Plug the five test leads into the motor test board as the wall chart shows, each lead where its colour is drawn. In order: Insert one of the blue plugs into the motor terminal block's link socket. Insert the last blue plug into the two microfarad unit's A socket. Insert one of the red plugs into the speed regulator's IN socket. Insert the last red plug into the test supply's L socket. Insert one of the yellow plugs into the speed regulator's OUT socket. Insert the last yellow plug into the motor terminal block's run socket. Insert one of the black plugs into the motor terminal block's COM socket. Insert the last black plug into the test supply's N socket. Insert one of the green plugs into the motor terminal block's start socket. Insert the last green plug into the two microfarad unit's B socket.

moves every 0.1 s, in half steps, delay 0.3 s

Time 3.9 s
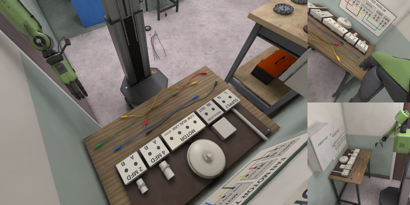C560 R403636354500600500557500418096t515488623i521606624m504606625r487607622e359530408

hold
Rm500498500
Ri498500500m500481499r500489501
Ri496500500m500456485r500458494
Ri495500500m502445462r502437467
Rm502458456r503449447
Ri498500500m502482469r502477457
Rr501496479
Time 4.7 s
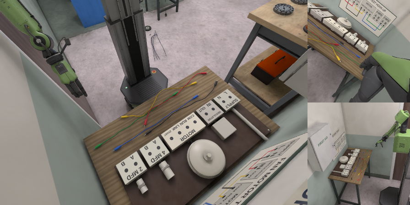C560 R403636354500600500557500418081t515488623i517606624m504562610r488563614e359530408

Rm500499494r500499493
Rm500500495r500500495
R500506500
R500518500e500520500
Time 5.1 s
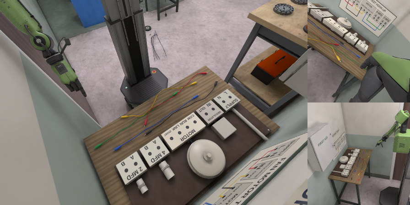C560 R403636354500600500557500418072t515488623i516605624m506544578r490539570e359530408

R500534500e498534501
R502548499e497546505
R502552499e496552508
R502550499e498546504
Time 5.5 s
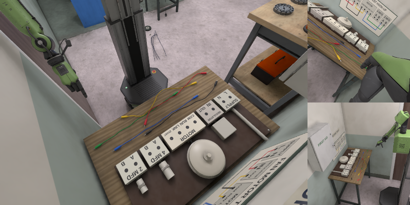C560 R403640354500600500557500418072t515488623i516605624m506544574r490540566e359534408

R503540497e505536493
R503522497e504520492
hold
hold
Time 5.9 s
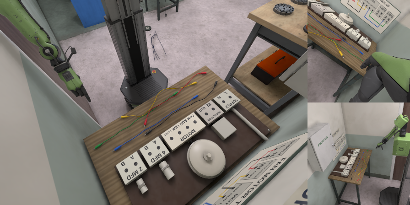C560 R403649355500600500557500418072t515488623i516605624m506544574r490540566e359543409

hold
hold
hold
B501500503
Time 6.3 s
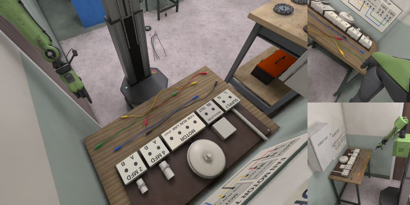C560 R403650354500600500557500418072t515488623i516605624m506544574r490540566e360545408

B504500511
B507500522
B511500533
R506500498 B514501543
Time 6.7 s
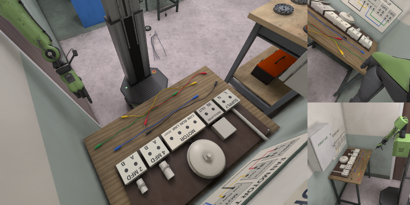C560 R405650353500600500558500418072t515488623i516605624m506544574r490540566e361545406

B517501553
B519501560
B522501565
R503500500 B524502570
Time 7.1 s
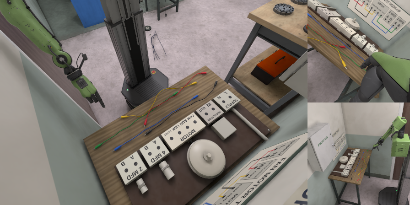C560 R427650343500600500568500426072t515488623i516605624m506544574r490540566e377545390

B525502575
B525502576
R501498502 B525502577
B525502576
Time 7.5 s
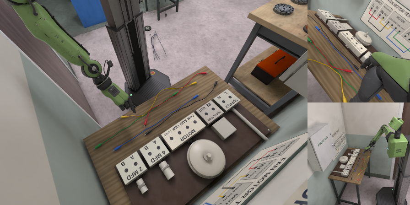C560 R467651333500600500582500443072t515488623i516605624m506544574r490540566e408545368

B524502573
B523502570
B522502564
B520501557
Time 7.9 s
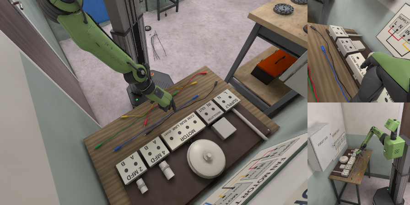C560 R512650333500600500593500463072t515488623i516605624m506544574r490540566e446545352

B516501548
R496498501 B513501541
B510501532
R497500500 B507501521
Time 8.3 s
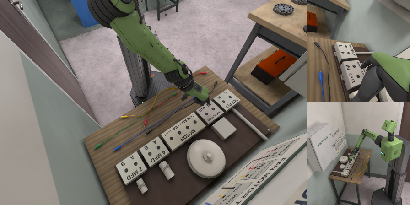C560 R546651339499600500598501481072t515488623i516605624m506544574r490540566e477545347

B503501510
R497500500
hold
R497500500
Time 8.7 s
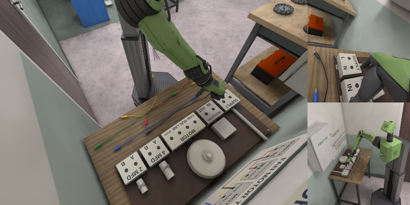C560 R558650343500600500599500487072t515488623i516605624m506544574r490540566e488545346

hold
hold
hold
hold
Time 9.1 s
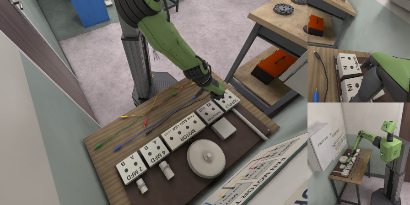C560 R557651343500600500599500487072t515488623i516605624m506544574r490540566e488545346

R488508507506506498500t500502500i500499500
R479518515513514497500t500510501i500491501
R471524521517520496500t500513501i500488501
R464528525520524496500t500513499i499484496
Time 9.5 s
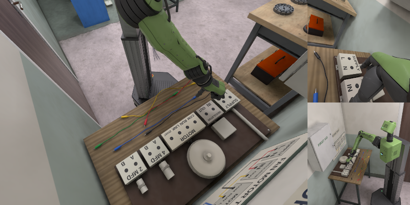C560 R557651343500600501599500486071t515488623i516605624m506544574r490540566e487546346

R461532528522526498500t500512493i500486489
R461532528523528496500t500513485i500486483
R461532528523528496500t500511484i501490487
R461534528523528496500t501511489i501490494
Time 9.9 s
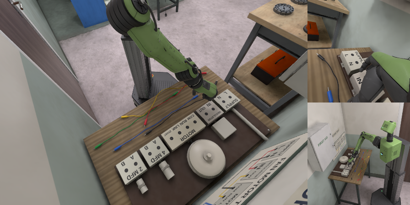C560 R549657349504599516595501469045t515505622i515585620m506544574r490540566e478554350

R462534523520528496500t501512495i501490499
R465532521520528496500i501495500
R469532513519528495500t501503500i501495500
R474530503516528494500
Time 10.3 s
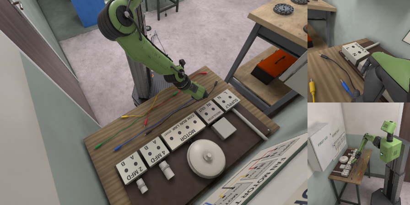C560 R541665355513594531586505449023t516520607i517572608m506544574r490540566e467563356

R484526493512526495500t500499500
R490522485509522495500t500502500
R493520482507518496500t500503500
R497516481505516496500t500501499i500498499r500500499
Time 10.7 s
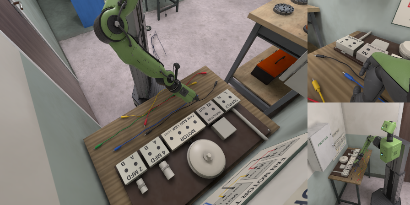C560 R536671357523589538574509433017t517523607i518567608m506544574r490540566e460571363

R497512484503512497500t500503498i500496498m500500498r500500498
R500508490502508499500t500501500i499500500m501500500r500501500
R501504494i500502500m500500501r500500501
R502502499500502500500r500500501
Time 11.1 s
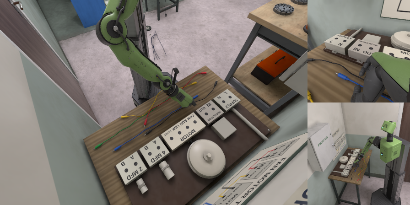C560 R535675353531587539566510425014t517526606i518565607m506544574r490540566e459576366

Ri500501500
R500500500
R500498503500498500500
R497486515504492502500
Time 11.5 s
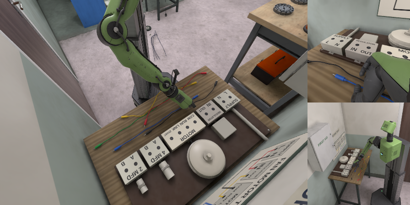C560 R535675352532587539564510424014t517527607i517567607m506544575r490540566e459577367

R497470528510486502500
R503458526513482503500
R513452513513480503500
R522454492511482504500
R527460473508486501500
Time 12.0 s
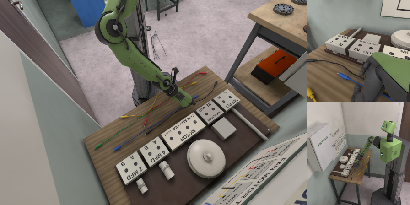C560 R535671356528585545569514429014t517527607i517567608m506544575r490540566e461569361

R522472464
R513484463500498500500
R504492471497502500500
R501498479497504500500
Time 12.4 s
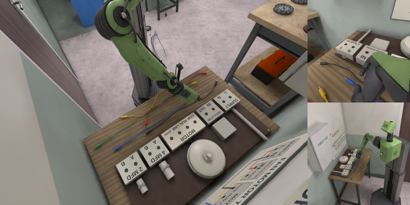C560 R540662353521582553577520439014t517527607i517567608m506544575r490540566e470559353

R498502488
R499502496
hold
hold
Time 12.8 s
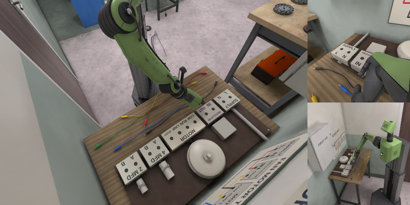C560 R541660347522583552576519438014t517527607i517567608m506544575r490540566e471558353

R502514514495506497500
R506528529492512494500t500503499i500497499m500500499r500500499
R509534539490514491500t501500500i499500500r501500500
R510540541490516491500t500503499i500498499r500500499
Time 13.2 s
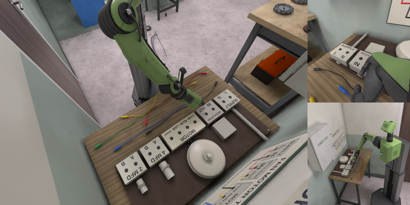C560 R541662348523583550575518436014t517527607i517567608m506544575r490540566e470560354

R514542538491516492500t501500500i500500501m500500501r500500501
R515542534492514494500
R517540527492512496500t500499501
R515538518493510498500
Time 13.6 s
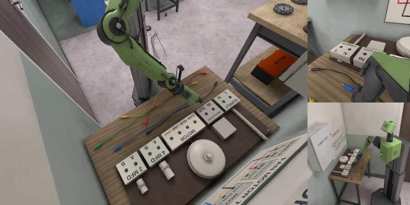C560 R543669355533584542569509428011t517528606i517566607m506543574r490540566e462571362

R510534509496508498500
R505530503497506500500
R501524502497504500500
R500518500
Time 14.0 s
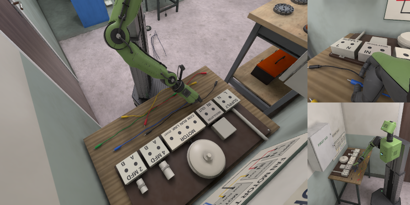C560 R547679360539585534562503422012t518528607i517566608m506543575r490540567e460589376

R500508500
hold
Rr500501500
hold
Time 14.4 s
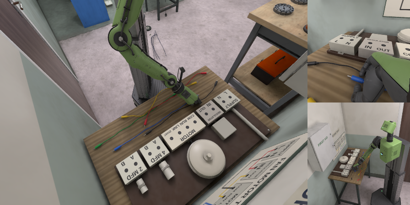C560 R547682360540586532560502420012t517528607i518566608m506543575r490540566e461593379

Rt500505499i500496500
R498504501i500495500r500500501
hold
R494506502t500502500i501496500
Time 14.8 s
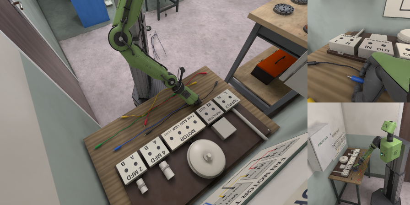C560 R547682360540586532560501420011t518528607i518565608m506543575r490540565e461593379

Ri501496501
Rt500502501
Rt500503501i500496501
Ri500496500
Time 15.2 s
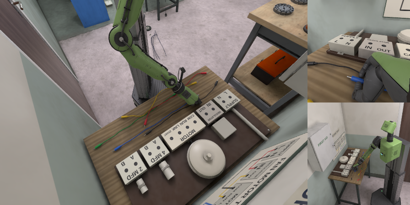C560 R548682360540586531560501420004t518533606i518561607m506543575r490540565e461593379

Rt499499500i499499500
R495504504t500503498i501496498m500500498r500501499
R494502502t500507496i501492496m500500497r500500497
R494490502t501510495i502490495m500500497
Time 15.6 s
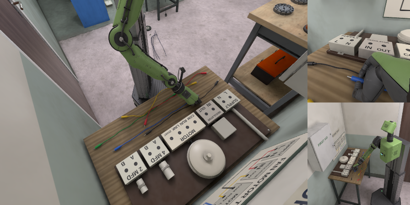C560 R547682360540586532561501420001t518534607i519558608m506543575r490540565e461593379

R495478504504498499500m500500497r500500497
R497472503504496499500t501508496i501492496m500500497r500500497
R498476501503498500500t500505498i500495498m500500497r500500497
R498486501501500502500t500503498i500496498m500500497r500500497
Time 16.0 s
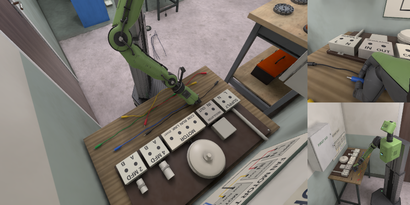C560 R547680360539586533561503421000t518535606i519557607m506543571r490540562e460591377

Rm500500497r500501497
Rm500500497
Rm500500497r500501498
hold
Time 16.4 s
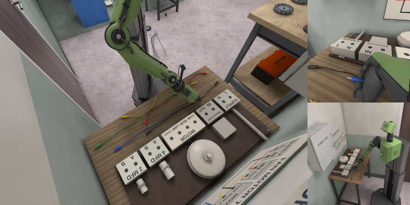C560 R547677360539585535562504422000t517535606i519557608m506544567r490540559e459587374

Rt501504499m500501498r500501499
hold
R498500501500500500500
hold
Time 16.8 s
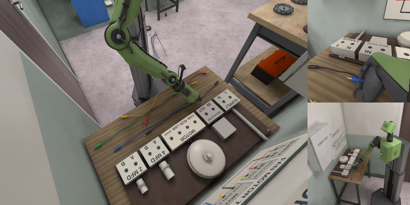C560 R547677360539585535562504422000t517535606i519557608m506544564r490542557e459587374

hold
hold
R500496500497492497500
R501492502495482494500
R500490503492476491500
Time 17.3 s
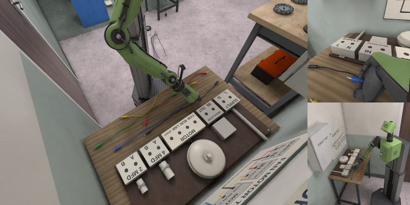C560 R547677360539585535562504422001t517535606i519557608m506545563r490542556e459587374

R499488506491472489500
R497486505490470488500
R497484505489470486500
R494484505487470485500
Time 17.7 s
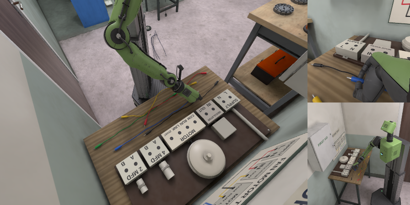C560 R547675361538585537572497431001t517535606i519557608m506545563r490542556e459585373

R494484505487470485500
R491484505486470486500
R491484505484472484500
R488482505486472483500
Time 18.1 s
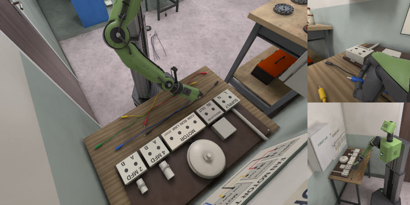C560 R546672362538584538585483450001t518535606i519557608m506545563r490542556e460584371

R488480505485472482500
R485482504485474482500
R484480503485474482500
R481480503483474480500
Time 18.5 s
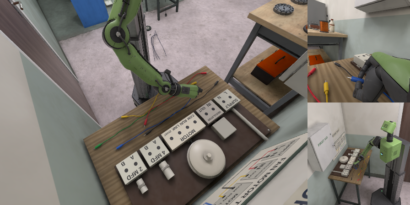C560 R543668363541584537591468473001t518535606i519557608m506545563r490542556e460582370

R481480503482474481500
R478478502482476481500
R477478501482476481500
R476480499481478480500
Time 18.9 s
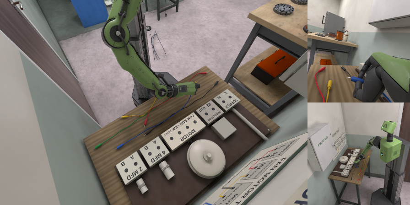C560 R540664363546582535588452496001t518535606i519557608m506545563r490542556e460581369

R475478498481478480500
R471478496481478480500
R469480494478478479500
R467482488476480481500
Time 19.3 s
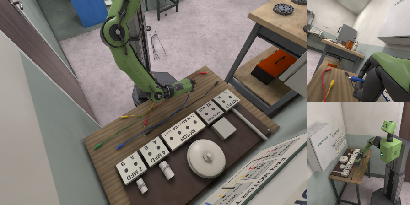C560 R536660363551580532580442516001t518535606i519557608m506545563r490542556e460579368

R464482485476482481500
R465482480476482481500
R464482473475484482500
R465484464472486485500
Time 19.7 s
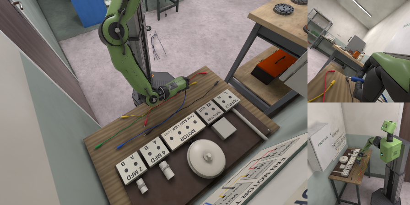C560 R529656361558576528566435539001t518535606i519557608m506545563r490542556e460577366

R466486456469488484500
R471488446467492486500
R479488440467496488500
R486490433467498491500
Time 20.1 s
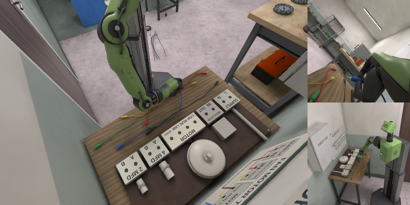C560 R521651353567572519549438561001t518535606i519557608m506545563r490542556e461573364

R494492430465502493500
R500496428465506493500
R502500428464510494500
R508502431465512495500
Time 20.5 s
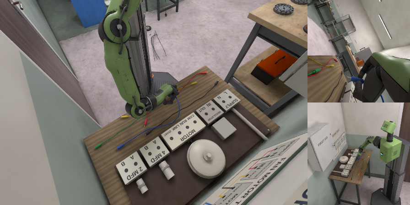C560 R517649341572569505543450575001t518535606i519557608m506545563r490542556e463573362

R510504434466512497500
R510510437466514497500
R510514443469516497500
R509516451475516498500
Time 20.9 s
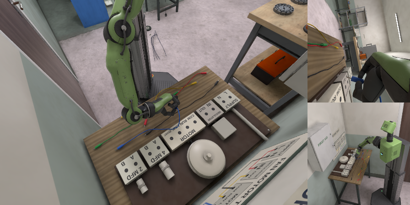C560 R518648322575563480546472584001t518535606i519557608m506545563r490542556e468574360

R507518458477516498500t501505498i501497499r500501499
R507518465479514499500
R507518474482512500500
R506520482489512499500i500496498
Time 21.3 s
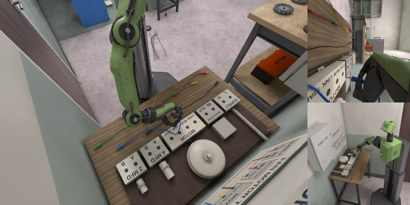C560 R520650311573556461554487583001t518535606i519557608m506545563r490542556e471577361

R504520489494512499500
R502518496498510501500
R500514500500506500500
R500508500500504500500
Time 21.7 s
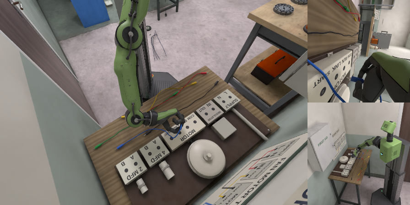C560 R521655304569549446563497578000t518535606i518557608m506545563r490543555e474583363

hold
hold
hold
hold
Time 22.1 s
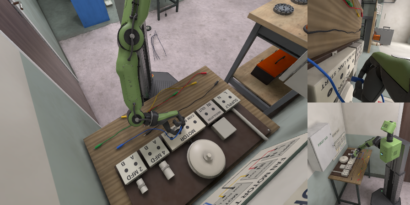C560 R521657303566549443566498575000t518535606i518557608m506545563r490543555e474584364

R498506501499502498500
R498510501499504498500
R500512500499506498500
R500512500499506498500
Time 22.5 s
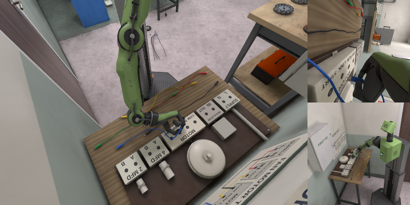C560 R521657303566549443566498575000t518535606i518557608m506545563r490543555e474584364

R501510502
R500508500500504500500
R500508500500504500500
R500506500
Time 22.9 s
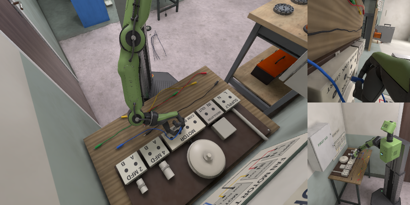C560 R521660303564548440569498572000t518535606i518557608m506545563r490543555e475586366

R500504500
Ri501495497
Rt501506497i501494497
Rt501507496i501493496m500501499
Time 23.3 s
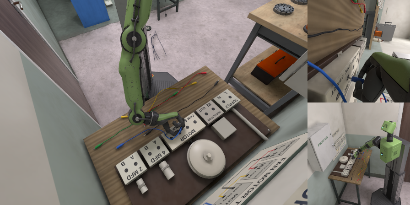C560 R521661303563548438571498571000t517535606i518557608m506545563r490543555e476588366

Rt502510495i502490495r500500501
R502504499503504500500t503517490i504484490m500500501
R502508499504506499500t504523485i505479485
R502512499503506500500i505479484m500499500
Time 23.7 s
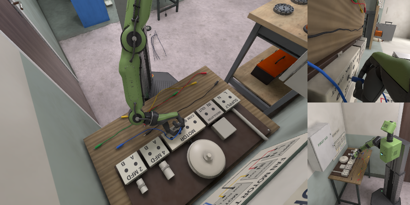C560 R521661303563548438571498571000t517536606i518557608m506545563r490543555e476588366

R500514500503506500500i505478484m500500499
R500514500502506499500t504523484
R498516501500506500500r500500499
R498518501500506500500
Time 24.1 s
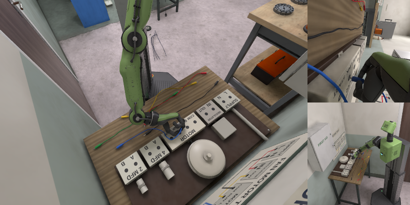C560 R521663303560549437573497568000t517536606i518557608m506545563r490543556e477589367

R498520501500506500500
R498522501501506502500
R498522501501506502500
R502514499
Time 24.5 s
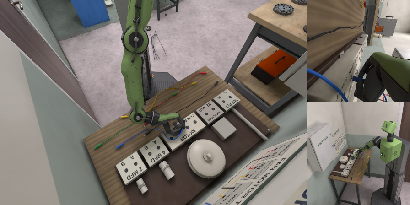C560 R521664303558548435576496565000t515537605i518557608m506545563r490543556e478590368

hold
R500514500
R496514501
R498514501
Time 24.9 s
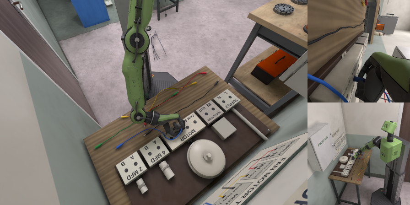C560 R521665303557549434577496563000t514537605i518557608m506545563r490543555e478591368

hold
R500514500
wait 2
R500508500500500500500t504512494i503487493
R500502500500496500500t500501500i500499500
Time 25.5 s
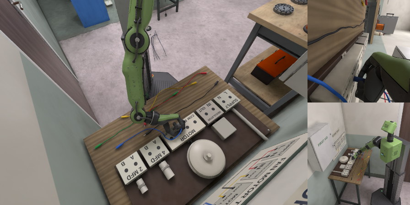C560 R521665303557549434577496563000t514537605i518557608m506545563r490543555e479591368

Rt500498500i500501500
R502502499t500497501i500502500
Rt500496500i499503500
R501498502t501494500i499506499m500499503r500499503
R494492508502496499500t502495501i499506500m500499507r500498506
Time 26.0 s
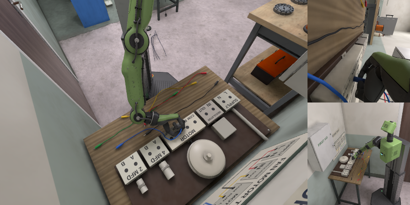C560 R521665303558549435576496565000t513536605i518559608m506545563r490543555e478591368

R486486517505490496500t503497501i500503500m500498507r500498508
R479474525506484492500m500500506r500498506
R477466532505478491500t502500501m500500505r500499504
R481466537503474495500r500500502
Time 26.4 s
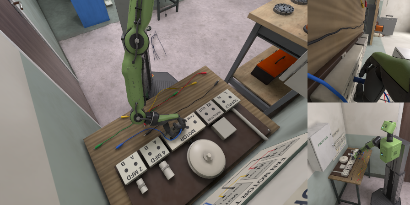C560 R520665304560549437575495566010t515530605i517565608m506544568r490541560e477590368

R489470540500470497500t501498501i500502500r500500502
R507480546493468501500t500498500
R526492556488468502500t500498500m500500501
R540504561484470506500
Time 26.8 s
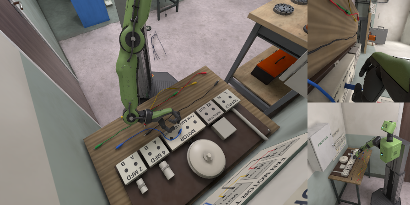C560 R516659310570548448564489576010t517529606i518565608m506543573r490540565e473587367

R546512558481476508500
R548518561478480511500
R550522563476484512500
R547522560476488512500
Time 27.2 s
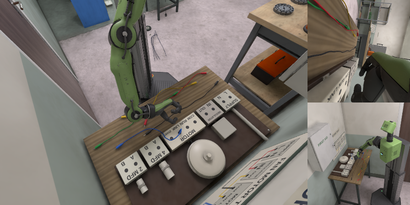C560 R521657322580546462544497590013t517527607i518567608m506543574r490540566e466580365

R545520554475492510500
R547516547474496509500
R549512543474498509500
R543508540476502509500
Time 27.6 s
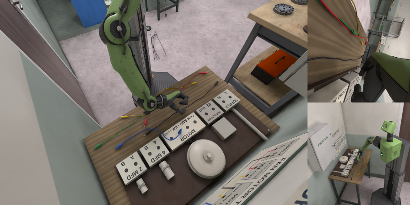C560 R533662337581546463532519593013t517527607i518567608m506543574r490540566e462573363

R536508537476504509500
R532506536475504510500
R530502533475506510500
R531498531475508510500
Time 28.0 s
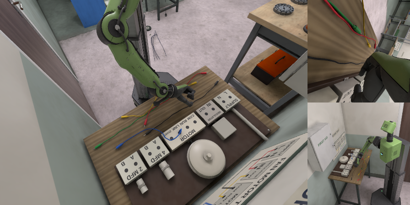C560 R542665345579543456530537588013t517527607i518567608m506543574r490540566e461574364

R533496530475510510500
R533494527475510510500
R530492527475510510500
R530492527476510512500
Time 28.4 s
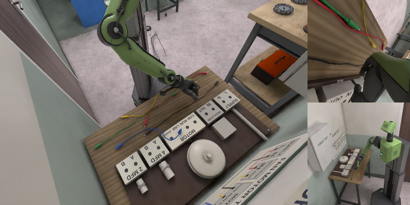C560 R550665353572538442530558576013t517527607i518567608m506543574r490540566e459580369

R530492524477510514500
R532492523480510517500
R534494522481508521500
R536496522484508524500
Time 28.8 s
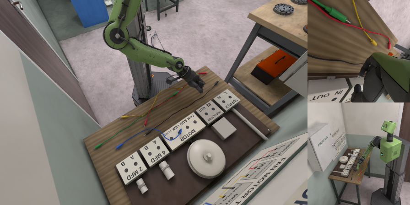C560 R556663358564532431530573561013t517527607i518567608m506543574r490540566e459591378

R541498521486506527500
R542500520491506530500
R544500515494504534500
R548500514498502535500
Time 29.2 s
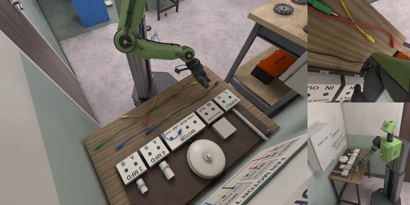C560 R564662363555531423520585549013t517527607i518567608m506543574r490540566e468605390

R548500514501500536500
R546498511504498536500
R543498508505498537500
R541498505508498538500
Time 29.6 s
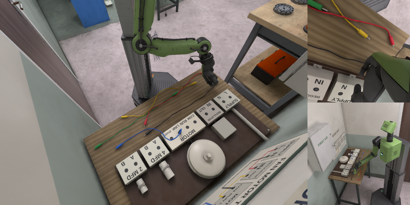C560 R574662366544541420499589545013t517527607i518567608m506543574r490540566e488615400

R538498505511498535500
R538496505511498535500
R538494502512496534500
R535492502514496533500
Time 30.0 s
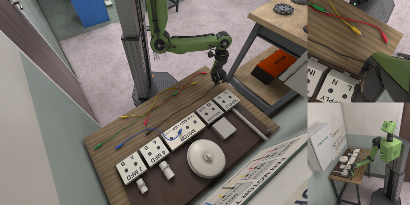C560 R583662368532555423473583549013t517527607i518567608m506543574r490540566e509616404

R531492503515496534500
R530488501517496533500
R528486500517496530500
R526484500517494530500
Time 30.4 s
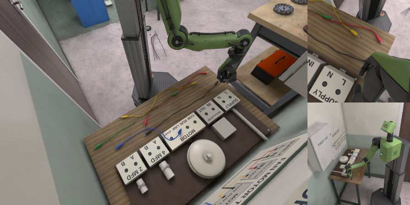C560 R590662369518569430452568555013t517527607i518567608m506543574r490540566e530611404

R521482501520494530500
R517478502521494529500
R513476503522496526500
R507474505520496525500
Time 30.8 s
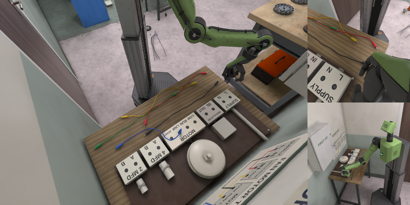C560 R595659369503581441436547561013t517527607i518567608m506543574r490540566e547601403

R502470506522494523500
R498468507522494521500
R495466507521496519500
R492470509520496515500
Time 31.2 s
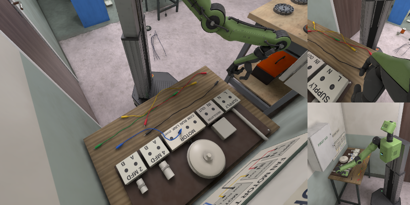C560 R597654370488588455426522564013t517527607i518567608m506543574r490540566e561587401

R489472509517496512500
R488474507515498511500
R488478507512498508500
R493486504
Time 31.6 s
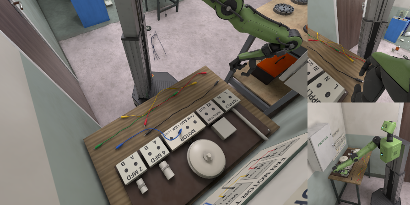C560 R596648372478592467422504563013t517527607i518567608m506543574r490540566e568576400

R497494503501500502500
R498500501
R500500500500500500500
R500500500
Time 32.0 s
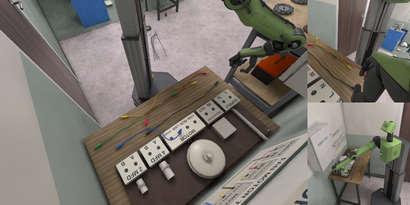C560 R593643374473593475422494562013t517527607i518567608m506543574r490540566e572567399

B500500505
B500500515
B499500528
R503500503 B499500538
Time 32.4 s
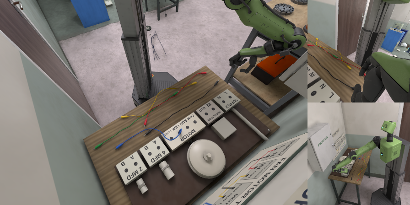C560 R593643374473593475421494562013t517527607i518567608m506543574r490540566e572567399

B500500548
R501500504 B500500556
R503500503 B499500563
B499500569
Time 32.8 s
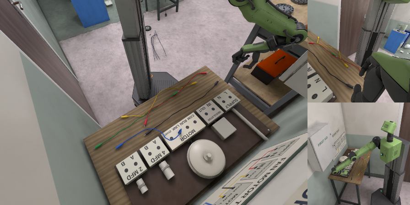C560 R602643384475593473416494554013t517527607i518567608m506543574r490540566e580567409

B499500574
B499500576
B499500577
B499500577
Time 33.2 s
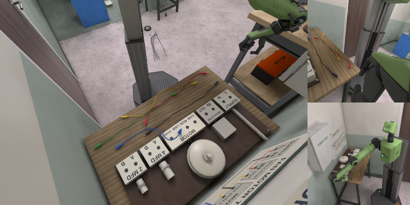C560 R616643405480593469408494539013t517527607i518567608m506543574r490540566e589567424

B499500575
B499500571
B499500566
B499500560
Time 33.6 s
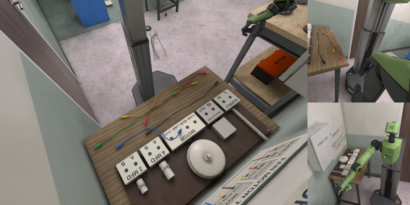C560 R630643442489593464401494514013t517527607i518567608m506543574r490540566e599567456

B499501552
B499501543
B499501533
R500500497 B499501522
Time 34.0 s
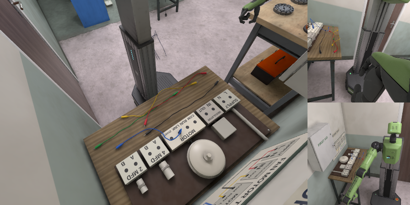C560 R633643471497593463400494494013t517527607i518567608m506543574r490540566e601568477

B499501511
R500500497 B496501503
R500500497 B486501500
B473501501
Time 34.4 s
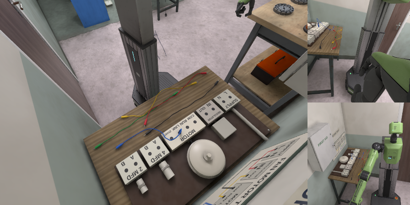C560 R633643483500593463401494485013t517527607i518567608m506543574r490540566e600568484

B461500508
B452499511
B445499511
B440499509
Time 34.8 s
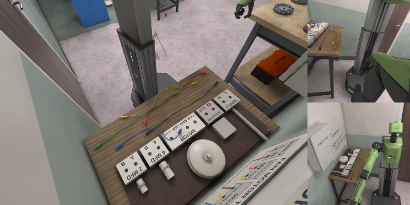C560 R630644477498593463401493487013t517527607i518567608m506543574r490540566e596568479

B438498508
B439498507
B444498505
B451498503
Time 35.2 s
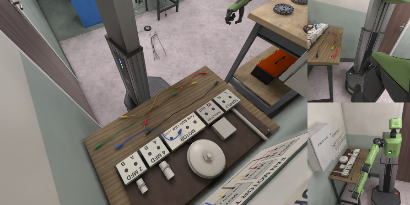C560 R610643463499593463401494486013t517527607i518567608m506543574r490540566e577567465

B460498502
B471498501
B484498499
B496498497
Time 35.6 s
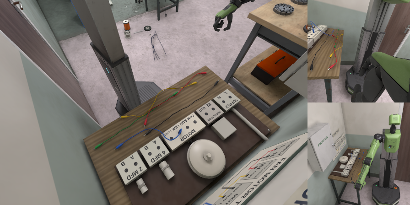C560 R589643447500593463401494485013t517527607i518567608m506543574r490540566e555567448

B501498492
B501498485
B500498478
B500498471
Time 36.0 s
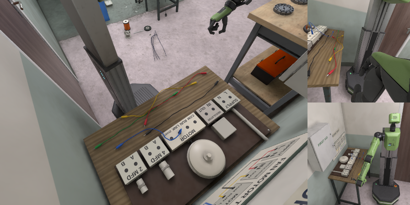C560 R584643444500593463401494485013t517527607i518567608m506543574r490540566e552567445

R498498494 B500498465
B500498460
B500498455
B500498449
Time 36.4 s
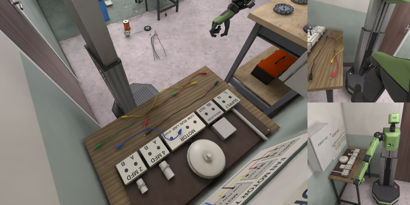C560 R585643434497593463401494492013t517527607i518567608m506543574r490540566e552568436

R499498498 B499498443
B499498438
B500498432
B500498429
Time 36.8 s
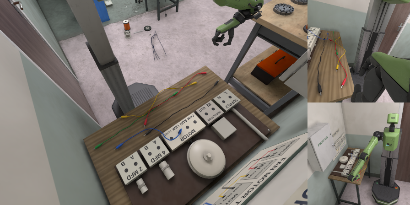C560 R583643412492593464400494507013t517527607i518567608m506543574r490540566e551567418

B500498427
B499498424
B499498421
R497500500 B499498419
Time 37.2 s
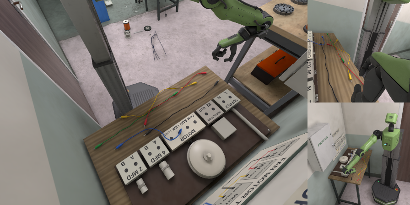C560 R575643382484593467404493527013t517527607i518567608m506543574r490540566e545567394

B499498417
B499498417
R500498500 B499498417
B500498417
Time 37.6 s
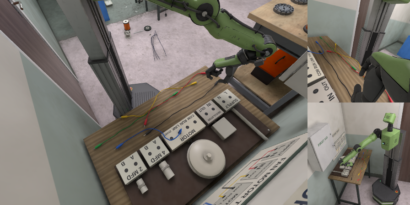C560 R561643355477593471412493547013t517527607i518567608m506543574r490540566e536567376

B500498418
B499498421
B499498425
B499498426
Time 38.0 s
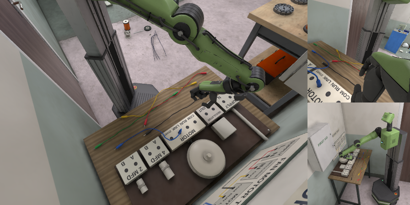C560 R536643326471593477427493568013t517527607i518567608m506543574r490540566e517567353

B499497429
B498497434
R501500502 B498497439
B498497443
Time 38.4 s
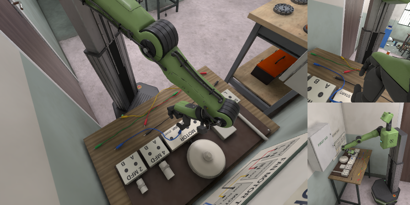C560 R505643304466593486447493585013t517527607i518567608m506543574r490540566e491567334

B498497449
B498497455
B497497460
B497497467
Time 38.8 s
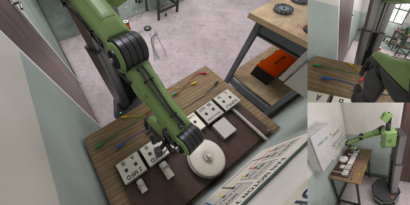C560 R480643294464593493464493593013t517527607i518567608m506543574r490540566e472567326

R501500502 B498497472
R501500502 B499497479
R503500500 B499497488
R506500501 B498497495
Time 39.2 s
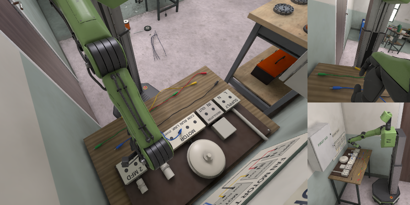C560 R465643291463593496474493596013t517527607i518567608m506543574r490540566e463567324

hold
hold
hold
hold
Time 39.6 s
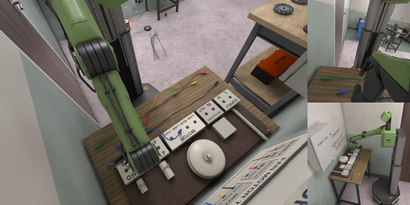C560 R459643290463593498478494597013t517527607i518567608m506543574r490540566e458567323

hold
hold
hold
R497498503497506505500 B500500500
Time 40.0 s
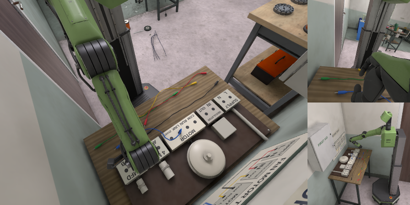C560 R459643291463593498478494597013t517527607i518567608m506543574r490540566e458567323

R491498502493514511500
R490498503490520516500
R488498505488522520500
R487498506487524521500
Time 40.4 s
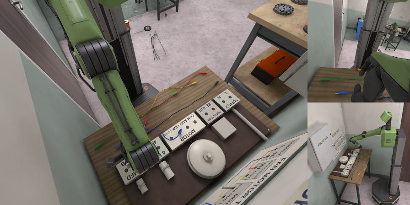C560 R458643291460592497481495598013t517527607i518567608m506543574r490540566e458567323

R487496506487526521500
R487496506487526521500
R487498506487526521500
R488498507485526523500
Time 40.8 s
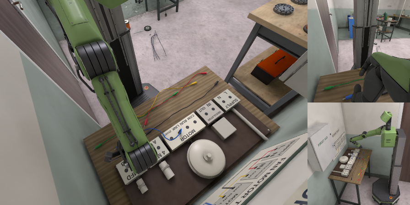C560 R455642292447585497499503600013t517527607i518567608m506543574r490540566e457568324

R491496508487524521500
R491496508487524521500
R489496509485524523500
R489496509485524523500
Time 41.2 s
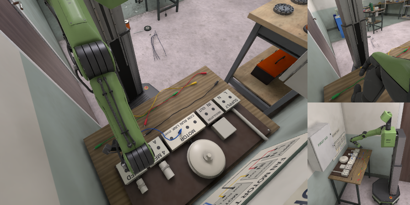C560 R451641293431573501519517597013t517527607i518567608m506543574r490540566e456568323

R489498509487526521500
R492498509488526523500
R494496508488524523500
R494496508487524521500
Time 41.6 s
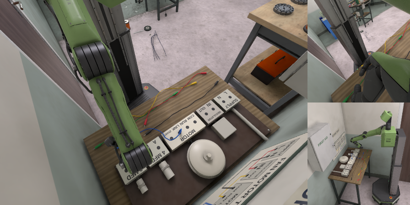C560 R449640295422562506531530590013t517527607i518567608m506543574r490540566e455569324

R494496508485524523500
R495496509485524523500
R493498511485524523500
R494498508485524523500
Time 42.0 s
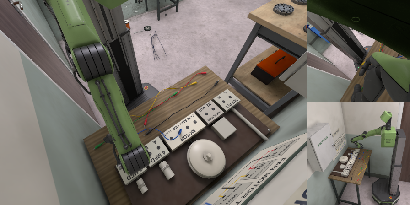C560 R447639297414549516541545580013t517527607i518567608m506543574r490540566e455569323

R495498509486524524500
R496498508486522524500
R496500508485522523500
R496500511485524523500
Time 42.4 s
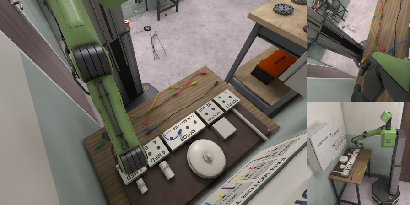C560 R445638300411534529545563564013t517527607i518567608m506543574r490540566e453570323

R498498510485524523500
R499500508485522523500
R498500510486522524500
R498500510486522524500
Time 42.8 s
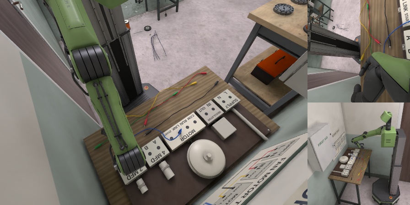C560 R445637303412522542542577548013t517527607i518567608m506543574r490540566e453571323

R498500507485522523500
R499500506485522523500
R499502506487520521500
R499502506488518517500
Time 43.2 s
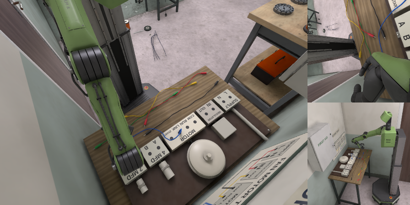C560 R444637305418511555534588533013t517527607i518567608m506543574r490540566e452572323

R499502506490516516500
R501502504492512515500
R500502503493510511500
R500500503497506505500
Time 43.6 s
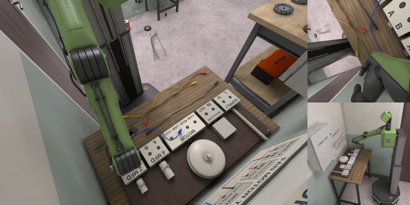C560 R445637307425505566524595520013t517527607i518567608m506543574r490540566e451572322

hold
hold
hold
hold
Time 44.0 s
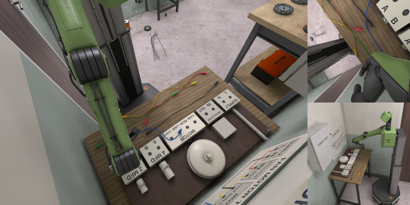C560 R445637307428504569520597516013t517527607i518567608m506543574r490540566e451572322

R502498499
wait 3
B500500505
B500500519
R503500500 B500500537
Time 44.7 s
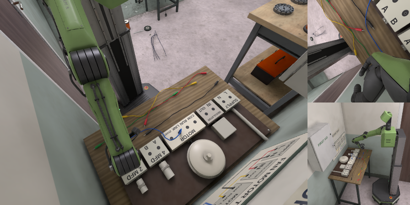C560 R445637307428504569520597516013t517527607i518567608m506543574r490540566e451572322

B500500549
B500500550
B500500540
B500500522
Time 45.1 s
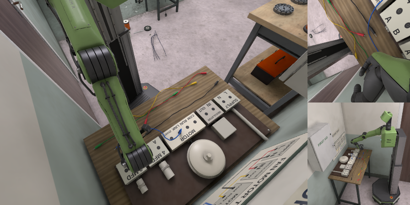C560 R457637308422504562519597518013t517527607i518567608m506543574r490540566e462572324

R494500499500500500500
hold
hold
hold
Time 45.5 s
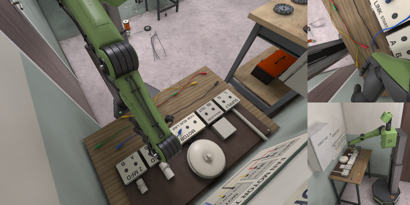C560 R468637310417504555517597519013t517527607i518567608m506543574r490540566e470572326

hold
R497506500503494495500
R494514499508486488500
R493520501513480484500
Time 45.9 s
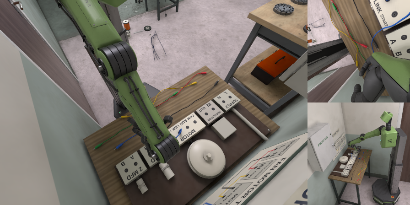C560 R467637310417504556517597519013t517527607i518567608m506543574r490540566e470572326

R490522500514478483500
R490522500516476482500
R490522500517474480500
R490522500519474479500
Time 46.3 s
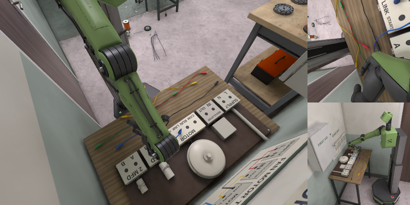C560 R465640309412508547523593528013t517527607i518567608m506543574r490540566e470574327

R488522502519476482500
R490520500519476482500
R490518500519474482500
R490518500520474483500
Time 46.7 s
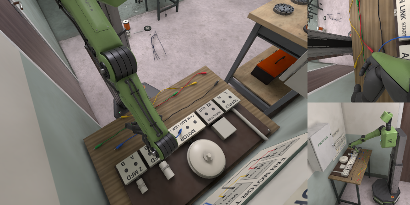C560 R462646309406517529530583548013t517527607i518567608m506543574r490540566e468579329

R490520500522476482500
R489520499522476482500
R490516498520476483500
R490518500520476483500
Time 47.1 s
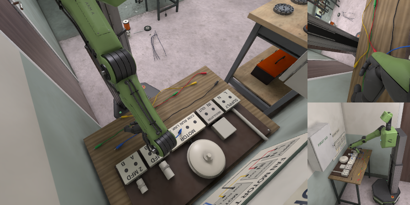C560 R460650308404525515529571564013t517527607i518567608m506543574r490540566e467583331

R490518500520476483500
R492518499522476482500
R492518499522474482500
R492518499520474483500
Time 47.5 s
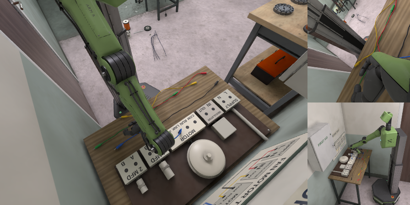C560 R458655307407536503524556579013t517527607i518567608m506543574r490540566e466585333

R490518500520476483500
R492518499520476483500
R490518498522476482500
R490518498523476484500
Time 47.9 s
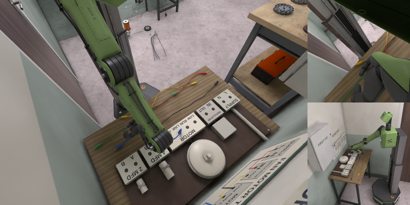C560 R456659307413549492514540591013t517527607i518567608m506543574r490540566e464590335

R493516498520476483500
R495516497520476483500
R495516497520474483500
R493516495520474483500
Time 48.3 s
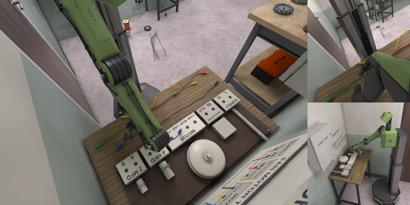C560 R455664306423563485499521598013t517527607i518567608m506543574r490540566e461593337

R493516495520474483500
R496514493519474482500
R498512494517474483500
R499510493517476483500
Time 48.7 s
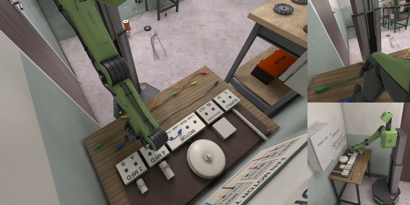C560 R454668305434573483484509598013t517527607i518567608m506543574r490540566e459595338

R501510492516476484500
R504508492513478484500
R502506493511482488500
R502504493509484490500
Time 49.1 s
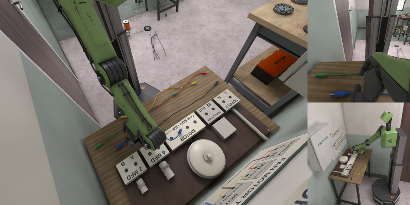C560 R454671303450585482463498593013t517527607i518567608m506543574r490540566e455598340

R503504495508486491500
R503504497505490493500
R502502499503494495500
hold
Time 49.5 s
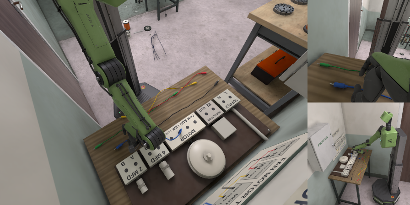C560 R455673302459589483452495588013t517527607i518567608m506543574r490540566e454599340

R500500500
R500500500500500500500
hold
R496500498
R477504488499498498500
R459512479497496500500
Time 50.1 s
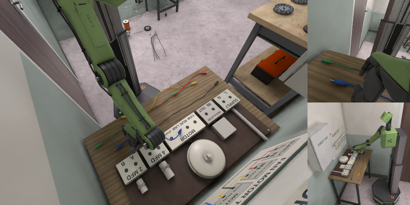C560 R456673301462591483449494586013t517527607i518567608m506543574r490540566e453600340

R454518473496494498500
R461522475495494497500
R477526485495496494500
R492528494496496495500
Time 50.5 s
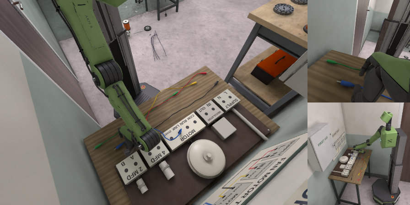C560 R449676297463591481446496584013t517527607i518567608m506543574r490540566e449600339

R500522500496498495500
R501516502496498495500
R500510500
hold
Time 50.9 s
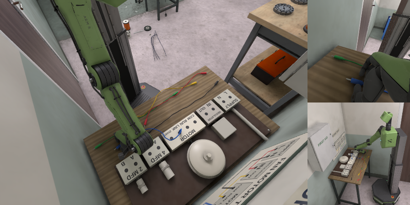C560 R446681295467591477444500583013t517527607i518567608m506543574r490540566e448600338

Ri499500500
hold
Rt500504500i500496501
Rt500505500i500496501
R500504500i500495501
R502506499499500498500i500495500
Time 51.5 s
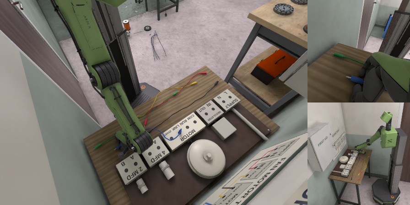C560 R446682295468592476443502582013t517527607i517567607m506543574r490540566e449600339

R502506499i500495500
Rt500501500i500495501
Rt500502500i501496501
Rt500503500i501496501
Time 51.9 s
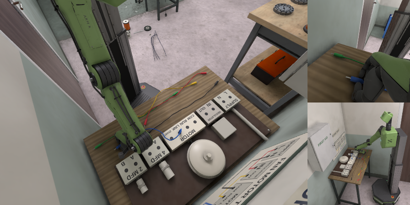C560 R446682295468592476444502582005t518532607i518561607m506543574r490540566e449600338

Rt500504500i500498501
R499504498t500502499i500498499m500500499r500500499
R499502498500500500500t500505497i500494497m500500497r500500497
R500494500501502502500t501508495i502491495
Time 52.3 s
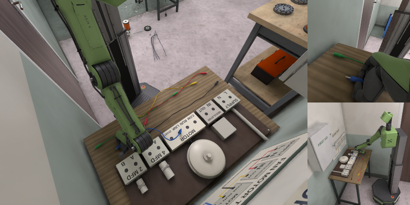C560 R446682295468592476443503582002t518534606i519558607m506543574r490540566e449600339

R500484500503502503500m500500497r500500497
R500478500504502505500t500506497i501494497m500500497r500500497
R498478501t500504499i500496499m500500497r500500497
R500482500500500503500m500500497r500500497
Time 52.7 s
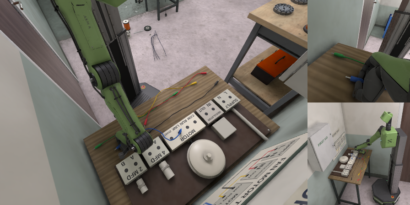C560 R446682295468592476444502583000t518535606i519556607m506543572r490540564e449600338

R498488501500500503500m500500497r500501497
Ri500496498m500500497
R500498500
Rm500500497r500501498
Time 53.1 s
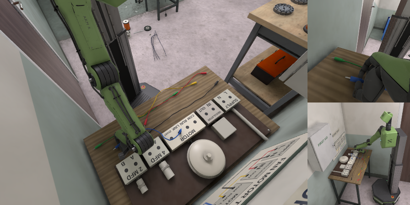C560 R446677295465591478444499583000t518535606i519556608m506543568r490540560e447601339

hold
R501498502
R505496503493502501500m500501499r500501499
R511492507486506502500
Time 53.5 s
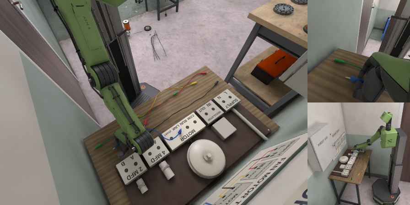C560 R446677295465591478444499583000t518534607i519556608m506543564r490542557e447601339

R513488510477508501500
R516484510472510497500
R519484510469510494500
R520484509467512491500
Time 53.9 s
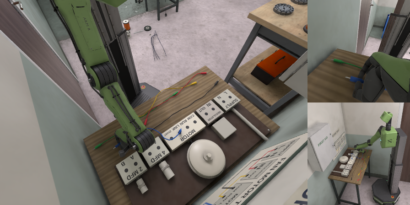C560 R447676295464589474446503584001t518534607i519556608m506544563r490543556e445603341

R521484506467512488500
R522484505469514487500
R523484502469514484500
R521484501470512483500
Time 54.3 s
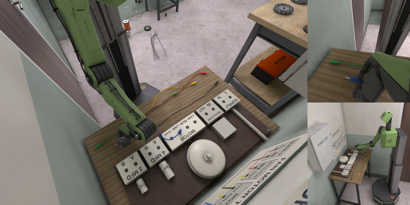C560 R451672297464581454455528585001t518534607i519556608m506544563r490543556e436610350

R522486498470512483500
R520486496471512480500
R520486496472512479500
R519484495474512478500
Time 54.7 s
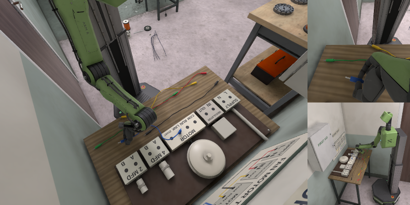C560 R456668296468573439468552579001t518534607i519556608m506544563r490543556e431613354

R519484495474512478500
R519486495474514475500
R518486493475512474500
R516484492477512475500
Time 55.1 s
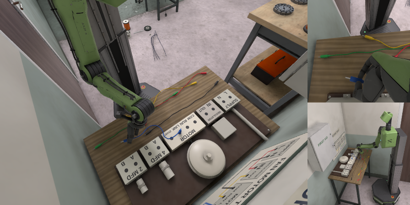C560 R461664295473563427485572568001t518534607i519556608m506544563r490543556e426615358

R516484492478512474500
R515484490479512471500
R514486489479510471500
R514484489480510470500
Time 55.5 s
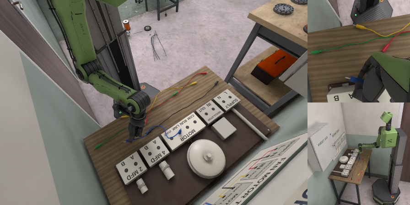C560 R464661293477555420504583556001t518534607i519556608m506544563r490543556e422615360

R514484489482510468500
R513486487483510470500
R513488484484510469500
R512488483486510467500
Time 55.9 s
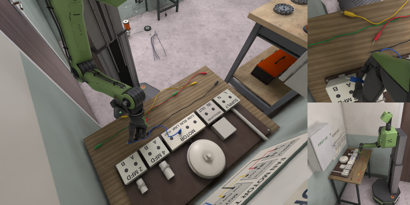C560 R468657290481545413531587539001t518534607i519556608m506544563r490543556e414615362

R510490481485508466500
R507492481488508466500
R509490480489508465500
R511492478491506464500
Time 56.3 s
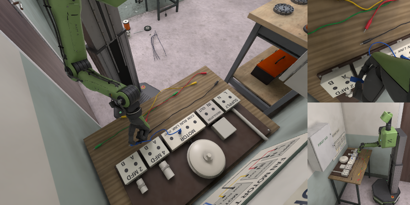C560 R471654287484540410551582527001t518534607i519556608m506544563r490543556e410614362

R509494477491504464500
R505496478493504464500
R504494476496502464500
R504496476498502463500
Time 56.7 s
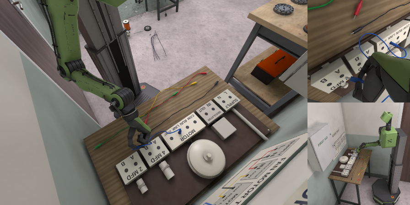C560 R473652281489535407575564516001t518534607i519556608m506544563r490543556e402611361

R504498476499500462500
R502500477501498463500
R498502478502498465500
R493506480503496466500
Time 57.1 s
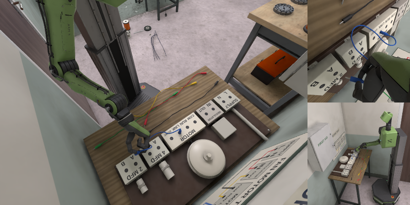C560 R475651276497535406590541512001t518534607i519556608m506544563r490543556e397608358

R489508483504496468500
R487508487505496472500
R487508490506496476500
R485510494505496481500
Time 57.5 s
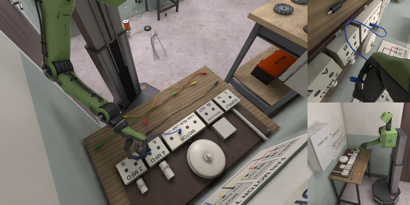C560 R474651272507536407597518514001t518534607i519556608m506544563r490543556e394606356

R486512496503496485500
R490512498503498487500
R494510499504498492500
R496508501502500496500
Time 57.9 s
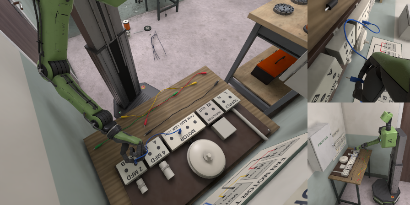C560 R472654270517538409598499518001t518534607i519556608m506544563r490543556e392604354

R498506501500500497500
hold
R500500500500500500500
hold
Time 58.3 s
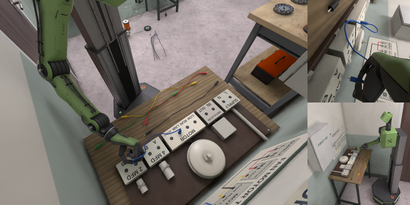C560 R470656269521539410598491519001t518534607i519556608m506544563r490543556e392604355

hold
R498504501
R497510503503502500500
R498512504
R500512503501502502500
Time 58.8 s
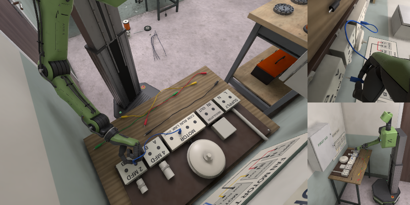C560 R470656269521539410598491519001t518534607i519556608m506544563r490543556e392604355

R500512500501502502500
R500510500
R500506500
R500506500500500500500
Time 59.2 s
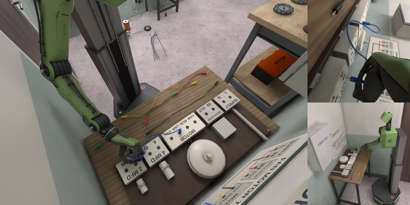C560 R469659270519540410598491517001t518534607i519556608m506544563r490543556e393605355

hold
hold
Rt501506497i501494497m500501500
Rt501505498i501495498
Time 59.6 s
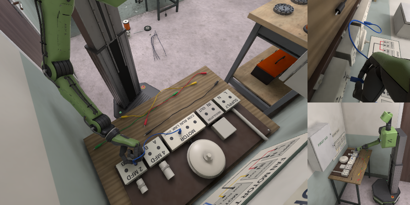C560 R469660270519540410598491517001t517534607i519556608m506544563r490543556e394606356

Rt501507496i502493496
R502504499500502500500t501513493i502488493m500500501r500500501
R503508495t502519489i503483489
R502512496502502499500t503522486i502480485
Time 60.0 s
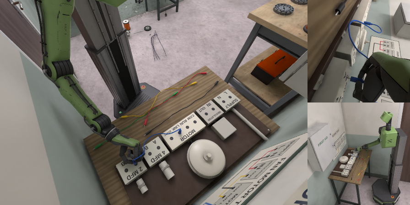C560 R469661270519540410598491517001t518535606i519556608m506545563r490543556e395606356

R497516497t505524484i502477483
R496516498501502502500t506524484m500500499r500500499
R499516498
R499518498501502502500
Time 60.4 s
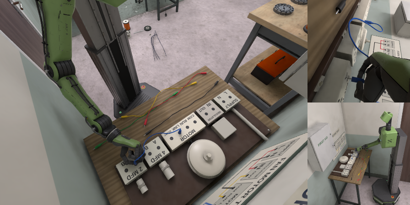C560 R470662269518540410598490515000t515536606i519556608m506545564r490543557e397607356

R497522500
R496524498501502502500
R495524497
hold
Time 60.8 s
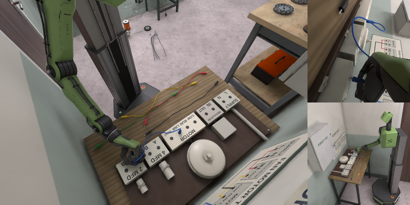C560 R470663269517540410598490514000t513537606i519556608m506545563r490543556e398608356

R496522495501502502500
R493522498
R491522502
R493522501
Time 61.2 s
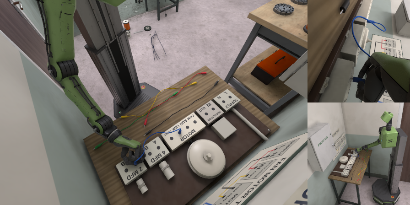C560 R470664269517540410599490514000t512537605i519556608m506545563r490543556e399608356

R493522498
hold
hold
R496512498501500502500
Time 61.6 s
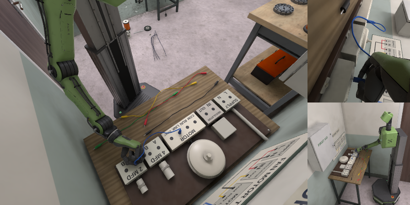C560 R470664269517539410598490515000t512537605i519556608m506545563r490543556e399608356

R499502498
Rt508517490i504484488m500499502r500500502
R500502500t506504498i501497496m500499506r500498506
Rt505494501i499507500m500499510r500499507
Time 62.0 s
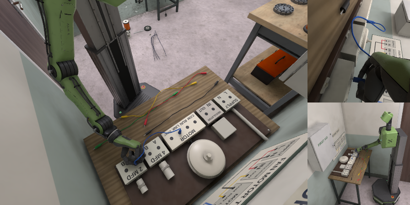C560 R470664269517540410598490515000t513537605i519556608m506545563r490543556e398608356

Rt504492501i499509500
Rt503492502i499509501r500499505
R502500499t501496501i500504501m500500502
Rt500499500
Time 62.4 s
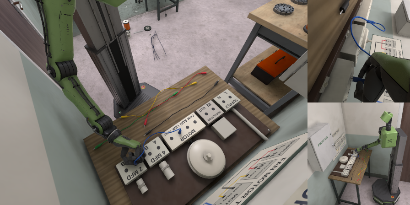C560 R470664269517540410598491515003t517534606i518560607m506543571r490541562e398608356

Ri500499500m500500501
R500492500500500503500t500501500
R500486500499500508500t500501500
R498484501499500511500
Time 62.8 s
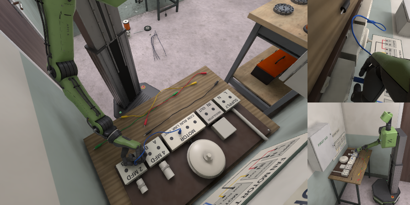C560 R470664269517540410598491514011t518528607i518565608m506543574r490540566e398608356

R500484503499500508500
R501490502501500504500
hold
hold
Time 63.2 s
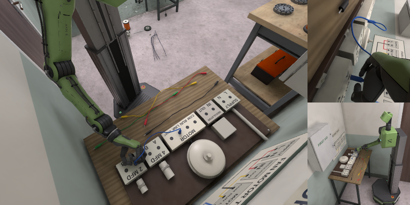C560 R469661269514541410599497514010t518529607i518565608m506544574r490540566e395607356

R504498499500502503500
R509498498498502504500t499504500i500496500
Ri500495500
Rt500504500i501495500
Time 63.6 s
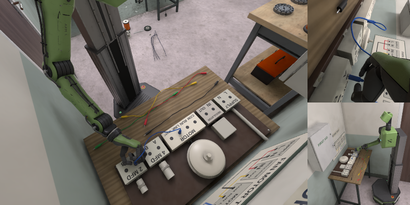C560 R470661269513541410599498513010t518529607i518565608m506544574r490540566e395606356

Ri501495500
R500500500t501497500i501495500
Ri500495500
Rt500499499i500499499
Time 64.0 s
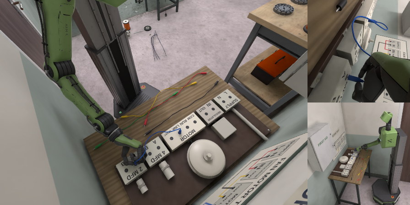C560 R470661269512541409599499513004t517533607i518559608m506544574r490540566e396607356

Rt501511495i502491494m500500499r500500499
Rt502520490i504484489m500500497r500500497
Rt503524485i505479484
Rt503523486m500500497r500500497
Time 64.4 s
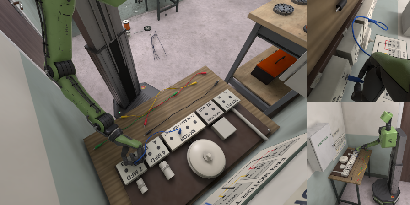C560 R471661269512541409599499513002t518532606i519556607m506544574r490540565e396607356

R498502501501500502500m500500497r500500497
R497504503i505479485m500500497
R495508504t503522486m500500497r500500497
R493512504501500502500
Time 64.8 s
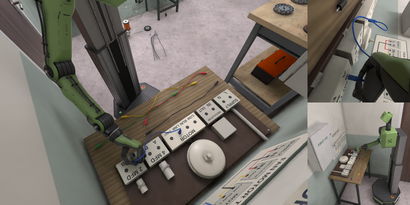C560 R470661269512541409599499513000t518536605i519555607m507544570r490540562e396607356

R493516501t503523485i505478484m500500497r500501497
R493520501503502503500
R492524499i505477484m500500497
R493528498r500501499
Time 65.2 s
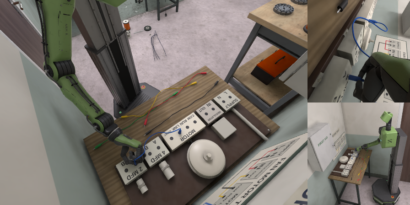C560 R470661269512541409599499513000t517536605i519556607m507544567r490540559e396607356

R493528498503502503500
R493528498i505477483m500501499r500501499
R493528495
R493526495501502504500
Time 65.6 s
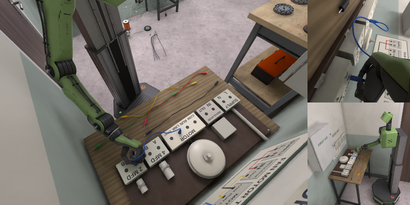C560 R470662269512541409599499512000t514537604i519556608m507544564r490542557e397607356

R492526499
R488526502
R490526500
R492528496
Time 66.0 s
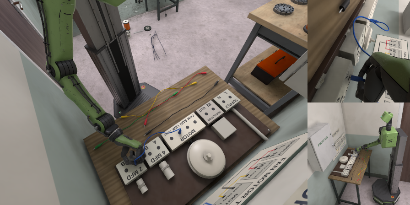C560 R470662269512541409599499512000t513537604i519556608m507545563r490542556e397608356

hold
hold
R491526495
R488528492
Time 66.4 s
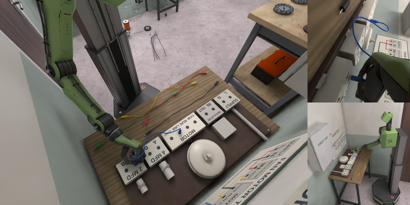C560 R470662269512541409599499512000t513537604i519556608m507545563r490542556e397608356

R488530492
R486532493t508521488r499501499
hold
hold
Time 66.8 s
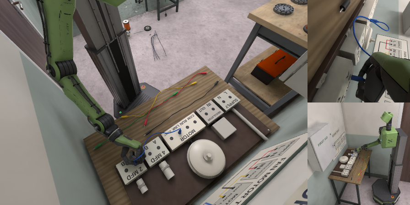C560 R470663269512540409599499512000t513538603i519556608m507545563r490542556e398608356

R493520498503502503500i506475481
R493518504
hold
R494516505
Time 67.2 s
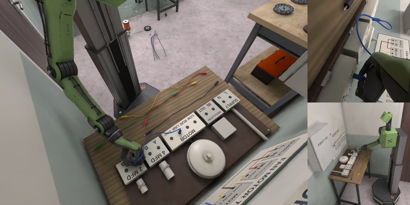C560 R469664267511541409599499512000t514540603i519555609m507545562r489543555e398608356

R498508504500500503500t505513493i504485486m500500502r501499503
R503500503t504500502i501500495m500498507r501497506
R503500503t503491504i499510498m500496509r500498506
R503500503t502488504i499511498m499498511r500498508
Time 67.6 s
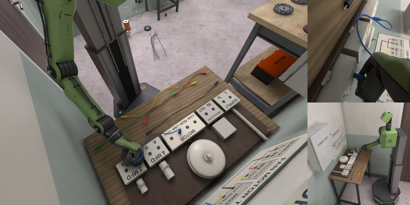C560 R469664267510541409599500511000t515540603i519553610m507546562r489543556e399608356

Rt501489503i499510498m499500510r500500508
R500500500t500495500i499505500m499501508r500500505
R498494510502498499500t500500499i500501500m500501506r500500501
R496486524502494499500i500498501m500502506
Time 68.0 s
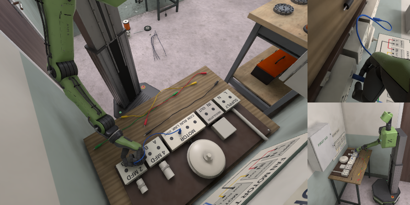C560 R469664268510541409599501511009t518529607i518564607m506543571r490540565e398608356

R494470536503490500500
R494458546503488503500m500500499
R507464549500492513500
R521478545496498524500t500498500i500502499m500500498
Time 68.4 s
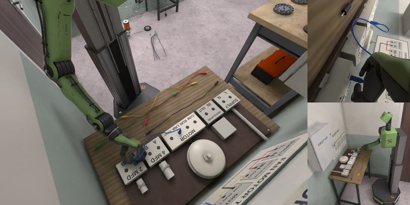C560 R469661272514542410599500515011t518529606i518565608m506544577r490540566e392606357

R522488539493500532500
R514492533493500535500i500502500m500500499
R505492527494500536500
R498492525494498536500
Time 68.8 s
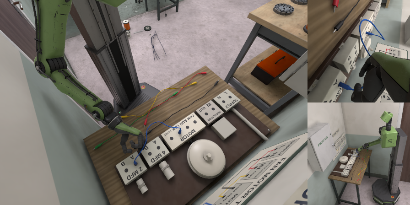C560 R471655282510542410597517518012t518528606i518566607m506544575r490540566e388605360

R492494522495496538500
R488496520495496538500
R483500517497494537500
R477502514498494535500
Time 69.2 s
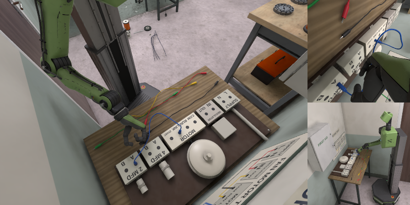C560 R471653287500538408588544518013t518527606i518567608m506543574r490540566e391608364

R475502510499494537500
R472504510499492537500
R472504513501490536500
R469504516501490536500
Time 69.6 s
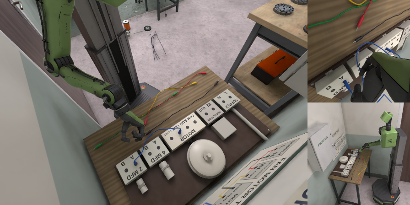C560 R466653291494536407571567521013t518527606i518567608m506543574r490540566e392609365

R466504515504490536500
R466504515504488536500
R464504517505488535500
R463504518507488533500
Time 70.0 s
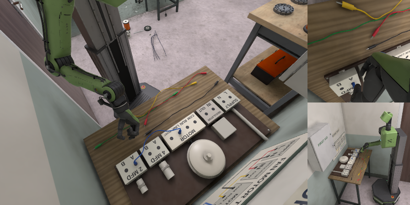C560 R460654293492534406552582526013t518527606i518567608m506543574r490540566e392609366

R464504519507488533500
R464504519508488535500
R464506517510486534500
R464506517511486532500
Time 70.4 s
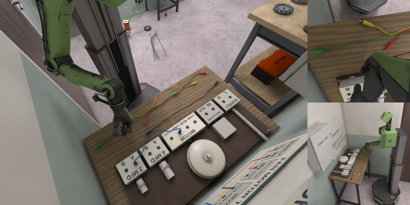C560 R451655298492537407522591534013t518527606i518567608m506543574r490540566e390609367

R467506517511486532500
R467506517513486531500
R469508516514486530500
R470512514516486531500
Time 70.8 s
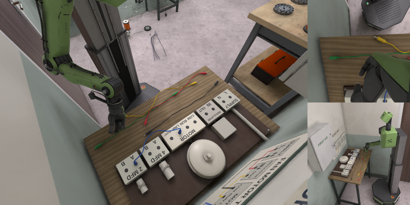C560 R443657302492542409495590542013t518527606i518567608m506543574r490540566e389608368

R475514513517486530500
R482516513520486527500
R486516511523488528500
R486516511523488528500
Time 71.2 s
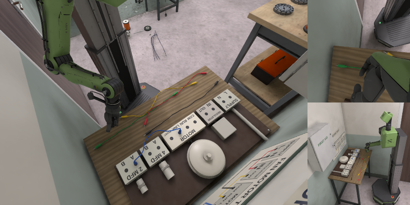C560 R437660305492550414469581550013t518527606i518567608m506543574r490540566e390609369

R486516511523488525500
R486516511525490524500
R486516511525490524500
R489512509525490521500
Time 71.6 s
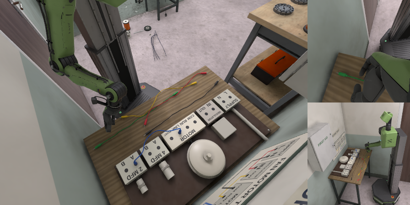C560 R433664308488563423449563559013t518527606i518567608m506543574r490540566e395611368

R489510509523492518500
R491508508520494515500
R491506508517494512500
R492504506513496510500
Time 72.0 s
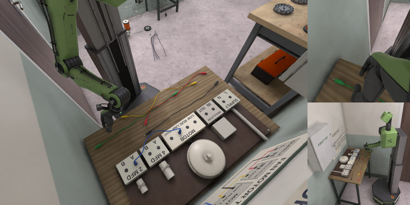C560 R430667311482574435436542565013t518527606i518567608m506543574r490540566e400613367

R495502504508498506500
hold
hold
B500500501
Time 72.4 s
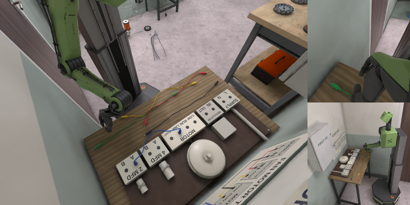C560 R428668312479579442431530566013t518527606i518567608m506543574r490540566e402614366

B498500507
B495500517
B491500530
R500498500 B487500542
B484499553
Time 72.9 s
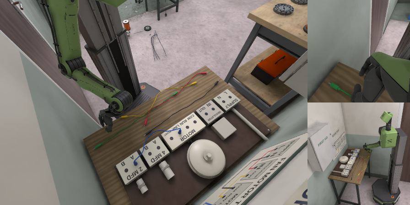C560 R430668313480579442430530565013t518527606i518567608m506543574r490540566e403614366

R501498502 B482499561
R503500500 B480499567
B478499571
B477498576
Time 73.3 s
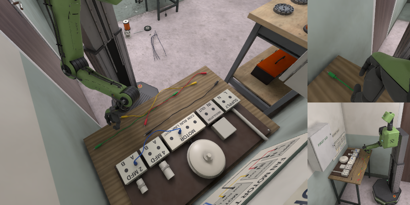C560 R442668316488579439422530555013t518527606i518567608m506543574r490540566e409614365

B477498576
B478498573
B479499569
B481499564
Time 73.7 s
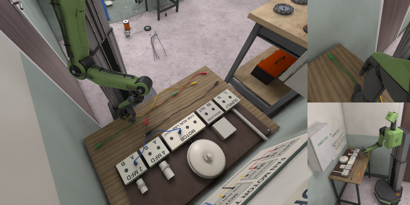C560 R461668324502579438412530536013t518527606i518567608m506543574r490540566e417614365

B482499558
B485499549
B489499537
R500500500 B493499525
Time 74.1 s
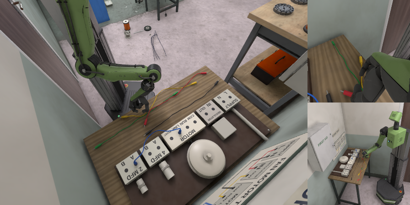C560 R475668335514579440406530517013t518527606i518567608m506543574r490540566e424614366

B496500513
R499502498
hold
hold
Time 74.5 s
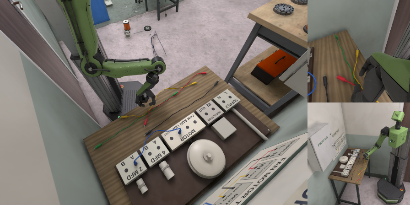C560 R482668342520579442405530507013t518527606i518567608m506543574r490540566e427614367

hold
R500494500
R500482500e500482500
R500470500e501466502
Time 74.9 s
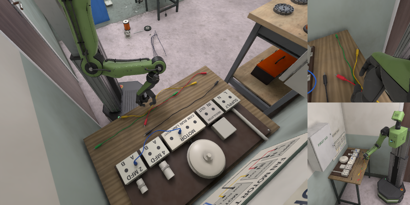C560 R481668342520579442405530507013t518527606i518567608m506543574r490540566e427614367

R500464500e501462502
R498472501e500470500
R500486500
R500498500
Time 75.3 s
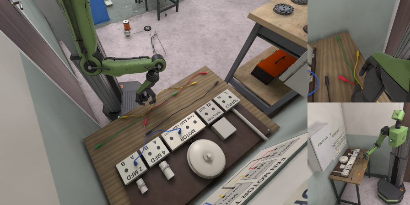C560 R481664342520579442405530507013t518527606i518567608m506543574r490540566e427608367

hold
hold
hold
R500512490499504506500
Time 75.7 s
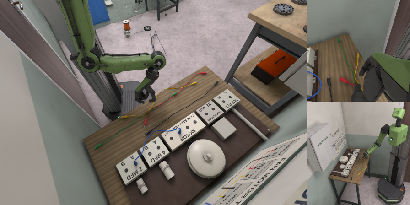C560 R481661342520579442405530507013t518527606i518567608m506543574r490540566e427606367

R499524477500506513500
R500532469500508518500
R499532464500510518500
R496530467500510518500
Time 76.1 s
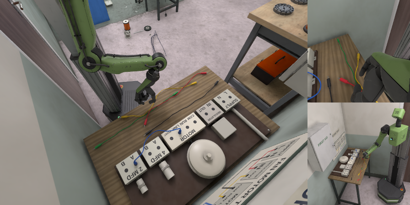C560 R481664340515579441404526509013t518527606i518567608m506543574r490540566e430606367

R494528471503510519500
R494524474503510516500
R495522475503510516500
R495520475503510513500
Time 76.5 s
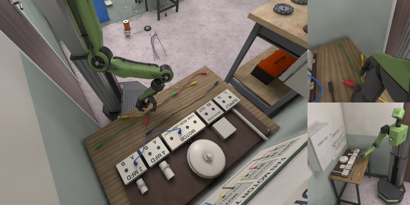C560 R480671332499581441402511517013t518527606i518567608m506543574r490540566e440606367

R495520478503510510500
R494518484505508509500
R495516488505504506500
R496518493503502500500
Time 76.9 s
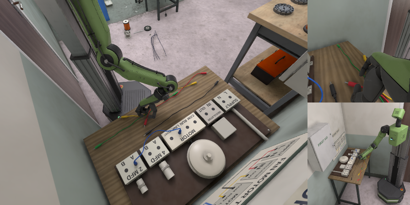C560 R478675327486581443403501525013t518527606i518567608m506543574r490540566e450604367

R497522497
R500522500502500496500
R501518502
hold
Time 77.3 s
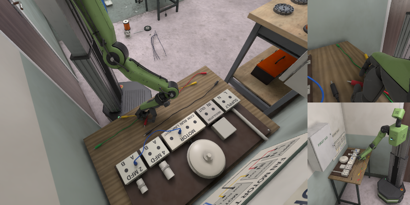C560 R477679325483582446404498527013t518527606i518567608m506543574r490540566e455603367

hold
hold
R500504503499500498500t500504500i500496500
Rt500505500i500495500
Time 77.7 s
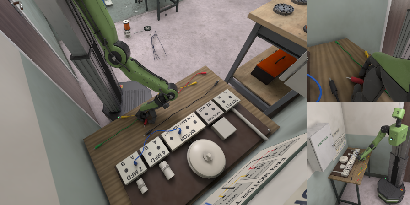C560 R477682325484583447404499527013t518527606i518567608m506543574r490540566e457602368

R498506501i501495500
Ri501495500
R498506501499500498500i501495500
R498504501t499502500i500495500
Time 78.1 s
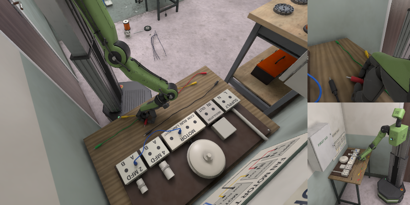C560 R477682325485583447404499527007t518531606i518563608m506543574r490540566e457602368

Rt499503500i500495500
Rt499503500i500497500
R498502501t500502498i501496498m500500499r501500499
R498500501t500507497i501493496m500500497r501500497
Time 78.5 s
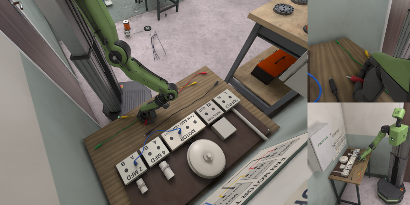C560 R477682325485584447404499527002t518533606i519557608m506543574r489540566e458602368

R498494501498502501500t501510495i502489494
R498484501497502503500m500500497r500500497
R497478500495502504500t501510495m500500497r500500497
R494478499t501507497i501493497m500500497r500500497
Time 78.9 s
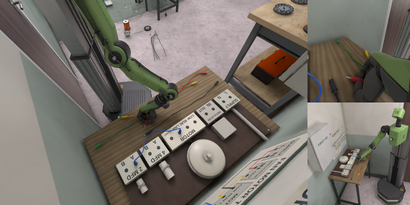C560 R477682325484584447404499527000t518534606i519556607m506543572r490540564e457602368

R497480500497500503500t500504498i500496498m500500497r500500497
R497484500m500500497r500500497
Rm500500497r500501497
Rm500500497
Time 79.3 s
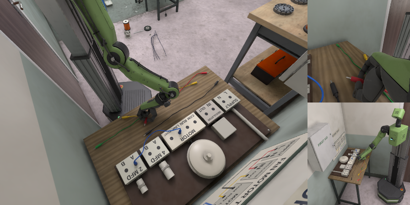C560 R477678325482582445404497527000t518534606i519556608m506543568r490540561e455603367

hold
Rm500501498r500501498
R501498502499500498500
R510490502492502494500
R518480503488506489500
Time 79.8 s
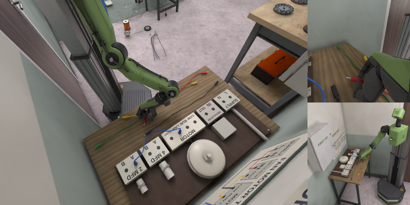C560 R477677325482582445404497527001t517534606i519556608m506544564r490541557e454603367

R525472505482508484500
R529468507481510480500
R533464509478512477500
R536462509478514474500
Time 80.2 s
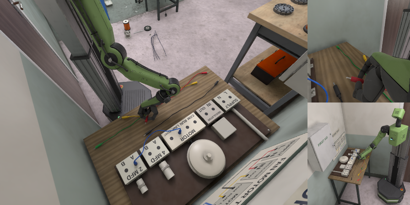C560 R480673325485579440405505530001t517534606i519556608m506544563r490542556e453603367

R539462509480512473500
R539464509483512473500
R540468511484514472500
R541468512484514469500
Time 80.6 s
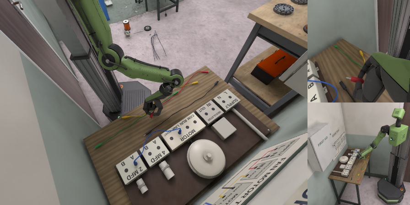C560 R488665327493570429411528536001t517534606i519556608m506544563r490542556e450604366

R540472514487514469500
R540476514489512471500
R543478514490512469500
R544480513490514466500
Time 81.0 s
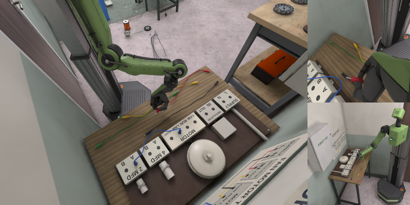C560 R498657329501561421426554540001t517534606i519556608m506544563r490542556e450604366

R543482514493514467500
R544484515495512465500
R546488514496512467500
R544490513499512467500
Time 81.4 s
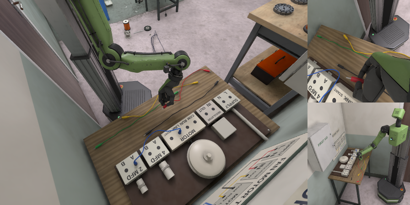C560 R508652332507554416446573542001t517534606i519556608m506544563r490542556e451604367

R544490513499512467500
R543492514500512466500
R541494512500512466500
R540494511500512466500
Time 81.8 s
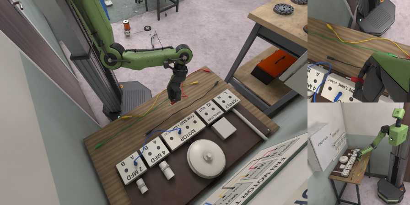C560 R518649335512550414470584545001t517534606i519556608m506544563r490542556e452604368

R542494510503512466500
R542496510503512466500
R543498508505512465500
R542498507506510466500
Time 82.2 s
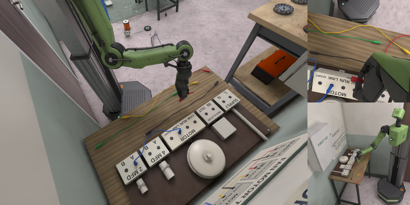C560 R527648337516547413497588547001t517534606i519556608m506544563r490542556e453604369

R539496506506510466500
R538496505507510465500
R538498502507510465500
R538500499509510467500
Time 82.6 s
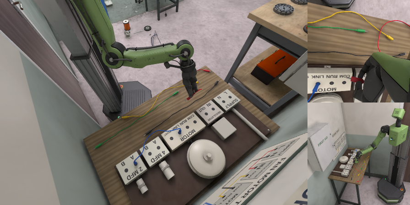C560 R537647339521546413524583550001t517534606i519556608m506544563r490542556e453604369

R538500499510510468500
R537500498512508467500
R536502496512508467500
R535504495512508467500t501505498i501494497r500501500
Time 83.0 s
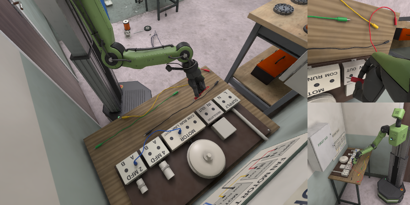C560 R545647339525546415548571552001t517534606i519556608m506544563r490542556e453604368

R533506493514508467500i501495498
R532508492514506467500
R531510490516506469500
R528510490517506468500
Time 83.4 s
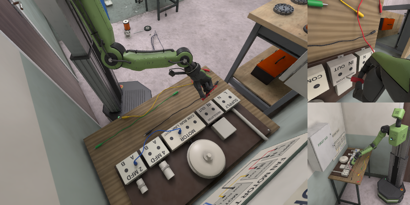C560 R553648337531547417567551554001t517534606i519556608m506544563r490543556e453603367

R526510491518504469500
R525512490517504470500
R522510489515502474500
R519510492515502477500
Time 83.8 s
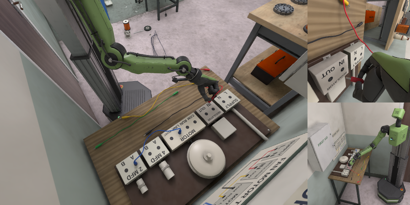C560 R560650335539549422579526555001t518534606i519556608m506544563r490543556e453603366

R515510493515502480500
R512512495513502484500
R507514496507500489500
R505518496503500495500
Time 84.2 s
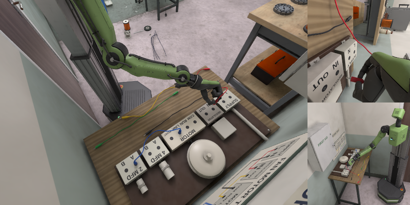C560 R565652333545550426583507556001t518534606i519556608m506544563r490543556e455602366

R502518499
R500514500
R498508501
hold
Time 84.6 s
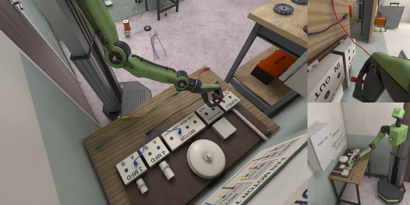C560 R566656332548551429583498555001t518534606i519556608m506544563r490543556e458602368

hold
hold
R501502502500498497500
R500506503499496493500
R498510504
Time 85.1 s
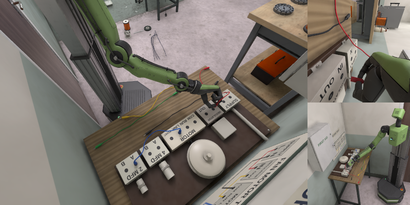C560 R566657332548551429583498555001t518534606i519556608m506544563r490543556e459602368

R496512501500498497500
R498510501
R500510500
R500508500
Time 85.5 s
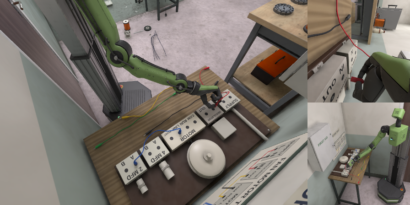C560 R566659333551549430582495557001t518534606i519556608m506544563r490543556e459602369

R500508500
Rt501506498i501494497
Rt501505498
Rt501506498
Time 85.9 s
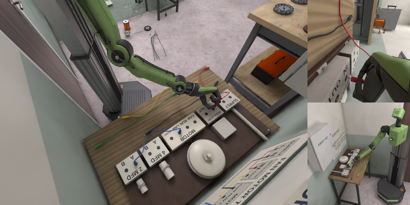C560 R566661333552549430582495557001t517534606i519556608m506544563r490543556e460602369

Rt501507497i501493496
Rt501510496i502490495
R499506498503502500500t502516491i503485490m500500501r500500501
R500510497506502498500t504523485i505479484
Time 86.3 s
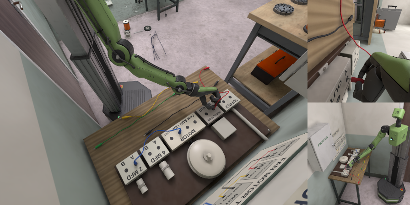C560 R566661333552549430582495557001t517534606i519556608m506544563r490543556e460602369

R500514497504502499500t504524483i505477482m500501500
R499518498r500500499
R499520498m500500499
R497520500t505524484m500500499
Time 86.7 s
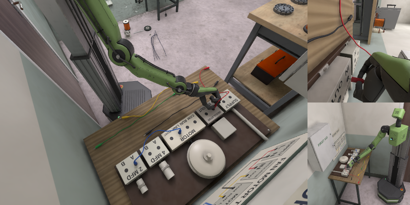C560 R566662333552550430582492556000t516535606i519556608m506544564r490543557e462601370

R497524500501502502500
R496528498
R494530499
R493532498
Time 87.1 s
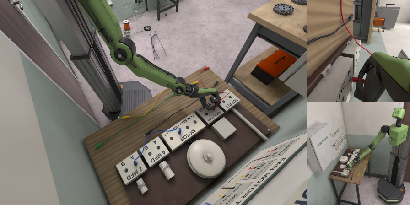C560 R566663333552550430583492556000t515536606i519556608m506545563r490543556e464601371

R496530498
R497528497
R493528498
R490528500
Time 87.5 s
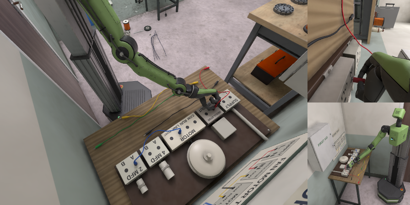C560 R566664333552549430583491555000t513537605i519556608m506545563r490543556e466600371

R492528499
R493528498
hold
hold
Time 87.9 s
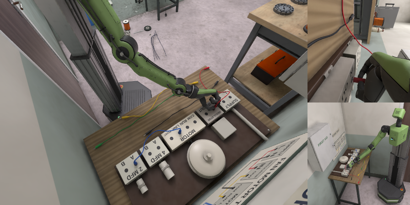C560 R566664333552550431583491556000t512537605i519556608m506545563r490543556e465600371

R496516498500500503500
R497504500t508523485i505477483
R499502498498498501500t507517491i503483489m500499502r500499502
Rt505504498i500497497m500498507r500499505
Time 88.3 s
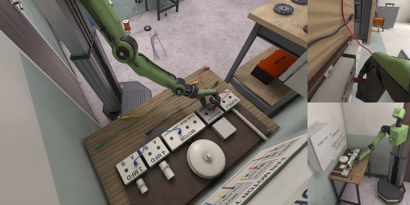C560 R566664333552550430583491555000t512537605i519556608m506545563r490543556e465600371

Rt505494501i499508500m500500508r500496507
Rt504493501i498509500m500501507r500498507
Rt503492501i499509500m500500502r500499506
R502498499500500500500t500496501i499504500m500500502
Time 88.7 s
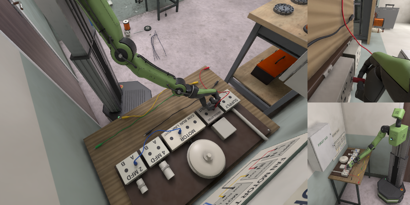C560 R566664333552549431582491556000t514536606i519557608m506543567r490542559e463601370

R500498500t500499500i500501500m500500502
R500498500i500499500m500500503
R501492502497500503500t500501500
R500486500494498505500i500499500
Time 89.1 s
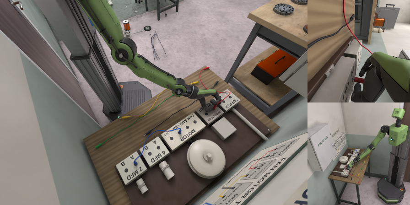C560 R566665332552550431582492556012t518528607i517566608m506544572r490540566e464601370

R500484500493498504500
R498486501494498505500
R498490501
hold
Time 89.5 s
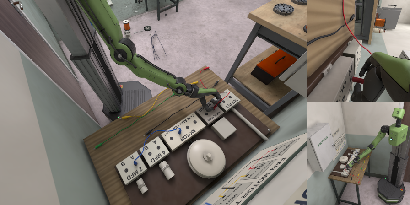C560 R566663332552549430582495557011t518529607i517565608m506544574r490540566e462601370

hold
hold
R503500500498500501500
R504498499497500503500t500504500i501496500
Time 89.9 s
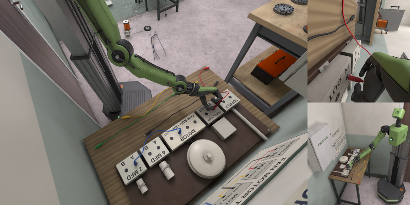C560 R566661332551548429582498557010t518529607i517565608m506544574r490540566e460602369

R504500499i501495500
R503500500t500504500i501495500
Ri500495500
Rt500502499i500495500
Rt499497499i500495500
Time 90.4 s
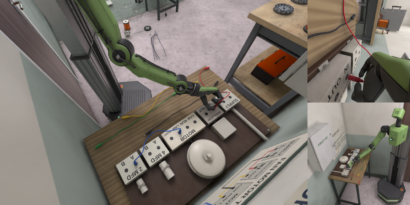C560 R566661332550548428582500557005t518532607i518561608m506544574r490540566e461601369

Rt500503498i501495498r500500499
Rt502514493i503487492m500500497r500500497
Rt503523487i505481485
Rt503524485i505479484m500500497r500500497
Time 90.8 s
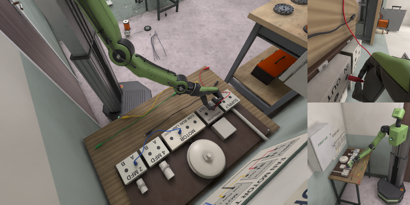C560 R566661332550548428582500557003t518533607i518557608m506544574r490540566e461601369

Rm500500497r500500497
R498504501t503523485m500500497
R496508501i505478484m500500497r500500497
R496514501500500503500t503523484m500500497r500500497
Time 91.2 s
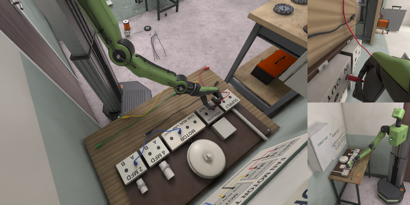C560 R566661332550548428582500557000t518535606i519555607m507544571r490540563e461601369

R494518499
R494524499t504523484m500500497r500501497
R494528499501502504500
R493530498m500500497
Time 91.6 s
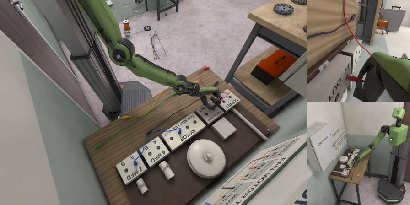C560 R566661332551547428582500558000t516536606i519556608m507544567r490540559e462601370

R493532498t506523485m500501498r500501499
R495532497
hold
R493530498r500501499
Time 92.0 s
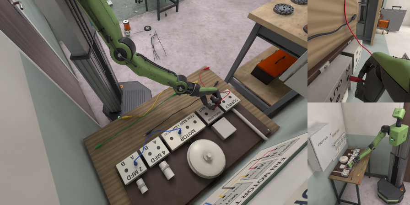C560 R566662333551547428582500557000t514537605i519556608m507544564r490541557e464601370

R490530498501500504500
hold
R495530497
hold
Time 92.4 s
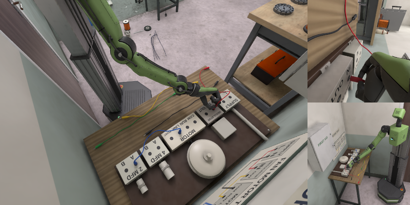C560 R566662333551547428582499557000t513537605i519556608m507545563r490542556e463601370

hold
hold
R491530495
R488530495
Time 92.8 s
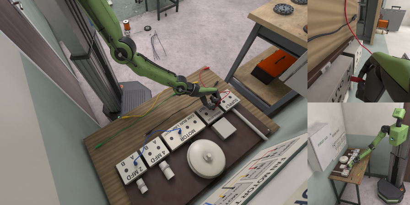C560 R566662333551547428582499557000t512537605i519556608m507545563r490543555e464601371

R486532493
R486534493501502507500
hold
R488534495
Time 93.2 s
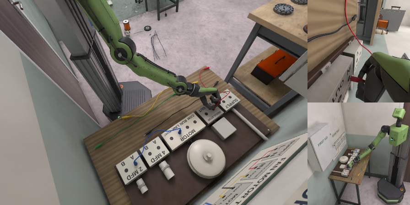C560 R566662333551547428582499558000t512537605i519556608m507545563r490543555e463601370

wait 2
R486534493
R485536492
R484538490
R485538492
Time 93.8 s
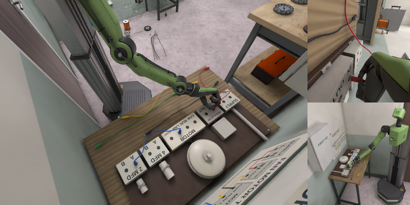C560 R566663333551548428582499557000t512537604i519556608m507545563r490543555e464601370

hold
R488532492499502508500
hold
hold
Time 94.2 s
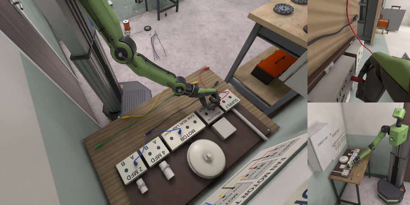C560 R566664332551548428582499557000t512537604i518557608m507545563r490543555e464601371

R495516497498500504500t506517490i504481487
R500504500t502506497i501492496
R502502499498500501500t500499500i500501500
R500502497t500498500i500502500
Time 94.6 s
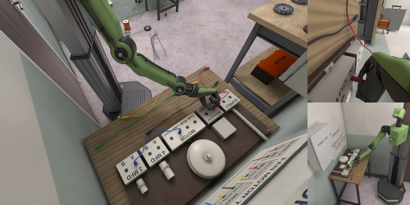C560 R566664333550548428582499557000t513537605i518557609m507545563r490543555e463601370

R500502497498500501500t500497500i500503500
R500502500t500496500i500503500
R498498507499498498500t502493502i499507499m500499505r500498505
R493492514500496497500t503496501i499505499m500500506r500499506
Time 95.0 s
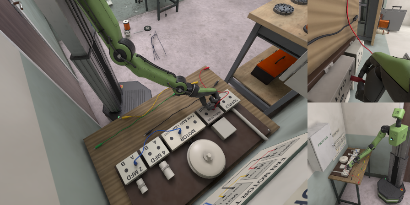C560 R566663332550548428582500557003t513534605i518559609m507545563r490543555e462601370

R483486520502496499500t504498501m500500506r500500507
R479476525502494499500m500500506r500499506
R477464529503494497500
R476452533506496495500t501498500i500502500m499499504r500499503
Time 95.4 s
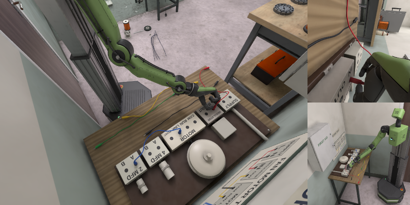C560 R565662334552548429581500559011t515529606i517565608m507545568r490541560e460602370

R468460537517500496500
R461478540528506500500
R462492539534510500500
R464500535534512500500
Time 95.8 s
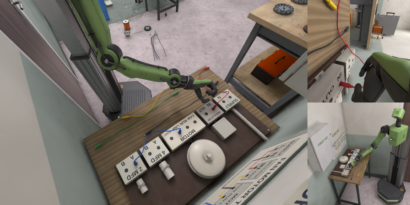C560 R558653342555552434579493561012t517528606i517567608m506544574r490540566e445605366

R464504532533512502500
R464508532534514503500
R466510531534514503500
R466510531531514503500
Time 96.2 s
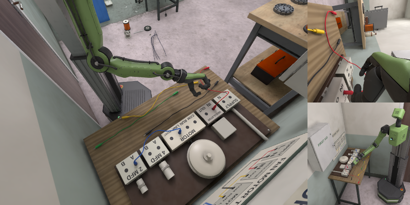C560 R550653351549568445584480550013t517527606i517567608m506543574r490540566e436605365

R464510532532514504500
R464512532532516504500
R466512531531516503500
R464512532531516503500
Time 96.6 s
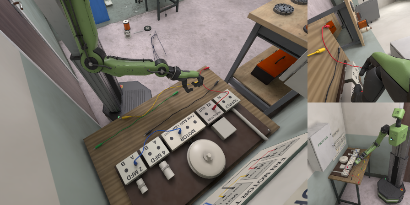C560 R543655357543579457589472537013t517527606i517567608m506543574r490540566e431606365

R464512532531516503500
R464512532531516503500
R463512531532518504500
R464512532532518504500
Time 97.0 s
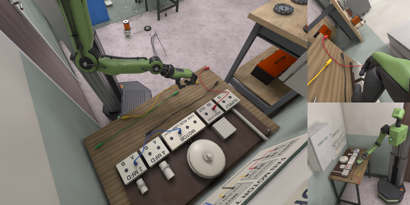C560 R534659366535590475593468516013t517527606i517567608m506543574r490540566e423606367

R463512533531518503500
R462512532531518503500
R462510532531518503500
R462510532529518504500
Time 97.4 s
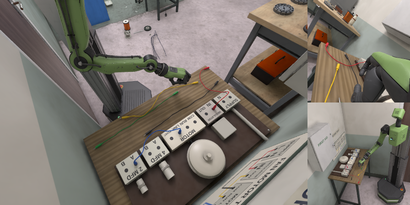C560 R525662373530595493595469495013t517527606i517567608m506543574r490540566e417606369

R463510533529518504500
R463510533529520504500
R462510532529520504500
R462510532529520504500
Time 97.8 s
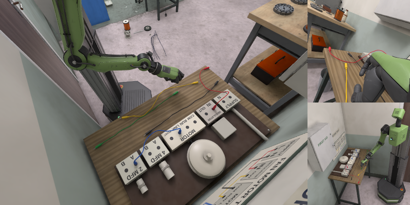C560 R517664381528595511594475475013t517527606i517567608m506543574r490540566e410606372

R463508531528518503500
R466506528525518502500
R469506526523516502500
R472506523520514502500
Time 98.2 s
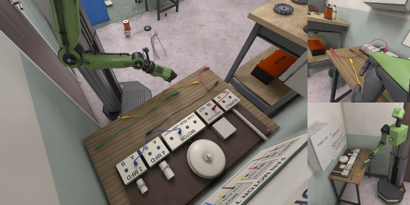C560 R510666387528593526590485458013t517527606i517567608m506543574r490540566e405605375

R480504519517512502500
R483504514513510503500
R489502509
hold
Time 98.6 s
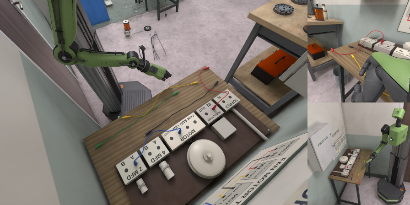C560 R504667393530588538584494446013t517527606i517567608m506543574r490540566e399604378

R498500501500500500500
R500500500
R500498497501502502500
R506488479504508505500
R511476460505514506500
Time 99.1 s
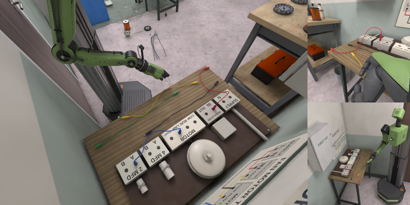C560 R502667394530586541583497444013t517527606i517567608m506543574r490540566e397604380

R515466440506522511500
R517460429506528513500
R516454425505532512500
R516452425503536510500
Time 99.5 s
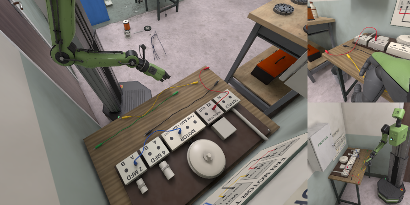C560 R504662386530586541576504435013t517527606i517567608m506543574r490540566e399602371

R514452426501536507500
R514454429499536506500
R511456431497538505500
R508456434495538504500
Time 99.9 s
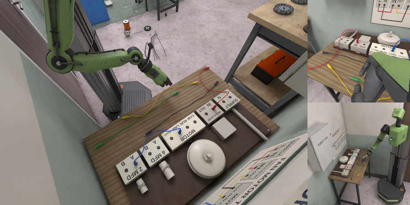C560 R507652370533588535556511418013t517527606i517567608m506543574r490540566e405595355

R504456437496538501500
R503458438494538499500
R501458439492536499500
R500458440490536498500
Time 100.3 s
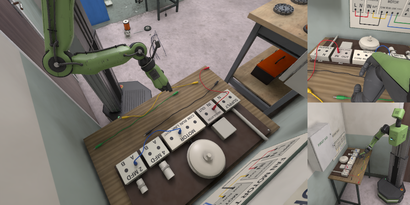C560 R509643355540589522530510405013t517527606i517567608m506543574r490540566e412588345

R498460444490536498500
R497460446489536496500
R495462447491534495500
R496464451491532495500
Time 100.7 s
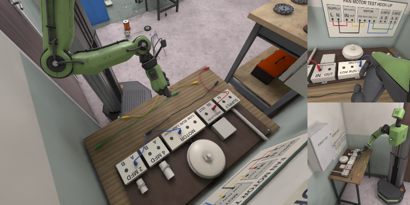C560 R509634341545589504503503400013t517527606i517567608m506543574r490540566e417583339

R495468457491528495500
R495472463492524496500
R494478468493520498500
R495482475493516498500
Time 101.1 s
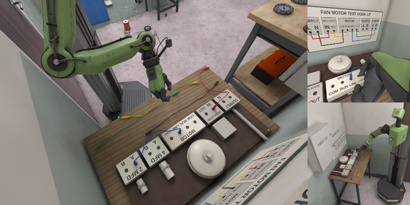C560 R508627331547587489481497402013t517527606i517567608m506543574r490540566e421581336

R497488487496510498500
hold
R500500500500500500500
hold
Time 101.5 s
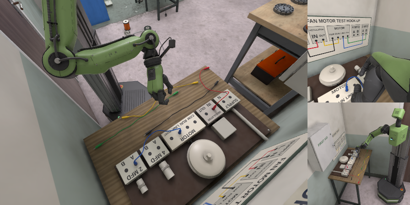C560 R507622325547586478468493406013t517527606i517567608m506543574r490540566e424579334

B500500501
B500500507
B500500518
B500500531
B500500543
B500500553
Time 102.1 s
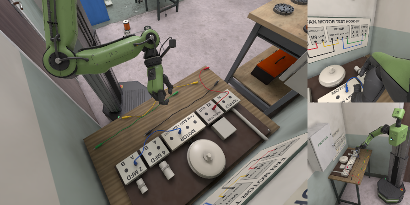C560 R509622326547585478468493405013t517527606i517567608m506543574r490540566e427579334

R503498503 B500500561
B500500568
B500500573
B500500575
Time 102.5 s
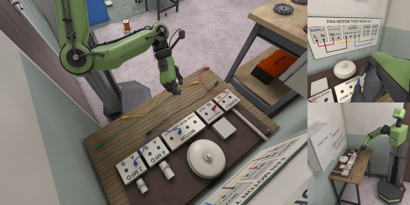C560 R524622341550585485482493402013t517527606i517567608m506543574r490540566e444579338

B500500575
B500500573
B500500569
B500500561
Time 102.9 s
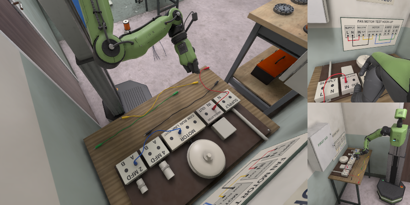C560 R545622369552586496504493400013t517527606i517567608m506543574r490540566e467579348

B500500553
B500500544
R499500498 B500500533
B500500521
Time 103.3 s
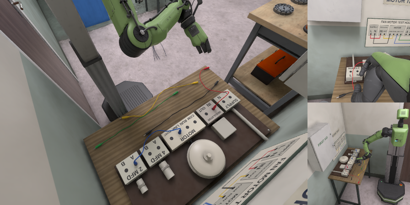C560 R557622397551586507524493403013t517527606i517567608m506543574r490540566e485579361

R499500498
R497500497
hold
R500500500
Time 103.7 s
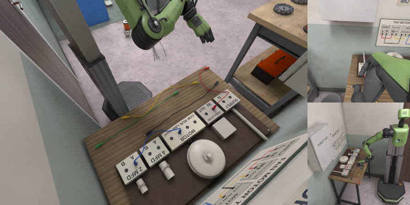C560 R561622410551586511533493406013t517527606i517567608m506543574r490540566e490579366

hold
hold
hold
hold
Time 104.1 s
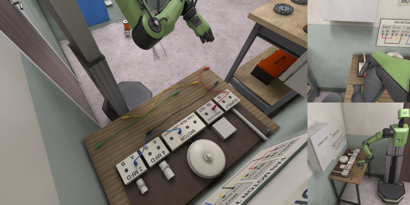C560 R561622409551585511533493406013t517527606i517567608m506543574r490540566e490579366

R500502500
R500510500e500510500
R500520500e500520500
R500530500e500532500
R498538501e500538500
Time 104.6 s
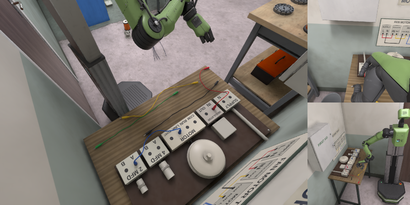C560 R561623409551585511532493406013t517527606i517567608m506543574r490540566e490579366

R498548501e498544501
R500554503e497548503
R500550503e498546501
R501546502e500544500
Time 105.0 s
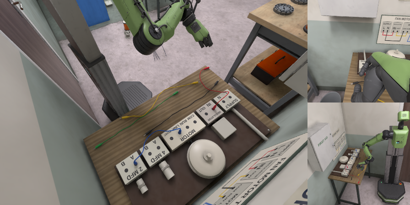C560 R561632409551586511533493406013t517527606i517567608m506543574r490540566e490588366

R500544500e500542500
R498542501e500544500
R500544503e498544501
R500546503e498546501
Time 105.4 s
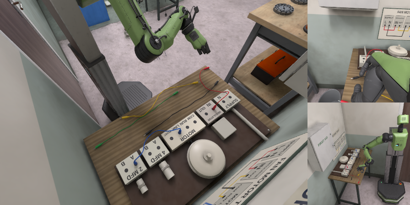C560 R561643409550586512533494406013t517527606i517567608m506543574r490540566e489598366

R498544501e500544500
R498546501e500544500
R501544502e500544500
R501544502e500544500
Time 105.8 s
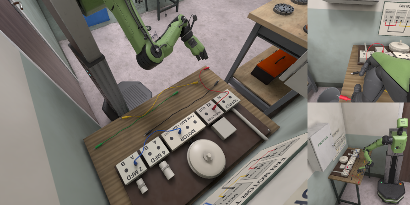C560 R561652409550586512533494406013t517527606i517567608m506543574r490540566e489608366

R498544501e500544500
R498546501e500544500
R500546500e500544500
R501544502e500544500
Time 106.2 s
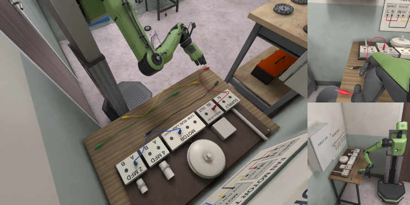C560 R561662409550586512533494406013t517527606i517567608m506543574r490540566e490618366

R500540503e501542502
R498530501e503540500
R498520501e503526500
hold
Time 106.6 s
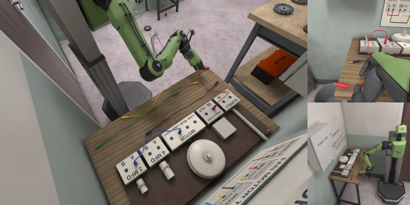C560 R561671409550586512533494406013t517527606i517567608m506543574r490540566e490625366

R500502500
hold
hold
R522504505502500499500
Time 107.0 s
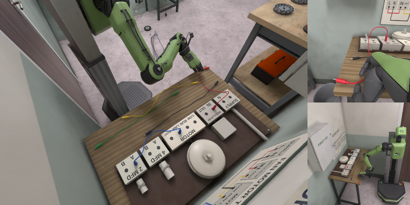C560 R561674410551585511533493406013t517527606i517567608m506543574r490540566e490631366

R545508510503498500500
R553512513504498499500
R546514511506498501500
R529522507504498502500
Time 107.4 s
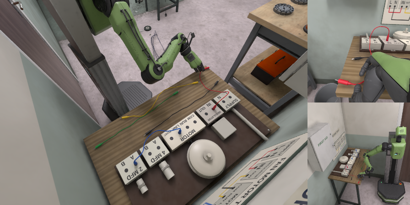C560 R566675411551585512533494406013t517527606i517567608m506543574r490540566e491633368

R513526503504498502500
R503524500504498502500
R499518498
R497510500
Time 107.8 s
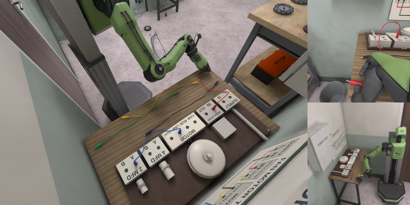C560 R573680413549585516534498406013t517527606i517567608m506543574r490540566e492637373

R498504501
hold
hold
R500504500t500504500i500495500
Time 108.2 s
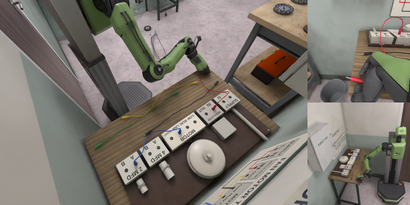C560 R572682413549586518535499406013t518527606i518567608m506543574r490540566e491638373

hold
R500506500498500501500
R502508499t500502500i501495500
hold
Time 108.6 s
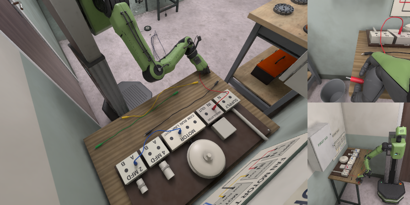C560 R572682413549586518535500406009t518530606i518564607m506543574r490540566e491638373

Rt499502501i500496501
R502506499t499502501i500496501
R500504497t499503501i500496501
Rt499503500i500495500
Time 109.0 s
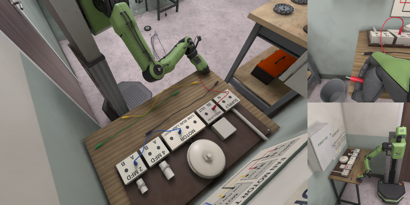C560 R572682413548586518535499407005t518532606i519560607m506543574r490540566e491638373

R500502497t499501500i500499500
R500492497499502498500t500503498i501496498m500500499r500500499
R502480499497502497500t500507496i501493496m501500497r500500497
R500472500t501509496i502491495
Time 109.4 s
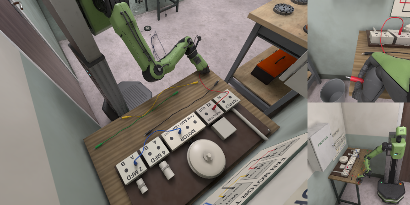C560 R572682413548586517535499406002t518534606i518557608m506543574r490540566e491638373

R500474500497500497500t500505498i501495498m500500497r500500497
R500486500t500504499m500500497r500500497
R500496500i500496498m500500497
Rm500500497r500500497
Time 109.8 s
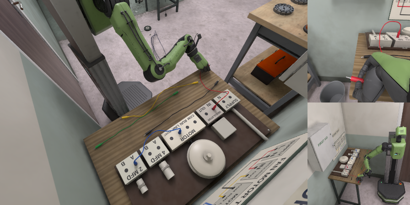C560 R572678413550585516534497406000t518535606i519556607m507543571r490540563e492637373

Rm500500497
R500498497498500501500m500500497r500501497
R505492493491498502500
R511486485484494506500m500501498r500501498
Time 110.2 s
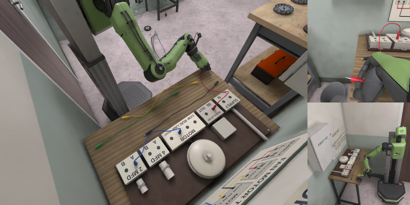C560 R573677413550585515535496406000t517534606i519556608m506543567r490541559e493636372

R515484477476492509500
R517482470472490513500
R519484466470490514500m500501499r500501499
R519488463470490517500
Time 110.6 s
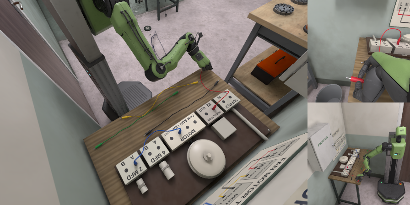C560 R574675410547588509538490408001t517534606i519556608m506544565r490542557e494635372

R519490461470488520500
R519492461470488520500
R518490459471488519500
R518488459471488519500
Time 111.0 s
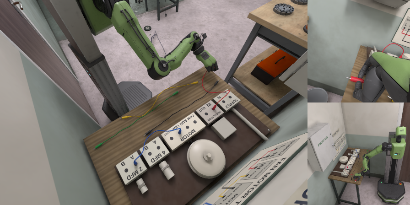C560 R578672402536593492547475415001t517534606i519556608m506545563r490543556e498632372

R517488458471488521500
R517486458471488521500
R517482458473488520500
R518478456473488520500
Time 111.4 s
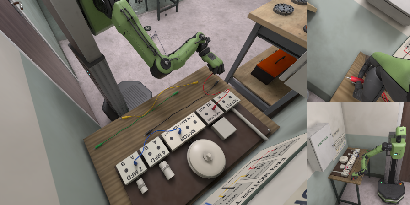C560 R582670391521594472561465429001t517534606i519556608m506545563r490543556e501628372

R518474456472488523500
R517470458472488523500
R517468458471488521500
R515468456474488522500
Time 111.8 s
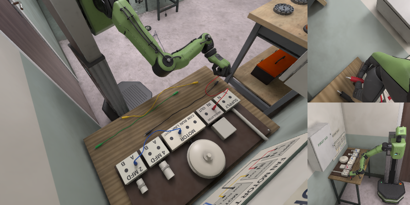C560 R585666382510589457572463441001t517534606i519556608m506545563r490543556e504624371

R517468455474488522500
R515468456472488523500t500505497
R515470456472486523500
R515474456475486523500
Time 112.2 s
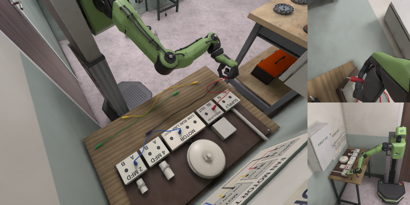C560 R589659371500580439583466455001t517534606i519556608m506545563r490543556e506619370

R513478456475488523500t500504498
R508484457477488522500
R500496459478490521500
R493504464480492519500
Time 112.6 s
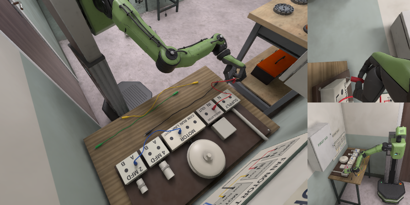C560 R592652360494563423593476472001t517535606i519556608m506545563r490543556e508613368

R489512471483492517500
R485518476485492513500
R487520482489492509500
R494520489495490507500
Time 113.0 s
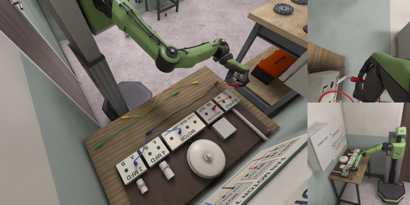C560 R592651352491551415597485481001t517535606i519556608m506545563r490543556e508611366

R497518497500492503500
R498514501500494500500
hold
R501502502
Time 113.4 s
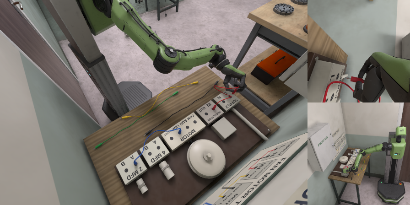C560 R590656348494545411599491489001t517535606i519556608m506545563r490543556e506609363

hold
R501502502500500500500
hold
hold
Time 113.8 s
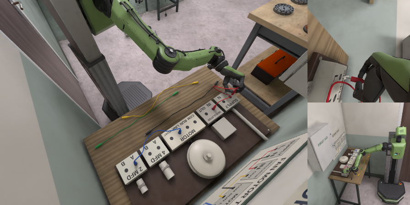C560 R590657348496545411599491491001t517535606i519556608m506545563r490543556e505609363

R498504501500498500500
R498510501500494500500
R498512501500492500500
R498512501501494502500
R500512500501494502500
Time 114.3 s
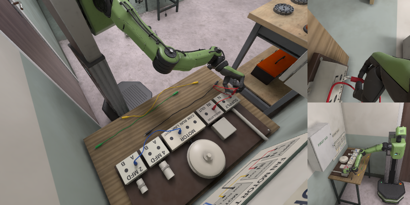C560 R590658348497545411599491492001t517535606i519556608m506545563r490543556e505609363

R500510500501494502500
R500508500
R500506500500496500500
hold
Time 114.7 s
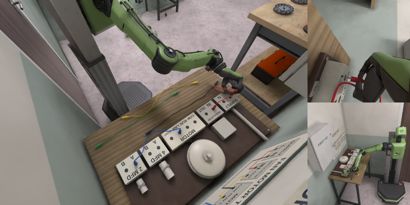C560 R590660348501546411600492497001t517535606i519556608m506545563r490543556e504608362

Rt502506498i501494498
Rt502507497i501493497m500500499
Rt502508497
R500504500500500500500t502511495i502489494
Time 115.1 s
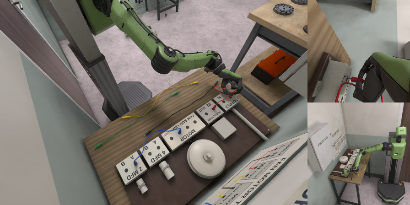C560 R590661348503546411600492499001t517535606i519556607m506545563r490543556e504607361

R499506498502500499500t503518490i504483489m500499501r500500501
R497510497503500497500t504524484i504478484
R499512496502498499500
R500514497503494500500t505524484i505478484m500501500r500500499
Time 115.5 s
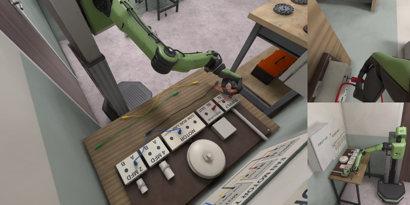C560 R590661349504546412600492500001t517535606i520556608m506545563r490543556e504608361

R500514500503494500500m500501499
R499518498501494502500t506524484
R499520498503494503500
R497522497503494503500
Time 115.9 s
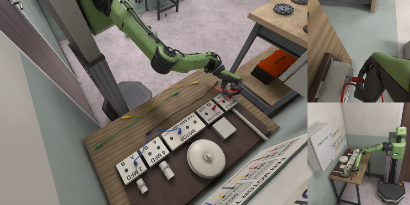C560 R590663348506548412600491502000t515536606i519556607m506545563r490543556e504607361

R499524496503494503500
R499524496503494503500
R499522493
R502514493
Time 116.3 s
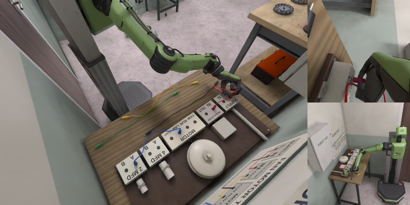C560 R590664348510549413599491506000t512537605i519556608m506545563r490543556e504606360

R501514494
R499514498
R500516497
R501514494
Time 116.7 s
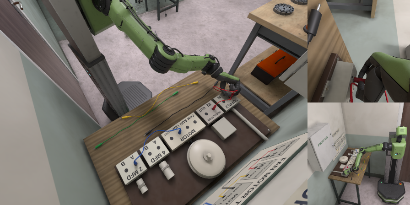C560 R590665348511550414599491508000t512536605i519556608m506545563r490543556e503605360

hold
hold
R500508497498502501500t508521487i505480485m500500501r500500501
R500504500t506511495i502490493m500499505r500499504
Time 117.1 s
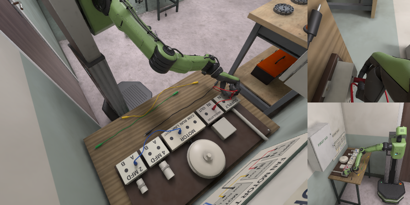C560 R590666348511550414599491508000t512537605i519556608m506545563r490543556e503605360

R500502500498502501500t506498500i500504499m500498510r500499505
Rt505493502i499509500r500497507
Rt505492503i499510501m500500503r500498507
R500500500t503493503i499507501m500500502r500499505
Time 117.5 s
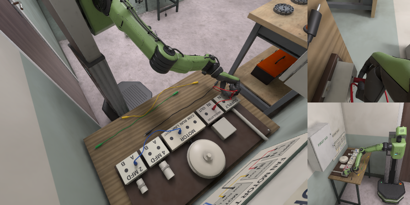C560 R590665349511549414599491507000t513536605i519556607m507544566r490542558e503605360

R497492513t501498500i500502500m500500503
R496480527497500497500i500499500
R495464538495500497500t499501498
R493452542493504495500t499501499
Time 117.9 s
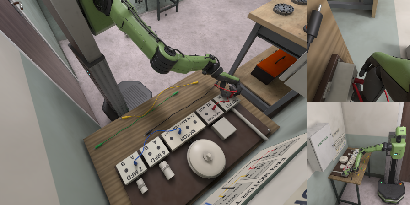C560 R590666349510549413599492507012t518528608i518566608m507543572r490540566e504606360

R486452548501508486500
R478462552511512478500t500498500i500502500
R473478546518516477500t500498500
R472492539522516476500
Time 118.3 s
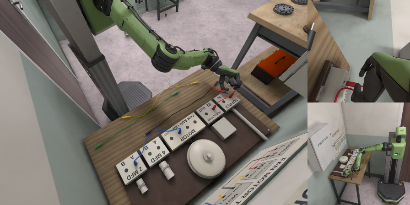C560 R589658357510546412599488505010t518529606i518565608m507543574r490540566e506602361

R473502533525514477500
R473506533523514478500
R473508533525514480500
R473510530526514478500
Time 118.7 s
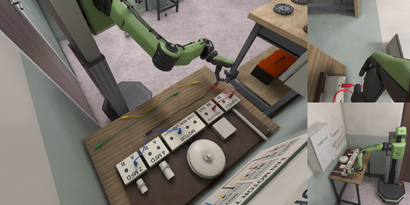C560 R583654367511557418595471492013t517527606i518567608m507543574r490540566e505603361

R473512530526514478500
R470512530526514481500
R472512529526514481500
R472512529527514480500
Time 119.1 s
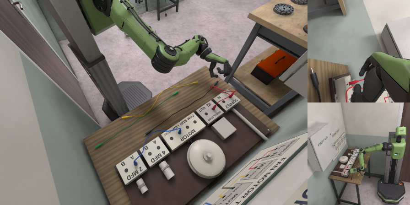C560 R578656374513569428589460477013t517527606i518567608m507543574r490540566e504606361

R472512529527514480500
R472512529526514481500
R472512529526514481500
R472510529527514480500
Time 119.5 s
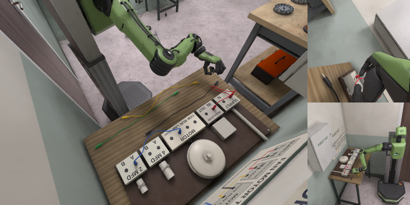C560 R571660382518581444577453457013t517527606i518567608m507543574r490540566e502611361

R471512527527514480500
R471512527527512483500
R472510529527512483500
R471510527527514483500
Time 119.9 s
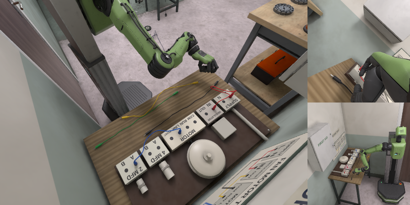C560 R565662389526588460564453439013t517527606i518567608m507543574r490540566e499615361

R471510527527514483500
R472508526528514484500
R472508526528514484500
R472508526528514484500
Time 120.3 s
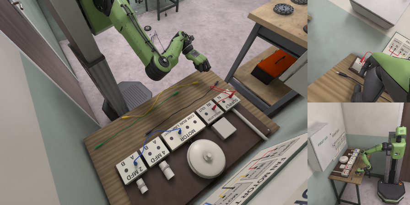C560 R560665394534590474553459426013t517527606i518567608m507543574r490540566e497618361

R474506525528514484500
R474506522527512485500
R477504519524510488500
R480504517519510492500
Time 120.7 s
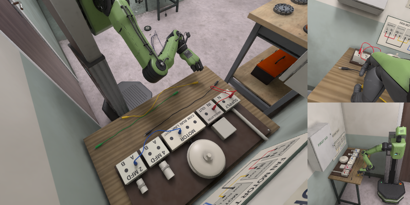C560 R553666401544589491538472412013t517527606i518567608m507543574r490540566e492623361

R485502513515508493500
R489502512513506494500
R494502508507504496500
hold
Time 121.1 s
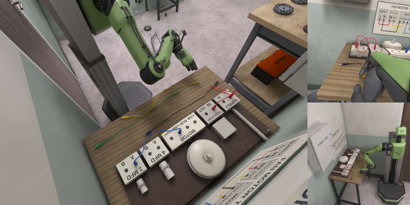C560 R548667405551586502529485405013t517527606i518567608m507543574r490540566e490625361

hold
B500500499
B500500489
B500500471
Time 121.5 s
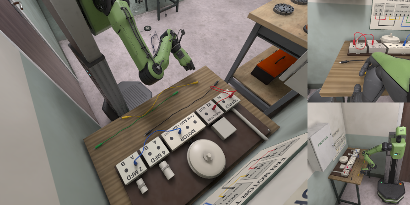C560 R547667407553584505526489404013t517527606i518567608m507543574r490540566e489625361

R499500498 B500500455
R497500497 B500500449
B500500454
B500500468
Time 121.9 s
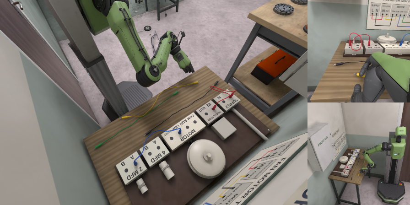C560 R544667396553585501519489402013t517527606i518567608m507543574r490540566e483625355

B500500487
R503500503
R503500503500500500500
hold
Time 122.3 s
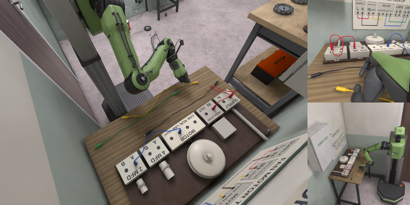C560 R538667383553584496509489401013t517527606i518567608m507543574r490540566e474625349

hold
R503502500
R517512502503496500500
R532524504506494501500
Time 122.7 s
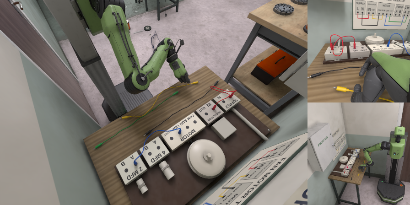C560 R539667384553584496510489401013t517527606i518567608m507543574r490540566e473625349

R539530504506492501500
R541532502506492501500
R534532503506492501500
R525532502506494501500
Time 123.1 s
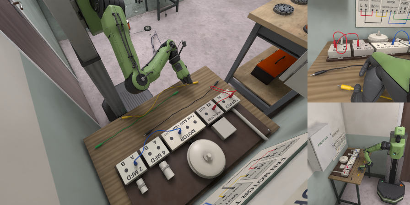C560 R545672384553585501513492401013t517527606i518567608m507543574r490540566e474628350

R514530501506496501500
R504526502504498502500
R498520501503498503500
R498516501
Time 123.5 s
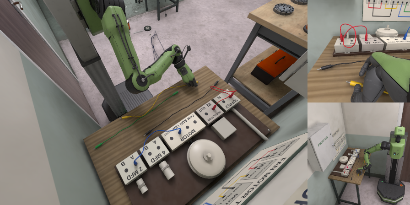C560 R551679385552585507518497402013t517527606i518567608m507543574r490540566e473631352

R498510501501500502500
hold
hold
Ri499500500
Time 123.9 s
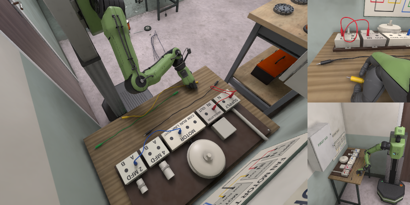C560 R551682385550586509519499402013t518527606i518567608m507543574r490540566e471633353

Rt500503500i500496500
R500502497t499504500i500495500
R500504497
Rt499503500i500495500
R502506499i500496501
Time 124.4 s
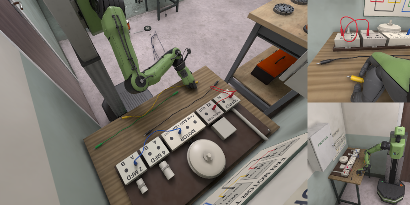C560 R551682385550586509519499402010t518529606i518564607m507543574r490540566e471633353

Rt499502501i500496501
R500506497t499503501i500496501
R500504497t500503501i501496501
Rt499504500i500495500
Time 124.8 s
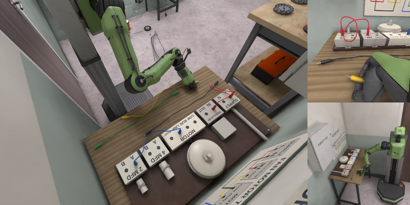C560 R551682386550586509519499402005t518532606i518560607m507543574r490540566e471633353

Rt499501499i500499499
R502502496t500505497i501495497m500500498r500500498
R502490496499502498500t500509495i502492495m500500497r500500497
R500478497497502497500t501511495i502490495m500500497
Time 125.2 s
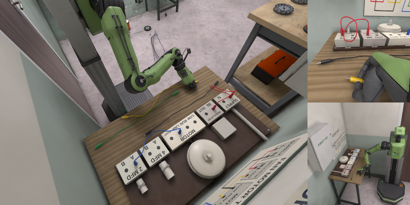C560 R550682386550586509519499402001t518533607i518557608m507543574r490540566e471633353

R500472500496500495500t500507497i501494497m500500497r500500497
R500474500t500504499i500496499m500500497r500500497
R500486500496500498500m500500497
R500496500t500504498m500500497r500500497
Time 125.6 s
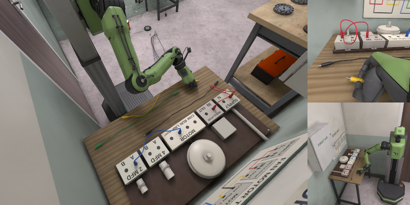C560 R551679385552585507518497402000t518534606i519556607m507543571r490540563e473631352

R500498500500500500500m500500497
Rm500500497r500501497
hold
Rm500501497
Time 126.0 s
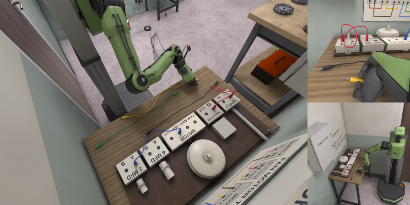C560 R551677385553585506518496402001t518534606i519556608m507543567r490540559e473630352

R500496497497500503500r500501499
R504490492489496506500
R507480489481492511500
R508472485476490515500r500501499
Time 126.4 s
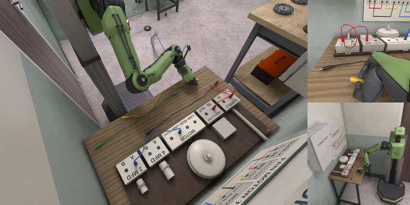C560 R551677385552585505518495402001t518534606i519556608m507544564r490541557e474630352

R510470481472488516500
R511468478470488517500
R511466478471488519500
R509466477470488520500
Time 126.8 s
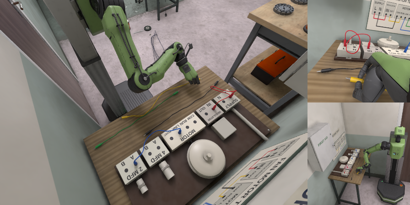C560 R552672381543590494527480406001t518534606i519556608m507544563r490543556e477628352

R511464475470488520500
R510466474471490521500
R510468474471490521500
R510468471471490521500
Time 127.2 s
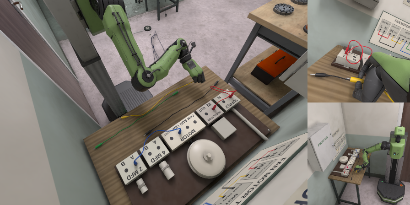C560 R554665376533592479538467414001t518534606i519556608m507544563r490543556e481625351

R509470470471490521500
R509472470472490523500
R509474467474492525500
R507478465474492525500
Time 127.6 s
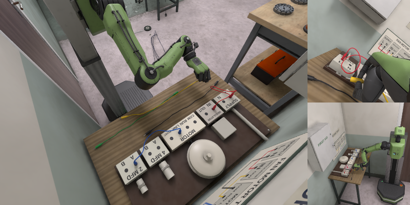C560 R556657368518589459552456427001t518534606i519556608m507544563r490543556e486619350

R506480464474492525500
R505482462473494527500
R502484462475496529500
R500488459476498528500
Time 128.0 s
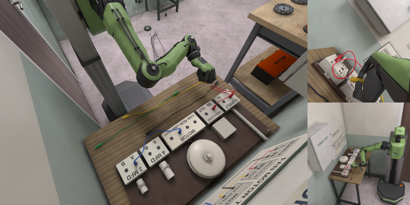C560 R557652360505581442565453441001t518534606i519556608m507544563r490543556e488613349

R495492457477500529500
R494494455479502531500
R493496454482506531500
R490500451483508530500
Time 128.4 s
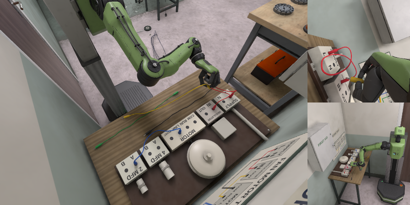C560 R557649352492570429575458449001t518534606i519556608m507544563r490543556e489610348

R489502446486512530500
R491502442490518529500
R498500444496524527500
R505496449504526523500
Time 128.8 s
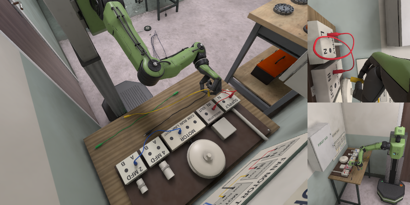C560 R554648339470553421581471450001t518534606i519556608m507544563r490543556e490610348

R507494458510526518500i501495497
R504492468510524512500t500505498i501494496
R500502482510518509500t500504498i501495497m500501499
R498520494509510505500
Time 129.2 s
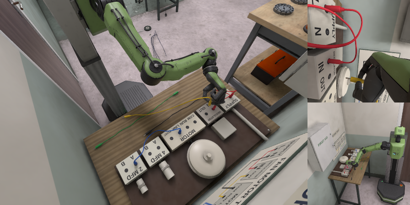C560 R554647328446548430574487434001t518534606i519556608m507544563r490543556e493614352

R497534500507502502500
R499538498503494500500
R500534500502490499500
R498524501500492500500
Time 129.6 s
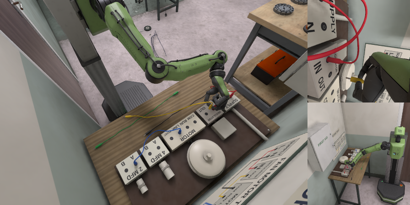C560 R553650326438549439568495427001t518534606i519556607m507545562r490543556e496616355

R498514501500494500500
R501506502
hold
hold
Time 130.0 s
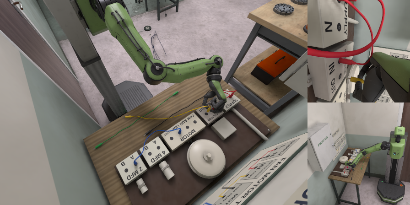C560 R553657326442550436572495431001t518534606i519556607m507545562r490543556e493619355

hold
hold
R498504501498496501500
R498508501498492501500
R498510501497490500500
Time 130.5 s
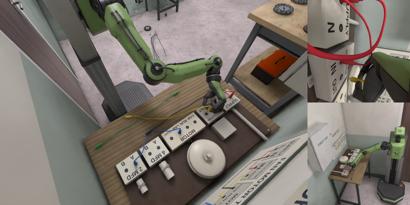C560 R553657326442550435573495431001t518534606i519556607m507545562r490543556e493619355

R498510501499492498500
R500512500500494500500
R500510500501494502500
R500508500
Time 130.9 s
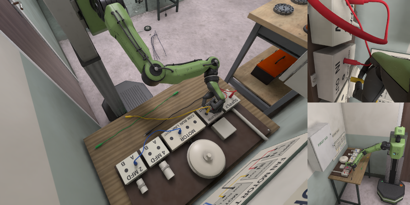C560 R553659326446549432576495436001t518534606i519556607m507545562r490543556e492619354

R500506500500496500500
hold
hold
Rt500505498i501494497
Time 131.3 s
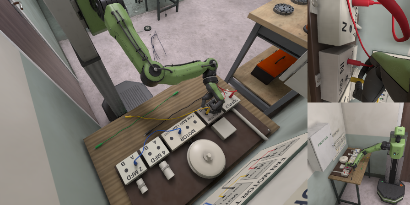C560 R553661326448549430579495439001t517534606i519556607m507545562r490543556e491619353

R499504498499500498500t501510495i502490494m500499501r500500501
R497506500497496497500t502516491i503485490m500499502
R496510498497492497500t504523486i505480485m500500501
R497514497499492498500t504523485i505479484
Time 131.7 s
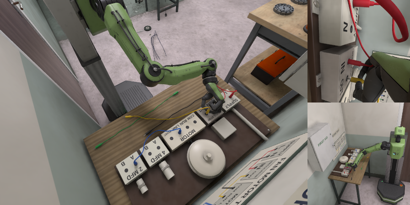C560 R553661326449549429579495439001t517534606i519556607m507545562r490543556e490619353

R499516498500490500500t504524485i505478484r500500499
R499516498500490500500m500500499
R499518498500490500500i505478483
R500520497500490500500
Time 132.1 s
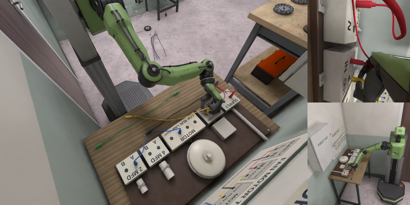C560 R553662325454549426582492443000t516535606i519556607m507545564r490543557e489618352

R499522496500492500500
R497522497501494502500
R497522497501494502500
R498520494
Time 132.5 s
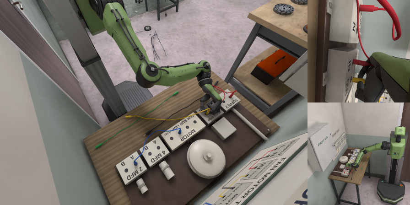C560 R554664325460549422586491450000t513537605i519556608m507545563r490543556e487617350

hold
R500514497
R500514500
R500514497
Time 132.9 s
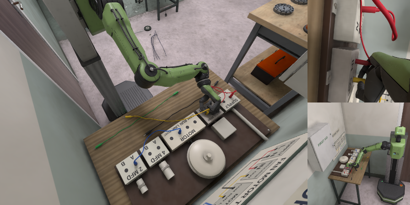C560 R553665325462549421587491452000t513537605i519556608m507545563r490543556e486617349

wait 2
R500508497500502503500t505513493i503486492
R499502498500504503500t500501499i500498499
Rt500499500i500501500
R499502498t500498500i500503500
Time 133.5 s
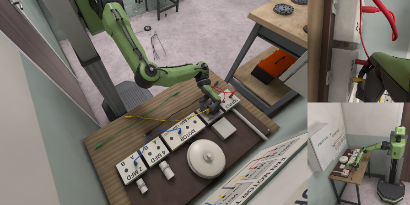C560 R553665325462549421587491452000t513537605i519556608m507545563r490543556e486617350

Rt501496501i500504500
R499500498t501493501i499507499m500499502r500499502
R505492509t504493502i499506500m500499506r500499505
R512482524502498499500t504497500r500499506
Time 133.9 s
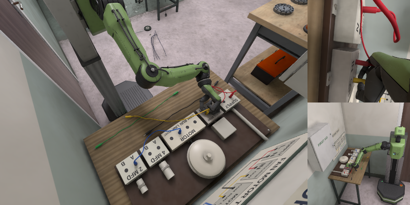C560 R554665326460548422587492451002t512534606i518558608m507545563r490543556e487617350

R518464537t504501499m500500506r500499506
R519450544502496499500t502502499m499500506r500499505
R516456560502486509500r500499504
R510472575505476519500t500498500i499502500m500500503
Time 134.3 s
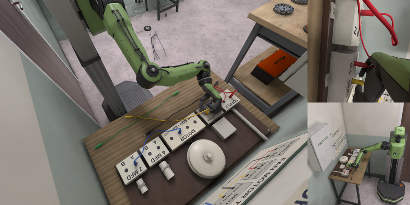C560 R555663329461549422587492452012t516528607i518565608m507544568r490541561e488617351

R504488580508472522500i500502499
R501496577508472522500m500500501
R499500574508472522500
R498502572506472523500
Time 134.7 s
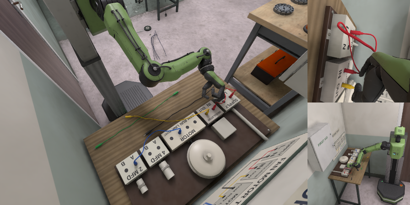C560 R559655343467549419593501463012t517528606i517566608m506544573r490540566e490618353

R495506572506470523500
R493508570508472522500
R495508569507472520500
R495510569507470520500
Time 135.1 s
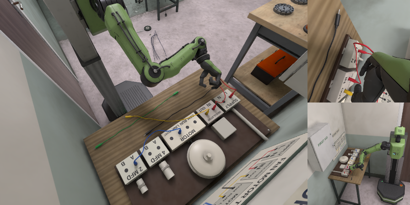C560 R558655359477548415597519485013t517527606i517568607m506544574r490540566e490625357

R493512570506470523500
R493512570506472523500
R492512569505472522500
R491514567505470522500
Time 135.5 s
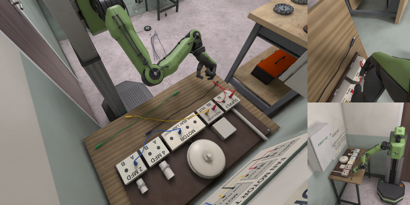C560 R557657374489549414593535508013t517527606i517568607m506544574r490540566e490634365

R491518567505470522500
R492520566505472522500
R494520565505472522500
R493520563504472523500
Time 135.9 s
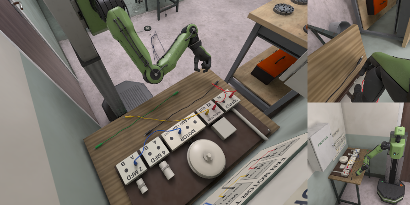C560 R556659388498552414583548527013t517527606i517568607m506544574r490540566e490641373

R491524562504472523500
R495528559502472524500
R496530555502472524500
R498532551500472526500
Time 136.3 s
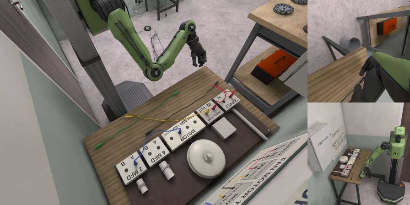C560 R555664402507555417566560545013t517527606i517568607m506544574r490540566e490649385

R499536545499474527500
R498542541499474527500
R498542535499474527500
R498542533497476528500
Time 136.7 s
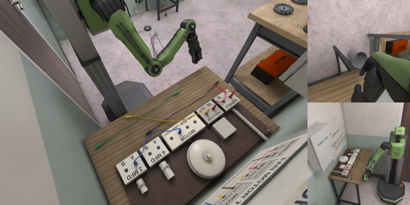C560 R554671415515558420539571559013t517527606i517568607m506544574r490540566e489654401

R499542530497476528500
R497542528497476528500
R498542525497478528500
R498542523497478528500
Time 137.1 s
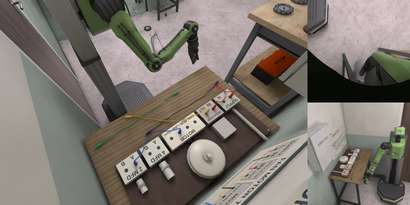C560 R554681422517560422511578562013t517527606i517568607m506544574r490540566e490655410

R497540521497476528500
R495538519499476530500
R493538516499478530500
R493536516499478530500
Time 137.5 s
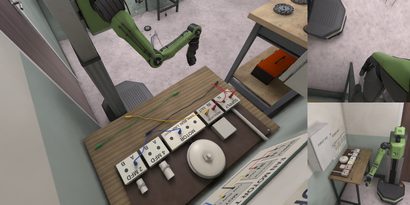C560 R554690427518562423483579559013t517527606i517568607m506544574r490540566e492654418

R493534514500478528500
R492532512500478528500
R488530510501480530500
R486528509501480530500
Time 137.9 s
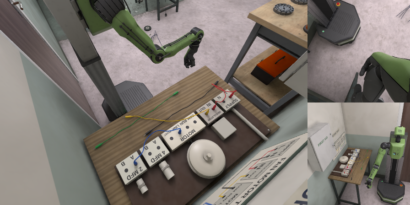C560 R552698431516565425456572553013t517527606i517568607m506544574r490540566e496652424

R485524507501480530500
R484522506503480532500
R481520505503480532500
R480518504504480530500
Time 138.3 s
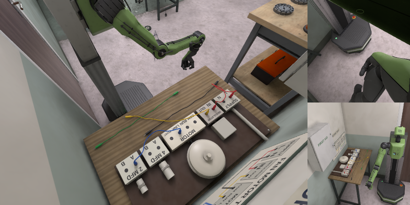C560 R550705432513568428435561545013t517527606i517568607m506544574r490540566e499649429

R478516502506480532500
R477514501506482532500
R473512499507482530500
R473508499509482529500
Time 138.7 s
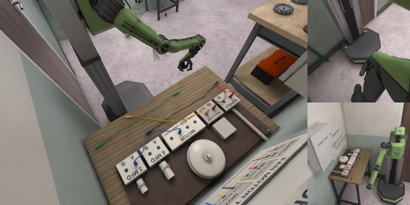C560 R545709433507572431416542535013t517527606i517568607m506544574r490540566e503645433

R472506497510484531500
R472504497509486529500
R472502497508486525500
R476500496508488522500
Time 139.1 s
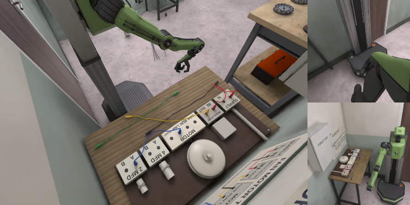C560 R538712433498577436404516523013t517527606i517568607m506544574r490540566e509638439

R479500497507492518500
R485500497506494513500
R490500498504496507500
hold
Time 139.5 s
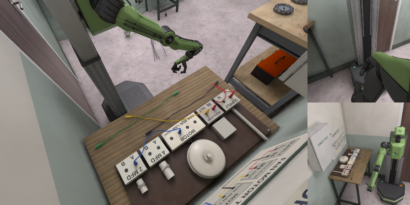C560 R532713432489580441401496514013t517527606i517568607m506544574r490540566e511634441

R500498500500500500500
hold
R500500500
hold
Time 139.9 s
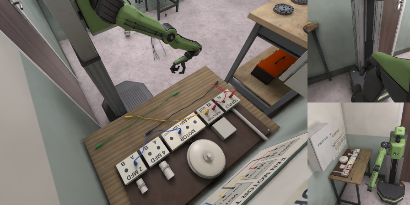C560 R531713432486580442401491511013t517527606i517568607m506544574r490540566e511634441

R499498498
R500488500e495496497
R500476500e495484497
R497466500e497468500
R497456500e500460500
R500448500e495462497
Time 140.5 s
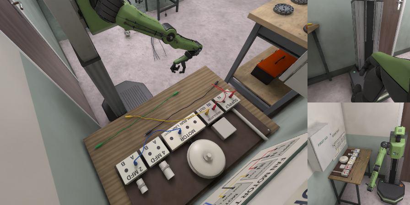C560 R531710432486580442401491511013t517527606i517568607m506544574r490540566e511632441

R500444500e488472492
R497450500e495464497
R496452498e500458500
R497454500e501456502
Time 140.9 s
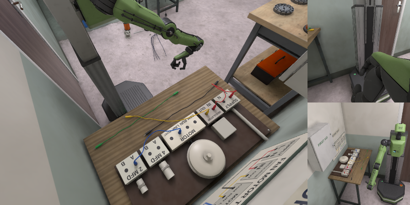C560 R531701432486580441401491511013t517527606i517568607m506544574r490540566e510625440

R497454500e499458498
R497454500e501454502
R497454500e500456500
R499456498e504452502
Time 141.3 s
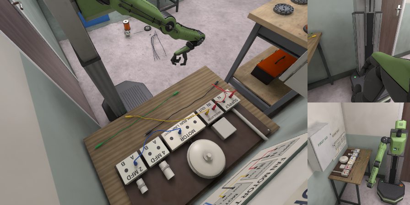C560 R531689432486580441401491511013t517527606i517568607m506544574r490540566e509615440

R497454500e501456502
R499452498e500458500
R497454500e504452502
R497456500e508448504
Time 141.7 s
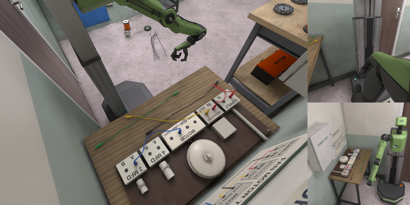C560 R531681432486580441401491511013t517527606i517568607m506544574r490540566e509607440

R497462500e511442507
R499472498e509450505
R500484500e504474502
hold
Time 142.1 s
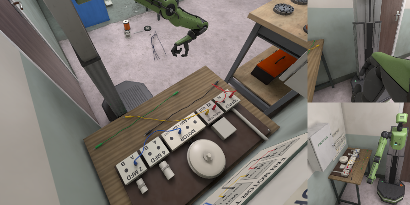C560 R531670432486580441401491511013t517527606i517568607m506544574r490540566e510593440

hold
R495500519
R489498537499498498500e486510517
R486498546
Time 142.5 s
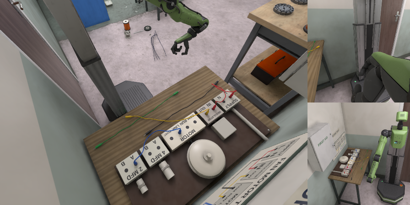C560 R530668432487580442401491511013t517527606i517568607m506544574r490540566e511590441

R485500544500500497500
R486500540500500497500
R490500532500500497500e487506516
R495498519
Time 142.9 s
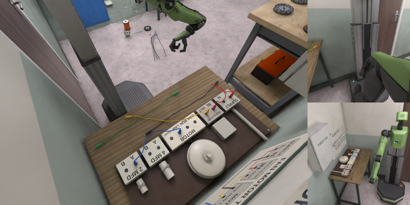C560 R528668440488580441401493510013t517527606i517568607m506544574r490540566e508591444

hold
hold
hold
hold
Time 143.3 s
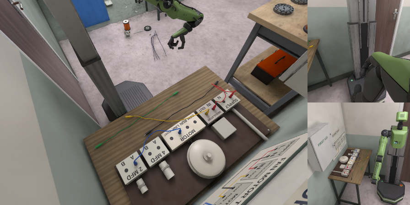C560 R526668446489580441401494510013t517527606i517568607m506544574r490540566e506591447

hold
B500500498
B501500492
B502500484
B503500476
R500500497 B503500468
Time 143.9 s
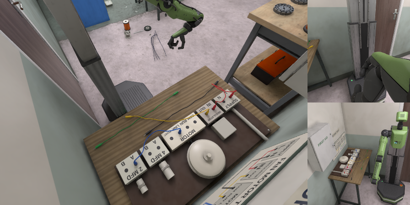C560 R526668445489580441401494511013t517527606i517568607m506544574r490540566e507591447

B504500460
B505500453
B506500447
B507500442
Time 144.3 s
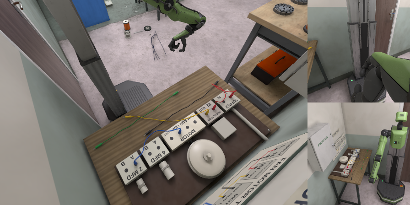C560 R527668438485580442402494517013t517527606i517568607m506544574r490540566e507591441

B507500436
R500500500 B508500431
R499500498e513486503 B508499427
Re534456506 B509499423
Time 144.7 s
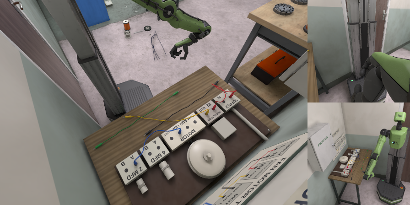C560 R527668418475580446406494535013t517527606i517568607m506544574r490540566e507591423

B509499421
B509499419
B509499418
B509499418
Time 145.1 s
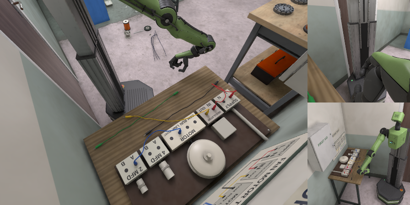C560 R522668397465580452415494553013t517527606i517568607m506544574r490540566e508587408

B509499419
R500500500 B509499421
B509499423
B508499427
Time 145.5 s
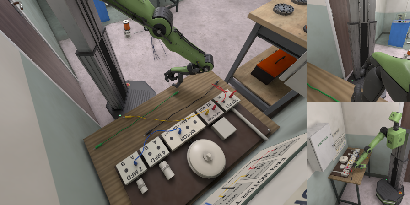C560 R508668370453581464433494574013t517527606i517568607m506544574r490540566e498586382

B507499430
B507499435
B507499440
R501500502 B506499447
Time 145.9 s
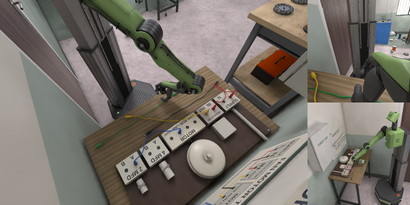C560 R494668353446580475450494587013t517527606i517568607m506544574r490540566e488586369

B505499453
B504500459
R501500502 B504500466
Re477538519 B503500474
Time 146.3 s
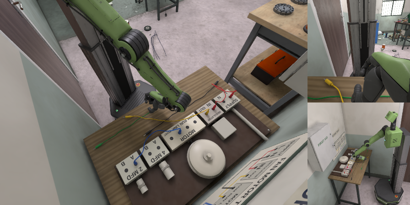C560 R477668339442580486469494595013t517527606i517568607m506544574r490540566e472586355

R501500502e481536518 B502500482
R503498503e484528516 B501500490
Re495510507
hold
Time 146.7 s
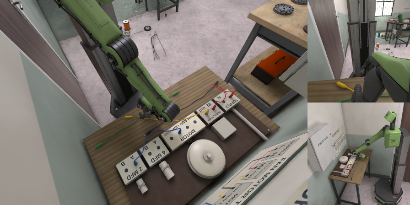C560 R468668335441581491477494597013t517527606i517568607m506544574r490540566e466587352

hold
hold
R480512498500502503500
R462522498498504504500e493498485
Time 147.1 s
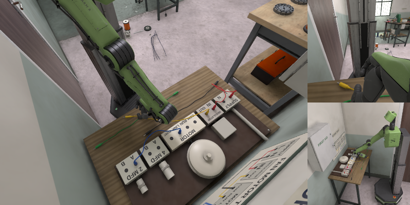C560 R467668334441580492479494598013t517527606i517568607m506544574r490540566e463591354

R453528497498504504500e487500487
R456530497497504503500e481508493
R459532498e482512497
R470530499496500498500
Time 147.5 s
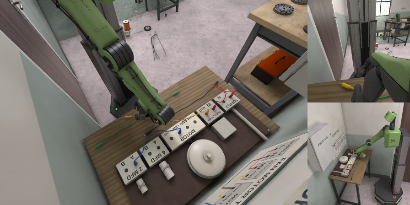C560 R463670334439579493481494598013t517527606i517568607m506544574r490540566e462591352

R484530500493500495500
R494526499494498492500
R500520500495498494500
R503514500496498495500
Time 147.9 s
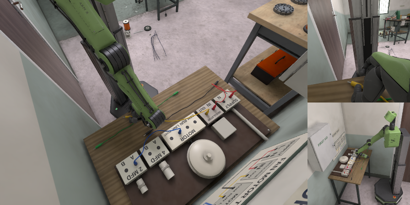C560 R454678333439579491482497598013t517527606i517568607m506544574r490540566e457594352

R501508502
R500504500499500498500
hold
hold
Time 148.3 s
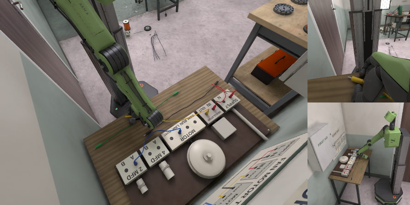C560 R454682333442581489481500598013t517527606i517568607m506544574r490540566e457594352

hold
R497500500
R494498499500502503500
Rr500500501
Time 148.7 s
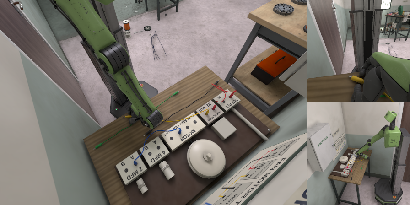C560 R454682333443581488481501598013t517527606i517568607m506544574r490540566e458593351

Rt500504500i500496500e488516510
R498504501i500495500e487518513
R500508503497500500500t501504500e487520513
R500508503i501495500
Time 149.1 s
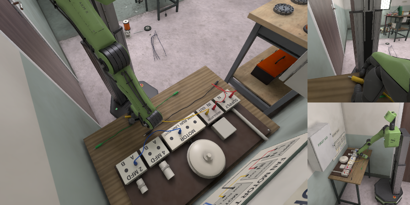C560 R453682333442581489482500598013t517527606i517567607m506544574r490540566e458592350

R498510501i500495500r500501500
R498510501500500500500t500502500i501495500
R498508501t500502500i501495500
Rt500503500i501495500
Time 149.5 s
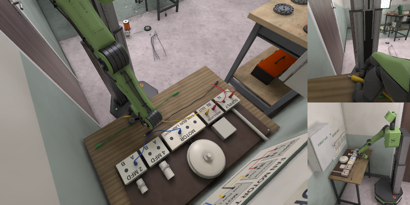C560 R453682333443581488481501598006t518532606i518562608m506543574r490540566e458592350

R498506501t500503500i500495500
Rt500502499i500498499
R498504501t500506497i501494496m500500497r501500498
R498492501502502506500t501510495i502490494r501500497
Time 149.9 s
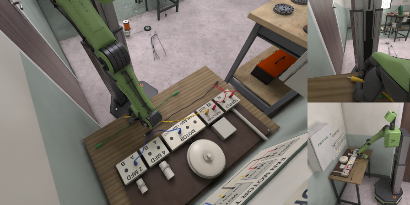C560 R453682333443582488481501598002t518533606i519557608m506543574r489540566e459590350

R498480501505502509500t501511495m500500497
R498476501505502509500t501509496i502491495m500500497r500500497
R500478500505502506500t501505498i501494497m500500497r500500497
R500486500t501504498i501495497m500500497
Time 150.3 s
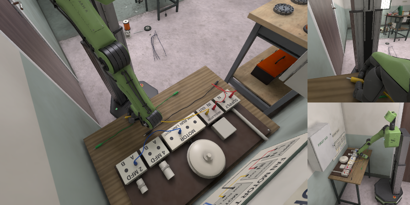C560 R453680333441580490482499598000t517535606i519556608m506544571r490540564e459591350

Rm500500497r500500497
Rm500500497
Rm500500497r500501497
R504498502498502501500
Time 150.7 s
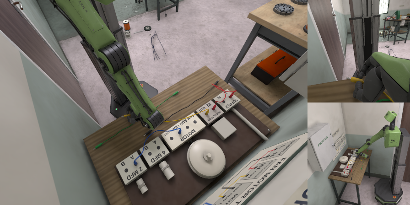C560 R453677333438579493483496598000t517535606i519556608m506544568r490540560e459590349

R527492501491504502500m500501498
R552486501484508500500r499501499
R573482504477512498500
R588480505472514497500
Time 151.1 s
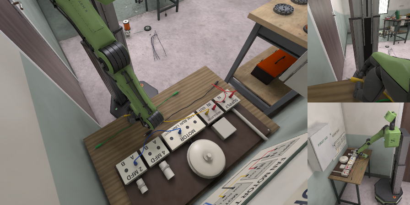C560 R453677333438578493483496599000t517534606i519556608m506544565r490541557e459590349

R589484507471516496500
R585490505470518491500e519510529
R579494505470520489500e505524535
R572496502471520487500t500505498m500500499r500501499e501526533
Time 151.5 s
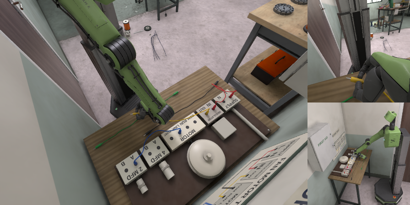C560 R468673333438577485492512599001t517534606i519556608m506545564r489542556e466586352

R564494499473520486500
R559492496473522483500
R549492493475522482500
R542488488476520481500
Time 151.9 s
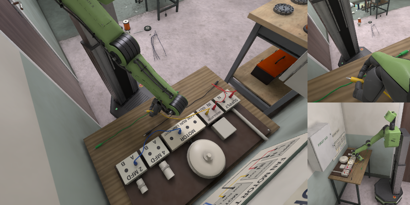C560 R487671334441577476510537593001t517535606i519556608m506545563r489543556e468591360

R537486485476520478500
R534484482476520478500
R529484481478520477500
R526482478478518477500
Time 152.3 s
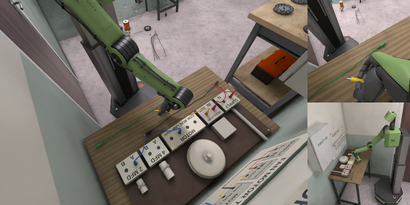C560 R497669332447579471528549583001t517535606i519556608m506545563r489543555e465596364

R523480478478518477500
R522478476480520475500
R521476478480518475500
R519474476481516474500
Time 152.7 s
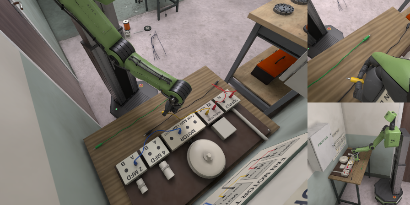C560 R505665327457583463551556566001t517535606i519556608m506545563r489543555e459604370

R519474476480516473500
R519474476480516473500
R519474476481516471500
R519474476481514471500
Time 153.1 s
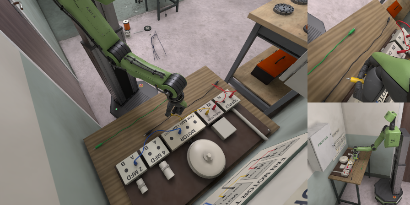C560 R510659322468584456570552549001t517535606i519556608m506545563r489543555e454608374

R521472475480514470500
R521472475480512470500
R521476478480510470500
R522480479480508470500
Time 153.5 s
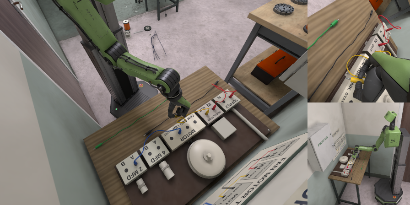C560 R515653317481582447585541533001t517535606i519556608m506545563r489543555e450611377

R523486481480506470500
R523488484477504469500
R522494489477502469500
R519498495479502471500
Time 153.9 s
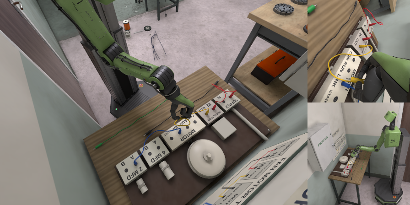C560 R521648311495576436595524521001t517535606i519556608m506545563r489543555e446614380

R518502500480500475500
R517510504482498481500
R513522503485498489500
R508534501488498495500
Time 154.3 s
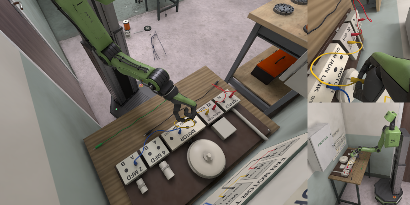C560 R526647309509565424599505516001t517535606i519556608m506545563r489543555e442616385

R506536501492496499500
R503538503495496504500
R501530502
R501520502
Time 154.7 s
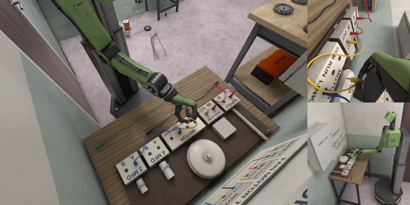C560 R528652309515556418598500518001t517535606i519556608m506545563r489543555e441617387

hold
R500502500
hold
hold
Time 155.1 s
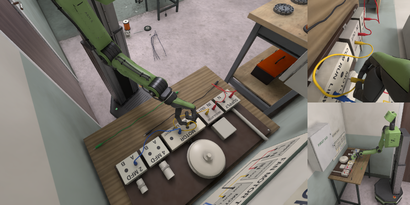C560 R529657309515555418598502519001t517535606i519556608m506545563r489543555e441617386

R504502502499500496500
R505506503498502491500
R504510505498502491500
R503512503499502493500
R501514502
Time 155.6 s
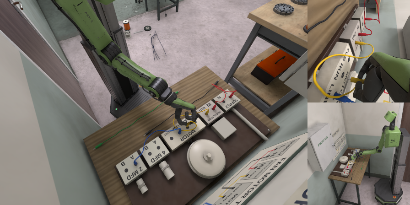C560 R529658309516554417598500519001t517535606i519556608m506545563r489543555e442617386

R501512502499500498500
R500510500
R500506500
R500504500
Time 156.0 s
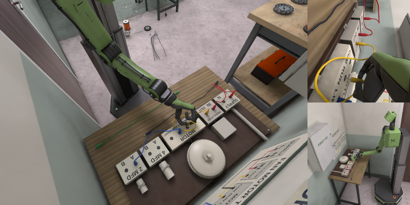C560 R530661309517553417598495517001t517535606i519556608m506545563r489543555e442617387

hold
Ri501494497
Rt502506497i501493496
Rt502508497i501492496
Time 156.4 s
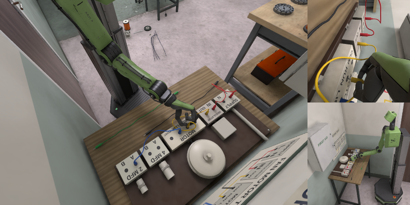C560 R530661309517552416598495517001t516535606i519556608m506545563r489543555e442616386

R500504500t502510495i502490494m500500501r500500501
R500508500t503517491i503484490
R498512501t504523485i504478483
R497516503502500499500t504524484i503477482
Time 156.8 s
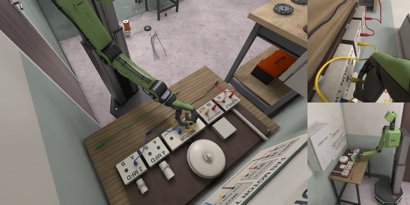C560 R530661310517552416598495518001t517535606i519556608m506545563r489543555e442616386

R497520500t505524484
R499520498500500500500i505476481m500500499
R498522501r500500499
R497526503
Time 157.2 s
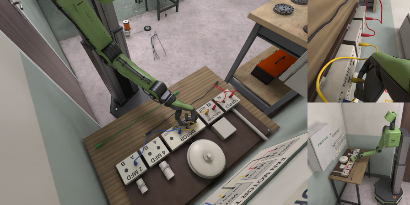C560 R530663310518552416598494517000t516536606i519556609m506545564r489543556e442616386

R496530501
R496532501
R498528501
R500526500
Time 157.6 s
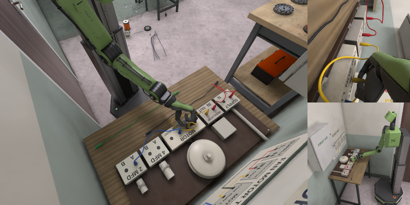C560 R530664310518551416598493517000t514536606i519556609m506545563r489543556e443616386

hold
R498526501
R495526504
R497526503
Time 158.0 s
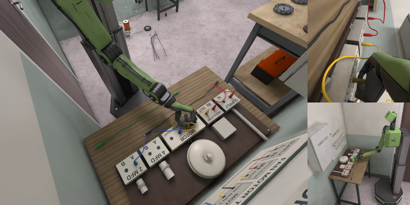C560 R530665309518551416598493517000t514536606i518556609m506545563r489543555e443616385

hold
R497526500
hold
hold
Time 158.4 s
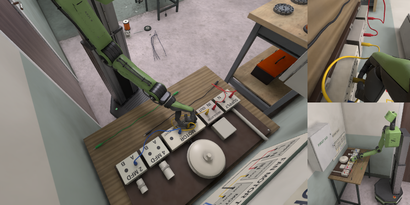C560 R530665310518551416598493517000t514536606i518556609m506545563r489543555e443616385

R498514501i506476482
R498506501t506517491i504484488m500500503r501499503
R500504500t504503498i501498496m500499506r501499505
Rt503494502i499508499m500498507r501497508
Rt504492502i499509499m500499508r500498507
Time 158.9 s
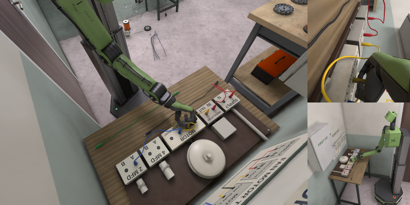C560 R530665310518552416598494517000t514536606i518556609m506545563r489543556e442616386

R498502501t503492502i499509500m500500506r500499505
R498492510499500498500t501497499i500503500m500501504r500500503
R497484521497500497500t500500499
R494470534497498497500
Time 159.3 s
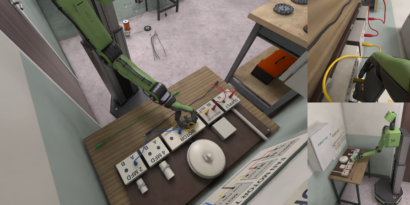C560 R530666310517552417598494517008t517530607i518563608m506543572r490540564e442616386

R491458539499498496500
R469452531501502494500
R442454517505506496500t499498500i499502500
R417464504512510498500
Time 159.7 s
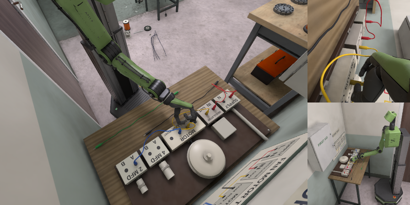C560 R529661315519551416598493518011t518529607i518565608m506544574r490540566e439618393

R404476491518514500500
R405490483525516502500
R411500478528518505500t500496500i500504500
R418506477528520505500t498488501i498512501
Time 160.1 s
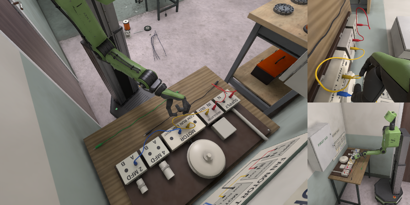C560 R515652319516556419599490512013t517527607i517567608m506544574r490540566e425621399

R422508479528522505500t497484509i498519513
R429510481525522508500t498483515i498518516
R436508483522522508500t500488514
R446506485518520506500
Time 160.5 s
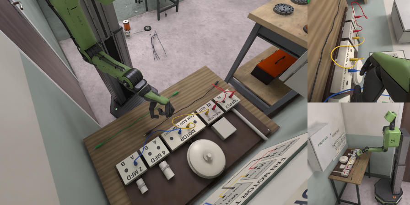C560 R497652315505570429600492498020t517523607i517571608m506544574r490540566e415621394

R454506489515518506500t500498502
R461504491512516505500
R468502493509514505500
R478502495508510504500t500499500
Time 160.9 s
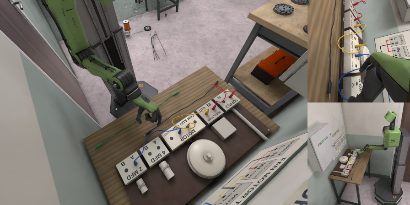C560 R482655312489582443598499479047t516505623i515590624m506544574r490540566e405620386

R485502497505508503500
R492502496
hold
R500500500
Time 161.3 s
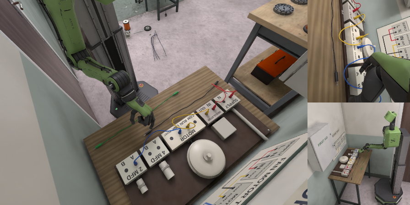C560 R475656312481585451595504470047t515505623i515590624m506544574r490540566e403619383

hold
R498502501
R497520503501500502500
R493540504
R493552504501498502500
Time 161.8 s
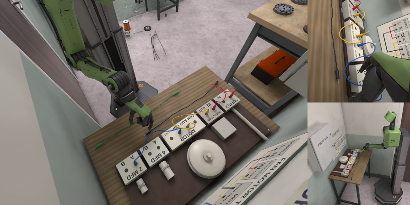C560 R474656311480585451595504469047t515504623i515590624m506544574r490540566e402619383

R494556502
R496552501503500500500
R498544501
R501534502502500499500
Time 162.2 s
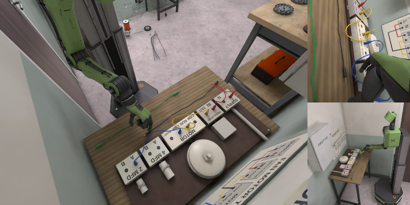C560 R473666312480586452595506470047t515504623i515590624m506544574r490540566e402619385

R501528502
R501522502
R498518504
R494516508501500502500
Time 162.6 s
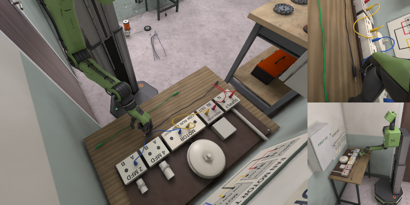C560 R473675312480586454595506470047t515504623i515590624m506544574r490540566e404619386

R490512513
R489504515502500499500
R489500515
R495488507i501498500
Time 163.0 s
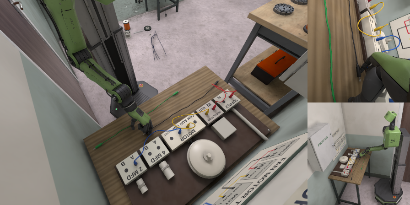C560 R472678313480587454595506471048t515504623i514590624m506544574r490540566e403620387

R502474499498500501500t500501498i501495495
R505462496t500507493i501488484
R503456497497500500500t501512484i501489485
R504452499t501512486i501491490
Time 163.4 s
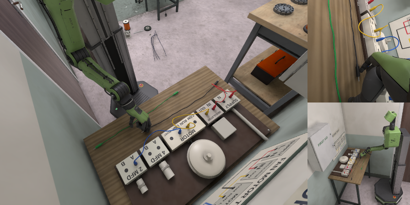C560 R470676315480587454595506470047t515504623i515589624m506544574r490540566e401619388

R503452500497500500500t501510490i502491497
R501456502t501509497i501494500
R501460502t500505499i500495500
R501468502t500502500i500496500
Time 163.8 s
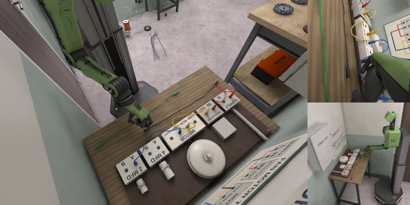C560 R471665315481586453595505470025t516518607i516574608m506544574r490540566e400619387

R501476502499500498500
R500488503t500501500
Rt500503500
R500500500t500501499i500498499
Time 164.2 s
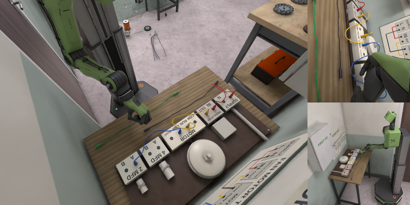C560 R471658315481586452595505470017t517523607i517567608m506544574r490540566e399619386

Rt501502500i500501500
R502500499501500502500t500502499i500498499r500500499
R504504502502496509500t500501500i500499500r499500500
R507508502503492516500i500501500
R511510501505488522500i500501501
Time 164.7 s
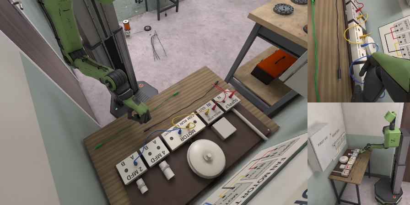C560 R471657315481586452595504470015t517525606i517566607m506544574r490540566e398619386

R511512501507484528500
R511512501509482529500
R511512501510480528500r501500500
R511510501510480528500
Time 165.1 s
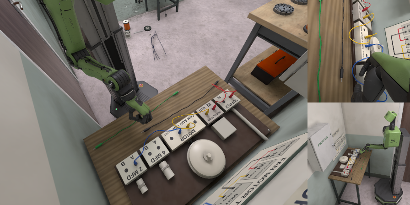C560 R473659316473584453596518477014t517527606i517567608m506544574r489540566e406620385

R510510500512480527500
R507508499513480525500
R507508499513478525500
R507508499515478524500
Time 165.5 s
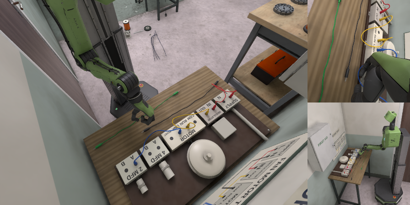C560 R474661316463581454592537492014t517527606i517567608m506544574r490540566e414620382

R504508499515478524500
R504506499516478523500
R503506497516478523500
R503506497518478522500
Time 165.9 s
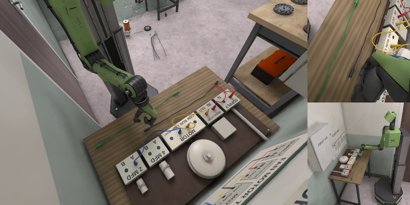C560 R475663315455577455583555511014t517527606i517567608m506544574r490540566e424618378

R502504499518478522500
R499504498518478519500
R499504498518476519500
R497502497521476519500
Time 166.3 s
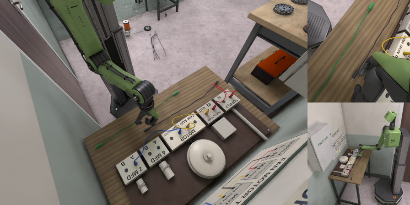C560 R476665315449574456567566534014t517527606i517567608m506544574r490540566e434615371

R497500497521478519500
R496500495521478516500
R495502497523478515500
R493500498523478515500
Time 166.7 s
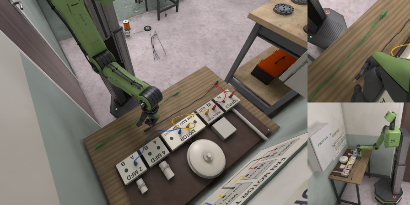C560 R475665314446573458549568555014t517527606i517567608m506544574r490540566e440611366

R492498496524478514500
R492498496524478514500
R490498498525478511500
R487496497526478510500
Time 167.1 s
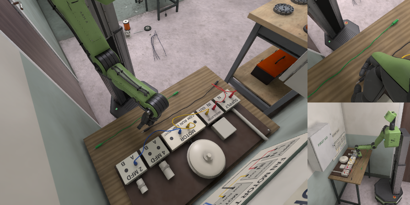C560 R474666314444573460532563571014t517527606i517567608m506544574r490540566e445607362

R486496499526478510500
R486494499528480508500
R484494500529480507500
R484492500529480507500
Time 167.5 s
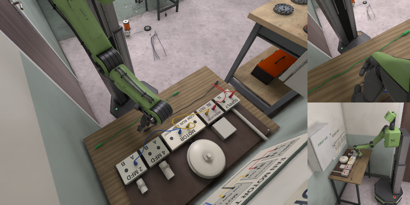C560 R471665313444575465513550586014t517527606i517567608m506544574r490540566e450602356

R481492503529482504500
R480490504531482503500
R478488505530482501500
R480488504528484500500
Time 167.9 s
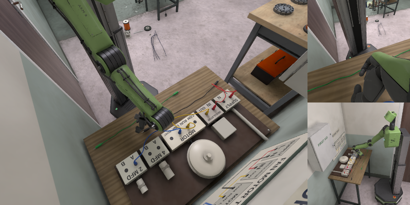C560 R468664314445579475495527596014t517527606i517567608m506544574r490540566e456593349

R480490507528486500500
R482488507526488500500
R482490507522490498500
R484490506519492497500
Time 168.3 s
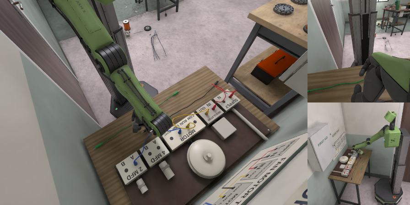C560 R463662315446583484483507598014t517527606i517567608m506544574r490540566e458588346

R487492506514494498500
R493496504509496498500
hold
hold
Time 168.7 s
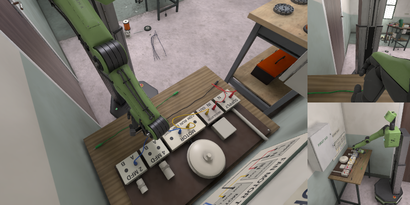C560 R459660317448586496474489596014t517527606i517567608m506544574r490540566e459582342

hold
B502500505
B506500519
R503500500 B512500537
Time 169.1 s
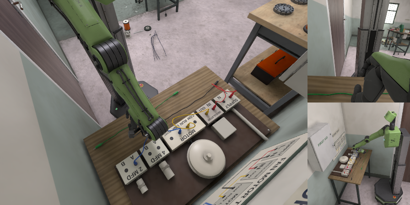C560 R459659317449586497473487595014t517527606i517567608m506544574r490540566e460581341

R507500499 B517501551
B519501556
R506500501 B517501550
B512500536
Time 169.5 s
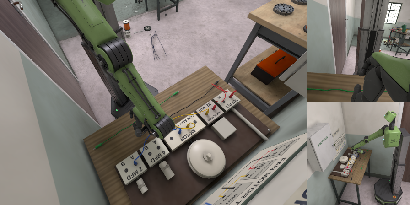C560 R470659317450586494466487593014t517527606i517567608m506544574r490540566e473581342

B506500517
R492498499
hold
R497500500
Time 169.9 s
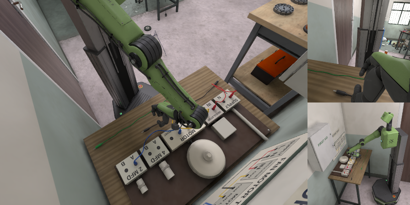C560 R494659320451586487454487588014t517527606i517567608m506544574r490540566e489581344

hold
hold
hold
hold
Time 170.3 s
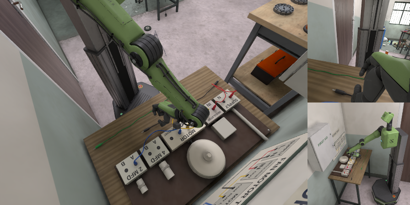C560 R492659320451586487454487588014t517527606i517567608m506544574r490540566e489581344

R486516499
R470536499500498500500
R459548498499496498500
R456550495496496498500
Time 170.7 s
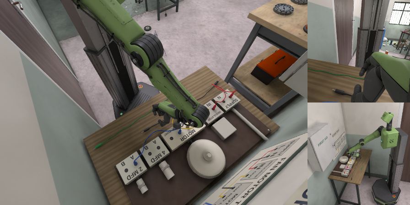C560 R492660320451586487454487588014t517527606i517567608m506544574r490540566e488581344

R460548492495496497500
R464546488495494494500
R476538481494494489500
R486534480493494488500
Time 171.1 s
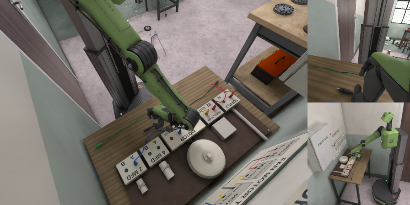C560 R485669319452586485452488587014t517527606i517567608m506544574r490540566e482589345

R494528487492496491500
R499526496494498492500
R500522500496498493500
R501516502498498494500
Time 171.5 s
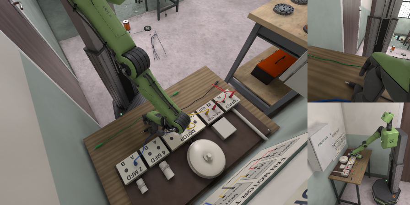C560 R479678315459588478447497585014t517527606i517567608m506544574r490540566e476595346

hold
R500502500
hold
hold
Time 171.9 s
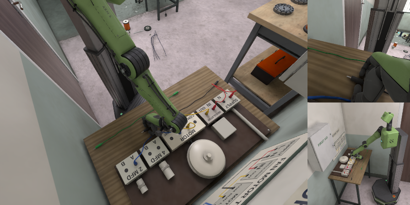C560 R479682315463589475446501584014t517526606i518567608m506544574r490540566e476594346

R502504499t501505500i500495500
hold
R500506500499498498500
Ri500496500
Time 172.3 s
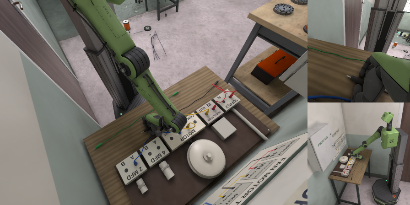C560 R479682315463590475446501584013t517527606i518566607m506544574r490540566e477594346

R500506500t499502500i500496501
Rt499502500
Rt499503500i500497501
R499504498t499504500i500496501
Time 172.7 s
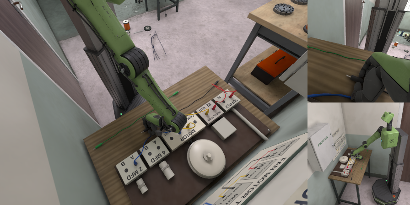C560 R479683315464590475446502584006t518531606i518561607m506544574r490540566e476595346

hold
R497502500500502503500t500501500i500501501
R497490500502502506500t500503498i501497499m500500499r500500499
R497478500505502509500t500507496i501494497m500500497r500500497
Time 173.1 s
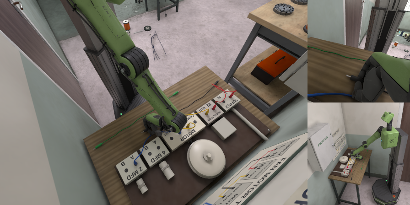C560 R480683314464590475446502584002t518534606i518558607m506544574r490540566e476595346

R500474500504502507500
R500476503504502507500t500504499i500496498m500500497r500500497
R498486501m500500497r500500497
Rm500500497
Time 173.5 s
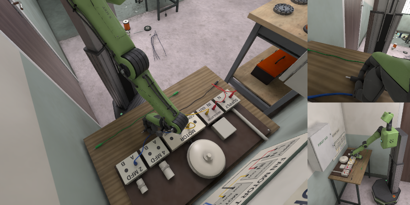C560 R479679314460589477447498585000t518535605i519557607m506544572r490540564e475595346

Rm500500497r500500497
hold
Rm500500497r500501497
R504498502496502501500
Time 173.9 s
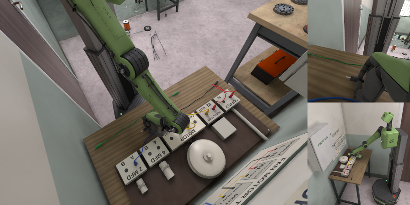C560 R479677315458588478448496585000t517535606i519557607m506544568r490540560e475595346

R505496503490504500500m500500497
R507492505484506500500r499501498
R507492505479508499500
R508492504475510495500m500501499r500501499
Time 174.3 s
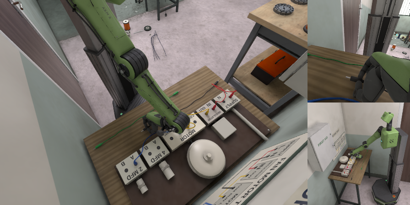C560 R480677315458587476449499586000t517535606i519557607m507544565r490541558e473597347

R508494504471510490500
R509494505470508486500
R506492508472510485500
R506486508470510483500
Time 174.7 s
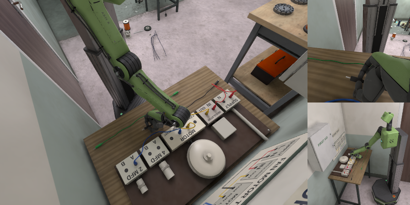C560 R482675315459583463455517588001t517535606i519557607m507545563r490542556e465606353

R508482509471510480500
R512478511474510478500t501505498i501495498
R515474511475510476500t501506497i501494497
R516470513477510475500t501505498i501495498m500500499
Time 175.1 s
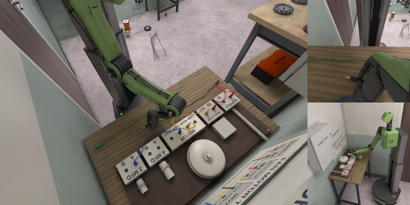C560 R483672316467578448466542584001t517535606i519557607m507545563r490542556e454613360

R516470513478510474500t501506497
R520470515480510473500t501507497i501494497r499501500
R521470516481510471500t501506497
R523470518483510470500t500504498i501495498r500501499
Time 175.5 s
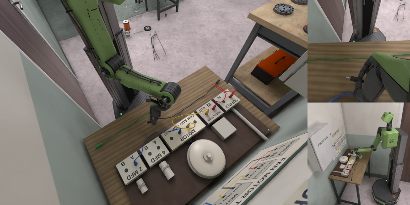C560 R487665319477573436482561577000t518535606i519557608m507545563r490542556e446617366

R525470518484510469500t500503498i501496498
R528472518487510469500
R528476518489508468500
R531476518489508468500r500499501
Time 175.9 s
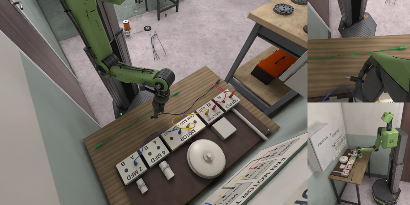C560 R492659322486569429501572570000t518535606i519557608m507545562r490544556e441618370

R531478518490510466500
R532480517492510465500
R533482514493508467500
R536484512493510467500
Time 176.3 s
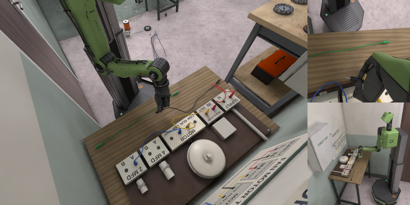C560 R500653326499564423528574562001t517535606i519557608m507545562r490543556e435620377

R538486508495510465500
R539486504496510467500
R540486501496510467500
R541488497498512466500
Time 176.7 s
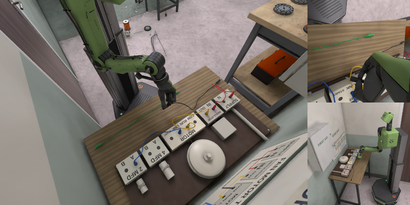C560 R508649328509560420551566555001t517535606i519557608m507545562r490543556e432621382

R542488494498512466500
R542490491498512466500t501504499
R542492488498512466500
R543492485499512464500
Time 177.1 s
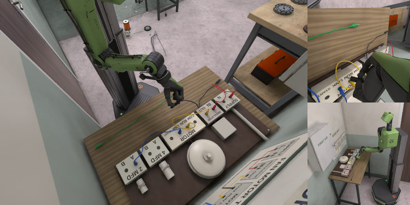C560 R517646327517555418571552549001t517535606i519557608m507545562r490543556e432621385

R541492484500510466500
R540494482500510466500
R540496480502510465500
R537500479503508466500
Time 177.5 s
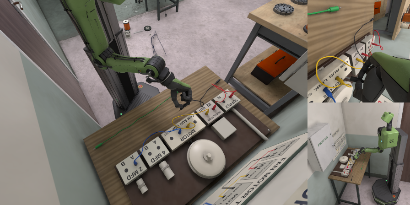C560 R527644324523549416586531541001t518535606i519557608m507545562r490543556e433621385

R537504479502508467500
R533510480504506471500
R527518483504506476500
R518530487503504485500
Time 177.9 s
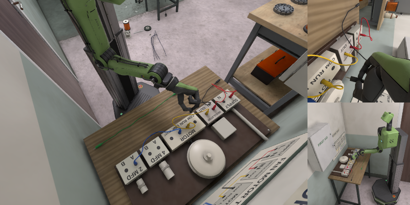C560 R535644319529544415593507535001t518535606i519557608m507545562r490543556e435621383

R511540494502502493500
R504542499502500499500
R501538502501500502500
R501528502
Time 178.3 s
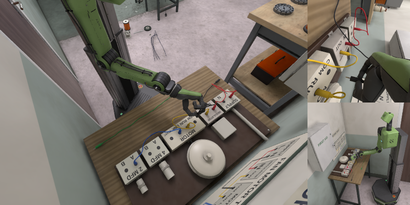C560 R540650316532543415594494533001t518535606i519557608m507545562r490543556e438621381

R501518502
R500510500
hold
hold
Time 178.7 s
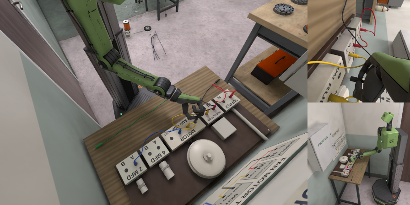C560 R540656316532544416594494533001t518535606i519557608m507545562r490543556e439621381

hold
hold
R500506503
R500512503500500497500
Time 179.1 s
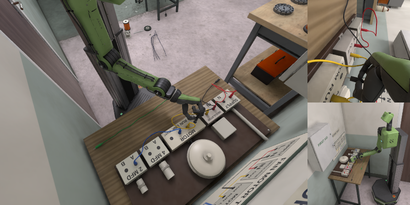C560 R540657316532544416594494533001t518535606i519557608m507545562r490543556e440621381

R498514501
R498512501
R500510500
R500508500
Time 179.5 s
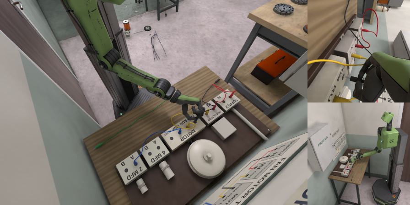C560 R540659316532543416594493532001t518535606i519557608m507545562r490543556e440621381

R500504500
hold
hold
R502506499503500503500t501508496i501493496m500500501
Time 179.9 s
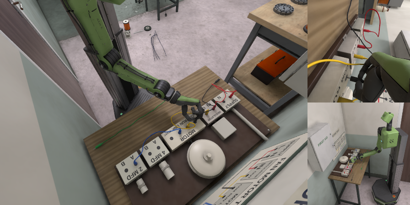C560 R540660316532543416594493533001t518535606i519557608m507545562r490543556e440621381

R502510499504500505500t501512494i502489494
R500514497t502515492i503486492
R499516498503500503500t503517490i503484490
R499520498t504519489i504482488
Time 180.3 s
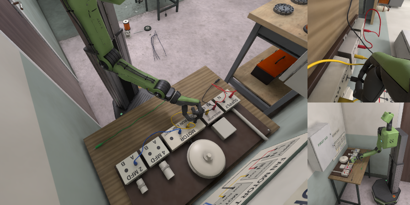C560 R540661316532544416594494532000t517535606i519557607m507545563r490543556e440621381

R499520498t504522486i505480485
R497524500t505523484i505478483
R497526500m500500499
R497528500i505478484
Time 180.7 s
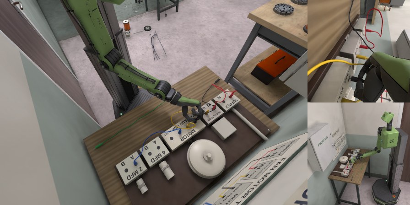C560 R540663316531545416595494532000t516536605i518557608m507545563r490543556e441620381

R496532498t506523485
R499524498
R499524498
R497524500
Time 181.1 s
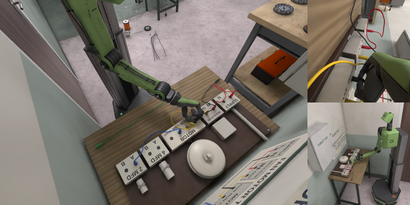C560 R540664316531545416595494532000t515537605i519557608m507545562r490543556e442620381

R494524502
R496524501
R497524500
hold
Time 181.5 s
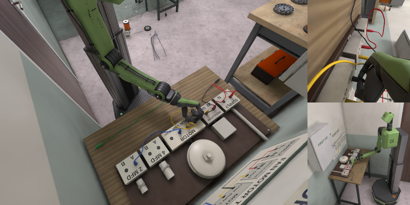C560 R540664316531545416595494532000t514537605i518557608m507545562r490543556e442620381

hold
R499512498501500504500t506521487i505479485m500500501
R499502498t505510495i502490493m500499505r500499504
Rt504498500i500503498m500499509r500499505
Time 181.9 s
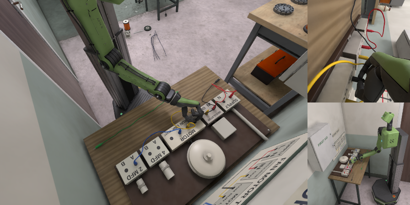C560 R540664316531545416595494532000t514537605i518557608m507545562r490543556e442620380

R500502500t503492502i499508500m500501508r500497507
Rt503492503i499509501m500500506r500498507
R500498500499500498500t501493501i499507501r500499505
R496492508t500498499i499504500m500499503
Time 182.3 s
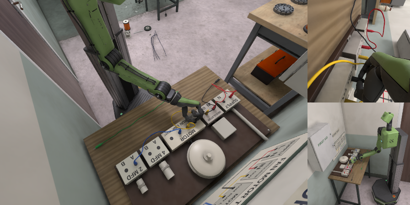C560 R540664316530546417595495532003t517534606i518560607m507544570r490541561e442621381

R491486523499498498500
R485472536499498496500t499501499
R485460538499498496500i500499500
R490450526499498496500t500501500i500498500
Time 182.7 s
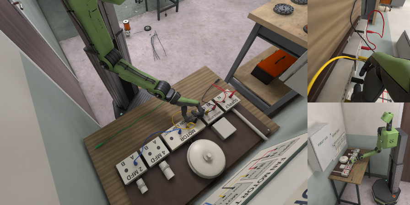C560 R539663318532545417594495533012t518528606i517567608m507543574r490540566e440621383

R498444510499500496500t500498500i500500501
R501448502497500497500i500501500
R500458500
R499476498
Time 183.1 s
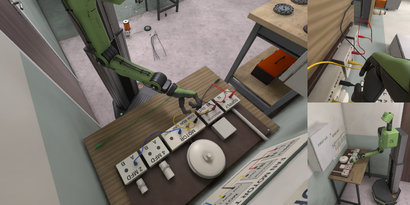C560 R537652324534544417594492534011t517529606i517566608m507543575r490540566e434621388

R499492498
hold
hold
hold
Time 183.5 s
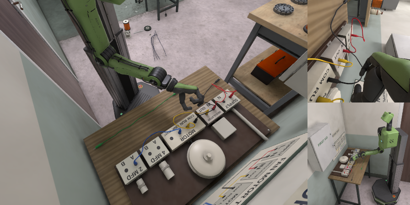C560 R537646324534543416594491534013t517527606i517567608m507543575r490540566e434621388

B500500501
B499500509
B496500523
R501498502 B493500539
R503498503 B491500552
B490499562
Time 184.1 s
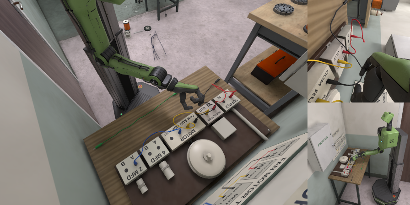C560 R538646326536543417593491535013t517527606i517567608m507543575r490540566e434621388

R501500502 B489499567
R501500502 B489499567
B489499564
B491499557
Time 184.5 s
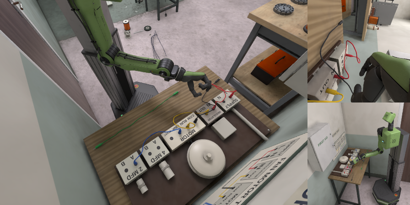C560 R552646346549543424586491551013t517527606i517567608m507543575r490540566e438621390

B493500546
B495500532
R500502497 B497500517
hold
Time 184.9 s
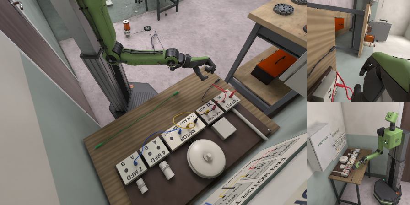C560 R564646373563543435574491567013t517527606i517567608m507543575r490540566e444621393

R499500498
hold
hold
hold
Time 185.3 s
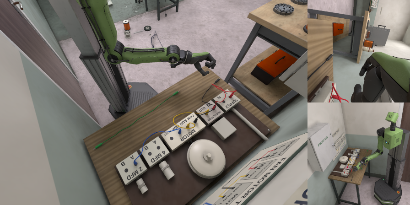C560 R565646376565543437572491569013t517527606i517567608m507543575r490540566e445621393

R500504500508502501500
R502508499520506502500
R506510498527510501500
R506514498531510503500
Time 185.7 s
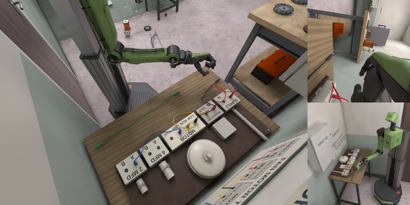C560 R565647376565544438573490568013t517527606i517567608m507543575r490540566e445621393

R504516499532512504500
R504516499534514503500
R506514498534514503500
R507514499534514503500
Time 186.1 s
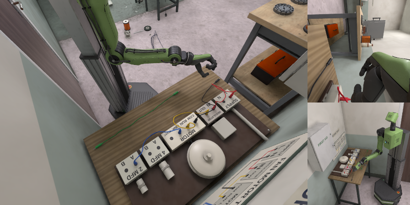C560 R566650376559559445578477558013t517527606i517567608m507543575r490540566e447621392

R506516501534514503500
R503516500534516503500
R504514499534516503500
R506514501534516503500
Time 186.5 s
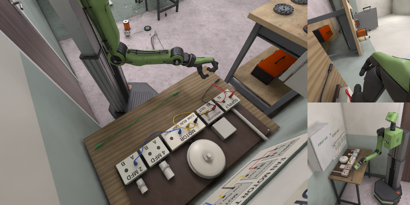C560 R567654376552572454584467544013t517527606i517567608m507543575r490540566e449621391

R506516501532516504500
R504516499532516504500
R504514499533518502500
R503514500533518502500
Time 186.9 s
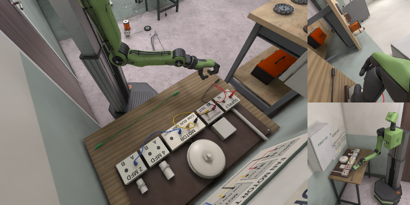C560 R567658377544584470589460521013t517527606i517567608m507543575r490540566e452621389

R504516502531518503500
R506516501532518504500
R506514501531520503500
R506514501531520503500
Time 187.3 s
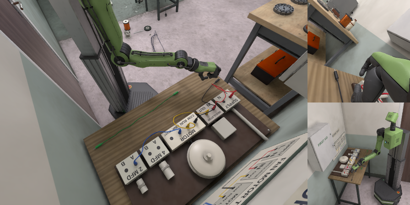C560 R568662378540591486592460499013t517527606i517567608m507543575r490540566e454620388

R503516500529520504500
R504516502529520504500
R506516501529520504500
R507516499531522503500
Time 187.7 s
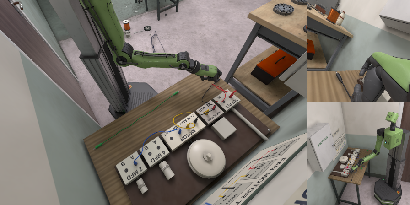C560 R569665378536593503591466476013t517527606i517567608m507543575r490540566e457620387

R506518498529522504500
R506518498528522503500
R507516496528522503500
R509516495527522504500
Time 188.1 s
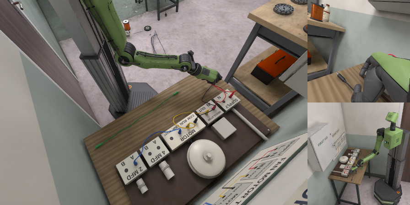C560 R570669379535592518586476454013t517527606i517567608m507543575r490540566e460619387

R509516492521520503500
R509514492518516503500
R506514492515514503500
R505510493513512503500
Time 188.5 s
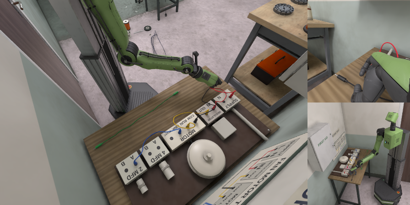C560 R572673379537588530577489437013t517527606i517567608m507543575r490540566e463618386

R505508493508510501500
R505506496506506501500
R503504497503504500500
hold
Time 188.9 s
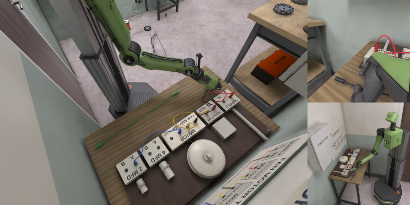C560 R574675378539585535571497430013t517527606i517567608m507543575r490540566e466618386

hold
R500498500500500500500
R503500503
R514500517501498502500
R527502532503496500500
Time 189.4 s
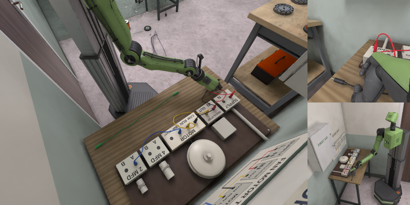C560 R574675377539585536570498428013t517527606i517567608m507543575r490540566e467617385

R535504539503496500500
R536508537503496500500
R529514528503496500500
R516520516
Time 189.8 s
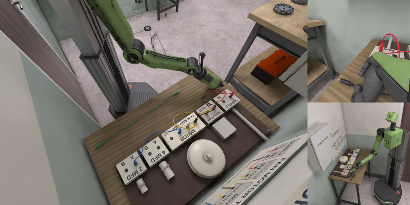C560 R578676382538584538571499430013t517527606i517567608m507543575r490540566e470617387

R507520505
R501520502
R498516501500500503500
R500510500
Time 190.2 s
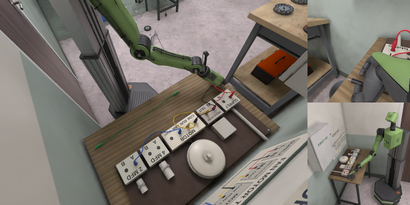C560 R583680387537584540573501431013t517527606i517567608m507543575r490540566e479613390

R502504499
hold
hold
hold
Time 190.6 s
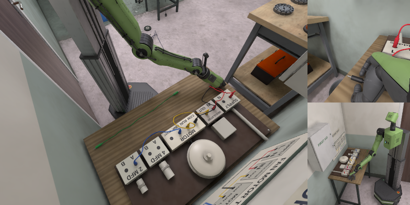C560 R583682387536584540573502432013t517527606i517567608m507543575r490540566e481613390

hold
R498502501t500504500i500496500
R498504501i500495500
R500506500t500504500
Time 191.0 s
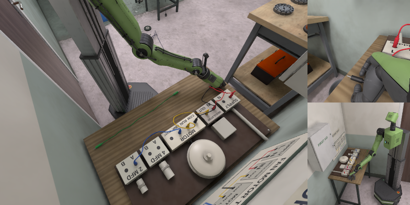C560 R583682387536584540573502432013t517527606i517567608m507543575r490540566e481613390

Ri500495500
Rt500502500i500496500
Ri500496500
Rt500503500i500496500
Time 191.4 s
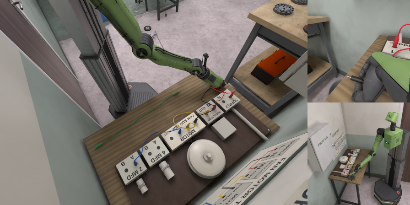C560 R584682387536584540573501432007t517531606i518562607m507543575r490540566e481612390

R498504504t500503500i500496500
Rt500503500i500496500
R498502504t500501499i500498499m500500499
R498496504t501505497i501494497m500500497r500501498
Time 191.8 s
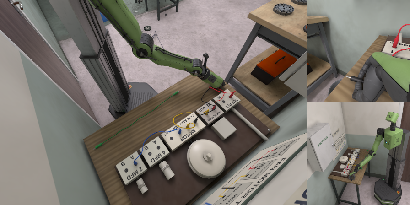C560 R584682387536584540573501432003t517533606i518558608m507543575r490540566e481612390

R500488503502500499500t501510495i502491495r500500497
R501480502t501507497i501493497m500500497r500500497
R498478501t501504499i501496499m500500497r500500497
R498480501i501496498m500500497r500500497
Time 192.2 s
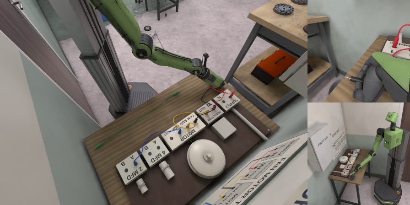C560 R583681387536584540573501431000t518535606i519556607m507543572r490541564e480613390

R500486500m500500497r500500497
R503492500m500500497r500500497
hold
Rm500500497r500501497
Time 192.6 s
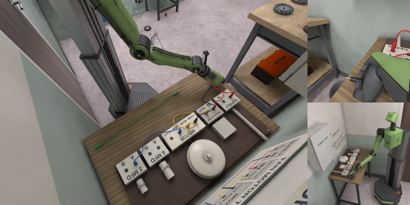C560 R583677387537584540573501431000t518535606i519556608m507544569r490540561e478614390

hold
R500498500499498498500
R496492498493494498500m500501498r500501499
R492486496486488499500
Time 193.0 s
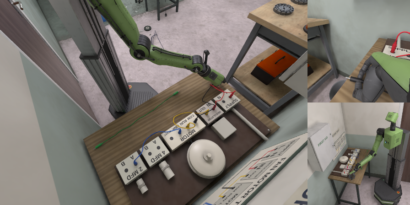C560 R583677387537584540573501431000t518535606i519556608m507544565r490541557e478614390

R488480495480484498500
R486478493476480499500
R488474489473480499500
R489474486472480497500
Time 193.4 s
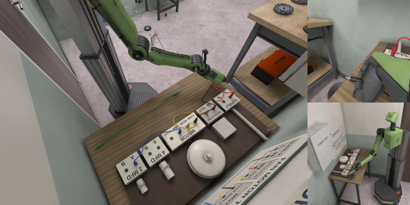C560 R582675386535586536577495436001t518535606i519556608m507545563r490542556e476615390

R490474485472478497500
R490474482470480499500
R492474478470480499500
R494474477470480499500
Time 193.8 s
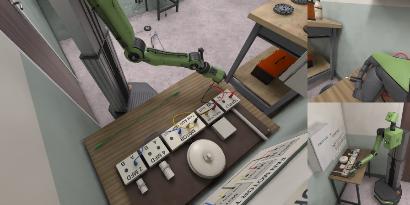C560 R579669382532593521587481454001t518535606i519556608m507545563r490542556e470617389

R494474477469480500500
R495474475469480500500
R497474474469482497500
R498474473470482499500
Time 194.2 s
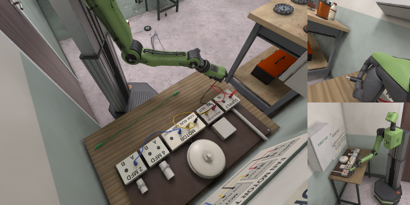C560 R577663377530595503592472473001t518535606i519556608m507545563r490542556e467617386

R499476470469482500500
R500476472469482500500
R500476472469482500500
R501476470467484501500
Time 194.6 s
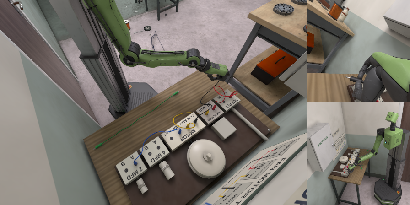C560 R577658371532594487594467491001t518535606i519556608m507545563r490542556e466618384

R501478470467484501500
R503476472467484498500
R501478470467484498500
R503482469467486501500
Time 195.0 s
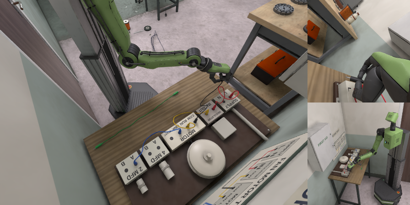C560 R577652363535587466594468514001t518535606i519556608m507545563r490542556e465617380

R504482471467486501500
R506482469466486500500
R504486468466486500500
R504488471467486501500
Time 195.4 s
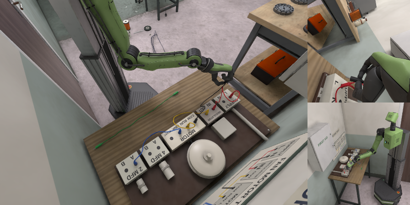C560 R578647356540577450591474533001t518535606i519556608m507545563r490542556e465616377

R504492471467488501500
R504496471467488501500
R505504475471488503500
R506514479476490502500
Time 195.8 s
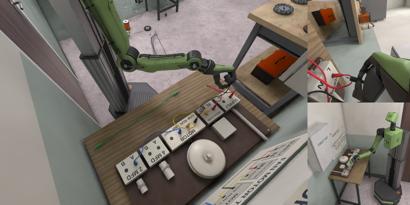C560 R580644348546562437587484548001t518535606i519556608m507545563r490542556e465616374

R504530483483494504500
R503542487490496503500
R502544496497498503500
R500540500
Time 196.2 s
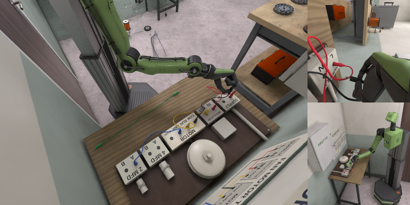C560 R581647343550551430583496556001t518535606i519556608m507545563r490542556e466615372

R500528503
R500518503
R498510501
R500504500
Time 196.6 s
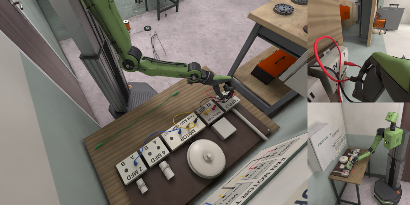C560 R581655343550551430582498557001t518535606i519556608m507545563r490542556e468615373

hold
hold
R499498511500498500500
R499498521
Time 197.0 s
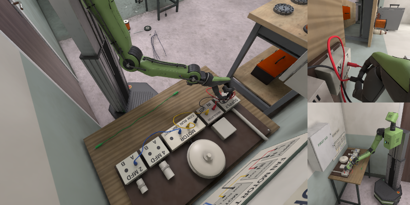C560 R581657343550551430582498557001t518535606i519556608m507545563r490542556e468615374

R500500526500496500500
R500500526
R499502527500496500500
R500502528500496500500
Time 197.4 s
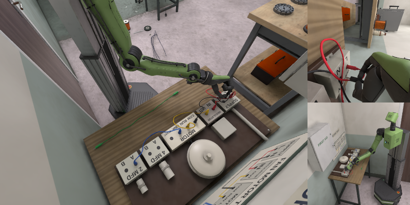C560 R581656346551551431581498558001t518535606i519556608m507545563r490542556e467615376

R501502523
R501502517500498500500
R502502512
R501500504
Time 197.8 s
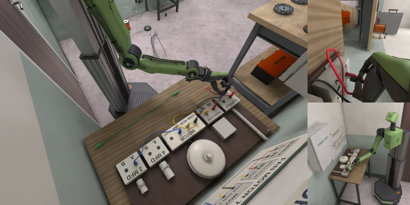C560 R581657352553551432580498560001t518535606i519556608m507545563r490542556e467616379

hold
hold
R504498489497500500500
R506500479
R508504475497502500500
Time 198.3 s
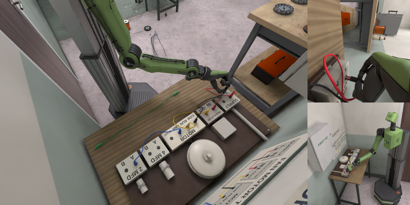C560 R581657353553551432580498561001t518535606i519556608m507545563r490542556e467616379

R504508473498502501500
R500504472498502501500
R495500473499504498500
R492500478
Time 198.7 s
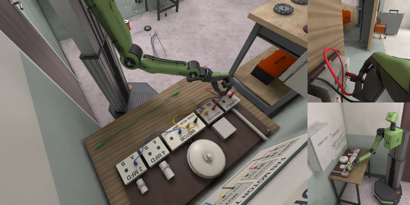C560 R582657349553549431580499560001t518535606i519556608m507545563r490542556e468616378

R490504485
R494502492
hold
hold
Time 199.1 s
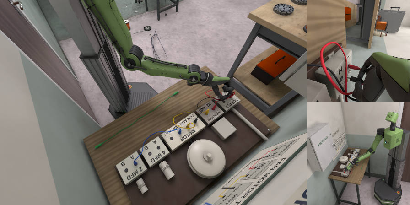C560 R581658343551549429581499558001t518535606i519556608m507545563r490542556e468615374

hold
R499506498
R499510498502500499500
R500510500
R500508500
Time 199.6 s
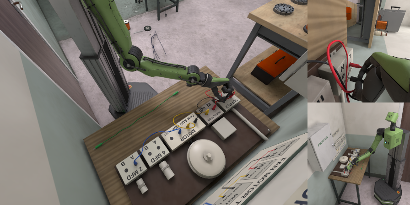C560 R581658343551549429581499558001t518535606i519556608m507545563r490542556e468615374

R500506500
R500506500
hold
R500504500501500502500t500505498i500495498r500501499
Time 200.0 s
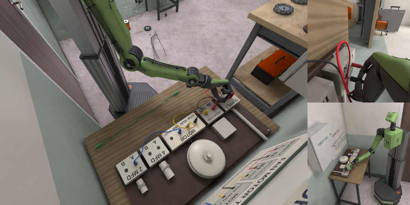C560 R581660342551549429582498558001t518535606i519556608m507545563r490542556e469615374

Rt501506497i501494497
R500502500t501507497i501493497
Rt502510495i502490494r500500501
R497506500t502517490i503484489m500500501
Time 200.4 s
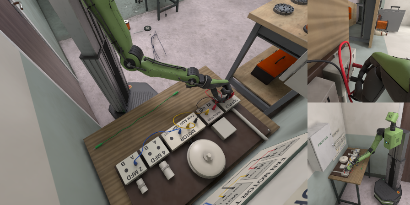C560 R581661343551549429582498558001t517535606i519556608m507545563r490543556e469615374

R496510501499498498500t504524484i505478483
R496514501m500501500
R497518500m500500499
R497522500r500500499
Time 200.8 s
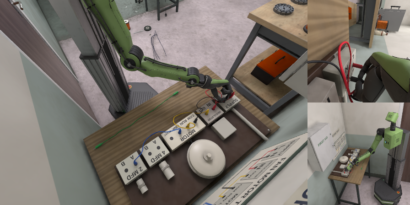C560 R581661343551549429582498558000t517536606i519556608m507545564r490543556e469615374

R499522498t504524484i505477482m500500499
R496526498
R496530498
R496532498
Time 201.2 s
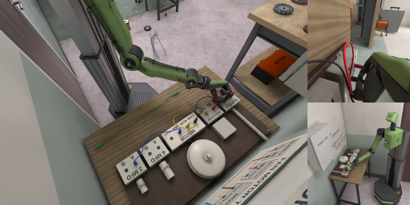C560 R581663343552548429581497558000t516536606i518557608m507545563r490543556e469614375

R495530497
R496526498
R497522497
R496522498
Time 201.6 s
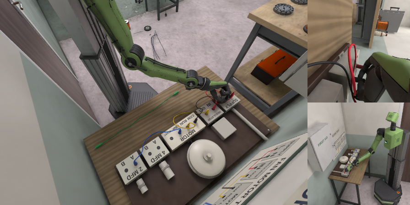C560 R581664343553547430581497558000t512537605i519557608m507545563r490543556e471614375

R493522501
hold
R496522498
hold
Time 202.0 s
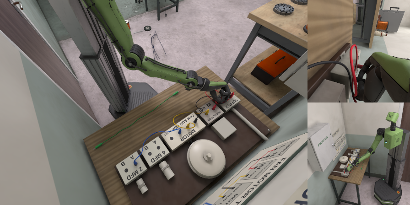C560 R581665343553547430581496558000t512537605i519557608m507545563r490543556e471614375

hold
R496512498
R497502500i505477483
Rt507516490i503483488m500499503r500499502
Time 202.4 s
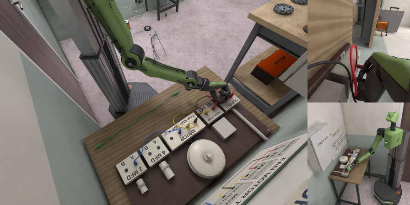C560 R581665343553547430581496558000t512537605i519557608m507545563r490543556e471614375

R497502500498500501500t505503499i500497496m500498507r500499505
Rt505494502i499507499m500499507r500498509
Rt504492502i499508499m499500506r500498508
Rt503491502i499508500m500500502r500499505
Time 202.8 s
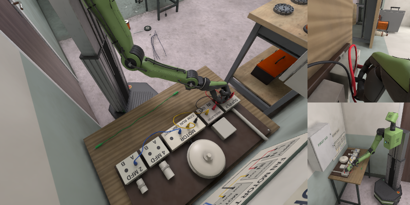C560 R581664343552548430581497558000t513537605i519557608m507544564r490542557e470615375

Rt502493501i500504501m500500502
Ri500501500m500500503r500500501
R500500500t501497500i500499500
R502494499
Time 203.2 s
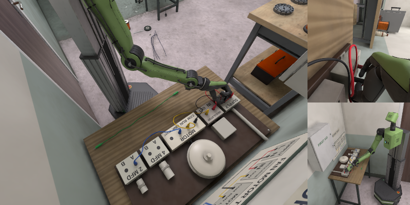C560 R580665343552548430581498558010t517529607i518565607m506544571r490540565e470615375

R502486499497500500500m500500501
R499482498t501499500
R500482500
R500488500t500501500
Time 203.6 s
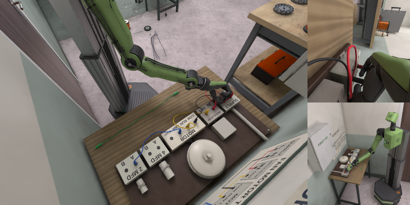C560 R581664343552548429581498558012t518527606i518565608m506543574r490540566e470614375

hold
Rt499501500
Rt499501500
hold
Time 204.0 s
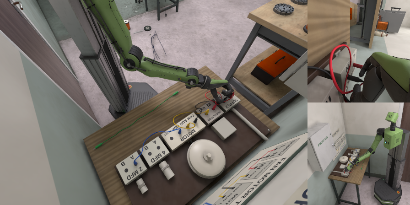C560 R581661342552547429581499559012t519527606i518565608m506543574r490540566e468615374

hold
hold
R500502503498500501500
R500504503t499504500i500496500
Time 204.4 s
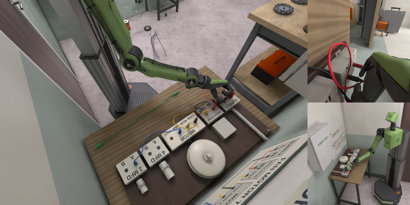C560 R581661342552547429581499559010t518529606i518565608m506543574r490540566e468615374

R500504503i500495500
Rt500504500
Rt500503500i500495500
R500500500i500495500
Rt500502500i500495500
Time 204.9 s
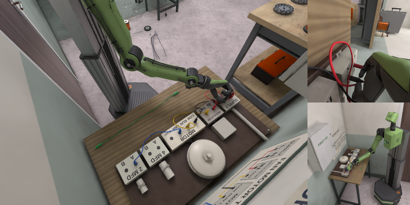C560 R581662343552547429581500559005t517533606i518561608m506543574r490540566e468615375

Rt500498500i500499500
Rt501508495i502491494m500500499r500500499
Rt503518489i504483488m500500497r500500497
Rt503524485i505478484
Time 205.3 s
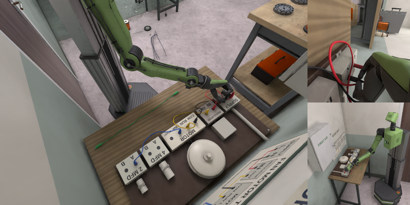C560 R581661343552547429581499559001t517534607i518557608m506543574r490540566e468615375

Rm500500497r500500497
R500504500i505478483m500500497r500500497
R502508499498500501500t503523484i505477482m500500497
R502512499t504523484m500500497r500500497
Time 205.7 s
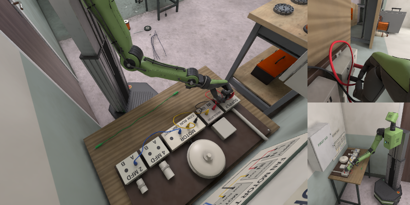C560 R581661343552547429581499559000t517536606i519556608m506543571r490540563e468615375

R499518498
R499522498m500500497r500501497
R499526498
R499528498m500500497r500501498
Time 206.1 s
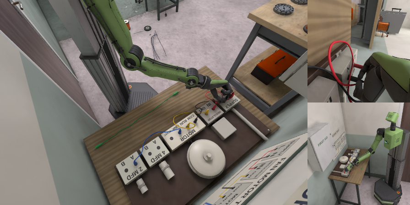C560 R581662343553546429581499559000t517536606i519557608m507544567r490540560e469614375

R497528497
R499528496t505523484m500501498r500501499
R500528497
R497528497
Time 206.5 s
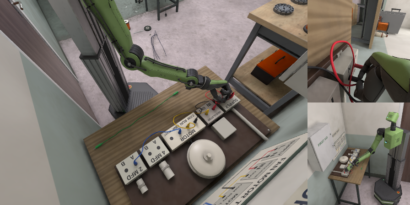C560 R581662343553546429581499559000t516536606i519557608m507544564r490542557e470614375

R494528499
R496528498
R497528497
hold
hold
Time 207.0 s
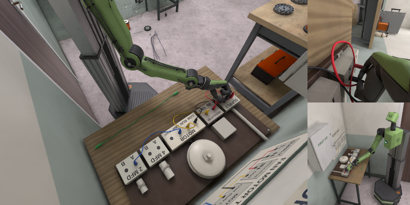C560 R581663343553546429580499559000t515536605i519556608m507545563r490542557e470614375

R499514498t506521487i505479485
R498502501t504511494i502489492m500499505r500499503
R500498500501500502500t503498501i500503498m500501507r500500506
R498500501500500500500t502493501i499508499m500501508r500500507
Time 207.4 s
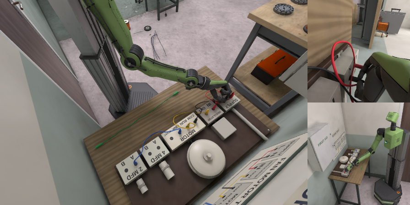C560 R581663343553546429581499559000t515536605i519556608m507545563r490542557e470614375

Rt501492501i496509499m500500506r500499506
Rm500499504r500498504
R495494507t500498500i499502500m500499503
R486486517500498497500
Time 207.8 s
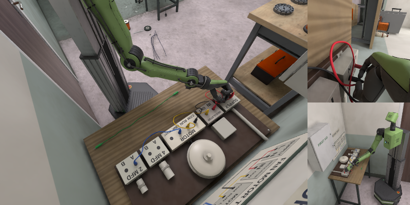C560 R581662343552547429581500559008t517531606i519563607m507545572r490542564e469615375

R479474528500496497500t500501500
R473462533502496496500
R467456530511500494500
R461460525522506495500t500498500i500502500
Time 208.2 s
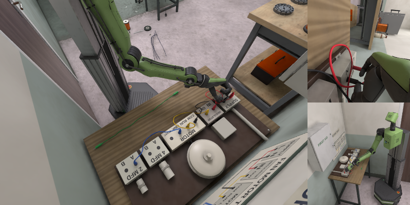C560 R578659346554547430580499561011t518529606i518565607m507544574r490540566e464616376

R459474516529510497500
R460490508532512497500
R463500502533514499500
R464506501533514499500
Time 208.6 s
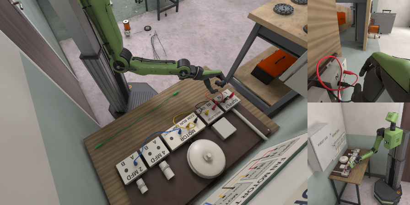C560 R570651352553555435581488557012t518528606i518567607m507544574r490540566e453618375

R464508501533516499500
R463508499534516500500
R463510499533516499500
R465510498533516499500
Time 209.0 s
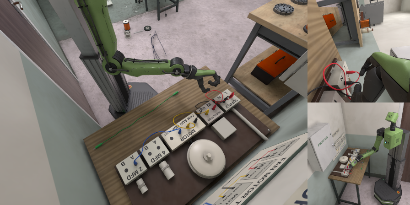C560 R561653353547569446587474542013t518527606i518567607m507544575r490540566e445618372

R465510498533518499500
R464512501533518502500
R464512501531518500500
R463512499531518500500
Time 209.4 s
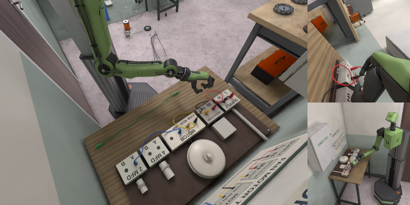C560 R554655353542580457590466526013t518527606i518567607m507544575r490540566e440617370

R462512501531518500500
R463512499531518500500
R463512499531520500500
R462512501531520500500
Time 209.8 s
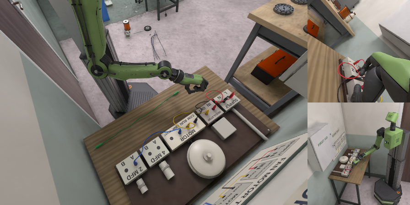C560 R544658354537590475593463502013t518527606i518567607m507544575r490540566e432615366

R463512502531520500500
R463512502531520500500
R463512502530520499500
R462512501531520500500
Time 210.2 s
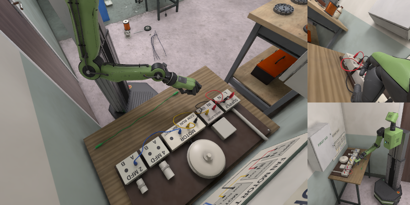C560 R536661355534594492591465479013t518527606i518567607m507544575r490540566e425612362

R462512501531520500500
R463512502531520500500
R461510504530520501500
R460510502530520501500
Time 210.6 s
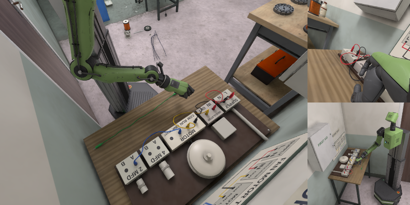C560 R528664356534594509586473458013t518527606i518567607m507544575r490540566e418609359

R463510502528520500500
R466510502527520501500
R468508503524518501500
R473506502521514501500
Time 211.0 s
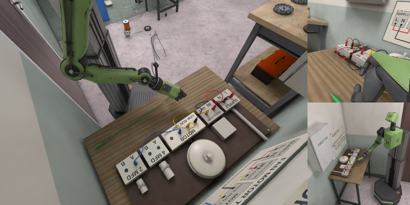C560 R520666356536590523579483442013t518527606i518567607m507544575r490540566e413606357

R478506502516512500500
R481506503514510501500
R486504502511508501500
R490502500507506499500
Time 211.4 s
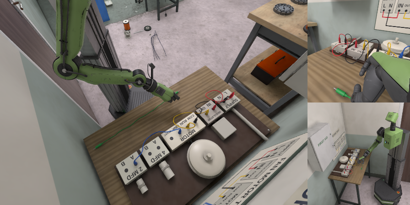C560 R513667357540585534570495429013t518527606i518567607m507544575r490540566e408602355

R496500501
hold
R500500500500500500500
hold
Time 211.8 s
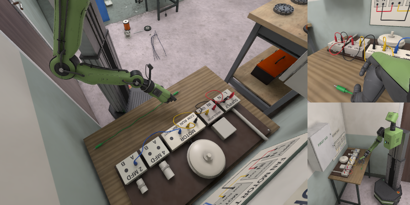C560 R511668358541583537567500426013t518527606i518567607m507544575r490540566e406601355

R501502502
R511512514500502500500
R523522528502504499500
R529528535503504497500
R529530535503502497500
R526530531
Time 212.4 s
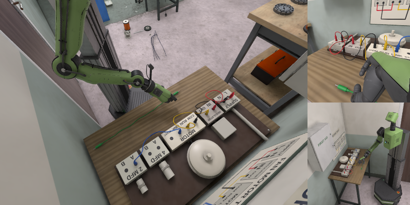C560 R513670361542583537566500425013t518527606i518567607m507544575r490540566e408605360

R521530522503502500500
R512530511
R504528505
R498522501
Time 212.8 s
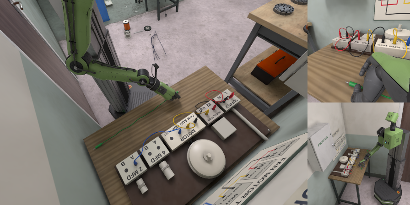C560 R519677367544581538565501424013t518527606i518567607m507544575r490540566e413612371

R500516500498500501500
R500508500
hold
Rr500501501
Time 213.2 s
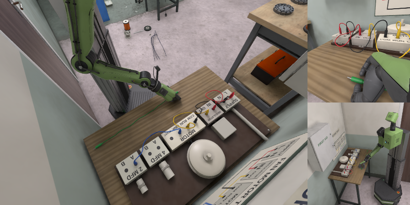C560 R520682368544582538565501424013t518527606i518567607m507544575r490540566e415613373

R498504501
Rt500501500
Rt500505500i500496500
R497506503
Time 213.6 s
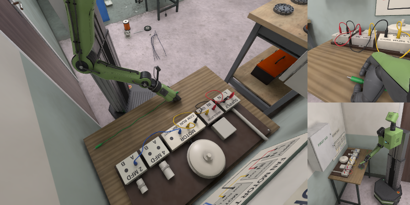C560 R520682367543582538565501424013t518527606i518567607m507544575r490540565e416614373

R497508503i500496500
R495510504i501496500
Rt500501500i501496500
Rt500501500i501496500
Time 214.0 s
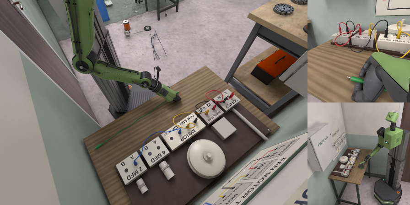C560 R520682367543582537565500424007t518531606i518564607m507544574r490540565e416614373

R494508505t500502500i500496500
Rt500503500i500496500
R494506508t500503500i500496500
Rt500501499i500498499
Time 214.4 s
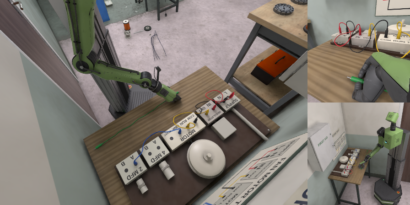C560 R520682367543582537565500424004t518533606i519559607m507544575r490540565e416614373

R494498508t501505497i501495497m500500497r500501499
R494486508t501509495i502491495r500500497
R497476505502500499500m500500497r500500497
R497474503t501505498i501495498m500500497r500500497
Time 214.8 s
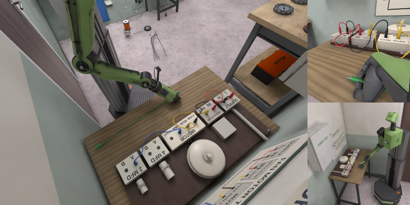C560 R520682367543582537565501424001t518534606i519557607m507544574r490540565e416614373

R497482503502500499500t500504498i500496498m500500497r500500497
Rm500500497
R500498500m500500497r500501497
Rm500500497r500501497
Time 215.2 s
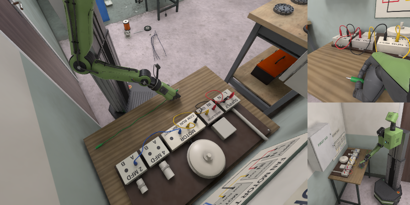C560 R520677367543582538565501424000t518535606i519557608m507544570r490540562e414613372

hold
R499498498499496498500m500500497r500501498
R496492495493492495500
R494486492487486490500
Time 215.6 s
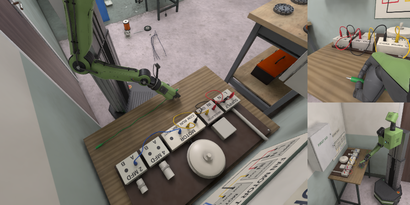C560 R520677368544581538565501424000t517535606i519557608m507544566r490541558e414612371

R494480489484480487500m500501498r500501499
R491478486480476485500
R490476485479474484500
R490476485479474484500
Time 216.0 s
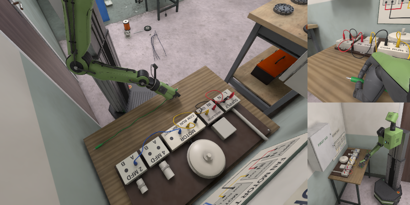C560 R519675366545582536571493429000t517535606i519557608m507544564r490542556e412611369

R490476485479474484500
R491474486479474484500
R489474486479474484500
R490476485479474484500
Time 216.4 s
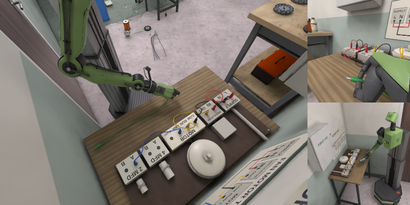C560 R517669362549581532581471450001t517535606i519557608m507545562r490543556e408605361

R489478483477474485500
R489478483477474485500
R487478482477474485500
R487478482477474485500
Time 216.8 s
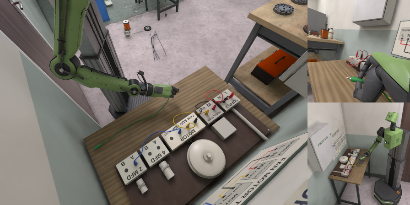C560 R514663359552580528585454473001t517535606i519557608m507545562r490543556e406600353

R487478482477474485500
R486480480477476485500
R485482476476476486500
R485482473476476486500
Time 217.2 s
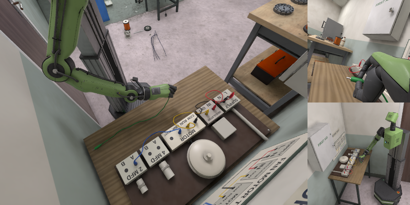C560 R512658355557579525581442498001t517535606i519557608m507545562r490543556e407594345

R485482473476476486500
R484484472474478488500
R484486469473478486500
R486486465471478487500
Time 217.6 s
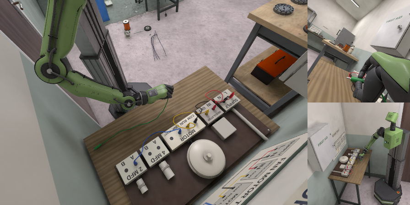C560 R509655349560577522574436521001t517535606i519557608m507545562r490543556e408589339

R491486461470480489500
R495486457470482489500
R499488452468484490500
R502488449467486491500
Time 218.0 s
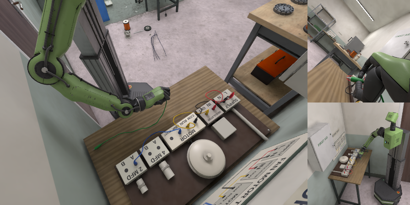C560 R506651341565574515560437550001t517535606i519557608m507545562r490543556e411580331

R505486449467486491500
R506488448467488491500
R507490445465490493500
R507490445465490493500
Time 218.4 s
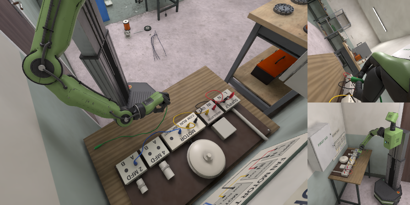C560 R506648331569572506550446568001t517535606i519557608m507545562r490543556e415576326

R508490444464492494500
R510492443464494494500
R509494445464496494500
R509498445464498494500
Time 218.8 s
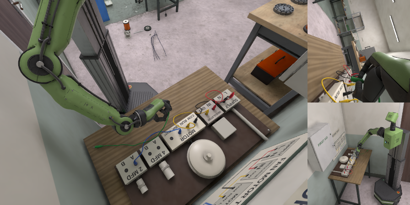C560 R508646318573568494541464584001t517535606i519557608m507545562r490543556e419570322

R508504447464502494500
R507512452466508494500
R506524464476516496500
R504534476485522497500
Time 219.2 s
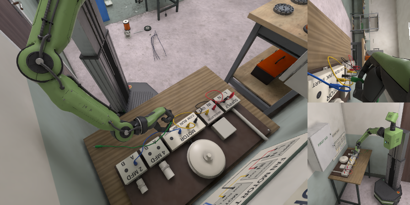C560 R510645303577559476537490592001t517535606i519557608m507545562r490543556e422567319

R501538492493522498500
R500536500499520498500
R501530502500516500500
R501524502501514502500
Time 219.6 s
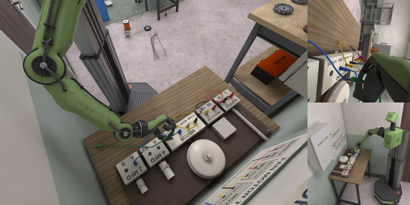C560 R511650297574553460548500588001t517535606i519557608m507545562r490543556e421572322

R501518502503510500500
R500512503500506500500
hold
R500500500500500500500
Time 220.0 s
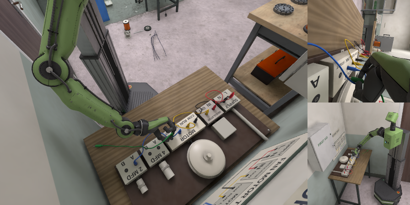C560 R511657297569553451559499581001t517535606i519557608m507545562r490543556e419580327

hold
hold
R500506500502504499500
R500514500503508497500
R500516500503508497500
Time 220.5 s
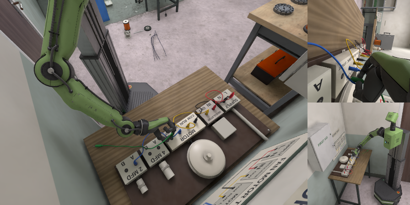C560 R511657297568553450559500581001t517535606i519557608m507545562r490543556e419581327

R501512502502506499500
R501510502500506500500
R500508500
R500504500500502500500
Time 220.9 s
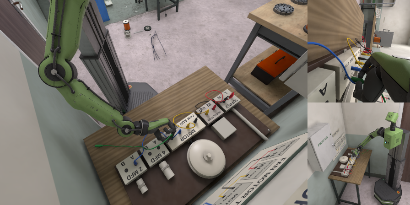C560 R511660297566553447563497577001t517535606i519557608m507545562r490543556e419584330

hold
R498502501
hold
Rt501506498i501494497m500500501r500500501
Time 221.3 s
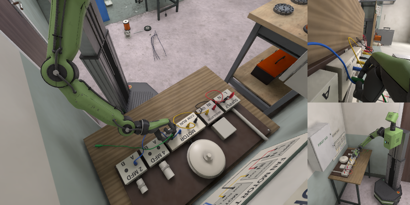C560 R511661297565553446565497576001t517535606i519557608m507545562r490543556e419585331

R500504500500502500500t502511495i502489494m500500502
R500508500498504501500t503517491i504484490
R499512498498506501500t504521487i505480486
R499514498500506500500t504523485i505478484m500500499
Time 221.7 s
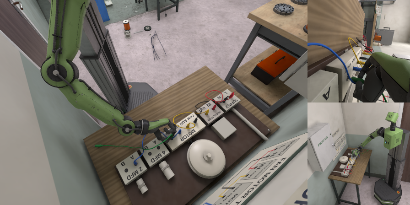C560 R511661297565553446565497576001t517535606i519557608m507545563r490543556e419585331

R500514497500506500500t504524484i505477482r500500499
R497516497
R497518497500506500500
R496520495501506502500
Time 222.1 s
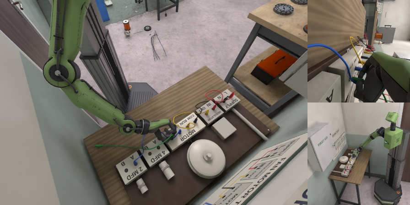C560 R511663297563553443568498573000t515536605i518557608m507545563r490543557e420588332

R496520495501506502500
R496520495
R497518497498504501500
hold
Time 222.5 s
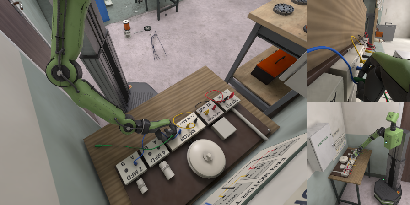C560 R511664297561553442570497571000t512537604i519557608m507545563r490543556e420589333

R495516497
R492516496
R493516495500502503500
R495518497
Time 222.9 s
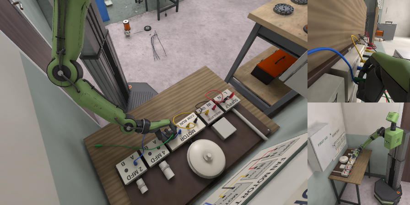C560 R511665297561553441571498571000t511537604i519557608m507545563r490543556e420590334

hold
hold
hold
hold
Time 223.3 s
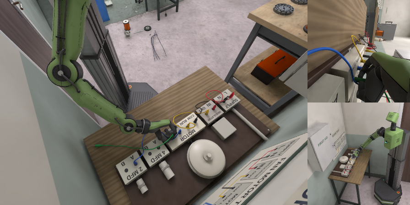C560 R511665297561553441571497571000t511537604i519557608m507545563r490543556e420590334

R496508498498498501500
R497502500498496501500t509522487i505477484
R500502500t508516492i503484489m500500502r500499502
Rt506503500i500497496m500499507r500499505
Rt505493503i499507500m499500508r500497507
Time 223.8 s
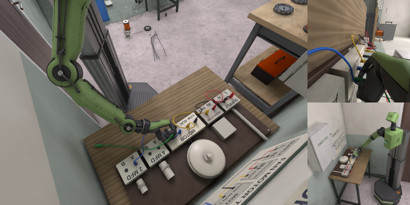C560 R511665297562553442570498572000t512537604i519557608m507545563r490543556e420589333

Rt506492503i499508500r500498507
R500502500t504492503i499508501m500501503r500499505
Rt502495500i499504500m500500502r500500503
Rt500499499i500501500m500500502
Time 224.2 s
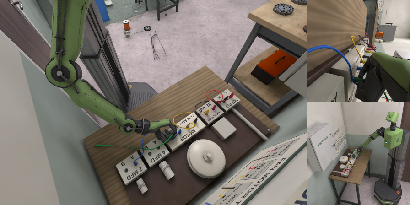C560 R511665297562553442569498572003t516534606i518560607m506544570r490540562e420589333

Ri500499500m500500503r500500501
R500492500500496500500t499501499m500499502
R499484498498492501500
R499482498497492500500
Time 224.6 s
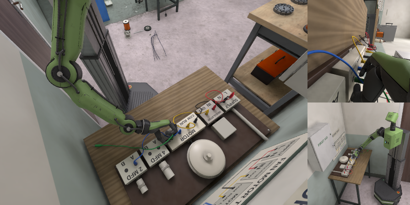C560 R511665297562553442569498572012t518528607i517566608m506544573r490540566e420589333

R500484500497492500500
R500490503
R500496503
hold
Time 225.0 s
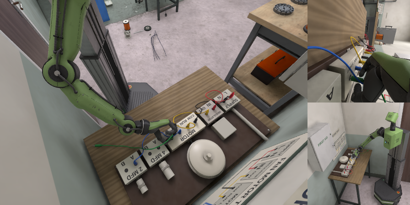C560 R511662296565553445565499576010t517529606i518565608m506543574r490540566e419585331

hold
R500496500500498500500
R503492500
R506490501500498500500
R504492499500498500500
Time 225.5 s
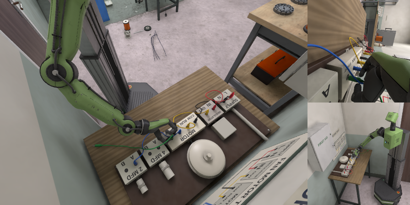C560 R511661297565553446564500577010t517529606i518565608m506543574r490540566e419584330

hold
R500498500
Rt500504500i500496500
Ri501495500
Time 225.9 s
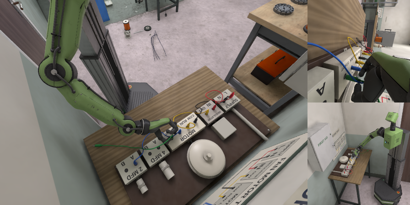C560 R512659297566553446563500578010t517529606i518565608m506543574r490540566e419583329

Rt500504500i501495500
Rt500503500i501495500
Ri500495500
Rt500502500i500495500
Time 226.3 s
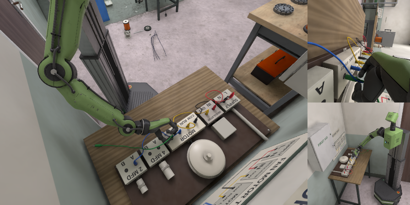C560 R512659297566553447563500578006t518532606i518561608m506543574r490540566e419583329

Rt500503500i500495500
Rt500503500i500499500
Rt500504500i500500499
Rt501502499i501496498
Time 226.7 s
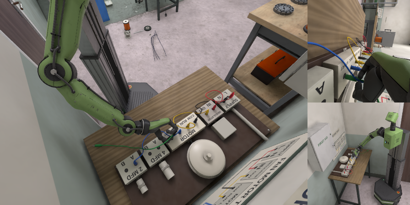C560 R512659297566553447563500578000t517534607i518556609m506543574r490540566e419583329

Rt502509494i503488493m500500498r500500498
R501500502t503517488i504481487m500500497r500500497
Rt504524484i506477482m500500497r500500497
Rt503522485m500500497r500500497
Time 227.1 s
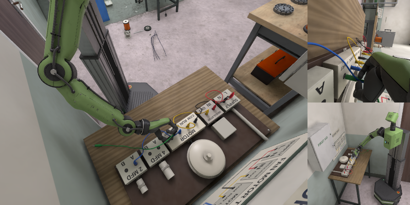C560 R512659297566553447563500578000t517535606i519556608m506543574r490540566e419583329

R497502500t503521487m500500497r500500497
R497506500i505479484m500500497
R496510501500502500500m500500497r500501497
R494514499501504502500i505478483m500500497
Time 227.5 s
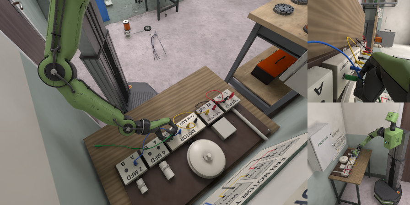C560 R512659297566553447563500578000t517538604i519553607m506543570r490540561e419583329

R492518496501506502500
R492524496501506502500t504521487m500500497r500501498
R492524496500508503500
R491528495500508503500
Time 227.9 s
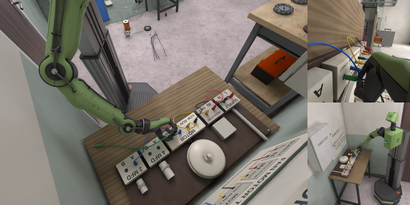C560 R512659297566552446564499577000t515539603i519553608m507543566r490541559e420584330

R489532493500508503500m500501499r500501498
R489534493500508503500
R489536493
R489538493
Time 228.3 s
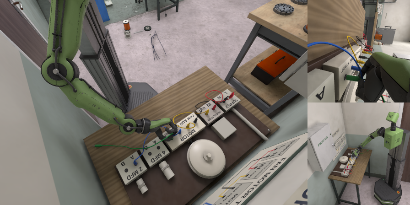C560 R512660297564552444566499575000t514540602i519553607m507544564r490542557e420585331

R505508493501500502500
hold
hold
Rt505518491i505479484m500501499
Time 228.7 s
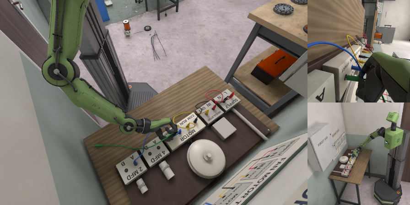C560 R513660297563553444567498574000t514540602i519553607m507544563r490543555e420586331

Rt505519488i504481485
Rt506520487i505480484
hold
Rt507520486i505480483
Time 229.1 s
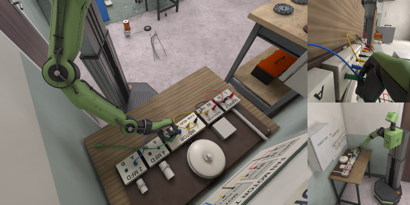C560 R514660296563554444567498574000t515542603i520549606m507545562r490543555e420585330

Rt508520486i505480482
hold
Rt509520487
Ri505482483
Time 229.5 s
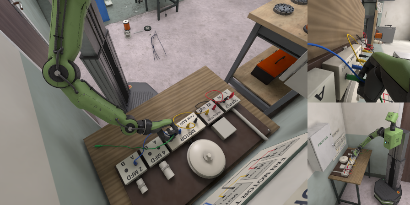C560 R514661296563553444567498574000t512544603i520547606m507545562r490543555e420586331

hold
Ri504483484
hold
hold
hold
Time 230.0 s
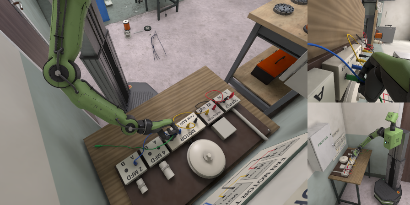C560 R514661296563553444567498574000t512548603i520545605m507545562r490543555e420586331

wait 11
Rt509515489i504484485m500500501r500500501
Rt507506495i502494493m500500502r500499504
R490502503498498501500t506492502i499510500m500499506r500498508
R485504507498496501500t505484505i498517502m500498512r500499507
R484504508498496501500i498515502m500499511r500499506
R485502507498496501500t505487505m499500509r500499504
Rt506493500i499503501m499501506
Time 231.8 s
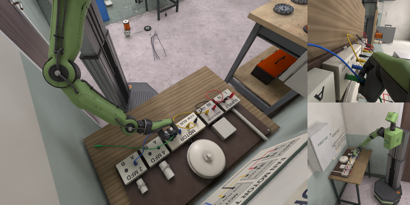C560 R513661296563553444567499574000t511546603i520547605m507545564r490541559e420586330

R498500501t503498499
Rt501501498m500500499
Rt499502499
Rt499502500
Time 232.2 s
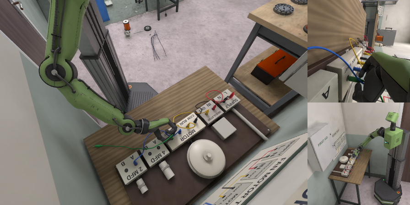C560 R511661297565553445565500576008t517530608i518562608m506543576r490540566e419585330

R503498500m500500499
R506496501t500504500i501496500
Rt500504500i501495500
Rt500504500i501495500
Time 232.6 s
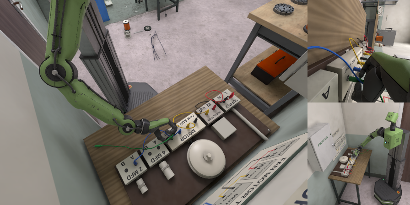C560 R511661297565553445565500576006t518531606i518562608m506544575r490540566e419585330

Rt499498500i500495500
Rt500503498i500495498r500500499
Rt501514492i502487491m500500497r500500497
Rt503524486i505480485
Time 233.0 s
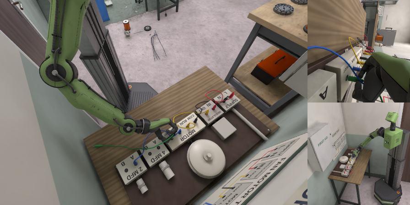C560 R512661297565553445565500576002t518534607i519558608m506543574r490540566e419585330

Rt503524484i504478483m500500497r500500497
Rm500500497r500500497
R499502498i504478484m500500497
R497504497498502501500m500500497r500500497
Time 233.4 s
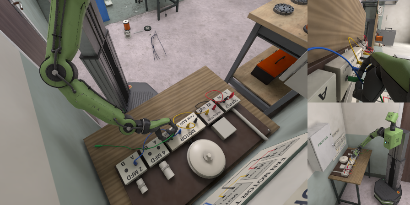C560 R512661297565553445565500576000t517535606i520556608m506544572r490540564e419585330

R496510495498504501500t504523484m500500497r500501497
R496514495500506500500
R493518495501506502500i505477483m500500497r500501497
R493520495501508502500
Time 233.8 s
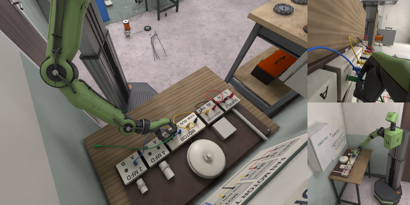C560 R512661297564553445565500576000t517536606i519556608m506544568r490540561e419585330

R495522494m500500497r500501498
R495520494498506501500
R495520494
Rt507522486i505478484m500501499r500501499
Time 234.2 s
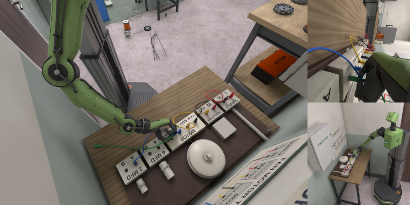C560 R512662297562553443568499573000t514537605i519556607m506544565r490541557e420587332

R492518494
R489518493500502503500
hold
R492520494498504501500
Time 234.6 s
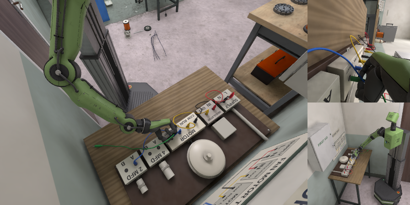C560 R512663297562553442569499573000t513537604i519556607m506544563r490543556e420588332

hold
hold
hold
R491520492
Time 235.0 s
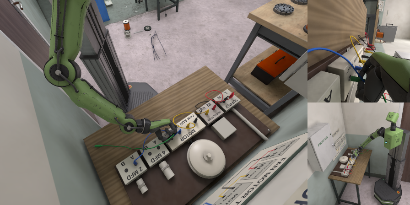C560 R512663297562553442569499573000t513537604i519556607m506545563r490543555e420588332

R491520489
R490522488497504503500
R488524489
R488524489
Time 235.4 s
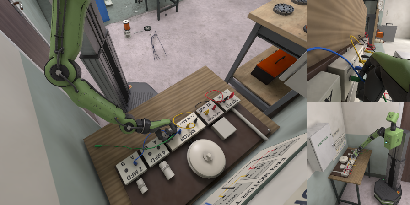C560 R512663297562553442569499572000t513537604i519556607m506545563r490543555e420588332

R492522491498504501500
hold
R491518492
R492516494t506517491i504482489
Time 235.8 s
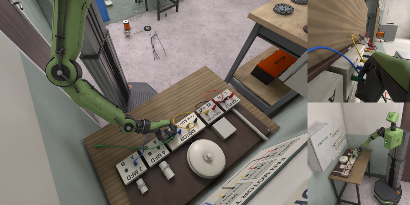C560 R511664296561552441569499572000t514537603i519557607m506545563r490543555e420589333

R496508495500500503500t502506498i501493497
R500500500498496501500t500499500i500500501
Rt500498500i500501500
R503502500t500497500i500502500
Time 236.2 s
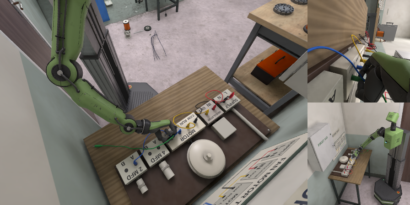C560 R511664296561552441570499571000t514537603i519557607m506545563r490543555e420588333

Rt500496500i500503499
R498498501498498501500t501491502i499509500m500499505r500498505
R492494506501494502500t503490503i499508500m500498507r500499505
R485488513504490505500t503495502i499505500m500499509r500499505
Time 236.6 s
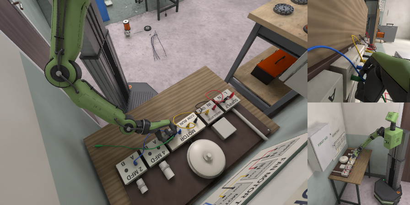C560 R511664296562552441569500573002t513535604i518559608m506545563r490543555e420588333

R477480519506484508500m500500506r500499506
R474470522510478509500t501502500m500501504
R481458518513474510500t501501500r500499504
R492450509519476510500m500500502
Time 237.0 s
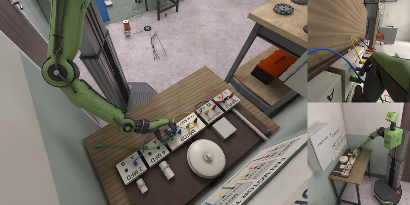C560 R509662298564555446565501576015t516525606i517567607m506543571r490541561e418582330

R502454493525490511500m500500501r500500501
R511462478527506514500
R517470470527518511500
R521476469526524510500
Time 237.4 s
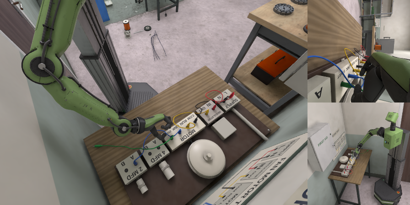C560 R506653301567565464551495586014t517527606i517567607m506543574r490540566e420568320

R521486472522528508500
R520492473521530506500
R520494473519532505500
R520496473517534504500
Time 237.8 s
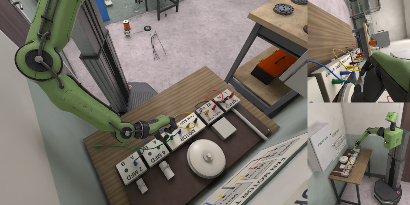C560 R509648296557576470562485577014t517527606i517567607m506543574r490540566e424564318

R518498475515534503500
R515498477515532503500
R515498477514534501500
R513500479514534501500
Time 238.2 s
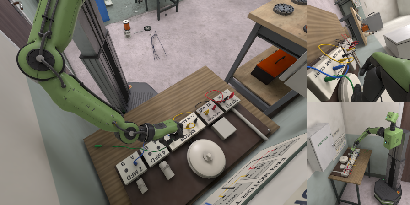C560 R513647290545584468581477554014t517527606i517567607m506543574r490540566e426565318

R512500480516534500500
R512498480514534498500
R510500481513534500500
R509500482513534500500
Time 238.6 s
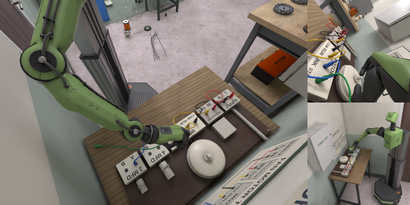C560 R516647285535588468592473529014t517527606i517567607m506543574r490540566e427566318

R507498484512534498500
R506498482512534498500
R504498483513536497500
R503498485512536495500
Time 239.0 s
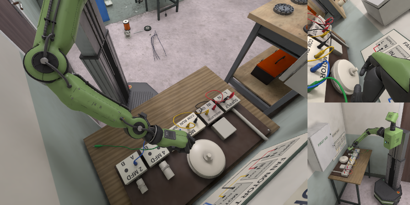C560 R518646281529591469596471504014t517527606i517567607m506543574r490540566e427567318

R501498486510534497500
R498496486509534495500
R497494487509536495500
R495494488511536494500
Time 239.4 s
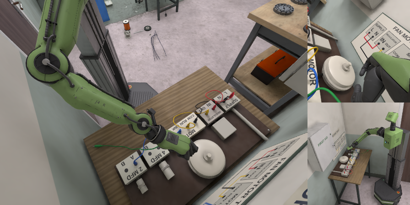C560 R518646277522593471591470472014t517527606i517567607m506543574r490540566e428569319

R494494489509534492500
R492494491508534494500
R490494491506536492500
R490494491508536491500
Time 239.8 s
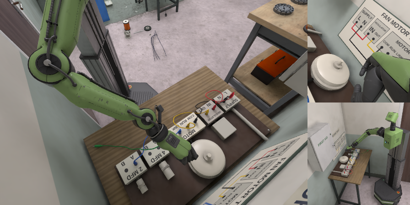C560 R517645274519594473581469450014t517527606i517567607m506543574r490540566e428569319

R489494493507536489500
R486494496505534491500
R485492494505534491500
R482492494504536489500
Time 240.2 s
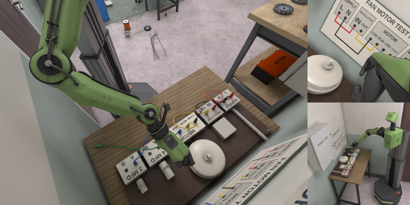C560 R515644272518595474559468426014t517527606i517567607m506543574r490540566e429570319

R482492497504536489500
R482492497503534487500
R482494497503534487500
R480494498503534487500
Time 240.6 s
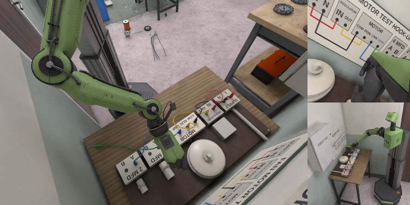C560 R512642271518594473538468413014t517527606i517567607m506543574r490540566e429571320

R479494499501534486500
R479492499500534487500
R480494501500534487500
R477494501500534487500
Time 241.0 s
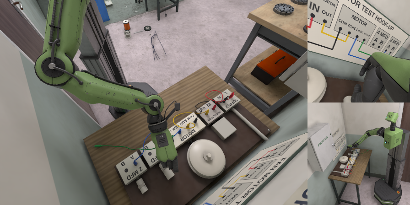C560 R508641270520593470510467406014t517527606i517567607m506543574r490540566e429573321

R477494501498536486500
R478494502498534486500t499495500i499504500
R478494505497534487500t498488503i498513503
R478494505497534487500t497484511i498520515
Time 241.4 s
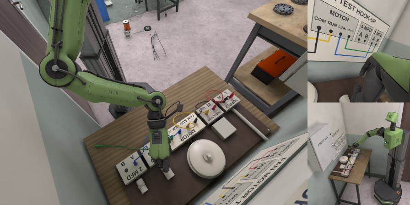C560 R503640270521591464482468407014t517527606i517567607m506543574r490540566e429576322

R480494504497534487500t499483516i499516516
R480496504497534487500t500488513
R478496505496534485500i500502503
R478494505494534487500
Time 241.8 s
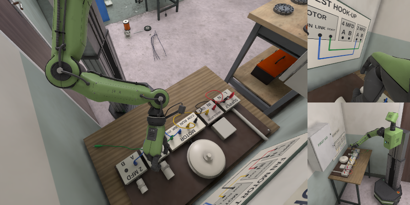C560 R498638270521588457455470416030t516516610i515580614m506543574r490540566e431580324

R478496505495536488500
R480496507495536488500
R481496508494534487500
R482496507493532488500
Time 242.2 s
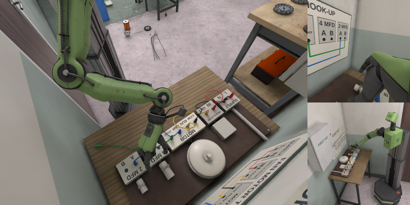C560 R493637271518585450432474432047t515504623i515589624m506543574r490540566e433583326

R484496508493532488500
R484498508494532489500
R485498507494528492500
R489498506494524492500
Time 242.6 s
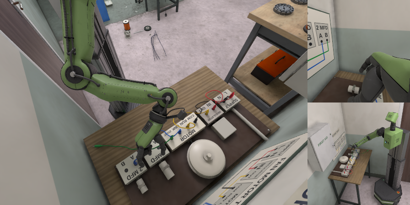C560 R488636272511580441413479456047t515504623i515589624m506543574r490540566e437588329

R492498506495520494500
R494498505496516495500
hold
R498500501
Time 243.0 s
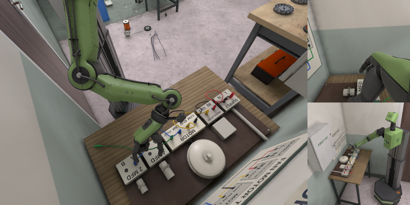C560 R486636273504577436405484474047t515504623i515589624m506543574r490540566e440590330

hold
hold
hold
B500500507
B500500521
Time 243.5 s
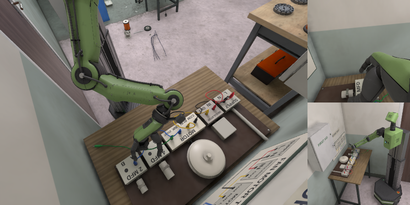C560 R485636274501576435403485481047t515504623i515589624m506543574r490540566e441590330

B500500536
R503498503 B500500549
B500500558
R501498502 B500500566
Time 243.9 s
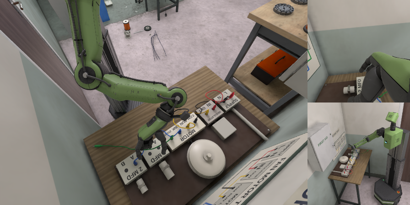C560 R491636276504576435404485477047t515504623i515589624m506543574r490540566e444590331

B500500570
B500500572
R501500502 B500500570
B500500566
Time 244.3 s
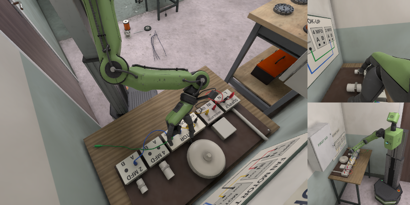C560 R525636293518576437411485457047t515504623i515589624m506543574r490540566e468590337

B500500557
B500500547
B500500535
R499500498 B500500521
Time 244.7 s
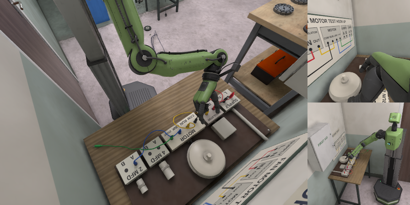C560 R550636313529576442420485442047t515504623i515589624m506543574r490540566e484590344

B501500507
R497500497 B508500500
B519500498
B532500498
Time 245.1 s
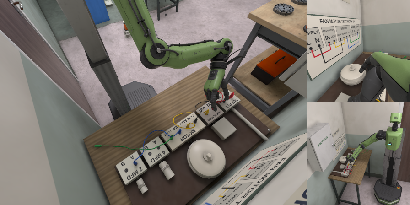C560 R561636325534576444426485435047t515504623i515589624m506543574r490540566e495590351

B543500499
B552500499
B558500499
B561500499
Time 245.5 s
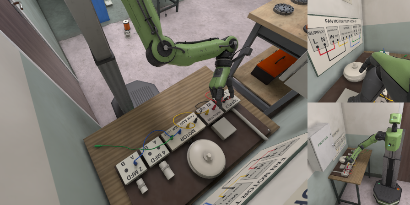C560 R569635328534576444426485435047t515504623i515589624m506543574r490540566e501590354

B563500500
B562500500
B559500500
B553500500
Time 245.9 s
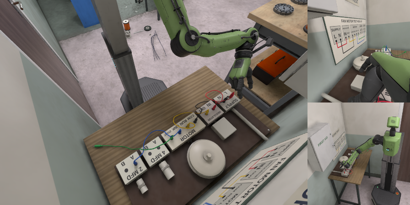C560 R596636341534576444426485435047t515504623i515589624m506543574r490540566e530590368

B545500500
B534500499
B523500499
B511500500
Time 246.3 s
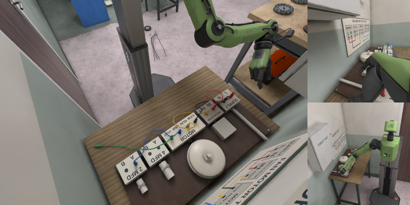C560 R616636350533576444426485435047t515504623i515589624m506543574r490540566e547590376

B503500498
B499500492
B499500483
B500500475
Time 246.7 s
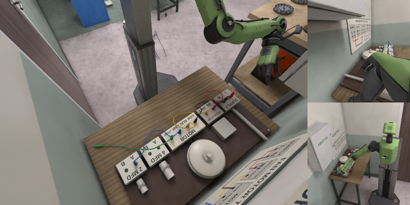C560 R623636353533576444425485435047t515504623i515589624m506543574r490540566e557590380

B500500467
R500500500500502500500 B500500460
B500500453
R497500500 B500500447
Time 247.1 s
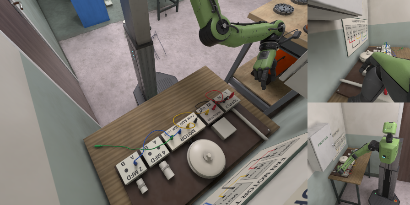C560 R616636346530576442422485440047t515504623i515589624m506543574r490540566e553590378

B500500440
R499500498 B500500435
B500500430
B500500428
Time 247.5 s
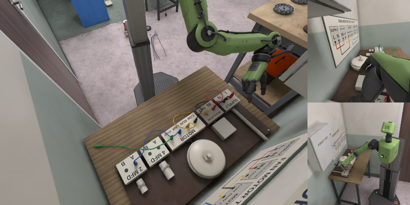C560 R592636326519576438412485455047t515504623i515589624m506543574r490540566e535590368

B500500424
B500500421
B500500419
R498500501 B500500419
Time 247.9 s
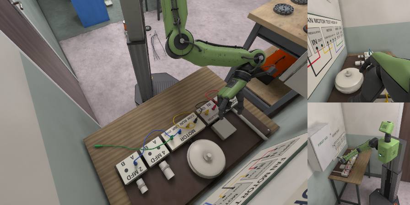C560 R562636309507576435405485473047t515504623i515589624m506543574r490540566e517590362

B500500419
B500500419
B500500420
B500500423
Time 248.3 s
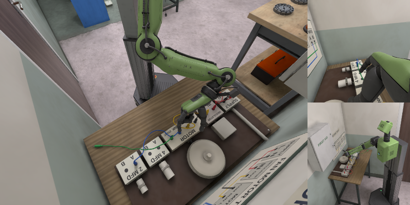C560 R515636296488576436401485500047t515504623i515589624m506543574r490540566e483590360

B500500426
B500500429
B501500434
B500500440
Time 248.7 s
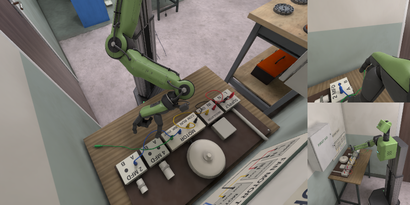C560 R473636296473576440404485523047t515504623i515589624m506543574r490540566e458590365

B500500446
R501498502 B500500451
B500500458
B500500465
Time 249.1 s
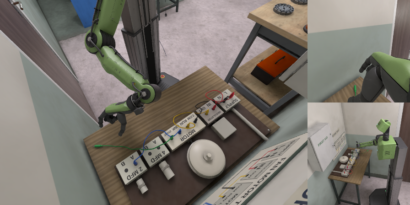C560 R441636302463576446410485541047t515504623i515589624m506543574r490540566e439590373

R502498499 B500500473
B500500481
B500500489
R503500500
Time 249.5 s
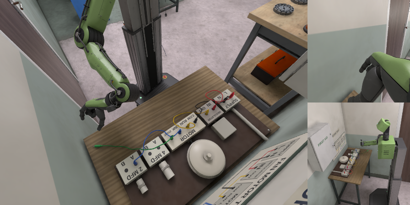C560 R424636308457576450415485550047t515504623i515589624m506543574r490540566e430590379

hold
hold
hold
hold
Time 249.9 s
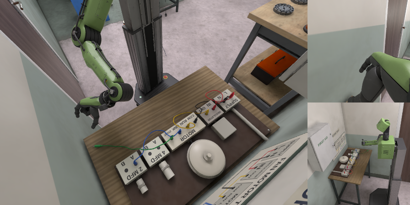C560 R420636310456576452416485553047t515504623i515589624m506543574r490540566e427591381

R500502500
R500510500e500510500
R500522500e500524500
R502536499e500536500
R502548499e501544502
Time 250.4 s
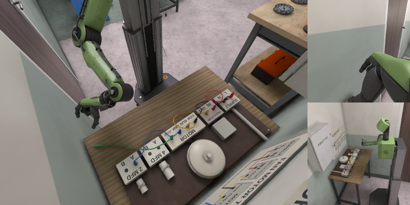C560 R420637310456576452416485553047t515504623i515589624m506543574r490540566e427591381

R501556502e503548503
R501552502e501546502
R502546499e501544502
R502544499e502544499
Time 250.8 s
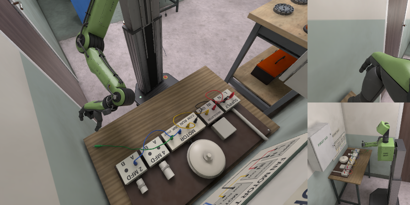C560 R420647310457576452416485553047t515504623i515589624m506543574r490540566e427601381

R502546499e500544500
R502546499e500544500
R503544500e500544500
R503536500e499542498
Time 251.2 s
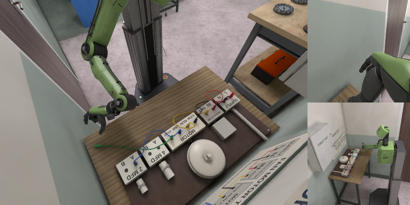C560 R420657310457576452416486553047t515504623i515589624m506543574r490540566e427611381

R502526499e497534497
R502512499
R500502500
hold
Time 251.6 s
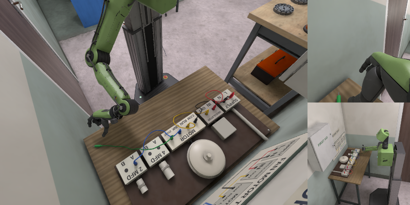C560 R420665310456576452416485552047t515504623i515589624m506543574r490540566e427620381

hold
hold
R510500481499496496500
R521498459497490490500
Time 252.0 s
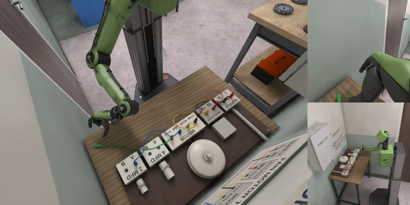C560 R420666310456576452416485553047t515504623i515589624m506543574r490540566e427620381

R528498443496486485500
R531500438494484484500
R533506436496484483500
R530514442497484484500
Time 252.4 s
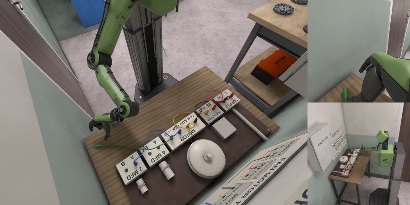C560 R424665302464578448412492547047t515504623i515589624m506543574r490540566e430620378

R521526457500484487500
R514536476500488490500
R508536491502492493500
R503530497502494496500
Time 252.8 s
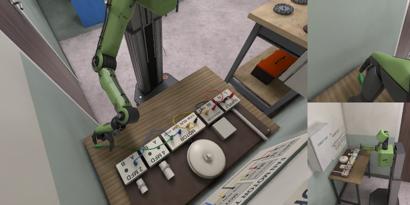C560 R431669290480580443407503537047t515504623i515589624m506543574r490540566e436621374

R501526502503496497500
R498522504
R498518507
R493514514
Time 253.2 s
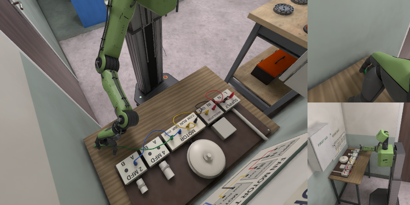C560 R432675289485581444406506533047t515504623i515589624m506543574r490540566e438623375

R493512519500502503500
R495512522500504503500
R499510524498506501500i497503500
R500508526498506501500i497504500
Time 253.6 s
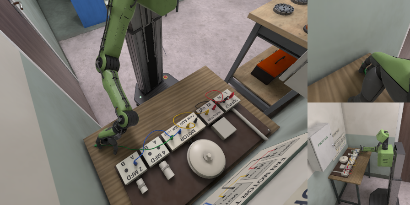C560 R431678290485581444405505532046t515504623i517587624m506543574r490540566e437624376

R502506524498506501500i496504500
R503502519i496504499
R502492509497504500500
R502478499496504501500t500501498i499497495
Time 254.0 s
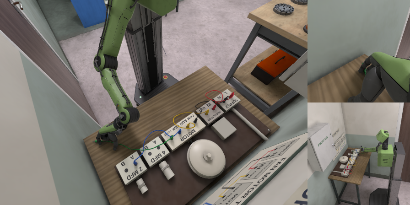C560 R430678296482580443407504535047t515504623i516589625m506543574r490540566e434624379

R502468496497508503500t500507492i502487484
R501468502500512503500t501511484i503487485
R499476508500516503500t500510485i502490489
R497486513501516502500t501510491i502490497
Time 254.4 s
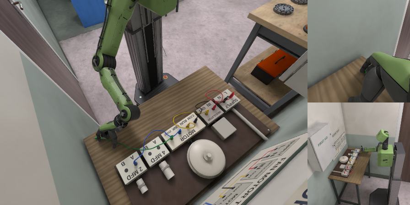C560 R430674297478579442408503539042t516507621i514584618m506543574r490540566e433624379

R497496515503516500500t501510497i501494500
R497502518503518500500t501505499i501495500
R497504518504518502500i500497500
R497504518504516502500
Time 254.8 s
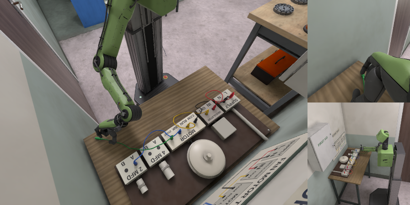C560 R430670299470579446413501550021t517520607i517570608m506543574r490540566e435623377

R497506518504516502500t500501500i500498500
R498508520504516502500t500504500
R500508518504516502500t499500500
R498508517504514502500t500503499i501496498m500500499r500500499
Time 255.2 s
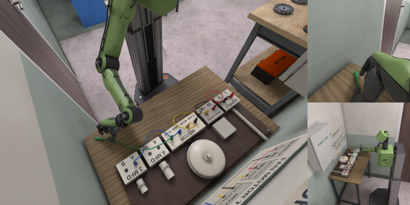C560 R429672304463580453420499560018t517523606i517568608m506543574r490540566e438624376

R500506513503510500500t500501500i500498500m500500501r500500501
R499504508503508500500t501505499i501496499m500500499r500500499
R499502506t500501501i499502501m500500501r500500501
R500500503
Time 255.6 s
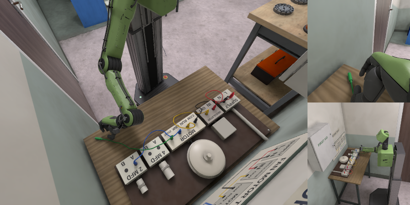C560 R428673307458581459427497568013t517526606i518565607m506543574r490540565e440625376

hold
Ri500501500
hold
hold
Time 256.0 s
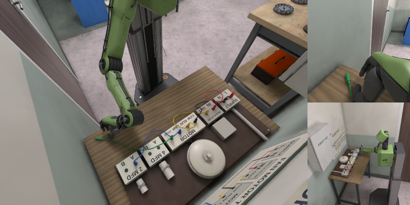C560 R428674308457581460428496570013t517527607i517567608m506543575r490540566e441625375

R494498492500506500500t499492500i499508500
R487496485499512498500t498486505i498516507
R483492480499514498500t498483513i498518516
R483492483499516498500t499484515
R483490486499518498500i500505507
R483488486499516498500i500503502
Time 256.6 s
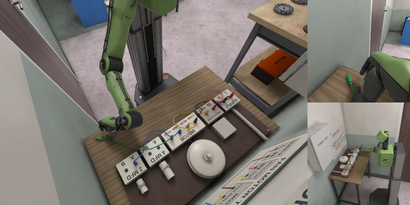C560 R426673306455581463432497574029t516517610i516578613m506543575r490540566e444623372

R483488486499516496500
R485490489499516496500
R485490489499516496500
R485490492499516496500
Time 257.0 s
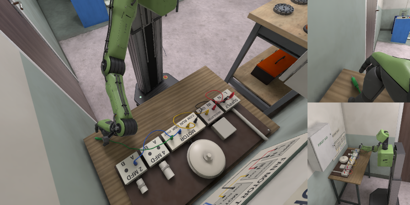C560 R423671303453582467441498581046t515504623i515588624m506543575r490540566e446620368

R484490493499514496500
R485494494499512496500
R485500494498510494500
R486506496499508493500
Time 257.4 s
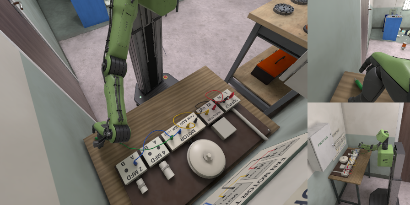C560 R419669301452583473453501588047t515504623i515590624m506543575r490540566e451614361

R490514498499504493500
R492522499499502493500
R496526501499498496500
R503526500499496496500
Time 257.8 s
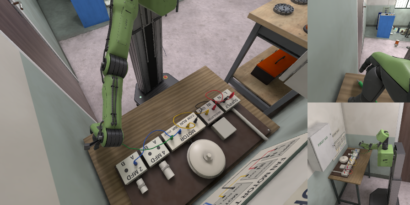C560 R416669300453585476459503591047t515504623i515590624m506543575r490540566e453610358

R506526498499494496500
R508522494496494495500
R513512484495492494500
R516502476492492494500
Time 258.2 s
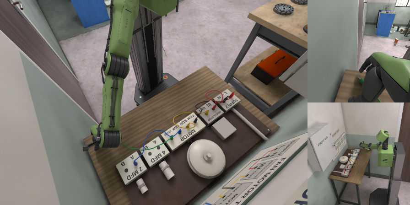C560 R415675300458587475458506591047t515504623i515590624m506543575r490540566e456609356

R520502471491492495500i499497500
R520500468491490495500
R520500468489490496500i499495500
R521500469489492496500i499495500
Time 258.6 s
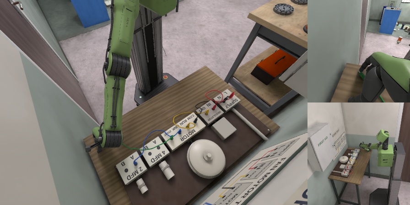C560 R418677296462587469454511588049t515504623i516593624m506543575r490540566e457608356

R523500471488492495500i499495500
R521500469489490493500
R521500469491488495500
R523502471492488494500
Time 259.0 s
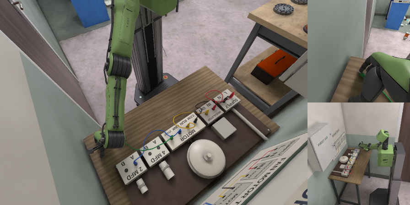C560 R422676290467586461449518584047t515504623i515590624m506543575r490540566e458608355

R521502472493486495500
R521502472493486495500i499498501
R516502476496486495500
R513500481497490497500i500499501
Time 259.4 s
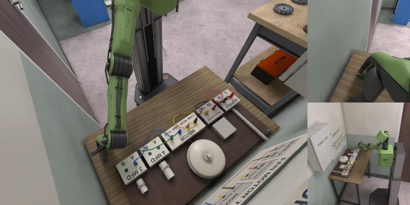C560 R426676284473585454444524579047t515504623i515588624m506543575r490540566e459608355

R507490486497498497500i500499500
R501476492500504497500t500502498i500498495
R498468504506508501500t500507492i501490483
R500472516508506504500t501512484
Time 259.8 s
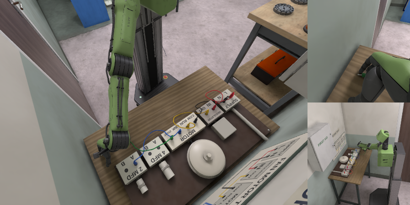C560 R431675279480584450437528572046t515504623i515587625m506543575r490540566e460608355

R504482520509502505500t501511486i502492489
R509492524511498507500t501510491i502491497
R516500526509494508500t501509497i501495500
R517504527508492509500t500505499i500495500
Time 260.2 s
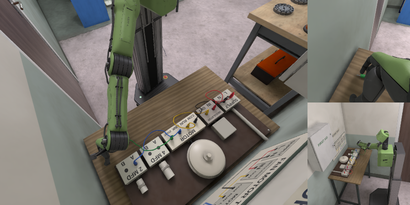C560 R430669281477586454440524576031t516514612i516577609m506543575r490540566e459607354

R514506530509492508500i500496500
R513508528508492506500
R516508528506490508500
R517508530506490508500t501503500
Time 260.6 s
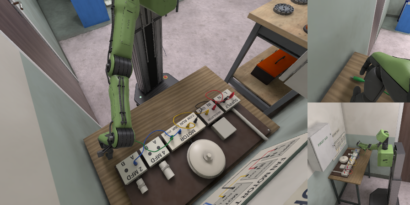C560 R433669286474587459436516575019t517523607i517570608m506543575r490540566e457612358

R516508531508490506500t500501500i500498500m500500499r500500499
R513508528507490505500t501504499i501495498m500500498r500500498
R511506522505492503500t500500499i500499500m500501500r500500499
R507504518503494503500t501501500i500502500m500500501r500500501
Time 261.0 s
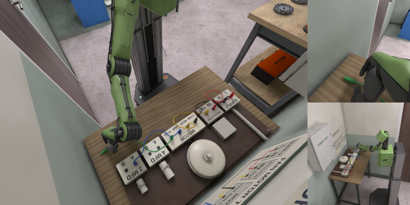C560 R437671293471588462429507570016t517525606i517567608m506543575r490540566e453620364

R503502510501498502500t500500501r500500501
Rt500501501
hold
hold
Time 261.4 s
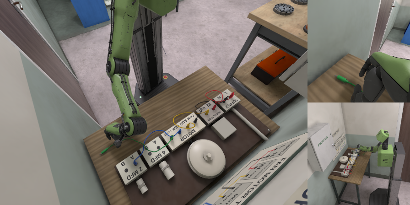C560 R439672298471588463425503566014t517526606i518566607m506544574r490540566e451622368

R488490505495502504500
R474480509491504510500
R471476511489504512500
R476480512492504509500
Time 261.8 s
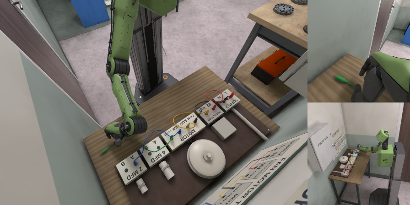C560 R439672298471588464426503567013t517527607i518567607m506543574r490540566e451622367

R485488507495504507500
hold
hold
R501500502
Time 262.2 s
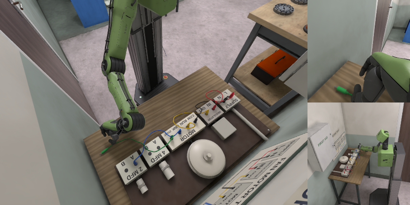C560 R432668300463583458428502569013t517527607i518567607m506543574r490540566e445622370

hold
B500500506
B500500514
B500500517
hold
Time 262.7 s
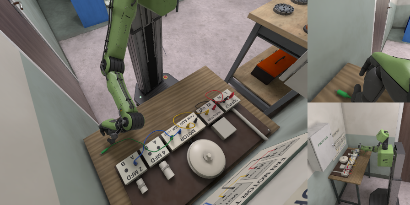C560 R432667300462582458428502569013t517527607i518567607m506543574r490540566e445622370

hold
hold
R500502500 B500500500
R500512500e500514500
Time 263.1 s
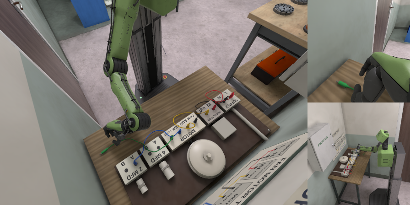C560 R439667298463582457425502567013t517527607i518567607m506543574r490540566e448622368

R503528500e500530500
R500536500e500538500
R500530500e500532500
R500516500e500518500
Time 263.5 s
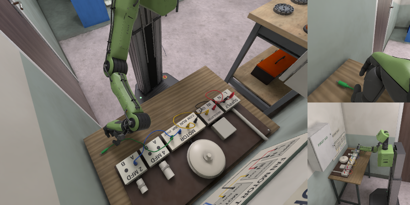C560 R438670298463582457426502567013t517527607i518567607m506543574r490540566e448626369

hold
hold
hold
hold
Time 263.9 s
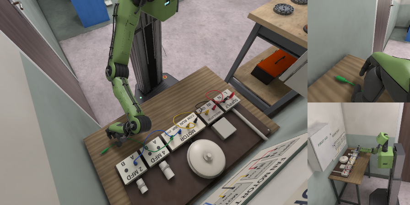C560 R438675298463583457426502567013t517527607i518567607m506543574r490540566e448630368

R497484490494494502500
R493470482488490505500
R494472492484488506500
R498482507484488506500
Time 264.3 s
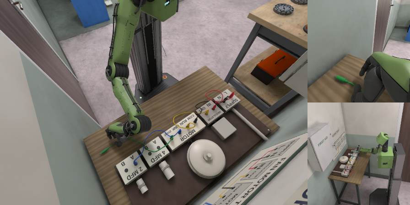C560 R438675298464582456425502566013t517527607i518567607m506543574r490540566e448630368

R504486517487492506500
R507486520491496505500
R506492513
R502498506
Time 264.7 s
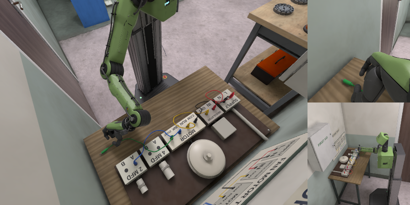C560 R438669297465575444419506559013t517527607i518567607m506543574r490540566e442629371

hold
R500500500
R500500500
R500510500e498510501
R500526500e498526501
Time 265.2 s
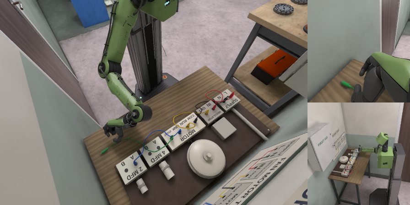C560 R438667299464573442419506558013t517527607i518567607m506543574r490540566e439629373

R500536500e498536501
R502534499e500536500
R502522499e499526498
hold
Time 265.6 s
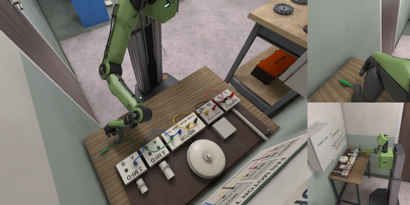C560 R438672299464573442419506558013t517527607i518567607m506543574r490540566e439634373

hold
hold
hold
R491504489504504499500
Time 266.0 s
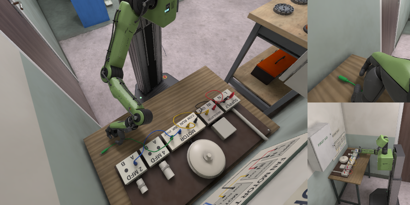C560 R439675299464573442419506558013t517527607i518567607m506543574r490540566e439637373

R481504477509510498500
R476502471509512495500
R473502471509512495500
R473502473511512494500
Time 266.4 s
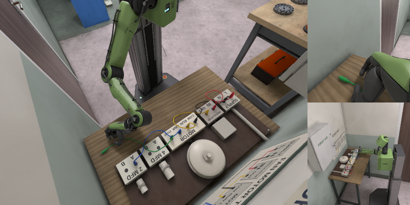C560 R436676296463575445421505561013t517527607i518567607m506543574r490540566e441636371

R476504478509512492500
R480506483508508494500
R483508486505506493500
R488516492502504496500
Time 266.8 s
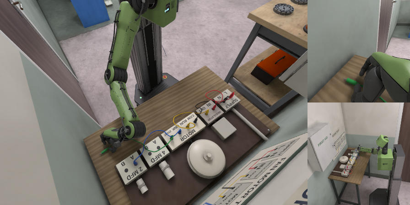C560 R431677291462581455427504569013t517527607i518567607m506543574r490540566e447633364

R493524498500502497500
R498524501
R500516500499498498500
R500508500
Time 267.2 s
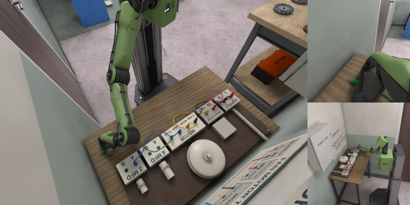C560 R428680289463583458430505571013t517527607i518567607m506543574r490540566e451631362

R500508500
hold
hold
R500508500t500505500i500496501
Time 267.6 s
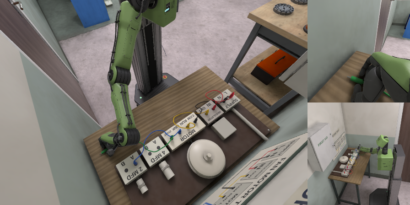C560 R428682289464584458429505570013t517527607i518567607m506543574r490540566e451631362

R500510500
R500512500i500495501
Rt500502500i500495500
Ri500495500
Rt500501500i500495500
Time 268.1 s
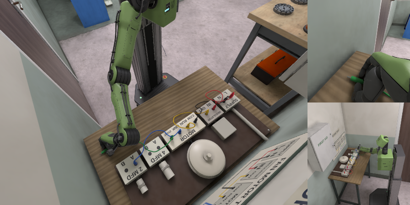C560 R428682289464584458429505570007t517531607i518564608m506543574r490540565e451631362

Rt500502499i500495500
Rt500503500i500495500
R499510498t500501500i500499500
R499508498t501503498i501496498m500500499r500501500
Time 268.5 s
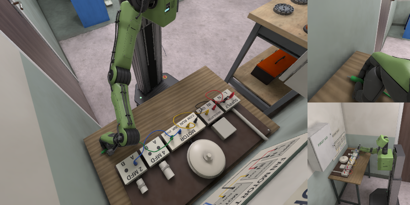C560 R428682289465584459429505570003t517533607i518559608m506543574r490540565e451631362

R500496500498500501500t501508496i501493496m500500497r500501497
R500484500500502503500t501511494i502490494r500500497
R499474498t501508496i502492496m500500497r500500497
R500474500t501505498i501494497m500500497r500500497
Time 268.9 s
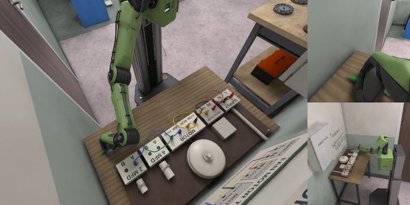C560 R428682289464584459429504570000t518534606i519556608m506543573r490541565e451631362

R501486502498500501500t501504499i501495498m500500497
Rm500500497r500501497
R500500500m500500497r500501497
Rm500500497
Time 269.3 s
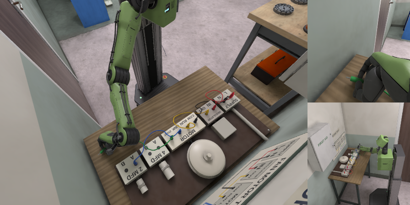C560 R428677289463583459430504571000t518535606i519556608m506543569r490541561e450630361

Rm500500497r500501498
R501494502504492502500
R503490500508484504500m500501498r500501498
R506486501511476504500
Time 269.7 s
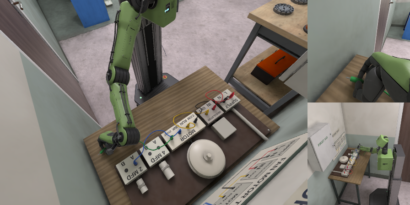C560 R428677289463583459430504571000t518535606i519556608m506543566r490542558e450630361

R507484499514472504500
R506482498515470506500
R507480496515468506500
R507480496516468507500
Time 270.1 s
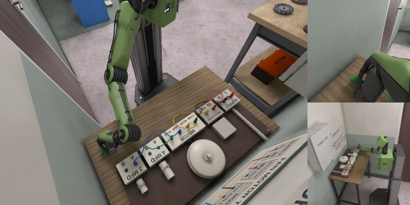C560 R429675289466585459420497561000t518535606i519556608m506544564r490543556e447631363

R505480496516468507500
R505480496516468507500
R506480495518468509500
R505478493516468510500
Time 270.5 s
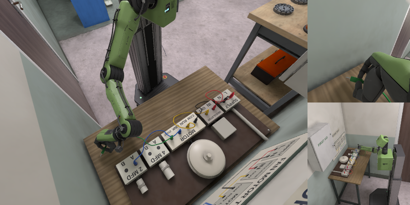C560 R430670288472589463408486536000t518535606i519556608m506544564r490543556e441630365

R506478492515468511500
R506480492515468511500
R506480492515470511500
R508480491516470510500
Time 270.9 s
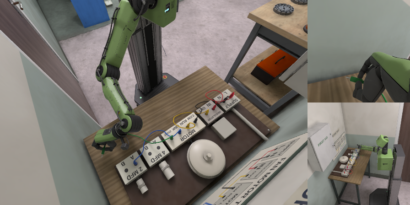C560 R432666287474591468403476510000t518535606i519556608m506544564r490543556e436628367

R508480491516470513500
R508480491516468513500
R509480490516470513500
R509480490514470514500
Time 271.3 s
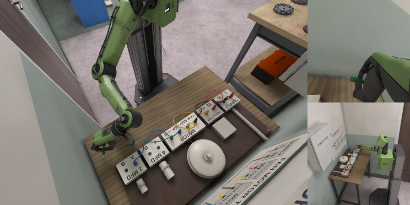C560 R433662285473592472407467484000t518535606i519556608m506544564r490543556e433626367

R509482490514470514500
R511482488514470514500
R511480488514470517500
R512482490514470517500
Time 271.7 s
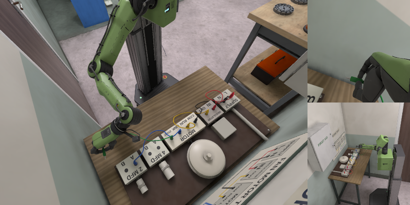C560 R435657283468592477418461459000t518535606i519556608m506544564r490543556e430623367

R514484489514470517500
R513482487514470517500
R513482487514472517500
R515484487514472517500
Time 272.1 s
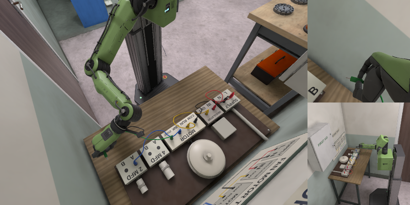C560 R437653281462590479435457437000t518535606i519556608m506544564r490543556e428620367

R515484487513470518500
R515484487511470519500
R515486487513472518500
R517486486513472518500
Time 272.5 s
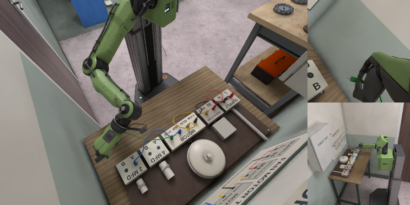C560 R440650278455587479454457422001t518535606i519556608m506544564r490543556e427619367

R517486486511472519500
R518488487511472519500
R518490487511472519500
R518490487511472522500
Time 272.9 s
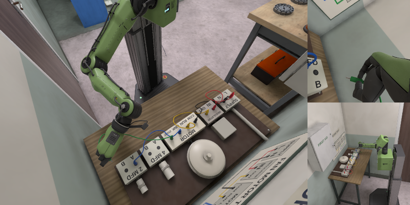C560 R443646275446581476482460410001t518535606i519556608m506544564r490543556e426617366

R518490487511472522500
R518492487508472522500
R520494486508472522500
R520496486508472522500
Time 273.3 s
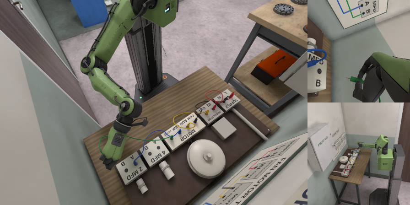C560 R447644272439573470507467406001t518535606i519556608m506544564r490543556e426617366

R521498488508474522500
R519500489508474525500
R521502488506472523500
R521506488505472522500
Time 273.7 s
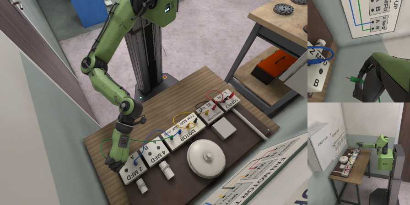C560 R450643269435565462529475408001t518535606i519556608m506544564r490543556e426617366

R519510489505474522500
R515514490505476522500
R514520491504480517500
R511532494505484512500
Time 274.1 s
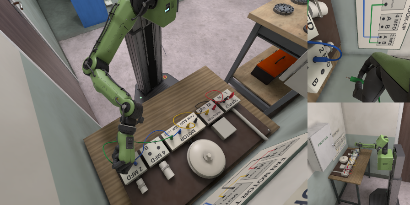C560 R455643266433555451551487415001t518535606i519556608m506544564r490543556e427619366

R507542496505486506500
R503544497504490502500
R502540499503492497500
R500528500502494499500
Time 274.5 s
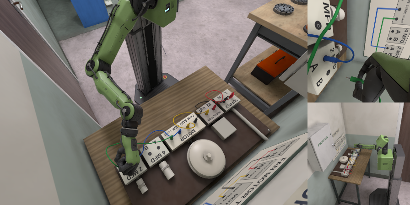C560 R457648263434549443564496423001t518535606i519556608m506544564r490543556e429622367

R500518503502494499500
R501510502t499504498m500501499
hold
hold
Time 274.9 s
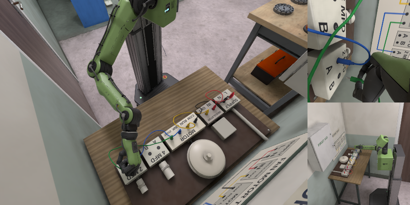C560 R458656263438550440568498427001t518535606i519556608m506544564r490543556e429625369

hold
hold
R500504503500496500500
R498510504499492498500
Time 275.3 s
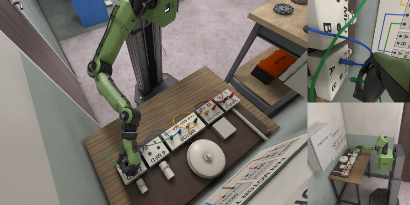C560 R458657263438551440569497428001t516535606i519556608m506545563r490543556e429625369

R498512504499492498500
R501510502499492498500
R501510502
R500510500500496500500
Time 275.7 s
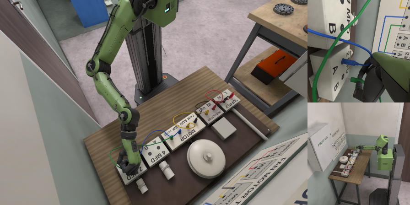C560 R458659264442551437572496431001t516535606i519556608m506545563r490543556e427624370

R500510500
R500508500500498500500
hold
Rt502505497
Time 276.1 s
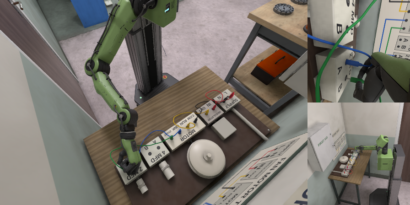C560 R458660264444551435574496433001t516535606i519556608m506545563r490543556e426624371

Rt502506497i501494497
Rt502507497i501493496
Rt501508496i501492495
R499504498t502513493i502488492m500499501r500500501
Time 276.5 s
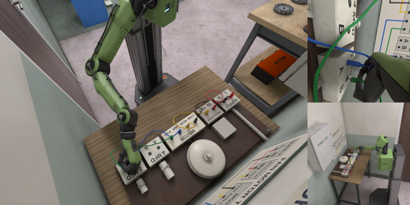C560 R458661264444551434575496434001t517535606i519556608m506545563r490543556e426624371

R497506497500498497500t503520488i504481487
R495510497499494496500t504523485i505478483
R495514497500494497500t505524484
R495518497500494497500i505477482m500501499r500500499
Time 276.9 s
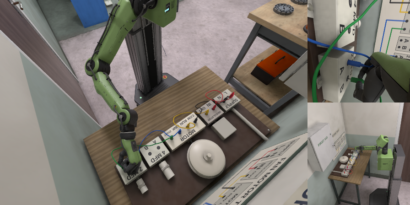C560 R458661264445551434575496434000t516535606i519556608m506545563r490543556e426624371

R497518497500492500500
R496520495500492500500
R495524494500494500500
R495526494500494500500
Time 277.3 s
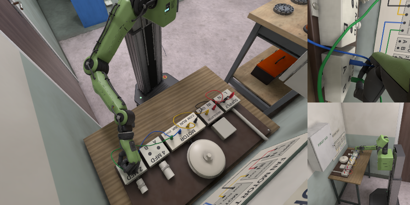C560 R458663264450552431579493438000t516536605i519557609m506545563r490543556e424623372

R495530494501494502500
R496522493500496500500
R495522491
R496522493
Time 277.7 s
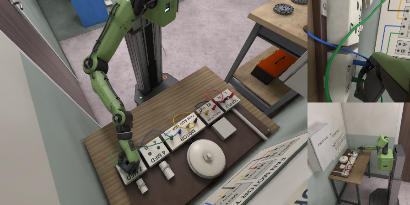C560 R458664263453551428581493442000t515536605i518557609m506545563r490543556e424623372

R496524495
R497524497503500500500
R496524495
R496522493
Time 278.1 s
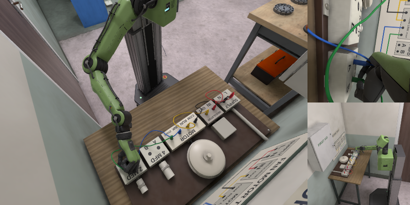C560 R458664264455551427582492444000t515536605i518557609m506545563r490543556e424623372

hold
hold
R498512494t504513493i503485491
R497502497501502502500t500501499i500498499
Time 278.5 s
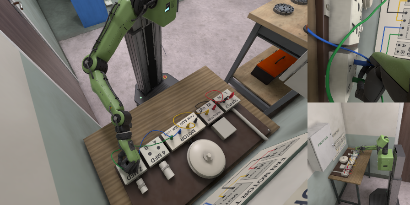C560 R458665264455551427582492444000t514537605i518557609m506545563r490543556e424623372

Rt500498500i500501500
R497502497500500503500t500497500i500503500
Rt500496500i500504500
R502500499t500493501i499508500m500499502r500499502
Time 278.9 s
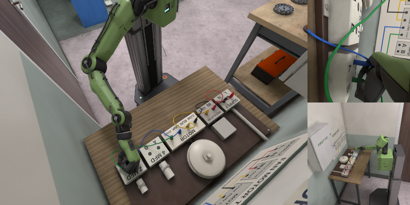C560 R458665264454552428582493443001t514536605i518558609m506545563r490543556e423621372

R508494506t502496501i499507499m500498506r500499505
R513484518501500502500t503498501i499503499m500498507r500498507
R519466529501500504500m500499507r500498506
R525450536499502506500m500500506r500499505
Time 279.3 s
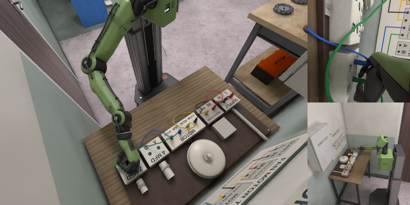C560 R458664264454552428582494443010t514529606i518565609m506544565r490542558e422621372

R526442546500504510500i500499500
R523440556500506516500t501497501i500502500r500500502
R519452567499508521500
R514470577500510526500
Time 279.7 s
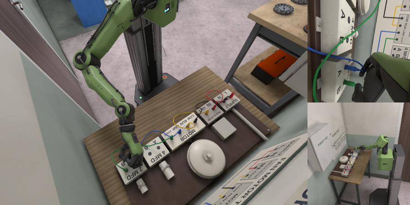C560 R462656271451550428582497442010t517529606i517565608m506543573r490540564e419614371

R502488581502510527500t500499500
R492498582504510530500
R487504578506508529500
R485506572506506526500
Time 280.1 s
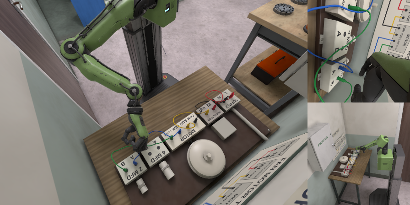C560 R466647286440541431578510438014t517527607i517567608m506543574r490540566e416597367

R484504562506506523500
R485504554507506518500
R488504541506504513500
R490502529503502510500
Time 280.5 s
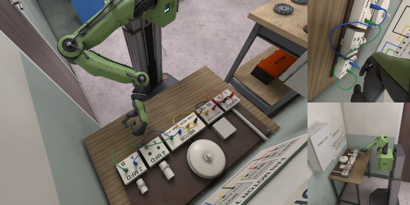C560 R463647302429529436571527435014t517527607i517567608m506543574r490540566e416593366

R496500517
R499500506
hold
hold
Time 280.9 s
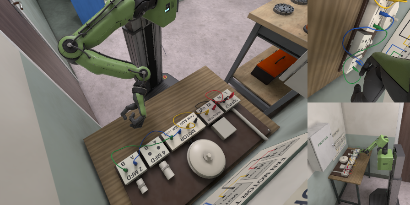C560 R460647311425525438566536434014t517527607i517567608m506543574r490540566e415593367

hold
hold
hold
hold
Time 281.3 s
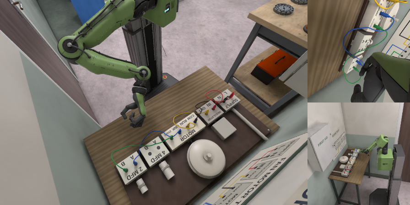C560 R460647311425525438566536434014t517527607i517567608m506543574r490540566e415594367

hold
hold
hold
hold
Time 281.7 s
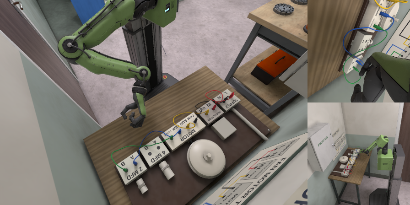C560 R460647311425525438566536434014t517527607i517567608m506543574r490540566e415594367

hold
hold
hold
hold
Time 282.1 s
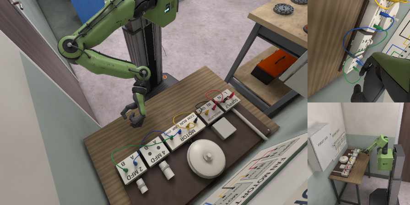C560 R460647311425525438566536434014t517527607i517567608m506543574r490540566e415594367

done
